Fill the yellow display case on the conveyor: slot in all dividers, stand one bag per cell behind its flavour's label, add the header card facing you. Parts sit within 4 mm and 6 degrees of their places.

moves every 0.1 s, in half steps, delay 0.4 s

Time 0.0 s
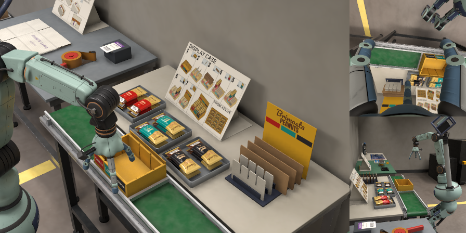C537 R447752513500600501475499597142t500418647i571541647m429541647e369678549

hold
R500496500
R500484500e500484500
R500468500e500466498
R502454500e500456498
R502446500e498456498
R500448500e498456500
R500454500e498456500
R502460502e500456498
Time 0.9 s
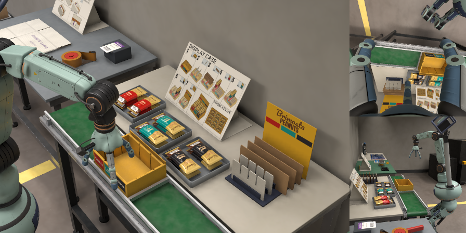C537 R447745513500600501475499597142t500418647i571541647m429541647e369672548

R502462502e500454498
R502460500500500498500e498452498
R500462500e498452498
R498474500e502454496
R498490500500500502500e504466496
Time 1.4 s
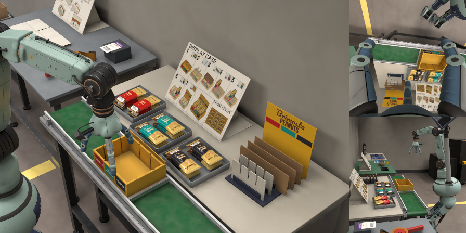C537 R447732513500600501475499597142t500418647i571541647m429541647e368660548

hold
R498502498
hold
hold
R512502503500504500500t500502500i498499500m502499500
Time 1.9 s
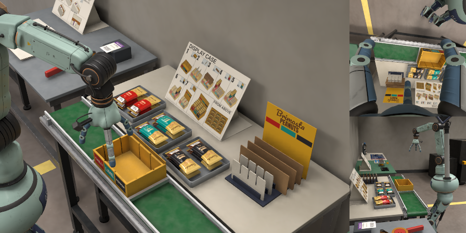C537 R448727513500600501475499597142t500418647i571541647m429541647e369650547

R524508504500510500500t500512500i490494500m510494500
R537514505500518500500i490494500m510494500
R551522508500526500500t500510499i491495499m509495499
R571532514500536500500t500507499i491495499m509495499
R586542521500544500500t500506500i490495500m510495500
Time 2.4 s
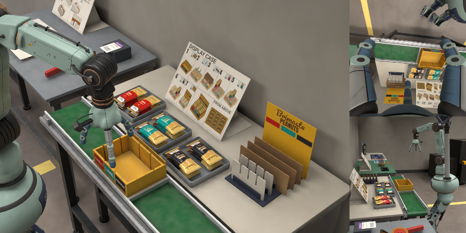C537 R449728513500600501479499598139t500422647i567539647m433539647e370651547

R593552530500548500500t500505500i489494500m511494500
R596558538500550498500t500506500i489494500m511494500
R594562542500550498500t500507500i490494500m510494500
R588568546500550498500t500508500i490494500m510494500
R583570551500548498500t500509500i490494500m510494500
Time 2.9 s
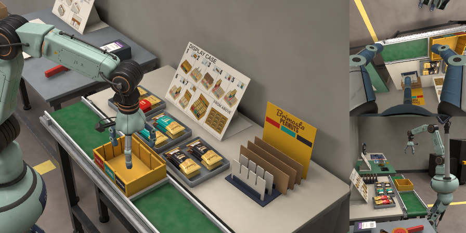C537 R469738518498600500515500599105t500436647i551530647m449530647e389657543

R577572555500548496500t500509500i491494500m509494500
R572576562500548496500t500509500i496497500m504497500
R568578566500548498500t500512500i497498500m503498500
R562580569500548498500t500504500
R556582569502546498500t500508499i487493497m513493497
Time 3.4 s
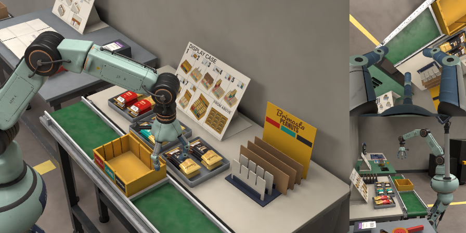C537 R493756532499600500558501581074t500449646i536521647m464521647e411671544

R546576566502542496500t500504500i499500500m501500500
R538572563500538496500t500509499i490495498m510495498
R529560556500532498500t500501500i505503501m495503501
R522548542502524498500
R512532527502516498500t500498501
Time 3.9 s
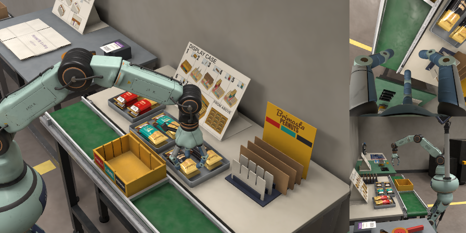C537 R509778550499600500587501549052t500461646i527516645m473516645e427688551

R506520518500510498500
R503508510
R502502502
hold
hold
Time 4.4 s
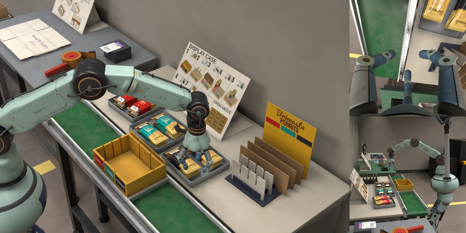C537 R514790561500600500596500529058t500462647i532519646m468519646e433698556

hold
B501498502
B503494505
B505489508
B507485511
B510482514
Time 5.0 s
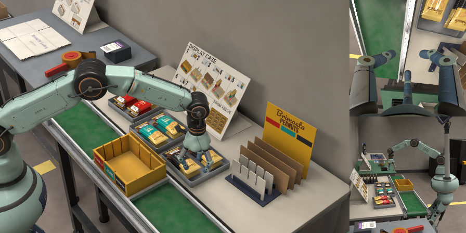C537 R514790561500600500596500529059t500462647i532519646m468519646e433698556

B511478517
B513475520
B515472523
B516469525
B516467526
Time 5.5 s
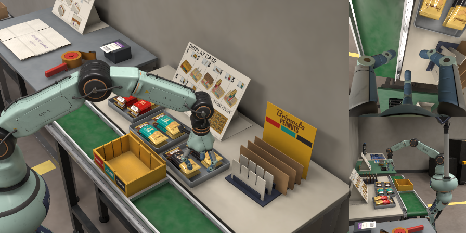C537 R519790561500600500594500533059t500462647i532519646m468519646e439698552

B518465527
B519464528
B519464529
B519464529
B519464529
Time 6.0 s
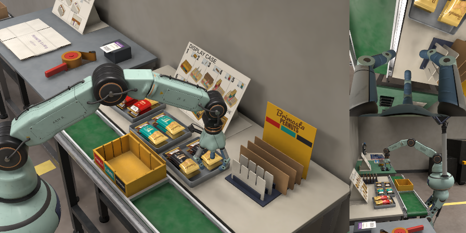C537 R530790563500600500591500541059t500462647i532519646m468519646e452698546

B519465528
B518466527
B517467527
B516469525
B515471523
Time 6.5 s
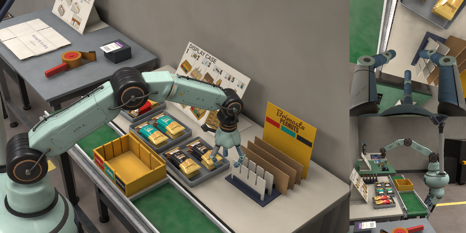C537 R543790566500600500586500551059t500462647i532519646m468519646e467698540

B513474520
B511478517
B509482515
B508485512
B506489508
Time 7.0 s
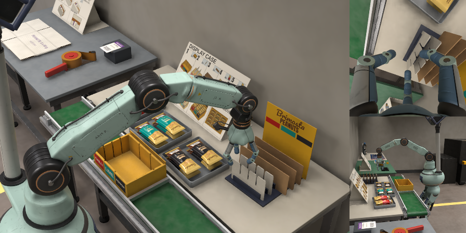C537 R554791570500600500580500559059t500462647i532519646m468519646e480698537

B503493505
hold
hold
hold
hold
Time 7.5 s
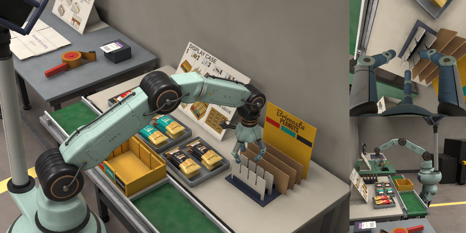C537 R560791572500600500578500563059t500462647i532519646m468519646e486698536

hold
hold
hold
R500508504t500505500i496498500m504498500
R503518508
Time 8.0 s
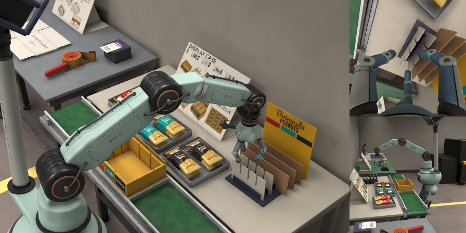C537 R560790572500600500578500563059t500462647i532519646m468519646e486698536

R503530512500498500500t500505500i496498500m504498500
R503540516t500505500i496498500m504498500
R504546518500498500500t500505500i496498500m504498500
R503544516t500505500i496498500m504498500
R503540510t500505500i497497500m504497500
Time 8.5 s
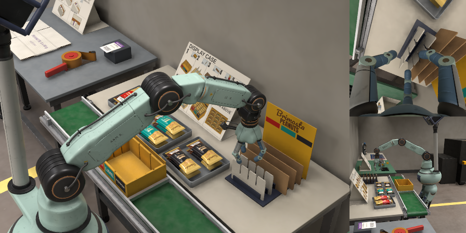C537 R560793573500600500577500563051t500467647i529517646m471517646e487700537

R500534502t500505500i497497500
R500530500t500505500i496498500m504497500
R500528500t500505500i496498500m504498500
R500520500t500505500i496498500m504498500
R498514498t500505500i496498500m504498500
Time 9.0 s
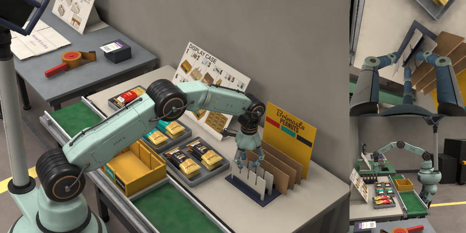C537 R561805577500600500577500564038t500474647i524514646m476514646e490708540

Rt500505500i496498500m504498500
R500502500t500505500i496498500m504498500
Rt500505500i496498500m504498500
Rt500505500i496498500m504497500
Rt500505500i496497500m504497500
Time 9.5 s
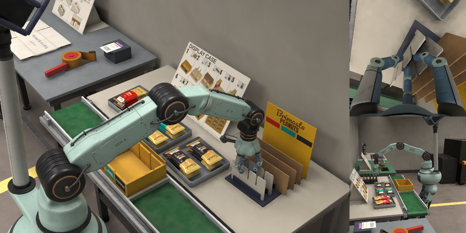C537 R560811576500600500577500564024t500482647i519511646m482511646e491711540

Rt500505500i496497500m504497500
Rt500505500i496497500m504498500
Rt500500499i496497500m500500499
Rt500500499i495497500m499500500
Ri494496499
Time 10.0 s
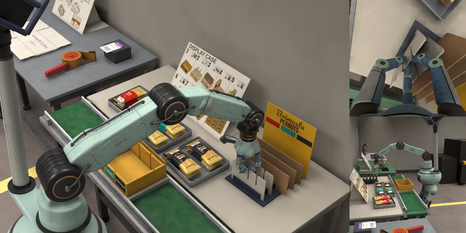C537 R560811576500600500577500564011t500490647i513508647m487507647e491711540

Rt500506498i496497497m504497498
Rt500512495i490493493m512493494
Rt500517491i485490488m518490489
R500496500i485488488m515489489
R500490500t500516491i486487489m512489491
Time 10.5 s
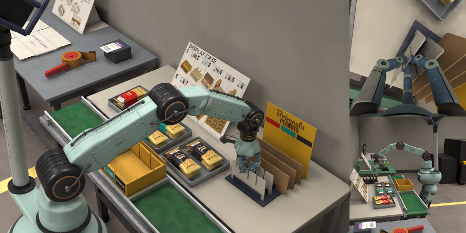C537 R560811576500600500577500564007t500490647i508506648m488507647e491711540

R500480500i487487490
R498472498500498500500t500515491m511489492
R492460499
R482452504500496502500
R467448513500492502500i488486490m511488492
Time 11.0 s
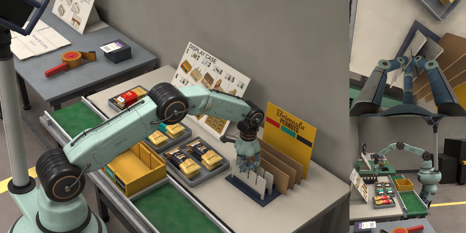C537 R560809576500600500577500564000t500492646i506506645m494506644e490709540

R454448522500486500500
R437450534500480500500
R417454543498476502500
R404462549498470502500i485489489m514490490
R394468551500466502500
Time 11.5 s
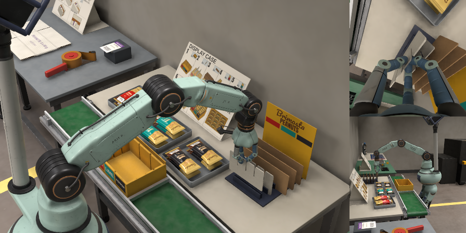C537 R555797578500600500573500568000t500492647i506505645m494505645e484698539

R388470550500464502500
R386474546498462502500
R383478542498460502500
R383480540500460502500
R379484539500458502500
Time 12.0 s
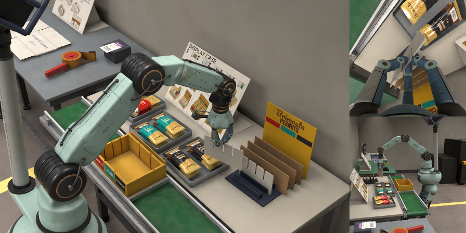C537 R530786591500600500552500586000t500492646i506505645m494506645e468681543

R379488537500456502500
R378490533500454502500
R378492527500452502500
R377492521500452502500
R375492513500450502500
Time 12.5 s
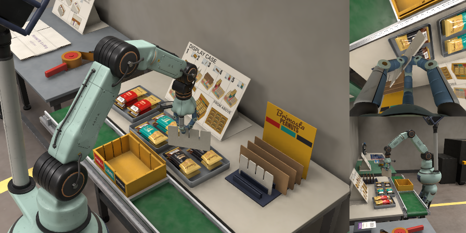C537 R497781602500600499515501599000t500492646i506505645m494506645e450670544

R380496502500452502500
R387500498500454502500
R407506492500462502500
R427512490500470502500
R449516492500478502500
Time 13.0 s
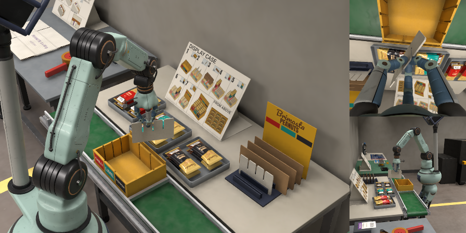C537 R462778607501600499469501595000t500492646i506505645m494506645e435663542

R467516493500484502500
R482514496
R494512499
R500508500
hold
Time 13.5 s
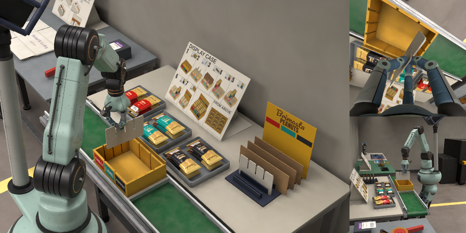C537 R441781605501600500442500581000t500492646i506505645m494506645e429660541

hold
hold
R498510496499498494500
R493520493499498490500
R489522491499500488500
R489522491501500488500
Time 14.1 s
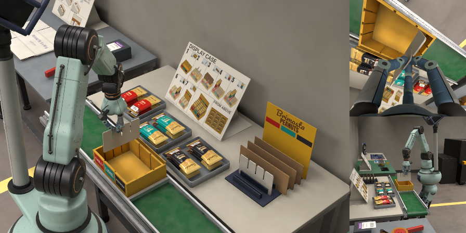C537 R440783604500600500440500580000t500492646i506505645m494506645e429661542

R494518495
R498512498
R502510500
R500510500
R498506498
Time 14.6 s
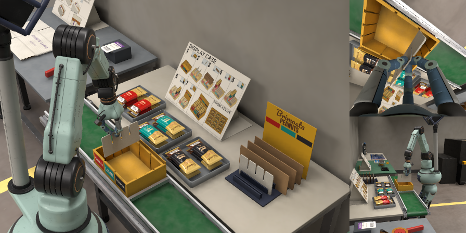C537 R438788602509600500440506580000t500492646i506505645m494506645e427662544

R496504496
R498508498498500500500
R500512500498500502500
R502512504498500504500
R504510504
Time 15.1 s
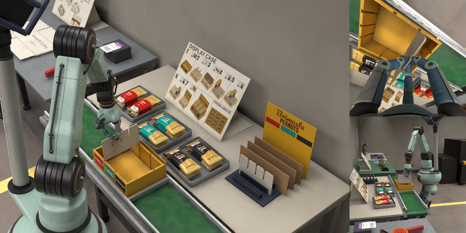C537 R438791602509600500440506580000t500492646i506505645m494506645e427662545

R502506502498500502500
R500502500
hold
hold
R500518500
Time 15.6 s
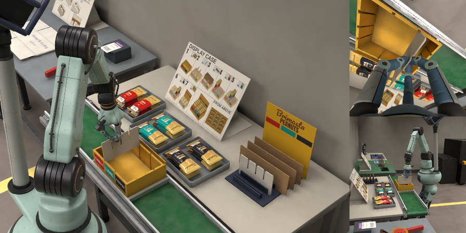C537 R438794602507600498440506580000t500492646i506506645m494506645e428664548

R502536500
R502550502498500502500
R502556502
R502556502
R500548500
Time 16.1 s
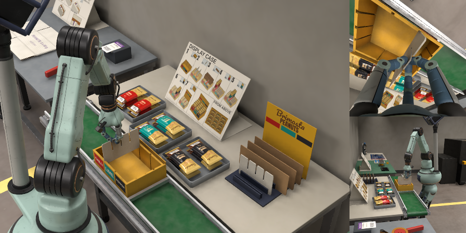C537 R438798602507600498440506580000t500492646i506506645m494506645e428666551

R500534500
R500518500500500500500
R500508502
hold
R500500500
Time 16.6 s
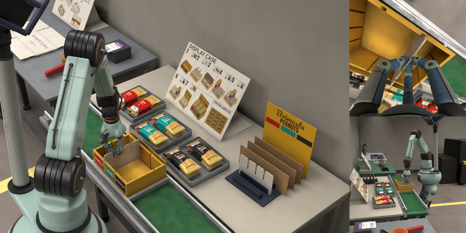C537 R438811602506600497440506580000t500492646i505505645m494506645e431674560

hold
Rt500512494i488492492m510492493
Rt500504498i496497498m504497498
Rt500499500i501500500m499500500
Rt500497500i503501500m497501500
Ri502501500m499500500
hold
Rm501500500
hold
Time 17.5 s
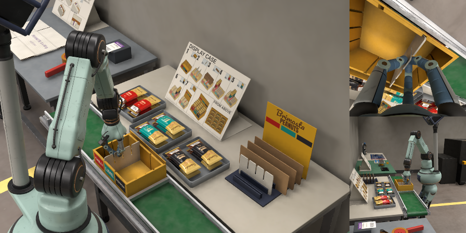C537 R439812603506600497440506580003t500490647i507506646m493506645e431674560

hold
R500490500t500488500i510505501m490505501
R502480502t500476500i522511501m478511501
R504462502t500477499i522511500m477511501
R508444503t500485500i516508500
R514422503500504500500t500494500
R520412504500506500500
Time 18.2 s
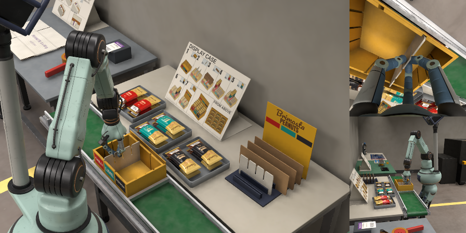C537 R439810603506600497440506579016t500482647i513509646m488509646e431673559

R533412507498510500500
R547420510498516500500i501500500
R564436517500524500500m499500500
R580458521500530500500
R598482524500536498500
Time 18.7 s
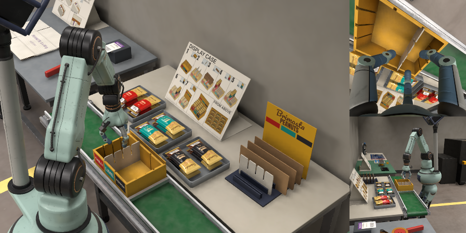C537 R442791604506600497442506581058t500462647i532519646m468518646e430664546

R614498522500542498500
R624508517500544498500
R627514509502544498500
R624516499502542498500
R624516491502540498500
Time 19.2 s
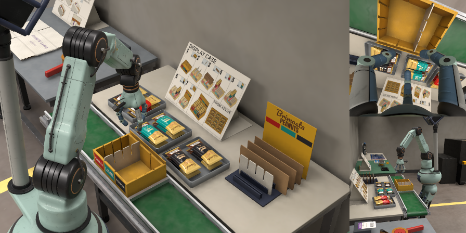C537 R464779609504600495467506594059t500462647i532519646m467518646e438666546

R627516481502542498500
R624516475502540498500
R624518471502540498500
R620520469502538498500
R624522467502538498500
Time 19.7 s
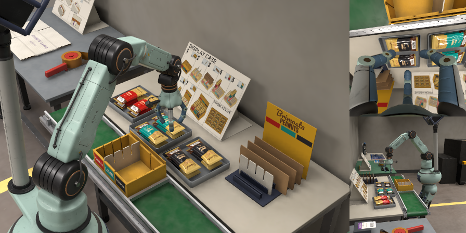C537 R499782609502600495507505600059t500462647i533519646m467518646e456678551

R621524465504538498500
R617528464504536498500
R617530458504536498500
R606530455504534498500
R592528452504530498500
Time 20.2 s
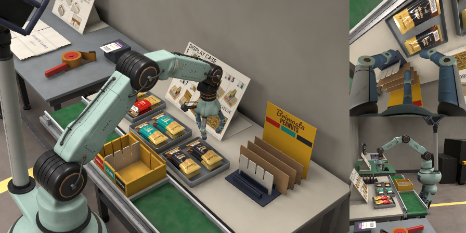C537 R533788601500600495544504590059t500462647i533519646m467518646e474694550

R572524456504526498500
R555520461502520498500
R536514473502514500500
R521510484502508500500
R509504493
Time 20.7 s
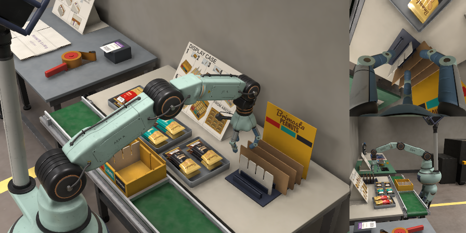C537 R562795589500600499570501572059t500462647i533519646m467518646e490716545

hold
hold
R500500500
R500502500t500506500i496498500m504498500
R500508498
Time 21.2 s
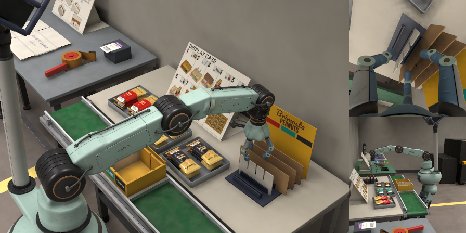C537 R569798584500600500576500565059t500462647i533519646m467518646e493723542

R500516498t500506500i496498500m504498500
R500524500t500506500i496498500m504498500
R500530500t500506500i496498500m504498500
R500530498t500506500i496498500m504498500
R500528498t500506499i496498500m504498500
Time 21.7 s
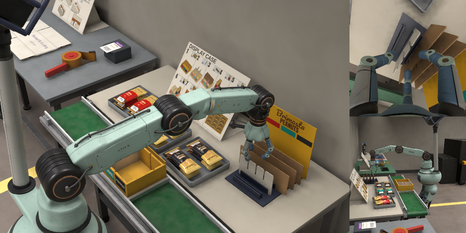C537 R569800583500600500576500565050t500468647i529517646m471517646e494723542

R500528500t500506500i496497500m504498500
R500526500t500505500i496497500m504498500
R500518500t500504500i496497500m504498500
R500512500t500505500i496498500m504498500
Rt500505500i496498500m504498500
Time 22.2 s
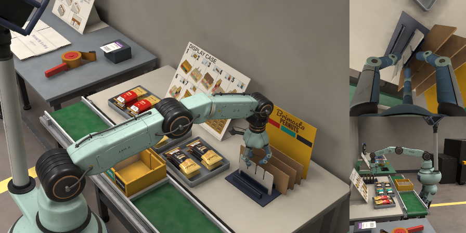C537 R569808583500600500576500565035t500478646i523514646m476514646e494727543

R500502500t500505500i496498500m504498500
Rt500505500i496498500m504498500
Rt500505500i496498500m504497500
Rt500505500i496498500m504497500
Rt500505500i496497500m504497500
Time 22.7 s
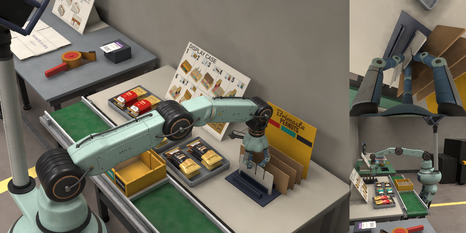C537 R569811583500600500576500565022t500485647i518510646m482511646e494728543

Rt500505500i496497500m504498500
Rt500500499i496497500m500499500
Ri495497500m499500500
Rt500500499i494496499
Rt500504498i496497497m504498498
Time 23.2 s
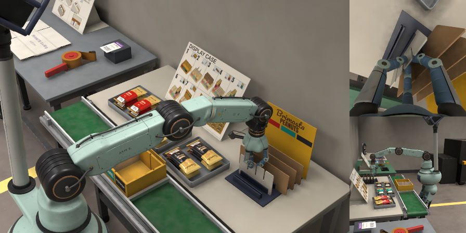C537 R569811583500600500576500565010t500491647i513508647m487508647e494728543

Rt500511495i491494493m512493494
Rt500516492i486490489m518490490
Rt500516491i486488489m515490490
R500498500m511490492
R500496500m510490492
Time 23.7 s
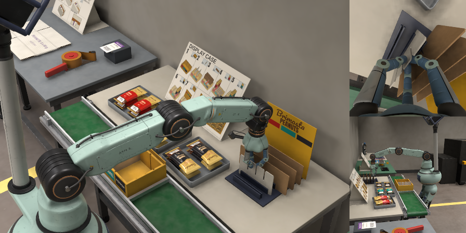C537 R569811583500600500576500565004t500491646i508506646m490507645e494728543

R500490500t500514492i488488491m509489492
R500482500i489487491
R498474498
R494462499
R486452503500498500500
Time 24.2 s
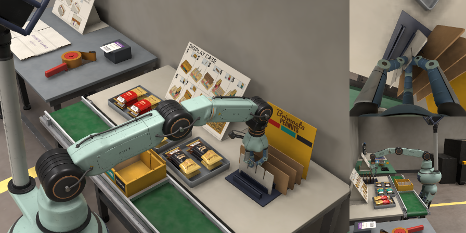C537 R569810583500600500576500565000t500492646i506506645m494506644e494728543

R473448512500492500500i490486491m509488492
R458446522500486500500
R441448531498480500500
R425452541498474500500t500515491i491486492m508488493
R410460550498468502500
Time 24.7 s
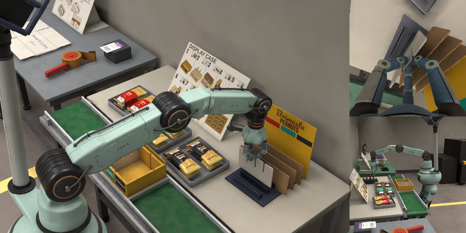C537 R565799584500600500574500567000t500492646i506505645m494506644e491716543

R400464553498464502500
R396466547500464502500
R389466542500462502500
R386470532498462502500t500517490i492486492m507489493
R384472524498462502500
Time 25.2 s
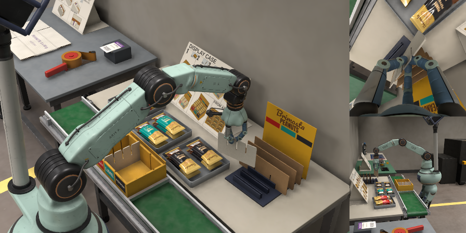C537 R544787595501600499554500584000t500491646i506505645m493505644e478695547

R381472514500460502500t500515492i486491490m513492491
R380474506500462502500
R381478496500462502500
R381482488498462502500
R382484478498462502500
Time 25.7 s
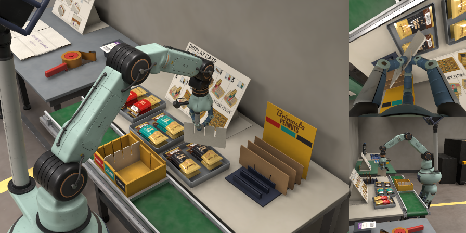C537 R512778603501600499520501598000t500491646i506505645m493505644e459676546

R383486472500460502500
R388490464500460502500
R392496457498460502500
R406512458498460502500
R423528465500462502500
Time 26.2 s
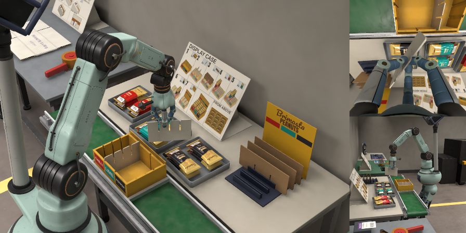C537 R479774599501600500483501599000t500492646i505506645m494506644e441662537

R439538471500466504500
R456540480500472504500
R475542488500480502500
R488540495500486500500i486489490m512490491
R494528499
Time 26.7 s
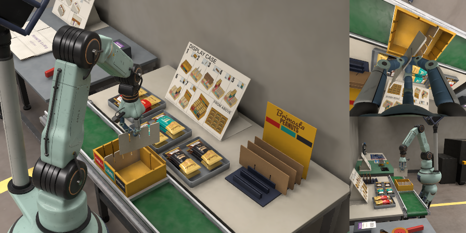C537 R455778588501600500449500586000t500492646i505506645m494506644e431656529

R498516500
R500506500
hold
hold
R496504498497498492500
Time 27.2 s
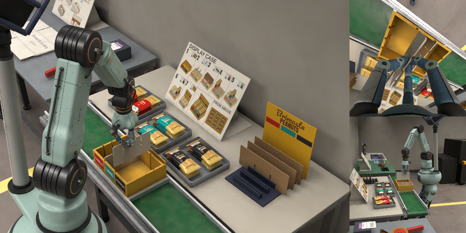C537 R451787587500600500439500580000t500492646i505506645m494506644e432658534

R492508499495498486500
R494510499495498490500
R498510498
R500510500
R500510500
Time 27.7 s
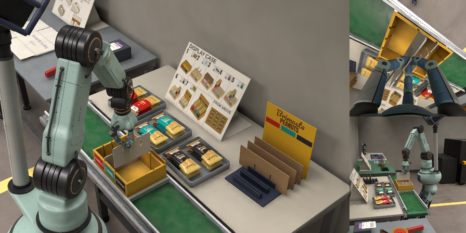C537 R450788586505600498439505579000t500492646i505506645m494506644e431658535

R498506498
R496504496
R496508498
R500512500498500502500
R502514502496500504500
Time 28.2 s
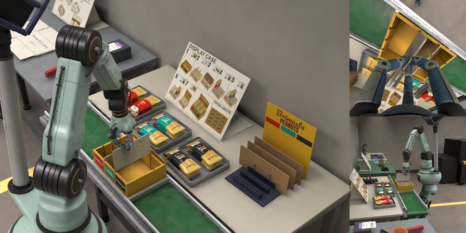C537 R450791586507600497438507579000t500492646i505506645m494506644e431659537

R502514502i487488490
R502510500
hold
hold
hold
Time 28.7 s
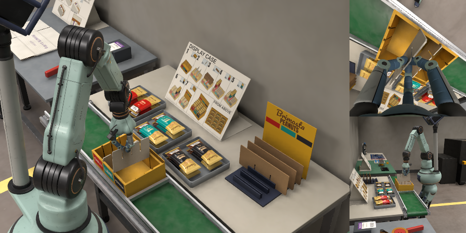C537 R450793586505600496438507578000t500492646i505505645m494505644e433660539

R500520498498500502500
R500538500
R500556498i488490491m513491491
R498566496
R498566496498500502500
R500560500
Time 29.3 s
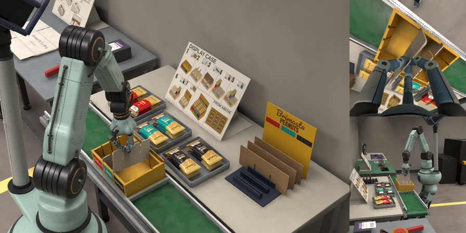C537 R450795587504600495438506578000t500492646i504505644m493505644e434662542

R502544500
R502528500i488490490
R500518500
hold
Ri488490491
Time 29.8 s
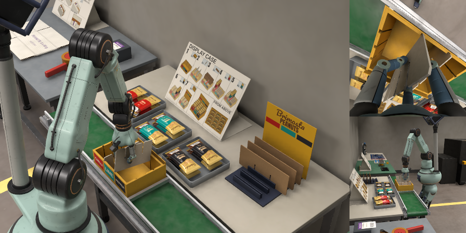C537 R450809587503600494438507578000t500492646i504505644m493505644e438670552

hold
R500510500t500511494i491492494m510493494
R500504500t500504498i497497498m503498498
R500500498t500499500i501500500m499500500
R500500498t500497500i503502500m497502500
R500500500i501501500m500499500
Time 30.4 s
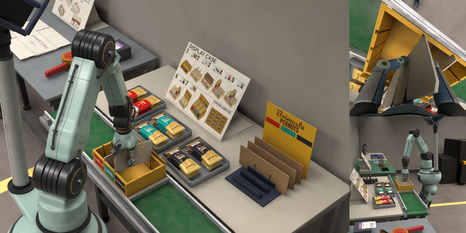C537 R450811587504600494438506578000t500492646i504505644m494505644e438670553

R504490502498502504500m501499500
R506478503497502506500
R508466505495502510500
R511456507495502514500
R511452507493502517500
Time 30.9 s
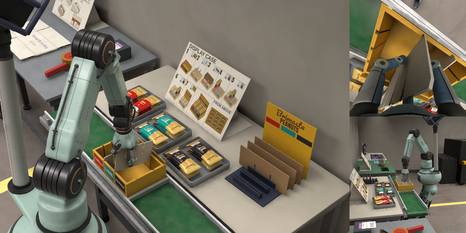C537 R451809587502600494439506579005t500488647i507507644m492506644e438670552

R509456507493500515500
R509464507495500512500
R506472505497502508500
R502486502498502504500
R500496500498500502500
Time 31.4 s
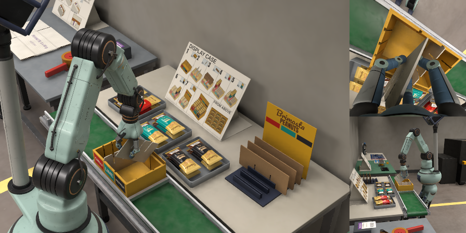C537 R453798588490599489439503579005t500488647i507507645m492506644e440666546

hold
hold
Rt500505500i501497502m500499502
hold
Rt500501500i499497502m501498502
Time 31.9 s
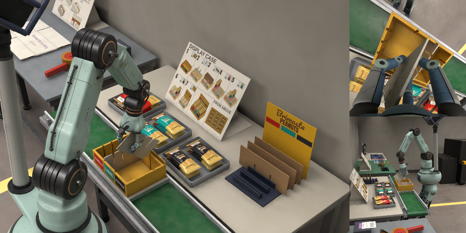C537 R453794589485598487439501580005t500488647i507507645m492506644e440666545

Rt500499499i497496500m497500500
Ri496496500
Rt500509496i494496496m507495496
Rt500515493i489493491m514491492
Rt500518491i485491488m518489489
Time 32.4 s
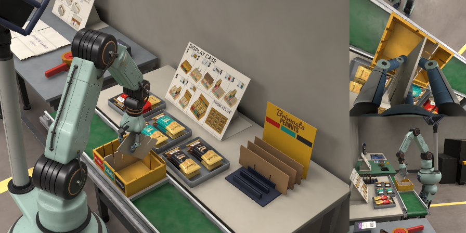C537 R453794589485598487439501580004t500488648i507505647m492506647e440666545

Ri485490488
Rt500515492
hold
hold
R498490500503502490500
R496478500504502478500
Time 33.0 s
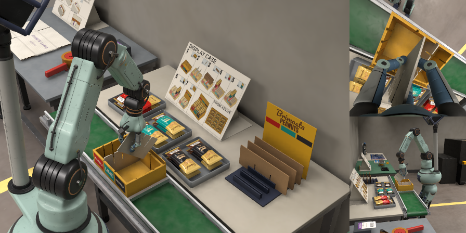C537 R453794589485598487439501580000t500491647i505505646m494505645e440666545

R498472502504502472500
R505472510504502472500
R524482524502502482500
R539494533
R536510527
R519522514500500498500
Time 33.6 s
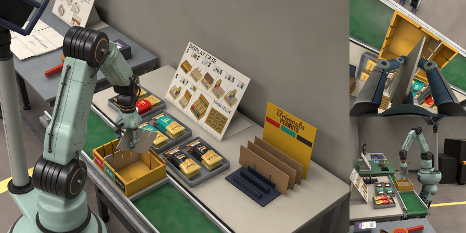C537 R454789590504599490442510581000t500491647i505505646m494505645e434661541

R504526502
R494526495
R489526491
R487526489
R485526489
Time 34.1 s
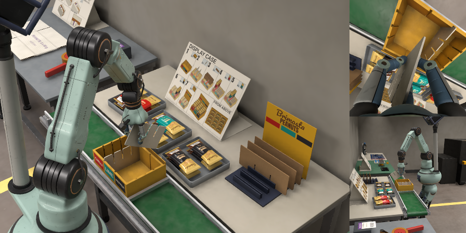C537 R461792595507599490443512581000t500491647i505505646m494505645e437665546

R485526491
R489526493
R491528493500500502500
R494524495
R496516496
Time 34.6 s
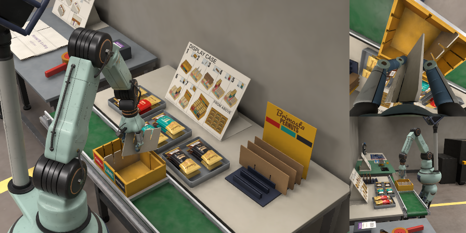C537 R457799592508599490443512581000t500491647i505504646m494505645e437667549

R496502496
R494492495
R485490489
R476494482
R474496482
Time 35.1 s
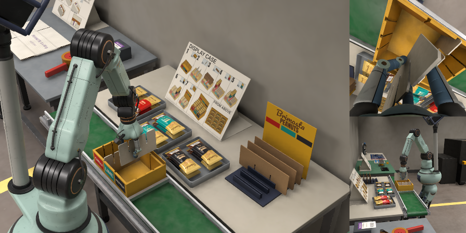C537 R455803591507599491443512581000t500491647i505504646m494505645e437669551

R479498484
hold
R498500498
R500500500
hold
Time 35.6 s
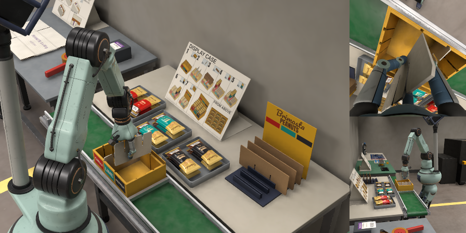C537 R450802587507599491443512581000t500491647i505504646m494505645e435666548

hold
R502504500504500500500
R502510498510500499500
R500512498510500497500
R498512500
R498512500502500498500
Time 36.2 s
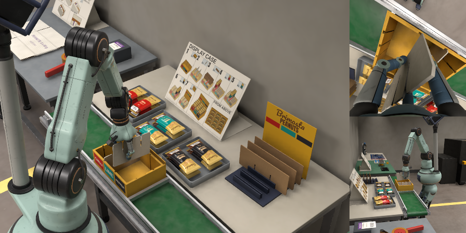C537 R450802587507599492443511581000t500491647i505504646m494505645e435666548

R500512500
R502508500
R504506502
R502508502502500498500
R500512500
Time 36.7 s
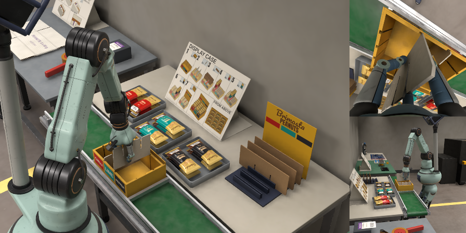C537 R450806587509600496443508582000t500491647i505504646m494505645e435666549

R498514500502500498500
R498514500504500498500
R498512498
R498512498502500498500
hold
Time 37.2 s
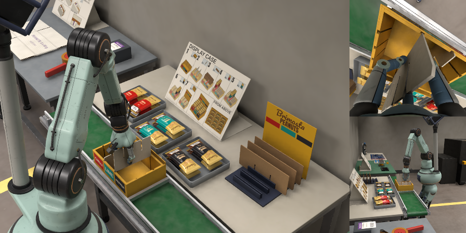C537 R450808587511599497443508582000t500491647i505504646m494505645e435668551

hold
hold
R500510500
R500520500
R500528500
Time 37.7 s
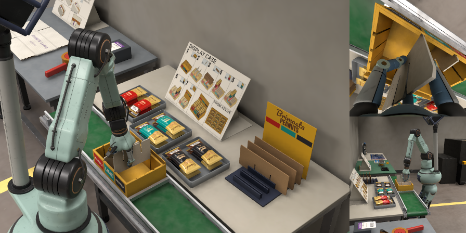C537 R450811587512599499443508582000t500491647i505504646m494505645e436669552

R500534500
R500540500
R500542500
R500542500
R500536500
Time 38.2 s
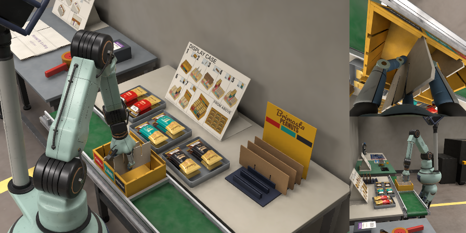C537 R450817587512599499443508582000t500491647i505504646m494505645e437673557

R498526500
R500516500
R500508500
hold
hold
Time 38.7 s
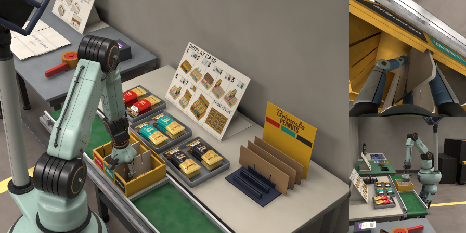C537 R450827587512599499443508582000t500491647i505504646m494505645e440681564

Rt500512494i489492492m511492493
Rt500504498i496497498m504497498
Rt500499500i501501500m499501500
Rt500497500i503502500m497502500
Rt500495500i504502500m496502500
Rt500491499i508504500m493503500
Ri508503501m493503501
Rt500496500m494502501
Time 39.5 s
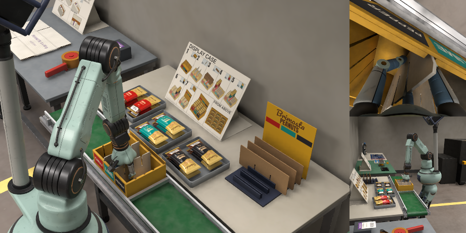C537 R450828587512599499443508582003t500489647i507505646m493506646e440682565

hold
Rt500501500i502501500
hold
hold
R502496500t500488500i510506500m489506500
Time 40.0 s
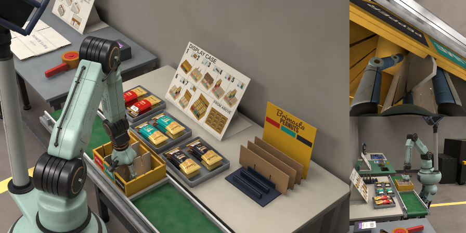C537 R450828587512599499443508582021t500480647i515509647m485509646e440682565

R502490502t500481500i516509500m483510500
R504478504t500484500
R508466505500500498500i509505500m491505500
R510452505i505503500
R511436507500500498500i502501500
R509420507
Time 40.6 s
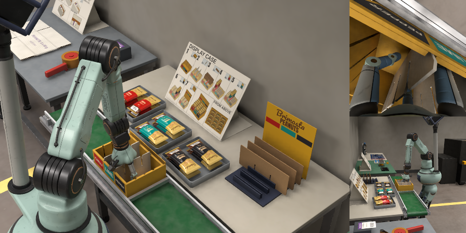C537 R450826587512599499443508582047t500467647i526515647m473516646e439680563

R507408507
R507402509498502500500
R511404513498506500500
R524414522500512500500
R539428531502518502500
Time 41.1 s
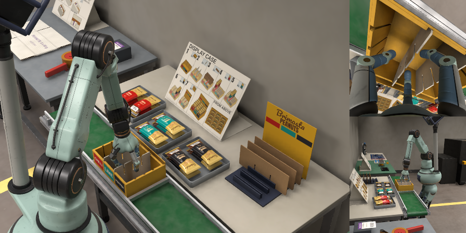C537 R453809589514599499444508582059t500462647i533519647m467519646e435667549

R558446539502524504500
R578462543502532504500
R598480546502538502500
R612494542504540502500
R622502538506542503500
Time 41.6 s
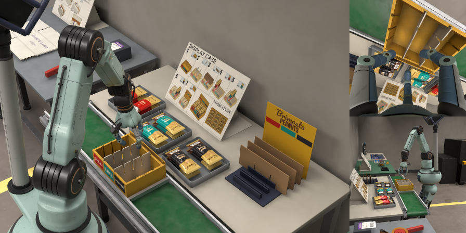C537 R459785595512599499453507588059t500462647i533519647m467519646e434660539

R625504527506542503500
R626504517506542501500
R627504511508542501500
R627506501508540501500
R628508493508540503500
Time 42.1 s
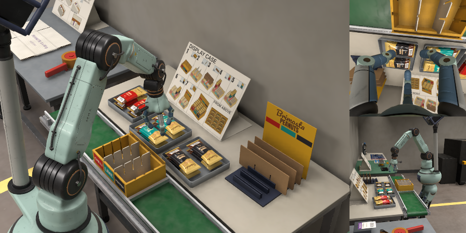C537 R488782606507600499488502599059t500462647i533519647m467519646e449671547

R628512489510538503500
R627516485512538503500
R625522479512536505500
R620528473514534505500
R622534467516534505500
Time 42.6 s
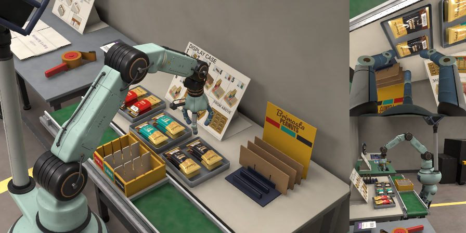C537 R523783607503600503527496596059t500462647i533519647m467519646e468686549

R617536460518532504500
R604534455518530504500
R590532452518526504500
R570528454514520503500
R553522461512516501500
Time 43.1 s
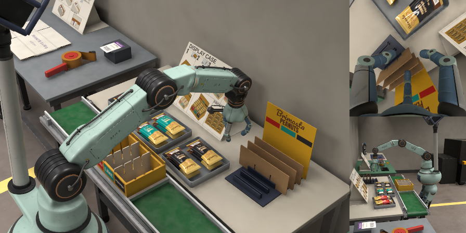C537 R557790601500599515557488581059t500462647i533519647m467519646e488710544

R536514471510512499500
R521508482506508499500
R509502493
hold
hold
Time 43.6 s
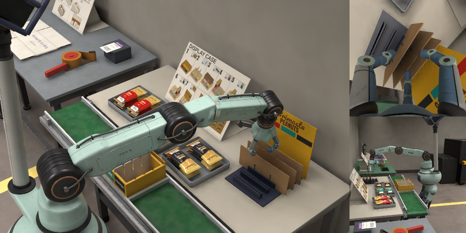C537 R577798589500596529573480565059t500462647i533519647m467519646e498729535

R500508500t500505500i495497500m504498500
R500516500
R500526500t500505500m504498500
R500530498500498500500t500505500i495497500m504498500
R500530498t500505500m504498500
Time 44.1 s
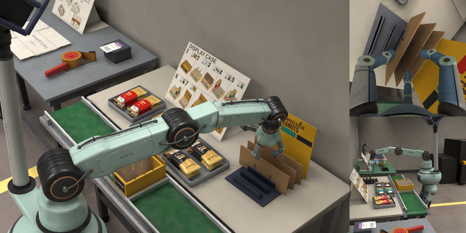C537 R579798587501595530575479563059t500463647i533519647m467519646e499730535

R500528500t500505500i495497500m504498500
R500528500t500505500i495497500m504497500
R500526500t500505500i495497500m504497500
R500518498t500505500i495497500m504497500
R500512500t500505500i495497500m504498500
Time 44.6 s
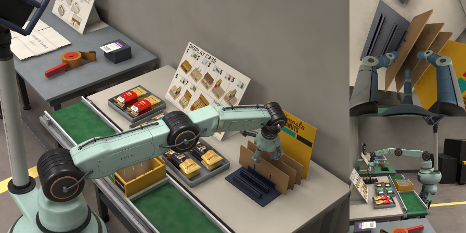C537 R579806587501595530574479564043t500471646i525515647m474515646e499735535

R500506500t500505500i495497500m504498500
Rt500505500i495497500m504498500
Rt500505500i495497500m504498500
Rt500505500i495497500m504498500
Rt500505500i495497500m504498500
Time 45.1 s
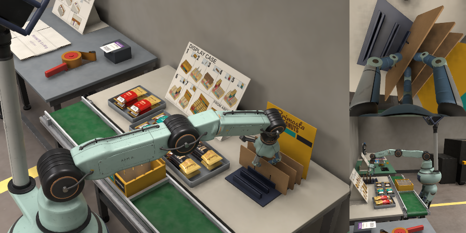C537 R579811587501595530574479564028t500479646i518510647m479512646e499737535

Rt500505500i495497500m504498500
Rt500505500i495497499m504497500
Rt500503500i494497499m504497500
Rt500499500i494496499m504497500
Rm505498500
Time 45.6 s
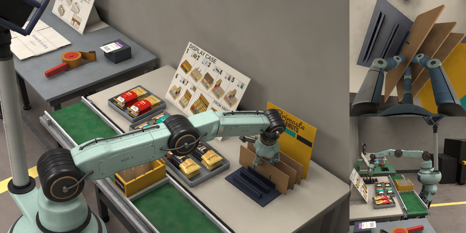C537 R579811587501595530574479564013t500487647i511506647m485509647e499737535

Rm505498500
Rm505497500
Rm505497499
Rt500507497i492495495m507496495
Rt500512494i485491490m513493490
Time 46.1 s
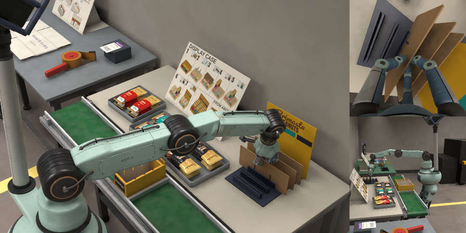C537 R579811587501595530574479564005t500487647i506504648m491505647e499737535

R500496500t500517491i479488485m518490486
R500490500
R498482500t500515492
R498476498
R494464495498500502500
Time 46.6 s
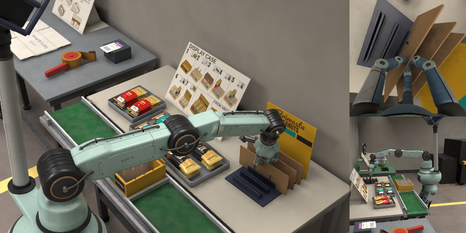C537 R579811587501595530574479564000t500489646i505503647m494503646e499737535

R485458491496500504500
R472452496495500506500
R459454508495500508500
R446458523495502508500
R433462536495502506500
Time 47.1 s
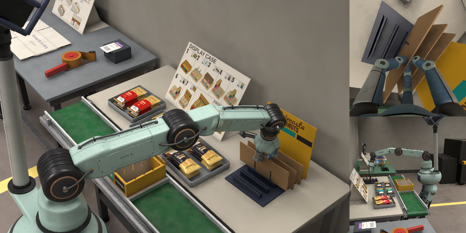C537 R577803586500596529575481564000t500489646i504503647m494503646e498728534

R422468549495502506500
R413472562497502506500
R405476565
R399478563498500504500
R394478555499502506500
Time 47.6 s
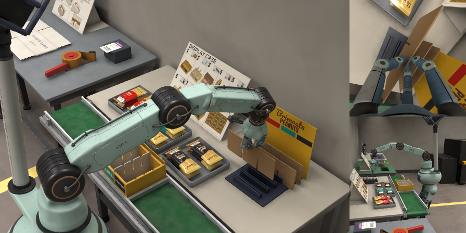C537 R561792593494597525577489563000t500489646i504503647m494503646e490708539

R392478550499502506500
R389480542498500504500
R385482534496500504500
R382480524
R381482516498502504500
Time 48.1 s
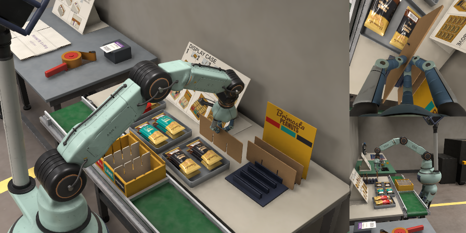C537 R532786609491597523578493562000t500489646i504503647m494503646e475691546

R380484508498502504500
R380486500496500504500
R379486491496500504500
R380488482
R389494476498500502500
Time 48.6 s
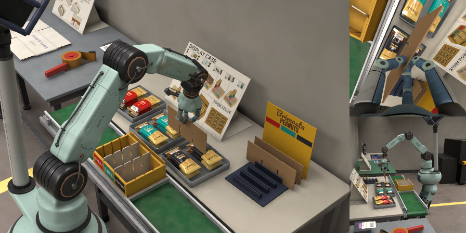C537 R500781615489597521579496561000t500489646i504503647m494503646e458675546

R397500471496500502500
R415506471
R431512474498500502500
R454516480
R471518487
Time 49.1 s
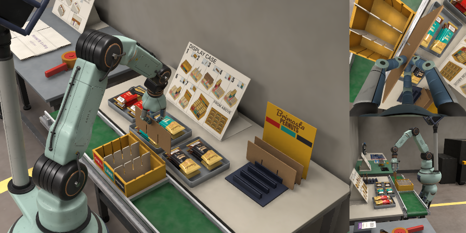C537 R468779610488597519579498561000t500489646i504503647m494503646e442663539

R485516493
R496512498
R500506500498500502500
R500502500
hold
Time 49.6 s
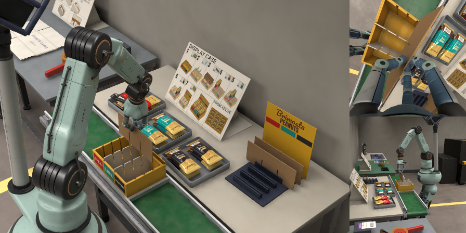C537 R456783605487597518579499561000t500489646i504503647m494503646e438661537

hold
R498504500505500494500
R496508500509498489500
R496510500507498493500
R498512500
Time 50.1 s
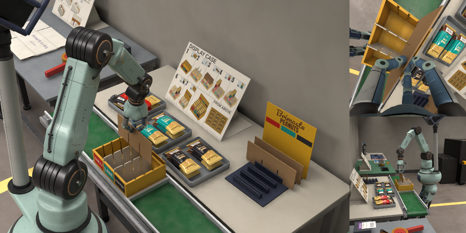C537 R456784605486598517579500561000t500489646i504503647m494503646e438661538

R500514500
R500514500
R500516500
R500516498
R500514500
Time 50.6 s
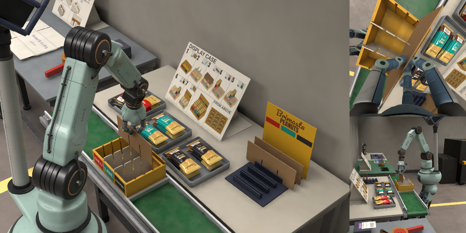C537 R455787605491597522579494561000t500489646i504503647m494503646e437661538

R500514500
R500514500
R500514500
R500514500
R500516500
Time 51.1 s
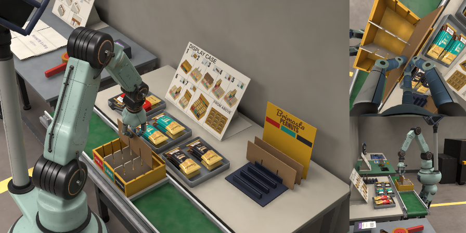C537 R455791605491597522579494561000t500489646i504503647m494503646e439663541

R500512502
hold
hold
R498488502
R498474502
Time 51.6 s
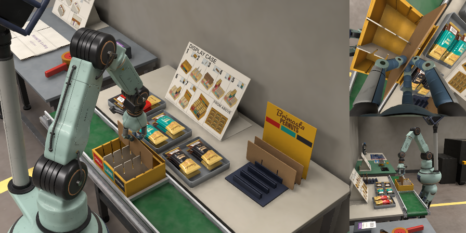C537 R456794605491597522579494561000t500489646i504503647m493503646e440664543

R498460502
R500450500
R500454500
R500468500
R500482502
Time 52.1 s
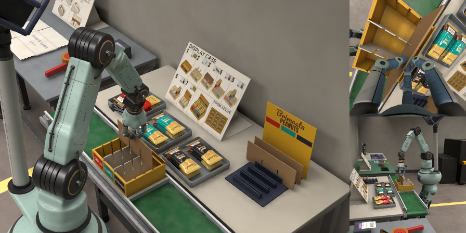C537 R455789605491597522579494561000t500489646i504503647m494503646e438662540

hold
hold
hold
R500514502498498500500
R500528504494496503500
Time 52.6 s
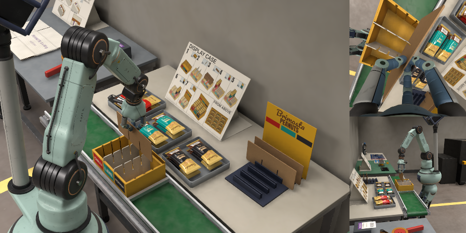C537 R456782605491597522579494561000t500489646i504503647m494503646e436659535

R500526504
R500516502
R500514500
R500514498
R500516500
R500516500
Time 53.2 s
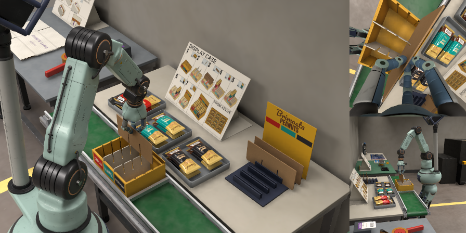C537 R456786606489598519578496563000t500489646i504503647m494503646e438662539

R500516500
R500514500
R500512500
R500514500
R500516500
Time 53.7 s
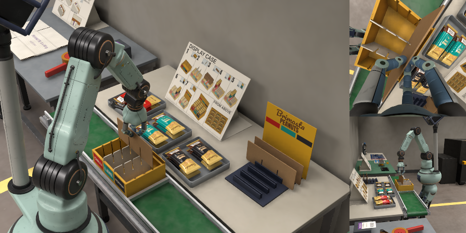C537 R456790606489598519578496563000t500489646i504503647m494503646e439664542

R498518500
R498512502
hold
hold
R500496502
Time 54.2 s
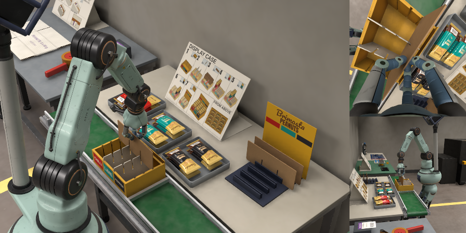C537 R456794605489598519578496563000t500489646i504503646m493503646e440665544

R502490500
R502486500502500500500
R502486498502500502500
R502490498
hold
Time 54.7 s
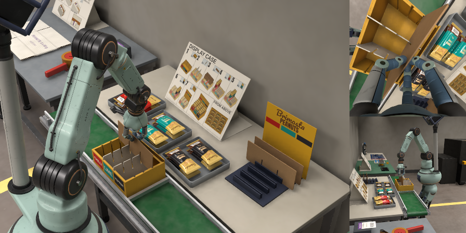C537 R456794605489598519578496563000t500489646i504503647m493503646e440665543

hold
hold
R500506500
R500510500
R500512500498500498500
R498512502
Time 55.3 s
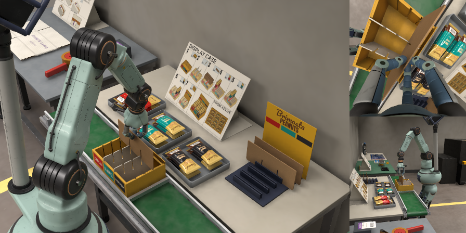C537 R456792605488597520578496563000t500489646i504503647m493503646e440664542

R498514502498498498500
R498514502
R500510502
R500504500
hold
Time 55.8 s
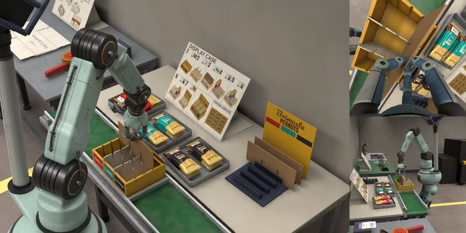C537 R456795605489598519577496563000t500489646i504503647m493503646e441665544

hold
R500516500
R500532500
R500544500
R500550498
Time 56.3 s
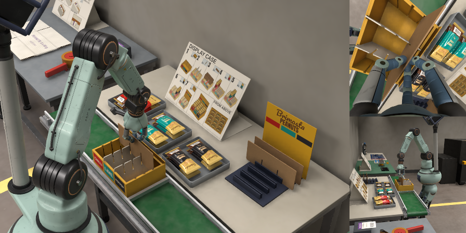C537 R456796605489598519577496564000t500489646i504503647m493503646e441666545

R500548498
R500540500502500500500
R500528500
R500516500
hold
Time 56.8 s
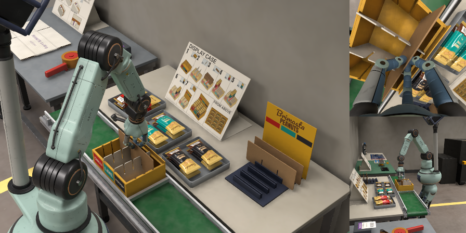C537 R456807605489598518577497564000t500489646i504503647m494503646e445672552

R500502500
hold
hold
Rt500507496i490494493m509495494
Rt500500501i499500500m501500500
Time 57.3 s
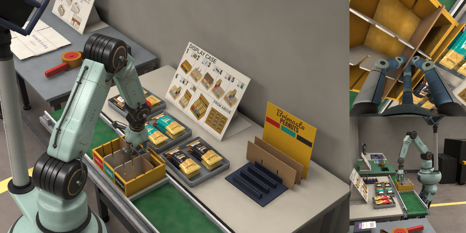C537 R456812605489598519577496563000t500489646i504503647m494503646e446675554

Rt500498500i502501500m498501500
Rt500496500i503502500m497502500
Rt500495499i508504499m495503499
Rt500495499m496503500
Rt500499500m496503501
Rt500501500
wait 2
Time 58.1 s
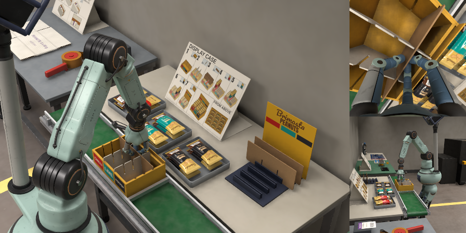C537 R456812605489598519577496563012t500483646i511507646m489506646e446675554

hold
hold
R500490500t500494500i506503500m494503500
R500480500t500482500i516509500m484509500
R498462502t500480500i518510500m482510500
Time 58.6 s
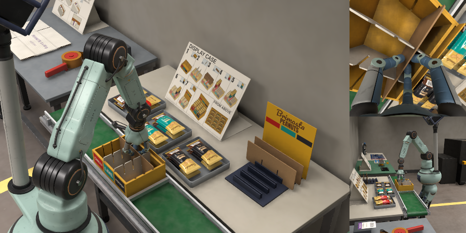C537 R456812605489598519577496563016t500484646i513508646m486508647e446675554

R496444504500500502500
R496426502m493504500
R500414502
R512414505502500500500m499501500
R529426510502500498500
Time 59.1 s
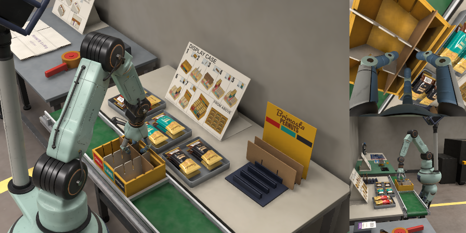C537 R455804606489597520577496563053t500464646i529517646m470517647e443670550

R552444516502502498500
R570462520504502498500
R592484524506500497500
R609500525508500497500
R618512520508500495500
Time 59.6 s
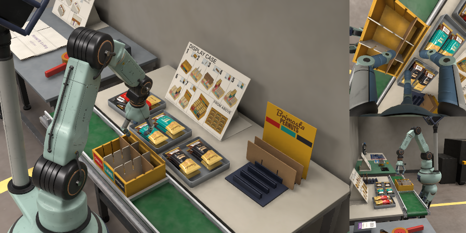C537 R462783608490597521577494563059t500463646i532519646m468519647e439662539

R624514513509502493500
R625514505509502493500
R622514499509500493500
R624514495509500491500
R622516493507500491500
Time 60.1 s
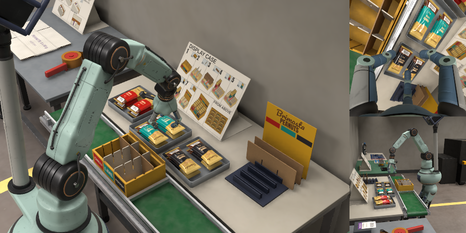C537 R492783614493596528577488562059t500463646i532519646m468519647e452670542

R624516491507500491500
R622516493507500491500
R622516493505500492500
R622518491505500492500
R619520488505500492500
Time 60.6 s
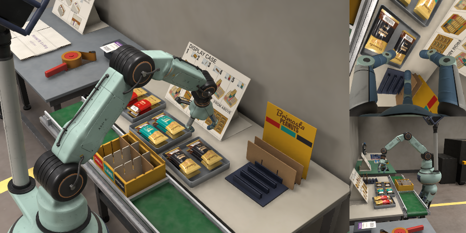C537 R526786613498594535576479561059t500463646i532519646m468519647e469683544

R615522482505500490500
R612524472503500490500
R603524463503500490500
R591522456503500490500
R576522455501500492500
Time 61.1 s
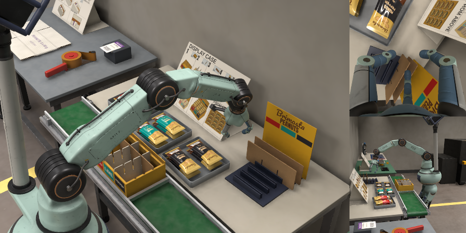C537 R559791610504592539574471560059t500463646i532519646m468519647e486704543

R559520459501500492500
R543516466
R528510473502500496500
R517508484500500496500
hold
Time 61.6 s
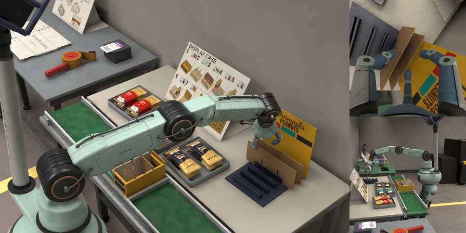C537 R583797598511591541571464561059t500463646i532519646m468519647e497729537

R502502498
hold
hold
R500508500t500504500i496498500m505497500
R500518500500502500500
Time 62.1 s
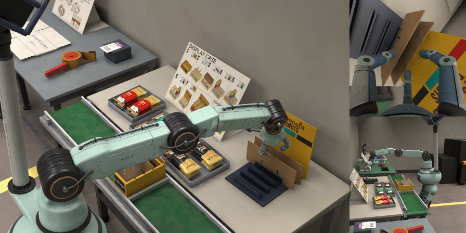C537 R587799594513590541570463561059t500463646i532519646m468519647e499734535

R500530500t500504500i496498500
R500536500t500504500i496498500m505497500
R498538498t500504500i496498500m505497500
R498534498t500504500i496497500m505497500
R500524500t500504500i496497500m505497500
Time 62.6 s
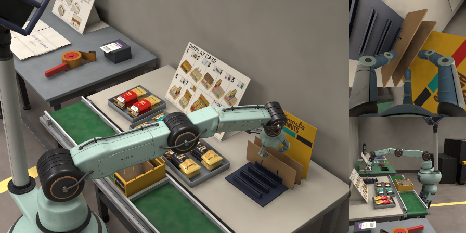C537 R587803594514590541571463560050t500467646i529517646m472516647e499735535

R500516500t500504500i496497500m505497500
R500508500t500504500i496498500m505497500
Rt500504500i496498500m505497499
Rt500504500i496498500m505497499
Rt500504500i496498500m504497500
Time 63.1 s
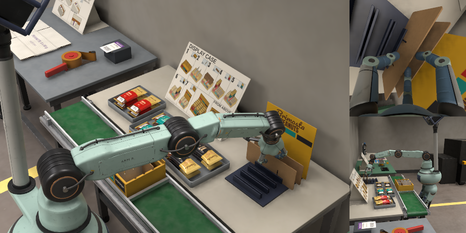C537 R587811594513590540571463560036t500473646i523513646m479512647e499739535

Rt500504500i496498500m504498500
Rt500504500i496498500m504498500
Rt500504500i496498500m504498500
Rt500504500i496497500m504498500
Rt500504500i496497500m504498500
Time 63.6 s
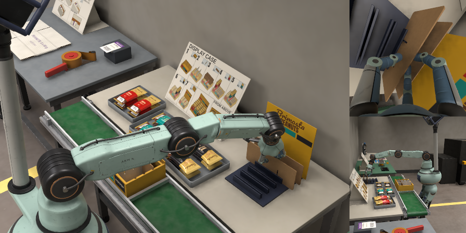C537 R587811594514590540571463560022t500479646i517510646m485508646e499739535

Rt500504500i496497500m504498500
Rt500504500i496498500m504498500
Rt500504500i496498500m504497500
Rt500500501i495497500m504497500
Rt500499500i495497500m500499500
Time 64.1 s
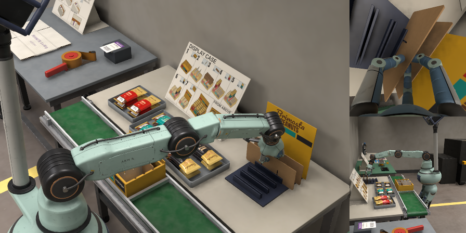C537 R587811594514590540571463560010t500485646i512507647m491505647e499739535

Ri495496499
Rt500507497i493496495m508496495
Rt500513494i487492490m516491490
R500496500t500517492i482489486m521488486
R500490500m520489486
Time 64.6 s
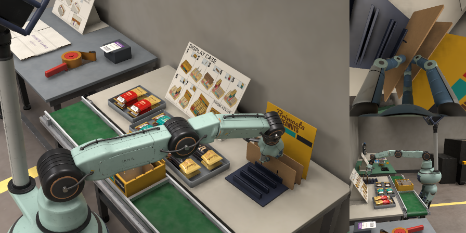C537 R587811594514590541571463560005t500486647i507505648m493504647e499739535

R500482500
R498474496500500502500
R489466491496500504500
R481460486495500506500
R471456488493500509500
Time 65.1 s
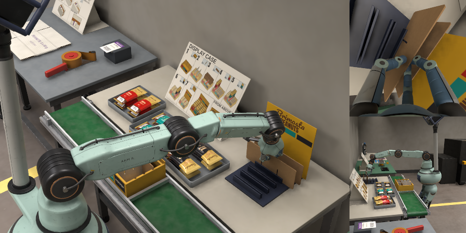C537 R587809594513590540571463560000t500489646i506504646m495503646e499737535

R457458494491500511500
R442460507491500513500
R429464520491500513500
R417470537493502513500
R410474552495502510500
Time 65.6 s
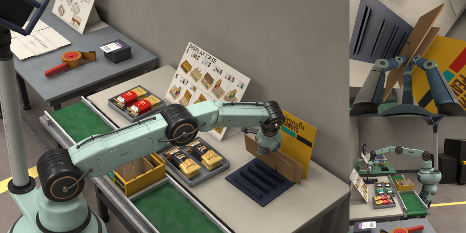C537 R580798591507593536573471561000t500489646i506503646m495503646e497722535

R401476563495500508500
R397478563497500508500
R393478558497502508500
R388478550497502508500
R385480540497500506500
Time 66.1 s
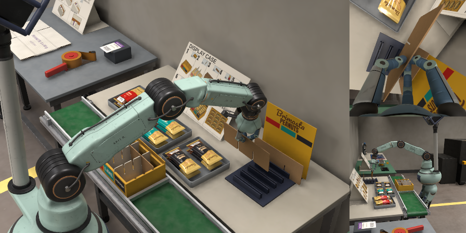C537 R556790602499595530576481562000t500489646i506503646m495503646e486702541

R381482535497500506500
R380482525497502506500
R377482517497502506500
R378484509495500506500
R378486501495500506500
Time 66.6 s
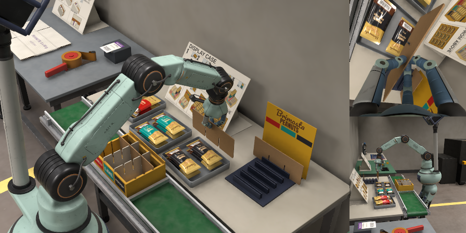C537 R525785615494596527578488561000t500489646i506503646m495503646e470686547

R377486491497500506500
R378488483496500504500
R381490472494500505500
R383492466494500505500
R390496461494500505500
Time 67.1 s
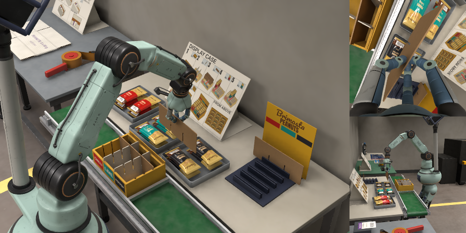C537 R490780616490597524579493561000t500489646i506503646m495502646e452671544

R400502457
R416510459496500504500
R435516464
R456518474
R470518483498498502500
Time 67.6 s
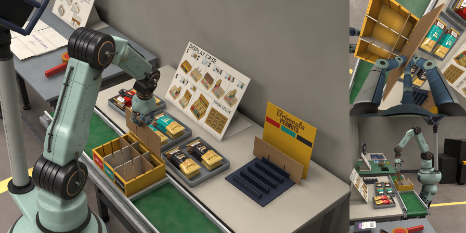C537 R459779606488597520580497560000t500489646i506503646m495502646e437660535

R485516489
R496512496
hold
hold
hold
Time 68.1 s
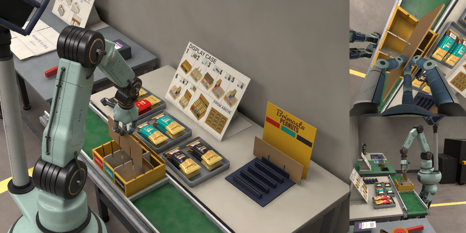C537 R447784599487597518579500561000t500489646i506503646m495502646e434658533

R504504500504500498500
R508506499509498493500
R508508499
R502512498
R500516500
R500516500
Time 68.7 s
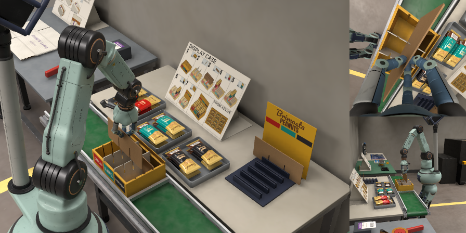C537 R448785599488597520579497561000t500489646i506503646m495502646e434658533

R500514500
R500512500
R500512500
R502510500
R502508498
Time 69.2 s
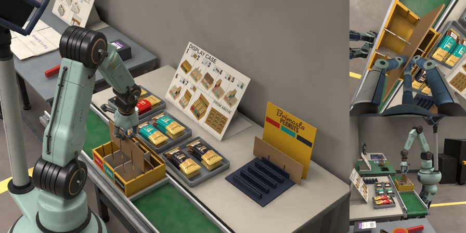C537 R448789599489597522579495562000t500489646i506503646m495502646e435659536

R502506496
R502508498
R500510500
R500512500
R498512500498500498500
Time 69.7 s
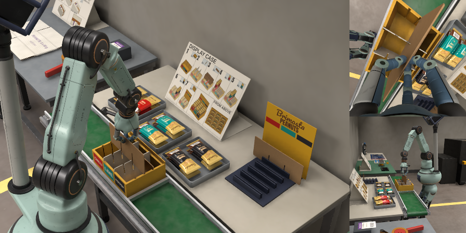C537 R449792598489597522579495562000t500489646i506503646m495502646e436660537

R498512502
R498514502498500498500
hold
R500502502
hold
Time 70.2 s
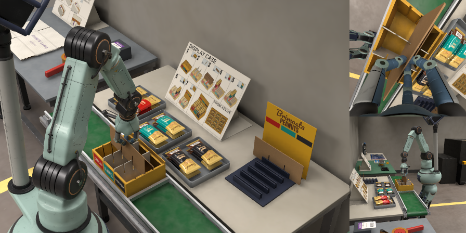C537 R449794598490597521579495562000t500489646i506503646m495502646e437662540

R500500500
R500502500
R500516500
R498532500498500498500
R498544502
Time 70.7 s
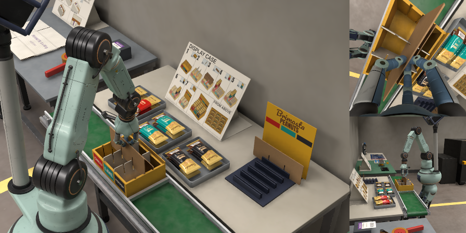C537 R448796599490597520579495562000t500489646i506503646m495502646e437662541

R498550502498500498500
R498550502
R498542502
R500530500
R500516500
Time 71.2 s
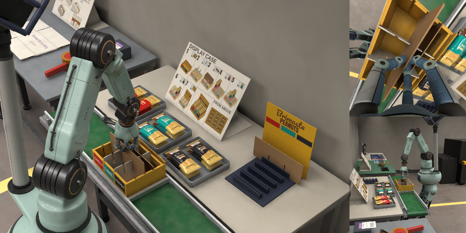C537 R448805599491598519579495562000t500489646i506503646m495502646e440668548

R500508498
hold
hold
hold
Rt500507496i491495494m510494494
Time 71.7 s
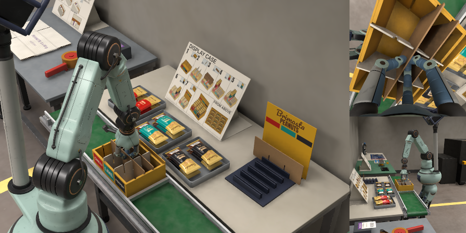C537 R448812599491598519579495562000t500489646i506503646m495502646e442672553

Rt500499500i499500500m501500500
Rt500498500i502501500m498501500
Rt500496500i503502500m496502500
Rt500495500i505503500m493504500
Rt500495500i505503500m493504500
Rt500500499
Rt500502500
hold
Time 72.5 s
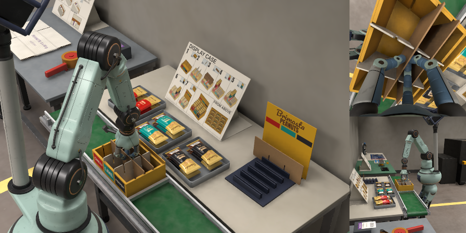C537 R448813599491598519579495562006t500485647i509505646m493504646e442672553

hold
hold
R498492502t500494500i506504500m495503500
R498480502t500482500i516510500m485509500
R500462504t500479500i518511500m482511500
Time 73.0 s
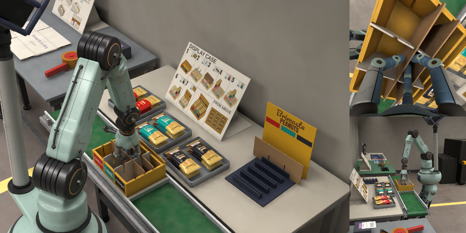C537 R448813599491598519579495562015t500484647i513507646m486508647e442672553

R503446506500498502500t500485500
R509430507
R517420507
R535424505500502500500
R555436505
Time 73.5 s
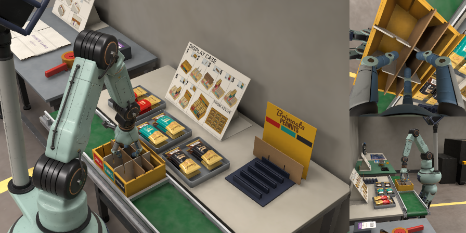C537 R448804600491598519578495562054t500464647i529517646m471517647e439667548

R575458506
R591478504500500500500
R605502503502502500500
R619518502504502498500
R625522501504500498500
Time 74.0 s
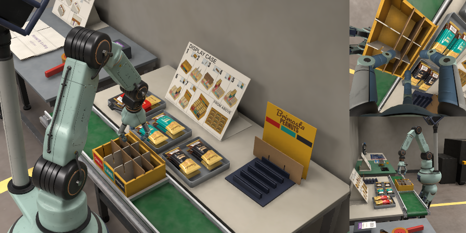C537 R460786602491598520579495562059t500462647i532519646m468519647e439661537

R625520501504500498500
R623518505506500497500
R623516509506500497500
R623512511506500495500
R625510511505500494500
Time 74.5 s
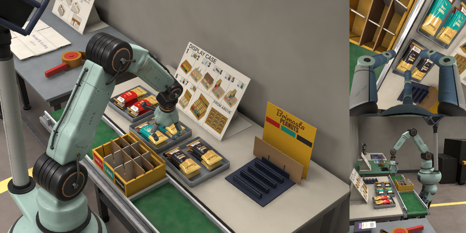C537 R492789602491597522579493561059t500462647i532519646m468519647e455670541

R625508505
R628510499504500496500
R626510489505500494500
R622512477505500494500
R619512465503500494500
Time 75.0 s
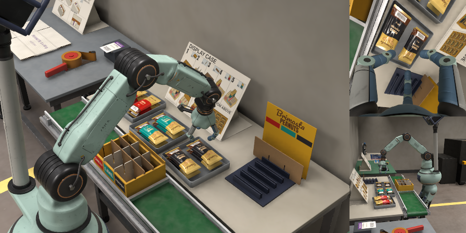C537 R527792605493596526578489561059t500462647i532519646m468519647e473686543

R615514456503500492500
R604514449501500492500
R591514444501498492500
R572512448
R552508455502500496500
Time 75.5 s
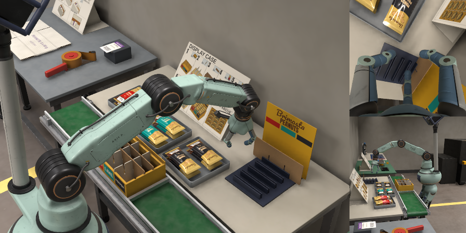C537 R560795598497595530577483561059t500462647i532519646m468519647e489708540

R533506469500500496500
R518504480
R509502491
hold
hold
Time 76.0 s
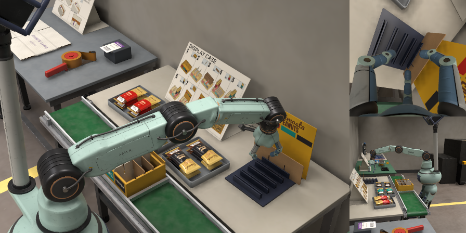C537 R578798585501595530576480562059t500462647i532519646m468519647e498725533

hold
B504500500
B517501502
B532502504
B542502505
B543502505
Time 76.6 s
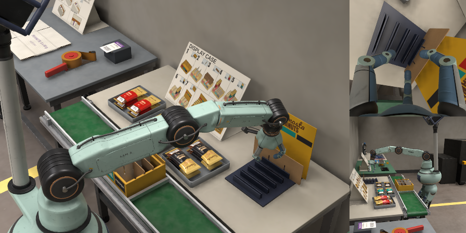C537 R579798584501595530576480562059t500462647i532519646m468519647e499727533

B534501504
B518500502
hold
hold
hold
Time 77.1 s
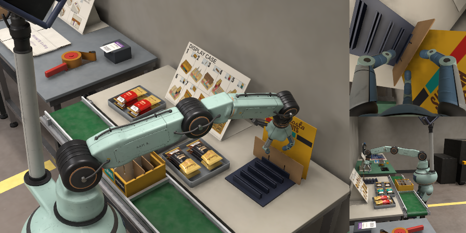C537 R593799599500595530575480563059t500462647i532519646m468519647e514727547

hold
hold
hold
hold
R500506502t500506500i496498500m504497500
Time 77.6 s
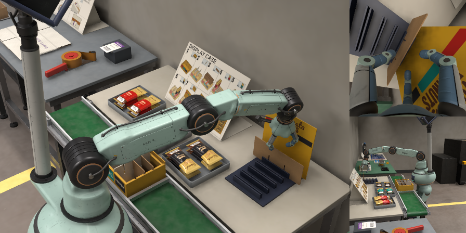C537 R594798600501595530575480563059t500462647i532519646m468519647e515727548

R502516504
R502526504t500506500i496498500m504497500
R502530502t500506500i496498500m504498500
R502530500t500506500i496498500m504498500
R500528500t500506500i496498500m504498500
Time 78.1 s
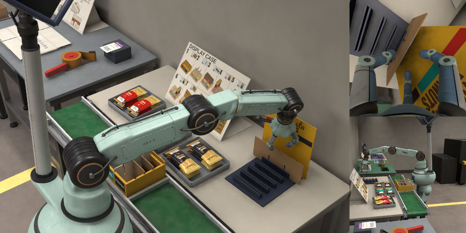C537 R595799600501595530575480563054t500465647i531518646m469518647e515729548

R500526500t500506500i496497500m504498500
R500526500t500506500m504498500
R500520500t500506500i496497500m504498500
R500512500t500506500i496498500m504498500
Rt500506500i496498500m504498500
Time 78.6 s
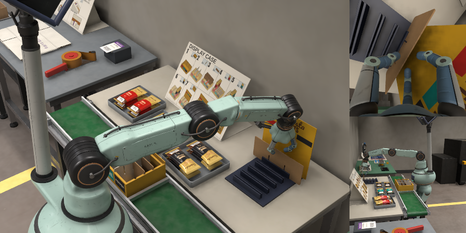C537 R595807601500595530575480563039t500475647i525515646m475514647e516734548

Rt500506500i496498500m504497500
Rt500506500i496498500m504497500
Rt500506500i496498500m504497500
Rt500506500i496498500m504498500
Rt500506500i496498500m505498500
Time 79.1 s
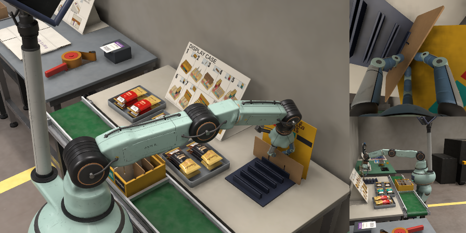C537 R595811601500595530575480563025t500484647i519511646m481511647e516736548

Rt500502499i496497500m505498500
Rt500500499i496497500m501499500
Ri495496499
Ri495496499
Ri495496499
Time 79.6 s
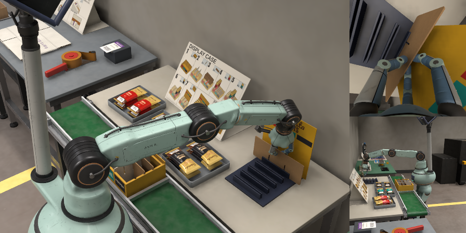C537 R595811600501595530575480563012t500492648i515510647m486508647e516736548

Ri495496500
Ri495496499
Ri494495499
Rt500505498i494495496m506497498
R500496500t500511494i488491491m513493493
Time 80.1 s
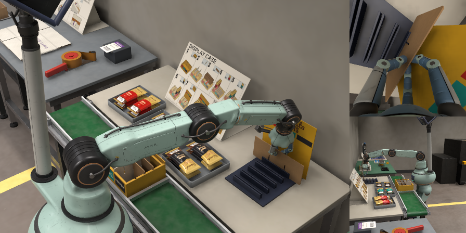C537 R595811600501595530575480563009t500490647i510507647m487508647e516736548

R500488500t500516491i482488486m518489488
R500476500t500516491i484487487m515490490
R498466498m513491491
R491460493498500502500
R485456487496500504500
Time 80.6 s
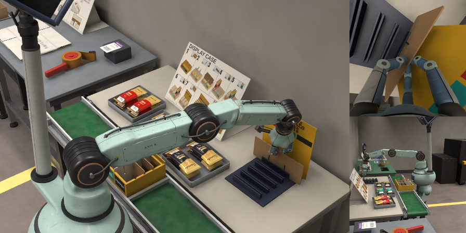C537 R595810600500595530575480563002t500491647i505506646m492506645e516735548

R478458482495500506500i486487488m514491490
R474462478495500506500
R476472482495500506500
R485482487
R493492493
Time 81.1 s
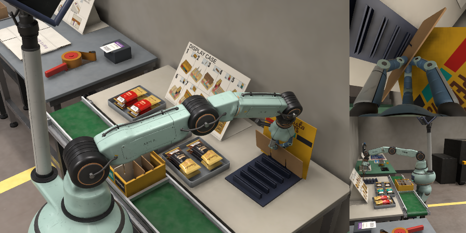C537 R592800598499596528575482564000t500492646i504505645m492505644e514723547

R498498498498500502500i487488489
hold
hold
B499500500
B490500500
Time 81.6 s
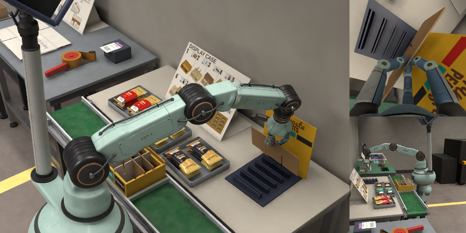C537 R588794595495597525576487564000t500492646i504505645m493505644e512716547

B476500500
B461500500
B452500500
Rt500516491i488487490 B450500500
B457500500
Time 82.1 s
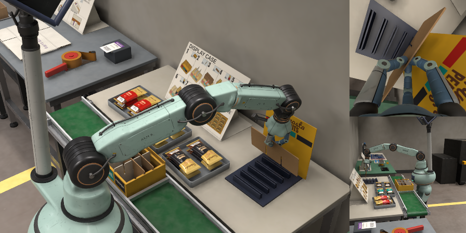C537 R587795594494597525576488564000t500492646i504505645m493505644e509717544

B470500500
R506504503500500500500 B486500500
R506506503
hold
hold
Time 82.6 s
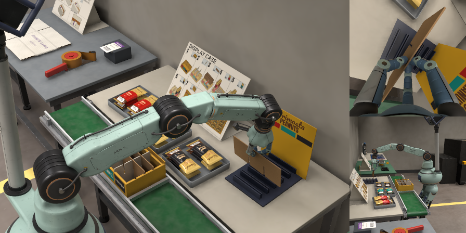C537 R566794578495597525576487564000t500492646i504505645m493505644e490716530

hold
hold
hold
hold
R495498506
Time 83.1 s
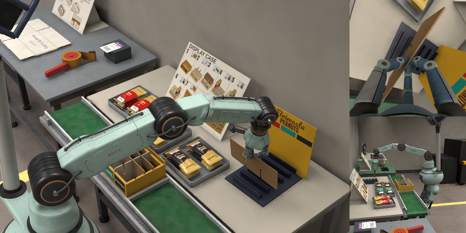C537 R565795577495597525576487564000t500492646i504505645m493505644e490716529

R485496515
R473492531500500502500
R460488544t500516490i489487491
R443484555498502502500
R425480563498502504500
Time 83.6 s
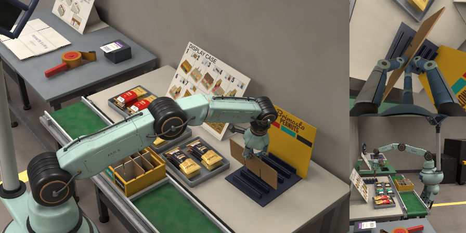C537 R564794578495597525576487564000t500492646i504505645m493505644e489715530

R411478566498502504500
R403478565498502504500
R397478559
R390478554498502504500
R385478544
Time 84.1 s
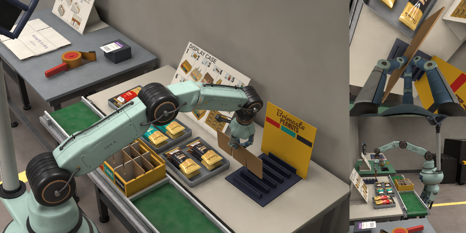C537 R549790592493597524577490563000t500492646i504505646m493505644e479702537

R383480536498500504500
R384482526498500504500
R383484518496502504500
R378484511496502504500i490487491m514490490
R376484503498500504500
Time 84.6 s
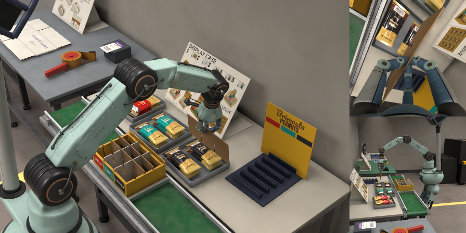C537 R518785607491597523578492562000t500492646i504505646m493505644e462684542

R379486493498500504500
R380488484496500504500
R381490474
R385492468498500504500
R390496461498500504500
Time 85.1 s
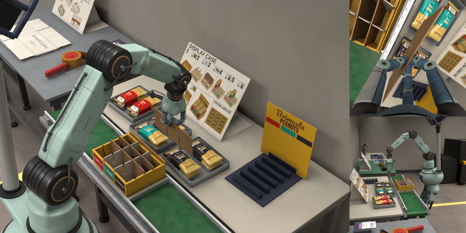C537 R485780610489597521579496561000t500492646i505505646m493505644e445670539

R400504457496500502500i490487492
R418510461
R435516466498500502500
R456518474
R472518482
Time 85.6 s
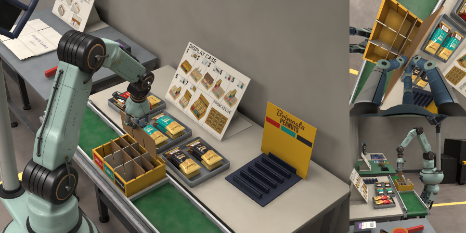C537 R453779601487597519579498561000t500491646i505505646m493505644e430659530

R487516491
R496512496
hold
R500502500t500517490i491487492m514489489
hold
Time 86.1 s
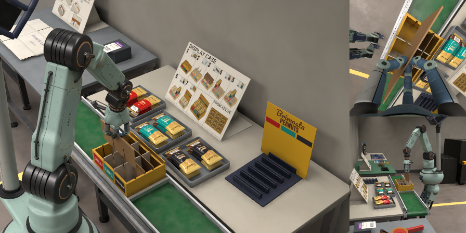C537 R440783593487597518580499561000t500491646i505505646m493505644e426657528

hold
R504504498501498508500
R508508495503496514500
R506510495503498512500
R502512498
R498516500
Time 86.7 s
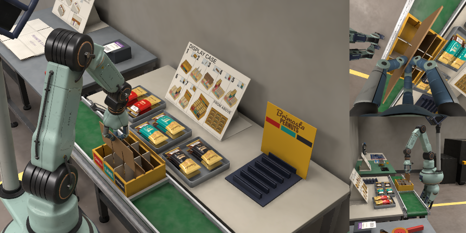C537 R439784593486597518579500561000t500491646i505505646m493505644e427658529

R500516500
R500514500
R500512500
R500512500
R500510500
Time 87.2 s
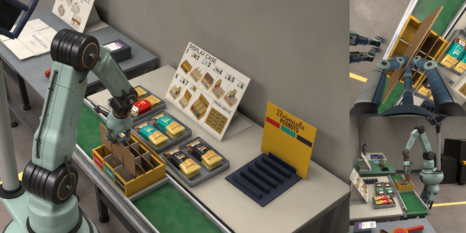C537 R440788592479596519578505562000t500491646i505505646m493505644e430660531

R502508498
R502506496i491488493m514488488
R502508498
R502512500
R500512500500500498500
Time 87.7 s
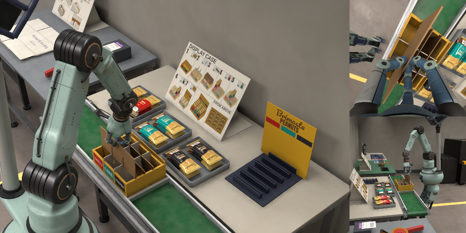C537 R440791592479596519578505562000t500491646i505505646m493505644e431661533

R498512500
R498512502498498498500
R498512502
R500508502498500498500
hold
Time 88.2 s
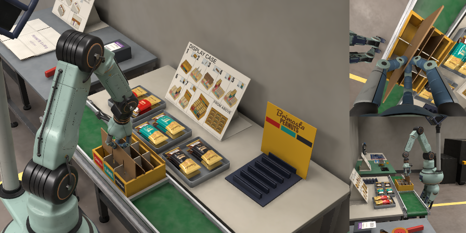C537 R440794592480596519578504562000t500491646i505505646m494505644e432662535

hold
hold
R498516500
R498532500498500498500
R498546500
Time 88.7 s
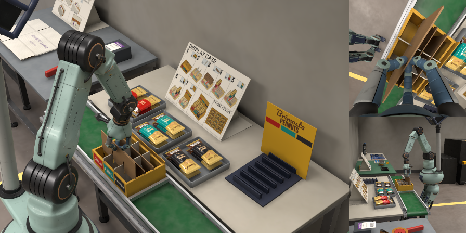C537 R440796592481596518578504562000t500491646i505505646m494505644e433663537

R498552502498500498500
R498550502
R500544500500500498500
R500530500500500498500
R500516500
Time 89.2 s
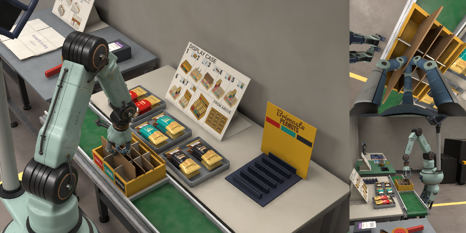C537 R440805593482597516578504562000t500491646i505505646m494505643e435668544

R500506500m514487488
R500502500
hold
hold
Rt500509495i495494496m507493494
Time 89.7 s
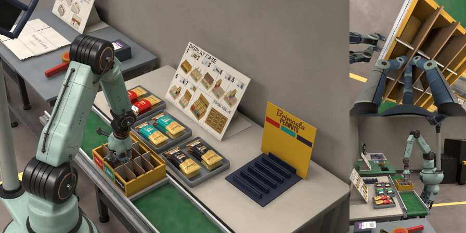C537 R439812593482597516578504562000t500491646i505505646m494505643e437672549

Rt500501500i499500500m501500500
Rt500498500i502501500m498501500
Rt500496500i504502500m497502500
Rt500496499
Ri503501500m500499500
Rt500498500i504502500
Ri504501500m498500501
Rm498501501
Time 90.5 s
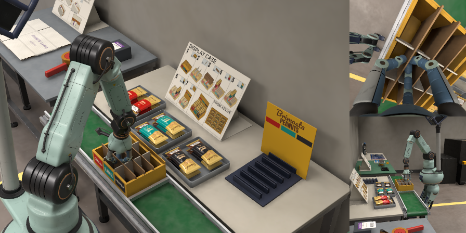C537 R439813593483597516578504562007t500487647i508507646m491507644e437673549

Rt500499500
hold
Rm499500501
Ri501500501
R500494500t500488500i513507501m488506501
R500486500t500476500i527515500m478513501
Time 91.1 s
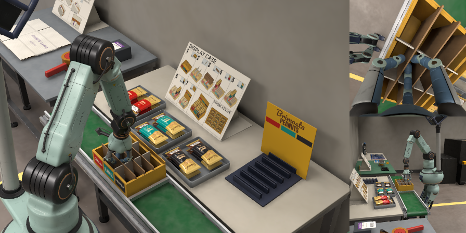C537 R439812593483597516578504562013t500485646i512508646m489507645e437673549

R500472502t500470500i538521497m472516501
R501454506500500502500t500478500i536519497m472515501
R503436510500502502500i531514498m473512500
R509422511500506502500i505502500m489505499
R519416514496516502500i493496502m499500500
R534420517492526503500i490494503m504498500
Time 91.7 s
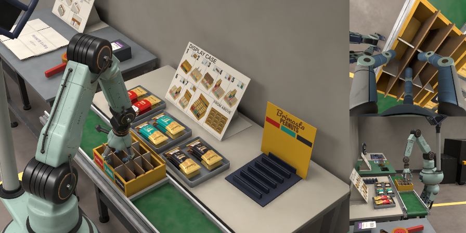C537 R439806593482597516578504562074t500455647i542525645m465521647e435669544

R552434524490538503500i493496502
R571452528488550503500m502499500
R585474531486562503500
R597492534484570503500
R603508529484572501500
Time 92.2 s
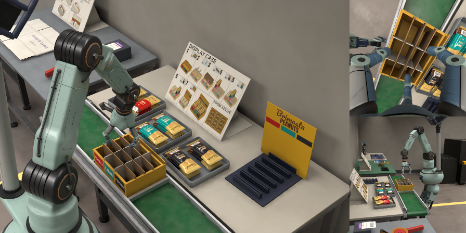C537 R447785598483597515589508545084t500451647i544525646m457525646e431661534

R606524523486574499500
R606538515486572497500
R601550507488568495500
R597562502489566493500
R588568496489560493500
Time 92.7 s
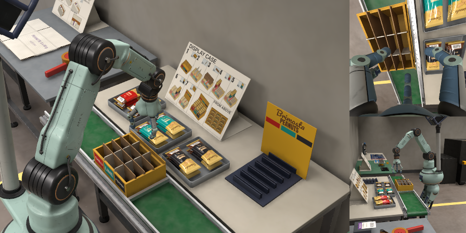C537 R474784605489599510597513480082t500451647i543524647m458524646e442670541

R576566491491552493500
R557554491495540492500
R539540493497528494500
R526528494498518496500
R514516497498510496500
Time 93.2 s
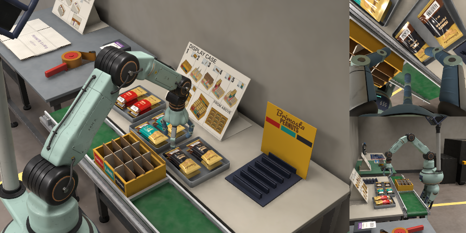C537 R500800605497600502569504428082t500451647i542524647m458524646e456686550

hold
hold
hold
Rt500521500
Rt500515504
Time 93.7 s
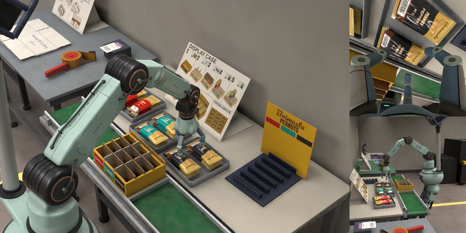C537 R506806604500600500557500418082t500451647i542524647m458524646e460691552

Rt500526496
Rt500533485
Rt500534481
Rt500527482
Rt500521484
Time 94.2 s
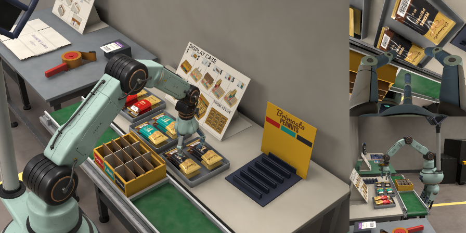C537 R506806604500600500557500418070t500470648i542524647m458524646e460691552

Rt500518485
Rt500516486
Rt500513482
Rt500508486
Rt500503491
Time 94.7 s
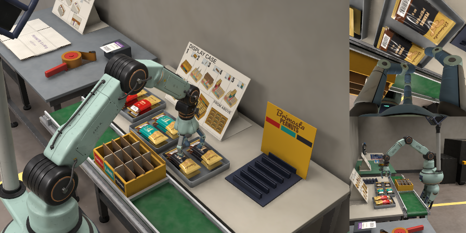C537 R506806604500600500557500418060t500516621i542524647m458524646e460691552

R500502498t500500494
R497514494
R495530488t500500498
R495542484
R495546484
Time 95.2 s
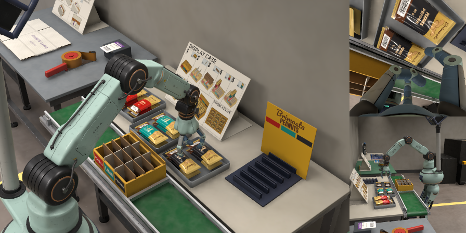C537 R506806604500600500557500418068t500528602i542524647m458524646e460691552

R497544490t500500501
R500540498
R500532500t500500502
R500524500
hold
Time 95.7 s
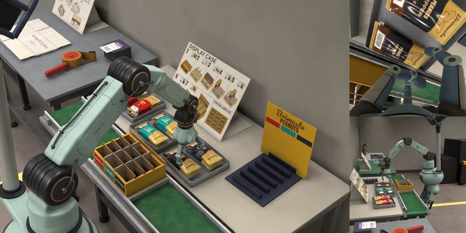C537 R505817600500600500557500418068t500528600i542524647m458524646e462695553

R500502500t500500501
hold
hold
Ri485492500m514492501
Ri492495504m508495504
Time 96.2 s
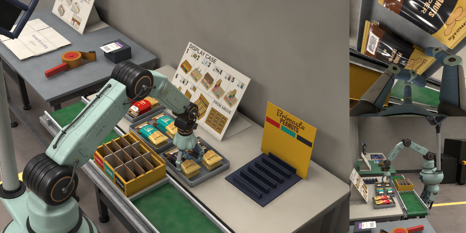C537 R505822600500600500557500418068t500528602i542524647m458524646e464699554

Ri491495503m509495503
Ri489494502m511494502
Ri486492499m514492499
Ri485491498m514492498
Ri485491497m515491497
Ri485492496m515492497
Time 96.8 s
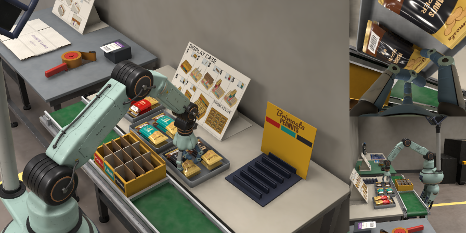C537 R505822600500600500557500418054t500528603i533519650m467519650e464699554

Ri485492495m515492496
Ri486493495m514493495
Ri489495496
hold
Rm508498497
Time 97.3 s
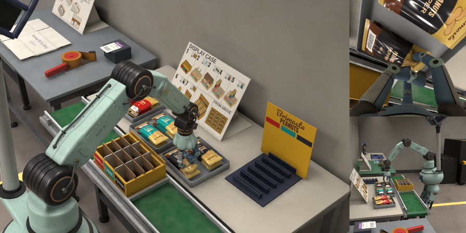C537 R505822600500600500557500418027t500528602i516508648m484508649e464699554

hold
hold
Rt500500499
R500498500t500500498
R500494500
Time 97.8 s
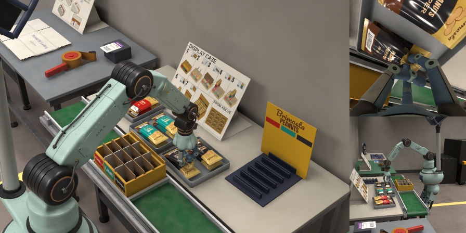C537 R505822600500600500557500418017t500528603i510503646m490504647e464699554

R498486502
R498476504t500500501
R496464504
R495454506t500500502
R491442511
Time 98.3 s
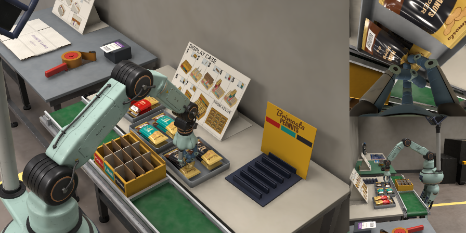C537 R505821600500600500557500418016t500528601i509503646m491504647e463697554

R487434515
R485428515
R483426512500498500500t500500498
R486424503500492500500
R497428494500482502500
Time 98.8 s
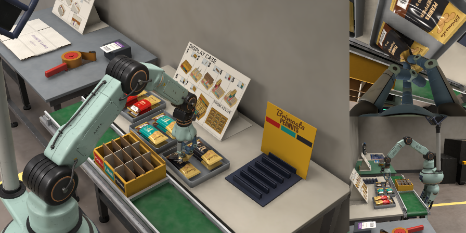C537 R503809603500600500557500418015t500528603i509503646m491503646e459690552

R512434481498470502500
R529442467498460500500
R544452456500448500500t500500501
R558460449500436502500t500500502
R567464442498428500500
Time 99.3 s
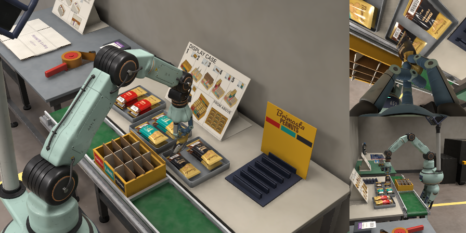C537 R501789603500600500565500424015t500528601i509503646m492503646e453679546

R569466438498424500500
R566468434498422500500
R563468434498424500500t500500498
R558468433498426500500
R553468435500432500500
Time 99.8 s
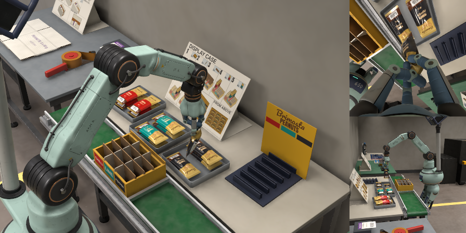C537 R515777590500600500596500472015t500528603i510504647m492502646e457676537

R543472442500440500500
R534478453498452498500
R523484466498464498500t500500501
R514488479500478500500
R509494487500488500500t500500501
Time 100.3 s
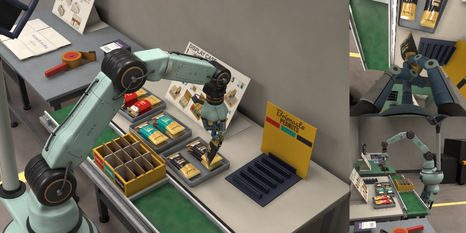C537 R532768572499600501592500540015t500528601i509504647m492502646e462675528

R504498496t500500501
hold
Rt500500499
Rt500500498
hold
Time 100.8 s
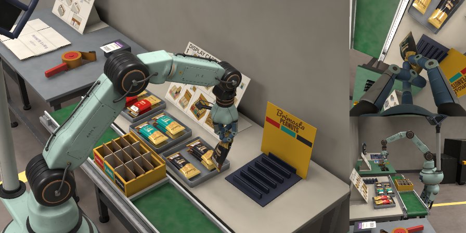C537 R537765565500600500579500561015t500528602i509505647m492501646e463675526

hold
Rt500500501
hold
Rt500500501
Rt500500501
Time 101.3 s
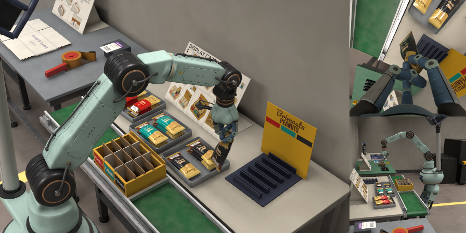C537 R537765565500600500579500561015t500528600i509505647m492501646e463675526

R496500502
R491500507
R483500516500498500500t500500499
R470502525t500500498
R455504534500496500500
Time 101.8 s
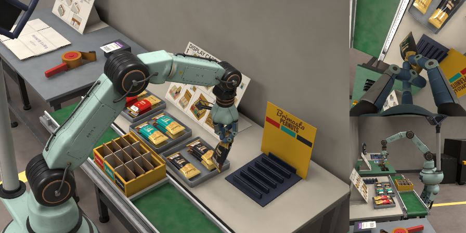C537 R536765565500600500579500561015t500528602i509505647m492501646e463675526

R442506543
R432506548500496500500t500500501
R422508549500494500500
R418508547500494500500t500500502
R417508541500494502500
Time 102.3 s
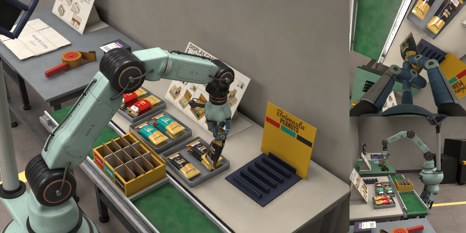C537 R528765571500600500578500563015t500528600i509505647m492501646e458672528

R415506538500494502500
R413506534500494502500
R412508528500494502500t500500498
R416508523502494500500
R423506519
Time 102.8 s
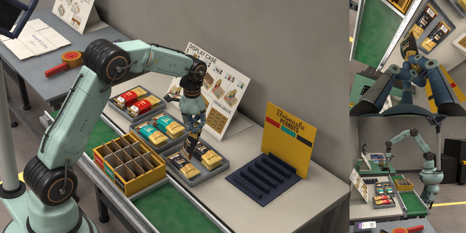C537 R506768584500600499574500567015t500528602i509505647m491501646e447666531

R437504512500496502500
R452504506500496502500t500500501
R470502503
R482502502500498502500t500500501
R492500501t500500501
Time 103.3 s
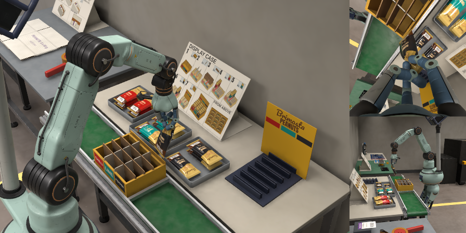C537 R483770591501600500571500570015t500528601i509505647m491501646e437662531

hold
hold
Rt500500499
Rt500500498
hold
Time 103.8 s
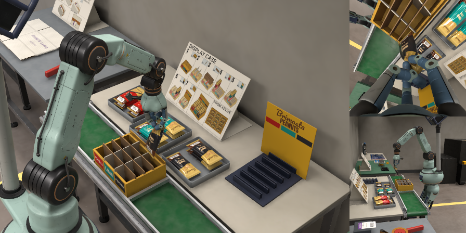C537 R477770591500600500569500572015t500528602i509505647m491501646e435661531

R502502502
R502506502500502500500t500500501
R504514502
R504524502500504500500t500500502
R504534502
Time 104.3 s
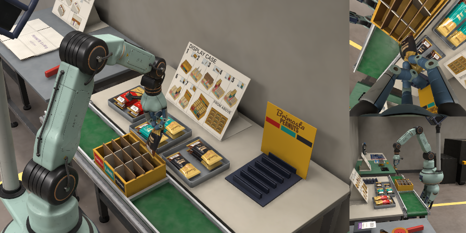C537 R477770591500600500569500572015t500528600i509505647m491501646e436661531

R502538502
R500540500
R498542498t500500498
R496548498
R492552497
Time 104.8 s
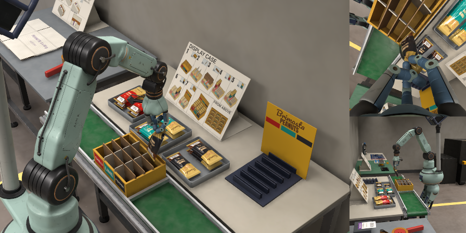C537 R478777592500600500571500570015t500528603i509505647m491501646e438664534

R488556497
R486558497t500500501
R486556497
R488546497t500500501
R490536497t500500501
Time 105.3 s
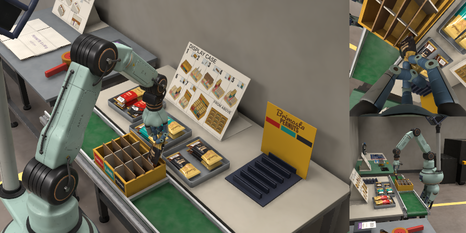C537 R477790591500600500571501570015t500528601i509505647m491501646e442668540

R494522499
R498510500
Rt500500499
Rt500500498
hold
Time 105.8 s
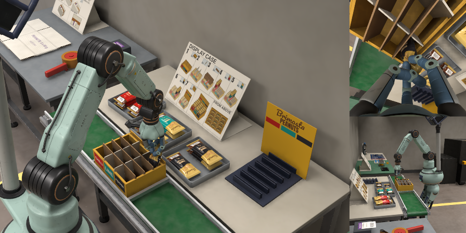C537 R473803591500600499571501570015t500528602i509505647m491501646e444673545

hold
Rt500500501i509505499m493508499
hold
Rt500500502i510506500m491508500
Ri513508501m487508502
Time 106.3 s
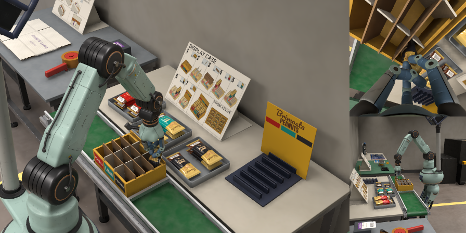C537 R473804591500600500571500570015t500528600i509505647m491501646e444673545

Ri514508502m486509503
Ri514508501m486509502
Rt500500499i515509501m486509501
Rt500500498i514508500m486508500
Rm488507500
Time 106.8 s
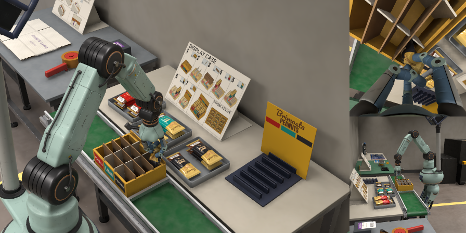C537 R473804591500600500571500570035t500528603i522512646m480511646e444673545

Rm492504499
Rt500500501
hold
hold
Rt500500501
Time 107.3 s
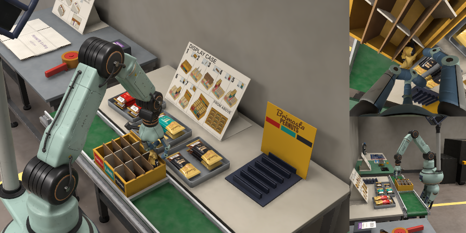C537 R473804591500600500571500570065t500528601i541524647m460523647e444673545

hold
hold
hold
R500494500
R500484502
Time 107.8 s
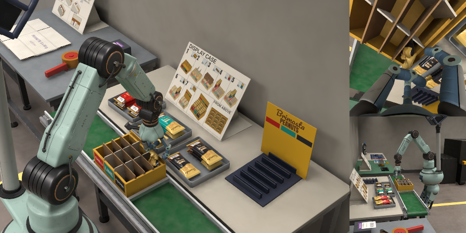C537 R473804591500600500571500570068t500529602i542524647m458524646e444673545

R502472502500502500500
R506462505500506500500
R519452512500514500500
R532448521500524500500
R545456530500538500500
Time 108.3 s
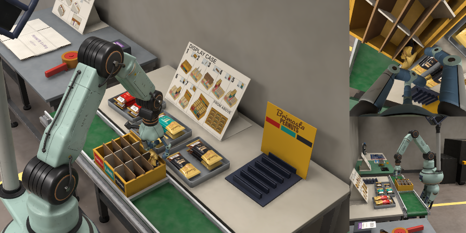C537 R473801591500600500571500570068t500529603i542524647m458524646e443671543

R560464539500552500500
R576482546500564500500
R585500549500570500500
R590518546500576498500
R590530540500578498500
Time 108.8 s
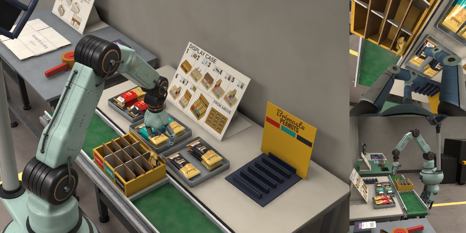C537 R482789597500600500586500550068t500529603i542524647m458524646e444671542

R587540533502578498500
R585546527502578498500
R580546519502574498500
R571546512502568498500
R557538507502556498500
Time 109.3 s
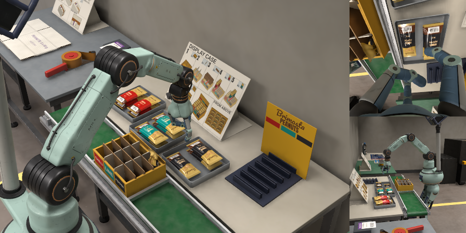C537 R505792609499600499599500483068t500529603i542524647m458524646e458689552

R543532504502542498500
R528522502502530498500
R516514501502518498500
R508506499
R502502500500502500500
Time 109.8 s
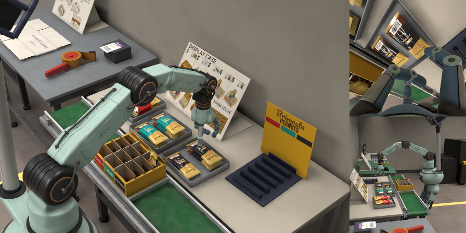C537 R524803613499600499570500428068t500528603i542524647m458524646e469708556

hold
hold
R500516500
R500534500
R500548500500502500500
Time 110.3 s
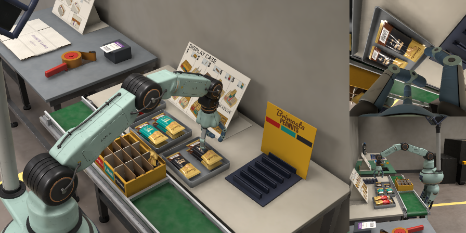C537 R527806613500600500560500420068t500529603i542524647m458524646e470711556

R500552500
R500550500
R498542500
R500532500
R500524500
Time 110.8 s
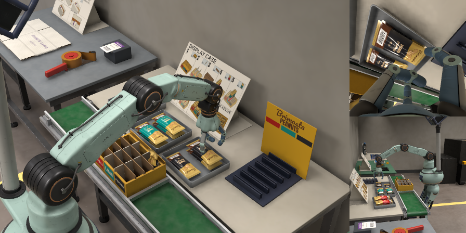C537 R527814613500600500560500420068t500529603i542524647m458524646e471716557

R500512500
hold
hold
hold
hold
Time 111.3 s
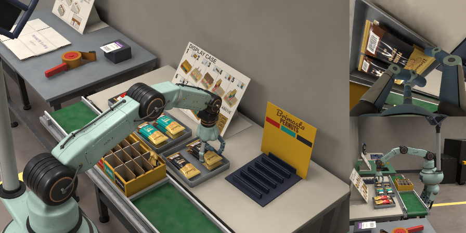C537 R527823613500600500560500420068t500528603i542524647m458524646e472722558

hold
Ri485492500m514493501
Ri490494503m509495504
Ri490494503m509495503
Ri489494502m511494502
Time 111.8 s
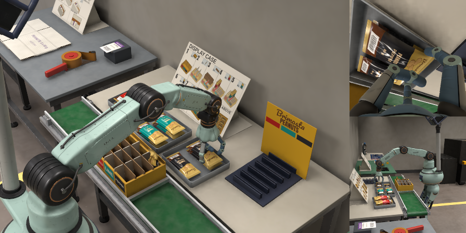C537 R527823613500600500560500420068t500528603i542524647m458524646e472721558

Ri486492499m514492499
Ri485491498m515492498
Ri484491497m515491497
Ri485492496m515492497
Ri484492495m515492496
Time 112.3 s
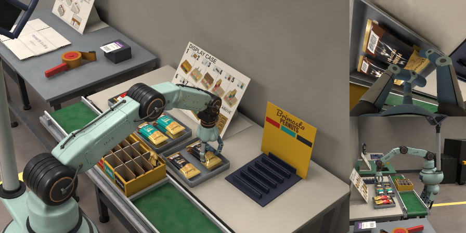C537 R527823613500600500560500420048t500529603i529516650m470517650e472721558

Rm514493495
hold
hold
hold
hold
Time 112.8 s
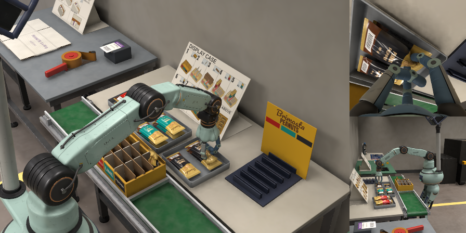C537 R527823613500600500560500420022t500529603i512505648m486506648e472721558

Rm508498497
Rt500500499
R500498500
R500494502
R498486502t500500501
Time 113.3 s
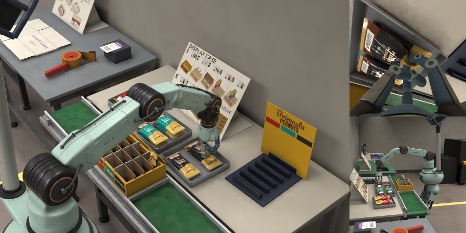C537 R527823613500600500560500420019t500528603i510503647m488504647e472721558

R498476502t500500501
R496464504
R495454506
R491444511
R487436513t500500499
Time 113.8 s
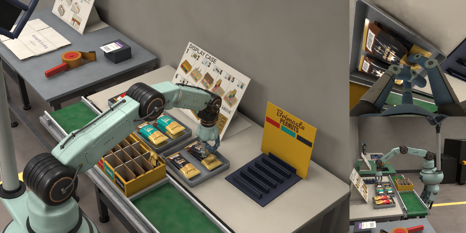C537 R527821613500600500560500420018t500529602i510503647m489504647e472719558

R485430513t500500498
R481426510
R482424502500494500500
R487428491500484500500t500500501
R496432476500472500500
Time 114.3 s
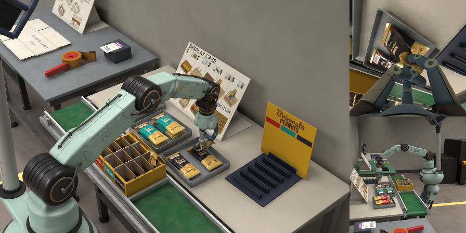C537 R525806616500600500560500420018t500529602i511503647m490504647e468710557

R506440459498462502500
R517448446498450502500t500500501
R526456435498438500500
R530460429498430500500
R532462425498428500500t500500499
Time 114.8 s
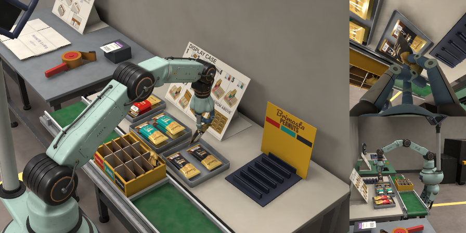C537 R522786613501600500572500430018t500529602i511503647m490504647e464696552

R529464423498426500500t500499498
R525464423498424502500
R522466426498428502500
R516470430500434500500t500500501
R513474439500440500500
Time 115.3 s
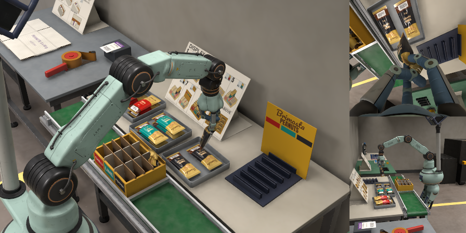C537 R529775594501600500599499485018t500529602i510503647m490504647e465685540

R510478451498450500500t500501502
R505484465498464500500
R502490478498478500500
R503494488498488500500
Rt500500498
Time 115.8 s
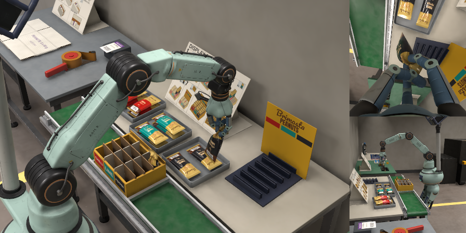C537 R534766576500600501589500546017t500528602i510503647m489504647e464678530

R500500498
R498500500500500500500
hold
R500500500t500500501
hold
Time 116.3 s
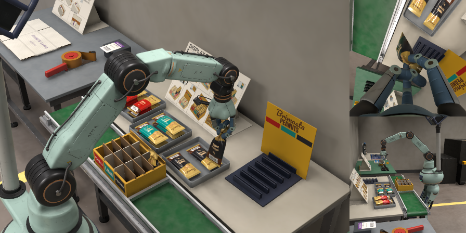C537 R535765571500600500580500559018t500529602i510503647m489504647e463676529

Rt500500501
hold
hold
hold
Rt500500499
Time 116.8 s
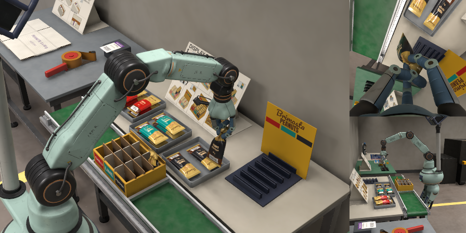C537 R535765571500600500580500559018t500529602i510503647m489504647e463676529

Rt500499499
hold
hold
hold
Rt500501501
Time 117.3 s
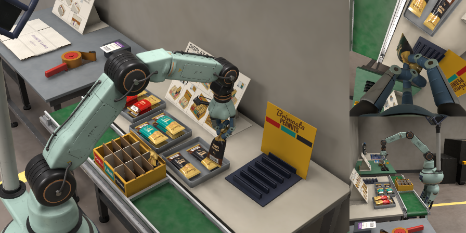C537 R535765571500600500580500559018t500529602i510503647m489504647e463676529

hold
hold
hold
hold
Rt500499499
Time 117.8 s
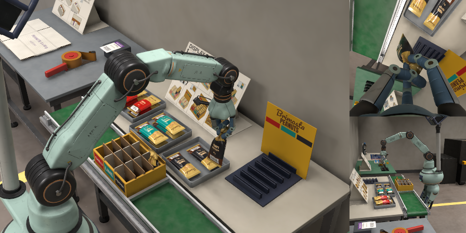C537 R535765571500600500580500559017t500528602i510503647m490504647e463676529

hold
hold
hold
hold
Rt500501501
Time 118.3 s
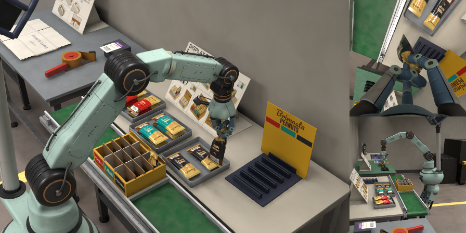C537 R535765571500600500580500559017t500528602i510503647m490504647e463676529

hold
hold
hold
hold
Rt500499499
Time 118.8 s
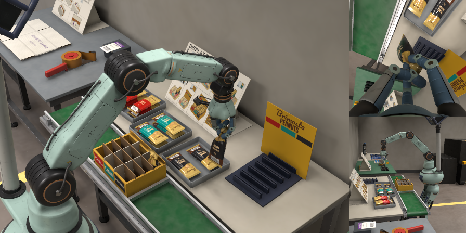C537 R535765571500600500580500559017t500528602i510503647m490503647e463676529

hold
hold
hold
hold
Rt500501501
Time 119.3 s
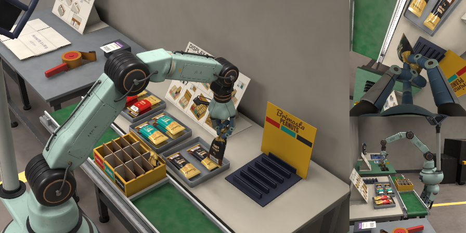C537 R535765571500600500580500559017t500528602i510503647m490503647e463676529

hold
hold
hold
hold
Rt500499499
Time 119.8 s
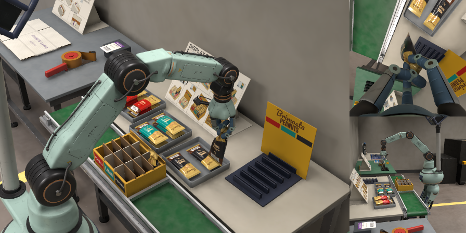C537 R535765571500600500580500559016t500528602i510503647m491503647e463676529

hold
hold
hold
hold
hold
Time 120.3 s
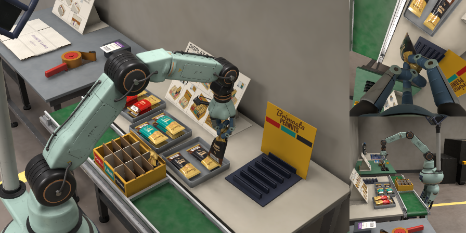C537 R535765571500600500580500559016t500528602i510503647m491503647e463676529

Rt500501501
R492498505
R483498512
R470498519500502500500
R454500526t500500499
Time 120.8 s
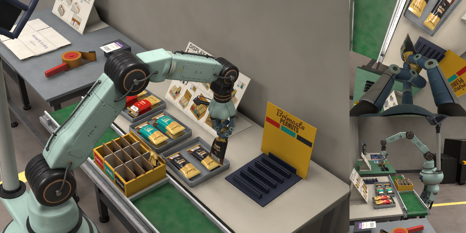C537 R535765571500600500580500559015t500528601i509503647m491503647e463676529

R437498534500502500500
R423498537t500499499
R413498538500504500500
R407500534
R404500528500502502500t500500501
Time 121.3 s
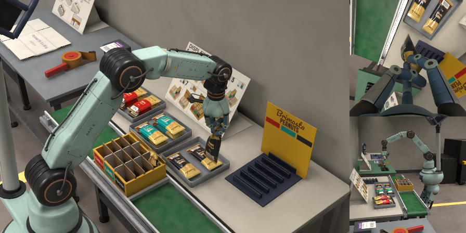C537 R527765576500600500581500558016t500529602i509503647m491503647e457672530

R402500523500504502500
R399500517
R401502513502502502500
R404504506502502502500
R412504500500502502500t500500499
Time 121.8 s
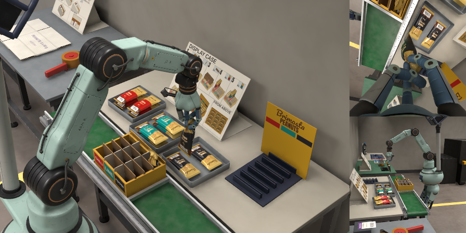C537 R502765585500600499583500556015t500528601i509503647m491503647e444664530

R425502496500502502500
R441502495500502500500t500500499
R459502496
R476502498500502502500
R490500499t500500501
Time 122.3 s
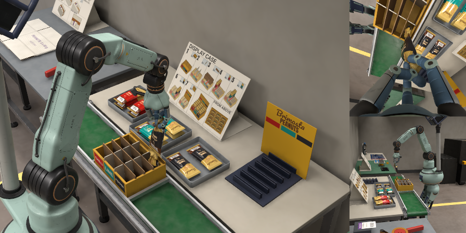C537 R475765587500600500584500554015t500528601i509503647m491503647e431658525

Rt500500502
hold
hold
hold
Rt500500498
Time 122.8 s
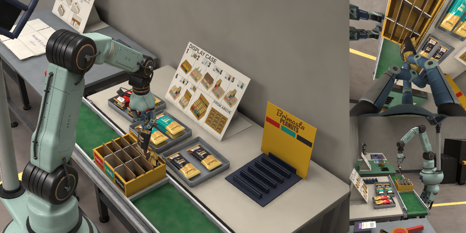C537 R467766586500600500585500553016t500528601i509503647m491503647e429656523

hold
hold
hold
Rt500500501
hold
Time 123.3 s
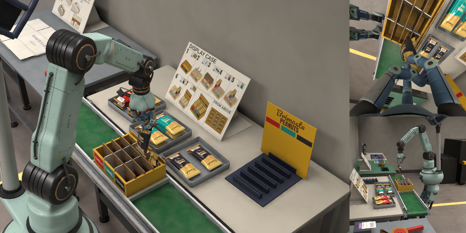C537 R467766586500600500585500553015t500528602i509503647m491503647e429656524

Rt500500501
Rt500500501
hold
R498504500
R494512501500498500500t500500499
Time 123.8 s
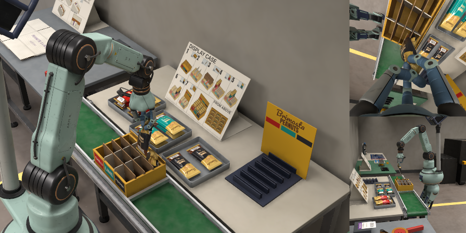C537 R467766586500600500585500553016t500528602i509503647m491503647e429656524

R492522501t500500498
R490528501
R492534501
R496538500t500500501
R498540500
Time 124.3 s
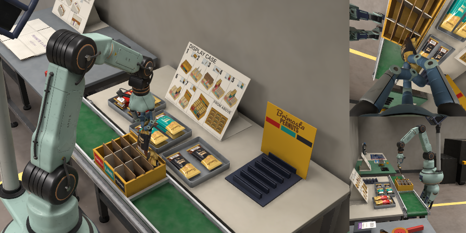C537 R467768586500600500584500554016t500528602i509503647m491503647e429657525

R500540500t500500502
R500542498t500500501
R500544498
R498550500
R498556500t500500499
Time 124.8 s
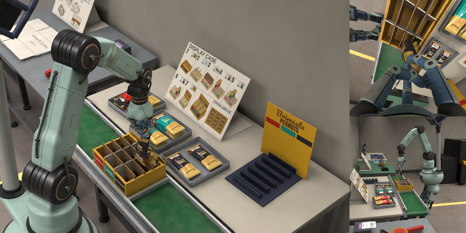C537 R465778586500600500584500554016t500528602i509503647m491503647e432659530

R498558498t500500498
R498558498
R498550498
R498540498t500500501
R498526498
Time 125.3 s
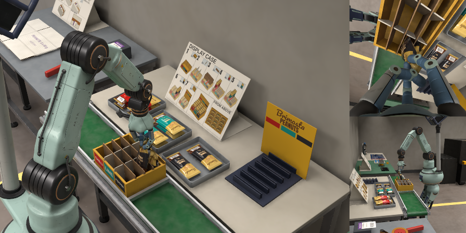C537 R465792586500600500584500554016t500528602i509503647m491503647e437665537

R498514500t500500502
R500504500
R500502500
hold
Rt500500499
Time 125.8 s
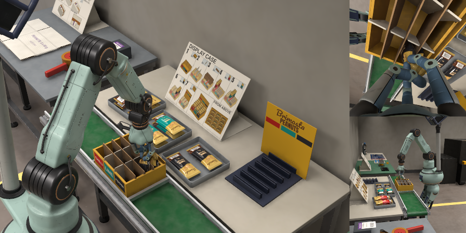C537 R464803586500600500584500554015t500528602i509503646m491503646e440669542

Rt500500498
hold
hold
Ri499502499m501501499
Rt500500501i508507499m492506499
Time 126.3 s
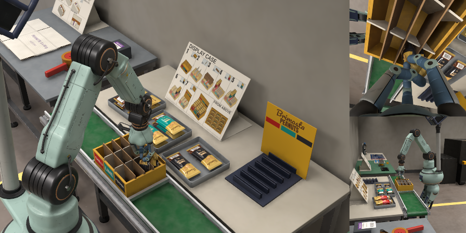C537 R464804586500600500584500554015t500528602i509502646m491503646e440669542

Rm492506499
Rt500500501i509508500m490507500
Rt500500501i512509502m488508502
Ri514509502m486508502
Rt500500499i514509501m486508501
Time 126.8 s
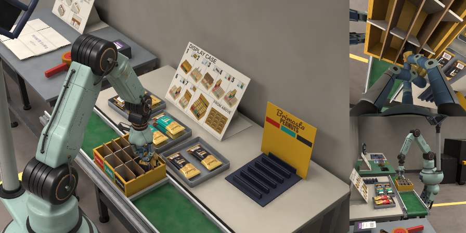C537 R464804586500600500584500554020t500528601i512505645m488506645e440669542

Ri514508500m486508500
Ri514508500m486508500
hold
Rm494504500
Rt500500501
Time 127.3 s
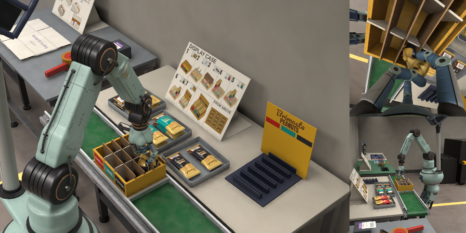C537 R464804586500600500584500554049t500528602i530517647m470517647e440669542

hold
Rt500500501
hold
hold
R500492500
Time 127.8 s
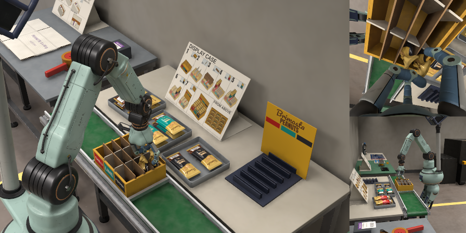C537 R464804586500600500584500554067t500528602i541524647m458524647e440669542

R500484500
R502470502
R504456504
R509440509500502500500
R518430517500506500500
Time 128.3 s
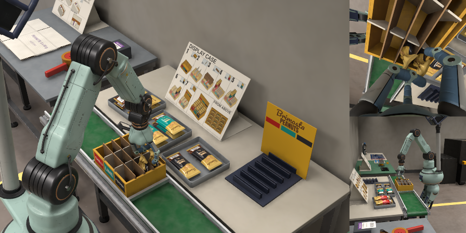C537 R464802586500600500584500554067t500528602i542524647m458524647e439668541

R531430527502514500500
R546438540502524500500
R563450551502534502500
R577466559504540502500
R592484564506548499500
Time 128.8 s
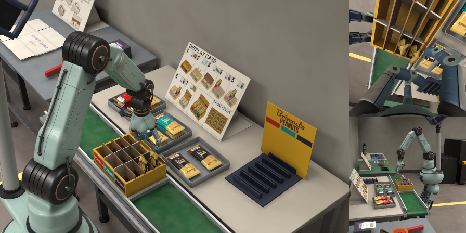C537 R468786589500600501587499549067t500528602i542524647m458524647e436663535

R602498567508556499500
R606512567508558501500
R608520563510560503500
R603532557510558503500
R601544555510556501500
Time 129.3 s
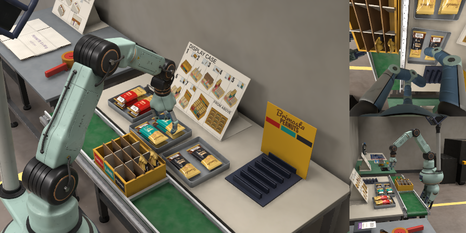C537 R490777606500600505600499509067t500528602i542524647m458524647e445672542

R595560552510556501500
R586572547510554503500
R574578538510550505500
R563578531510546503500
R548568522508538501500
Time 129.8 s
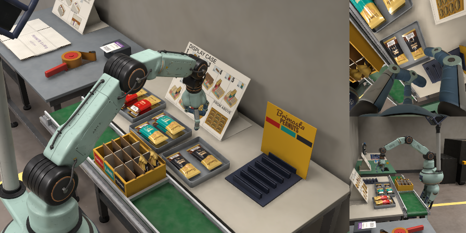C537 R519787622501599512590504456067t500528602i542524647m458524647e463697554

R535554515508530501500
R523536508506520501500
R512524503504512502500
R506512501502506500500
hold
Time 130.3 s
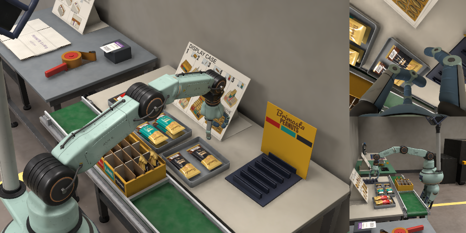C537 R534806630502598518565512425067t500528602i542524647m458524647e473725559

hold
hold
R500520502
R502542502500502500500
R502552502
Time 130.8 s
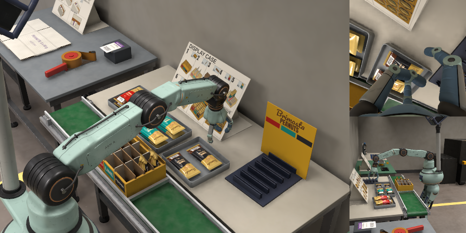C537 R536809630503598519561514422067t500528602i542524647m458524647e473729559

R502548502
R500542500
R500534500
R500524500
R500518500
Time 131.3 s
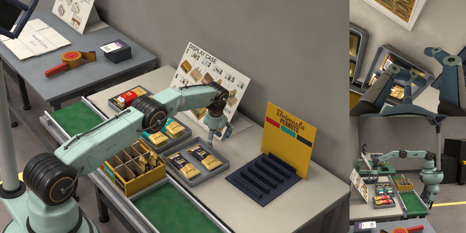C537 R536819631503598519560514421067t500528602i542524647m458524647e474737559

R502514502
R500512500
R492510495
R483502487
R479500484
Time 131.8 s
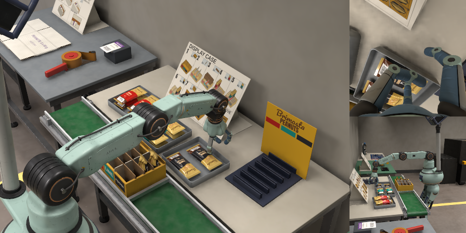C537 R536825631503598519560514421067t500528602i542524647m458524647e474743559

R481500486m498500500
R487496491
R496488498
R502470502
R504452502
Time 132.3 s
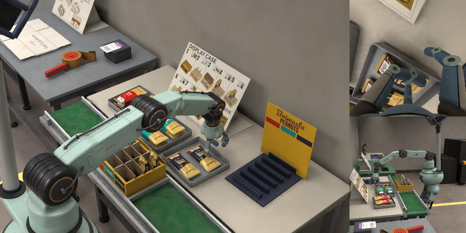C537 R532826628503598519560514421066t500528602i542524647m460524647e474731559

R497456486494500501500
R485468469486500503500
R474466450480502504500
R468460437478502504500
R473464442480500504500
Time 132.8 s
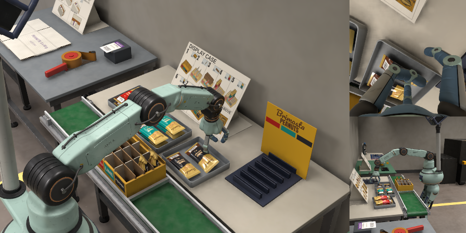C537 R532818626503598518560513421067t500528602i542524647m458524647e473724558

R478472456484500503500
R488486479
R497496494496500500500
R500500498
hold
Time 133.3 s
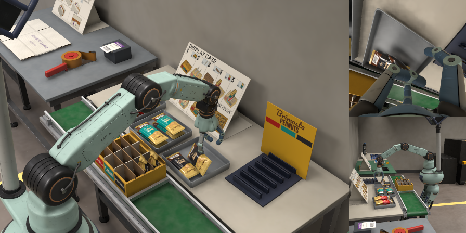C537 R525809612500600502559501419067t500528602i542524647m458524647e469709555

hold
hold
hold
hold
hold
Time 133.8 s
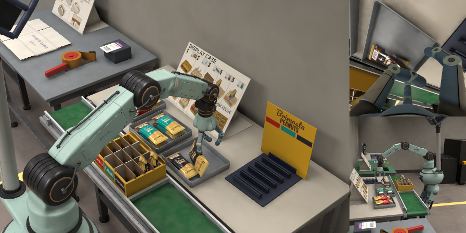C537 R524809611500600500559500419068t500528602i542524647m458524647e469708555

hold
hold
hold
hold
hold
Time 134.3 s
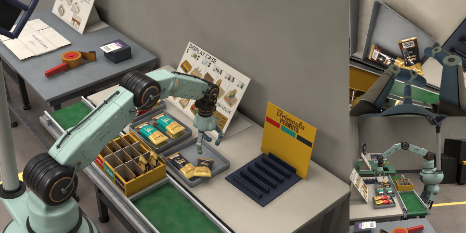C537 R524809611500600500559500419068t500528602i542524647m458524647e469708555

hold
hold
R500500496500508500500
R499500488500518498500
R500500476500534498500
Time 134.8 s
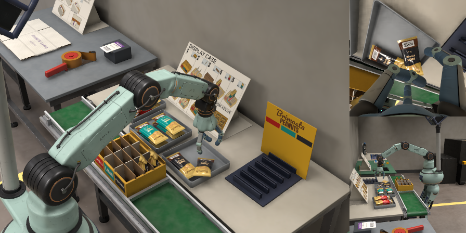C537 R524809611500600500559500419068t500528602i542524647m458524647e469708555

R499500468500548496500
R496498458499558494500
R494498454501562494500
R492498455501560494500
R490498459502554496500
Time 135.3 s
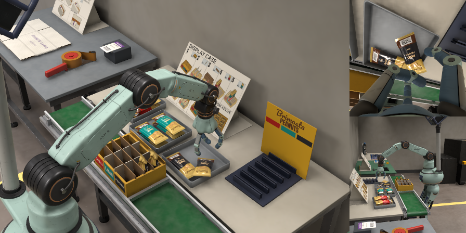C537 R524809606502600500538499407068t500528602i542524647m458524647e469704553

R494498472502538498500
R494500482502524498500
R497500492
hold
hold
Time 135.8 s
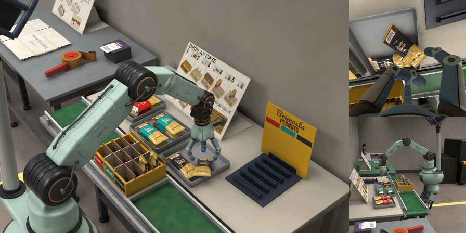C537 R523808595506600499487500401068t500528602i542524647m458524647e467695548

hold
R500514500
R500530500
R500542500
R500546498
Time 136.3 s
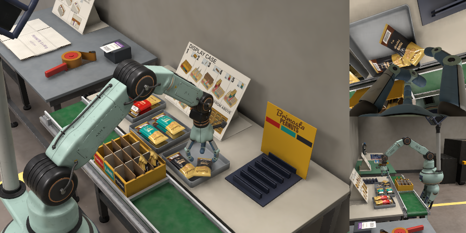C537 R522808594507600499483500401068t500528602i542524647m458524647e466694548

R500544498
R500536500
R500528500
R500520500
hold
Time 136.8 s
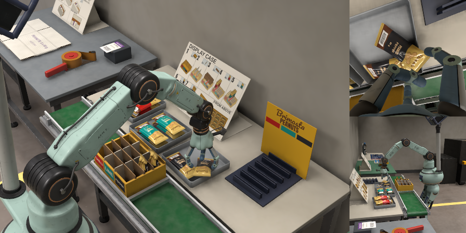C537 R522819594507600499483500401068t500528602i542524647m458524647e469700550

R500504500
hold
hold
Ri491495500m508496500
Ri489494502m512493502
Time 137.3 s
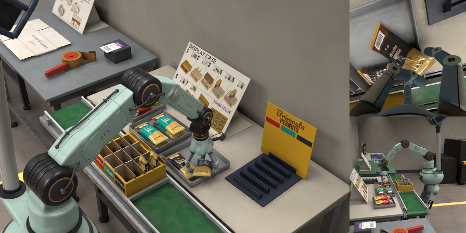C537 R522824594507600499483500401068t500528602i542524647m458524647e470703551

Ri490495503m510495503
Ri490494502m510494502
Ri488493500m513493500
Ri486492499m514492499
Ri485491498m514492498
Rm515492497
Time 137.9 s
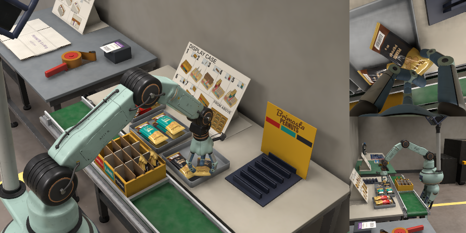C537 R522824594507600499483500401052t500528602i532518650m468519650e470703551

Ri486492497m515492496
Rm515492495
hold
hold
hold
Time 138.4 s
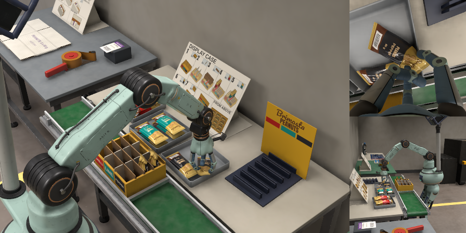C537 R523823594507600499483500401035t500528602i528516651m486508648e470703551

hold
hold
hold
R496500502
R496498502
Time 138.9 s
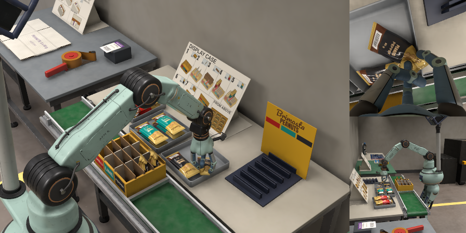C537 R523823594507600499483500401028t500528602i527515651m494503645e470703551

R498498502
Ri491495497
Ri492496497
hold
hold
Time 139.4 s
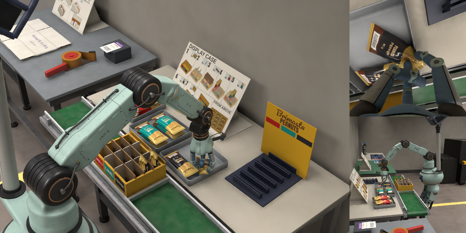C537 R522823594507600499483500401023t500528602i521512650m494503645e470703551

hold
hold
Ri487493497
Rt500500499i486493495
Rt500500498i490495496
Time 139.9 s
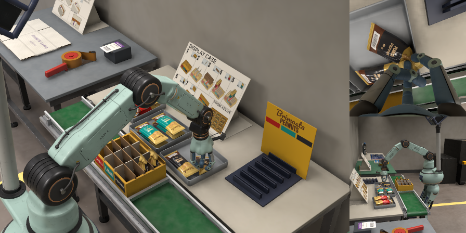C537 R522823594507600499483500401018t500528602i515508648m494503645e470703551

Rm503500499
Ri495498497
Rt500500501
hold
Rt500500502
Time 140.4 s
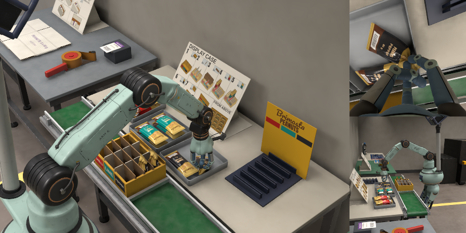C537 R522823594507600499483500401014t500528601i508504647m493502645e470703551

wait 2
R500494502
R500486504t500500499
R503472508t500500498
R503460514
R504448524
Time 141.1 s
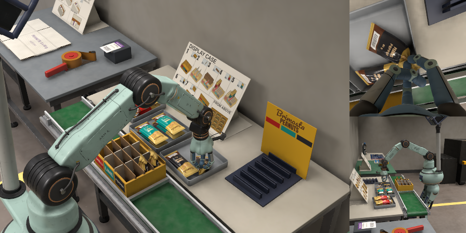C537 R522823594507600499483500401014t500528603i508503646m492502646e470702551

R507440530t500500501
R507434538
R508432541
R507434536t500500501
R505436532500502500500
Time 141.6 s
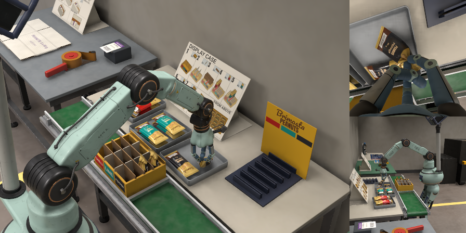C537 R523812598507600499483500401014t500528601i508503646m493503646e467698550

R502450522
R501468512t500500499
Rt500500498
R502496502
hold
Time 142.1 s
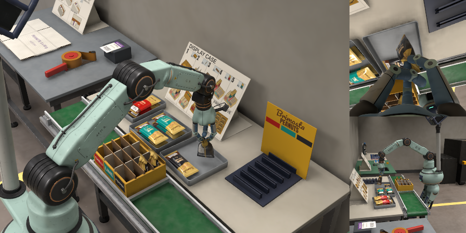C537 R525794608507600499482500402014t500528603i508502646m492503646e465696552

Rt500500501
hold
Rt500500502
Rt500500501
hold
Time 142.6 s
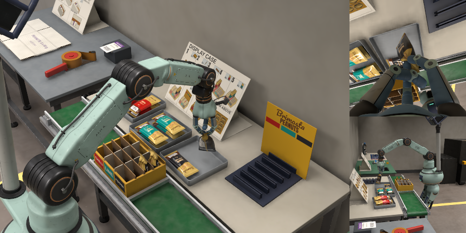C537 R525792609507600499482500402014t500528601i508503646m492502646e464696552

hold
Rt500500499
Rt500500498
hold
hold
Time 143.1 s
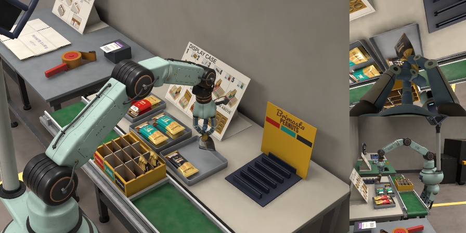C537 R525792609507600499482500402014t500528603i508503646m492502646e464696552

Rt500500501
hold
Rt500500502
hold
hold
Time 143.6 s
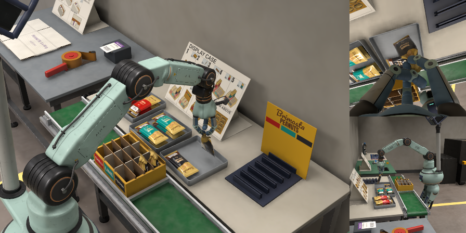C537 R525792609507600499482500402013t500529601i507503646m493502646e464696552

hold
Rt500500499
Rt500499498
hold
hold
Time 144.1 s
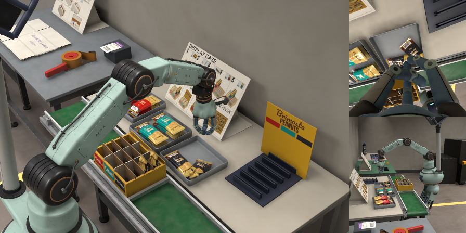C537 R525792609507600499482500402013t500528603i507503645m493502645e464696552

R497506494500502500500
R493516487500506502500t500501501
R483532471500512504500t500501502
R474548454503518506500
R467556445503522506500
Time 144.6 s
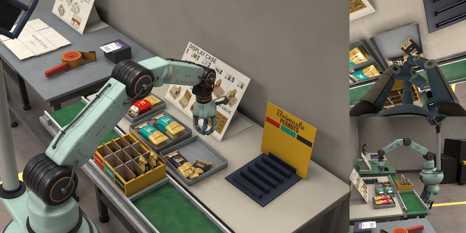C537 R525792609507600499482500402012t500528601i507503645m493502645e464696552

R463556439503524506500
R469544448501520506500t500500499
R477530464500514504500t500499498
R486514481500508502500
R495504492
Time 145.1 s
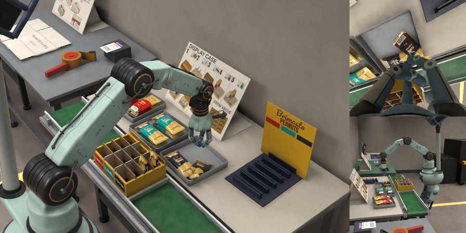C537 R518803598503600500467500406013t500529603i507503645m493502645e465692547

hold
Rt500501501
R500500500t500501502i502502501m498502501
Ri508506499m492506499
Ri509506500
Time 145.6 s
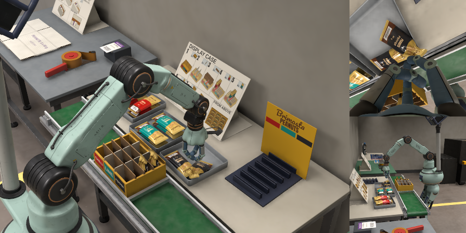C537 R514809591500600500459500409012t500528601i507503645m493502645e465690546

Ri510506500m490506500
Rt500500498i513508502m487508502
Ri514508502m486508502
Ri514508502m486509502
Ri514508501m486509501
Rt500500501i514508500m486509500
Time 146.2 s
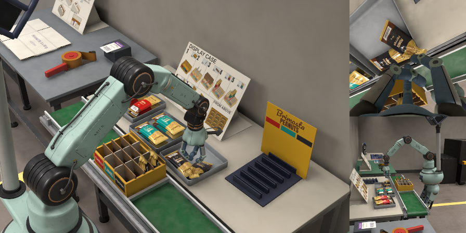C537 R514809591500600500459500409028t500529603i516509645m484509645e465690546

Ri511507499m488506499
Rt500500501i507504499
hold
Rm499501500
hold
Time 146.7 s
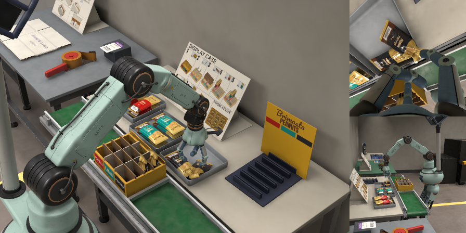C537 R514809591500600500459500409060t500529601i537521647m463522647e465690546

R500508496
R501520490
R503530486
R501536486
R499538490
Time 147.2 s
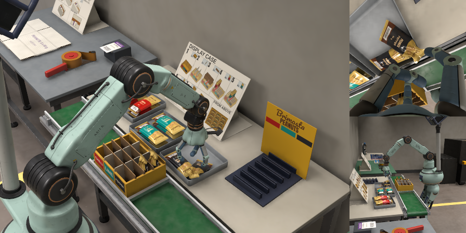C537 R514810591500600500459500409068t500529602i542524647m458524646e465690546

R500534496
R500528500
R500522500
R500514500
R500506500
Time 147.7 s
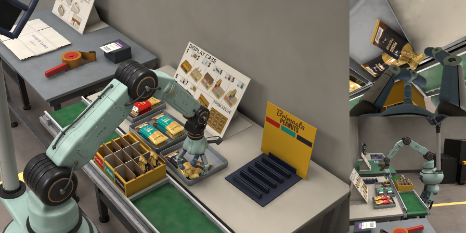C537 R514819588500600500459500409068t500529602i542524647m458524647e468695547

hold
hold
Ri499499500m502499500
Ri486492501m513492501
Ri491495503m509495503
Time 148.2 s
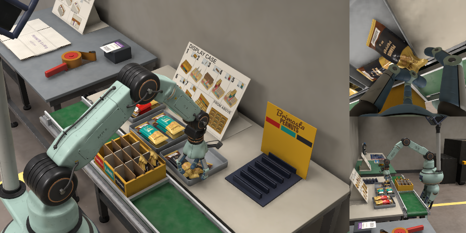C537 R514822588500600500459500409068t500529602i542524647m458524647e469697548

Ri491495503m509495503
Ri489494501m511494501
Ri487493500m513493500
Ri486492499m514492499
Ri486492497m514492497
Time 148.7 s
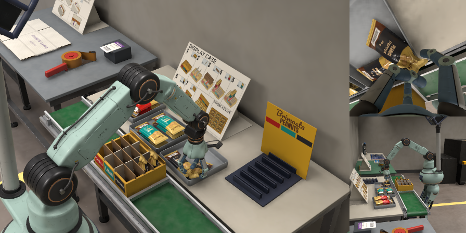C537 R514822588500600500459500409054t500529602i533519649m467519649e469697548

Ri485491496m514492496
Ri485492495m515492495
Ri489494496
hold
hold
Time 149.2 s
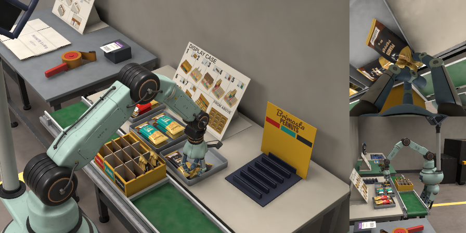C537 R514822588500600500459500409026t500529602i515508648m485508648e469697548

hold
hold
Rt500499499m506498498
hold
hold
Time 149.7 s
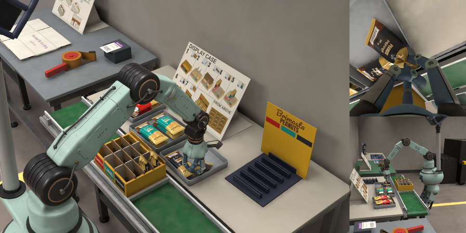C537 R514822588500600500459500409017t500529602i509503646m491504646e469697548

hold
Rt500501501
hold
hold
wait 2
Rt500499499
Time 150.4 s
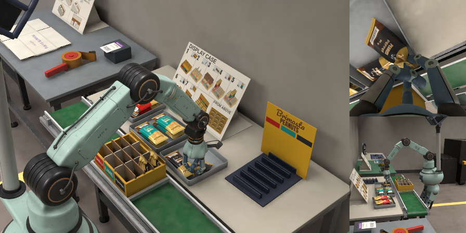C537 R514822588500600500459500409016t500529602i509503646m491504647e469697548

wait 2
R500496502
R502492502
R503484506t500501501
R505474508
R507460513
R510450517
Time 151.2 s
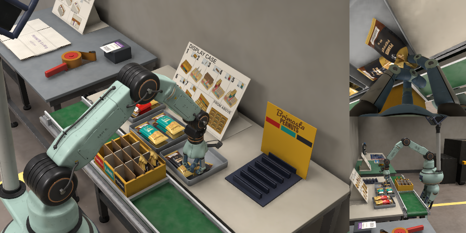C537 R515821588500600500459500409016t500528601i509503646m491504647e469697548

R510440523
R512430527t500499499
R514422527500498500500
R514416523500492500500
R514414517500482500500
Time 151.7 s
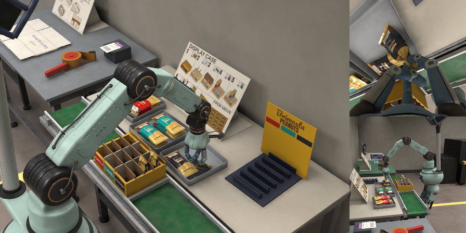C537 R517810592500600500459500409016t500529602i509503646m491503647e466692547

R515414509500470500500
R514420499500456500500t500501501
R513428489498444502500
R515440483498434502500
R514454479500428500500
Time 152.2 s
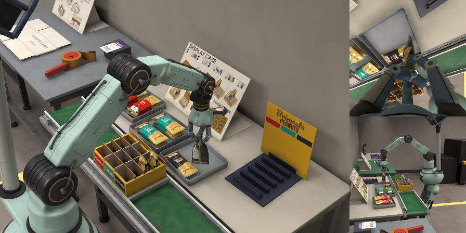C537 R520787597501600500472500404015t500528601i509503646m491503647e462686544

R514466475500426500500
R516476473498424500500t500499499
R517484470498424500500
R518490472500424500500
R515492471500424500500
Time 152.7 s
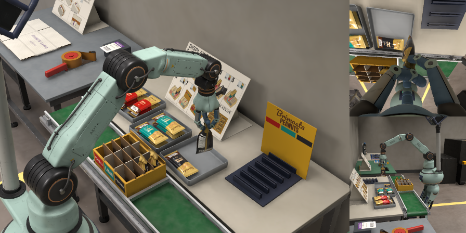C537 R524772593500600500534500406016t500529602i509503646m491503647e461681539

R515492471498422500500
R515490471498424500500t500501501
R515490471500424500500
R513490471500422500500
R513490471498424500500
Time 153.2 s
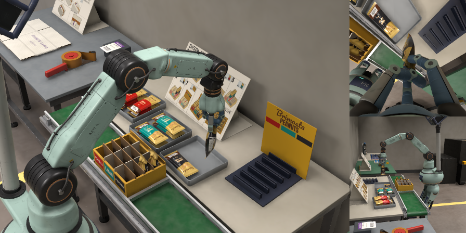C537 R529768585500600500588500453015t500528601i509503646m491503647e462679535

R513492471498426500500
R512492473500432500500t500499499
R510492477500442500500
R506494481498454500500
R505496488498466500500
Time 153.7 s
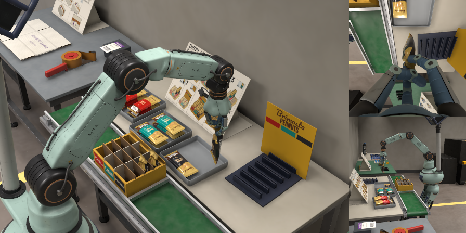C537 R533766576500600500597500523016t500529602i509503646m491503647e463677531

R503498494500480500500
R502498496500490500500t500501501
hold
hold
hold
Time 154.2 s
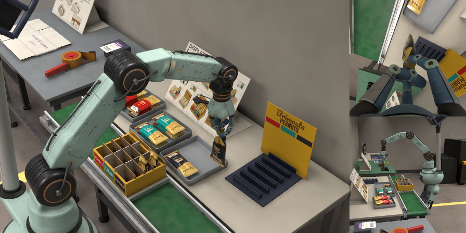C537 R535765572500600500581500559015t500528601i509504646m491503647e463676529

hold
Rt500500499
hold
Rt500499499
hold
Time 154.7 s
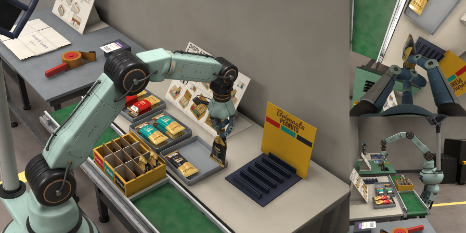C537 R535764572500600500580500560015t500529602i509504646m491502647e463676529

hold
Rt500500501
hold
hold
R492500505
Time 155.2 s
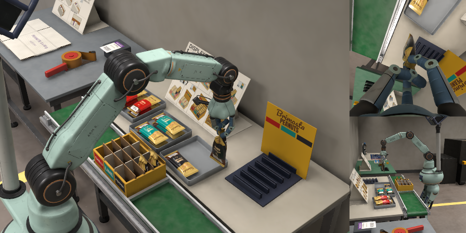C537 R535764572500600500580500560015t500528601i509504646m491502646e463676529

R483498510
R469498515t500500499
R456496522500502500500
R438496529500504500500t500500499
R422496531500504502500
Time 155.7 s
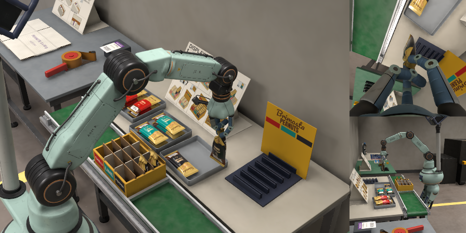C537 R533764573500600500580500560015t500528602i509504646m492502646e462676529

R412496530500504500500
R408498526500504500500t500500501
R405498520500504502500t500500502
R407498516500504502500
R405500510
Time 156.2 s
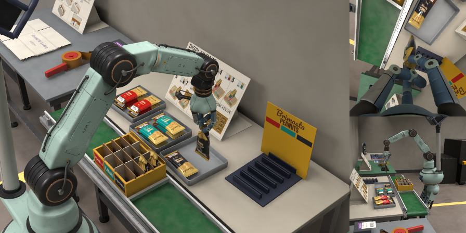C537 R515764580501600500582500557015t500528601i509504646m492502646e451668530

R402502505500504502500
R403502498t500500499
R405502494500504502500t500500498
R409504490
R414506485500502500500
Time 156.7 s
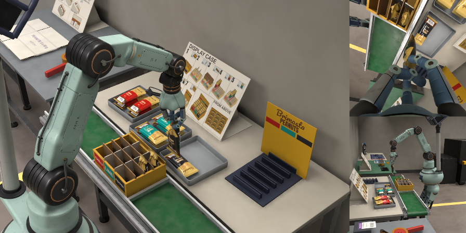C537 R488764584500600499584500554015t500528603i509504647m492502646e437660526

R430504484500502500500
R444504485500502502500t500500501
R463504487t500500502
R479502492500502502500
R490500497
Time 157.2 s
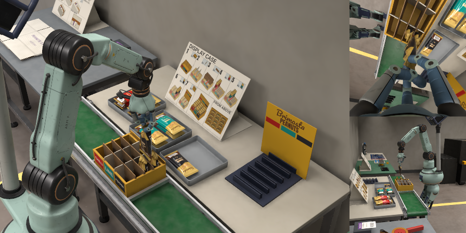C537 R464765581501600499585499552015t500528601i509504647m492502646e426654519

hold
Rt500500498
hold
hold
hold
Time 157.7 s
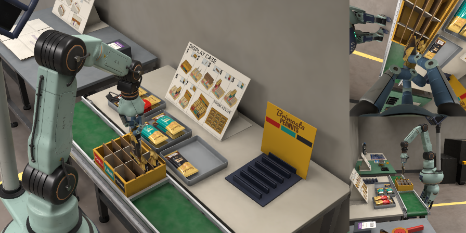C537 R458766579500600500586500551015t500528603i509504647m492502646e424653517

Rt500500501
hold
hold
Rt500500501
hold
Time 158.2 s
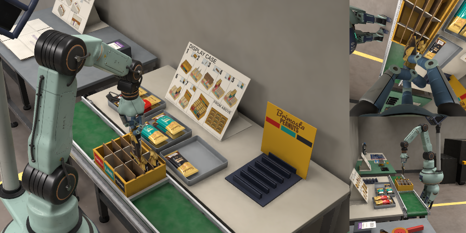C537 R458766579500600500586500551015t500528601i509504647m492502646e424653517

hold
Rt500500499
Rt500500498
hold
hold
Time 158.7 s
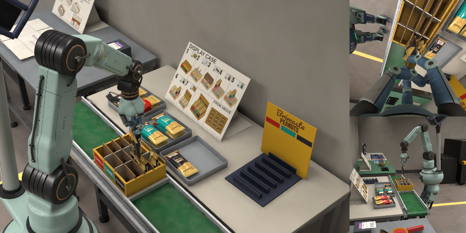C537 R458766579500600500586500551015t500528603i509504647m492502646e424653517

Rt500500501
R498500500
R496500498t500500502
R492502499t500500501
R488504497
R484508495
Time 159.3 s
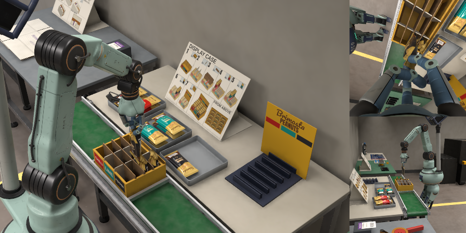C537 R458766579500600500586500551015t500528601i509504647m492502646e424653517

R484516495t500500499
R488524497t500500498
R494530499
R498536498
R500540500t500500501
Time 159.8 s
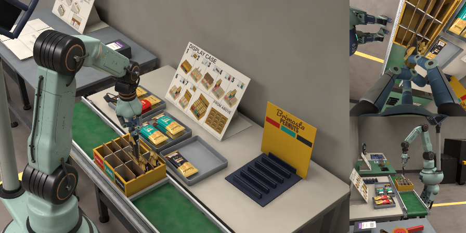C537 R455767578500600499586500551015t500528602i509504647m492502646e423653516

R500542500
R500544500t500500502
R500546500t500500501
R502552502502500500500
R502556502
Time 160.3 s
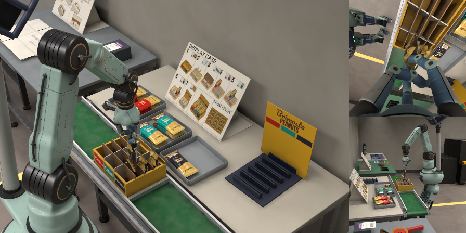C537 R454777578500600499586500551015t500528601i509504647m492502646e426655522

R502560500t500500499
R500562500t500500498
R500554502
R500542502
R500526500t500500501
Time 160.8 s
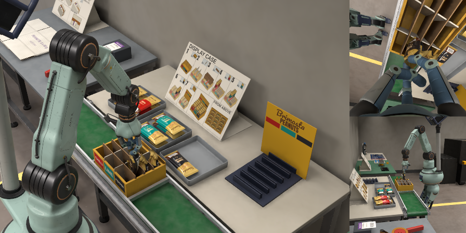C537 R454792578500600500586500551015t500528602i509504646m492502646e432660532

R500514498
Rt500500502
hold
hold
hold
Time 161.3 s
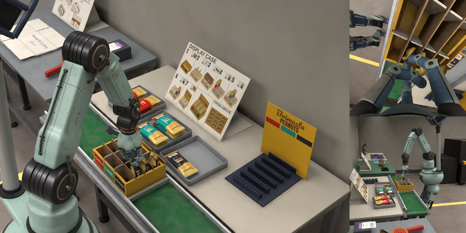C537 R455803578500600500586500551015t500528601i509504646m491502646e436665539

Rt500500498i508506499m492507499
hold
Ri510507500m491507500
Ri513508502m488508502
Rt500500501i514508502m487508502
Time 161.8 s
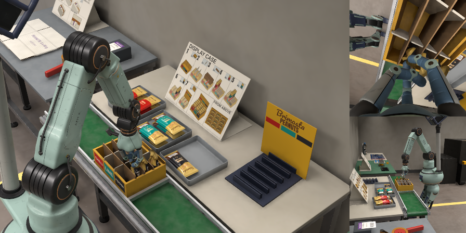C537 R455803578500600500586500551015t500528603i509504646m491502646e436665539

Ri514508501m486508501
Rt500500501i514508500m486508500
Rt500500501i514508500m486508500
Rm488507500
hold
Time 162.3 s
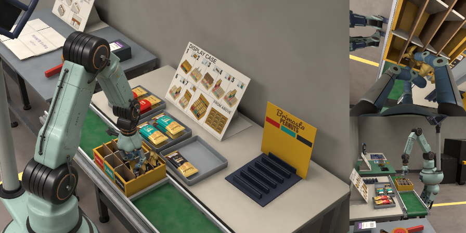C537 R455803578500600500586500551042t500528601i526515647m475514647e436665539

hold
hold
hold
hold
hold
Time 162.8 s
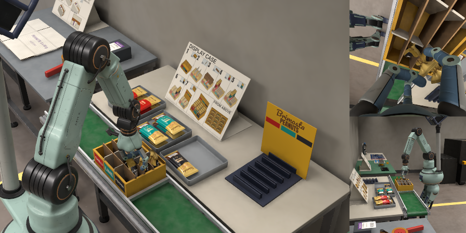C537 R455803578500600500586500551067t500529602i542524647m458524647e436665539

hold
hold
hold
hold
hold
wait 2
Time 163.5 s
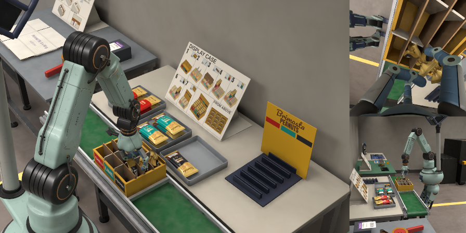C537 R455803578500600500586500551068t500529602i542524647m458524647e436665539

hold
hold
hold
hold
R500494500
R500484500
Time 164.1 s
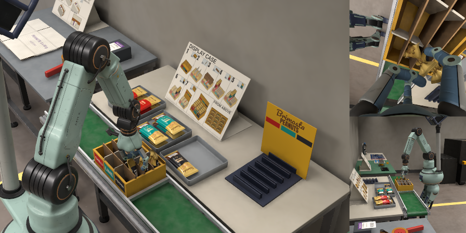C537 R455803578500600500586500551068t500529602i542524647m458524647e436665539

R502470502500502500500
R505458508500504500500
R510444517500512500500
R515434529500520500500
R526432542500530500500
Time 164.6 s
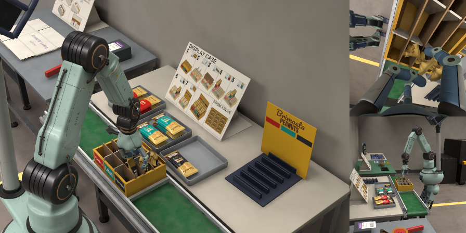C537 R455800578500600500586500550067t500528603i542524647m458524647e434663536

R535440551498540500500
R550458562498552500500
R560484567500562500500
R570514566502566500500
R578538561502568500500
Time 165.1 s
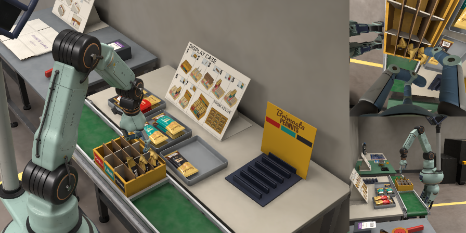C537 R460782587500600500596500529068t500528602i542524647m458524647e431660531

R585560555502572500500
R588576546502572498500
R586582537502568498500
R577578527502562498500
R562568519502550498500
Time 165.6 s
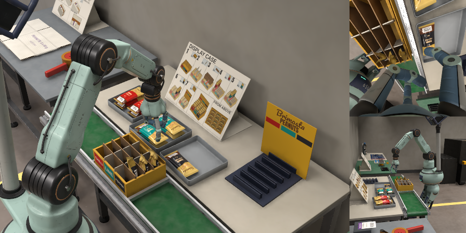C537 R480788604499600499594501466068t500529602i542524647m458524647e443673545

R545554512502538498500
R531538505502526498500
R518524502502516498500
R508512501
R502504500500502500500
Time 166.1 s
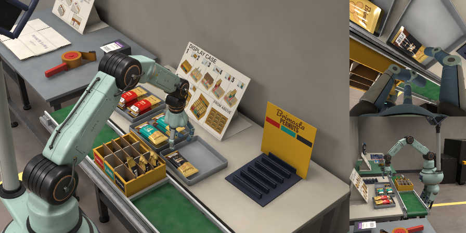C537 R499807612499600499563500423068t500528602i542524647m458524647e457693556

R500500500
hold
hold
hold
R500520502
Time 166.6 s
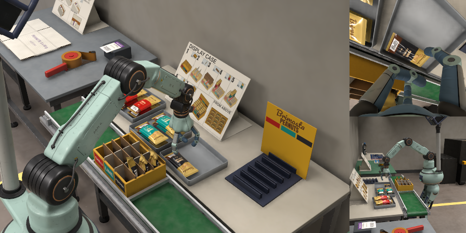C537 R501810612500600500557500418068t500528603i542524647m458524647e459696557

R502540502500502500500
R502548502
R502546502
R500540500
R500532500
R500524500
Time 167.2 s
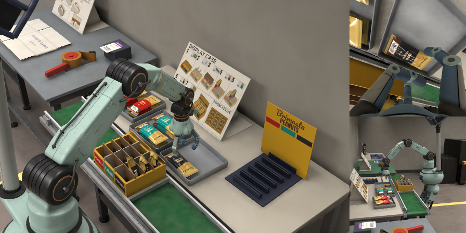C537 R502817613499600500557500418068t500528602i542524647m458524647e460700559

R500516500
R500514500
R502512502
R511508507
R521502514
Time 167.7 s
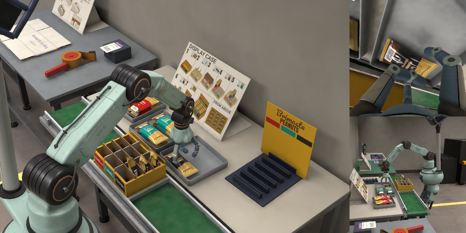C537 R502825613500600500557500418068t500529602i542524647m458524647e462706561

R528500518
R528500518
R517498511
R504490504
R496468500
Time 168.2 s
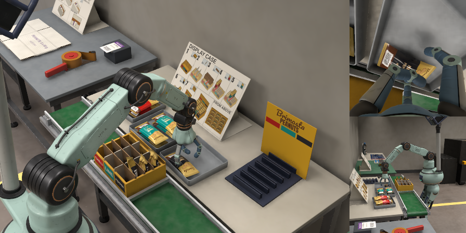C537 R506827615499600499557500418069t500528602i542524647m456525647e463710562

R494452495
R498458478
R505474461
R508480453
R506480455
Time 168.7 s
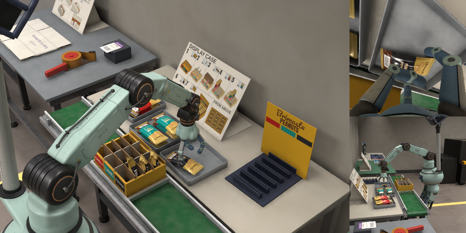C537 R507820616500600500557500418068t500528603i542524647m457525647e463707561

R502488474
hold
hold
hold
hold
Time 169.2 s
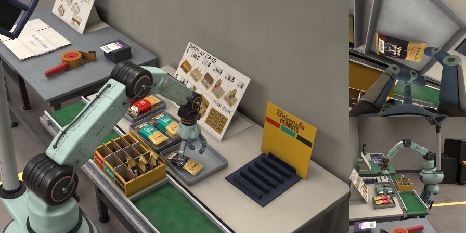C537 R508815606500600500557500418068t500529602i542524647m457524647e463698555

hold
R500510500500486500500
R500522500500472500500
R498534500500464500500
R498542500500464500500
R498542500500476500500
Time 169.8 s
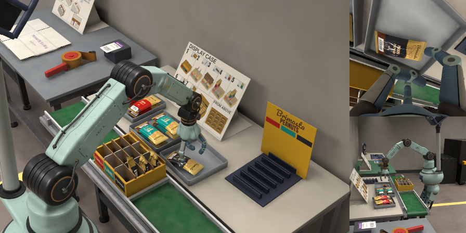C537 R508815606500600500558500418068t500529602i542524647m457524647e463699555

R498540500
R500534500
R500526500
R500514500
hold
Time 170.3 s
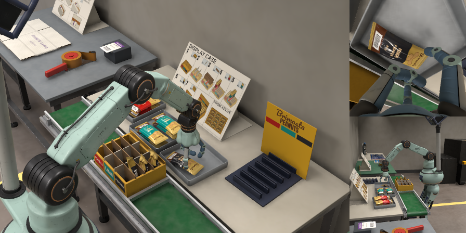C537 R508825606499600500578500437068t500528603i542524647m457524647e465706558

hold
hold
Ri491495500m509495500
Ri488494502m512493502
Ri490495503m510495503
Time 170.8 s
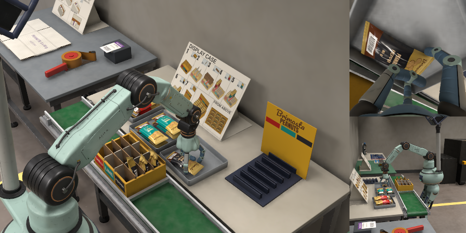C537 R508830606500600500577500437068t500528603i542524647m457524647e466708558

Ri490494502m510494502
Ri487492500m513493500
Ri486492499m514492499
Ri485492497m515492498
Ri484492496m515492497
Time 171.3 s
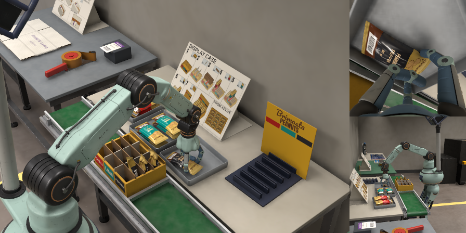C537 R508830606500600500577500437053t500529602i532519650m467519650e466708558

Ri484492496m515492496
Ri485492495m515492495
Ri489494496
hold
hold
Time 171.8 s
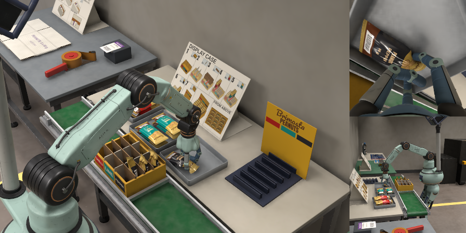C537 R508830606500600500577500437026t500529602i515508648m484508648e466708558

hold
hold
hold
R500494500
R500488500
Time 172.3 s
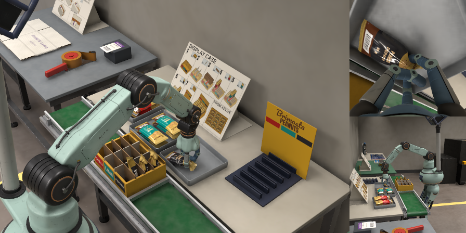C537 R508830606500600500577500437017t500528603i510503647m489504647e466708558

R498482502
R496474502
R494460505
R493450507t500500498
R489442509
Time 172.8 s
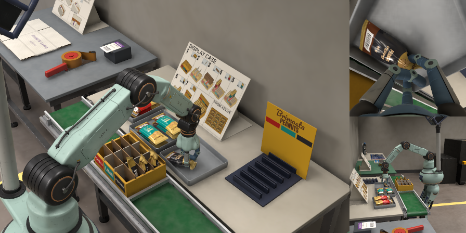C537 R508828606500600500577500437017t500528602i510503647m490504647e465706558

R483438510500500500500
R479430512
R479426508t500500501
R480422504500498500500
R486420497500492500500t500500501
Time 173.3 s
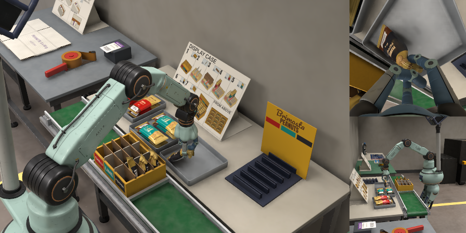C537 R505814608500600500578500437017t500528601i510503647m490504647e461697556

R499426486498484500500t500500501
R516430475498474502500
R537438463498460502500
R552444453500450500500t500500499
R563450444500440500500
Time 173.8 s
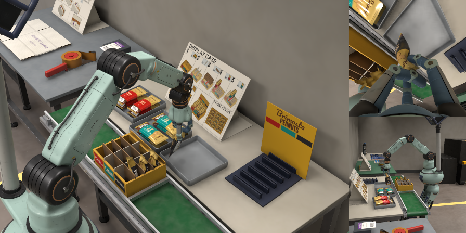C537 R501792608501600500581499442017t500528602i509503646m490504647e454684550

R571456436498432500500
R572458431498428500500
R568458430498428500500
R560460430498432500500t500500501
R553462435498440500500
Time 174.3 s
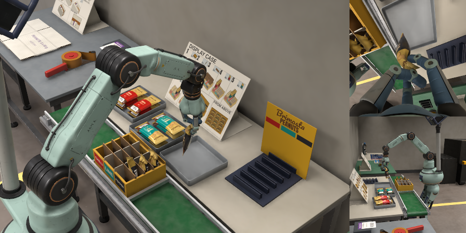C537 R515777594500600500599500489017t500529601i509503646m490504647e457679540

R541468446500450500500
R532476457500460500500
R521482470498472498500
R512490481498484498500t500500499
R503496492500492500500
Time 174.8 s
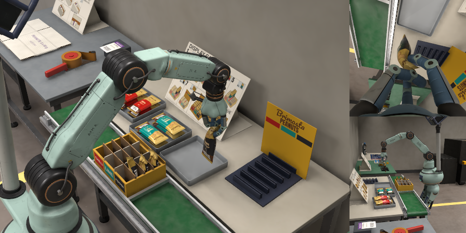C537 R531767576500600501588500547017t500529602i510503647m490504647e462677531

R500498498
hold
R500500500
Rt500500501
hold
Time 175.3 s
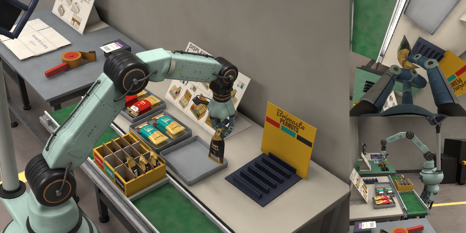C537 R534764572500600500580500560017t500529601i510503647m490504647e463676529

hold
hold
hold
Rt500500499
hold
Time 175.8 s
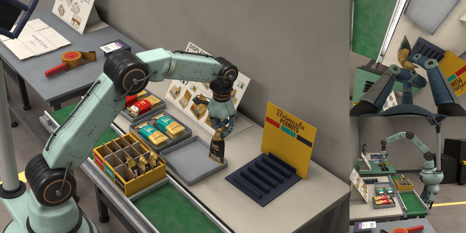C537 R534764572500600500580500560017t500529602i510503647m490504647e463676529

hold
hold
hold
Rt500500501
hold
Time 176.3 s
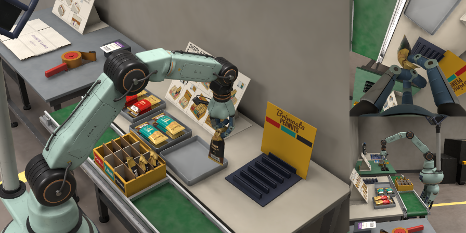C537 R534764572500600500580500560017t500529601i509503647m490504647e463676529

R496500502
R489498507
R477498512
R464496519498502500500t500500499
R446496527
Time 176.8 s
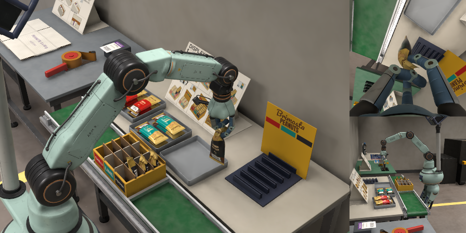C537 R534764572500600500580500560017t500529602i509503647m490504647e463676529

R431496532500502500500
R418494531500504500500
R412496530
R410496524500502502500t500500501
R409498520500504502500
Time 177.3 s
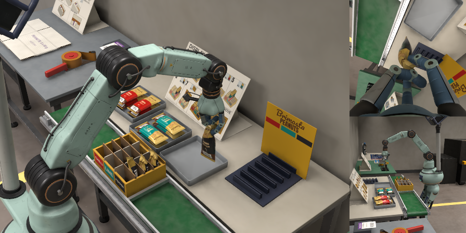C537 R522764578500600499581500558017t500529601i509503646m490504647e456671530

R407498516
R405500510500502502500
R404500504
R407502498500502502500t500500499
R407502492500504502500t500499499
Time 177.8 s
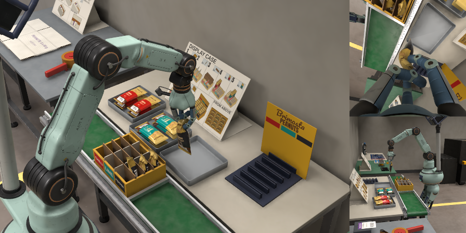C537 R497763584501600499583500556017t500529602i509503646m490504647e442663528

R407504488
R410504484500502500500
R416506479500502502500
R426506478502502502500t500501501
R442506479500502502500
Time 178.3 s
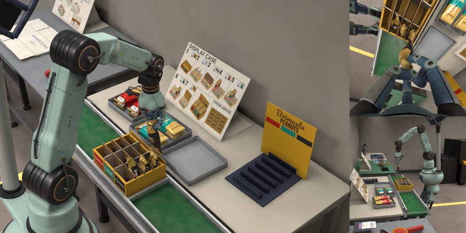C537 R470764583500600499584500554016t500528601i509503646m490503647e429656522

R460504483500502502500
R475502490
R486500495
Rt500499499
R500500500
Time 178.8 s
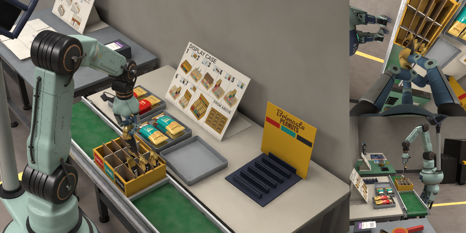C537 R452765577501600500585499552017t500529602i509503646m490504647e421652514

hold
hold
hold
Rt500501501
hold
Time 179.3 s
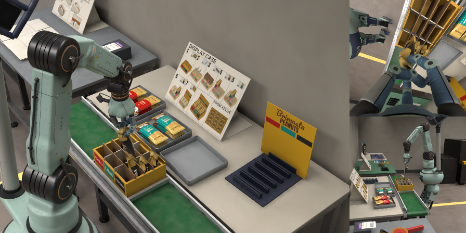C537 R450766577500600500585500552016t500528601i509503646m490504647e420652513

hold
hold
hold
Rt500499499
hold
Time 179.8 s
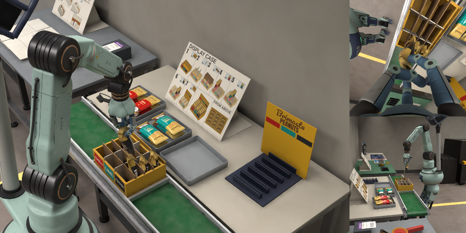C537 R450766577500600500585500552017t500529602i509503646m490504647e420652513

hold
hold
hold
Rt500501501
hold
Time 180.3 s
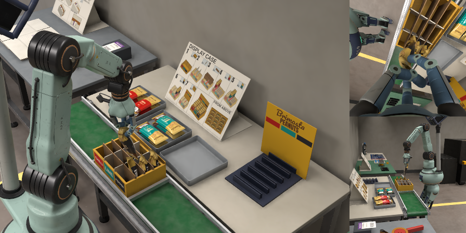C537 R450766577500600500585500552016t500528601i509502646m490504647e420652513

hold
hold
hold
Rt500499499
hold
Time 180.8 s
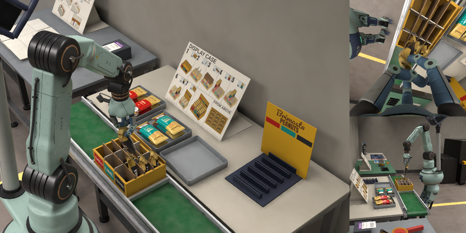C537 R450766577500600500585500552017t500529602i509502646m490504647e420652513

hold
hold
hold
Rt500501501
hold
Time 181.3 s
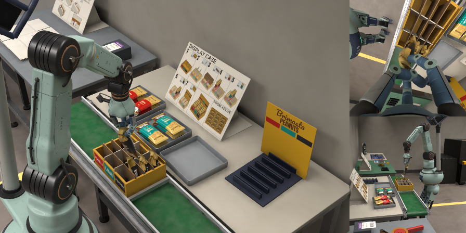C537 R450766577500600500585500552016t500528601i509502646m490504647e420652513

hold
hold
hold
Rt500499499
hold
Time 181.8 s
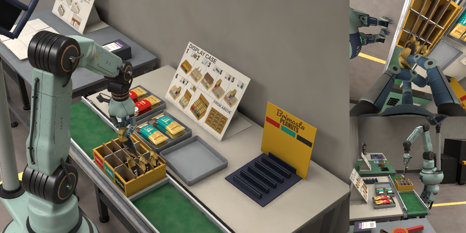C537 R450766577500600500585500552016t500529602i509502646m490504647e420652513

hold
hold
hold
Rt500501501
hold
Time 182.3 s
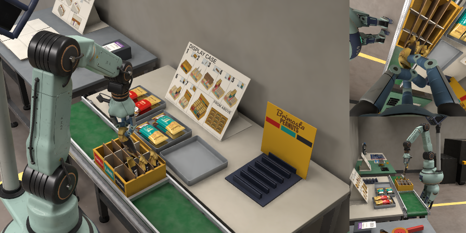C537 R450766577500600500585500552016t500528601i509502646m490504647e420652513

hold
hold
hold
Rt500499499
hold
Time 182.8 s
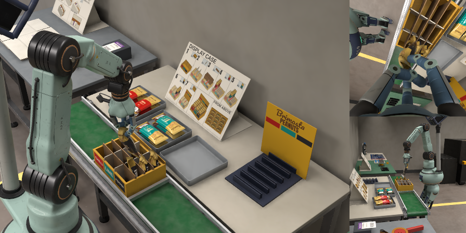C537 R450766577500600500585500552016t500529602i509502646m490504647e420652513

hold
hold
hold
R498500498t500501501
R494500495500502500500
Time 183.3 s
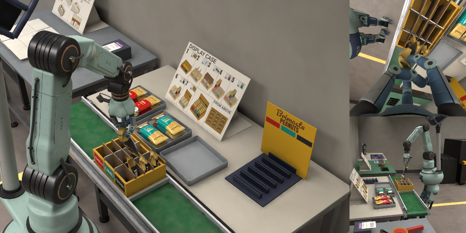C537 R450766577500600500585500552016t500528601i509502646m490504647e420652513

R487502491
R483502487500502500500
R479502486500504500500
R479502484t500499499
R479504484500502500500
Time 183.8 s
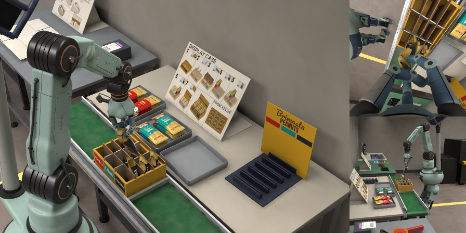C537 R449766576500600500586500551016t500529602i509502646m490504647e420651512

R479504486500504500500
R481508488
R483514489
R489526493500502502500t500501501
R496536496
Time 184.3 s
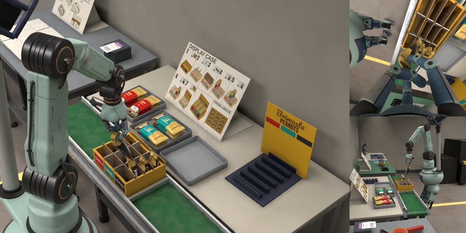C537 R443767572500600500587499549016t500528601i509502646m490504647e417650508

R500540498
R500542500
R502546500
R504546502t500499499
R508550505
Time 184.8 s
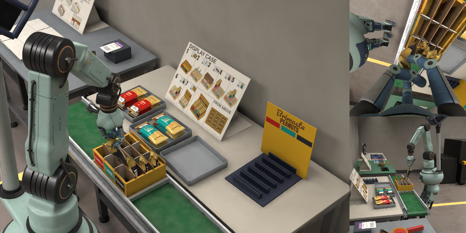C537 R441775570500600500588500547016t500529602i509502646m490504647e419651512

R513556507
R515562507
R517564507
R514556505t500501501
R510546503
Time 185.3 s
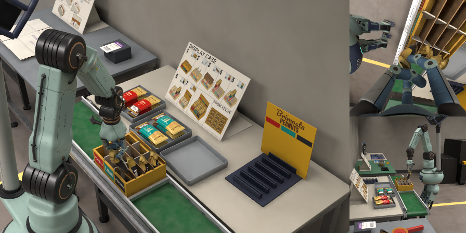C537 R443789571500600500588500548016t500528601i509502646m490504647e425655524

R506530501
R502516500
R500506500
Rt500499499
hold
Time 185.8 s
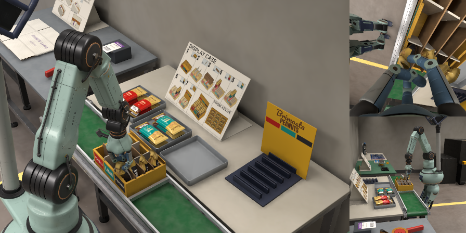C537 R446803572499600500588501547016t500529602i509502646m490504647e432662536

hold
hold
hold
Rt500501501
hold
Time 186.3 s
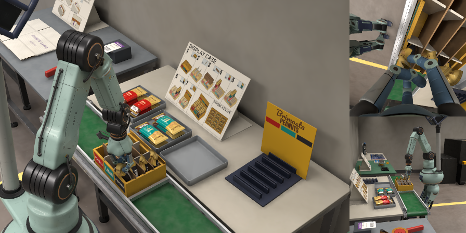C537 R446804572500600500588500547016t500528601i509502646m490504647e432663537

hold
hold
hold
Rt500499499
hold
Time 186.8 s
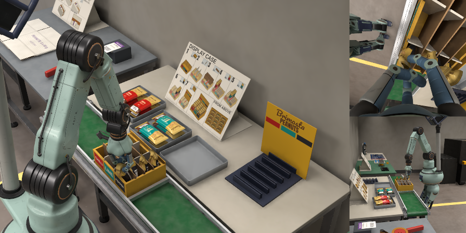C537 R446804572500600500588500547016t500529602i509502646m490504647e432663537

hold
hold
hold
Rt500501501
hold
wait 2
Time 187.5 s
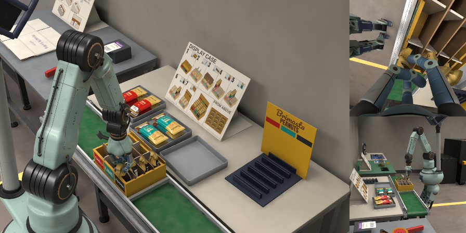C537 R446804572500600500588500547016t500528602i509502646m490504647e432663537

hold
Rt500499499
Rt500499498
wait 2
Rt500500501
hold
Rt500501502
hold
Ri508507499m492507499
hold
Rt500500499i509508500m491506500
Rt500499498i512508502m488507501
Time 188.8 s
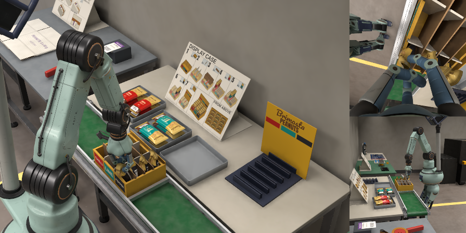C537 R446804572500600500588500547016t500528602i509502646m490504647e432663537

Ri514508502m487508501
Ri514508502m486508501
Ri514508500m486508500
Rt500500501i514508499m486508499
Rt500501502i511506499
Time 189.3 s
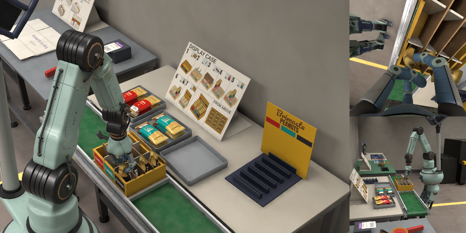C537 R446804572500600500588500547039t500528601i523513647m476514647e432663536

hold
Ri503502500m498501500
hold
hold
R500494500
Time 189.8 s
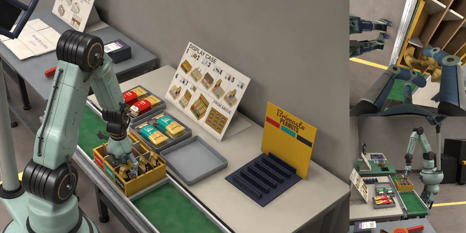C537 R446804572500600500588500547067t500528602i541523647m458524646e432663536

R500484500
R502470502
R505458506
R511444513500498498500
R520432524500496498500
R529428538500494498500
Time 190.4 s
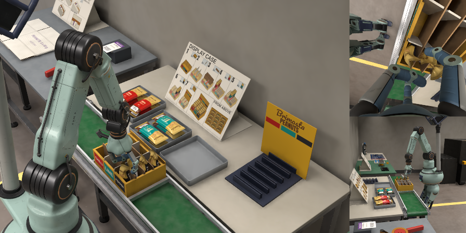C537 R446800572500600500588500547068t500529603i542524647m458524646e430661534

R538430549500494498500
R550440564500494498500
R559454579502492498500
R566476591502492498500
R570496594502494498500
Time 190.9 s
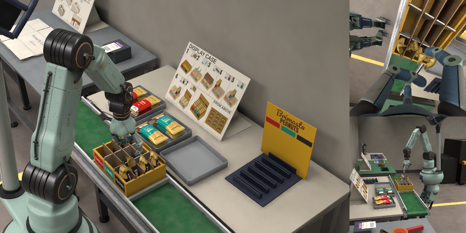C537 R452782580502600501586498551068t500529603i542524647m458524646e427656525

R575512596502494498500
R575522596502492498500
R576532594502492498500
R578540592504494496500
R576546586504494496500
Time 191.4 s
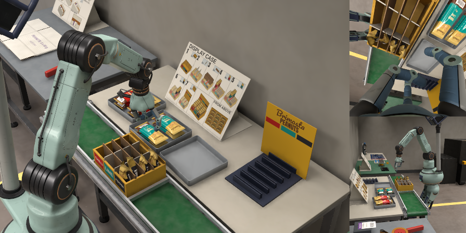C537 R471776605502600502582497556068t500529603i542524647m458524646e436666540

R573552580504492496500
R571558572504492496500
R568562564504492496500
R561562551504494496500
R552558540504494496500
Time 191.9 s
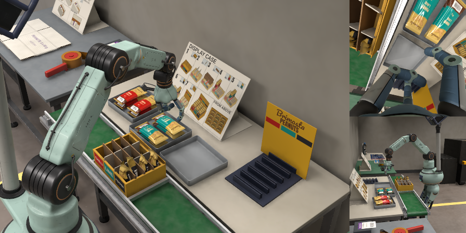C537 R491787629504600503578495562068t500529603i542524647m458524646e449689559

R541550529504494498500
R530542519504496498500
R519528512502498498500
R512518505502498498500
R506510501
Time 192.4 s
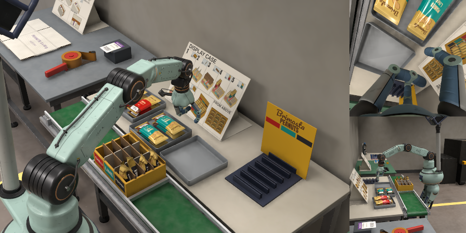C537 R507802642505600505574493567068t500529603i542524647m458524646e458717569

hold
hold
hold
B500502500
B500505500
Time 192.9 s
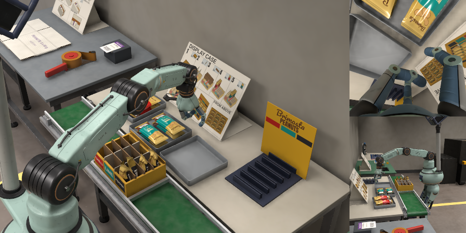C537 R510807644506600506573491568068t500529603i542524647m458524646e459724570

B500508500
B500511500
B500514500
B500517500
B500520500
B500523501
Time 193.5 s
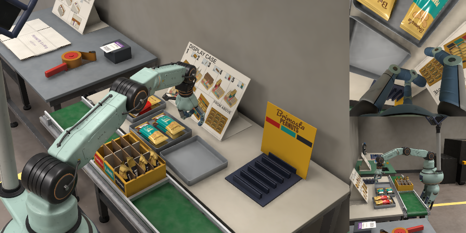C537 R508807646506600506573491568068t500529603i542524647m458524646e457723572

B500526501
B500528500
B500530500
B500531500
B500534501
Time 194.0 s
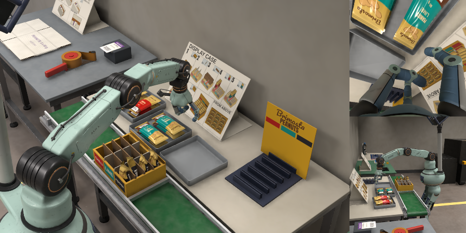C537 R501807655506600506573491568068t500529603i542524647m458524646e450723582

B500535501
B500536500
B500537500
B500538500
B500539501
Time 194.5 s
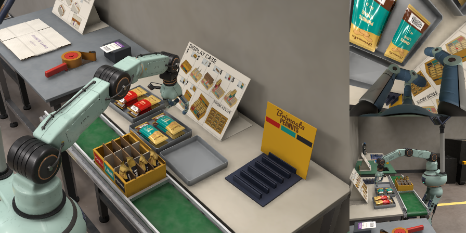C537 R490807669506600506573491568068t500529603i542524647m458524646e439723596

B500539501
B500538500
B500538500
B500537500
B500536501
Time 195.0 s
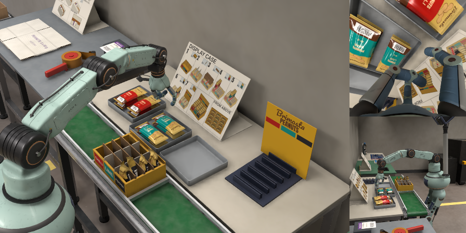C537 R477807686506600506572491568068t500529603i542524647m458524646e426723613

B500535501
B500534500
B500532500
B500530500
B500527501
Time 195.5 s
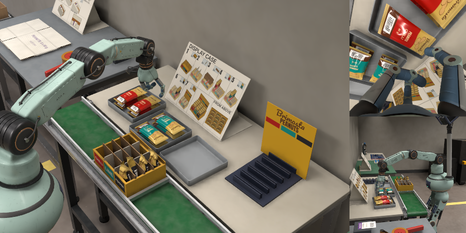C537 R465807702507600506572491568068t500529603i542524647m458524646e413723629

B500525501
B500523500
B501520500
B500517500
R502500500 B500514500
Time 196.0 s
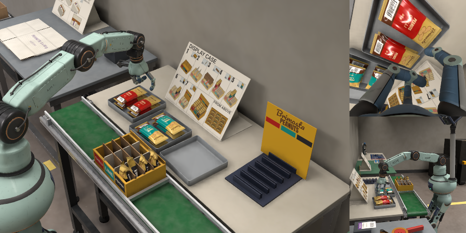C537 R454807716506600506572491569068t500529603i542524647m458524646e403723642

B500511500
B500508500
B500504500
hold
hold
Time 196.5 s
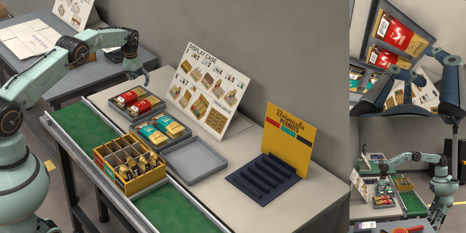C537 R448807723507600506572491569068t500529603i542524647m458524646e398724649

hold
hold
R496516502500502500500
R492532505500506500500
R493546507500506500500
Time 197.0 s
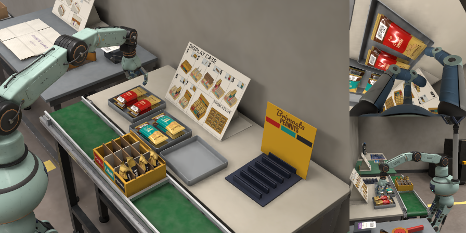C537 R448807724506600506572491569068t500529603i542524647m458524646e397724650

R495548506500504500500
R496546502
R498540500
R500532500
R500522500
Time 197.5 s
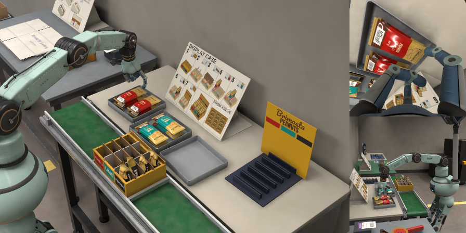C537 R446814726507600506575491566068t500529603i542524647m458524646e397730652

R500514500
hold
hold
hold
hold
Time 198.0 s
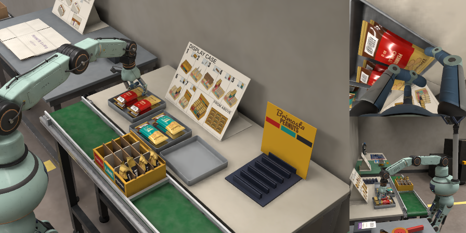C537 R446823726507600506575491566068t500529603i542524647m458524646e397735652

hold
Ri491495500m510494500
Ri489494503m510494503
Ri491495503
Ri490494502m510494502
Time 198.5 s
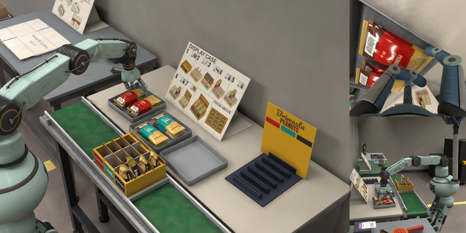C537 R446824726507600506575491566068t500529603i542524647m458524646e397735652

Ri487493500m512493500
Ri486492499m514492499
Ri486492498m514492498
Ri485492497m515492497
Ri485492496m515492496
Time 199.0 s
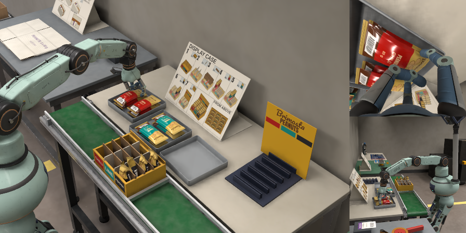C537 R446823726507600506575491566050t500529603i531518650m469518650e397735652

Ri485492495m515492496
Rm513494496
hold
Ri492498497
hold
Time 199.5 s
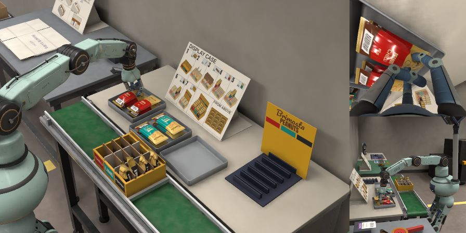C537 R446823726507600506575491566025t500529603i515507648m485507648e397735652

hold
Rt500500499
Rt500499498
Rt500499499
hold
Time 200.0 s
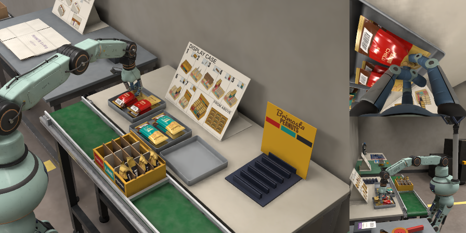C537 R446824726507600506575491566019t500529603i511503647m489504647e397735652

hold
Rt500500501
hold
hold
R500494500
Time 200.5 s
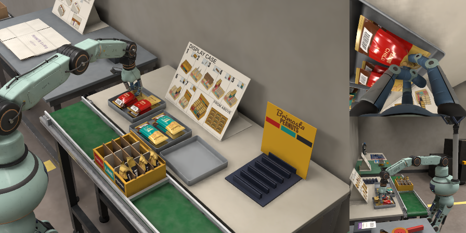C537 R446823726507600506575491566018t500528601i511503647m489503647e397735652

R500488498
R498478498t500500499
R496470498t500500498
R494458497
R491444493
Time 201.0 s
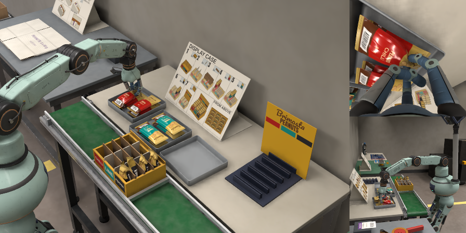C537 R446823726507600506575491566018t500528602i511503647m489503647e397734652

R485434487t500500501
R481428484
R478424482t500500502
R480420476
R491422467498502500500
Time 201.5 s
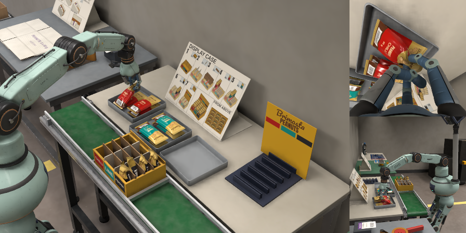C537 R444811724507600506575491566018t500528600i511503647m489503647e395719650

R508428459
R532438453496502502500t500500498
R552450447
R573464435496502502500
R588476426496502502500
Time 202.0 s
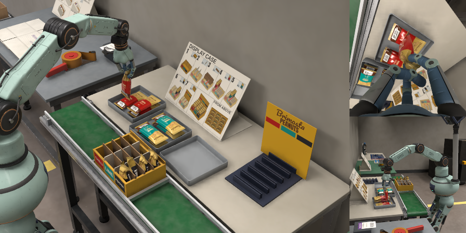C537 R440790717507600506575491565018t500528603i511503647m489503647e392698642

R593484420496502502500t500500501
R593488414496504500500
R588488410496504500500t500500502
R584488406
R578488405498502502500
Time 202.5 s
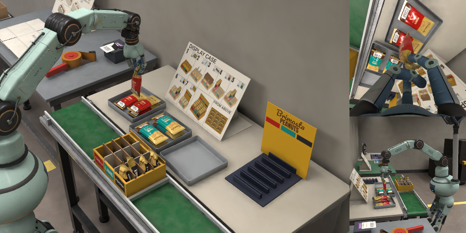C537 R458779700505600503576494564018t500528601i511503647m489503647e401695633

R575486399498502502500
R571484397496502502500t500500498
R569482394
R563482392498502500500
R559480388498504502500
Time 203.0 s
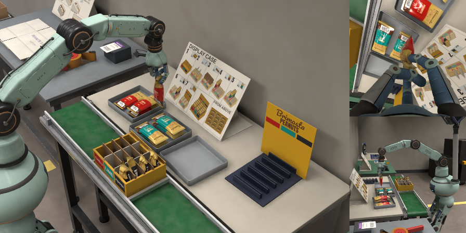C537 R482776674504600501578496562017t500528603i511503647m489504647e412696621

R552478385t500500501
R546478386
R539476392500502500500
R531478401500502502500t500500501
R525482416
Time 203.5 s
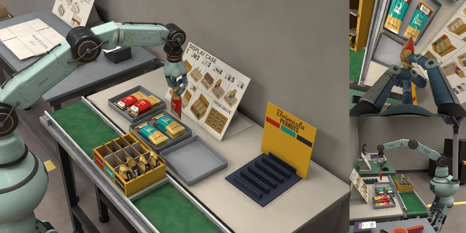C537 R500771644501600500580499561017t500528601i511503647m490504647e421698607

R518486434
R510490455t500500499
R506492471t500500498
R503496488
hold
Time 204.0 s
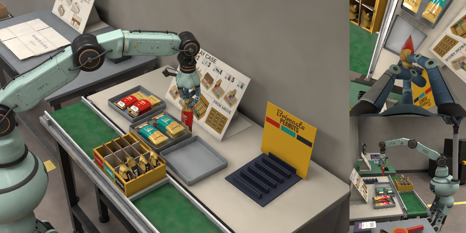C537 R509765617500600501580499560017t500528602i511503647m490504647e425697595

Rt500500501
hold
Rt500500502
hold
hold
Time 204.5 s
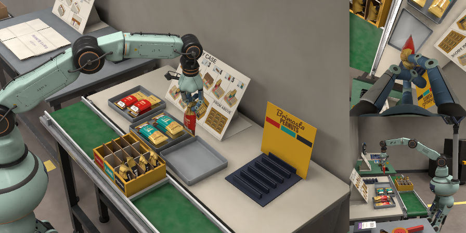C537 R511764612501600500580499560017t500528600i511503647m490504647e425697593

hold
Rt500500499
Rt500500498
hold
hold
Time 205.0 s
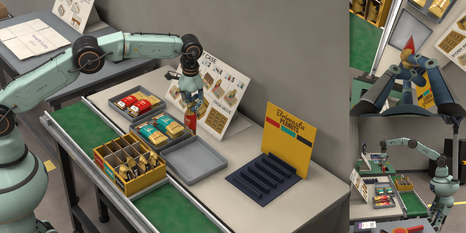C537 R510764612501600500580499560017t500528603i511503647m490504647e425697593

Rt500500501
R498500500
R494500505
R489498509t500500501
R477498516
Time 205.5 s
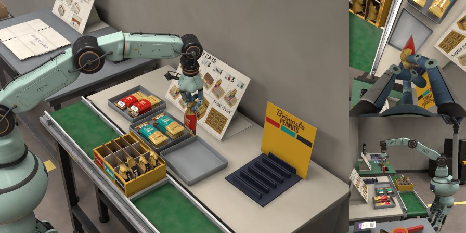C537 R510764612501600500580499560017t500528601i510503647m490504647e425697593

R464498521
R448500527t500500499
R434502528500500502500t500500498
R422502529
R416504525
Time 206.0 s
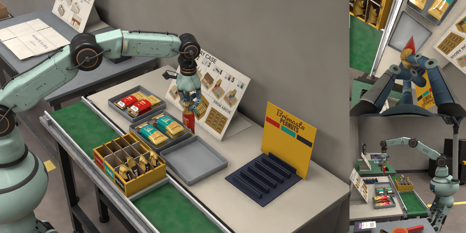C537 R507764615501600500580499560017t500528602i510503647m490504647e421691595

R411506520t500500501
R411506514
R409508510t500500502
R410510506
R412510502
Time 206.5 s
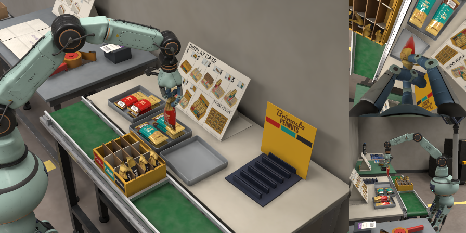C537 R486765622500600500580500560017t500528600i510503647m490504647e406674596

R419510497
R433510496t500500499
R445508495t500500498
R464506497
R480502498
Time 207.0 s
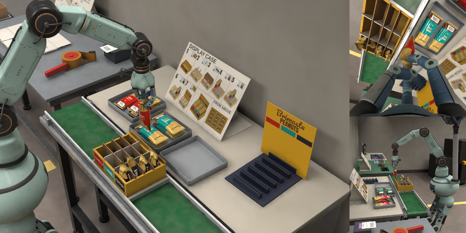C537 R462768623500600500580500560017t500528603i510503647m490504647e389662595

Rt500500501
R498500500
hold
Rt500500501
hold
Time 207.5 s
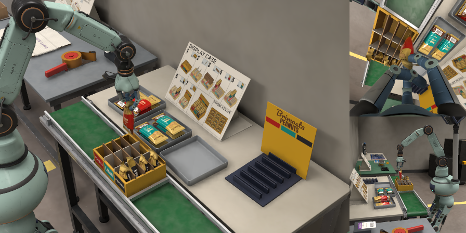C537 R451770622500600500580500560017t500528601i510503647m490503647e384659593

hold
Rt500500499
Rt500500498
hold
hold
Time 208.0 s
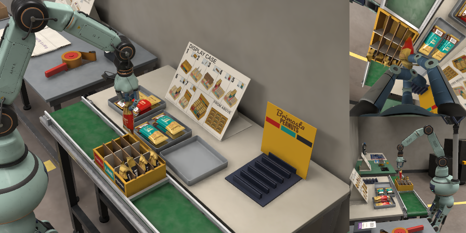C537 R451770622500600500580500560017t500528603i510503647m490503647e384659593

Rt500500501
hold
Rt500500502
Rt500500501
R500504502
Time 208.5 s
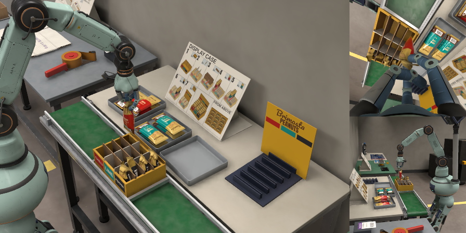C537 R451770622500600500580500560017t500528601i510503647m490503647e384659593

R500510504
R502520504t500500499
R503530506t500500498
R500536504
R500538502
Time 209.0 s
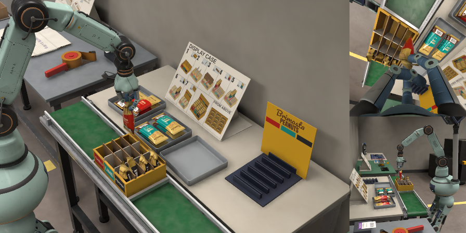C537 R451771623500600500580500560017t500528602i510503647m490503647e385660594

R500542500t500500501
R500546500
R498550500t500500502
R498554498
R498558498
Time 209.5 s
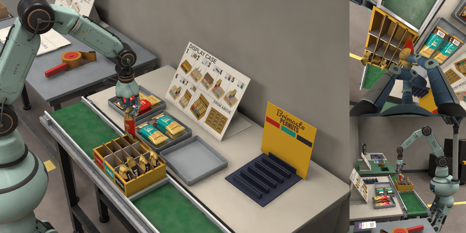C537 R451780624500600500580500560017t500529600i510503647m490503647e390663596

R498560498
R498552498t500500498
R498540498
R498526498
R498514500
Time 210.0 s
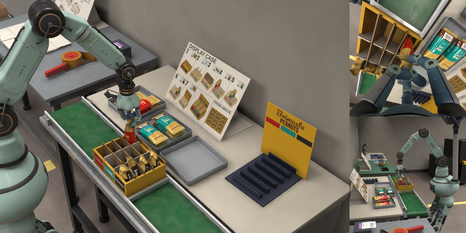C537 R451795623500600500580500560017t500528603i510503647m490503647e398669600

R498506500t500500501
hold
Rt500500501
Rt500500501
hold
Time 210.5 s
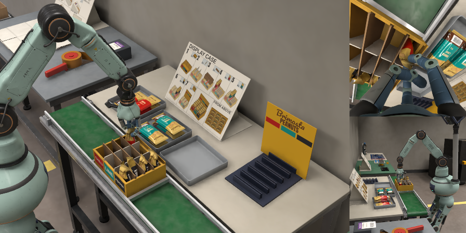C537 R450804623500600500580500560017t500529601i510503647m490503647e401672602

hold
Rt500500499
Rt500499498i497501498m503501498
Ri508507499m492507499
hold
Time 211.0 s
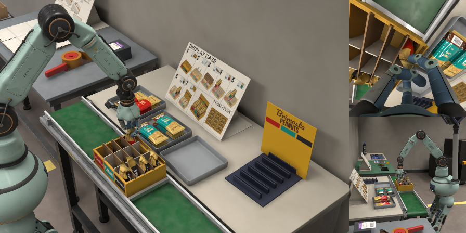C537 R450803623500600500580500560017t500529603i510503647m490503647e401672602

Rt500500501i509507500m491507500
Ri512508501m488508501
Rt500501502i513508502m487508501
Ri514508501m487508501
Ri514508500m486508500
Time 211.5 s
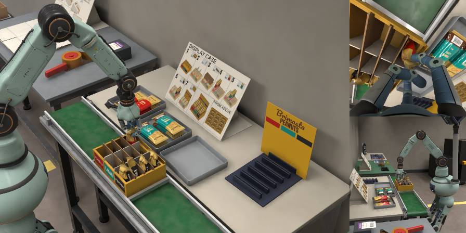C537 R450803623500600500580500560029t500528601i518509646m483510646e401672602

Ri513508499m487508499
hold
hold
Rm498501500
hold
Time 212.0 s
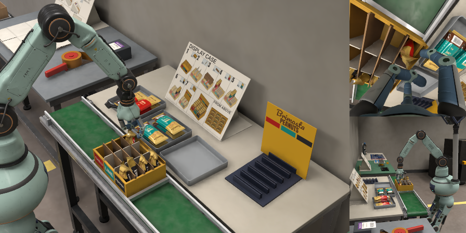C537 R450803623500600500580500560060t500529603i537521647m463521647e401672601

hold
hold
hold
hold
R500494500
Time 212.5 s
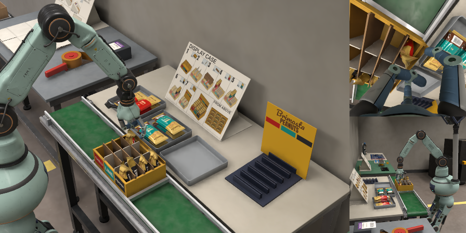C537 R450803623500600500580500560068t500529603i542524647m458525647e401672601

R502484500
R502472502
R505464508
R516460519
R525462534500498500500
R537468553
R544478570500498500500
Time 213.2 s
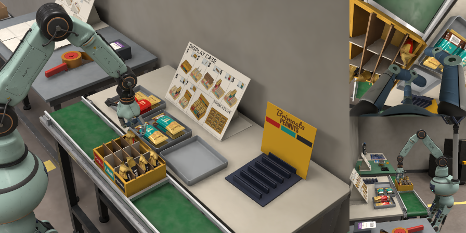C537 R451799623500600500580500560068t500529603i542524647m458525647e398670600

R550494588500496500500
R553508604500496500500
R548518614502496500500
R541522621502496500500
R529524624502496500500
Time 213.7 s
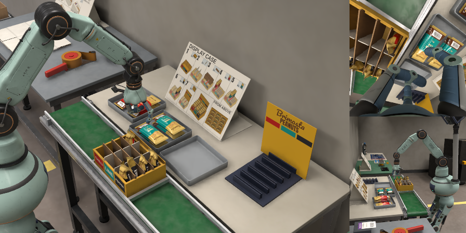C537 R460790637500600500579500561068t500529603i542524647m458525647e401675607

R519526623502496498500
R507528622502496498500
R495530621502496498500
R484528610502496498500
R477528600502496500500
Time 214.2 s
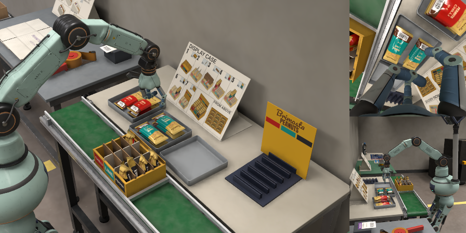C537 R470796670499600500577501564068t500529603i542524647m458525647e410696624

R475524580
R477520560502498498500
R483512538
R488508523
R495504510
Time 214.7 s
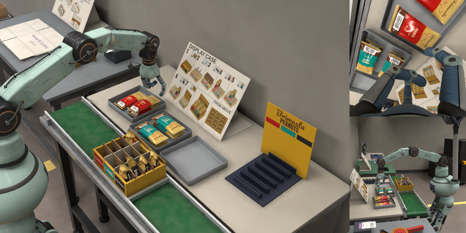C537 R467803700499600499574501567068t500529603i542524647m458525647e409720640

hold
hold
hold
R498516500500498500500
R498534502
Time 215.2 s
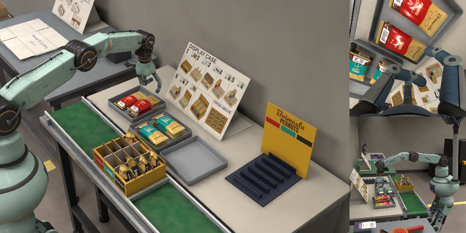C537 R463806707500600500574500567068t500529603i542524647m458525647e407726643

R498548502500496500500
R498552502
R498548500
R500540500
R502530500500500500500
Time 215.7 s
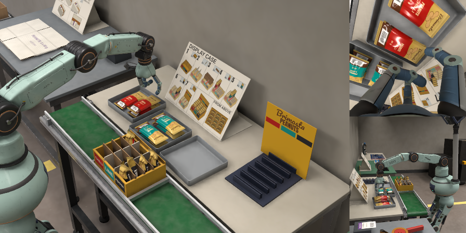C537 R463811707500600500573500568068t500529603i542524647m458525647e407729643

R500524500
R500512500
hold
hold
hold
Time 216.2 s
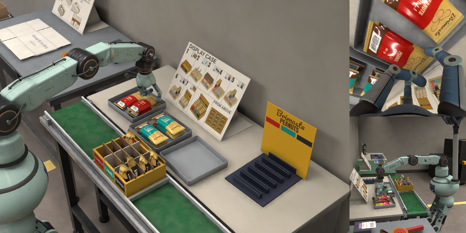C537 R463822707500600500572500569068t500529603i542524647m458525647e408737644

hold
hold
Ri490494500m509494500
Ri490494503m511494503
hold
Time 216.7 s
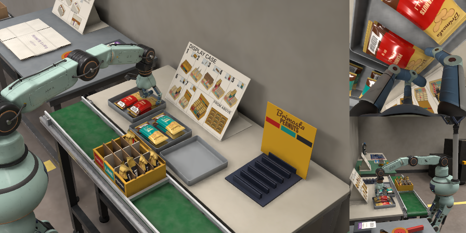C537 R463823707500600500572500569068t500529603i542524647m458525647e408737644

Ri490494502m510494502
Ri488493500m513492500
Ri486492499m514492499
Ri486492499m515492498
Ri486492497m515492496
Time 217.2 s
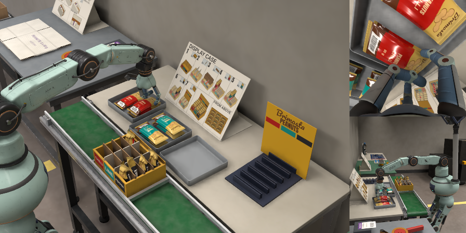C537 R463823707500600500572500569053t500529603i533519649m468519650e408737644

Ri485492496m515492496
Ri484492495m515492495
hold
hold
hold
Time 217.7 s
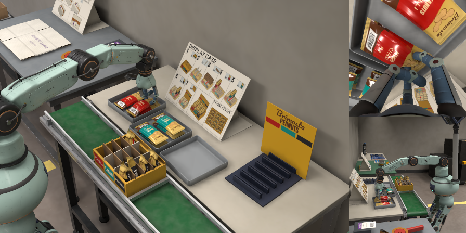C537 R463823707500600500572500569028t500529603i517508649m484508648e408737644

hold
hold
hold
Rt500499499
Rt500499498
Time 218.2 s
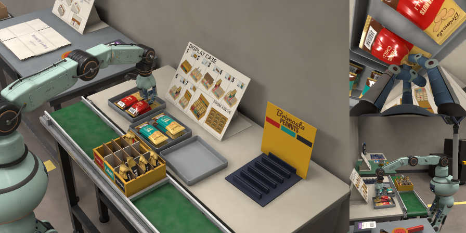C537 R463823707500600500572500569018t500529603i511503647m489504647e408737644

hold
hold
R500496500
R500490500t500500501
R498480498
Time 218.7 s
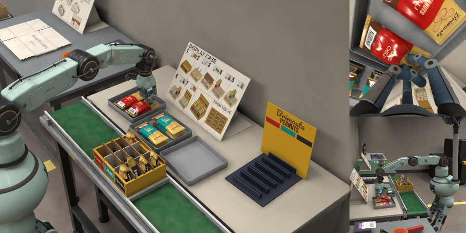C537 R463823707500600500572500569017t500528601i510503647m490504647e408737644

R496470498t500501501
R494456497
R491446493
R487434487t500500499
R482428483t500499499
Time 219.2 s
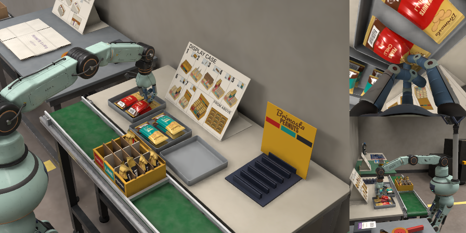C537 R462819707500600500572500569016t500528602i509502646m490504647e407732644

R480424478
R481420472
R491422461
R504428449498502502500t500500501
R523436438
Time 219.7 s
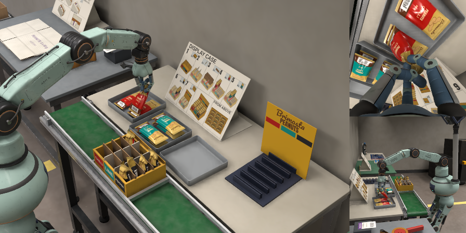C537 R458801703501600500572499569015t500528601i509502647m491503647e404711640

R540444430498504502500
R557454423498504500500
R571462416498504500500
R580468409498504500500t500500499
R580474407498504500500
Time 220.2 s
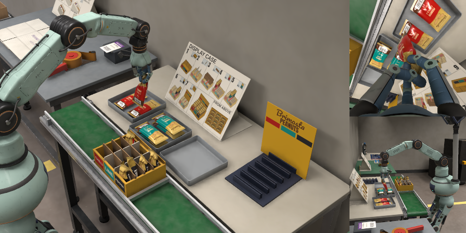C537 R462782689500600500574500568015t500528602i509503647m491503646e403694630

R580480405500506500500t500500499
R578482403
R574482401498504500500
R571480395498504500500t500500501
R567482392500504500500
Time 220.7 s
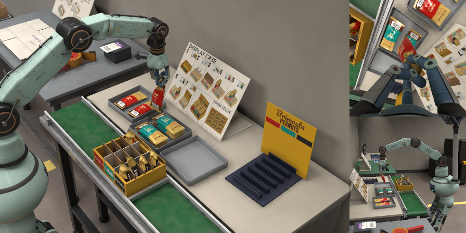C537 R483773664500600500577500564015t500528601i509502647m491503646e412693617

R561480390500504498500
R551480395500504498500t500500501
R542482402
R533486419498502500500t500500499
R524488436t500500498
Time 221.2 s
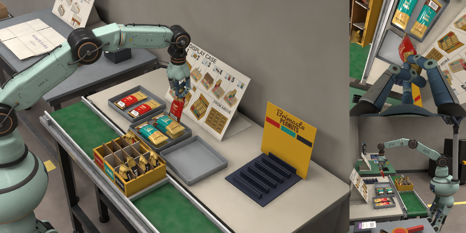C537 R502768635499600500579500562015t500528602i509502647m491503646e422697604

R516492454500502500500
R508496473500502498500
R503498488t500500501
hold
Rt500500502
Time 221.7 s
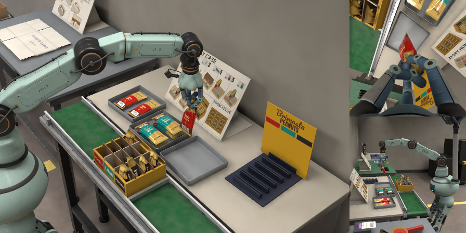C537 R511764614500600500580500560015t500528601i509502647m491503646e426700594

hold
hold
hold
Rt500500499
Rt500500498
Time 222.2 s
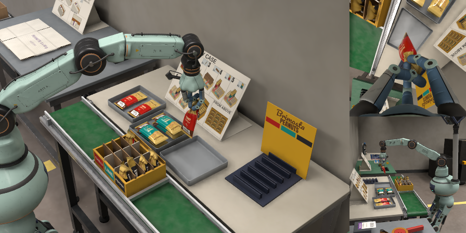C537 R511764613500600500580500560015t500528602i509502646m491503646e426699594

hold
hold
hold
Rt500500501
Rt500500502
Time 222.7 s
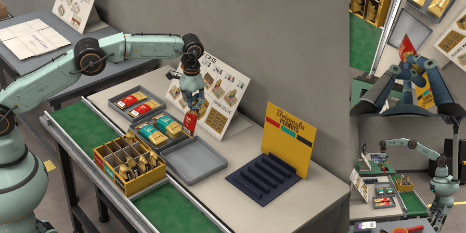C537 R511764613500600500580500560015t500528601i509502646m492504646e426699594

hold
R496498502
R491496507
R481494514t500500499
R469492517t500500498
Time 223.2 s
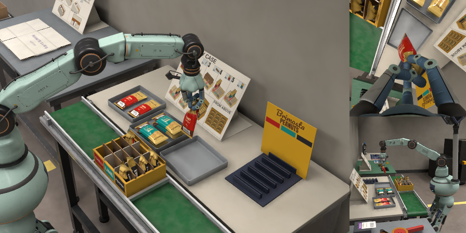C537 R511764613500600500580500560015t500528602i509502646m492504646e426699594

R454492522
R440490525
R430492524
R422494521t500500501
R415496517t500500502
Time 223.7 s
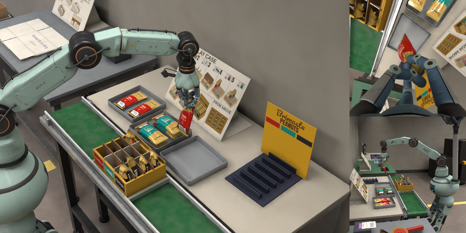C537 R504763617501600500580500560015t500528601i509502646m492504646e420690595

R413496514500500502500
R415500509
R414504506
R412506500t500500499
R413506498500498502500t500500498
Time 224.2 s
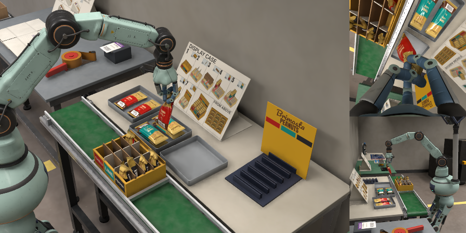C537 R482762622501600500580499560015t500528602i509502646m492504646e403672596

R413506496
R419508493
R433508492
R447506493t500500501
R463504495t500500502
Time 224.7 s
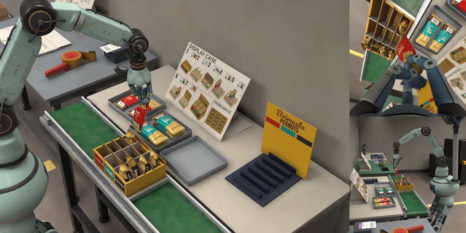C537 R458764622501600500580499560015t500528601i509502646m492504646e386660593

R478504496
hold
R498500498
Rt500500499
R500500500t500500498
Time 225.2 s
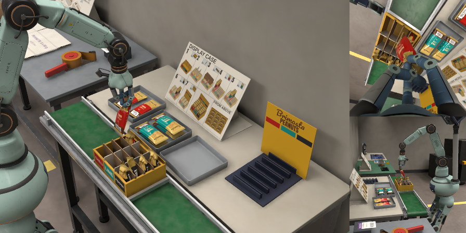C537 R445765620500600500580500560015t500528602i509502646m492504646e378656591

hold
hold
hold
Rt500500501
Rt500500502
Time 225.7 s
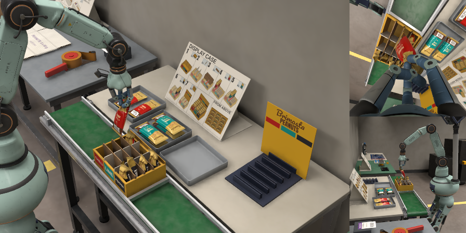C537 R445766620500600500580500560015t500528601i509502646m492504646e378656591

hold
hold
hold
Rt500500499
Rt500500498
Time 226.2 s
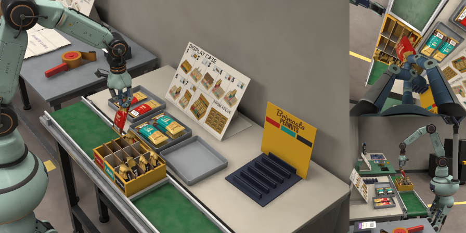C537 R445766620500600500580500560015t500528602i509502646m492504646e378656591

hold
R502504502
R505508506
R507514507t500500501
R507518507t500500502
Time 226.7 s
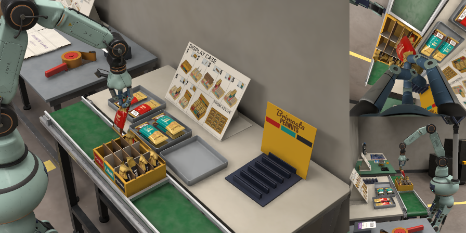C537 R445766620500600500580500560015t500528601i509502646m492504646e378656591

R507522507
R505528506
R504532504
R502538502t500500499
R500540500t500500498
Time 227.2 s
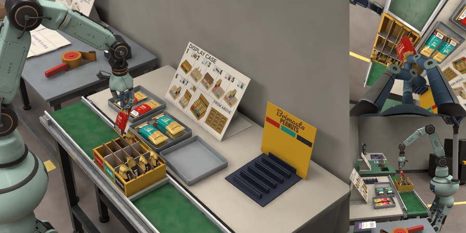C537 R447770622500600500580500560015t500528602i509502646m492504646e381658593

R498542498
R496542498
R492546495
R487552491t500500501
R485554489t500500502
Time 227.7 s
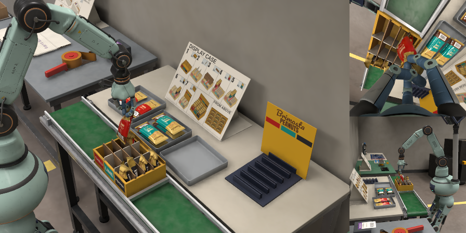C537 R447781622500600500580500560015t500528601i509502646m492504646e387661595

R483558487
R483554487
R487544491
R491534493t500500499
R496522496t500500498
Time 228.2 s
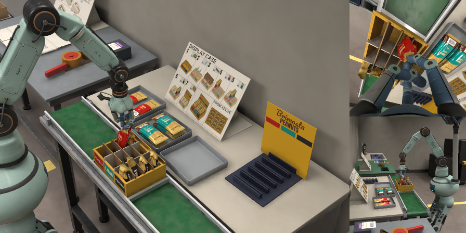C537 R444795620500600500580500560015t500528602i509502646m492504646e393665598

R498510498
R500504500
hold
Rt500500501
R500500500t500500502
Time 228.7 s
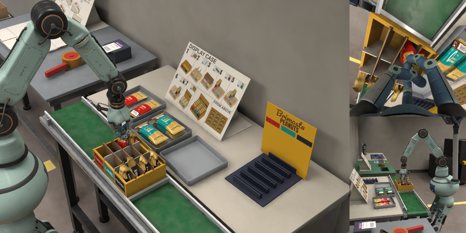C537 R441803618500600500580500560015t500528601i509501646m492504646e397668599

hold
hold
hold
Rt500500498i508509500m491506500
Ri507508499m491506499
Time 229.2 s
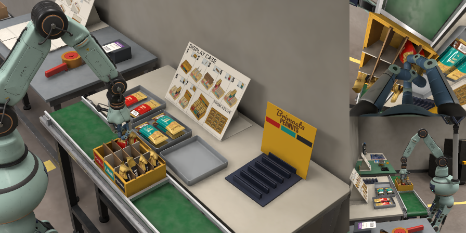C537 R441803618500600500580500560015t500528602i509501646m492504646e397668599

Ri508508500m490506500
Ri512508501m488508501
Rt500500501i513508502m486509502
Ri514508501m486509501
Rt500500502i514509501m486509501
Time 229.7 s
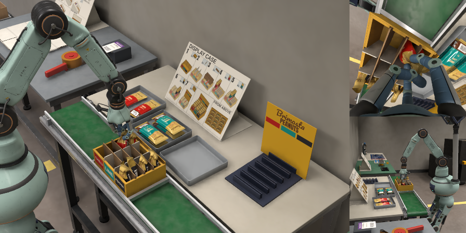C537 R441803618500600500580500560026t500528601i515508645m484508645e397668599

Rt500500501i514509500m485509500
Ri512507500
hold
hold
Rm499500500
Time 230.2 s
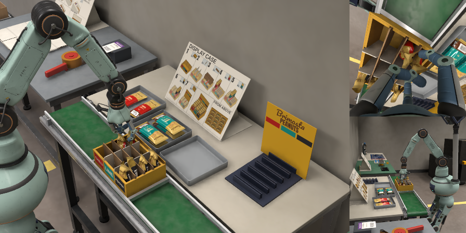C537 R441803618500600500580500560057t500528602i535520647m464521647e397668599

hold
hold
hold
hold
R500492500
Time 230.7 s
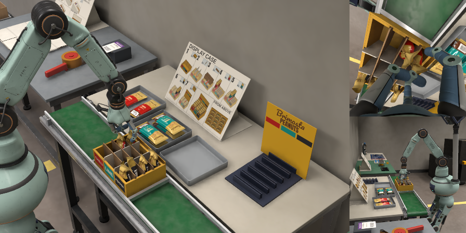C537 R441803618500600500580500560068t500528602i542524647m458524647e397668599

R500484500
R500472502
R503458506
R503444516
R507438530
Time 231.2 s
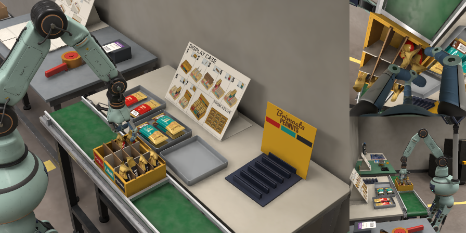C537 R441802618500600500580500560068t500528602i542524647m458524647e396667599

R512442547
R520450565500498500500
R525466582502496498500
R531482598
R532500610502498498500
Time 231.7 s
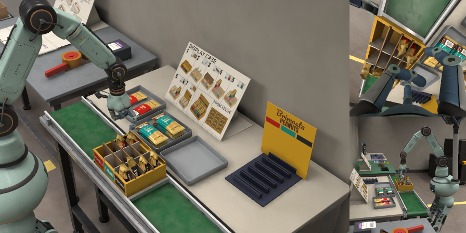C537 R443787624500600500580500560068t500528602i542524647m458524647e388662598

R530514618502496498500
R525520624502496498500
R517522623504496498500
R513526623
R511530624504498498500
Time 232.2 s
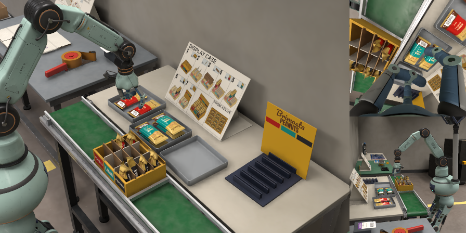C537 R451783652502600500578498563068t500528603i542524647m458524647e393670610

R507536622504496496500
R501542622506496495500
R495546621
R490548617504498498500
R483548606504498496500
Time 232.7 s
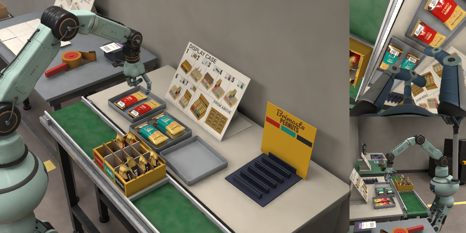C537 R454791686503600501576496565068t500528602i542524647m458524647e399688629

R478546592506498495500
R474540575
R477534556
R483524536
R490514521
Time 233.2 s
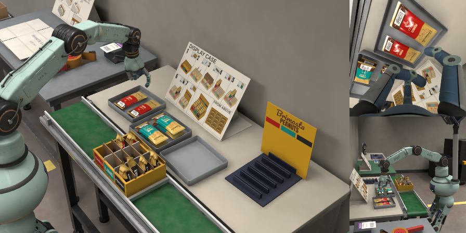C537 R450803716506600504575493566068t500528602i542524647m458524647e399714646

R495506510
hold
hold
hold
R502516500
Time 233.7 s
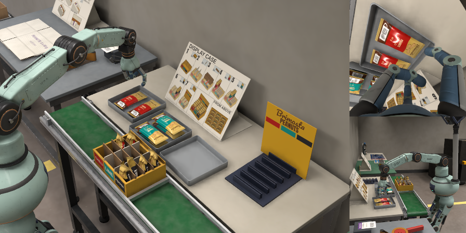C537 R445809726506600505574492566068t500528603i542524647m458524647e396726651

R502532502
R502548502
R500556502
R500554500
R502546500502502498500
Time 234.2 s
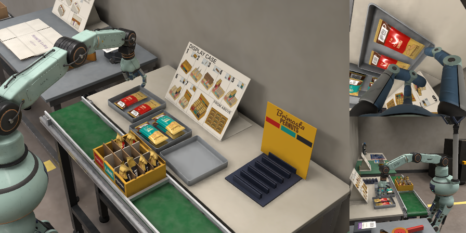C537 R446812726506600505574492566068t500528602i542524647m458524647e397728651

R504540498
R506534495500500500500
R505528494
R505520494
R504508496
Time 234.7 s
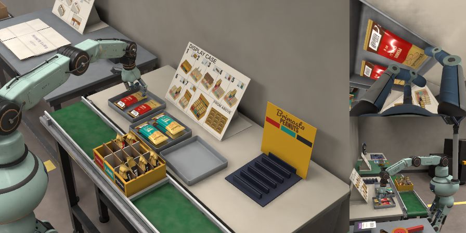C537 R446825726507600506575491566068t500528602i542524647m458524647e397737652

hold
R500500500
hold
Ri492495500m508496500
Ri488493502m512493502
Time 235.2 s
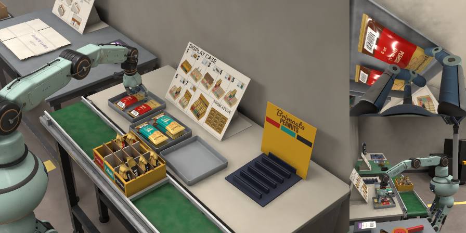C537 R447830724507600505575491566068t500528602i542524647m458524647e398740652

Ri490494503m509495503
Ri489494502m510494502
Ri487493500m512493500
Ri485492499m514492499
Ri485492498m514492498
Ri485491496m514492497
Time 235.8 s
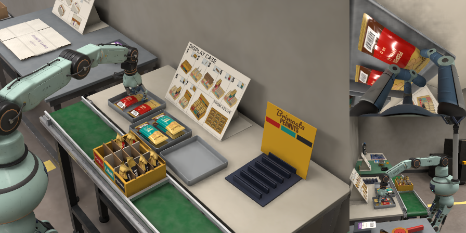C537 R447830725507600505575491566053t500528603i533519650m468518650e398740652

Ri484491495m515492496
Ri485491495m515493496
Rm512495496
hold
hold
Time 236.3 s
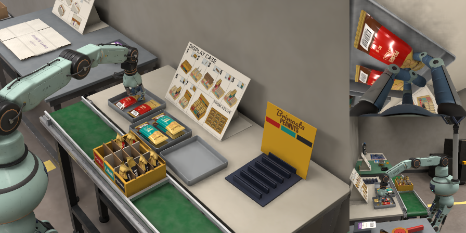C537 R447830724507600505575491566027t500528602i516508648m484507648e398740652

Ri492498497
hold
Rt500500499
Rt500500498
hold
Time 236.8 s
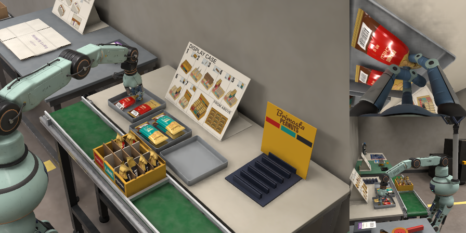C537 R447830724507600505575491566019t500528603i511504647m489504647e398740652

R500498500
R500492500t500500501
R498484500
R498476498t500500502
R496466496t500500501
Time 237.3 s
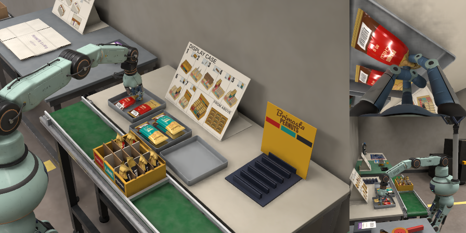C537 R447830725507600505575491566018t500528601i511504647m489503647e398740652

R494454495
R489444491
R485436487t500500499
R483428485t500500498
R478426482
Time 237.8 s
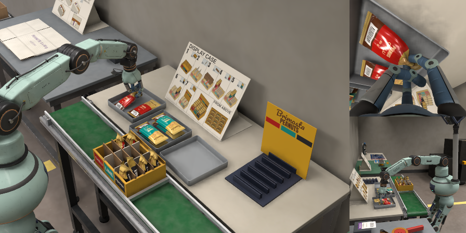C537 R446822724507600506575491566018t500528603i511504647m489503647e397731651

R478424478
R484420473t500500501
R499426468
R519436462t500500502
R540448456496502502500t500500501
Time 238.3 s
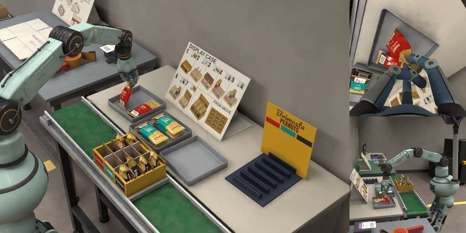C537 R441803719507600506575491566018t500528600i510504647m489503647e394708647

R560458449
R575468439496504502500
R584478430t500500499
R590482424496502500500t500500498
R589482418496504500500
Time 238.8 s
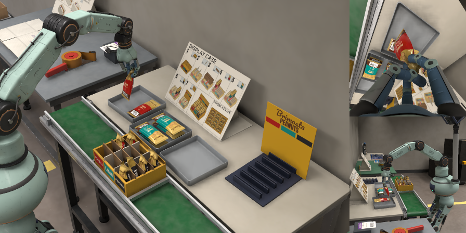C537 R449786708506600505575492565018t500528602i510503647m489504647e396696638

R583482414496504502500
R579482411t500500501
R576480409498502500500
R572478407498502502500t500500502
R570478404498502502500
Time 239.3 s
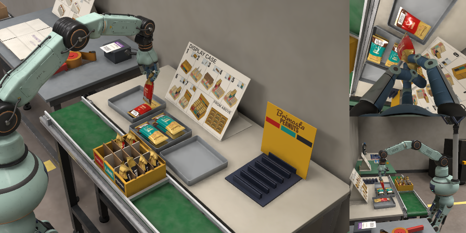C537 R472780687505600502577495563017t500528600i510502647m489504647e407697629

R564480400496502502500
R559478396
R555476397498502500500t500500498
R551476395500504500500
R547476394500502502500
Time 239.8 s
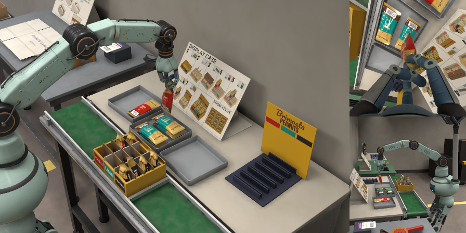C537 R492775660502600500579498562017t500528603i510502647m490504647e417699616

R541476394498502502500
R535478399498502502500
R527482413t500500501
R520484428t500500502
R514488449
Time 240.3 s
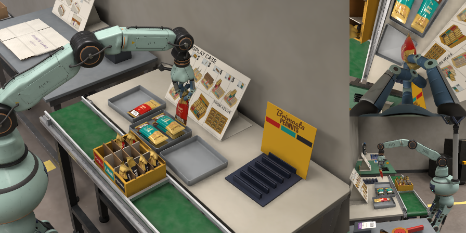C537 R506768631501600500580499560017t500528601i510502647m490504647e423699602

R507492467
R502496482
Rt500500498
hold
hold
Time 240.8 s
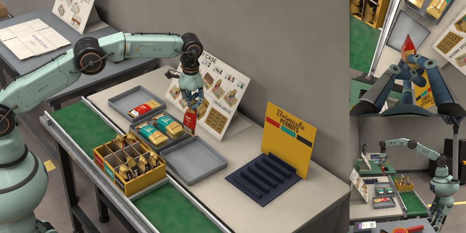C537 R511764614500600500580500560016t500528603i510502647m490504646e426699594

hold
Rt500500501
hold
Rt500500502
Rt500500501
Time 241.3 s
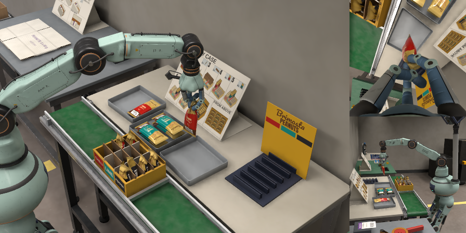C537 R511764613500600500580500560016t500528601i510502647m491504646e426699594

hold
hold
Rt500500499
Rt500500498
hold
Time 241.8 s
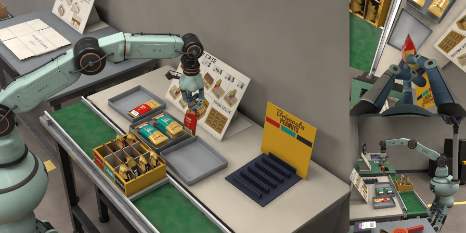C537 R511764613500600500580500560016t500528603i510502647m491504646e426699594

hold
R496498502500502502500t500500501
R490496505
R481494508t500500502
R469490511t500500501
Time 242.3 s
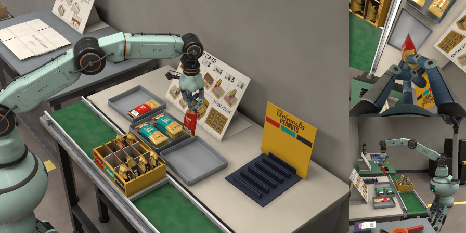C537 R511764613500600500580500560016t500528600i510503647m491504646e426699594

R453486514500502500500
R441486515
R429488514500502500500t500500499
R421490513t500500498
R416492507500502500500
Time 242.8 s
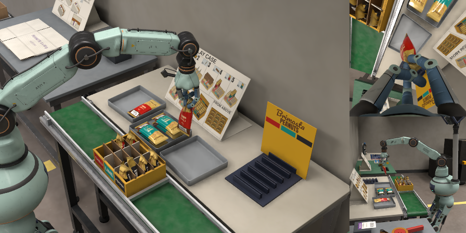C537 R504762615500600500581500559016t500528603i510503647m491504646e420690595

R412496504
R412498502500502502500t500500501
R411500498
R413504494500502502500t500500502
R411506492
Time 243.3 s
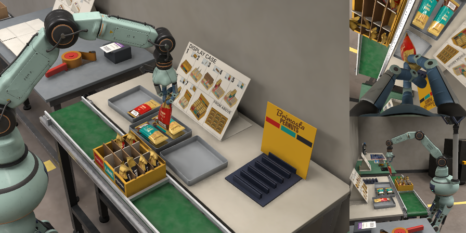C537 R482760618501600500582499558016t500529600i509503647m491504646e402671594

R411508490
R413510488
R417510487500502502500t500500499
R423510487t500500498
R437510487
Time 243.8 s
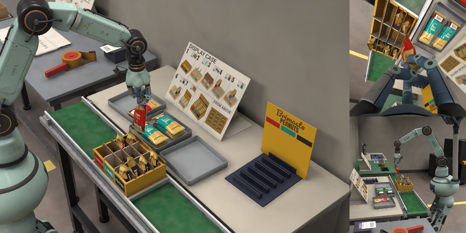C537 R457762616501600500583500556016t500528603i510503647m491504646e384659591

R449510488
R465506493t500500501
R480502496500502500500
hold
R498500498t500500501
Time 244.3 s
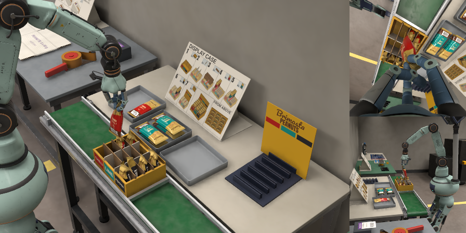C537 R438765612500600500583500555016t500529601i510502647m491504646e371653587

hold
R500500500
Rt500500499
Rt500499498
hold
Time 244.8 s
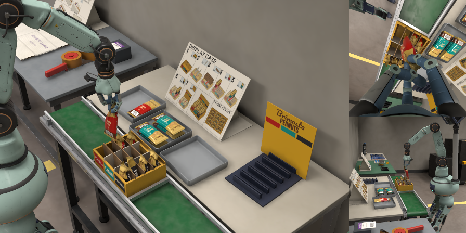C537 R435765612500600500584500555016t500529603i510502647m491504646e369653586

hold
Rt500500501
hold
hold
hold
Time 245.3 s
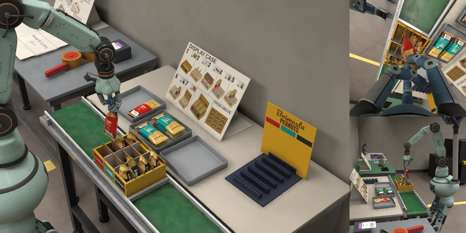C537 R435765612500600500584500555016t500528601i510502647m491504646e369653586

Rt500500501
hold
R500502502t500500499
R502504502t500500498
R504506504
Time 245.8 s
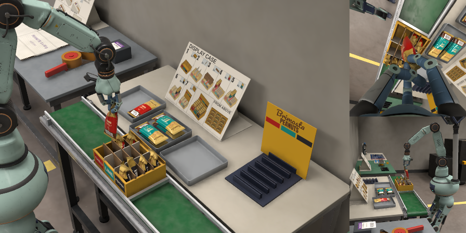C537 R435765612500600500584500555016t500528602i510502647m491504646e369653586

R505512508500498500500
R505518510t500500501
R507522509
R507526507t500500502
R504530504
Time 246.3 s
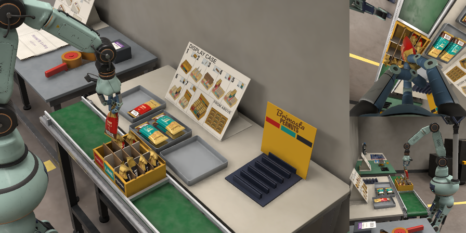C537 R436767613500600500583500555016t500528601i510502647m491504646e371653587

R502534502
R500538502
R498542500t500500498
R498542498
R496546496
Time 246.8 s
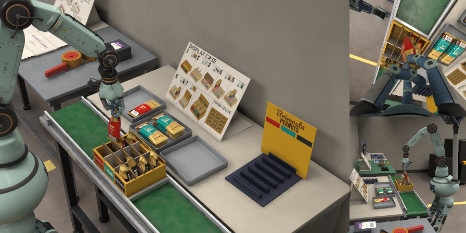C537 R437775614500600500583500555016t500528603i510502647m491504646e376655590

R492552495
R490554495
R487558493t500500501
R489556493t500500502
R491548493
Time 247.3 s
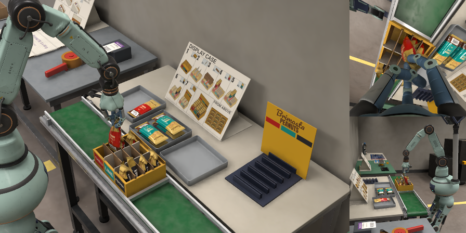C537 R436788614500600500583500555016t500528601i510502647m491504646e384659593

R494536495
R496522496
R498510498t500500498
R498504500
hold
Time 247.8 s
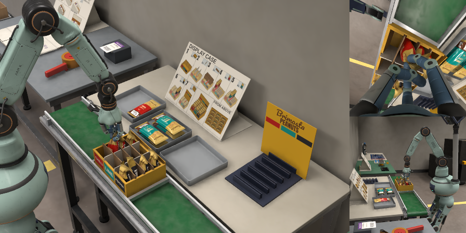C537 R434802612500600500583500555016t500528603i510502647m491504646e392664596

hold
hold
Rt500500501
Rt500500502
hold
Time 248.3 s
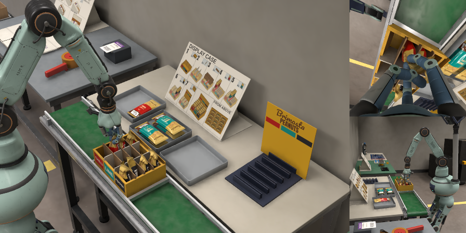C537 R433803612500600500583500555016t500528601i509502647m491503646e393665597

Ri506507500m494506501
Ri507508499m492507499
Rt500500498i508507499m491507499
Ri511507501m489508501
Ri513508501m487509502
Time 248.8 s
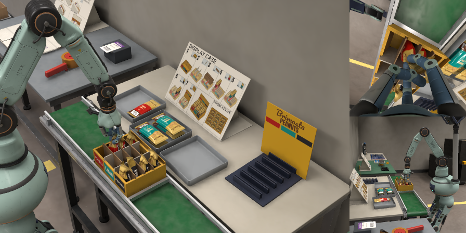C537 R433803612500600500583500555017t500528603i510503647m490504646e393665596

Ri514508501m486509502
Ri514508501m486509501
Rt500500501i514509500m486508500
Rt500500502i512507500m488507500
Rm492504499
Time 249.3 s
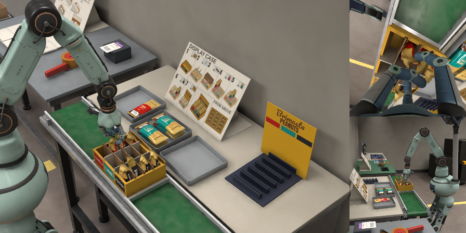C537 R433803612500600500583500555043t500528601i526515647m474515647e393665597

hold
hold
hold
R500492500
R502484500
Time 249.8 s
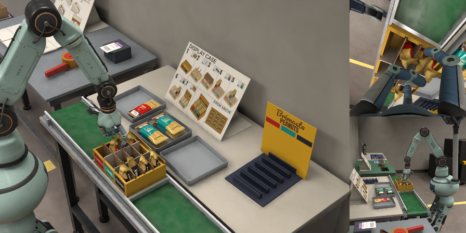C537 R433803612500600500583500555067t500528603i542524647m458524647e393665597

R502472502
R503460506
R502448518500498500500
R505438530500496500500
R510436545500496500500
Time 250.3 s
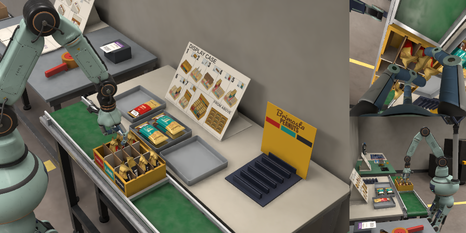C537 R434800612500600500583500555068t500528603i542524647m458524646e390663595

R515440559502496500500
R527454574502496498500
R538468585502496498500
R548486594502494500500
R557500597502494498500
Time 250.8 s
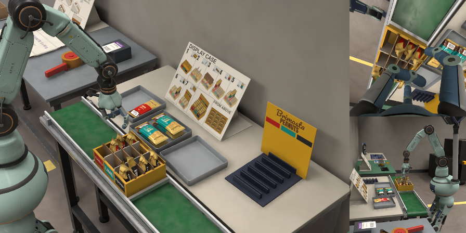C537 R436783622501600501582499558068t500528603i542524647m457524646e381658594

R561514597502496498500
R561526599504496498500
R555534602504496498500
R549536604504496498500
R543542607504496496500
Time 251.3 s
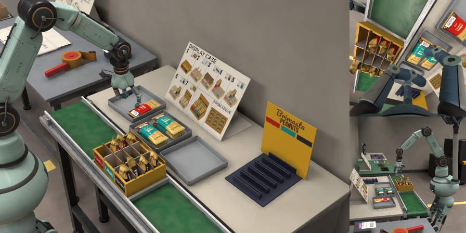C537 R449780648502600501579498562068t500528603i542524647m457524646e390667606

R538548609504496496500
R528552608504494496500
R519556607504494496500
R511554597504496496500
R502552588504496498500
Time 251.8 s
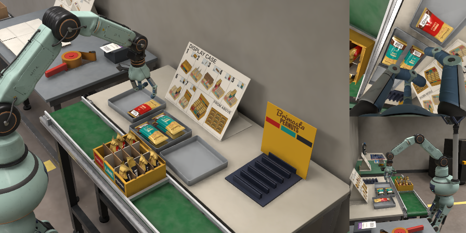C537 R462791677504600503576495564068t500528603i542524647m457524646e402687624

R496546573504498498500
R495538555504498498500
R495528537504498498500
R496518522
R497508510
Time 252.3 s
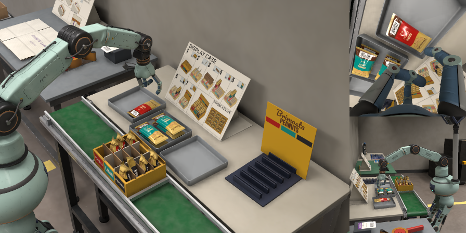C537 R464804702505600504574493567068t500528603i542524647m457524646e406712639

hold
hold
hold
R502514500
R502532498
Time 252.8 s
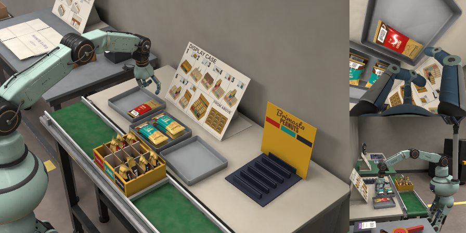C537 R463809708506600506573491568068t500528603i542524647m457524646e405718642

R502550498
R502558498
R500552498
R498544500
R494538505
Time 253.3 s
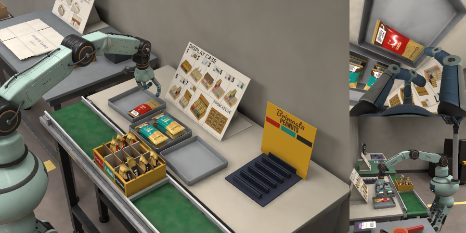C537 R463815708506600506573492568068t500528603i542524647m457524646e406722642

R491534509
R491526511
R495518508
R496510502
hold
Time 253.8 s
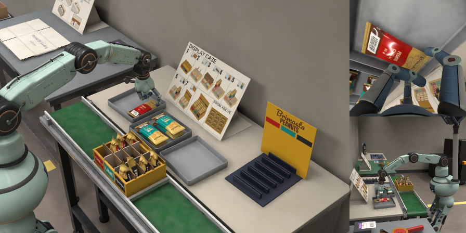C537 R462827709506600506573492568068t500528603i542524647m457524646e407730644

R500500500
hold
hold
Ri491495500m509495501
Ri489494502m511494502
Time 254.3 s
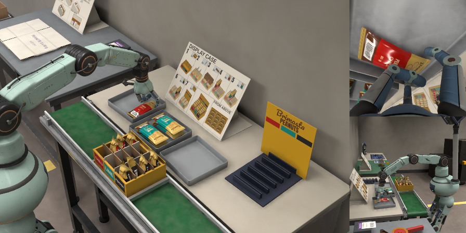C537 R461830710506600506573491568068t500528603i542524647m457524646e406732645

Ri490494503m509495504
Ri490494502m510494503
Ri488493500m512493501
Ri486492499m515491499
Ri486492498m516491498
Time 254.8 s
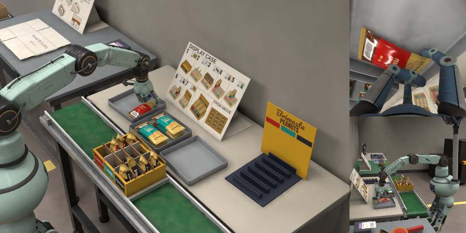C537 R461830710506600506573491568056t500528603i533519649m465520649e406732645

Ri485492497m516491497
Ri485492495m516491495
Ri486493495m516491494
Rm514493495
Rm511495496
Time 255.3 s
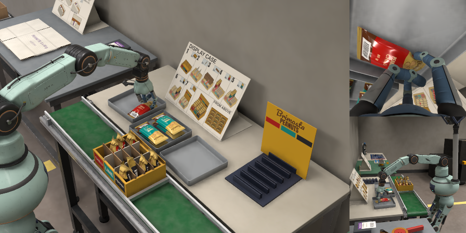C537 R461830710506600506573491568032t500528603i518509649m480511650e406732645

hold
hold
hold
hold
hold
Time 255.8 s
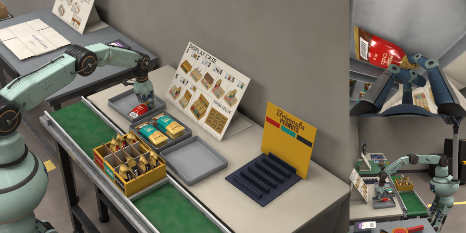C537 R461830710506600506573491568017t500528603i510502646m489505647e406732645

hold
hold
Rt500500498
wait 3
R500494500
R500488500t500500501
R498480498t500500502
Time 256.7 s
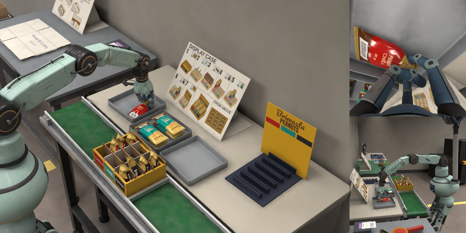C537 R461830710506600506573491568017t500528601i509502646m490504647e406732645

R496470496
R494456497
R491446493
R487436489t500500498
R482430483
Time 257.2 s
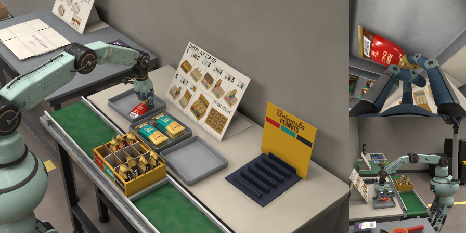C537 R461825709507600506573491568017t500528603i509502646m490504647e406727644

R478422480
R476416478
R482412475
R494414472t500500501
R513422467496502502500t500500502
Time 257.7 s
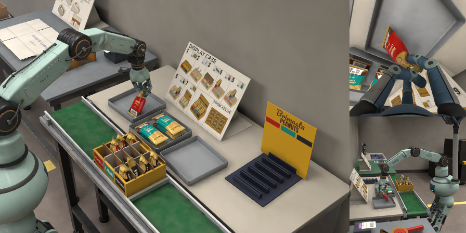C537 R457808706507600506573491568017t500528601i509502646m490504647e402709640

R535432461
R556446451494502503500
R573456441494504503500
R586470430494504503500t500500498
R591480420494504503500
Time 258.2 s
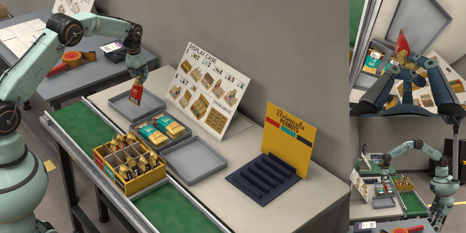C537 R458786697506600505574492567017t500528602i510502646m490505647e400693633

R587486414494504505500
R584484408494504505500
R578486403494504505500t500500501
R572484399494502505500
R567480396496502502500t500500502
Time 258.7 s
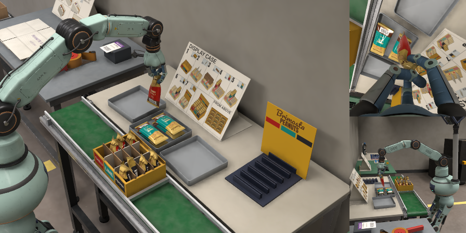C537 R481777677503600500576498565016t500528601i509502646m490505647e411698624

R561478392496504502500t500500501
R553476389496504504500
R546474388497504506500
R539474392t500500499
R531476399498502504500t500500498
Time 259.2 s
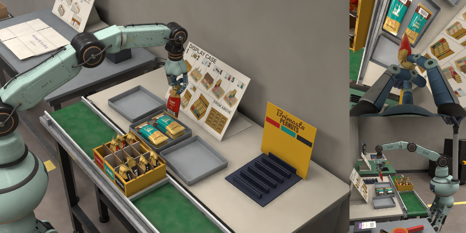C537 R500772649499600497578503563017t500528603i509501646m490505647e423706612

R521478416498502504500
R512486433498502504500
R506490457t500500501
R504492474
R501496488t500500502
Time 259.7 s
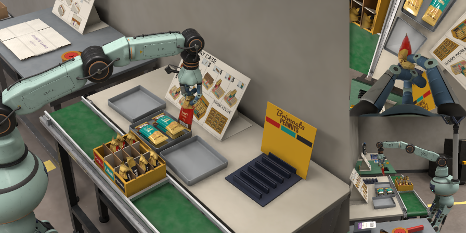C537 R510766620494600496579507561017t500528601i509501646m490505647e431712599

hold
hold
hold
Rt500500499
Rt500500498
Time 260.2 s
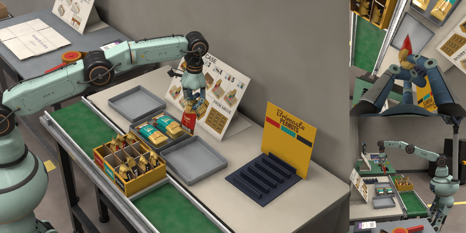C537 R511764613493600495579508560017t500528602i509501646m490505647e432712596

hold
hold
Rt500500501
hold
Rt500500502
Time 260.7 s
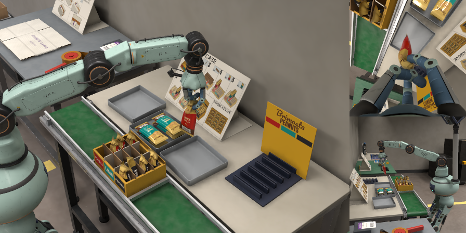C537 R511764614493600495579508560017t500528601i509501646m490505647e432713596

Rt500500501
hold
hold
R498498502t500500499
R494496505t500500498
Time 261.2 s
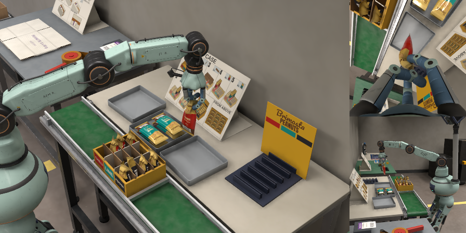C537 R511764614493600495579508560017t500528602i509501646m490505647e432713596

R491492507498502500500
R485486509
R473484512500502500500t500500501
R461482513
R449482513500502500500t500500502
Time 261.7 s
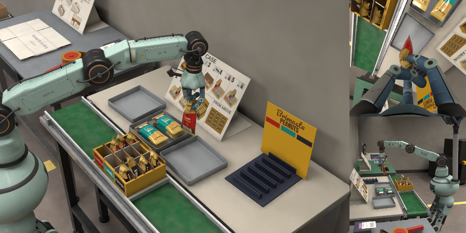C537 R510763614493600495580509560017t500528601i509501646m490505647e430710596

R441484511
R432488508500502500500
R422490505502502502500
R416494499502504502500t500500499
R411498496t500500498
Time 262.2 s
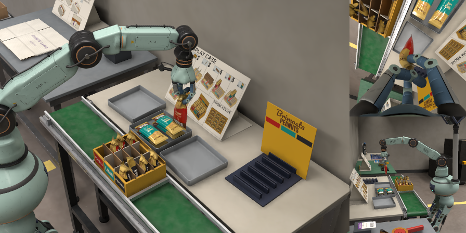C537 R499759618493600494581509558017t500528602i509501646m490505647e419690597

R407500492
R405504488498502502500
R402508486t500500501
R402510484500502502500
R404512482t500500502
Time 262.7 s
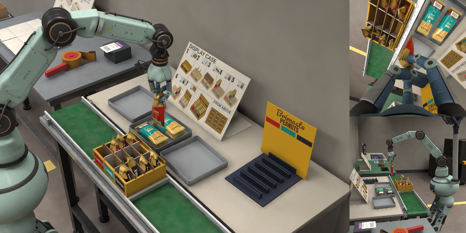C537 R475758617494600496582508557017t500529601i509501646m490505647e400669595

R408512482500502502500
R410514480
R416516479500502500500
R428514482t500500499
R442510485498502502500t500499498
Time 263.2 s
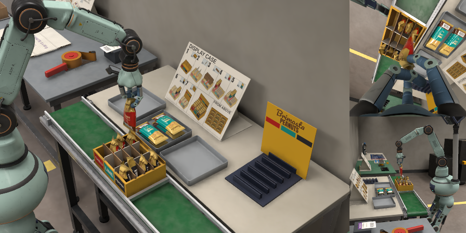C537 R449761613493600495583508555017t500529603i509501646m490505647e381657590

R461508489
R475506494
R490502497t500500501
hold
hold
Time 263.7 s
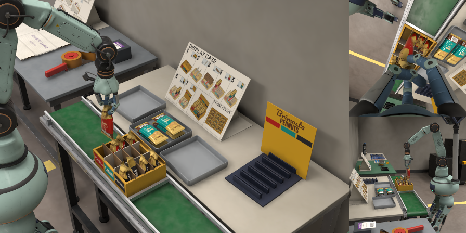C537 R431765608493600495584508553016t500528601i509501646m490505647e368652586

R500500500
Rt500500501
hold
Rt500500499
Rt500500498
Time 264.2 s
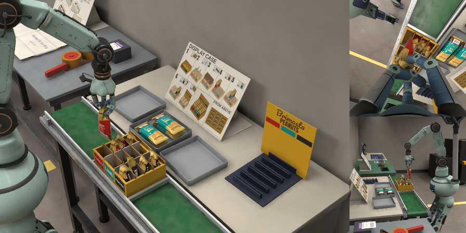C537 R429765607493600495584509553016t500528602i509501646m490505647e367652586

hold
hold
Rt500500501
hold
Rt500500502
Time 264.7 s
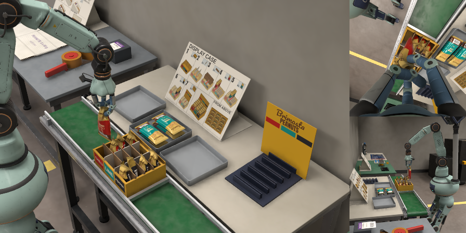C537 R429765607493600495584509553016t500528601i509501646m490505647e367652586

R500502500
R498506500
R496516498
R494526499t500500499
R494532499t500500498
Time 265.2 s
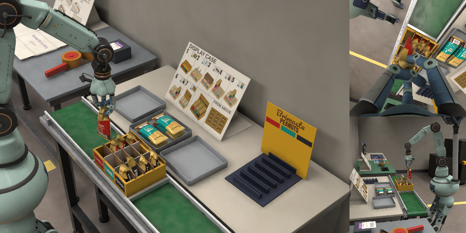C537 R429765607493600495584509553016t500528602i509501645m490506647e368652586

R496536498
R498538498
R498540500t500500501
R498542500
R498542498
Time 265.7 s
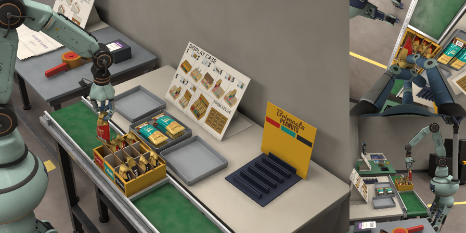C537 R428773607493600495584509553016t500528601i508500645m491506647e371653587

R498546498t500500501
R498550498
R496556498502500500500
R494560497t500500499
R494556495t500500498
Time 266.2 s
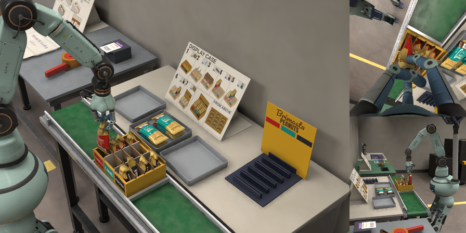C537 R427785607493600495584509553016t500528602i508500645m491506647e379656590

R494546497
R496532498
R498520500t500500501
R498510500
Rt500500502
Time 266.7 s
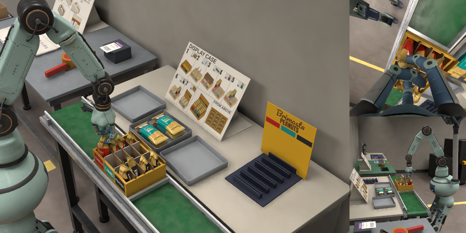C537 R426800606492600495584509553015t500528601i507500645m490506647e390662594

Rt500500501
hold
hold
Rt500500499
Rt500500498
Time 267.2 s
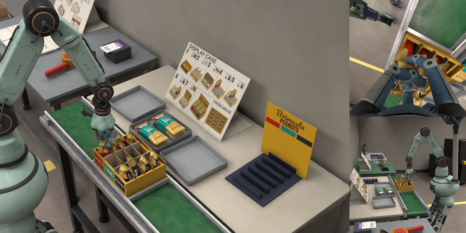C537 R426803606493600495584509553015t500528602i507500645m491506647e392664595

Ri507509500m491504499
hold
Rt500500501i509509501m491505499
Ri512508502m488507500
Rt500500502i514508502m487507501
Ri514508502m486508501
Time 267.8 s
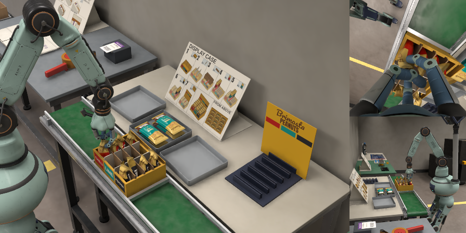C537 R426803606493600496584509553020t500528601i510504645m487508647e392664595

Ri514508501m486508501
Ri514508500m486508499
Ri512507499
Rm495503499
hold
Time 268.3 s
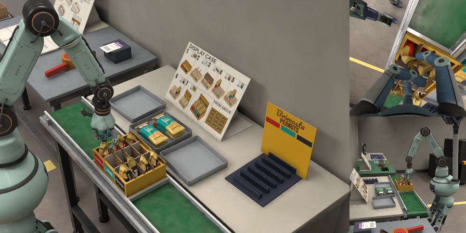C537 R426803606493600496584509553048t500528603i528516647m469517647e392664595

hold
hold
hold
R502494500
R502484500
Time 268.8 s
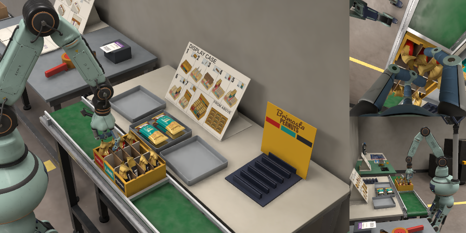C537 R426803606493600496584509553067t500528603i542524647m458524646e392664595

R502472500
R504460502500502500500
R512442503500510500500
R523430506498516498500
R533422509498524498500
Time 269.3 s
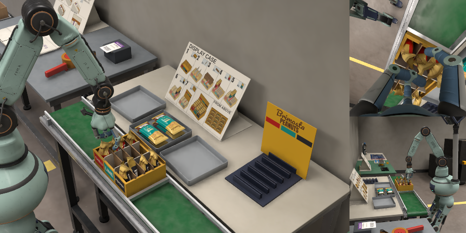C537 R426800606493600496584509553067t500528603i542524647m458524646e389662594

R543424514498534498500
R554440521498544496500
R565458530497552494500
R572484542500556496500
R577510553500558496500
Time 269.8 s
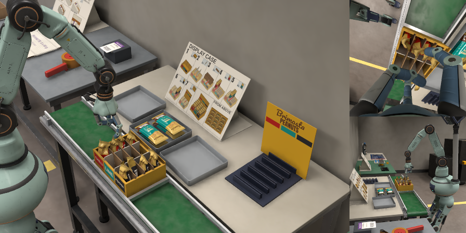C537 R432782608494600496591508540067t500528603i542524647m458524646e379656590

R578536561499560494500
R574556568501560494500
R568568570501560494500
R564574571501560494500
R556576569501558494500
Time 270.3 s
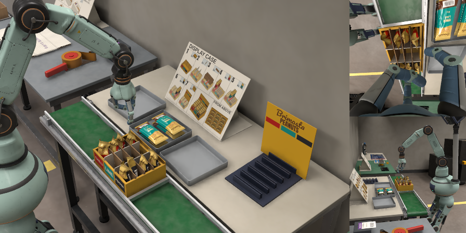C537 R451777619495600497599504488067t500528603i542524647m458524646e391664596

R546572562503552494500
R533562551504542496500
R524550540504532496500
R514534527502522496500
R507522515502514498500
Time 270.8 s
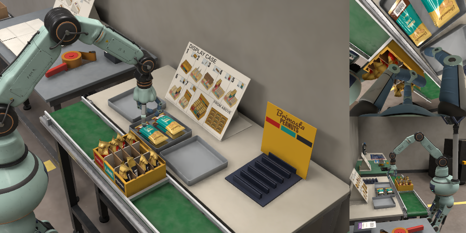C537 R468796638498600498578500437067t500528603i542524647m458524646e409683609

R505510508
hold
hold
hold
R498516498
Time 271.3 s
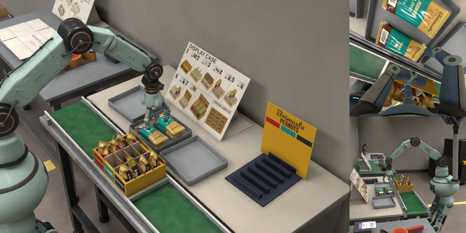C537 R473806646500600500560500420067t500528603i542524647m458524646e413691613

R496534496500496500500
R498544496
R498550496500496500500
R498546498
R498540500
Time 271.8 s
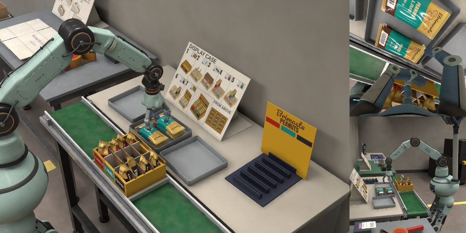C537 R473809646500600500561500421067t500528603i542524647m458524646e414692613

R500530502
R500522500
R500512500
hold
hold
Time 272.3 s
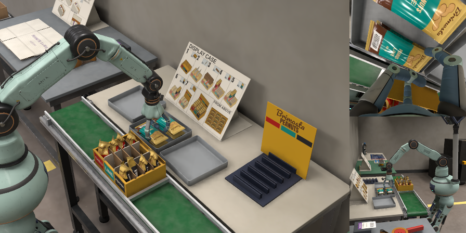C537 R472821646500600500563500422067t500528603i542524647m458524646e417699615

hold
hold
hold
hold
Ri499499500m501499500
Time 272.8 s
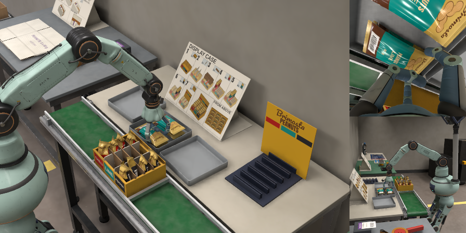C537 R472823646500600500563500422067t500528603i542524647m458524646e418700615

Ri487492501m513492501
Ri491495504m509495504
Ri491495503m509495503
Ri489494501m511494501
Ri486492499m514492499
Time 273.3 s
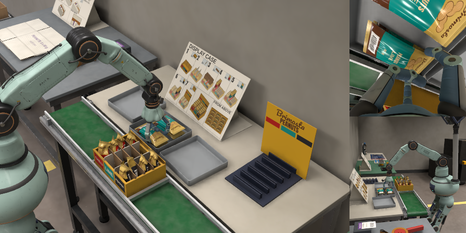C537 R472823646500600500563500422066t500528603i541524647m459523647e418700615

Ri486492498m514492498
Ri485492498m515492498
Ri485492497m515492497
Ri485492496m515492496
Ri486493495m514493495
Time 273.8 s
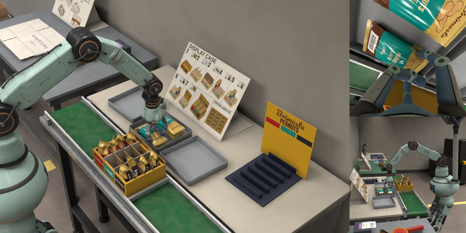C537 R473823646500600500563500422042t500528603i526514650m475514650e418700615

hold
hold
hold
hold
hold
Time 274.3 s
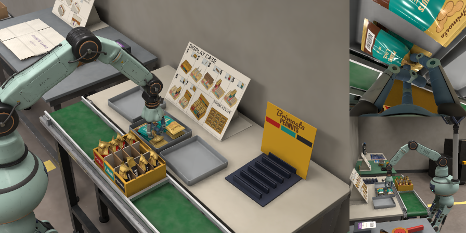C537 R472823646500600500563500422020t500528603i512505648m488504647e418700615

R500496500
R500490500t500500498
R498480502
R498470504
R497460506
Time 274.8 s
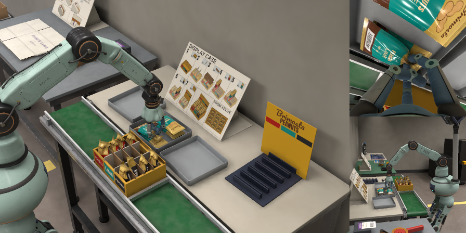C537 R472823646500600500563500422017t500528603i511504647m490503647e418699615

R493450507
R489440511t500500501
R485434513t500500502
R483428514
R483424510500498500500
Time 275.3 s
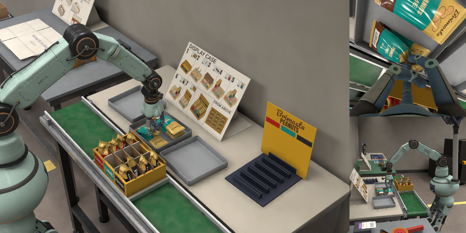C537 R472815647500600500563500422016t500528601i509503646m491503647e414693614

R490428503500490500500
R504434496498480500500t500500499
R525438486498470502500t500500498
R544444476500458502500
R565452466500444500500
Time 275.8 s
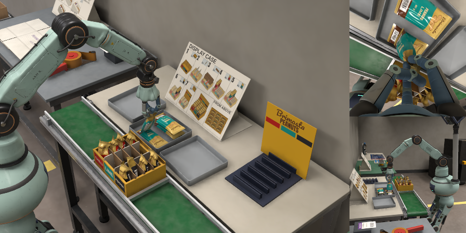C537 R468795650501600500564500423015t500528603i509504646m491502646e406682612

R577460459498436500500t500500501
R582464453498432500500
R584464447500428500500
R577464441500426500500t500500501
R571464438498426500500
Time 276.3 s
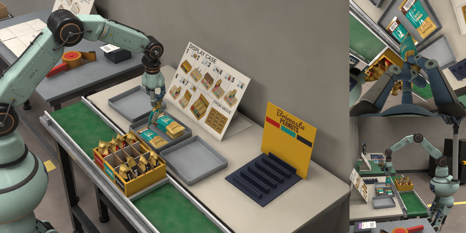C537 R479780644500600500589500454015t500528601i508504646m492502646e409682607

R563466436498430500500
R553470439500436500500t500500499
R540474448500448500500t500500498
R528478457500460498500
R519486470500472498500
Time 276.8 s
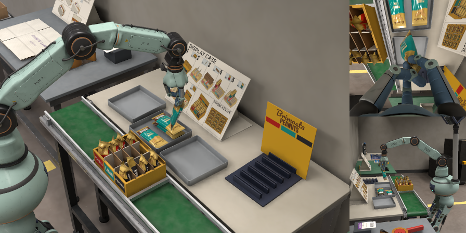C537 R500770628500600500598500522015t500528603i508504646m492502646e420692600

R510492481498482500500t500500501
R505498492498492500500
R502498498
Rt500500501
hold
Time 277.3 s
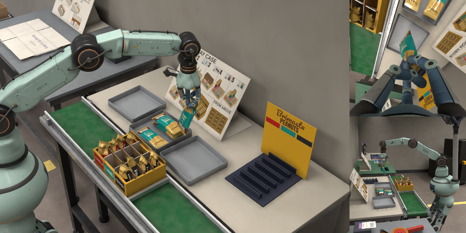C537 R509764616500600500581500558015t500528601i508504646m492502646e425697595

hold
Rt500500499
Rt500500498
hold
hold
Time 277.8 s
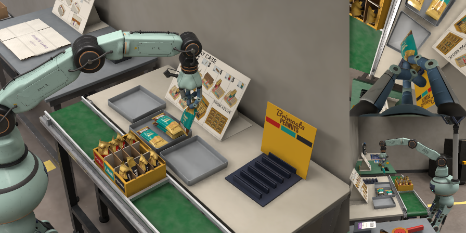C537 R509764615500600500580500560015t500528603i508504646m491502646e425698595

Rt500500501
hold
Rt500500502
R498500500t500500501
R494498499
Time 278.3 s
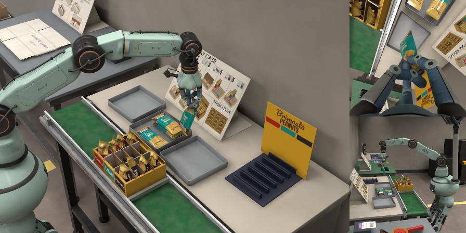C537 R509764615500600500580500560015t500528601i508504646m491502646e425698595

R488496499500498500500
R480496498500496500500t500500499
R468496497500496500500t500500498
R455496494500496500500
R443496491500494500500
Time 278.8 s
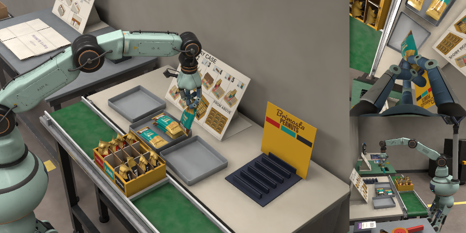C537 R509764615500600500580500560015t500528603i508504646m491502646e424695595

R433496490500494500500t500500501
R427498488500494500500
R423502487500494502500t500500502
R420504485500494502500
R422504483500494502500
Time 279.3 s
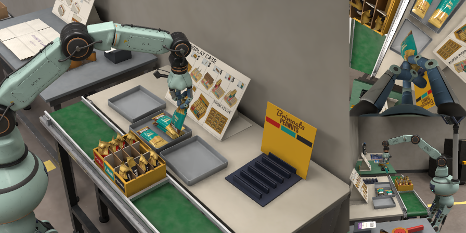C537 R497763614501600500577500564015t500529601i508504646m491502646e412680593

R428504484500494502500
R441506487t500500499
R457506492498498502500t500499498
R471504494
R484502497500498500500
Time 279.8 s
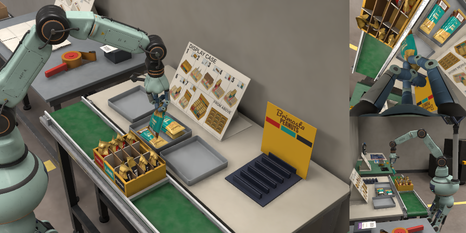C537 R476764609500600500573499568015t500528603i508504646m492502646e396666590

R494500499
Rt500501501
hold
Rt500501501
Rt500500501
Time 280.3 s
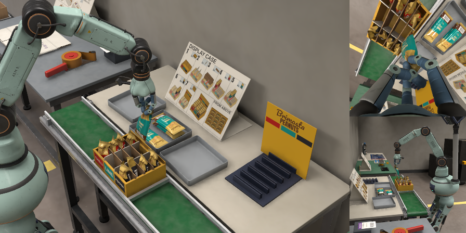C537 R467765608500600500572500569014t500528601i508504646m491502646e391662589

hold
Rt500500499
Rt500500498
hold
hold
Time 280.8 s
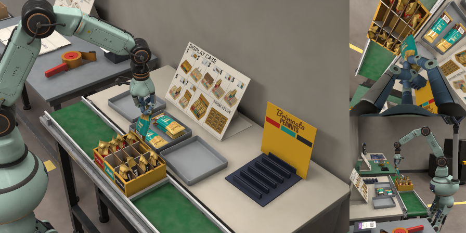C537 R467765607500600500572500569015t500528602i508504646m491502646e391662589

Rt500500501
hold
Rt500500502
R500502500t500500501
R500506500
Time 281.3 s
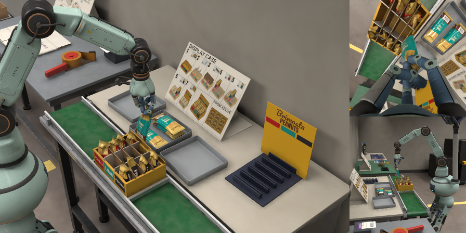C537 R467765607500600500572500569015t500528601i508504646m491502646e391662589

R500516500
R498526500500502500500t500500499
R498534500t500499498
R500536498
R500538498
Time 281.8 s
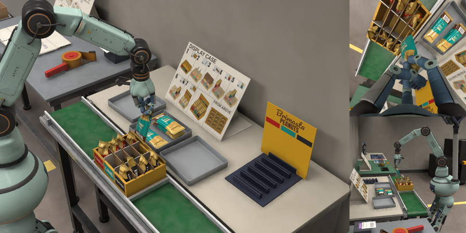C537 R467766607500600500572500569015t500528603i508503646m491502646e392663589

R500540500t500500501
R498542500
R498544498t500501502
R496548498
R492552499
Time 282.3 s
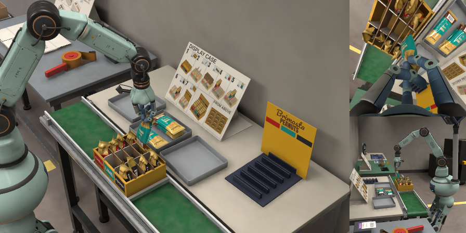C537 R466776607500600500573500569014t500528600i508503646m491502646e396666591

R488556501
R486556503t500500499
R484554501t500499498
R486548501
R490536501
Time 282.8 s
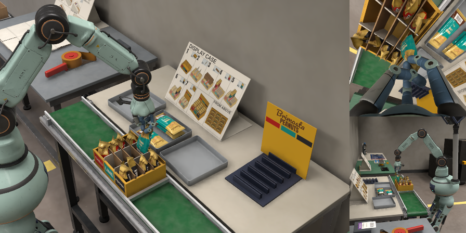C537 R465790607500600500573500569015t500529603i508503646m491502646e402670592

R496520500
R498510500t500501501
Rt500501502
hold
hold
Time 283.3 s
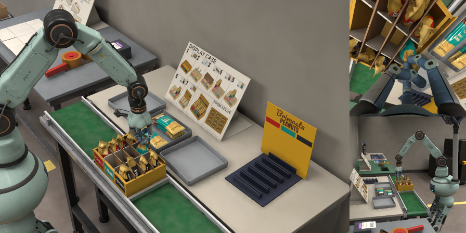C537 R462802607500600500573500569014t500528601i508503646m491502646e406674594

hold
Rt500500498i508506499m492507499
Rt500499498
Ri510507501m491507500
Ri513508502m488508502
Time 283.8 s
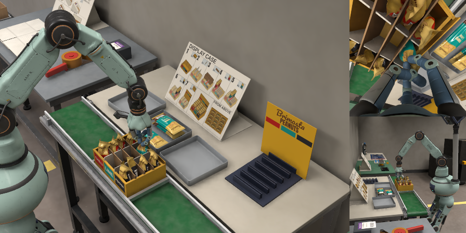C537 R462803607500600500573500569015t500529603i508503646m491502646e407674594

Rt500500501i514508502m486509502
Ri514508501m486509502
Rt500501501i514508500m486509501
Ri514508500m486509500
Ri511506500m488507500
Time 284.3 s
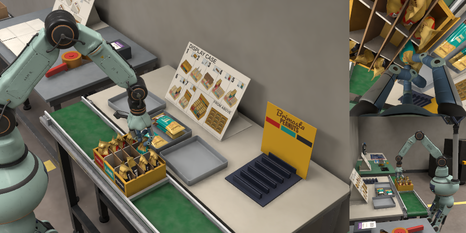C537 R462803607500600500573500569033t500528601i521512646m480511646e406674594

Rm492505499
hold
hold
hold
hold
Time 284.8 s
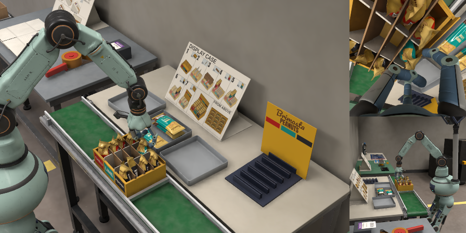C537 R462803607500600500573500569065t500529602i540523647m461523647e407674594

R500494500
R500486500
R502472502500502500500
R505462506500504500500
R515454515500512500500
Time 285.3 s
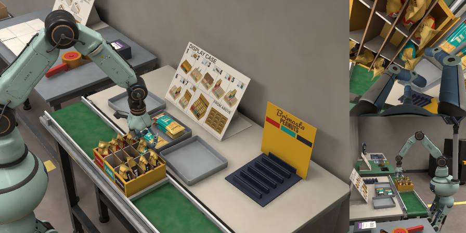C537 R462803607500600500573500569068t500529602i542524647m458525646e406674594

R526450526500524500500
R538456539500536502500
R549466552500546502500
R558482565500558500500
R561500577500568500500
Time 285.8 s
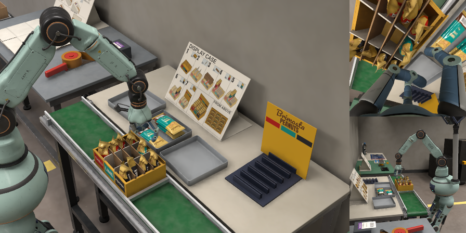C537 R464793610500600500578500563068t500529602i542524647m458525646e402671594

R560518585502572498500
R556532591502576498500
R546540590502576498500
R538548591502576498500
R530548586502570498500
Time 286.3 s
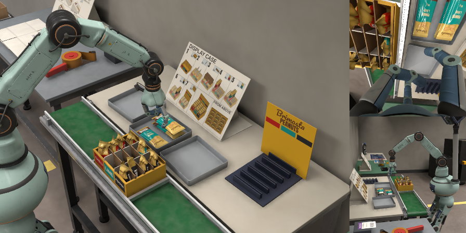C537 R479788627499600499599501514068t500529602i542524647m458525646e411682603

R521546576502564498500
R514540563502554498500
R508532549502542498500
R503522534502528498500
R502514520502518498500
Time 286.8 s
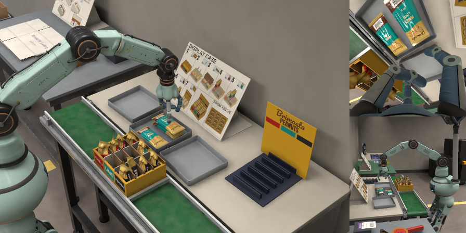C537 R489799652499600499585500448068t500529602i542524647m458525646e420703615

R501506510
R500502502500502500500
R500500500
hold
R500502500
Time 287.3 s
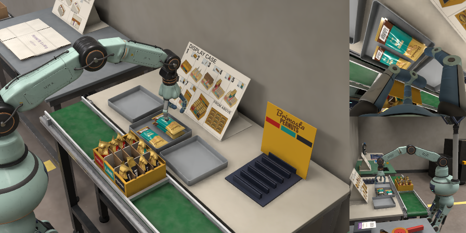C537 R491806662500600500565500424068t500529602i542524647m458525646e421712620

R500516500
R500534500
R500546502500502500500
R500552502
R500548502
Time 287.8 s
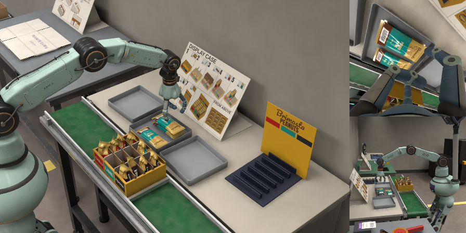C537 R491807662500600500565500424068t500529602i542524647m458525646e421713620

R500540500
R500532498
R500524500
R500514500
R500504500
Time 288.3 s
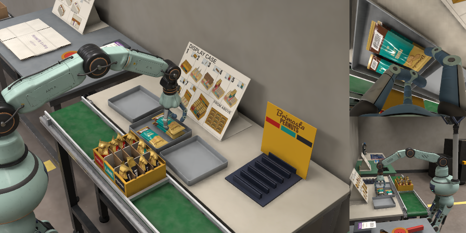C537 R491820662500600500564500423068t500529602i542524647m458525646e423721622

hold
hold
hold
hold
Ri491495499m508495500
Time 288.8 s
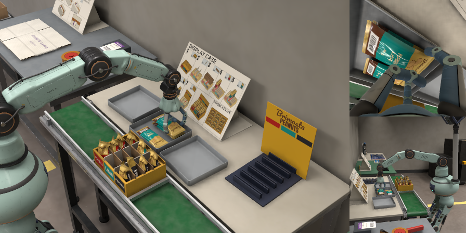C537 R491823662500600500564500423068t500529602i542524647m458525646e424723622

Ri489494502m511494502
Ri491495503m508495504
Ri491495503m509495503
Ri488493500m511493501
Ri486492499m514492499
Ri485492498m515492498
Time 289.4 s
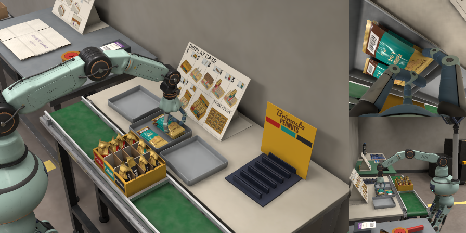C537 R491823662500600500564500423057t500529602i535520648m465521648e424723622

Ri485492497m515492497
Ri485492496m515492496
Ri485492495m515492495
Rm513493496
hold
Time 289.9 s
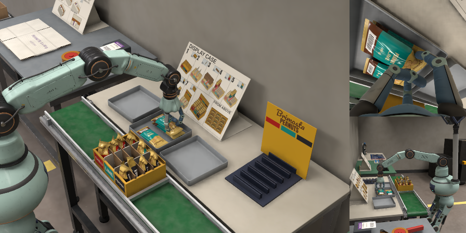C537 R491823662500600500564500423036t500529602i521511649m478512649e424723622

Ri492498497
hold
hold
hold
R500496500t500499499
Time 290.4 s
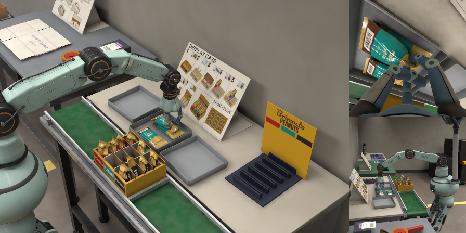C537 R491823662500600500564500423019t500529602i511503647m488504648e424723622

R500490502
R498480502
R498472502
R496460504t500500501
R493448509m508498496
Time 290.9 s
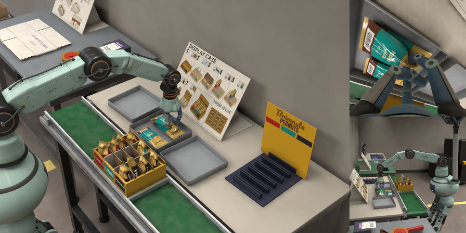C537 R491823662500600500564500423018t500528601i510503647m488504648e424722622

R489440511
R485436513
R481428514
R481426508500498500500t500500499
R486428497500490500500t500500498
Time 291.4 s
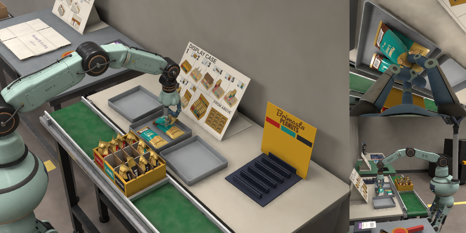C537 R489812664500600500564500424018t500528602i510502646m489505648e421714622

R495430484500482502500t500500499
R509436467500472502500
R522444452498460502500t500500501
R535452439498448500500
R546458428498438500500t500500501
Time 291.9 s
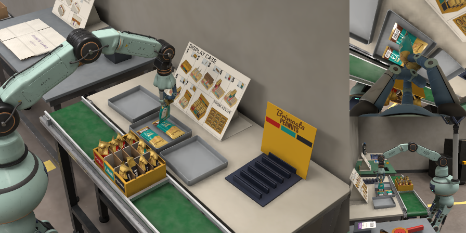C537 R485793665501600500568500427018t500528601i511502647m490505647e416700620

R551460419498432502500
R551464415500428502500t500500501
R548464411500426500500
R544464410498428500500t500500499
R537464414498432500500t500500498
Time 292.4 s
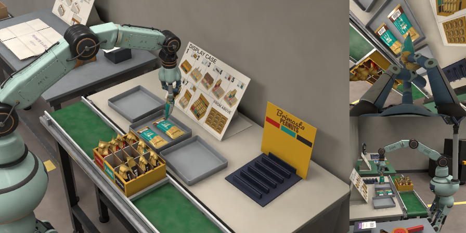C537 R494778649500600500594500466018t500528602i511502647m490504647e419697610

R531468423500438500500
R524472434500448500500
R516480448498460500500t500500501
R511486465498472500500
R506490481500484500500t500500502
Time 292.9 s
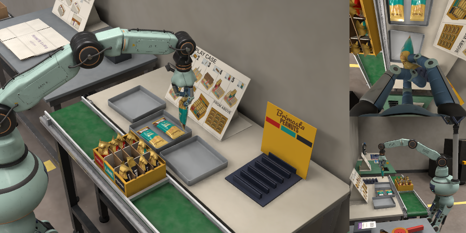C537 R506768625500600500595500533017t500528601i511502647m490504647e424697599

R503496490500492500500
hold
hold
Rt500500498
hold
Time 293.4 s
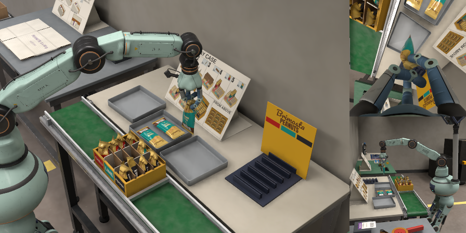C537 R510764615500600500581500558017t500528602i511502647m490504647e425698594

hold
hold
Rt500500501
hold
Rt500500501
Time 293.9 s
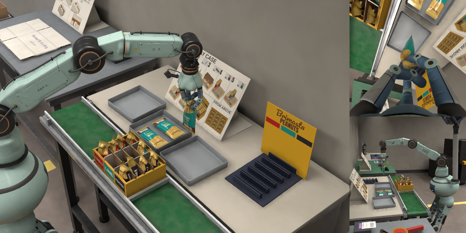C537 R510764615500600500581500559017t500528601i511502647m490504647e425698594

Rt500500501
hold
hold
R496498498t500500499
R490496497
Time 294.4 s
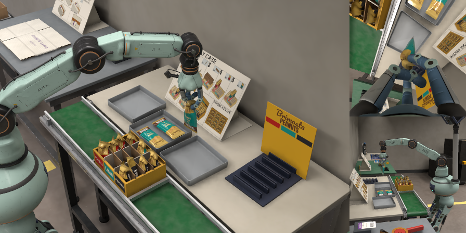C537 R510764615500600500581500559017t500528602i510502647m490504647e425698594

R480494496t500500499
R469494495
R457490490
R445490487t500500501
R432492484
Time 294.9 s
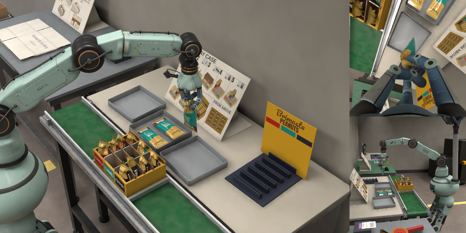C537 R508764614500600500581500559017t500528601i510502647m490504647e423694594

R422496481t500500501
R418498479t500500501
R414500479
R412504480t500500499
R410506478
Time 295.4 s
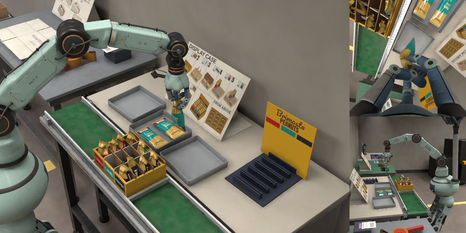C537 R494762611500600500581500559017t500528602i510502647m490504647e409676592

R412508478
R418508481
R432508484
R447508487t500500501
R465504491
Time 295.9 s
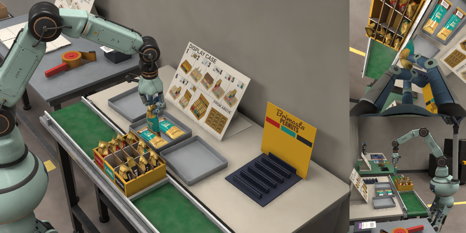C537 R469763604501600500581499559017t500528601i510502647m490504647e391662588

R478502496t500500501
hold
R498500500
Rt500500499
Rt500500498
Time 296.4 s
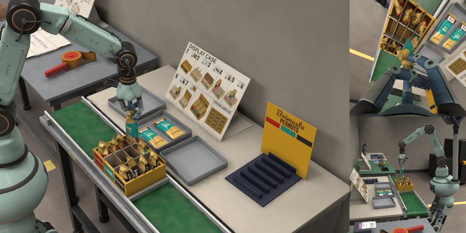C537 R454765601500600500581500559017t500528602i510502646m490504647e381657586

hold
Rt500499500
Rt500500501
hold
Rt500500501
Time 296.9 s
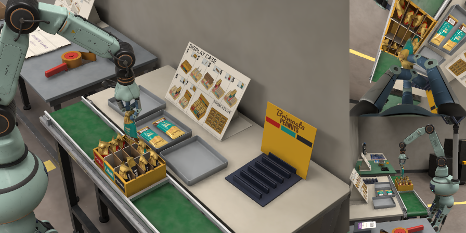C537 R454765601500600500581500559017t500528601i510502646m490504647e381657586

Rt500500501
hold
hold
Rt500500499
Rt500500498
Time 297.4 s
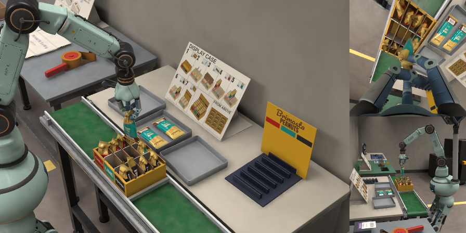C537 R454765601500600500581500559017t500528602i510502646m490504647e381657586

R500502500
R500508502
R501516506t500500501
R501526508
R501534508t500500502
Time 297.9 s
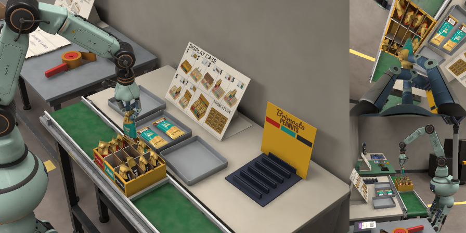C537 R454765601500600500581500559017t500528601i510502646m490504647e381657586

R501538506
R500538502
R498540500
R498542500500498498500t500500499
R500544500t500500498
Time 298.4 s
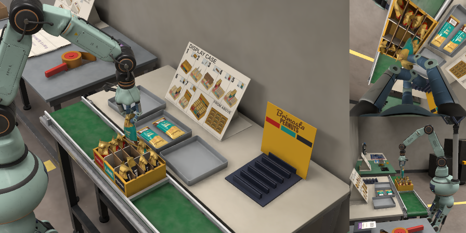C537 R454772602500600500581500559017t500528602i509502646m490504647e385659587

R500546500500500500500
R500554500
R500556500t500500501
R498558498
R498554498
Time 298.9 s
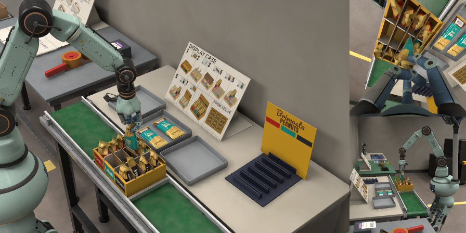C537 R454784602500600500581500559017t500528601i509502646m490504647e392663589

R498548498t500500501
R498534500
R498518500
R498508500t500500499
R500502500t500500498
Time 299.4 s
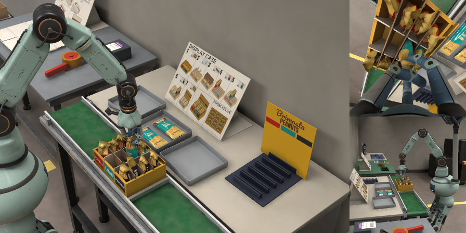C537 R453799602500600500581500559017t500528602i509502646m490504647e401669591

hold
hold
Rt500500501
hold
Rt500500502
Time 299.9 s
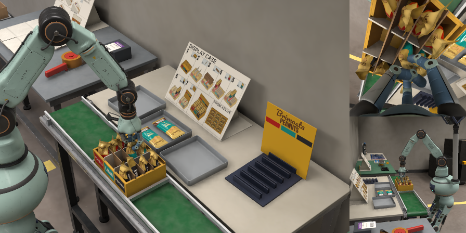C537 R453803602500600500581500559017t500528601i509502646m490504647e403670592

Rt500500501
Ri508508501m493506500
Ri507508499m492506499
Rt500500499i508507499m492506499
Rt500500498i511507500m489507500
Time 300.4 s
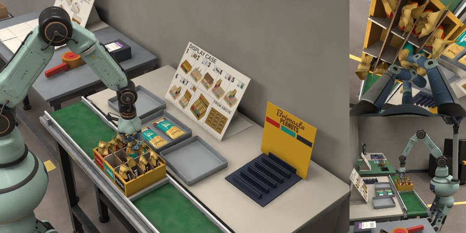C537 R453803602500600500581500559017t500529602i509502646m490504647e403670592

Ri513508501m487508501
Ri514508501m486508501
Rt500500501i514509501m486509501
Ri515509500m486508500
Rt500500502
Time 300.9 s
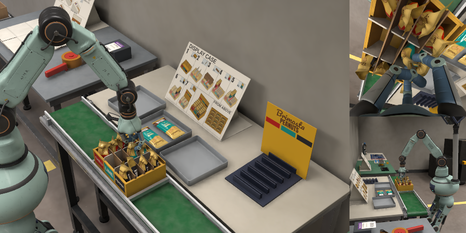C537 R453803602500600500581500559036t500528601i521512646m478512646e403670592

hold
hold
hold
hold
hold
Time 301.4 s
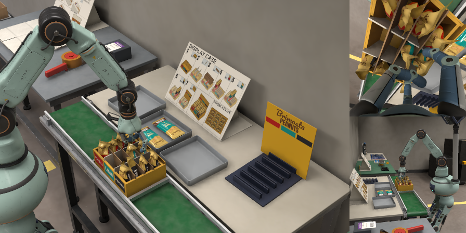C537 R453803602500600500581500559066t500529602i541524647m459523647e403670592

hold
hold
hold
hold
hold
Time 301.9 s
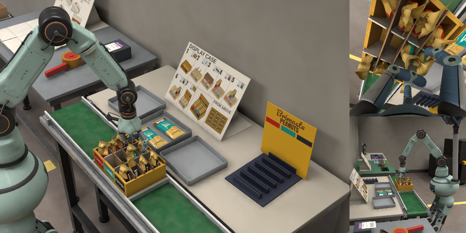C537 R453803602500600500581500559068t500529603i542525647m458524647e403670592

hold
hold
hold
hold
hold
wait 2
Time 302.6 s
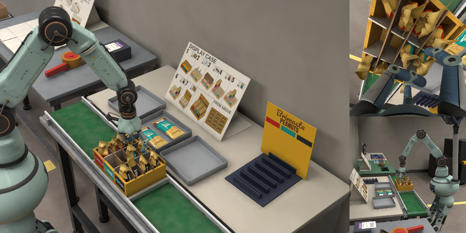C537 R453803602500600500581500559068t500529603i542525647m458524647e403670592

hold
hold
hold
hold
hold
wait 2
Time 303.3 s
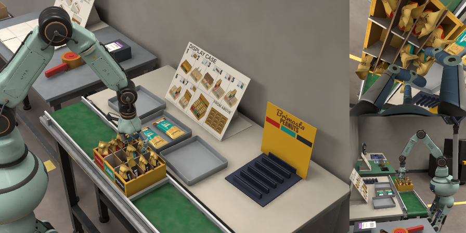C537 R453803602500600500581500559068t500529603i542525647m458524647e403670592

hold
hold
hold
hold
hold
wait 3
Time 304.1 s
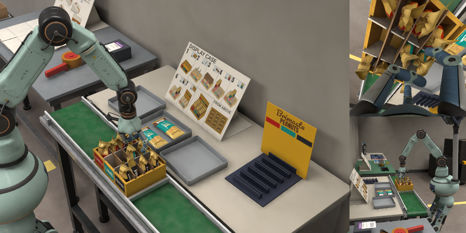C537 R453803602500600500581500559068t500529603i542525647m458524647e403670592

hold
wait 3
R500494500
R500484500
R502472500
R504460504500504500500
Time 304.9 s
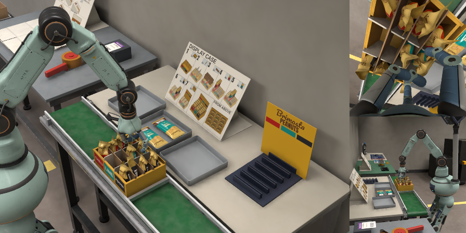C537 R453803602500600500581500559068t500528603i542525647m458524647e403670592

R511446509500510500500
R519436516500518500500
R532438527500530500500
R544446538500538502500
R557462551500546502500
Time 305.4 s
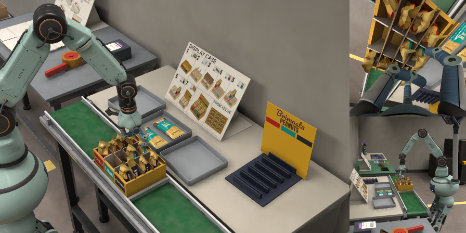C537 R454794603500600500583500556068t500529603i542525647m458524647e397666591

R566482563500552500500
R571506574502556500500
R569526582502558500500
R566540585500558498500
R560550589500558498500
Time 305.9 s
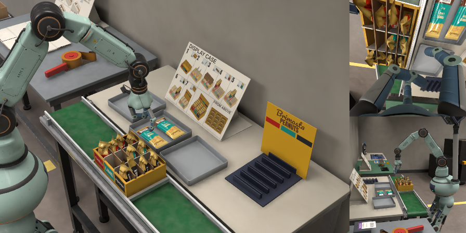C537 R467781615500600499598500521068t500529603i542525647m458524647e400669594

R552556592502558498500
R544560594502558498500
R534560589502556498500
R525558580502552498500
R516552569502544498500
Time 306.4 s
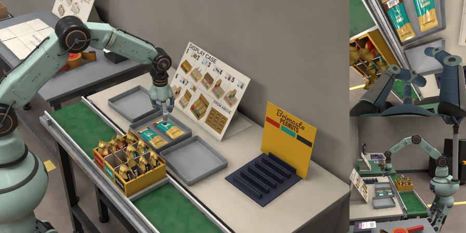C537 R484792639499600499594501466068t500529603i542525647m458524647e415689607

R509540551502534498500
R505528536502524498500
R502518522502514498500
R501508510502506498500
hold
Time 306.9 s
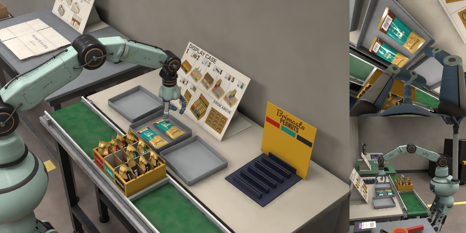C537 R490806659499600499570500428068t500528603i542525647m458524647e421711619

hold
R500500500500500500500
hold
R500504500
R500516500
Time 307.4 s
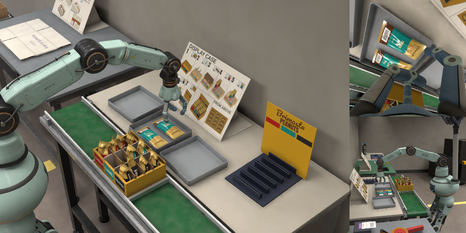C537 R491809662500600500565500424068t500529603i542525647m458524647e422714620

R500530500
R500546500
R500556500
R500556500
R500546498
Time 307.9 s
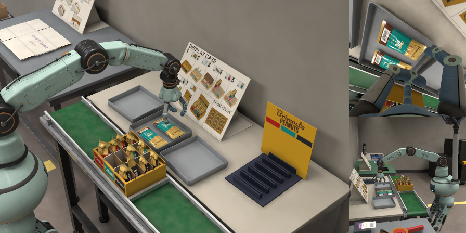C537 R491812662500600500565500424068t500529603i542525647m458524647e422716621

R498538496
R496534496
R494528497
R494520495
hold
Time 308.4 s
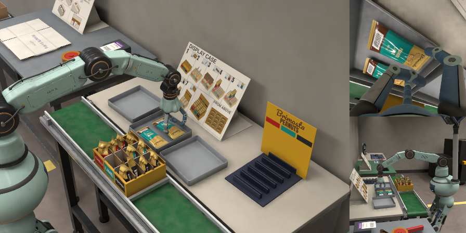C537 R490826662500600500565500424068t500528603i542525647m458524647e424724622

R500502498
hold
hold
hold
Ri492495500m509495500
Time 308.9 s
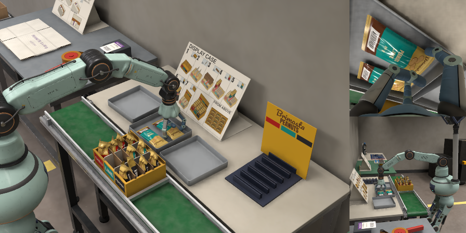C537 R489830661500600500565500424068t500529603i542525647m458524647e424725622

Ri488493502m511494502
Ri491495503m510495503
Ri490494503m510494502
Ri488493501m512493500
Ri486492499m514492499
Ri485491498m514492498
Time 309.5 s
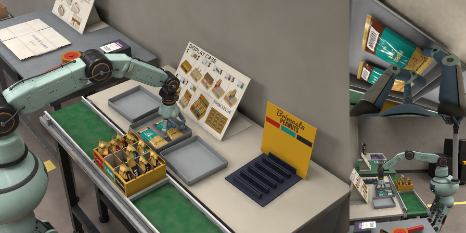C537 R489830661500600500565500424057t500529603i536521648m465520648e424725622

Ri484491497m515492497
Ri484492496m515492496
Ri484492495m514493495
Ri487493495m511495496
Ri490495496
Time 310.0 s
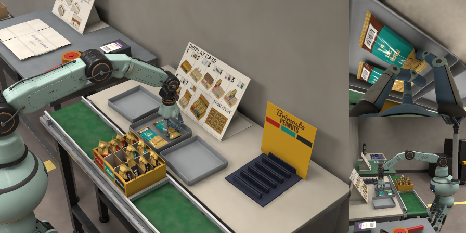C537 R489830661500600500565500424035t500529603i522512650m480510649e424725622

hold
hold
hold
hold
R500496502t500500498
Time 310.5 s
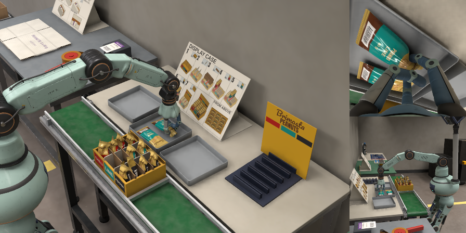C537 R489830661500600500565500424018t500528603i511504647m489504647e424725622

R500488502
R498478502
R496470502
R495458506t500500501
R493448509
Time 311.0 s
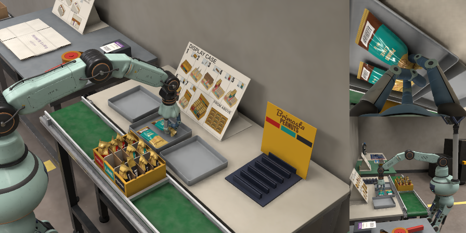C537 R489829661500600500565500424017t500529602i510503647m490504647e424724622

R489438511t500500501
R483430514t500500501
R479422514
R479418510
R484418499500494500500t500500499
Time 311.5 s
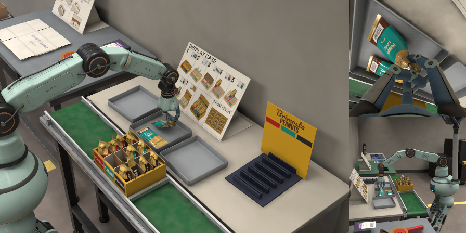C537 R488818663500600500565500424017t500529602i510503647m490503647e421715622

R493420489500486500500t500499498
R508426473498474502500
R522434458498464502500
R537442443500450502500t500500501
R546450432498438500500
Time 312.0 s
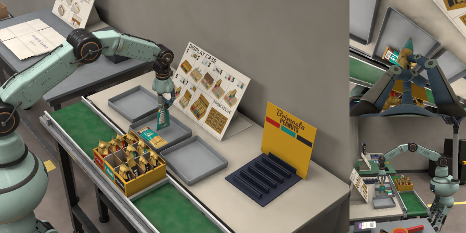C537 R483797665501600500567500426016t500529602i510503647m491503646e415699620

R553456423498430500500t500501502
R555458417498426500500
R552460411498424500500
R550458409500424500500
R542462412500428500500t500500498
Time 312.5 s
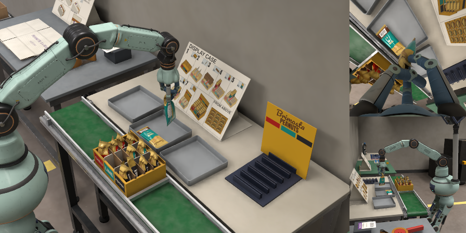C537 R492780650500600500593500464016t500528602i510503647m491503646e418695611

R533466421498434500500t500499498
R526470433498444500500
R520476448498456500500
R513484463498470500500
R506490477500482500500t500500501
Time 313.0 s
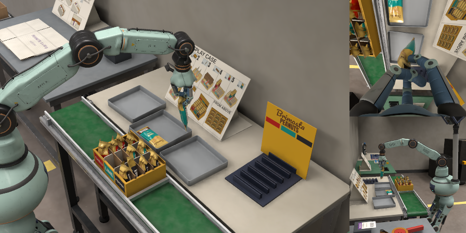C537 R506769626500600501595500532016t500529602i510503647m491503646e423697599

R503496490500492500500t500501502
hold
hold
hold
Rt500500498
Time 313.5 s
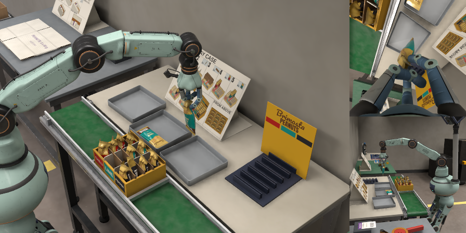C537 R510764615500600500580500560016t500528601i510503647m491503646e425697595

Rt500499498
hold
hold
hold
Rt500500501
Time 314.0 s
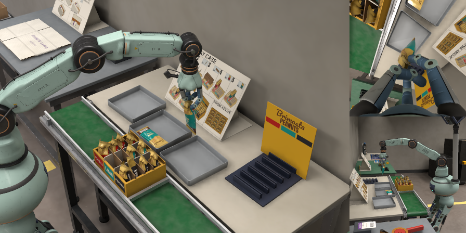C537 R510764615500600500580500560016t500529602i509503647m491503646e425698595

Rt500501502
hold
hold
hold
R496498498t500500499
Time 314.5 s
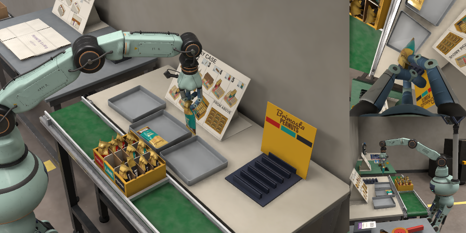C537 R510764615500600500580500560015t500528601i509503647m491503646e425698595

R490496497t500499498
R481492492
R471490487
R456488482500498500500
R444488479t500500501
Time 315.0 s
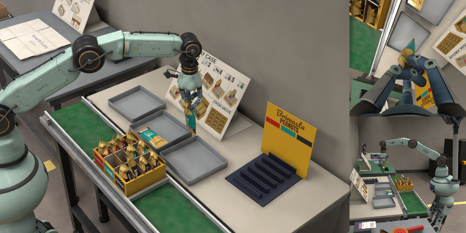C537 R509764615500600500580500560016t500529602i509503647m491503646e424696594

R432488476t500501502
R422492475
R417496473
R415498473500498502500
R411500474t500500499
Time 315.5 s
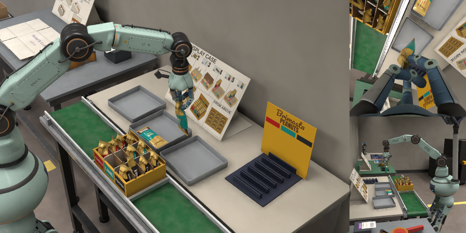C537 R498762610501600500580499561015t500528601i509503647m491503646e412679591

R409504474t500499498
R409506474
R411508474
R414510475
R420512479t500500501
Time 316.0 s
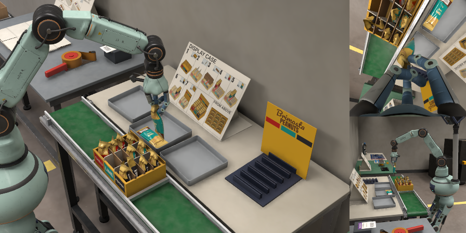C537 R474761603501600501579499561016t500529602i509503647m491503646e393663587

R432510484t500501502
R447508487
R463506491
R480504496
R492502499t500500499
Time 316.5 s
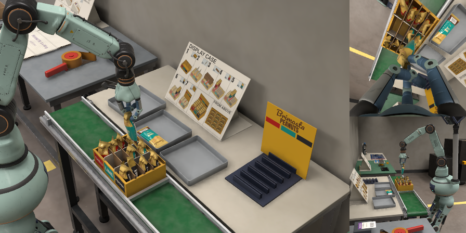C537 R451764596501600501579499561015t500528601i509503647m491503646e376655584

Rt500499498
hold
hold
hold
Rt500500501
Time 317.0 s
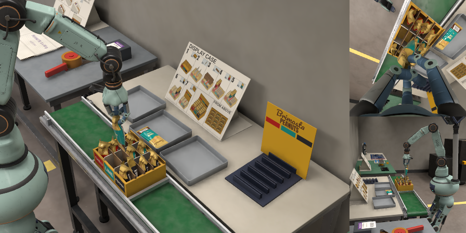C537 R444765594500600500579500561016t500529602i509503647m491503646e373653583

Rt500501502
hold
hold
hold
Rt500499499
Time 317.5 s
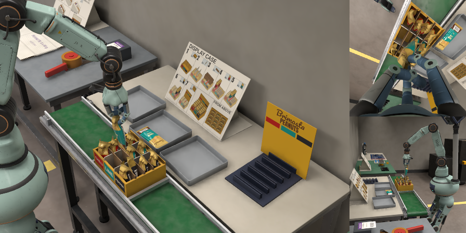C537 R444765594500600500579500561015t500528601i509503647m491503646e373653583

Rt500499498
hold
R498500500
R498506500500498500500
R496514500t500500501
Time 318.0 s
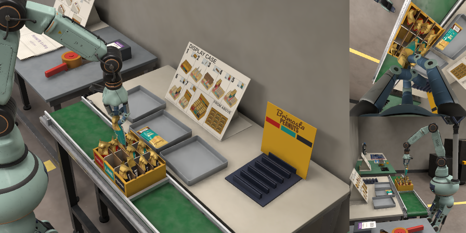C537 R444765594500600500579500561016t500528602i509503647m491503646e373653583

R494524501t500501502
R494530501
R494536499
R498538498
R500540500t500499499
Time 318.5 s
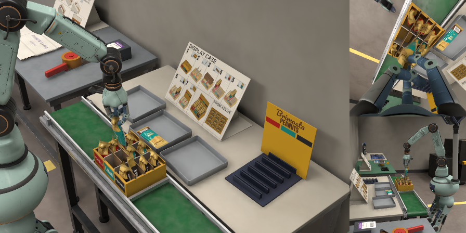C537 R443768594500600500579500562015t500528601i509503647m491503646e374654583

R500542502t500499498
R500544502
R502546500
R502552500
R502556502t500500501
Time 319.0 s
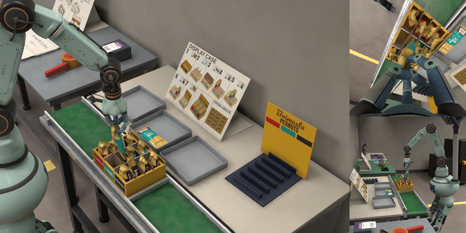C537 R442778594500600500579500562016t500528602i509503647m491503646e380656585

R502558502t500501502
R500554500
R500548500
R500536500
R500520500t500499499
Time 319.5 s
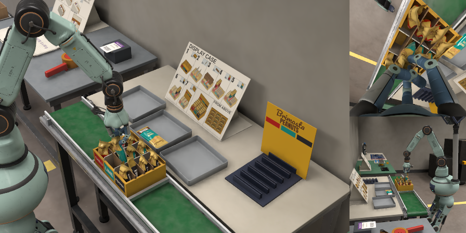C537 R443793595500600500579500562015t500528601i509503647m491503646e391662587

R500510500t500499498
hold
R498502498
hold
Rt500500501
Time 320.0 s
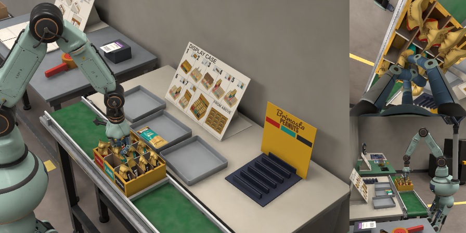C537 R443803595500600500579500562016t500528602i509503647m491503646e398666588

Rt500501502
hold
hold
Ri504504500m497504500
Rt500499498i508507499m492507499
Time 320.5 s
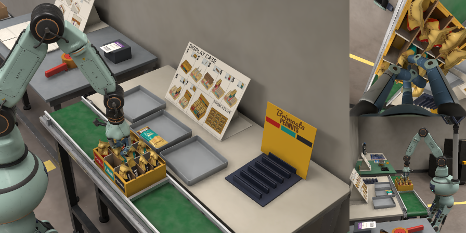C537 R443803594500600500579500562015t500528601i509503647m491503647e398666588

Ri508507499m492506499
Ri510507500m489506500
Ri513508502m487507502
Ri514508501m486508501
Rt500501501i514508501m486508501
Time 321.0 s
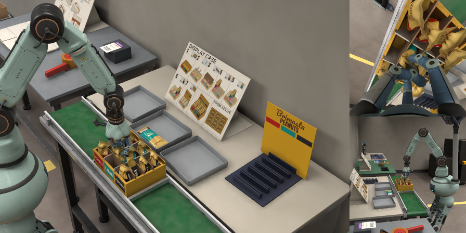C537 R443803594500600500579500562023t500528602i513507646m487508646e398666588

Rt500501502i514508500m486508500
Ri513507499m488507499
Rm492505499
hold
Ri502501500
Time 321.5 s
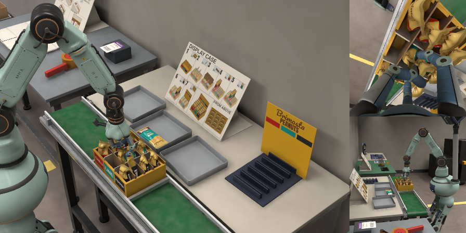C537 R443803594500600500579500562052t500528601i532518647m468518647e398666588

hold
hold
hold
hold
hold
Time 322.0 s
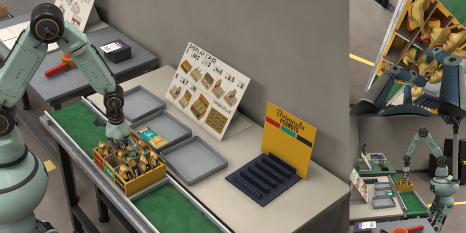C537 R443803594500600500579500562068t500529603i542524646m458524646e398666588

hold
hold
hold
hold
hold
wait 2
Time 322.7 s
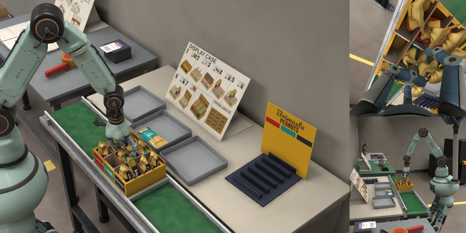C537 R443803594500600500579500562068t500529603i543524646m458524646e398666588

hold
R500494500
R500484502
R502472502
R504462504500502500500
R509450511500508500500
R516442521500516500500
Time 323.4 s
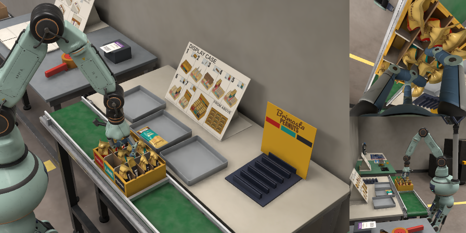C537 R443802594500600500579500562068t500529603i543524646m458524646e397665588

R523440534500526500500
R532446545500534500500
R541462559500544502500
R548480572500554502500
R553502580500560500500
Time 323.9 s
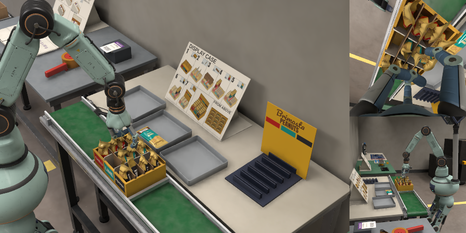C537 R445789598500600500584500554068t500529603i543524646m458524646e388660588

R553522584502562500500
R552540588502564498500
R546554588502564498500
R538560591502564498500
R532562590502562498500
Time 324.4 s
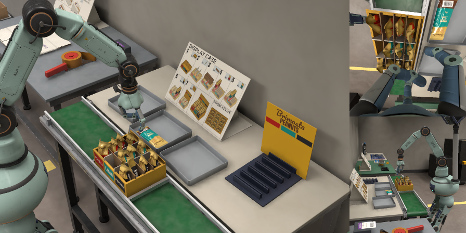C537 R458783617499600499600501509068t500529603i543524646m458524646e396667596

R526562586502560498500
R517558577502554498500
R510550563502544498500
R506540550502534498500
R503528534502524498500
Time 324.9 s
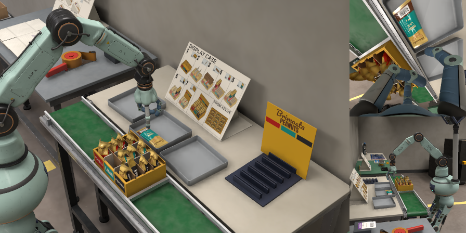C537 R468798641499600499587500451068t500529603i543524646m458524646e409684611

R500518520502514500500
R501508508502506500500
hold
R500500500
hold
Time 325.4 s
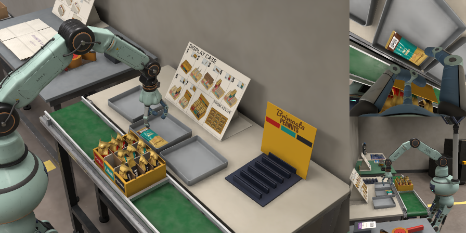C537 R470809656500600499566499425068t500529603i543524646m458524646e412694618

hold
hold
hold
hold
hold
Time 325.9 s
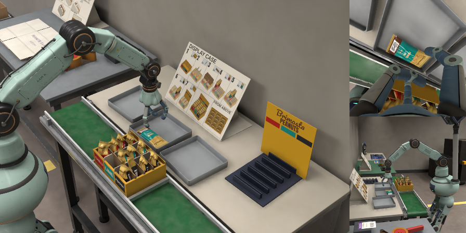C537 R470810656500600500564500424068t500529603i543524646m458524646e413694618

hold
hold
hold
hold
R500520498
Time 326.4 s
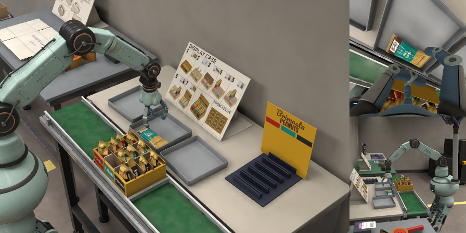C537 R470810656500600500564500424068t500529603i543524646m458524646e413694618

R498540496
R498550498
R500548498
R500542498
R500532500
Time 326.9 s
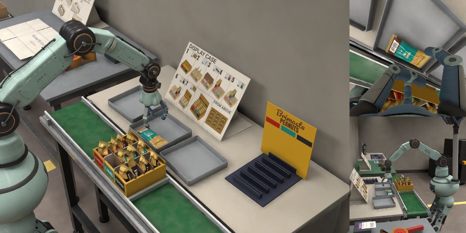C537 R470813656500600500564500424068t500529603i543524646m458524646e414697619

R500524500
R500516500
R500514500
R502512502
R511508509
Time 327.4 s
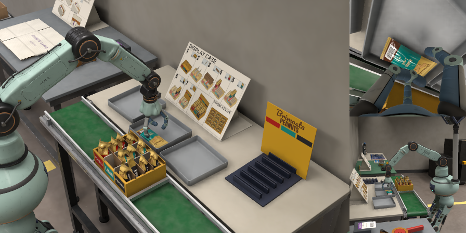C537 R470824656500600500564500424068t500529603i543524646m458524646e416703621

R519502516
R524500520
R524500520
R515498513
R504488504
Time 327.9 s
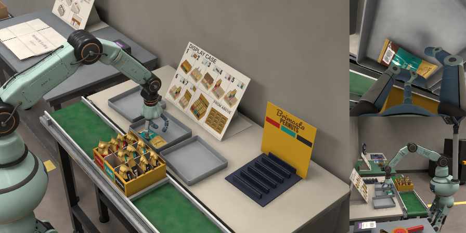C537 R472827657500600500564500424069t500529603i543524646m457525646e418707622

R498470498
R495454492
R500458478
R509472463
R512480455
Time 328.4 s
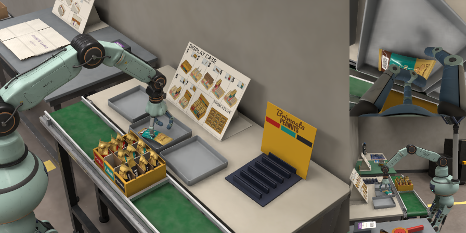C537 R475825660500600500564500424069t500529603i543524646m457525646e418708622

R510482459
R506488473
hold
hold
hold
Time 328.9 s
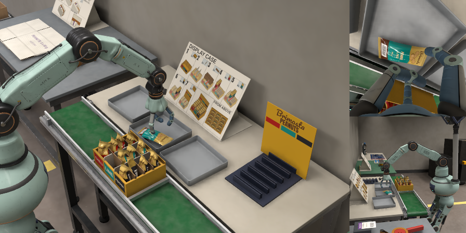C537 R477816652500600500564500424069t500529603i543524646m458525646e417700616

R498510500500486500500
R498522502500472500500
R496534502500466500500
R496542502500464500500
R498544502500478500500
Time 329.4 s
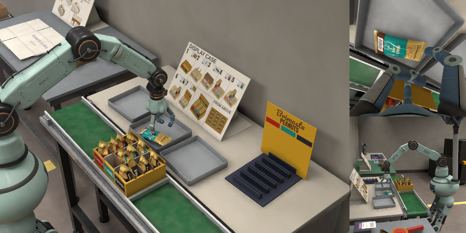C537 R477815650500600500566500425069t500529603i543524646m458525646e418699616

R500542500
R500532500
R500524500
R500514500
hold
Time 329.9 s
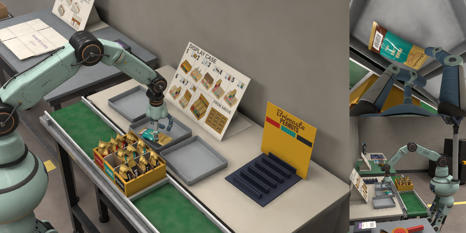C537 R477826650500600500583500444069t500529603i543524646m458525646e420706618

hold
hold
hold
hold
R500500500500498500500
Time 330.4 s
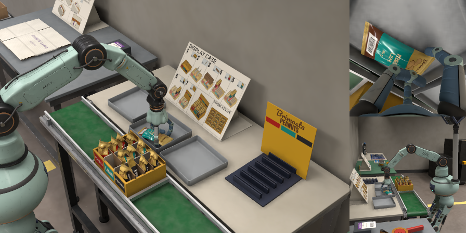C537 R477830650500600500583500444069t500529603i543524646m458525646e421709618

Ri485492500m514492500
Ri492496504m508495504
Ri491495504m508495504
Ri490494502m510494502
Ri486492500m514492500
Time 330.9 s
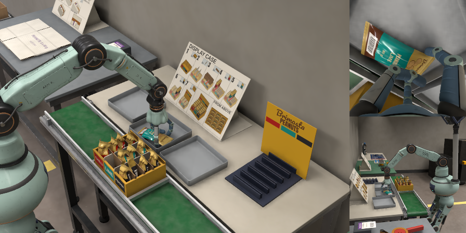C537 R477830650500600500583500444068t500529603i542524646m458524646e421709618

Ri485491498m515491498
Ri484491497m515491497
Ri484491496m516491496
Ri484492495m515492495
Ri486493495m514493495
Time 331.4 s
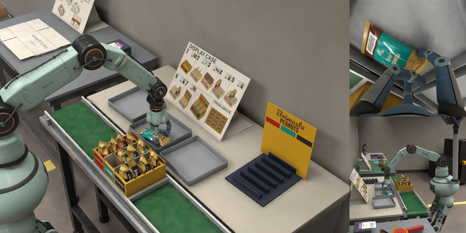C537 R477830650500600500583500444044t500529603i527515650m473515650e421709618

Rm511495496
hold
hold
hold
hold
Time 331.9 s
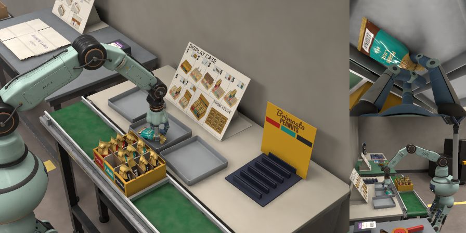C537 R477830650500600500583500444019t500529603i510504647m489505647e421709618

hold
Rt500500499
R498498500t500499498
R498494500
R498488502
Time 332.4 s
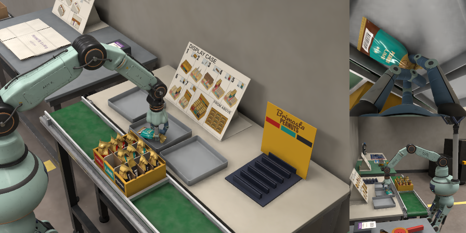C537 R477830650500600500583500444017t500529603i509503646m490504647e421709618

R498478502
R496468502t500500501
R494458505t500501502
R491448507
R487438509
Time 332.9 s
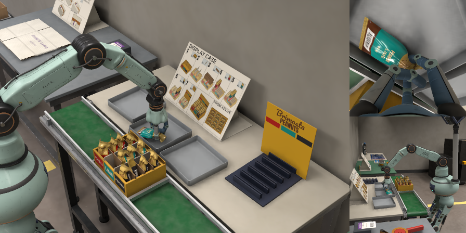C537 R476828650500600500583500444016t500528601i509503646m490504647e420706618

R481432510
R477428508t500500498
R478424506t500499498
R482422502498496500500
R492422495498490500500
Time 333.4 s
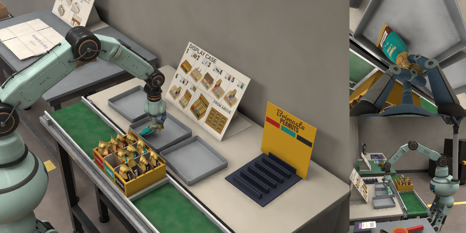C537 R474814652500600500583500444017t500529603i509503646m490504647e414696617

R511426485500482502500
R534432475500472502500t500500501
R553442465498462502500t500501502
R571448458498450500500
R582454447500442500500
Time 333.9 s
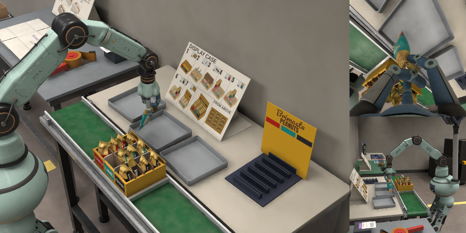C537 R470793652501600500586499449016t500528601i509503646m490504647e407683612

R587456438500436500500
R586456430498434500500t500499499
R576458427498436500500t500499498
R566460426500438500500
R552464431500444500500
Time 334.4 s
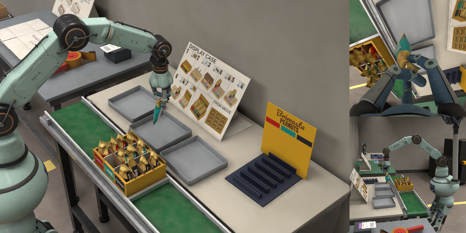C537 R487778640500600500600500492017t500529603i509503646m490504647e414687605

R541470440498454500500
R530476455498466498500t500500501
R518484472500478498500t500501502
R509490483500486500500
hold
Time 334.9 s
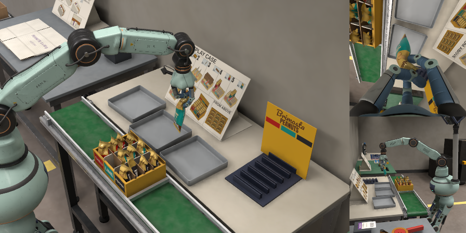C537 R506767621500600500588500547016t500528601i509503646m490504647e423696597

hold
R500500500t500499499
Rt500499498
hold
hold
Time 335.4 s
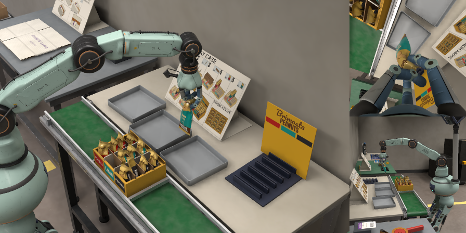C537 R509764615500600500580500560017t500529603i509503646m490504647e425697595

Rt500500501
hold
hold
Rt500500501
hold
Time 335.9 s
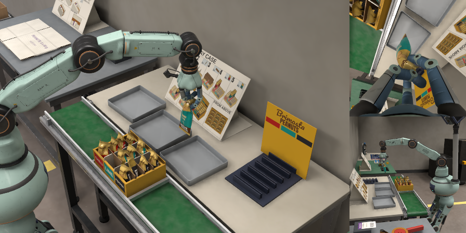C537 R509764615500600500580500560016t500528601i509502646m490504647e425697595

hold
Rt500500499
R498498498t500500498
R494498497
R487494493
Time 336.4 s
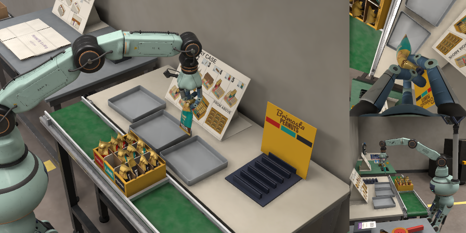C537 R509764615500600500580500560016t500528602i509502646m490504647e425697595

R477492490t500500501
R465488485500498500500
R450486478t500500502
R438486475
R425488472
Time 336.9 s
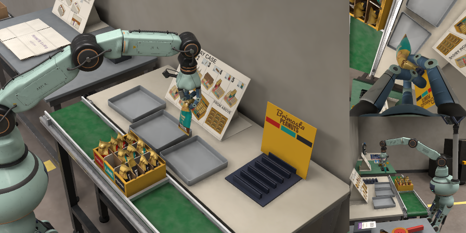C537 R507763614500600500580500560016t500528600i509502646m490504647e422692594

R417492471500498500500
R411496470t500500498
R407500470
R407502472
R407504472
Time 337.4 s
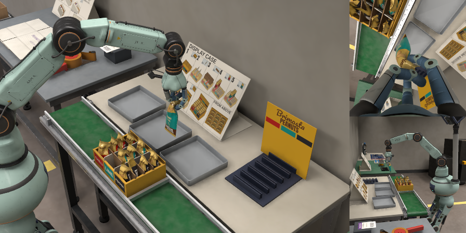C537 R491760608501600500579499561016t500528603i509502646m490504647e406673590

R405508472t500500501
R407510474500498502500
R412512476t500500502
R420512479
R434512484498500502500
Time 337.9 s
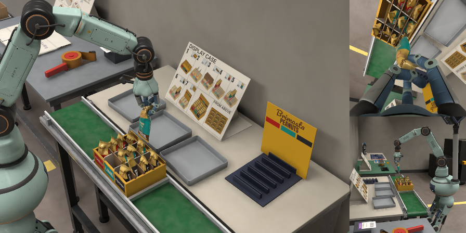C537 R465761599501600500579499561016t500528601i509502646m490504647e386659586

R449510488
R467506493t500500498
R482502496
R492500497
hold
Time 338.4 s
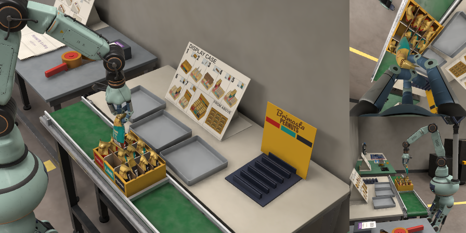C537 R444765594501600500578499562016t500528603i509502646m490504647e371653583

hold
Rt500500501
Rt500500502
hold
hold
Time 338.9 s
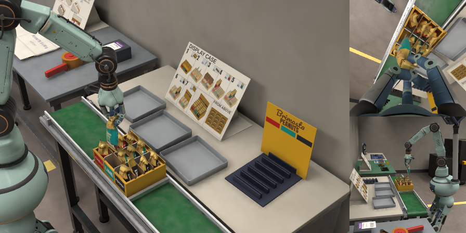C537 R440765593500600500578500562016t500528601i509502646m490504647e369652582

hold
Rt500500498
hold
hold
hold
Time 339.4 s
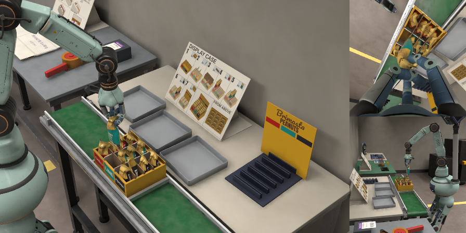C537 R440765593500600500578500562016t500528603i509502646m490504647e369652583

Rt500500501
R500500500
R498504500t500500502
R496508498t500500501
R494518499
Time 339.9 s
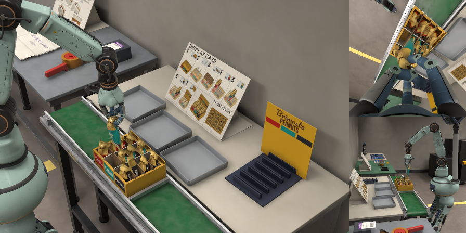C537 R440765593500600500578500562016t500528601i509502646m490504647e369652583

R490526497
R490534497t500500499
R494536499t500500498
R498540498
R500540500
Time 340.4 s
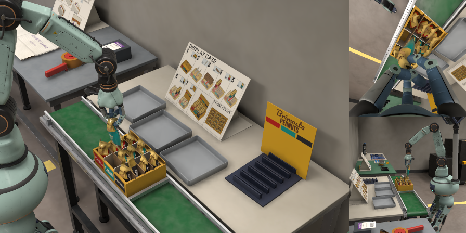C537 R439768592500600500578500562016t500528602i509502646m490504647e371653583

R498542500t500500501
R498544500
R500550498t500500502
R498554496
R496558496
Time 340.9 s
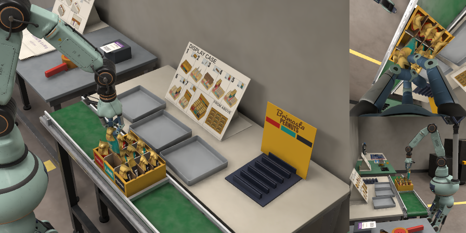C537 R438779592500600500578500562016t500528600i509502646m491504647e378655584

R496560496
R498554496t500500499
R498544496t500500498
R498530498
R500518500
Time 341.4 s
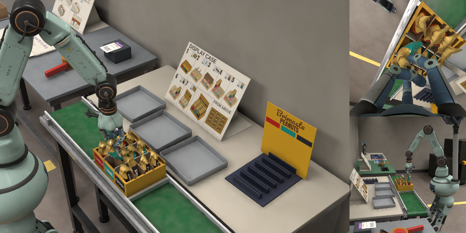C537 R437794591500600500578500562016t500528603i510502646m491503646e389660586

R500508500t500500501
hold
Rt500500502
hold
hold
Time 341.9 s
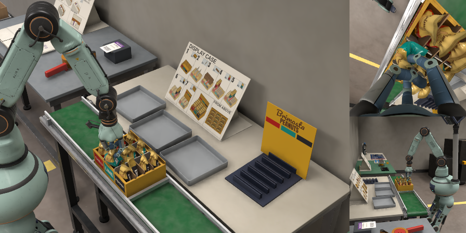C537 R437803590500600500578500562016t500528600i509501646m491503646e395664587

hold
Rt500500499
Rt500500498
Ri508509500m491507500
Ri507508499m492507499
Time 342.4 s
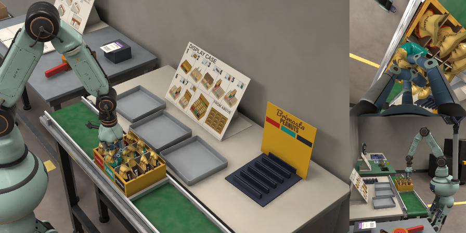C537 R437803590500600500578500562016t500528603i509501646m491503646e395664587

Rt500500501i509508500m491507500
Ri512508501m488508501
Rt500500502i514508503m486508502
Ri515509502m486508501
Ri515509501m486508500
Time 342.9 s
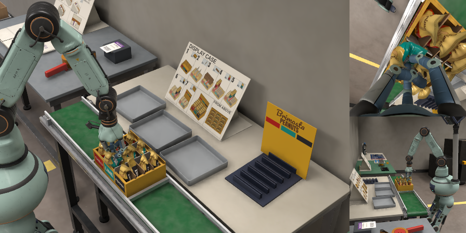C537 R437803590500600500578500562025t500529601i514508645m485508645e395664587

Ri514508500m486508500
Ri512507500
hold
hold
hold
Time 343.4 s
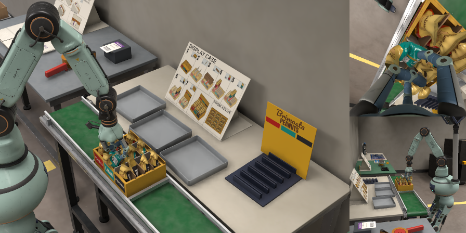C537 R437803590500600500578500562054t500529603i532519647m466520647e395664586

hold
hold
hold
hold
hold
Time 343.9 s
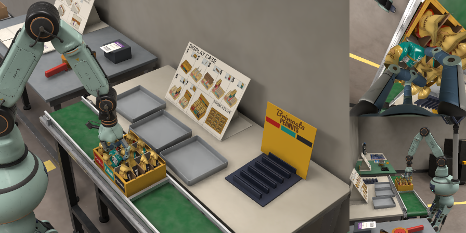C537 R437803590500600500578500562067t500529603i542524647m458524647e395664587

hold
hold
hold
hold
hold
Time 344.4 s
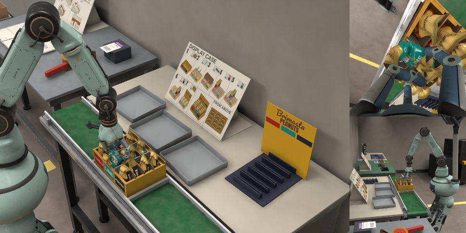C537 R437803590500600500578500562068t500529603i542524647m458524647e395664587

hold
hold
hold
hold
hold
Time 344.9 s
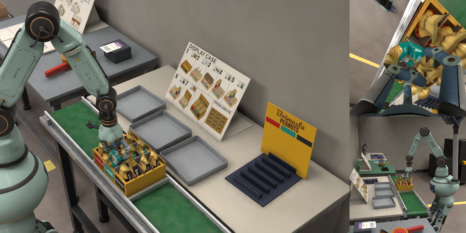C537 R437803590500600500578500562068t500529603i542524647m458524647e395664587

hold
hold
hold
hold
hold
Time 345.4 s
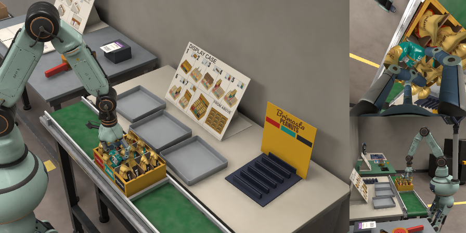C537 R437803590500600500578500562068t500529603i542524647m458524647e395664587

hold
hold
hold
hold
hold
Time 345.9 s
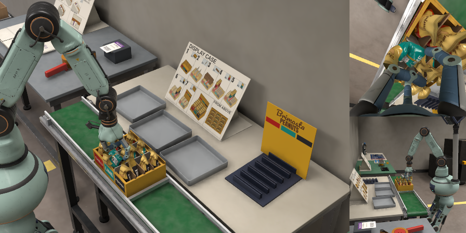C537 R437803590500600500578500562068t500529603i542524647m458524647e395664587

hold
hold
hold
hold
hold
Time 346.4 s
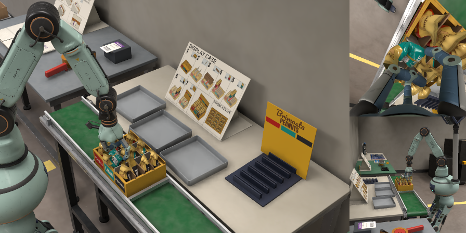C537 R437803590500600500578500562068t500529603i542524647m458524647e395664587

hold
hold
hold
hold
hold
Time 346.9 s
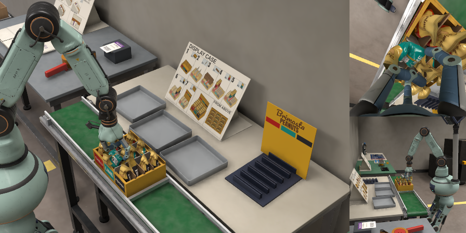C537 R437803590500600500578500562068t500529603i542524647m458524647e395664587

hold
hold
hold
hold
hold
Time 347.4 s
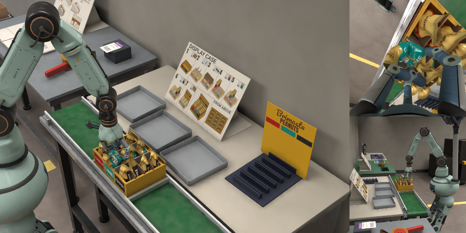C537 R437803590500600500578500562067t500529603i542524647m458524647e395664587

hold
hold
hold
hold
hold
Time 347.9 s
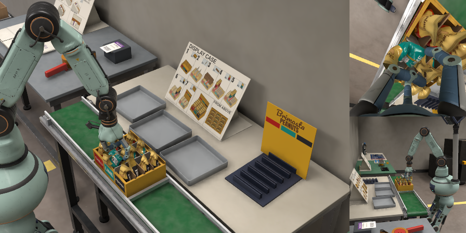C537 R437803590500600500578500562068t500529603i542524647m458524647e395664587

hold
hold
hold
hold
hold
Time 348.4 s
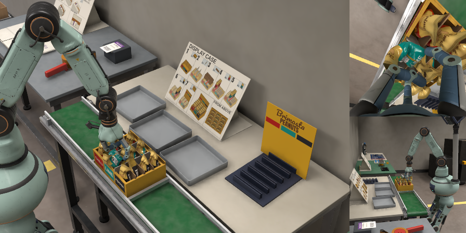C537 R437803590500600500578500562068t500529603i542524647m458524647e395664587

hold
hold
R500496498
R498490496500502500500
R493484493500504500500
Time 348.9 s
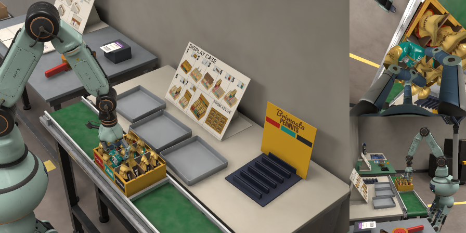C537 R437803590500600500578500562068t500529603i542524647m458524647e395664587

R489482487500504500500
R480488480
R474494476
R474500478
R476504482
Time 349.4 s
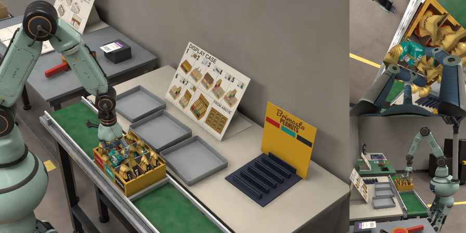C537 R436800589500600500580500561068t500529603i542524647m458524647e392662585

R485504485
R491504491
hold
hold
hold
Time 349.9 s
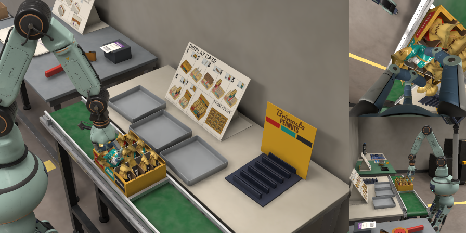C537 R429800584500600500580500560068t500529603i542524647m458524647e389660583

hold
hold
hold
hold
hold
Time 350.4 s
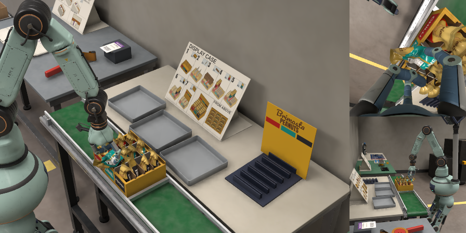C537 R429800583500600500580500560068t500529603i542524647m458524647e389660583

hold
hold
hold
hold
hold
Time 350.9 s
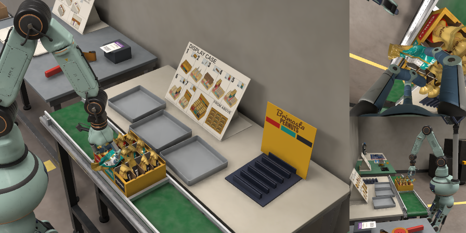C537 R429800583500600500580500560067t500529603i542524647m458524647e389660583

hold
hold
hold
hold
R496500496
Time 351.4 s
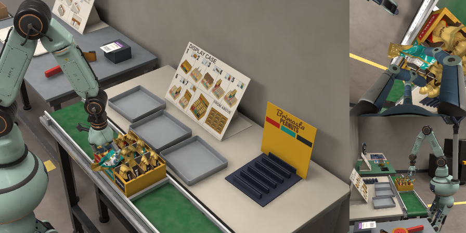C537 R429800583500600500580500560068t500529603i542524647m458524647e389660583

R489502491
R481504486
R477506484
R479510486
R485516487
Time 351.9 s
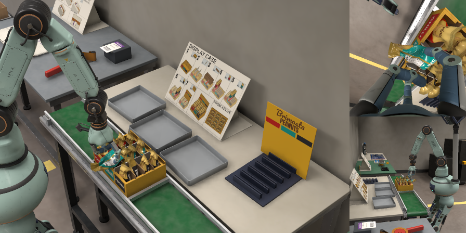C537 R428800582500600500580500560068t500529603i542524647m458524647e389660582

R489524493
R496526496
R498520498
R498512498
R500506500
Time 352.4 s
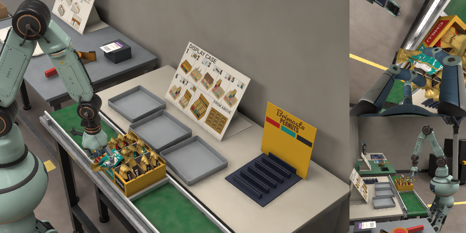C537 R423803578500600500580500560068t500529603i542524647m458524647e391661581

R500502500
hold
hold
hold
hold
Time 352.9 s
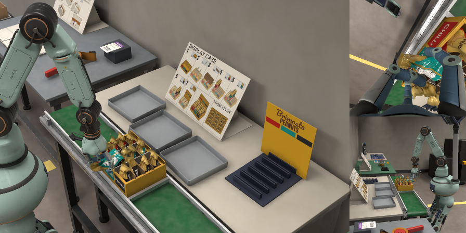C537 R422807578500600500580500560068t500529603i542524647m458524647e394663581

hold
hold
hold
hold
hold
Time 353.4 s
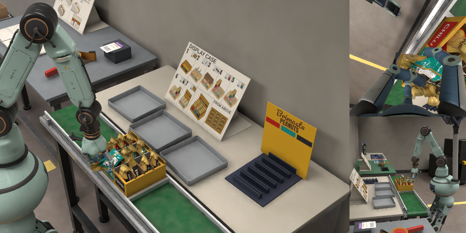C537 R422807578500600500580500560068t500529603i542524647m458524647e394663581

Ri484491500m515491500
Ri492495504m508495504
Ri490494503m510494503
Ri489493501m511493501
Ri485491499m515491499
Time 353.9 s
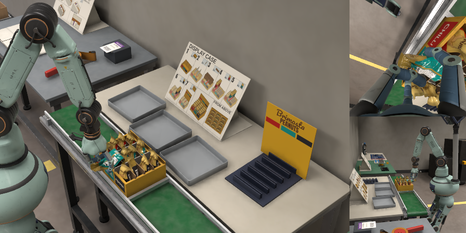C537 R422807578500600500580500560064t500529603i539523647m461523647e394663581

Ri485491498m515491498
Ri485491496m515492496
Ri485491495m515491495
Ri487493496m513493496
Ri490496497m509495497
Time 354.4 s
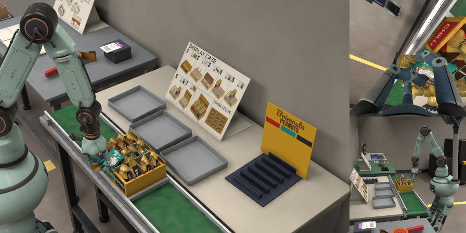C537 R422807578500600500580500560034t500529603i520511649m480511649e394663581

Ri493498497
hold
hold
hold
hold
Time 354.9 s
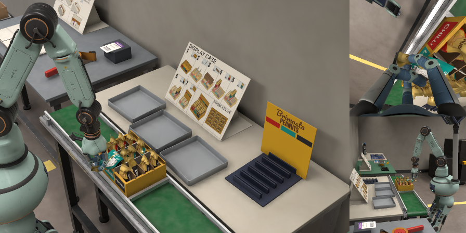C537 R423807578500600500580500560017t500529603i510503647m490504647e394663581

hold
R502494502t500500498
R502488502
R504478504
R506468505
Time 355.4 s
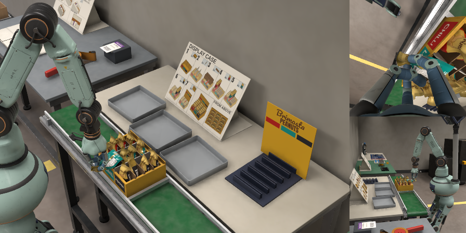C537 R422807578500600500580500560017t500528603i509503646m490504647e394663581

R509462507t500500501
R511458507
R515458511t500500501
R517456513
R519456514
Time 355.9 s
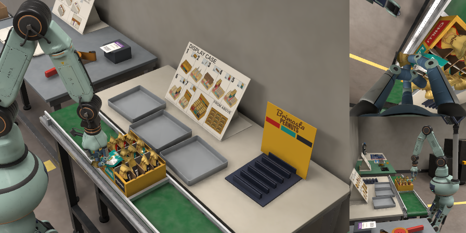C537 R424800579500600500580500560016t500529601i509503646m491503647e387659581

R519458516
R519460516t500500499
R519460514
R517462513
R517464511
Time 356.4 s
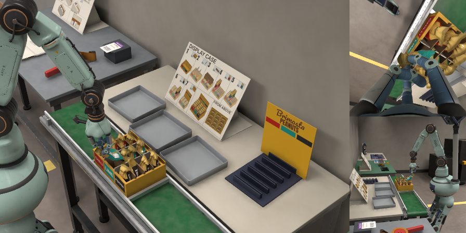C537 R429788583500600500580500560016t500529602i509503646m490503647e378655582

R513466509
R511464509t500500501
R509466507
R506468503
R506468503
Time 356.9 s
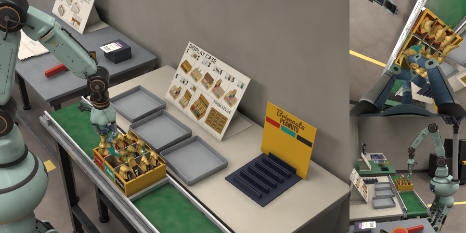C537 R433778586500600500580500560016t500529601i509503646m491503647e372653582

R504472504
R502480502t500500499
R502486502
hold
R500498500
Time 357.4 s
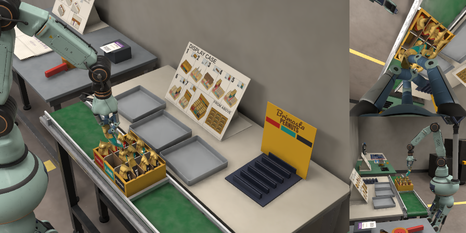C537 R435769588500600500580500560016t500529602i509503646m491503647e367652582

hold
Rt500500501
hold
hold
hold
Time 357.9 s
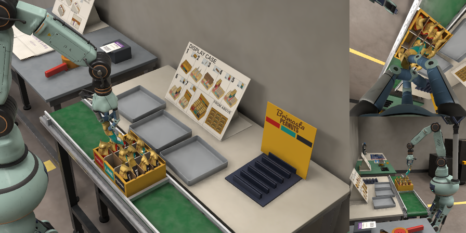C537 R435767588500600500580500560016t500529601i509503646m491502647e366651581

hold
Rt500500499
hold
hold
hold
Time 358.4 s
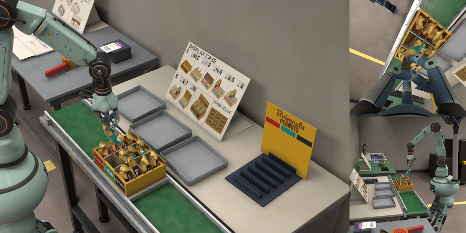C537 R435767588500600500580500560016t500529602i509503646m491502647e366651581

hold
Rt500500501
hold
hold
hold
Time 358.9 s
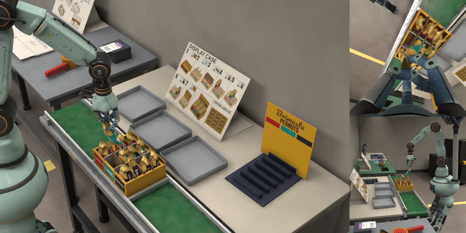C537 R435767588500600500580500560016t500529601i509504646m491502647e366651581

hold
Rt500500499
hold
Rt500499499
hold
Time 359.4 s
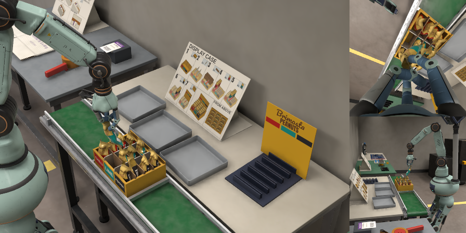C537 R435767588500600500580500560016t500529602i509504646m491502647e366651581

hold
Rt500500501
hold
hold
hold
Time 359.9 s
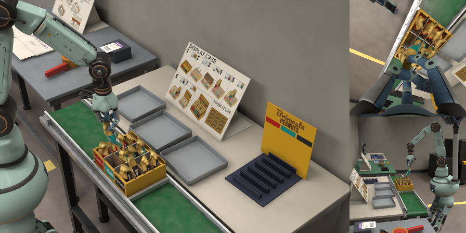C537 R435767588500600500580500560016t500528601i509504646m491502647e366651581

hold
Rt500500499
hold
Rt500500499
hold
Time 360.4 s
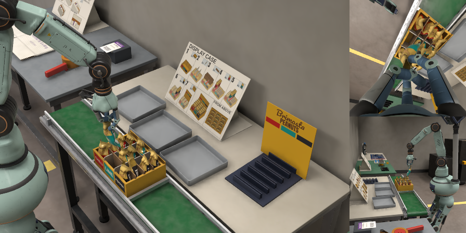C537 R435767588500600500580500560016t500528602i509504646m491502647e366651581

hold
Rt500500501
Rt500500502
hold
hold
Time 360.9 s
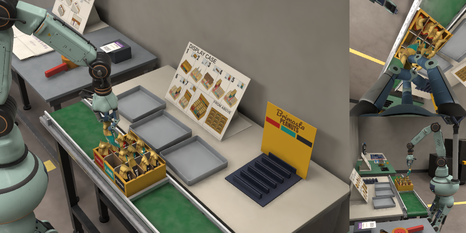C537 R435767588500600500580500560016t500528601i509504646m491502647e366651581

hold
Rt500500499
Rt500500498
hold
hold
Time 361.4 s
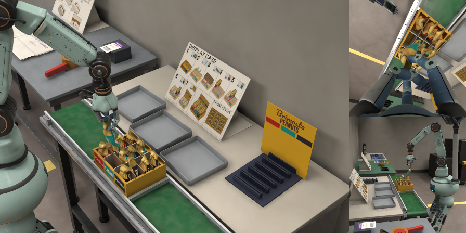C537 R435767588500600500580500560016t500528603i509504646m491502647e366651581

hold
Rt500500501
Rt500500502
hold
hold
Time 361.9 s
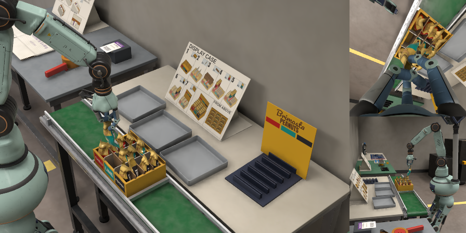C537 R435767588500600500580500560016t500528601i509504646m491502647e366651581

hold
Rt500500499
Rt500500498
hold
hold
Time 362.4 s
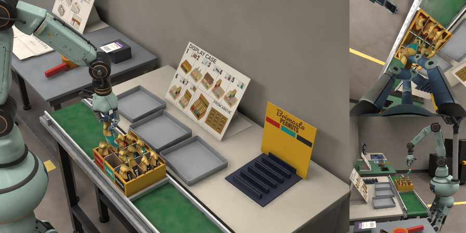C537 R435767588500600500580500560016t500528603i509504646m491502647e366651581

hold
Rt500500501
Rt500500502
hold
hold
hold
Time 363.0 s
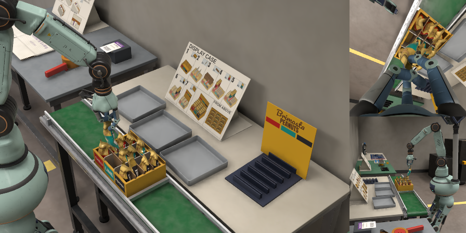C537 R435767588500600500580500560016t500528601i509504646m491502647e366651581

Rt500500499
Rt500500498
hold
hold
hold
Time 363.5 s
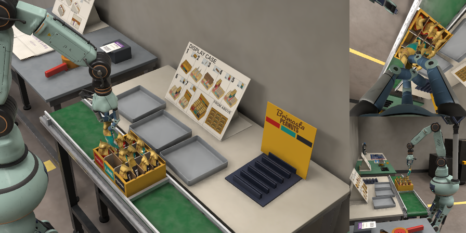C537 R435767588500600500580500560016t500528603i509504646m491502647e366651581

Rt500500501
Rt500500502
hold
hold
hold
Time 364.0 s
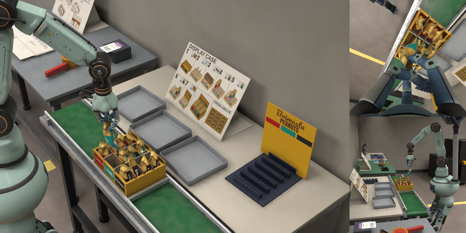C537 R435767588500600500580500560016t500528601i509504646m491502647e366651581

Rt500500499
Rt500500498
hold
hold
hold
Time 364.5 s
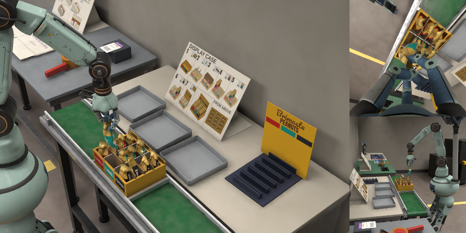C537 R435767588500600500580500560016t500528603i509504646m491502647e366651581

Rt500500501
Rt500500502
hold
hold
R500506500500498500500
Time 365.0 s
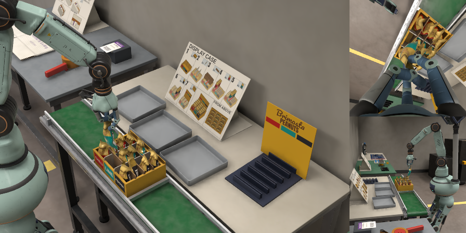C537 R435767588500600500580500560016t500528601i509504646m491502646e366651581

R500512500500494500500t500500499
R502520500500488500500t500500498
R502528500500484500500
R502532498500484500500
R502534498500486500500
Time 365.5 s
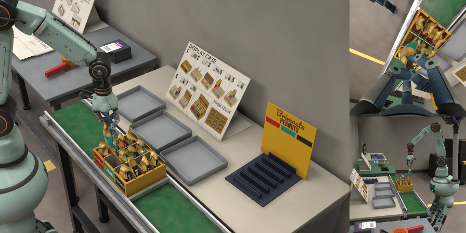C537 R435768588500600500579500561015t500528603i509504646m491502646e367652582

R502534500500492500500t500500501
R500534500t500500502
R500534500
R500532502
R500532502
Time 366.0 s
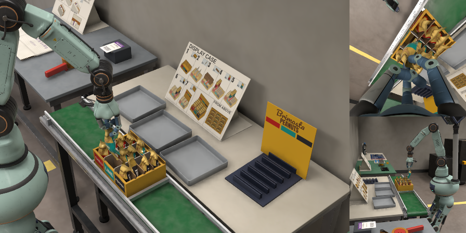C537 R436777588500600500570500571016t500528601i509504646m491502646e374654582

R502530502500502500500t500500499
R502522502t500500498
R500514502
R498508500
Rt500500501
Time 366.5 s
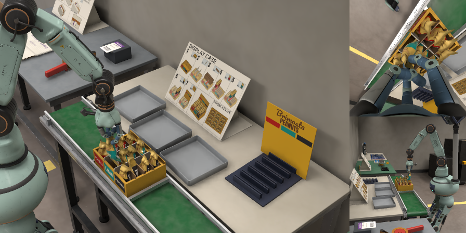C537 R436786588500600500570500571015t500528603i509504646m491502646e382657583

hold
hold
Rt500500501
hold
hold
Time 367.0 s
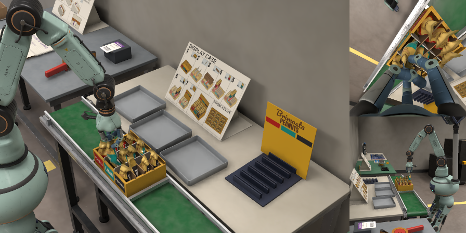C537 R436789588500600500571500571015t500528601i509504646m491502646e383657584

Rt500500499
Rt500500498
hold
hold
Rt500500501
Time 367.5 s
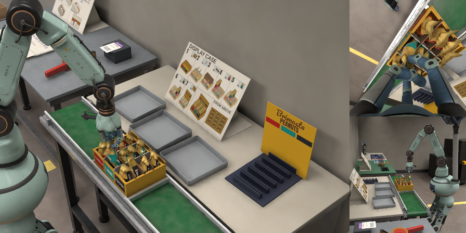C537 R436789588500600500571500571015t500528603i509504646m491502646e383657584

hold
hold
Rt500500501
hold
hold
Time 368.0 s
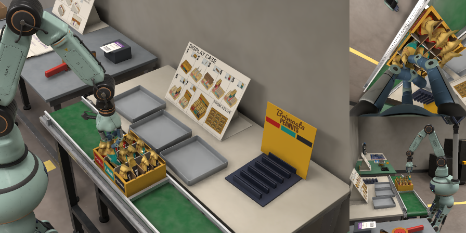C537 R436789588500600500571500571015t500528601i509504646m491502646e383657584

Rt500500499
Rt500500498
hold
hold
R502506500500502500500t500500501
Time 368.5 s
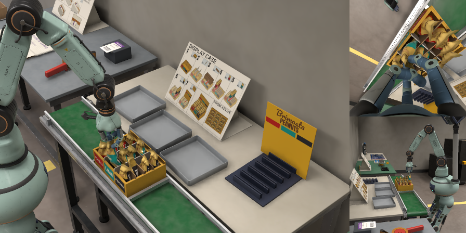C537 R436789588500600500571500571015t500528603i509504646m491502646e383657584

R502514502
R502526502500502500500t500500502
R502534504500504500500t500500501
R502538504500504500500
R502538504500504498500
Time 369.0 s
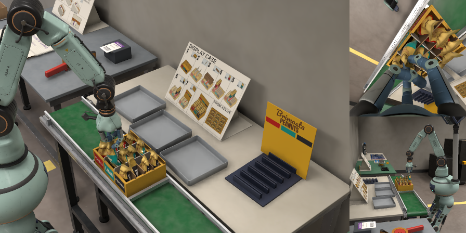C537 R436791588500600500571500570016t500528601i509504646m491502646e385658584

R502536502500506498500t500500499
R500528502500506500500t500500498
R500520502
R500512502502502500500
Rt500500501
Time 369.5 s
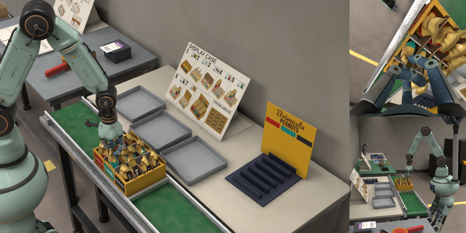C537 R437801589500600500574500567015t500528602i509504646m491502646e393663586

hold
R500500500t500500502
Rt500500501
hold
hold
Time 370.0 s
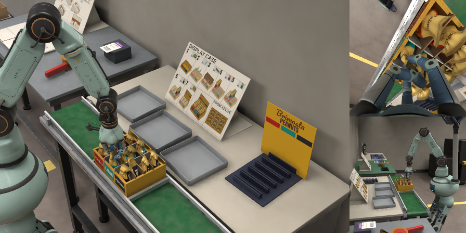C537 R437804589500600500576500565016t500528602i509504646m491502646e396664586

Rt500500499
Rt500500498
Ri508506499m492507499
hold
Rt500500501i510507500m491507500
Ri513508502m488508502
Rt500500502i514508502m487508502
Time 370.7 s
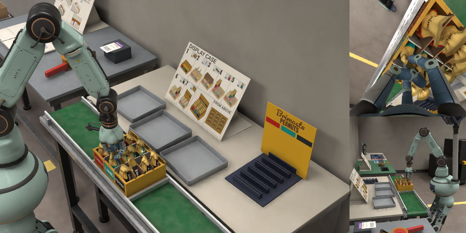C537 R437804589500600500576500565017t500528601i510504646m490503646e396665586

Ri514508501m487508501
Ri514508500m486508500
Ri514508500m486508500
Rm489507500
hold
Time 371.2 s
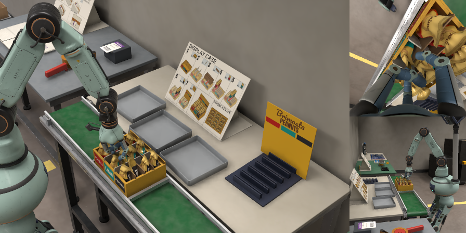C537 R437804589500600500576500565046t500529602i528516647m473515647e396665586

hold
hold
hold
hold
hold
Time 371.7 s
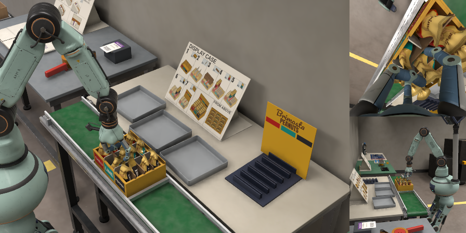C537 R437804589500600500576500565067t500528603i542524647m459524647e396665586

hold
hold
hold
hold
hold
hold
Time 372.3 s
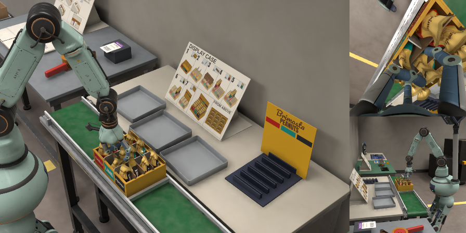C537 R437804589500600500576500565067t500529603i542524647m458524647e396665586

hold
hold
hold
hold
hold
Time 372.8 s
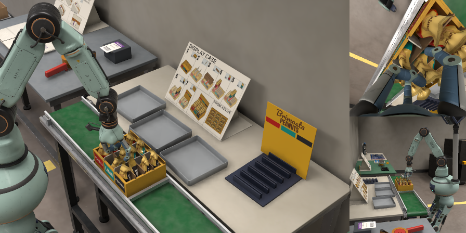C537 R437804589500600500576500565067t500529603i542524647m458524647e396665586

R500492500t500496507i493496500m507496500
R502484500t500468533i491495499m509494499
R502472500t500437542m508495499
R504458502i496498500
R510442505i498499500
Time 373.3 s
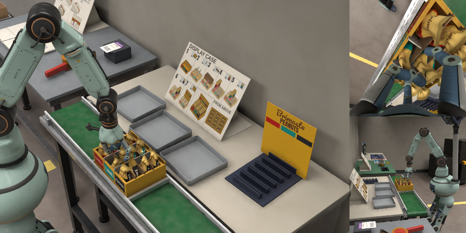C537 R437803589500600500576500565065t500528604i541523647m459524647e395664586

R519430508t500487502
R531424513500500498500
R544420520
R559428529500500498500
R572438538502500498500
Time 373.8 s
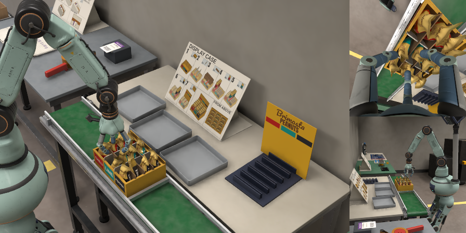C537 R439790590500600500576500566058t500465646i533519646m467519646e386659585

R584454547502500498500
R591468554502500496500
R596480562503500494500
R598486570505500494500
R595492574505500494500
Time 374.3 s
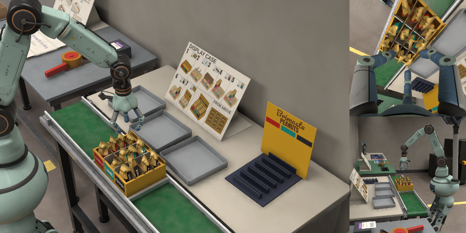C537 R457771600502600501576498566059t500463646i533519646m467519646e385659586

R591494580505500494500
R586494583505500494500
R582496587505500492500
R574500594505500492500
R566500595505500494500
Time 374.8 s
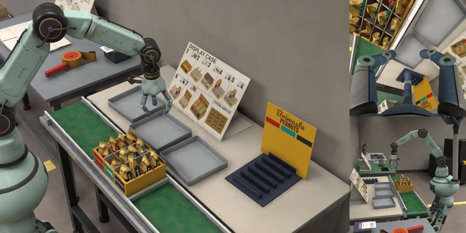C537 R483767619507600504575492565059t500463646i533519646m467519646e402670594

R558498593507500493500
R552496590509500491500
R541492579509500491500
R532488565507500493500
R525486552507500493500
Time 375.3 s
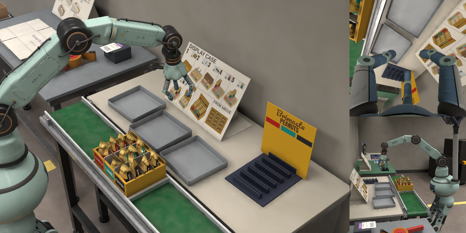C537 R502766645512599508575486565059t500463646i533519646m467519646e416689605

R517486539505500494500
R510488523504500496500
R505492514
hold
R502498502502500500500
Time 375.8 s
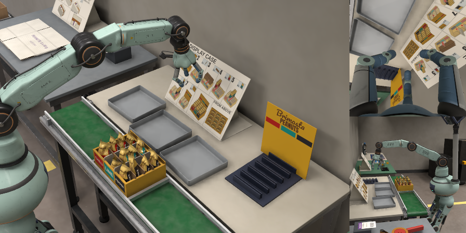C537 R510763661517597514574478563059t500463646i533519646m467519646e422705613

hold
hold
hold
B501498500
B502495500
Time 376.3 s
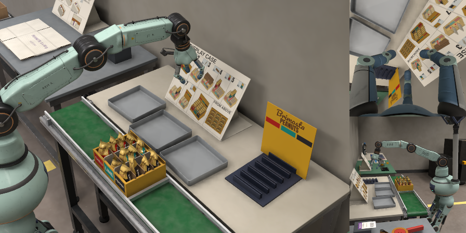C537 R511761663518597516574476563059t500463646i533519646m467519646e423707614

B503492500
R502502498 B504489500
B506485500
B507482500
B508480500
B510477500
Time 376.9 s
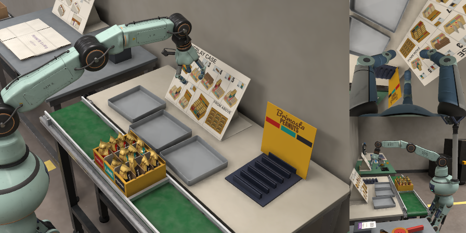C537 R513761662518597516574476563059t500463646i533519646m467519646e426707612

B511474500
B511471500
B512469500
B513467500
B513467499
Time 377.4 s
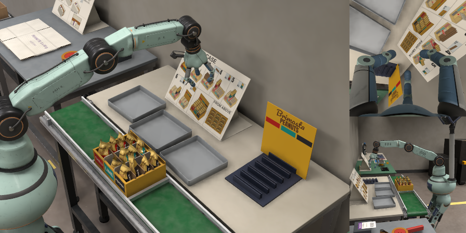C537 R524761656518597516574476563059t500463646i533519646m467519646e437707605

B514465499
B515464500
B515462500
B515462500
B515462500
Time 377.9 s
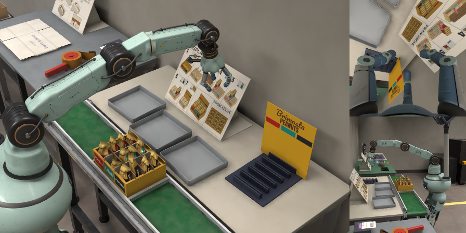C537 R540762646518597516574476563059t500463646i533519646m467519646e454707595

B516462500
B516462500
B515462500
B515463500
B514464500
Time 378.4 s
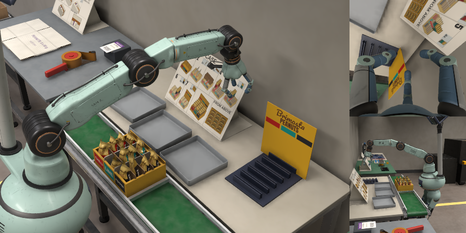C537 R560762634518597516574476563059t500463646i533519646m467519646e473707584

B513466500
B513467499
B513470499
B512472500
B510474500
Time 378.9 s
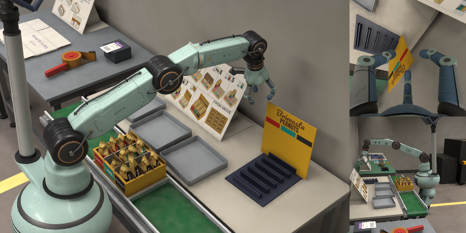C537 R579762623518597516574476563059t500463646i533519646m467519646e492707573

B509476500
B508479500
B508481500
B507484500
B505488500
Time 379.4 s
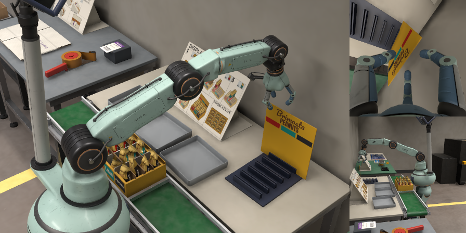C537 R594762614518597516574476563059t500463646i533519646m467519646e506707564

B503492500
B502495500
hold
hold
hold
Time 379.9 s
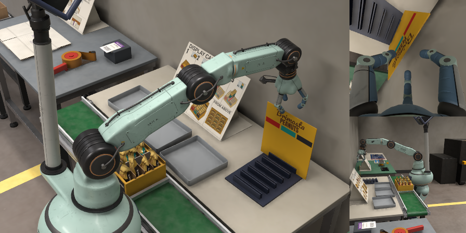C537 R603762609518597516574476563059t500463646i533519646m467519646e514707560

hold
hold
R504506496t500504500i496498500m504498500
R507512493
R509520491t500504500i496498500m504498500
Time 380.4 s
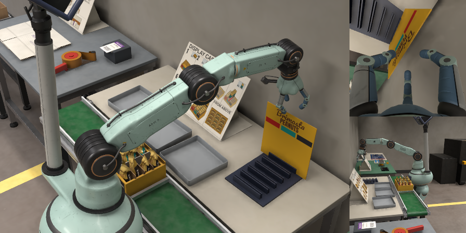C537 R603762609518597516574476563059t500463646i533519646m467519646e514707560

R509528489t500504500i496498500m504498500
R505530492t500504500i496498500m504498500
R502528496t500504500i496498500m504498500
R500526498t500504500i496498500m504498500
R500524500t500504500i496498500m504498500
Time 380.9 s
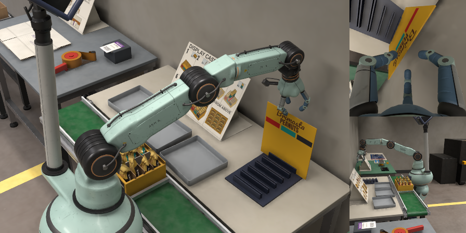C537 R605765607518597516574476563051t500467646i529517646m471517646e515708559

R500520500t500504500i496498500m504498500
R500514500t500504500i496498500m504497500
Rt500504500i496497500m504497500
Rt500504500i496497500m504497500
Rt500504500i496497500m504498500
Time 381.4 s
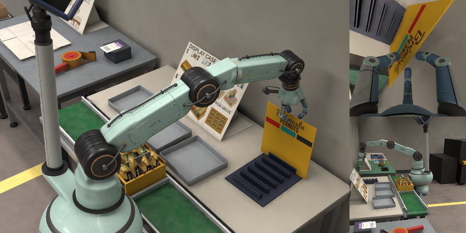C537 R605772606518597516574476563038t500474646i523514646m477514646e515708559

Rt500504500i496498500m504498500
Rt500504500i496498500m504498500
Rt500504500i496498500m504498500
Rt500504500i496498500m504498500
Rt500504500i496498500m504498500
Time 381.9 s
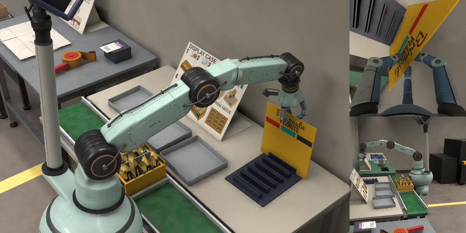C537 R605774606518597516574476563024t500480646i517510646m483510646e515708559

Rt500504500i496497500m504497500
Rt500504500i496497500m504497500
Rt500504500i496497500m504497500
Rt500499500i495497500m505497500
Rt500499500i495497500m505497500
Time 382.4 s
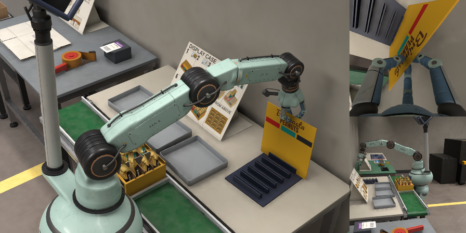C537 R605774606518597516574476563012t500486646i512507647m488507647e515708559

Rt500501500i498499499m502499499
Rt500508497i492495495m508495495
R500496500t500513493i486492489m514492489
R500490500t500516491i482489486m518489486
R498482500
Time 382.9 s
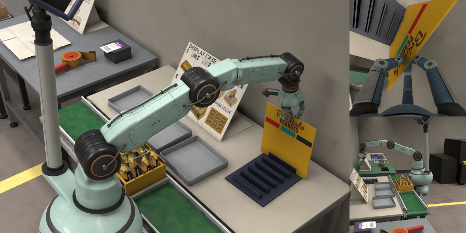C537 R605773606518597516574476563004t500487647i507504648m493504648e515708559

R496476498
R491466493498500502500
R485458489496500504500
R471454492495500506500
R458454502495500508500
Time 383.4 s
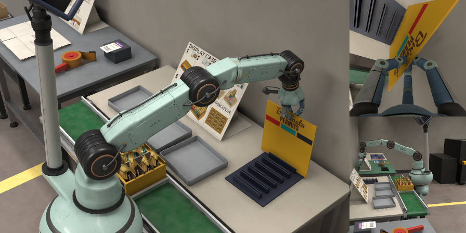C537 R605770606518597516574476563000t500490646i505504646m494504646e515707558

R445456515495502508500
R432460528495502508500
R419466543495502508500
R412470554497502506500
R407472558499502506500
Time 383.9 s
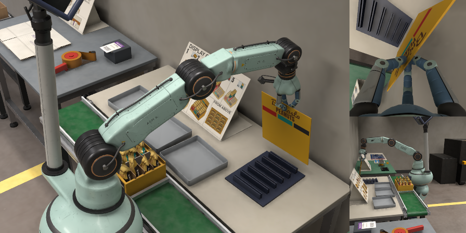C537 R595758606513599511575483563000t500490646i505503645m495503645e510698559

R399472559499502506500
R394474553499500506500
R392476548499500506500
R389478538498502504500
R388480532498502504500
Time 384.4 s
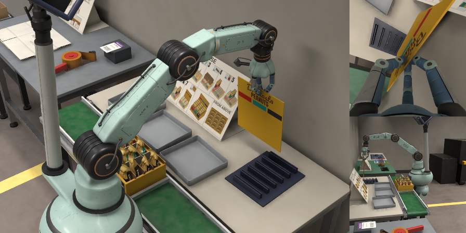C537 R570750620507599508577489562000t500490646i505503645m495503645e496683563

R386480524499502506500
R383482516497502506500
R382484508
R382486502498500504500
R383488492496502504500
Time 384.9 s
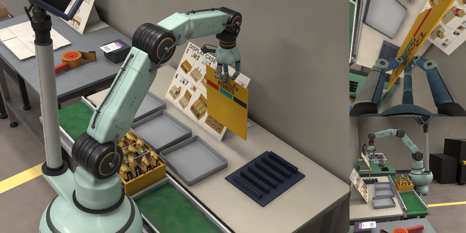C537 R539744630504600507579493561000t500490646i505503645m495503645e478669562

R382490484496502504500
R383492476496500504500
R387496468496500504500
R392502463
R404508460496500502500
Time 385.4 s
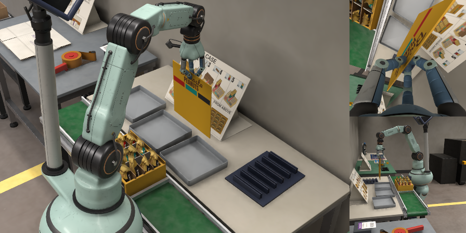C537 R506740629502600504580496560000t500490646i505503645m495503645e461658554

R420516461
R439520467498502502500
R460522475
R475520484498500502500
R487516491
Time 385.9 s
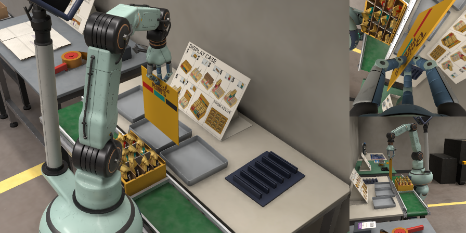C537 R478742619501600501580498560000t500490646i505503645m495503645e450652540

R496512498
hold
R500502500
hold
hold
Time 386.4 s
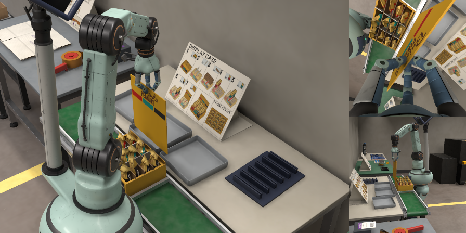C537 R471747615500600500580500560000t500490646i505503645m495503645e448651537

R495502494
R489504489
R485506485
R482508481
R484506483
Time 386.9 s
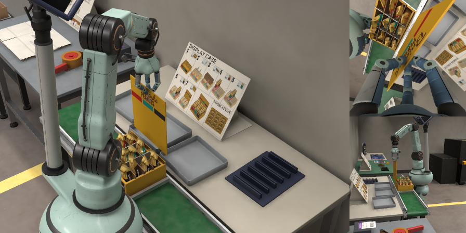C537 R471747614500600500580500560000t500490646i505503645m495503645e448651537

R487504487
R493502493498502500500
hold
hold
Rm517490488
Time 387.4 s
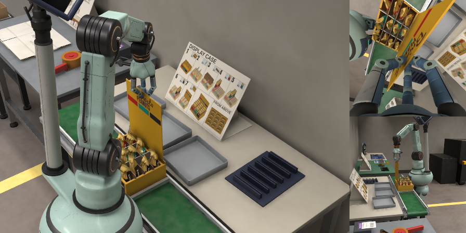C537 R467749610500600500580500560000t500490646i505503645m495503645e446650533

hold
hold
hold
hold
hold
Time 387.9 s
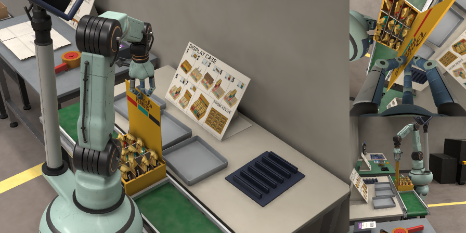C537 R467749610500600499581500559000t500490646i505503645m495503645e446650533

hold
hold
hold
R500502502500498500500
R500504504
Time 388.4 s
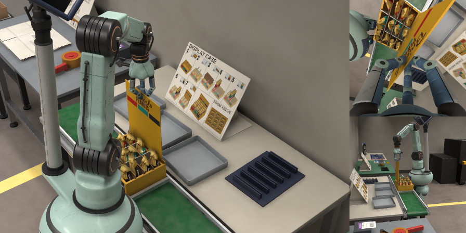C537 R467749610500600499581500559000t500490646i505503645m495503645e446650533

R500508504
R500512502
R500512500
R500510500
R504506504
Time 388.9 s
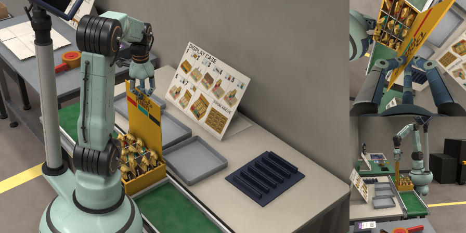C537 R467750610500600499580500560000t500490646i505503645m495503645e447650534

R509504507
R506504505
R502506500
R500510498
R498516500
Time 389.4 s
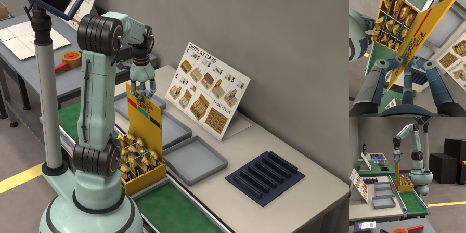C537 R468752611500600499580500560000t500490646i505503645m495503645e447651536

R498518500
R498516498
R500510498
R500504500
hold
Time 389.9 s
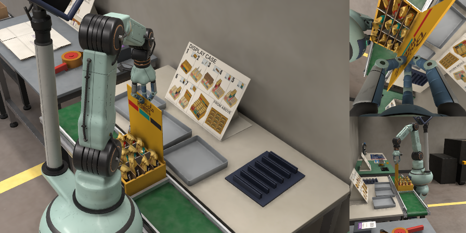C537 R468756611500600499580500560000t500490646i505503645m495503645e448651538

hold
hold
hold
hold
hold
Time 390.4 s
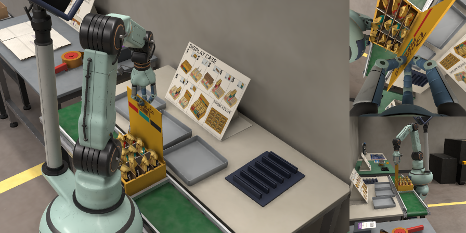C537 R467757611500600499580500560000t500490646i505503645m495503645e448651538

hold
hold
hold
hold
hold
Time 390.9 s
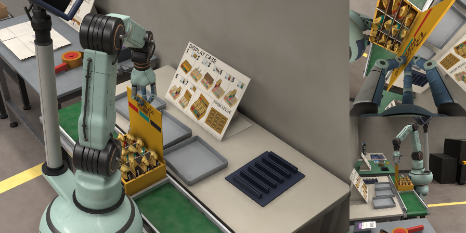C537 R467757611500600499580500560000t500490646i505503645m495503645e448651538

hold
hold
hold
hold
hold
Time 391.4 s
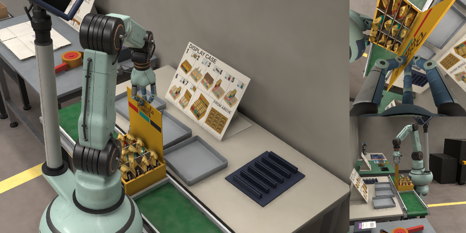C537 R467757611500600499580500560000t500490646i505503645m495503645e448651538

hold
hold
hold
hold
hold
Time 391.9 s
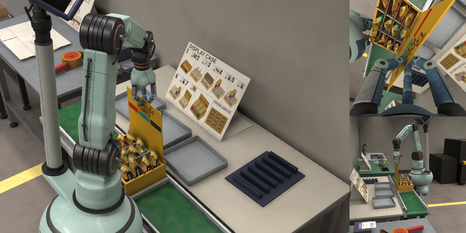C537 R467757611500600499580500560000t500490646i505503645m495503645e448651538

R500516500
R500534500
R498548500
R498556498
R498556498
R500548500
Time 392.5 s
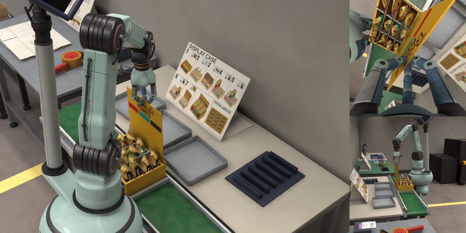C537 R467760611500600499580500560000t500490646i505503645m495503645e449652540

R500534500
R500520500
hold
hold
hold
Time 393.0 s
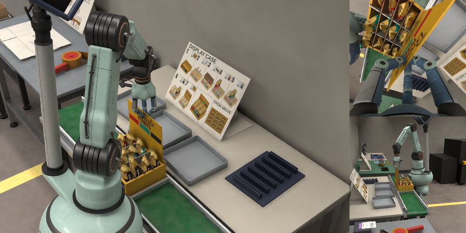C537 R467774611500600499580500560000t500490646i505503645m495503645e451654548

hold
hold
hold
hold
hold
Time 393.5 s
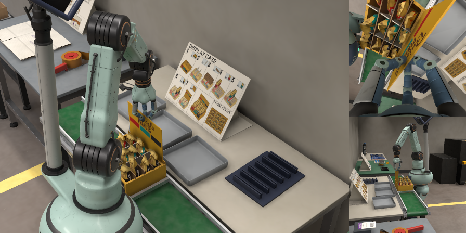C537 R467775611500600499580500560000t500490646i505503645m495503645e451654548

hold
hold
hold
hold
hold
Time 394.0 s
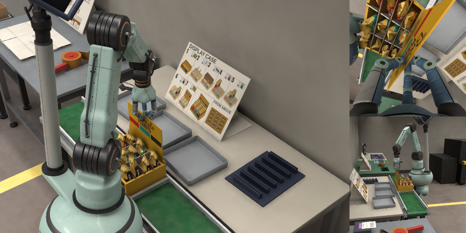C537 R467775611500600499580500560000t500490646i505503645m495503645e451654548

hold
hold
hold
hold
hold
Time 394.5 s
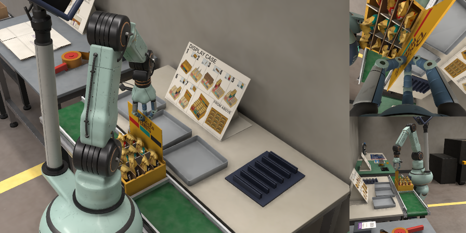C537 R467775611500600499580500560000t500490646i505503645m495503645e451654548

hold
hold
hold
hold
hold
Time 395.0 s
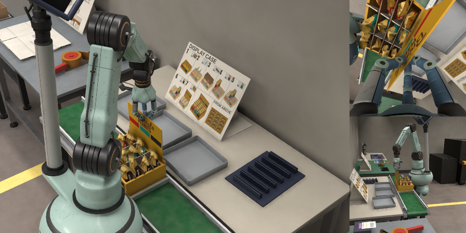C537 R467775611500600499580500560000t500490646i505503645m495503645e451654548

hold
hold
hold
hold
hold
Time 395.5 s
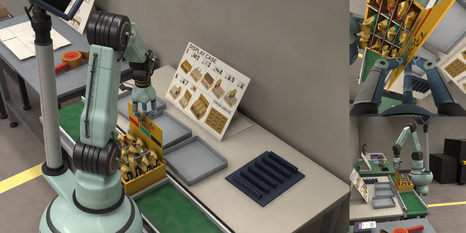C537 R467775611500600499580500560000t500490646i505503645m495503645e451654548

hold
hold
hold
hold
hold
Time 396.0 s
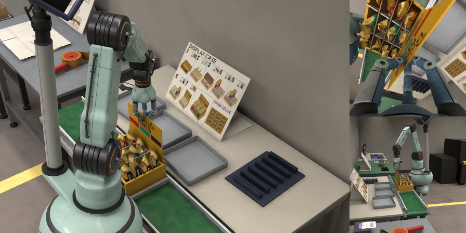C537 R467775611500600499580500560000t500490646i505503645m495503645e451654548

hold
R500498500
R500496498
hold
R502500496
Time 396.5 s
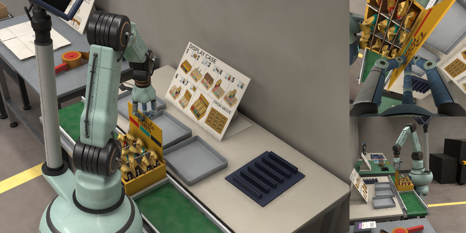C537 R467775611500600499580500560000t500490646i505503645m495503645e451654548

R504504498
R502506500
hold
hold
hold
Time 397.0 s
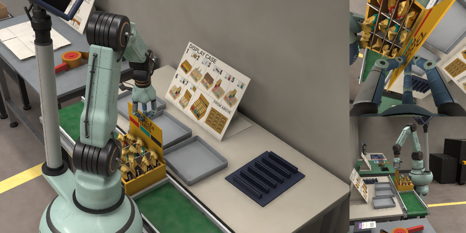C537 R467775610500600499580500560000t500490646i505503645m495503645e451654548

hold
R500502500
hold
hold
hold
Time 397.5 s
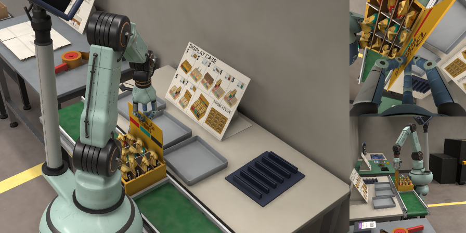C537 R468775610500600499580500560000t500490646i505503645m495503645e451654548

hold
hold
hold
hold
hold
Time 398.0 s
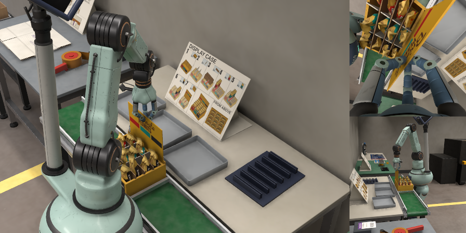C537 R468775610500600499580500560000t500490646i505503645m495503645e451654548

hold
hold
hold
hold
hold
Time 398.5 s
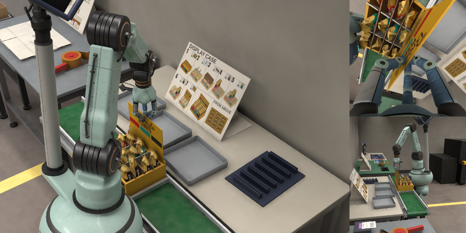C537 R468775610500600499580500560000t500490646i505503645m495503645e451654548

hold
hold
hold
hold
hold
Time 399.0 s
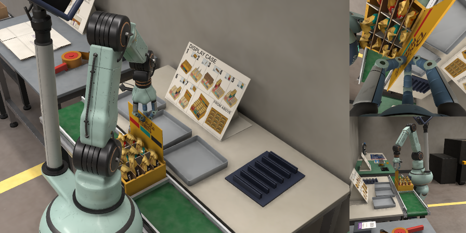C537 R468775610500600499580500560000t500490646i505503645m495503645e451654548

hold
hold
hold
hold
hold
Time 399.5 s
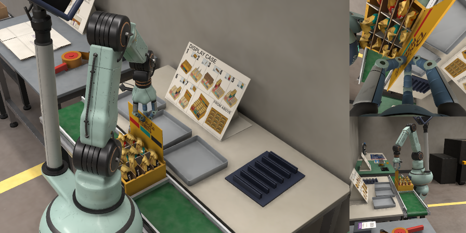C537 R468775610500600499580500560000t500490646i505503645m495503645e451654548

hold
hold
Rt500514493i484491489m516491489
Rt500507497i492495495m508495495
Rt500499500i501500500m499500500
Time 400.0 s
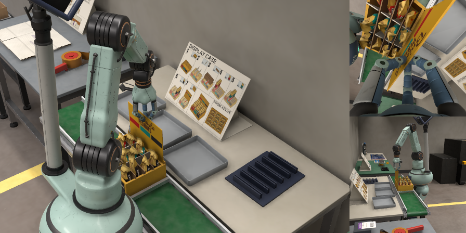C537 R468775610500600499580500560000t500490646i505503645m495503645e451654548

Rt500498500i502501500m498501500
Rt500496500i503502500m496502500
Rt500495500i506503500m494503500
Rt500494500i506503501m494503501
Rt500498500i505503501m495503501
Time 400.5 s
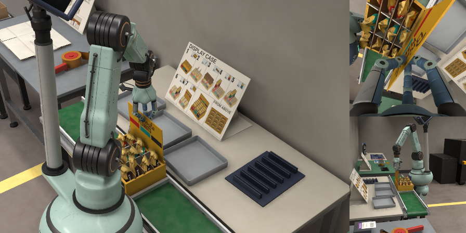C537 R468775610500600499580500560003t500487646i507504646m493504646e451654548

hold
Ri502501500
hold
hold
hold
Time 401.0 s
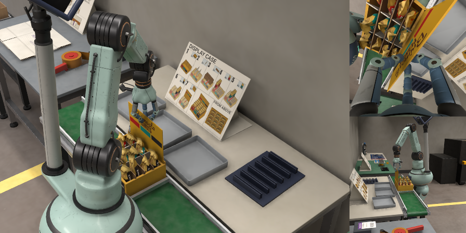C537 R468775610500600499580500560017t500482646i513508646m486508647e451654548

hold
hold
R500498500t500499500i502501500m498501500
R500490500t500487500i512507500m488507500
R500478500t500475500i522513500m478513500
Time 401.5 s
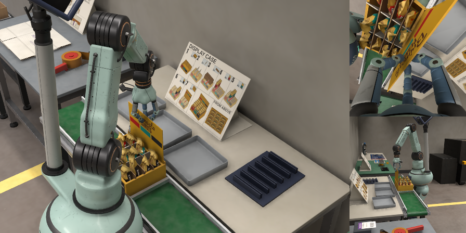C537 R468775610500600499580500560018t500483646i514508646m486508647e451654548

R496456498t500476500i522512500m478513500
R491438493
R483424487t500494500i507504500
R477416484
R474422480
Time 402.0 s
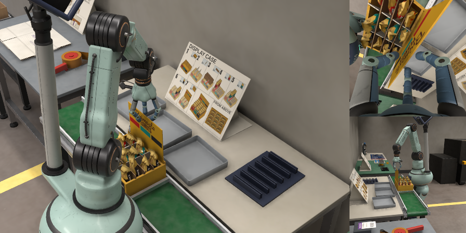C537 R467770610500600500580500560060t500461647i532519647m468519647e450653544

R474432478498500500500
R481450484
R489470491
R494486497
hold
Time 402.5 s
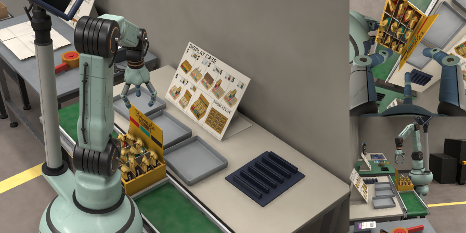C537 R461749605501600500580500560074t500455647i539522647m461523647e445649528

hold
hold
hold
hold
hold
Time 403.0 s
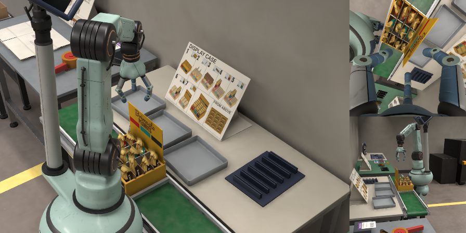C537 R459745604500600499580500560074t500455647i539522647m461523647e444649525

hold
hold
hold
hold
hold
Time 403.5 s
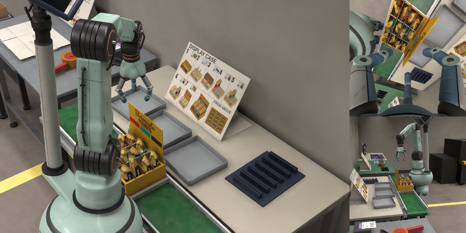C537 R459745604500600499580500560074t500455647i539522647m461523647e444649525

hold
hold
hold
hold
hold
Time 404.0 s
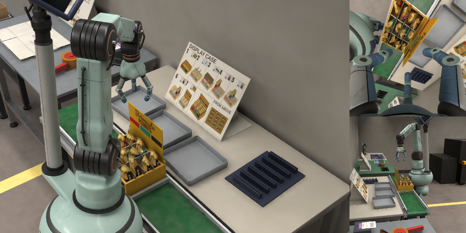C537 R459745604500600499580500560074t500455647i539522647m461523647e444649525

hold
hold
hold
hold
hold
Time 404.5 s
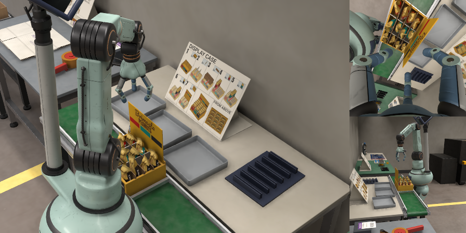C537 R459745604500600499580500560074t500455647i539522647m461523647e444649525

hold
hold
hold
hold
hold
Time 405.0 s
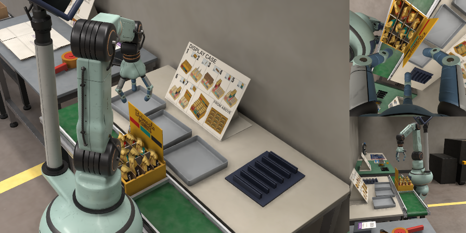C537 R459745604500600499580500560074t500455647i539522647m461523647e444649525

hold
hold
hold
hold
hold
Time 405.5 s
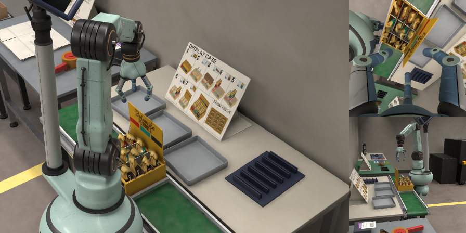C537 R459745604500600499580500560074t500455647i539522647m461523647e444649525

hold
hold
hold
hold
hold
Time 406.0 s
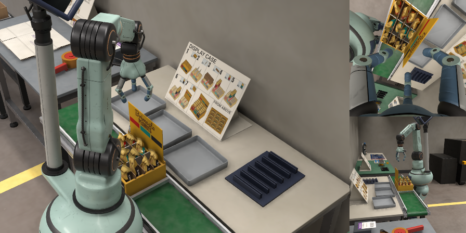C537 R459745604500600499580500560074t500455647i539522647m461523647e444649525

hold
hold
hold
hold
hold
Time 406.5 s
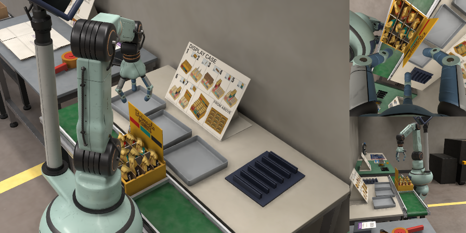C537 R459745604500600499580500560074t500455647i539522647m461523647e444649525

done
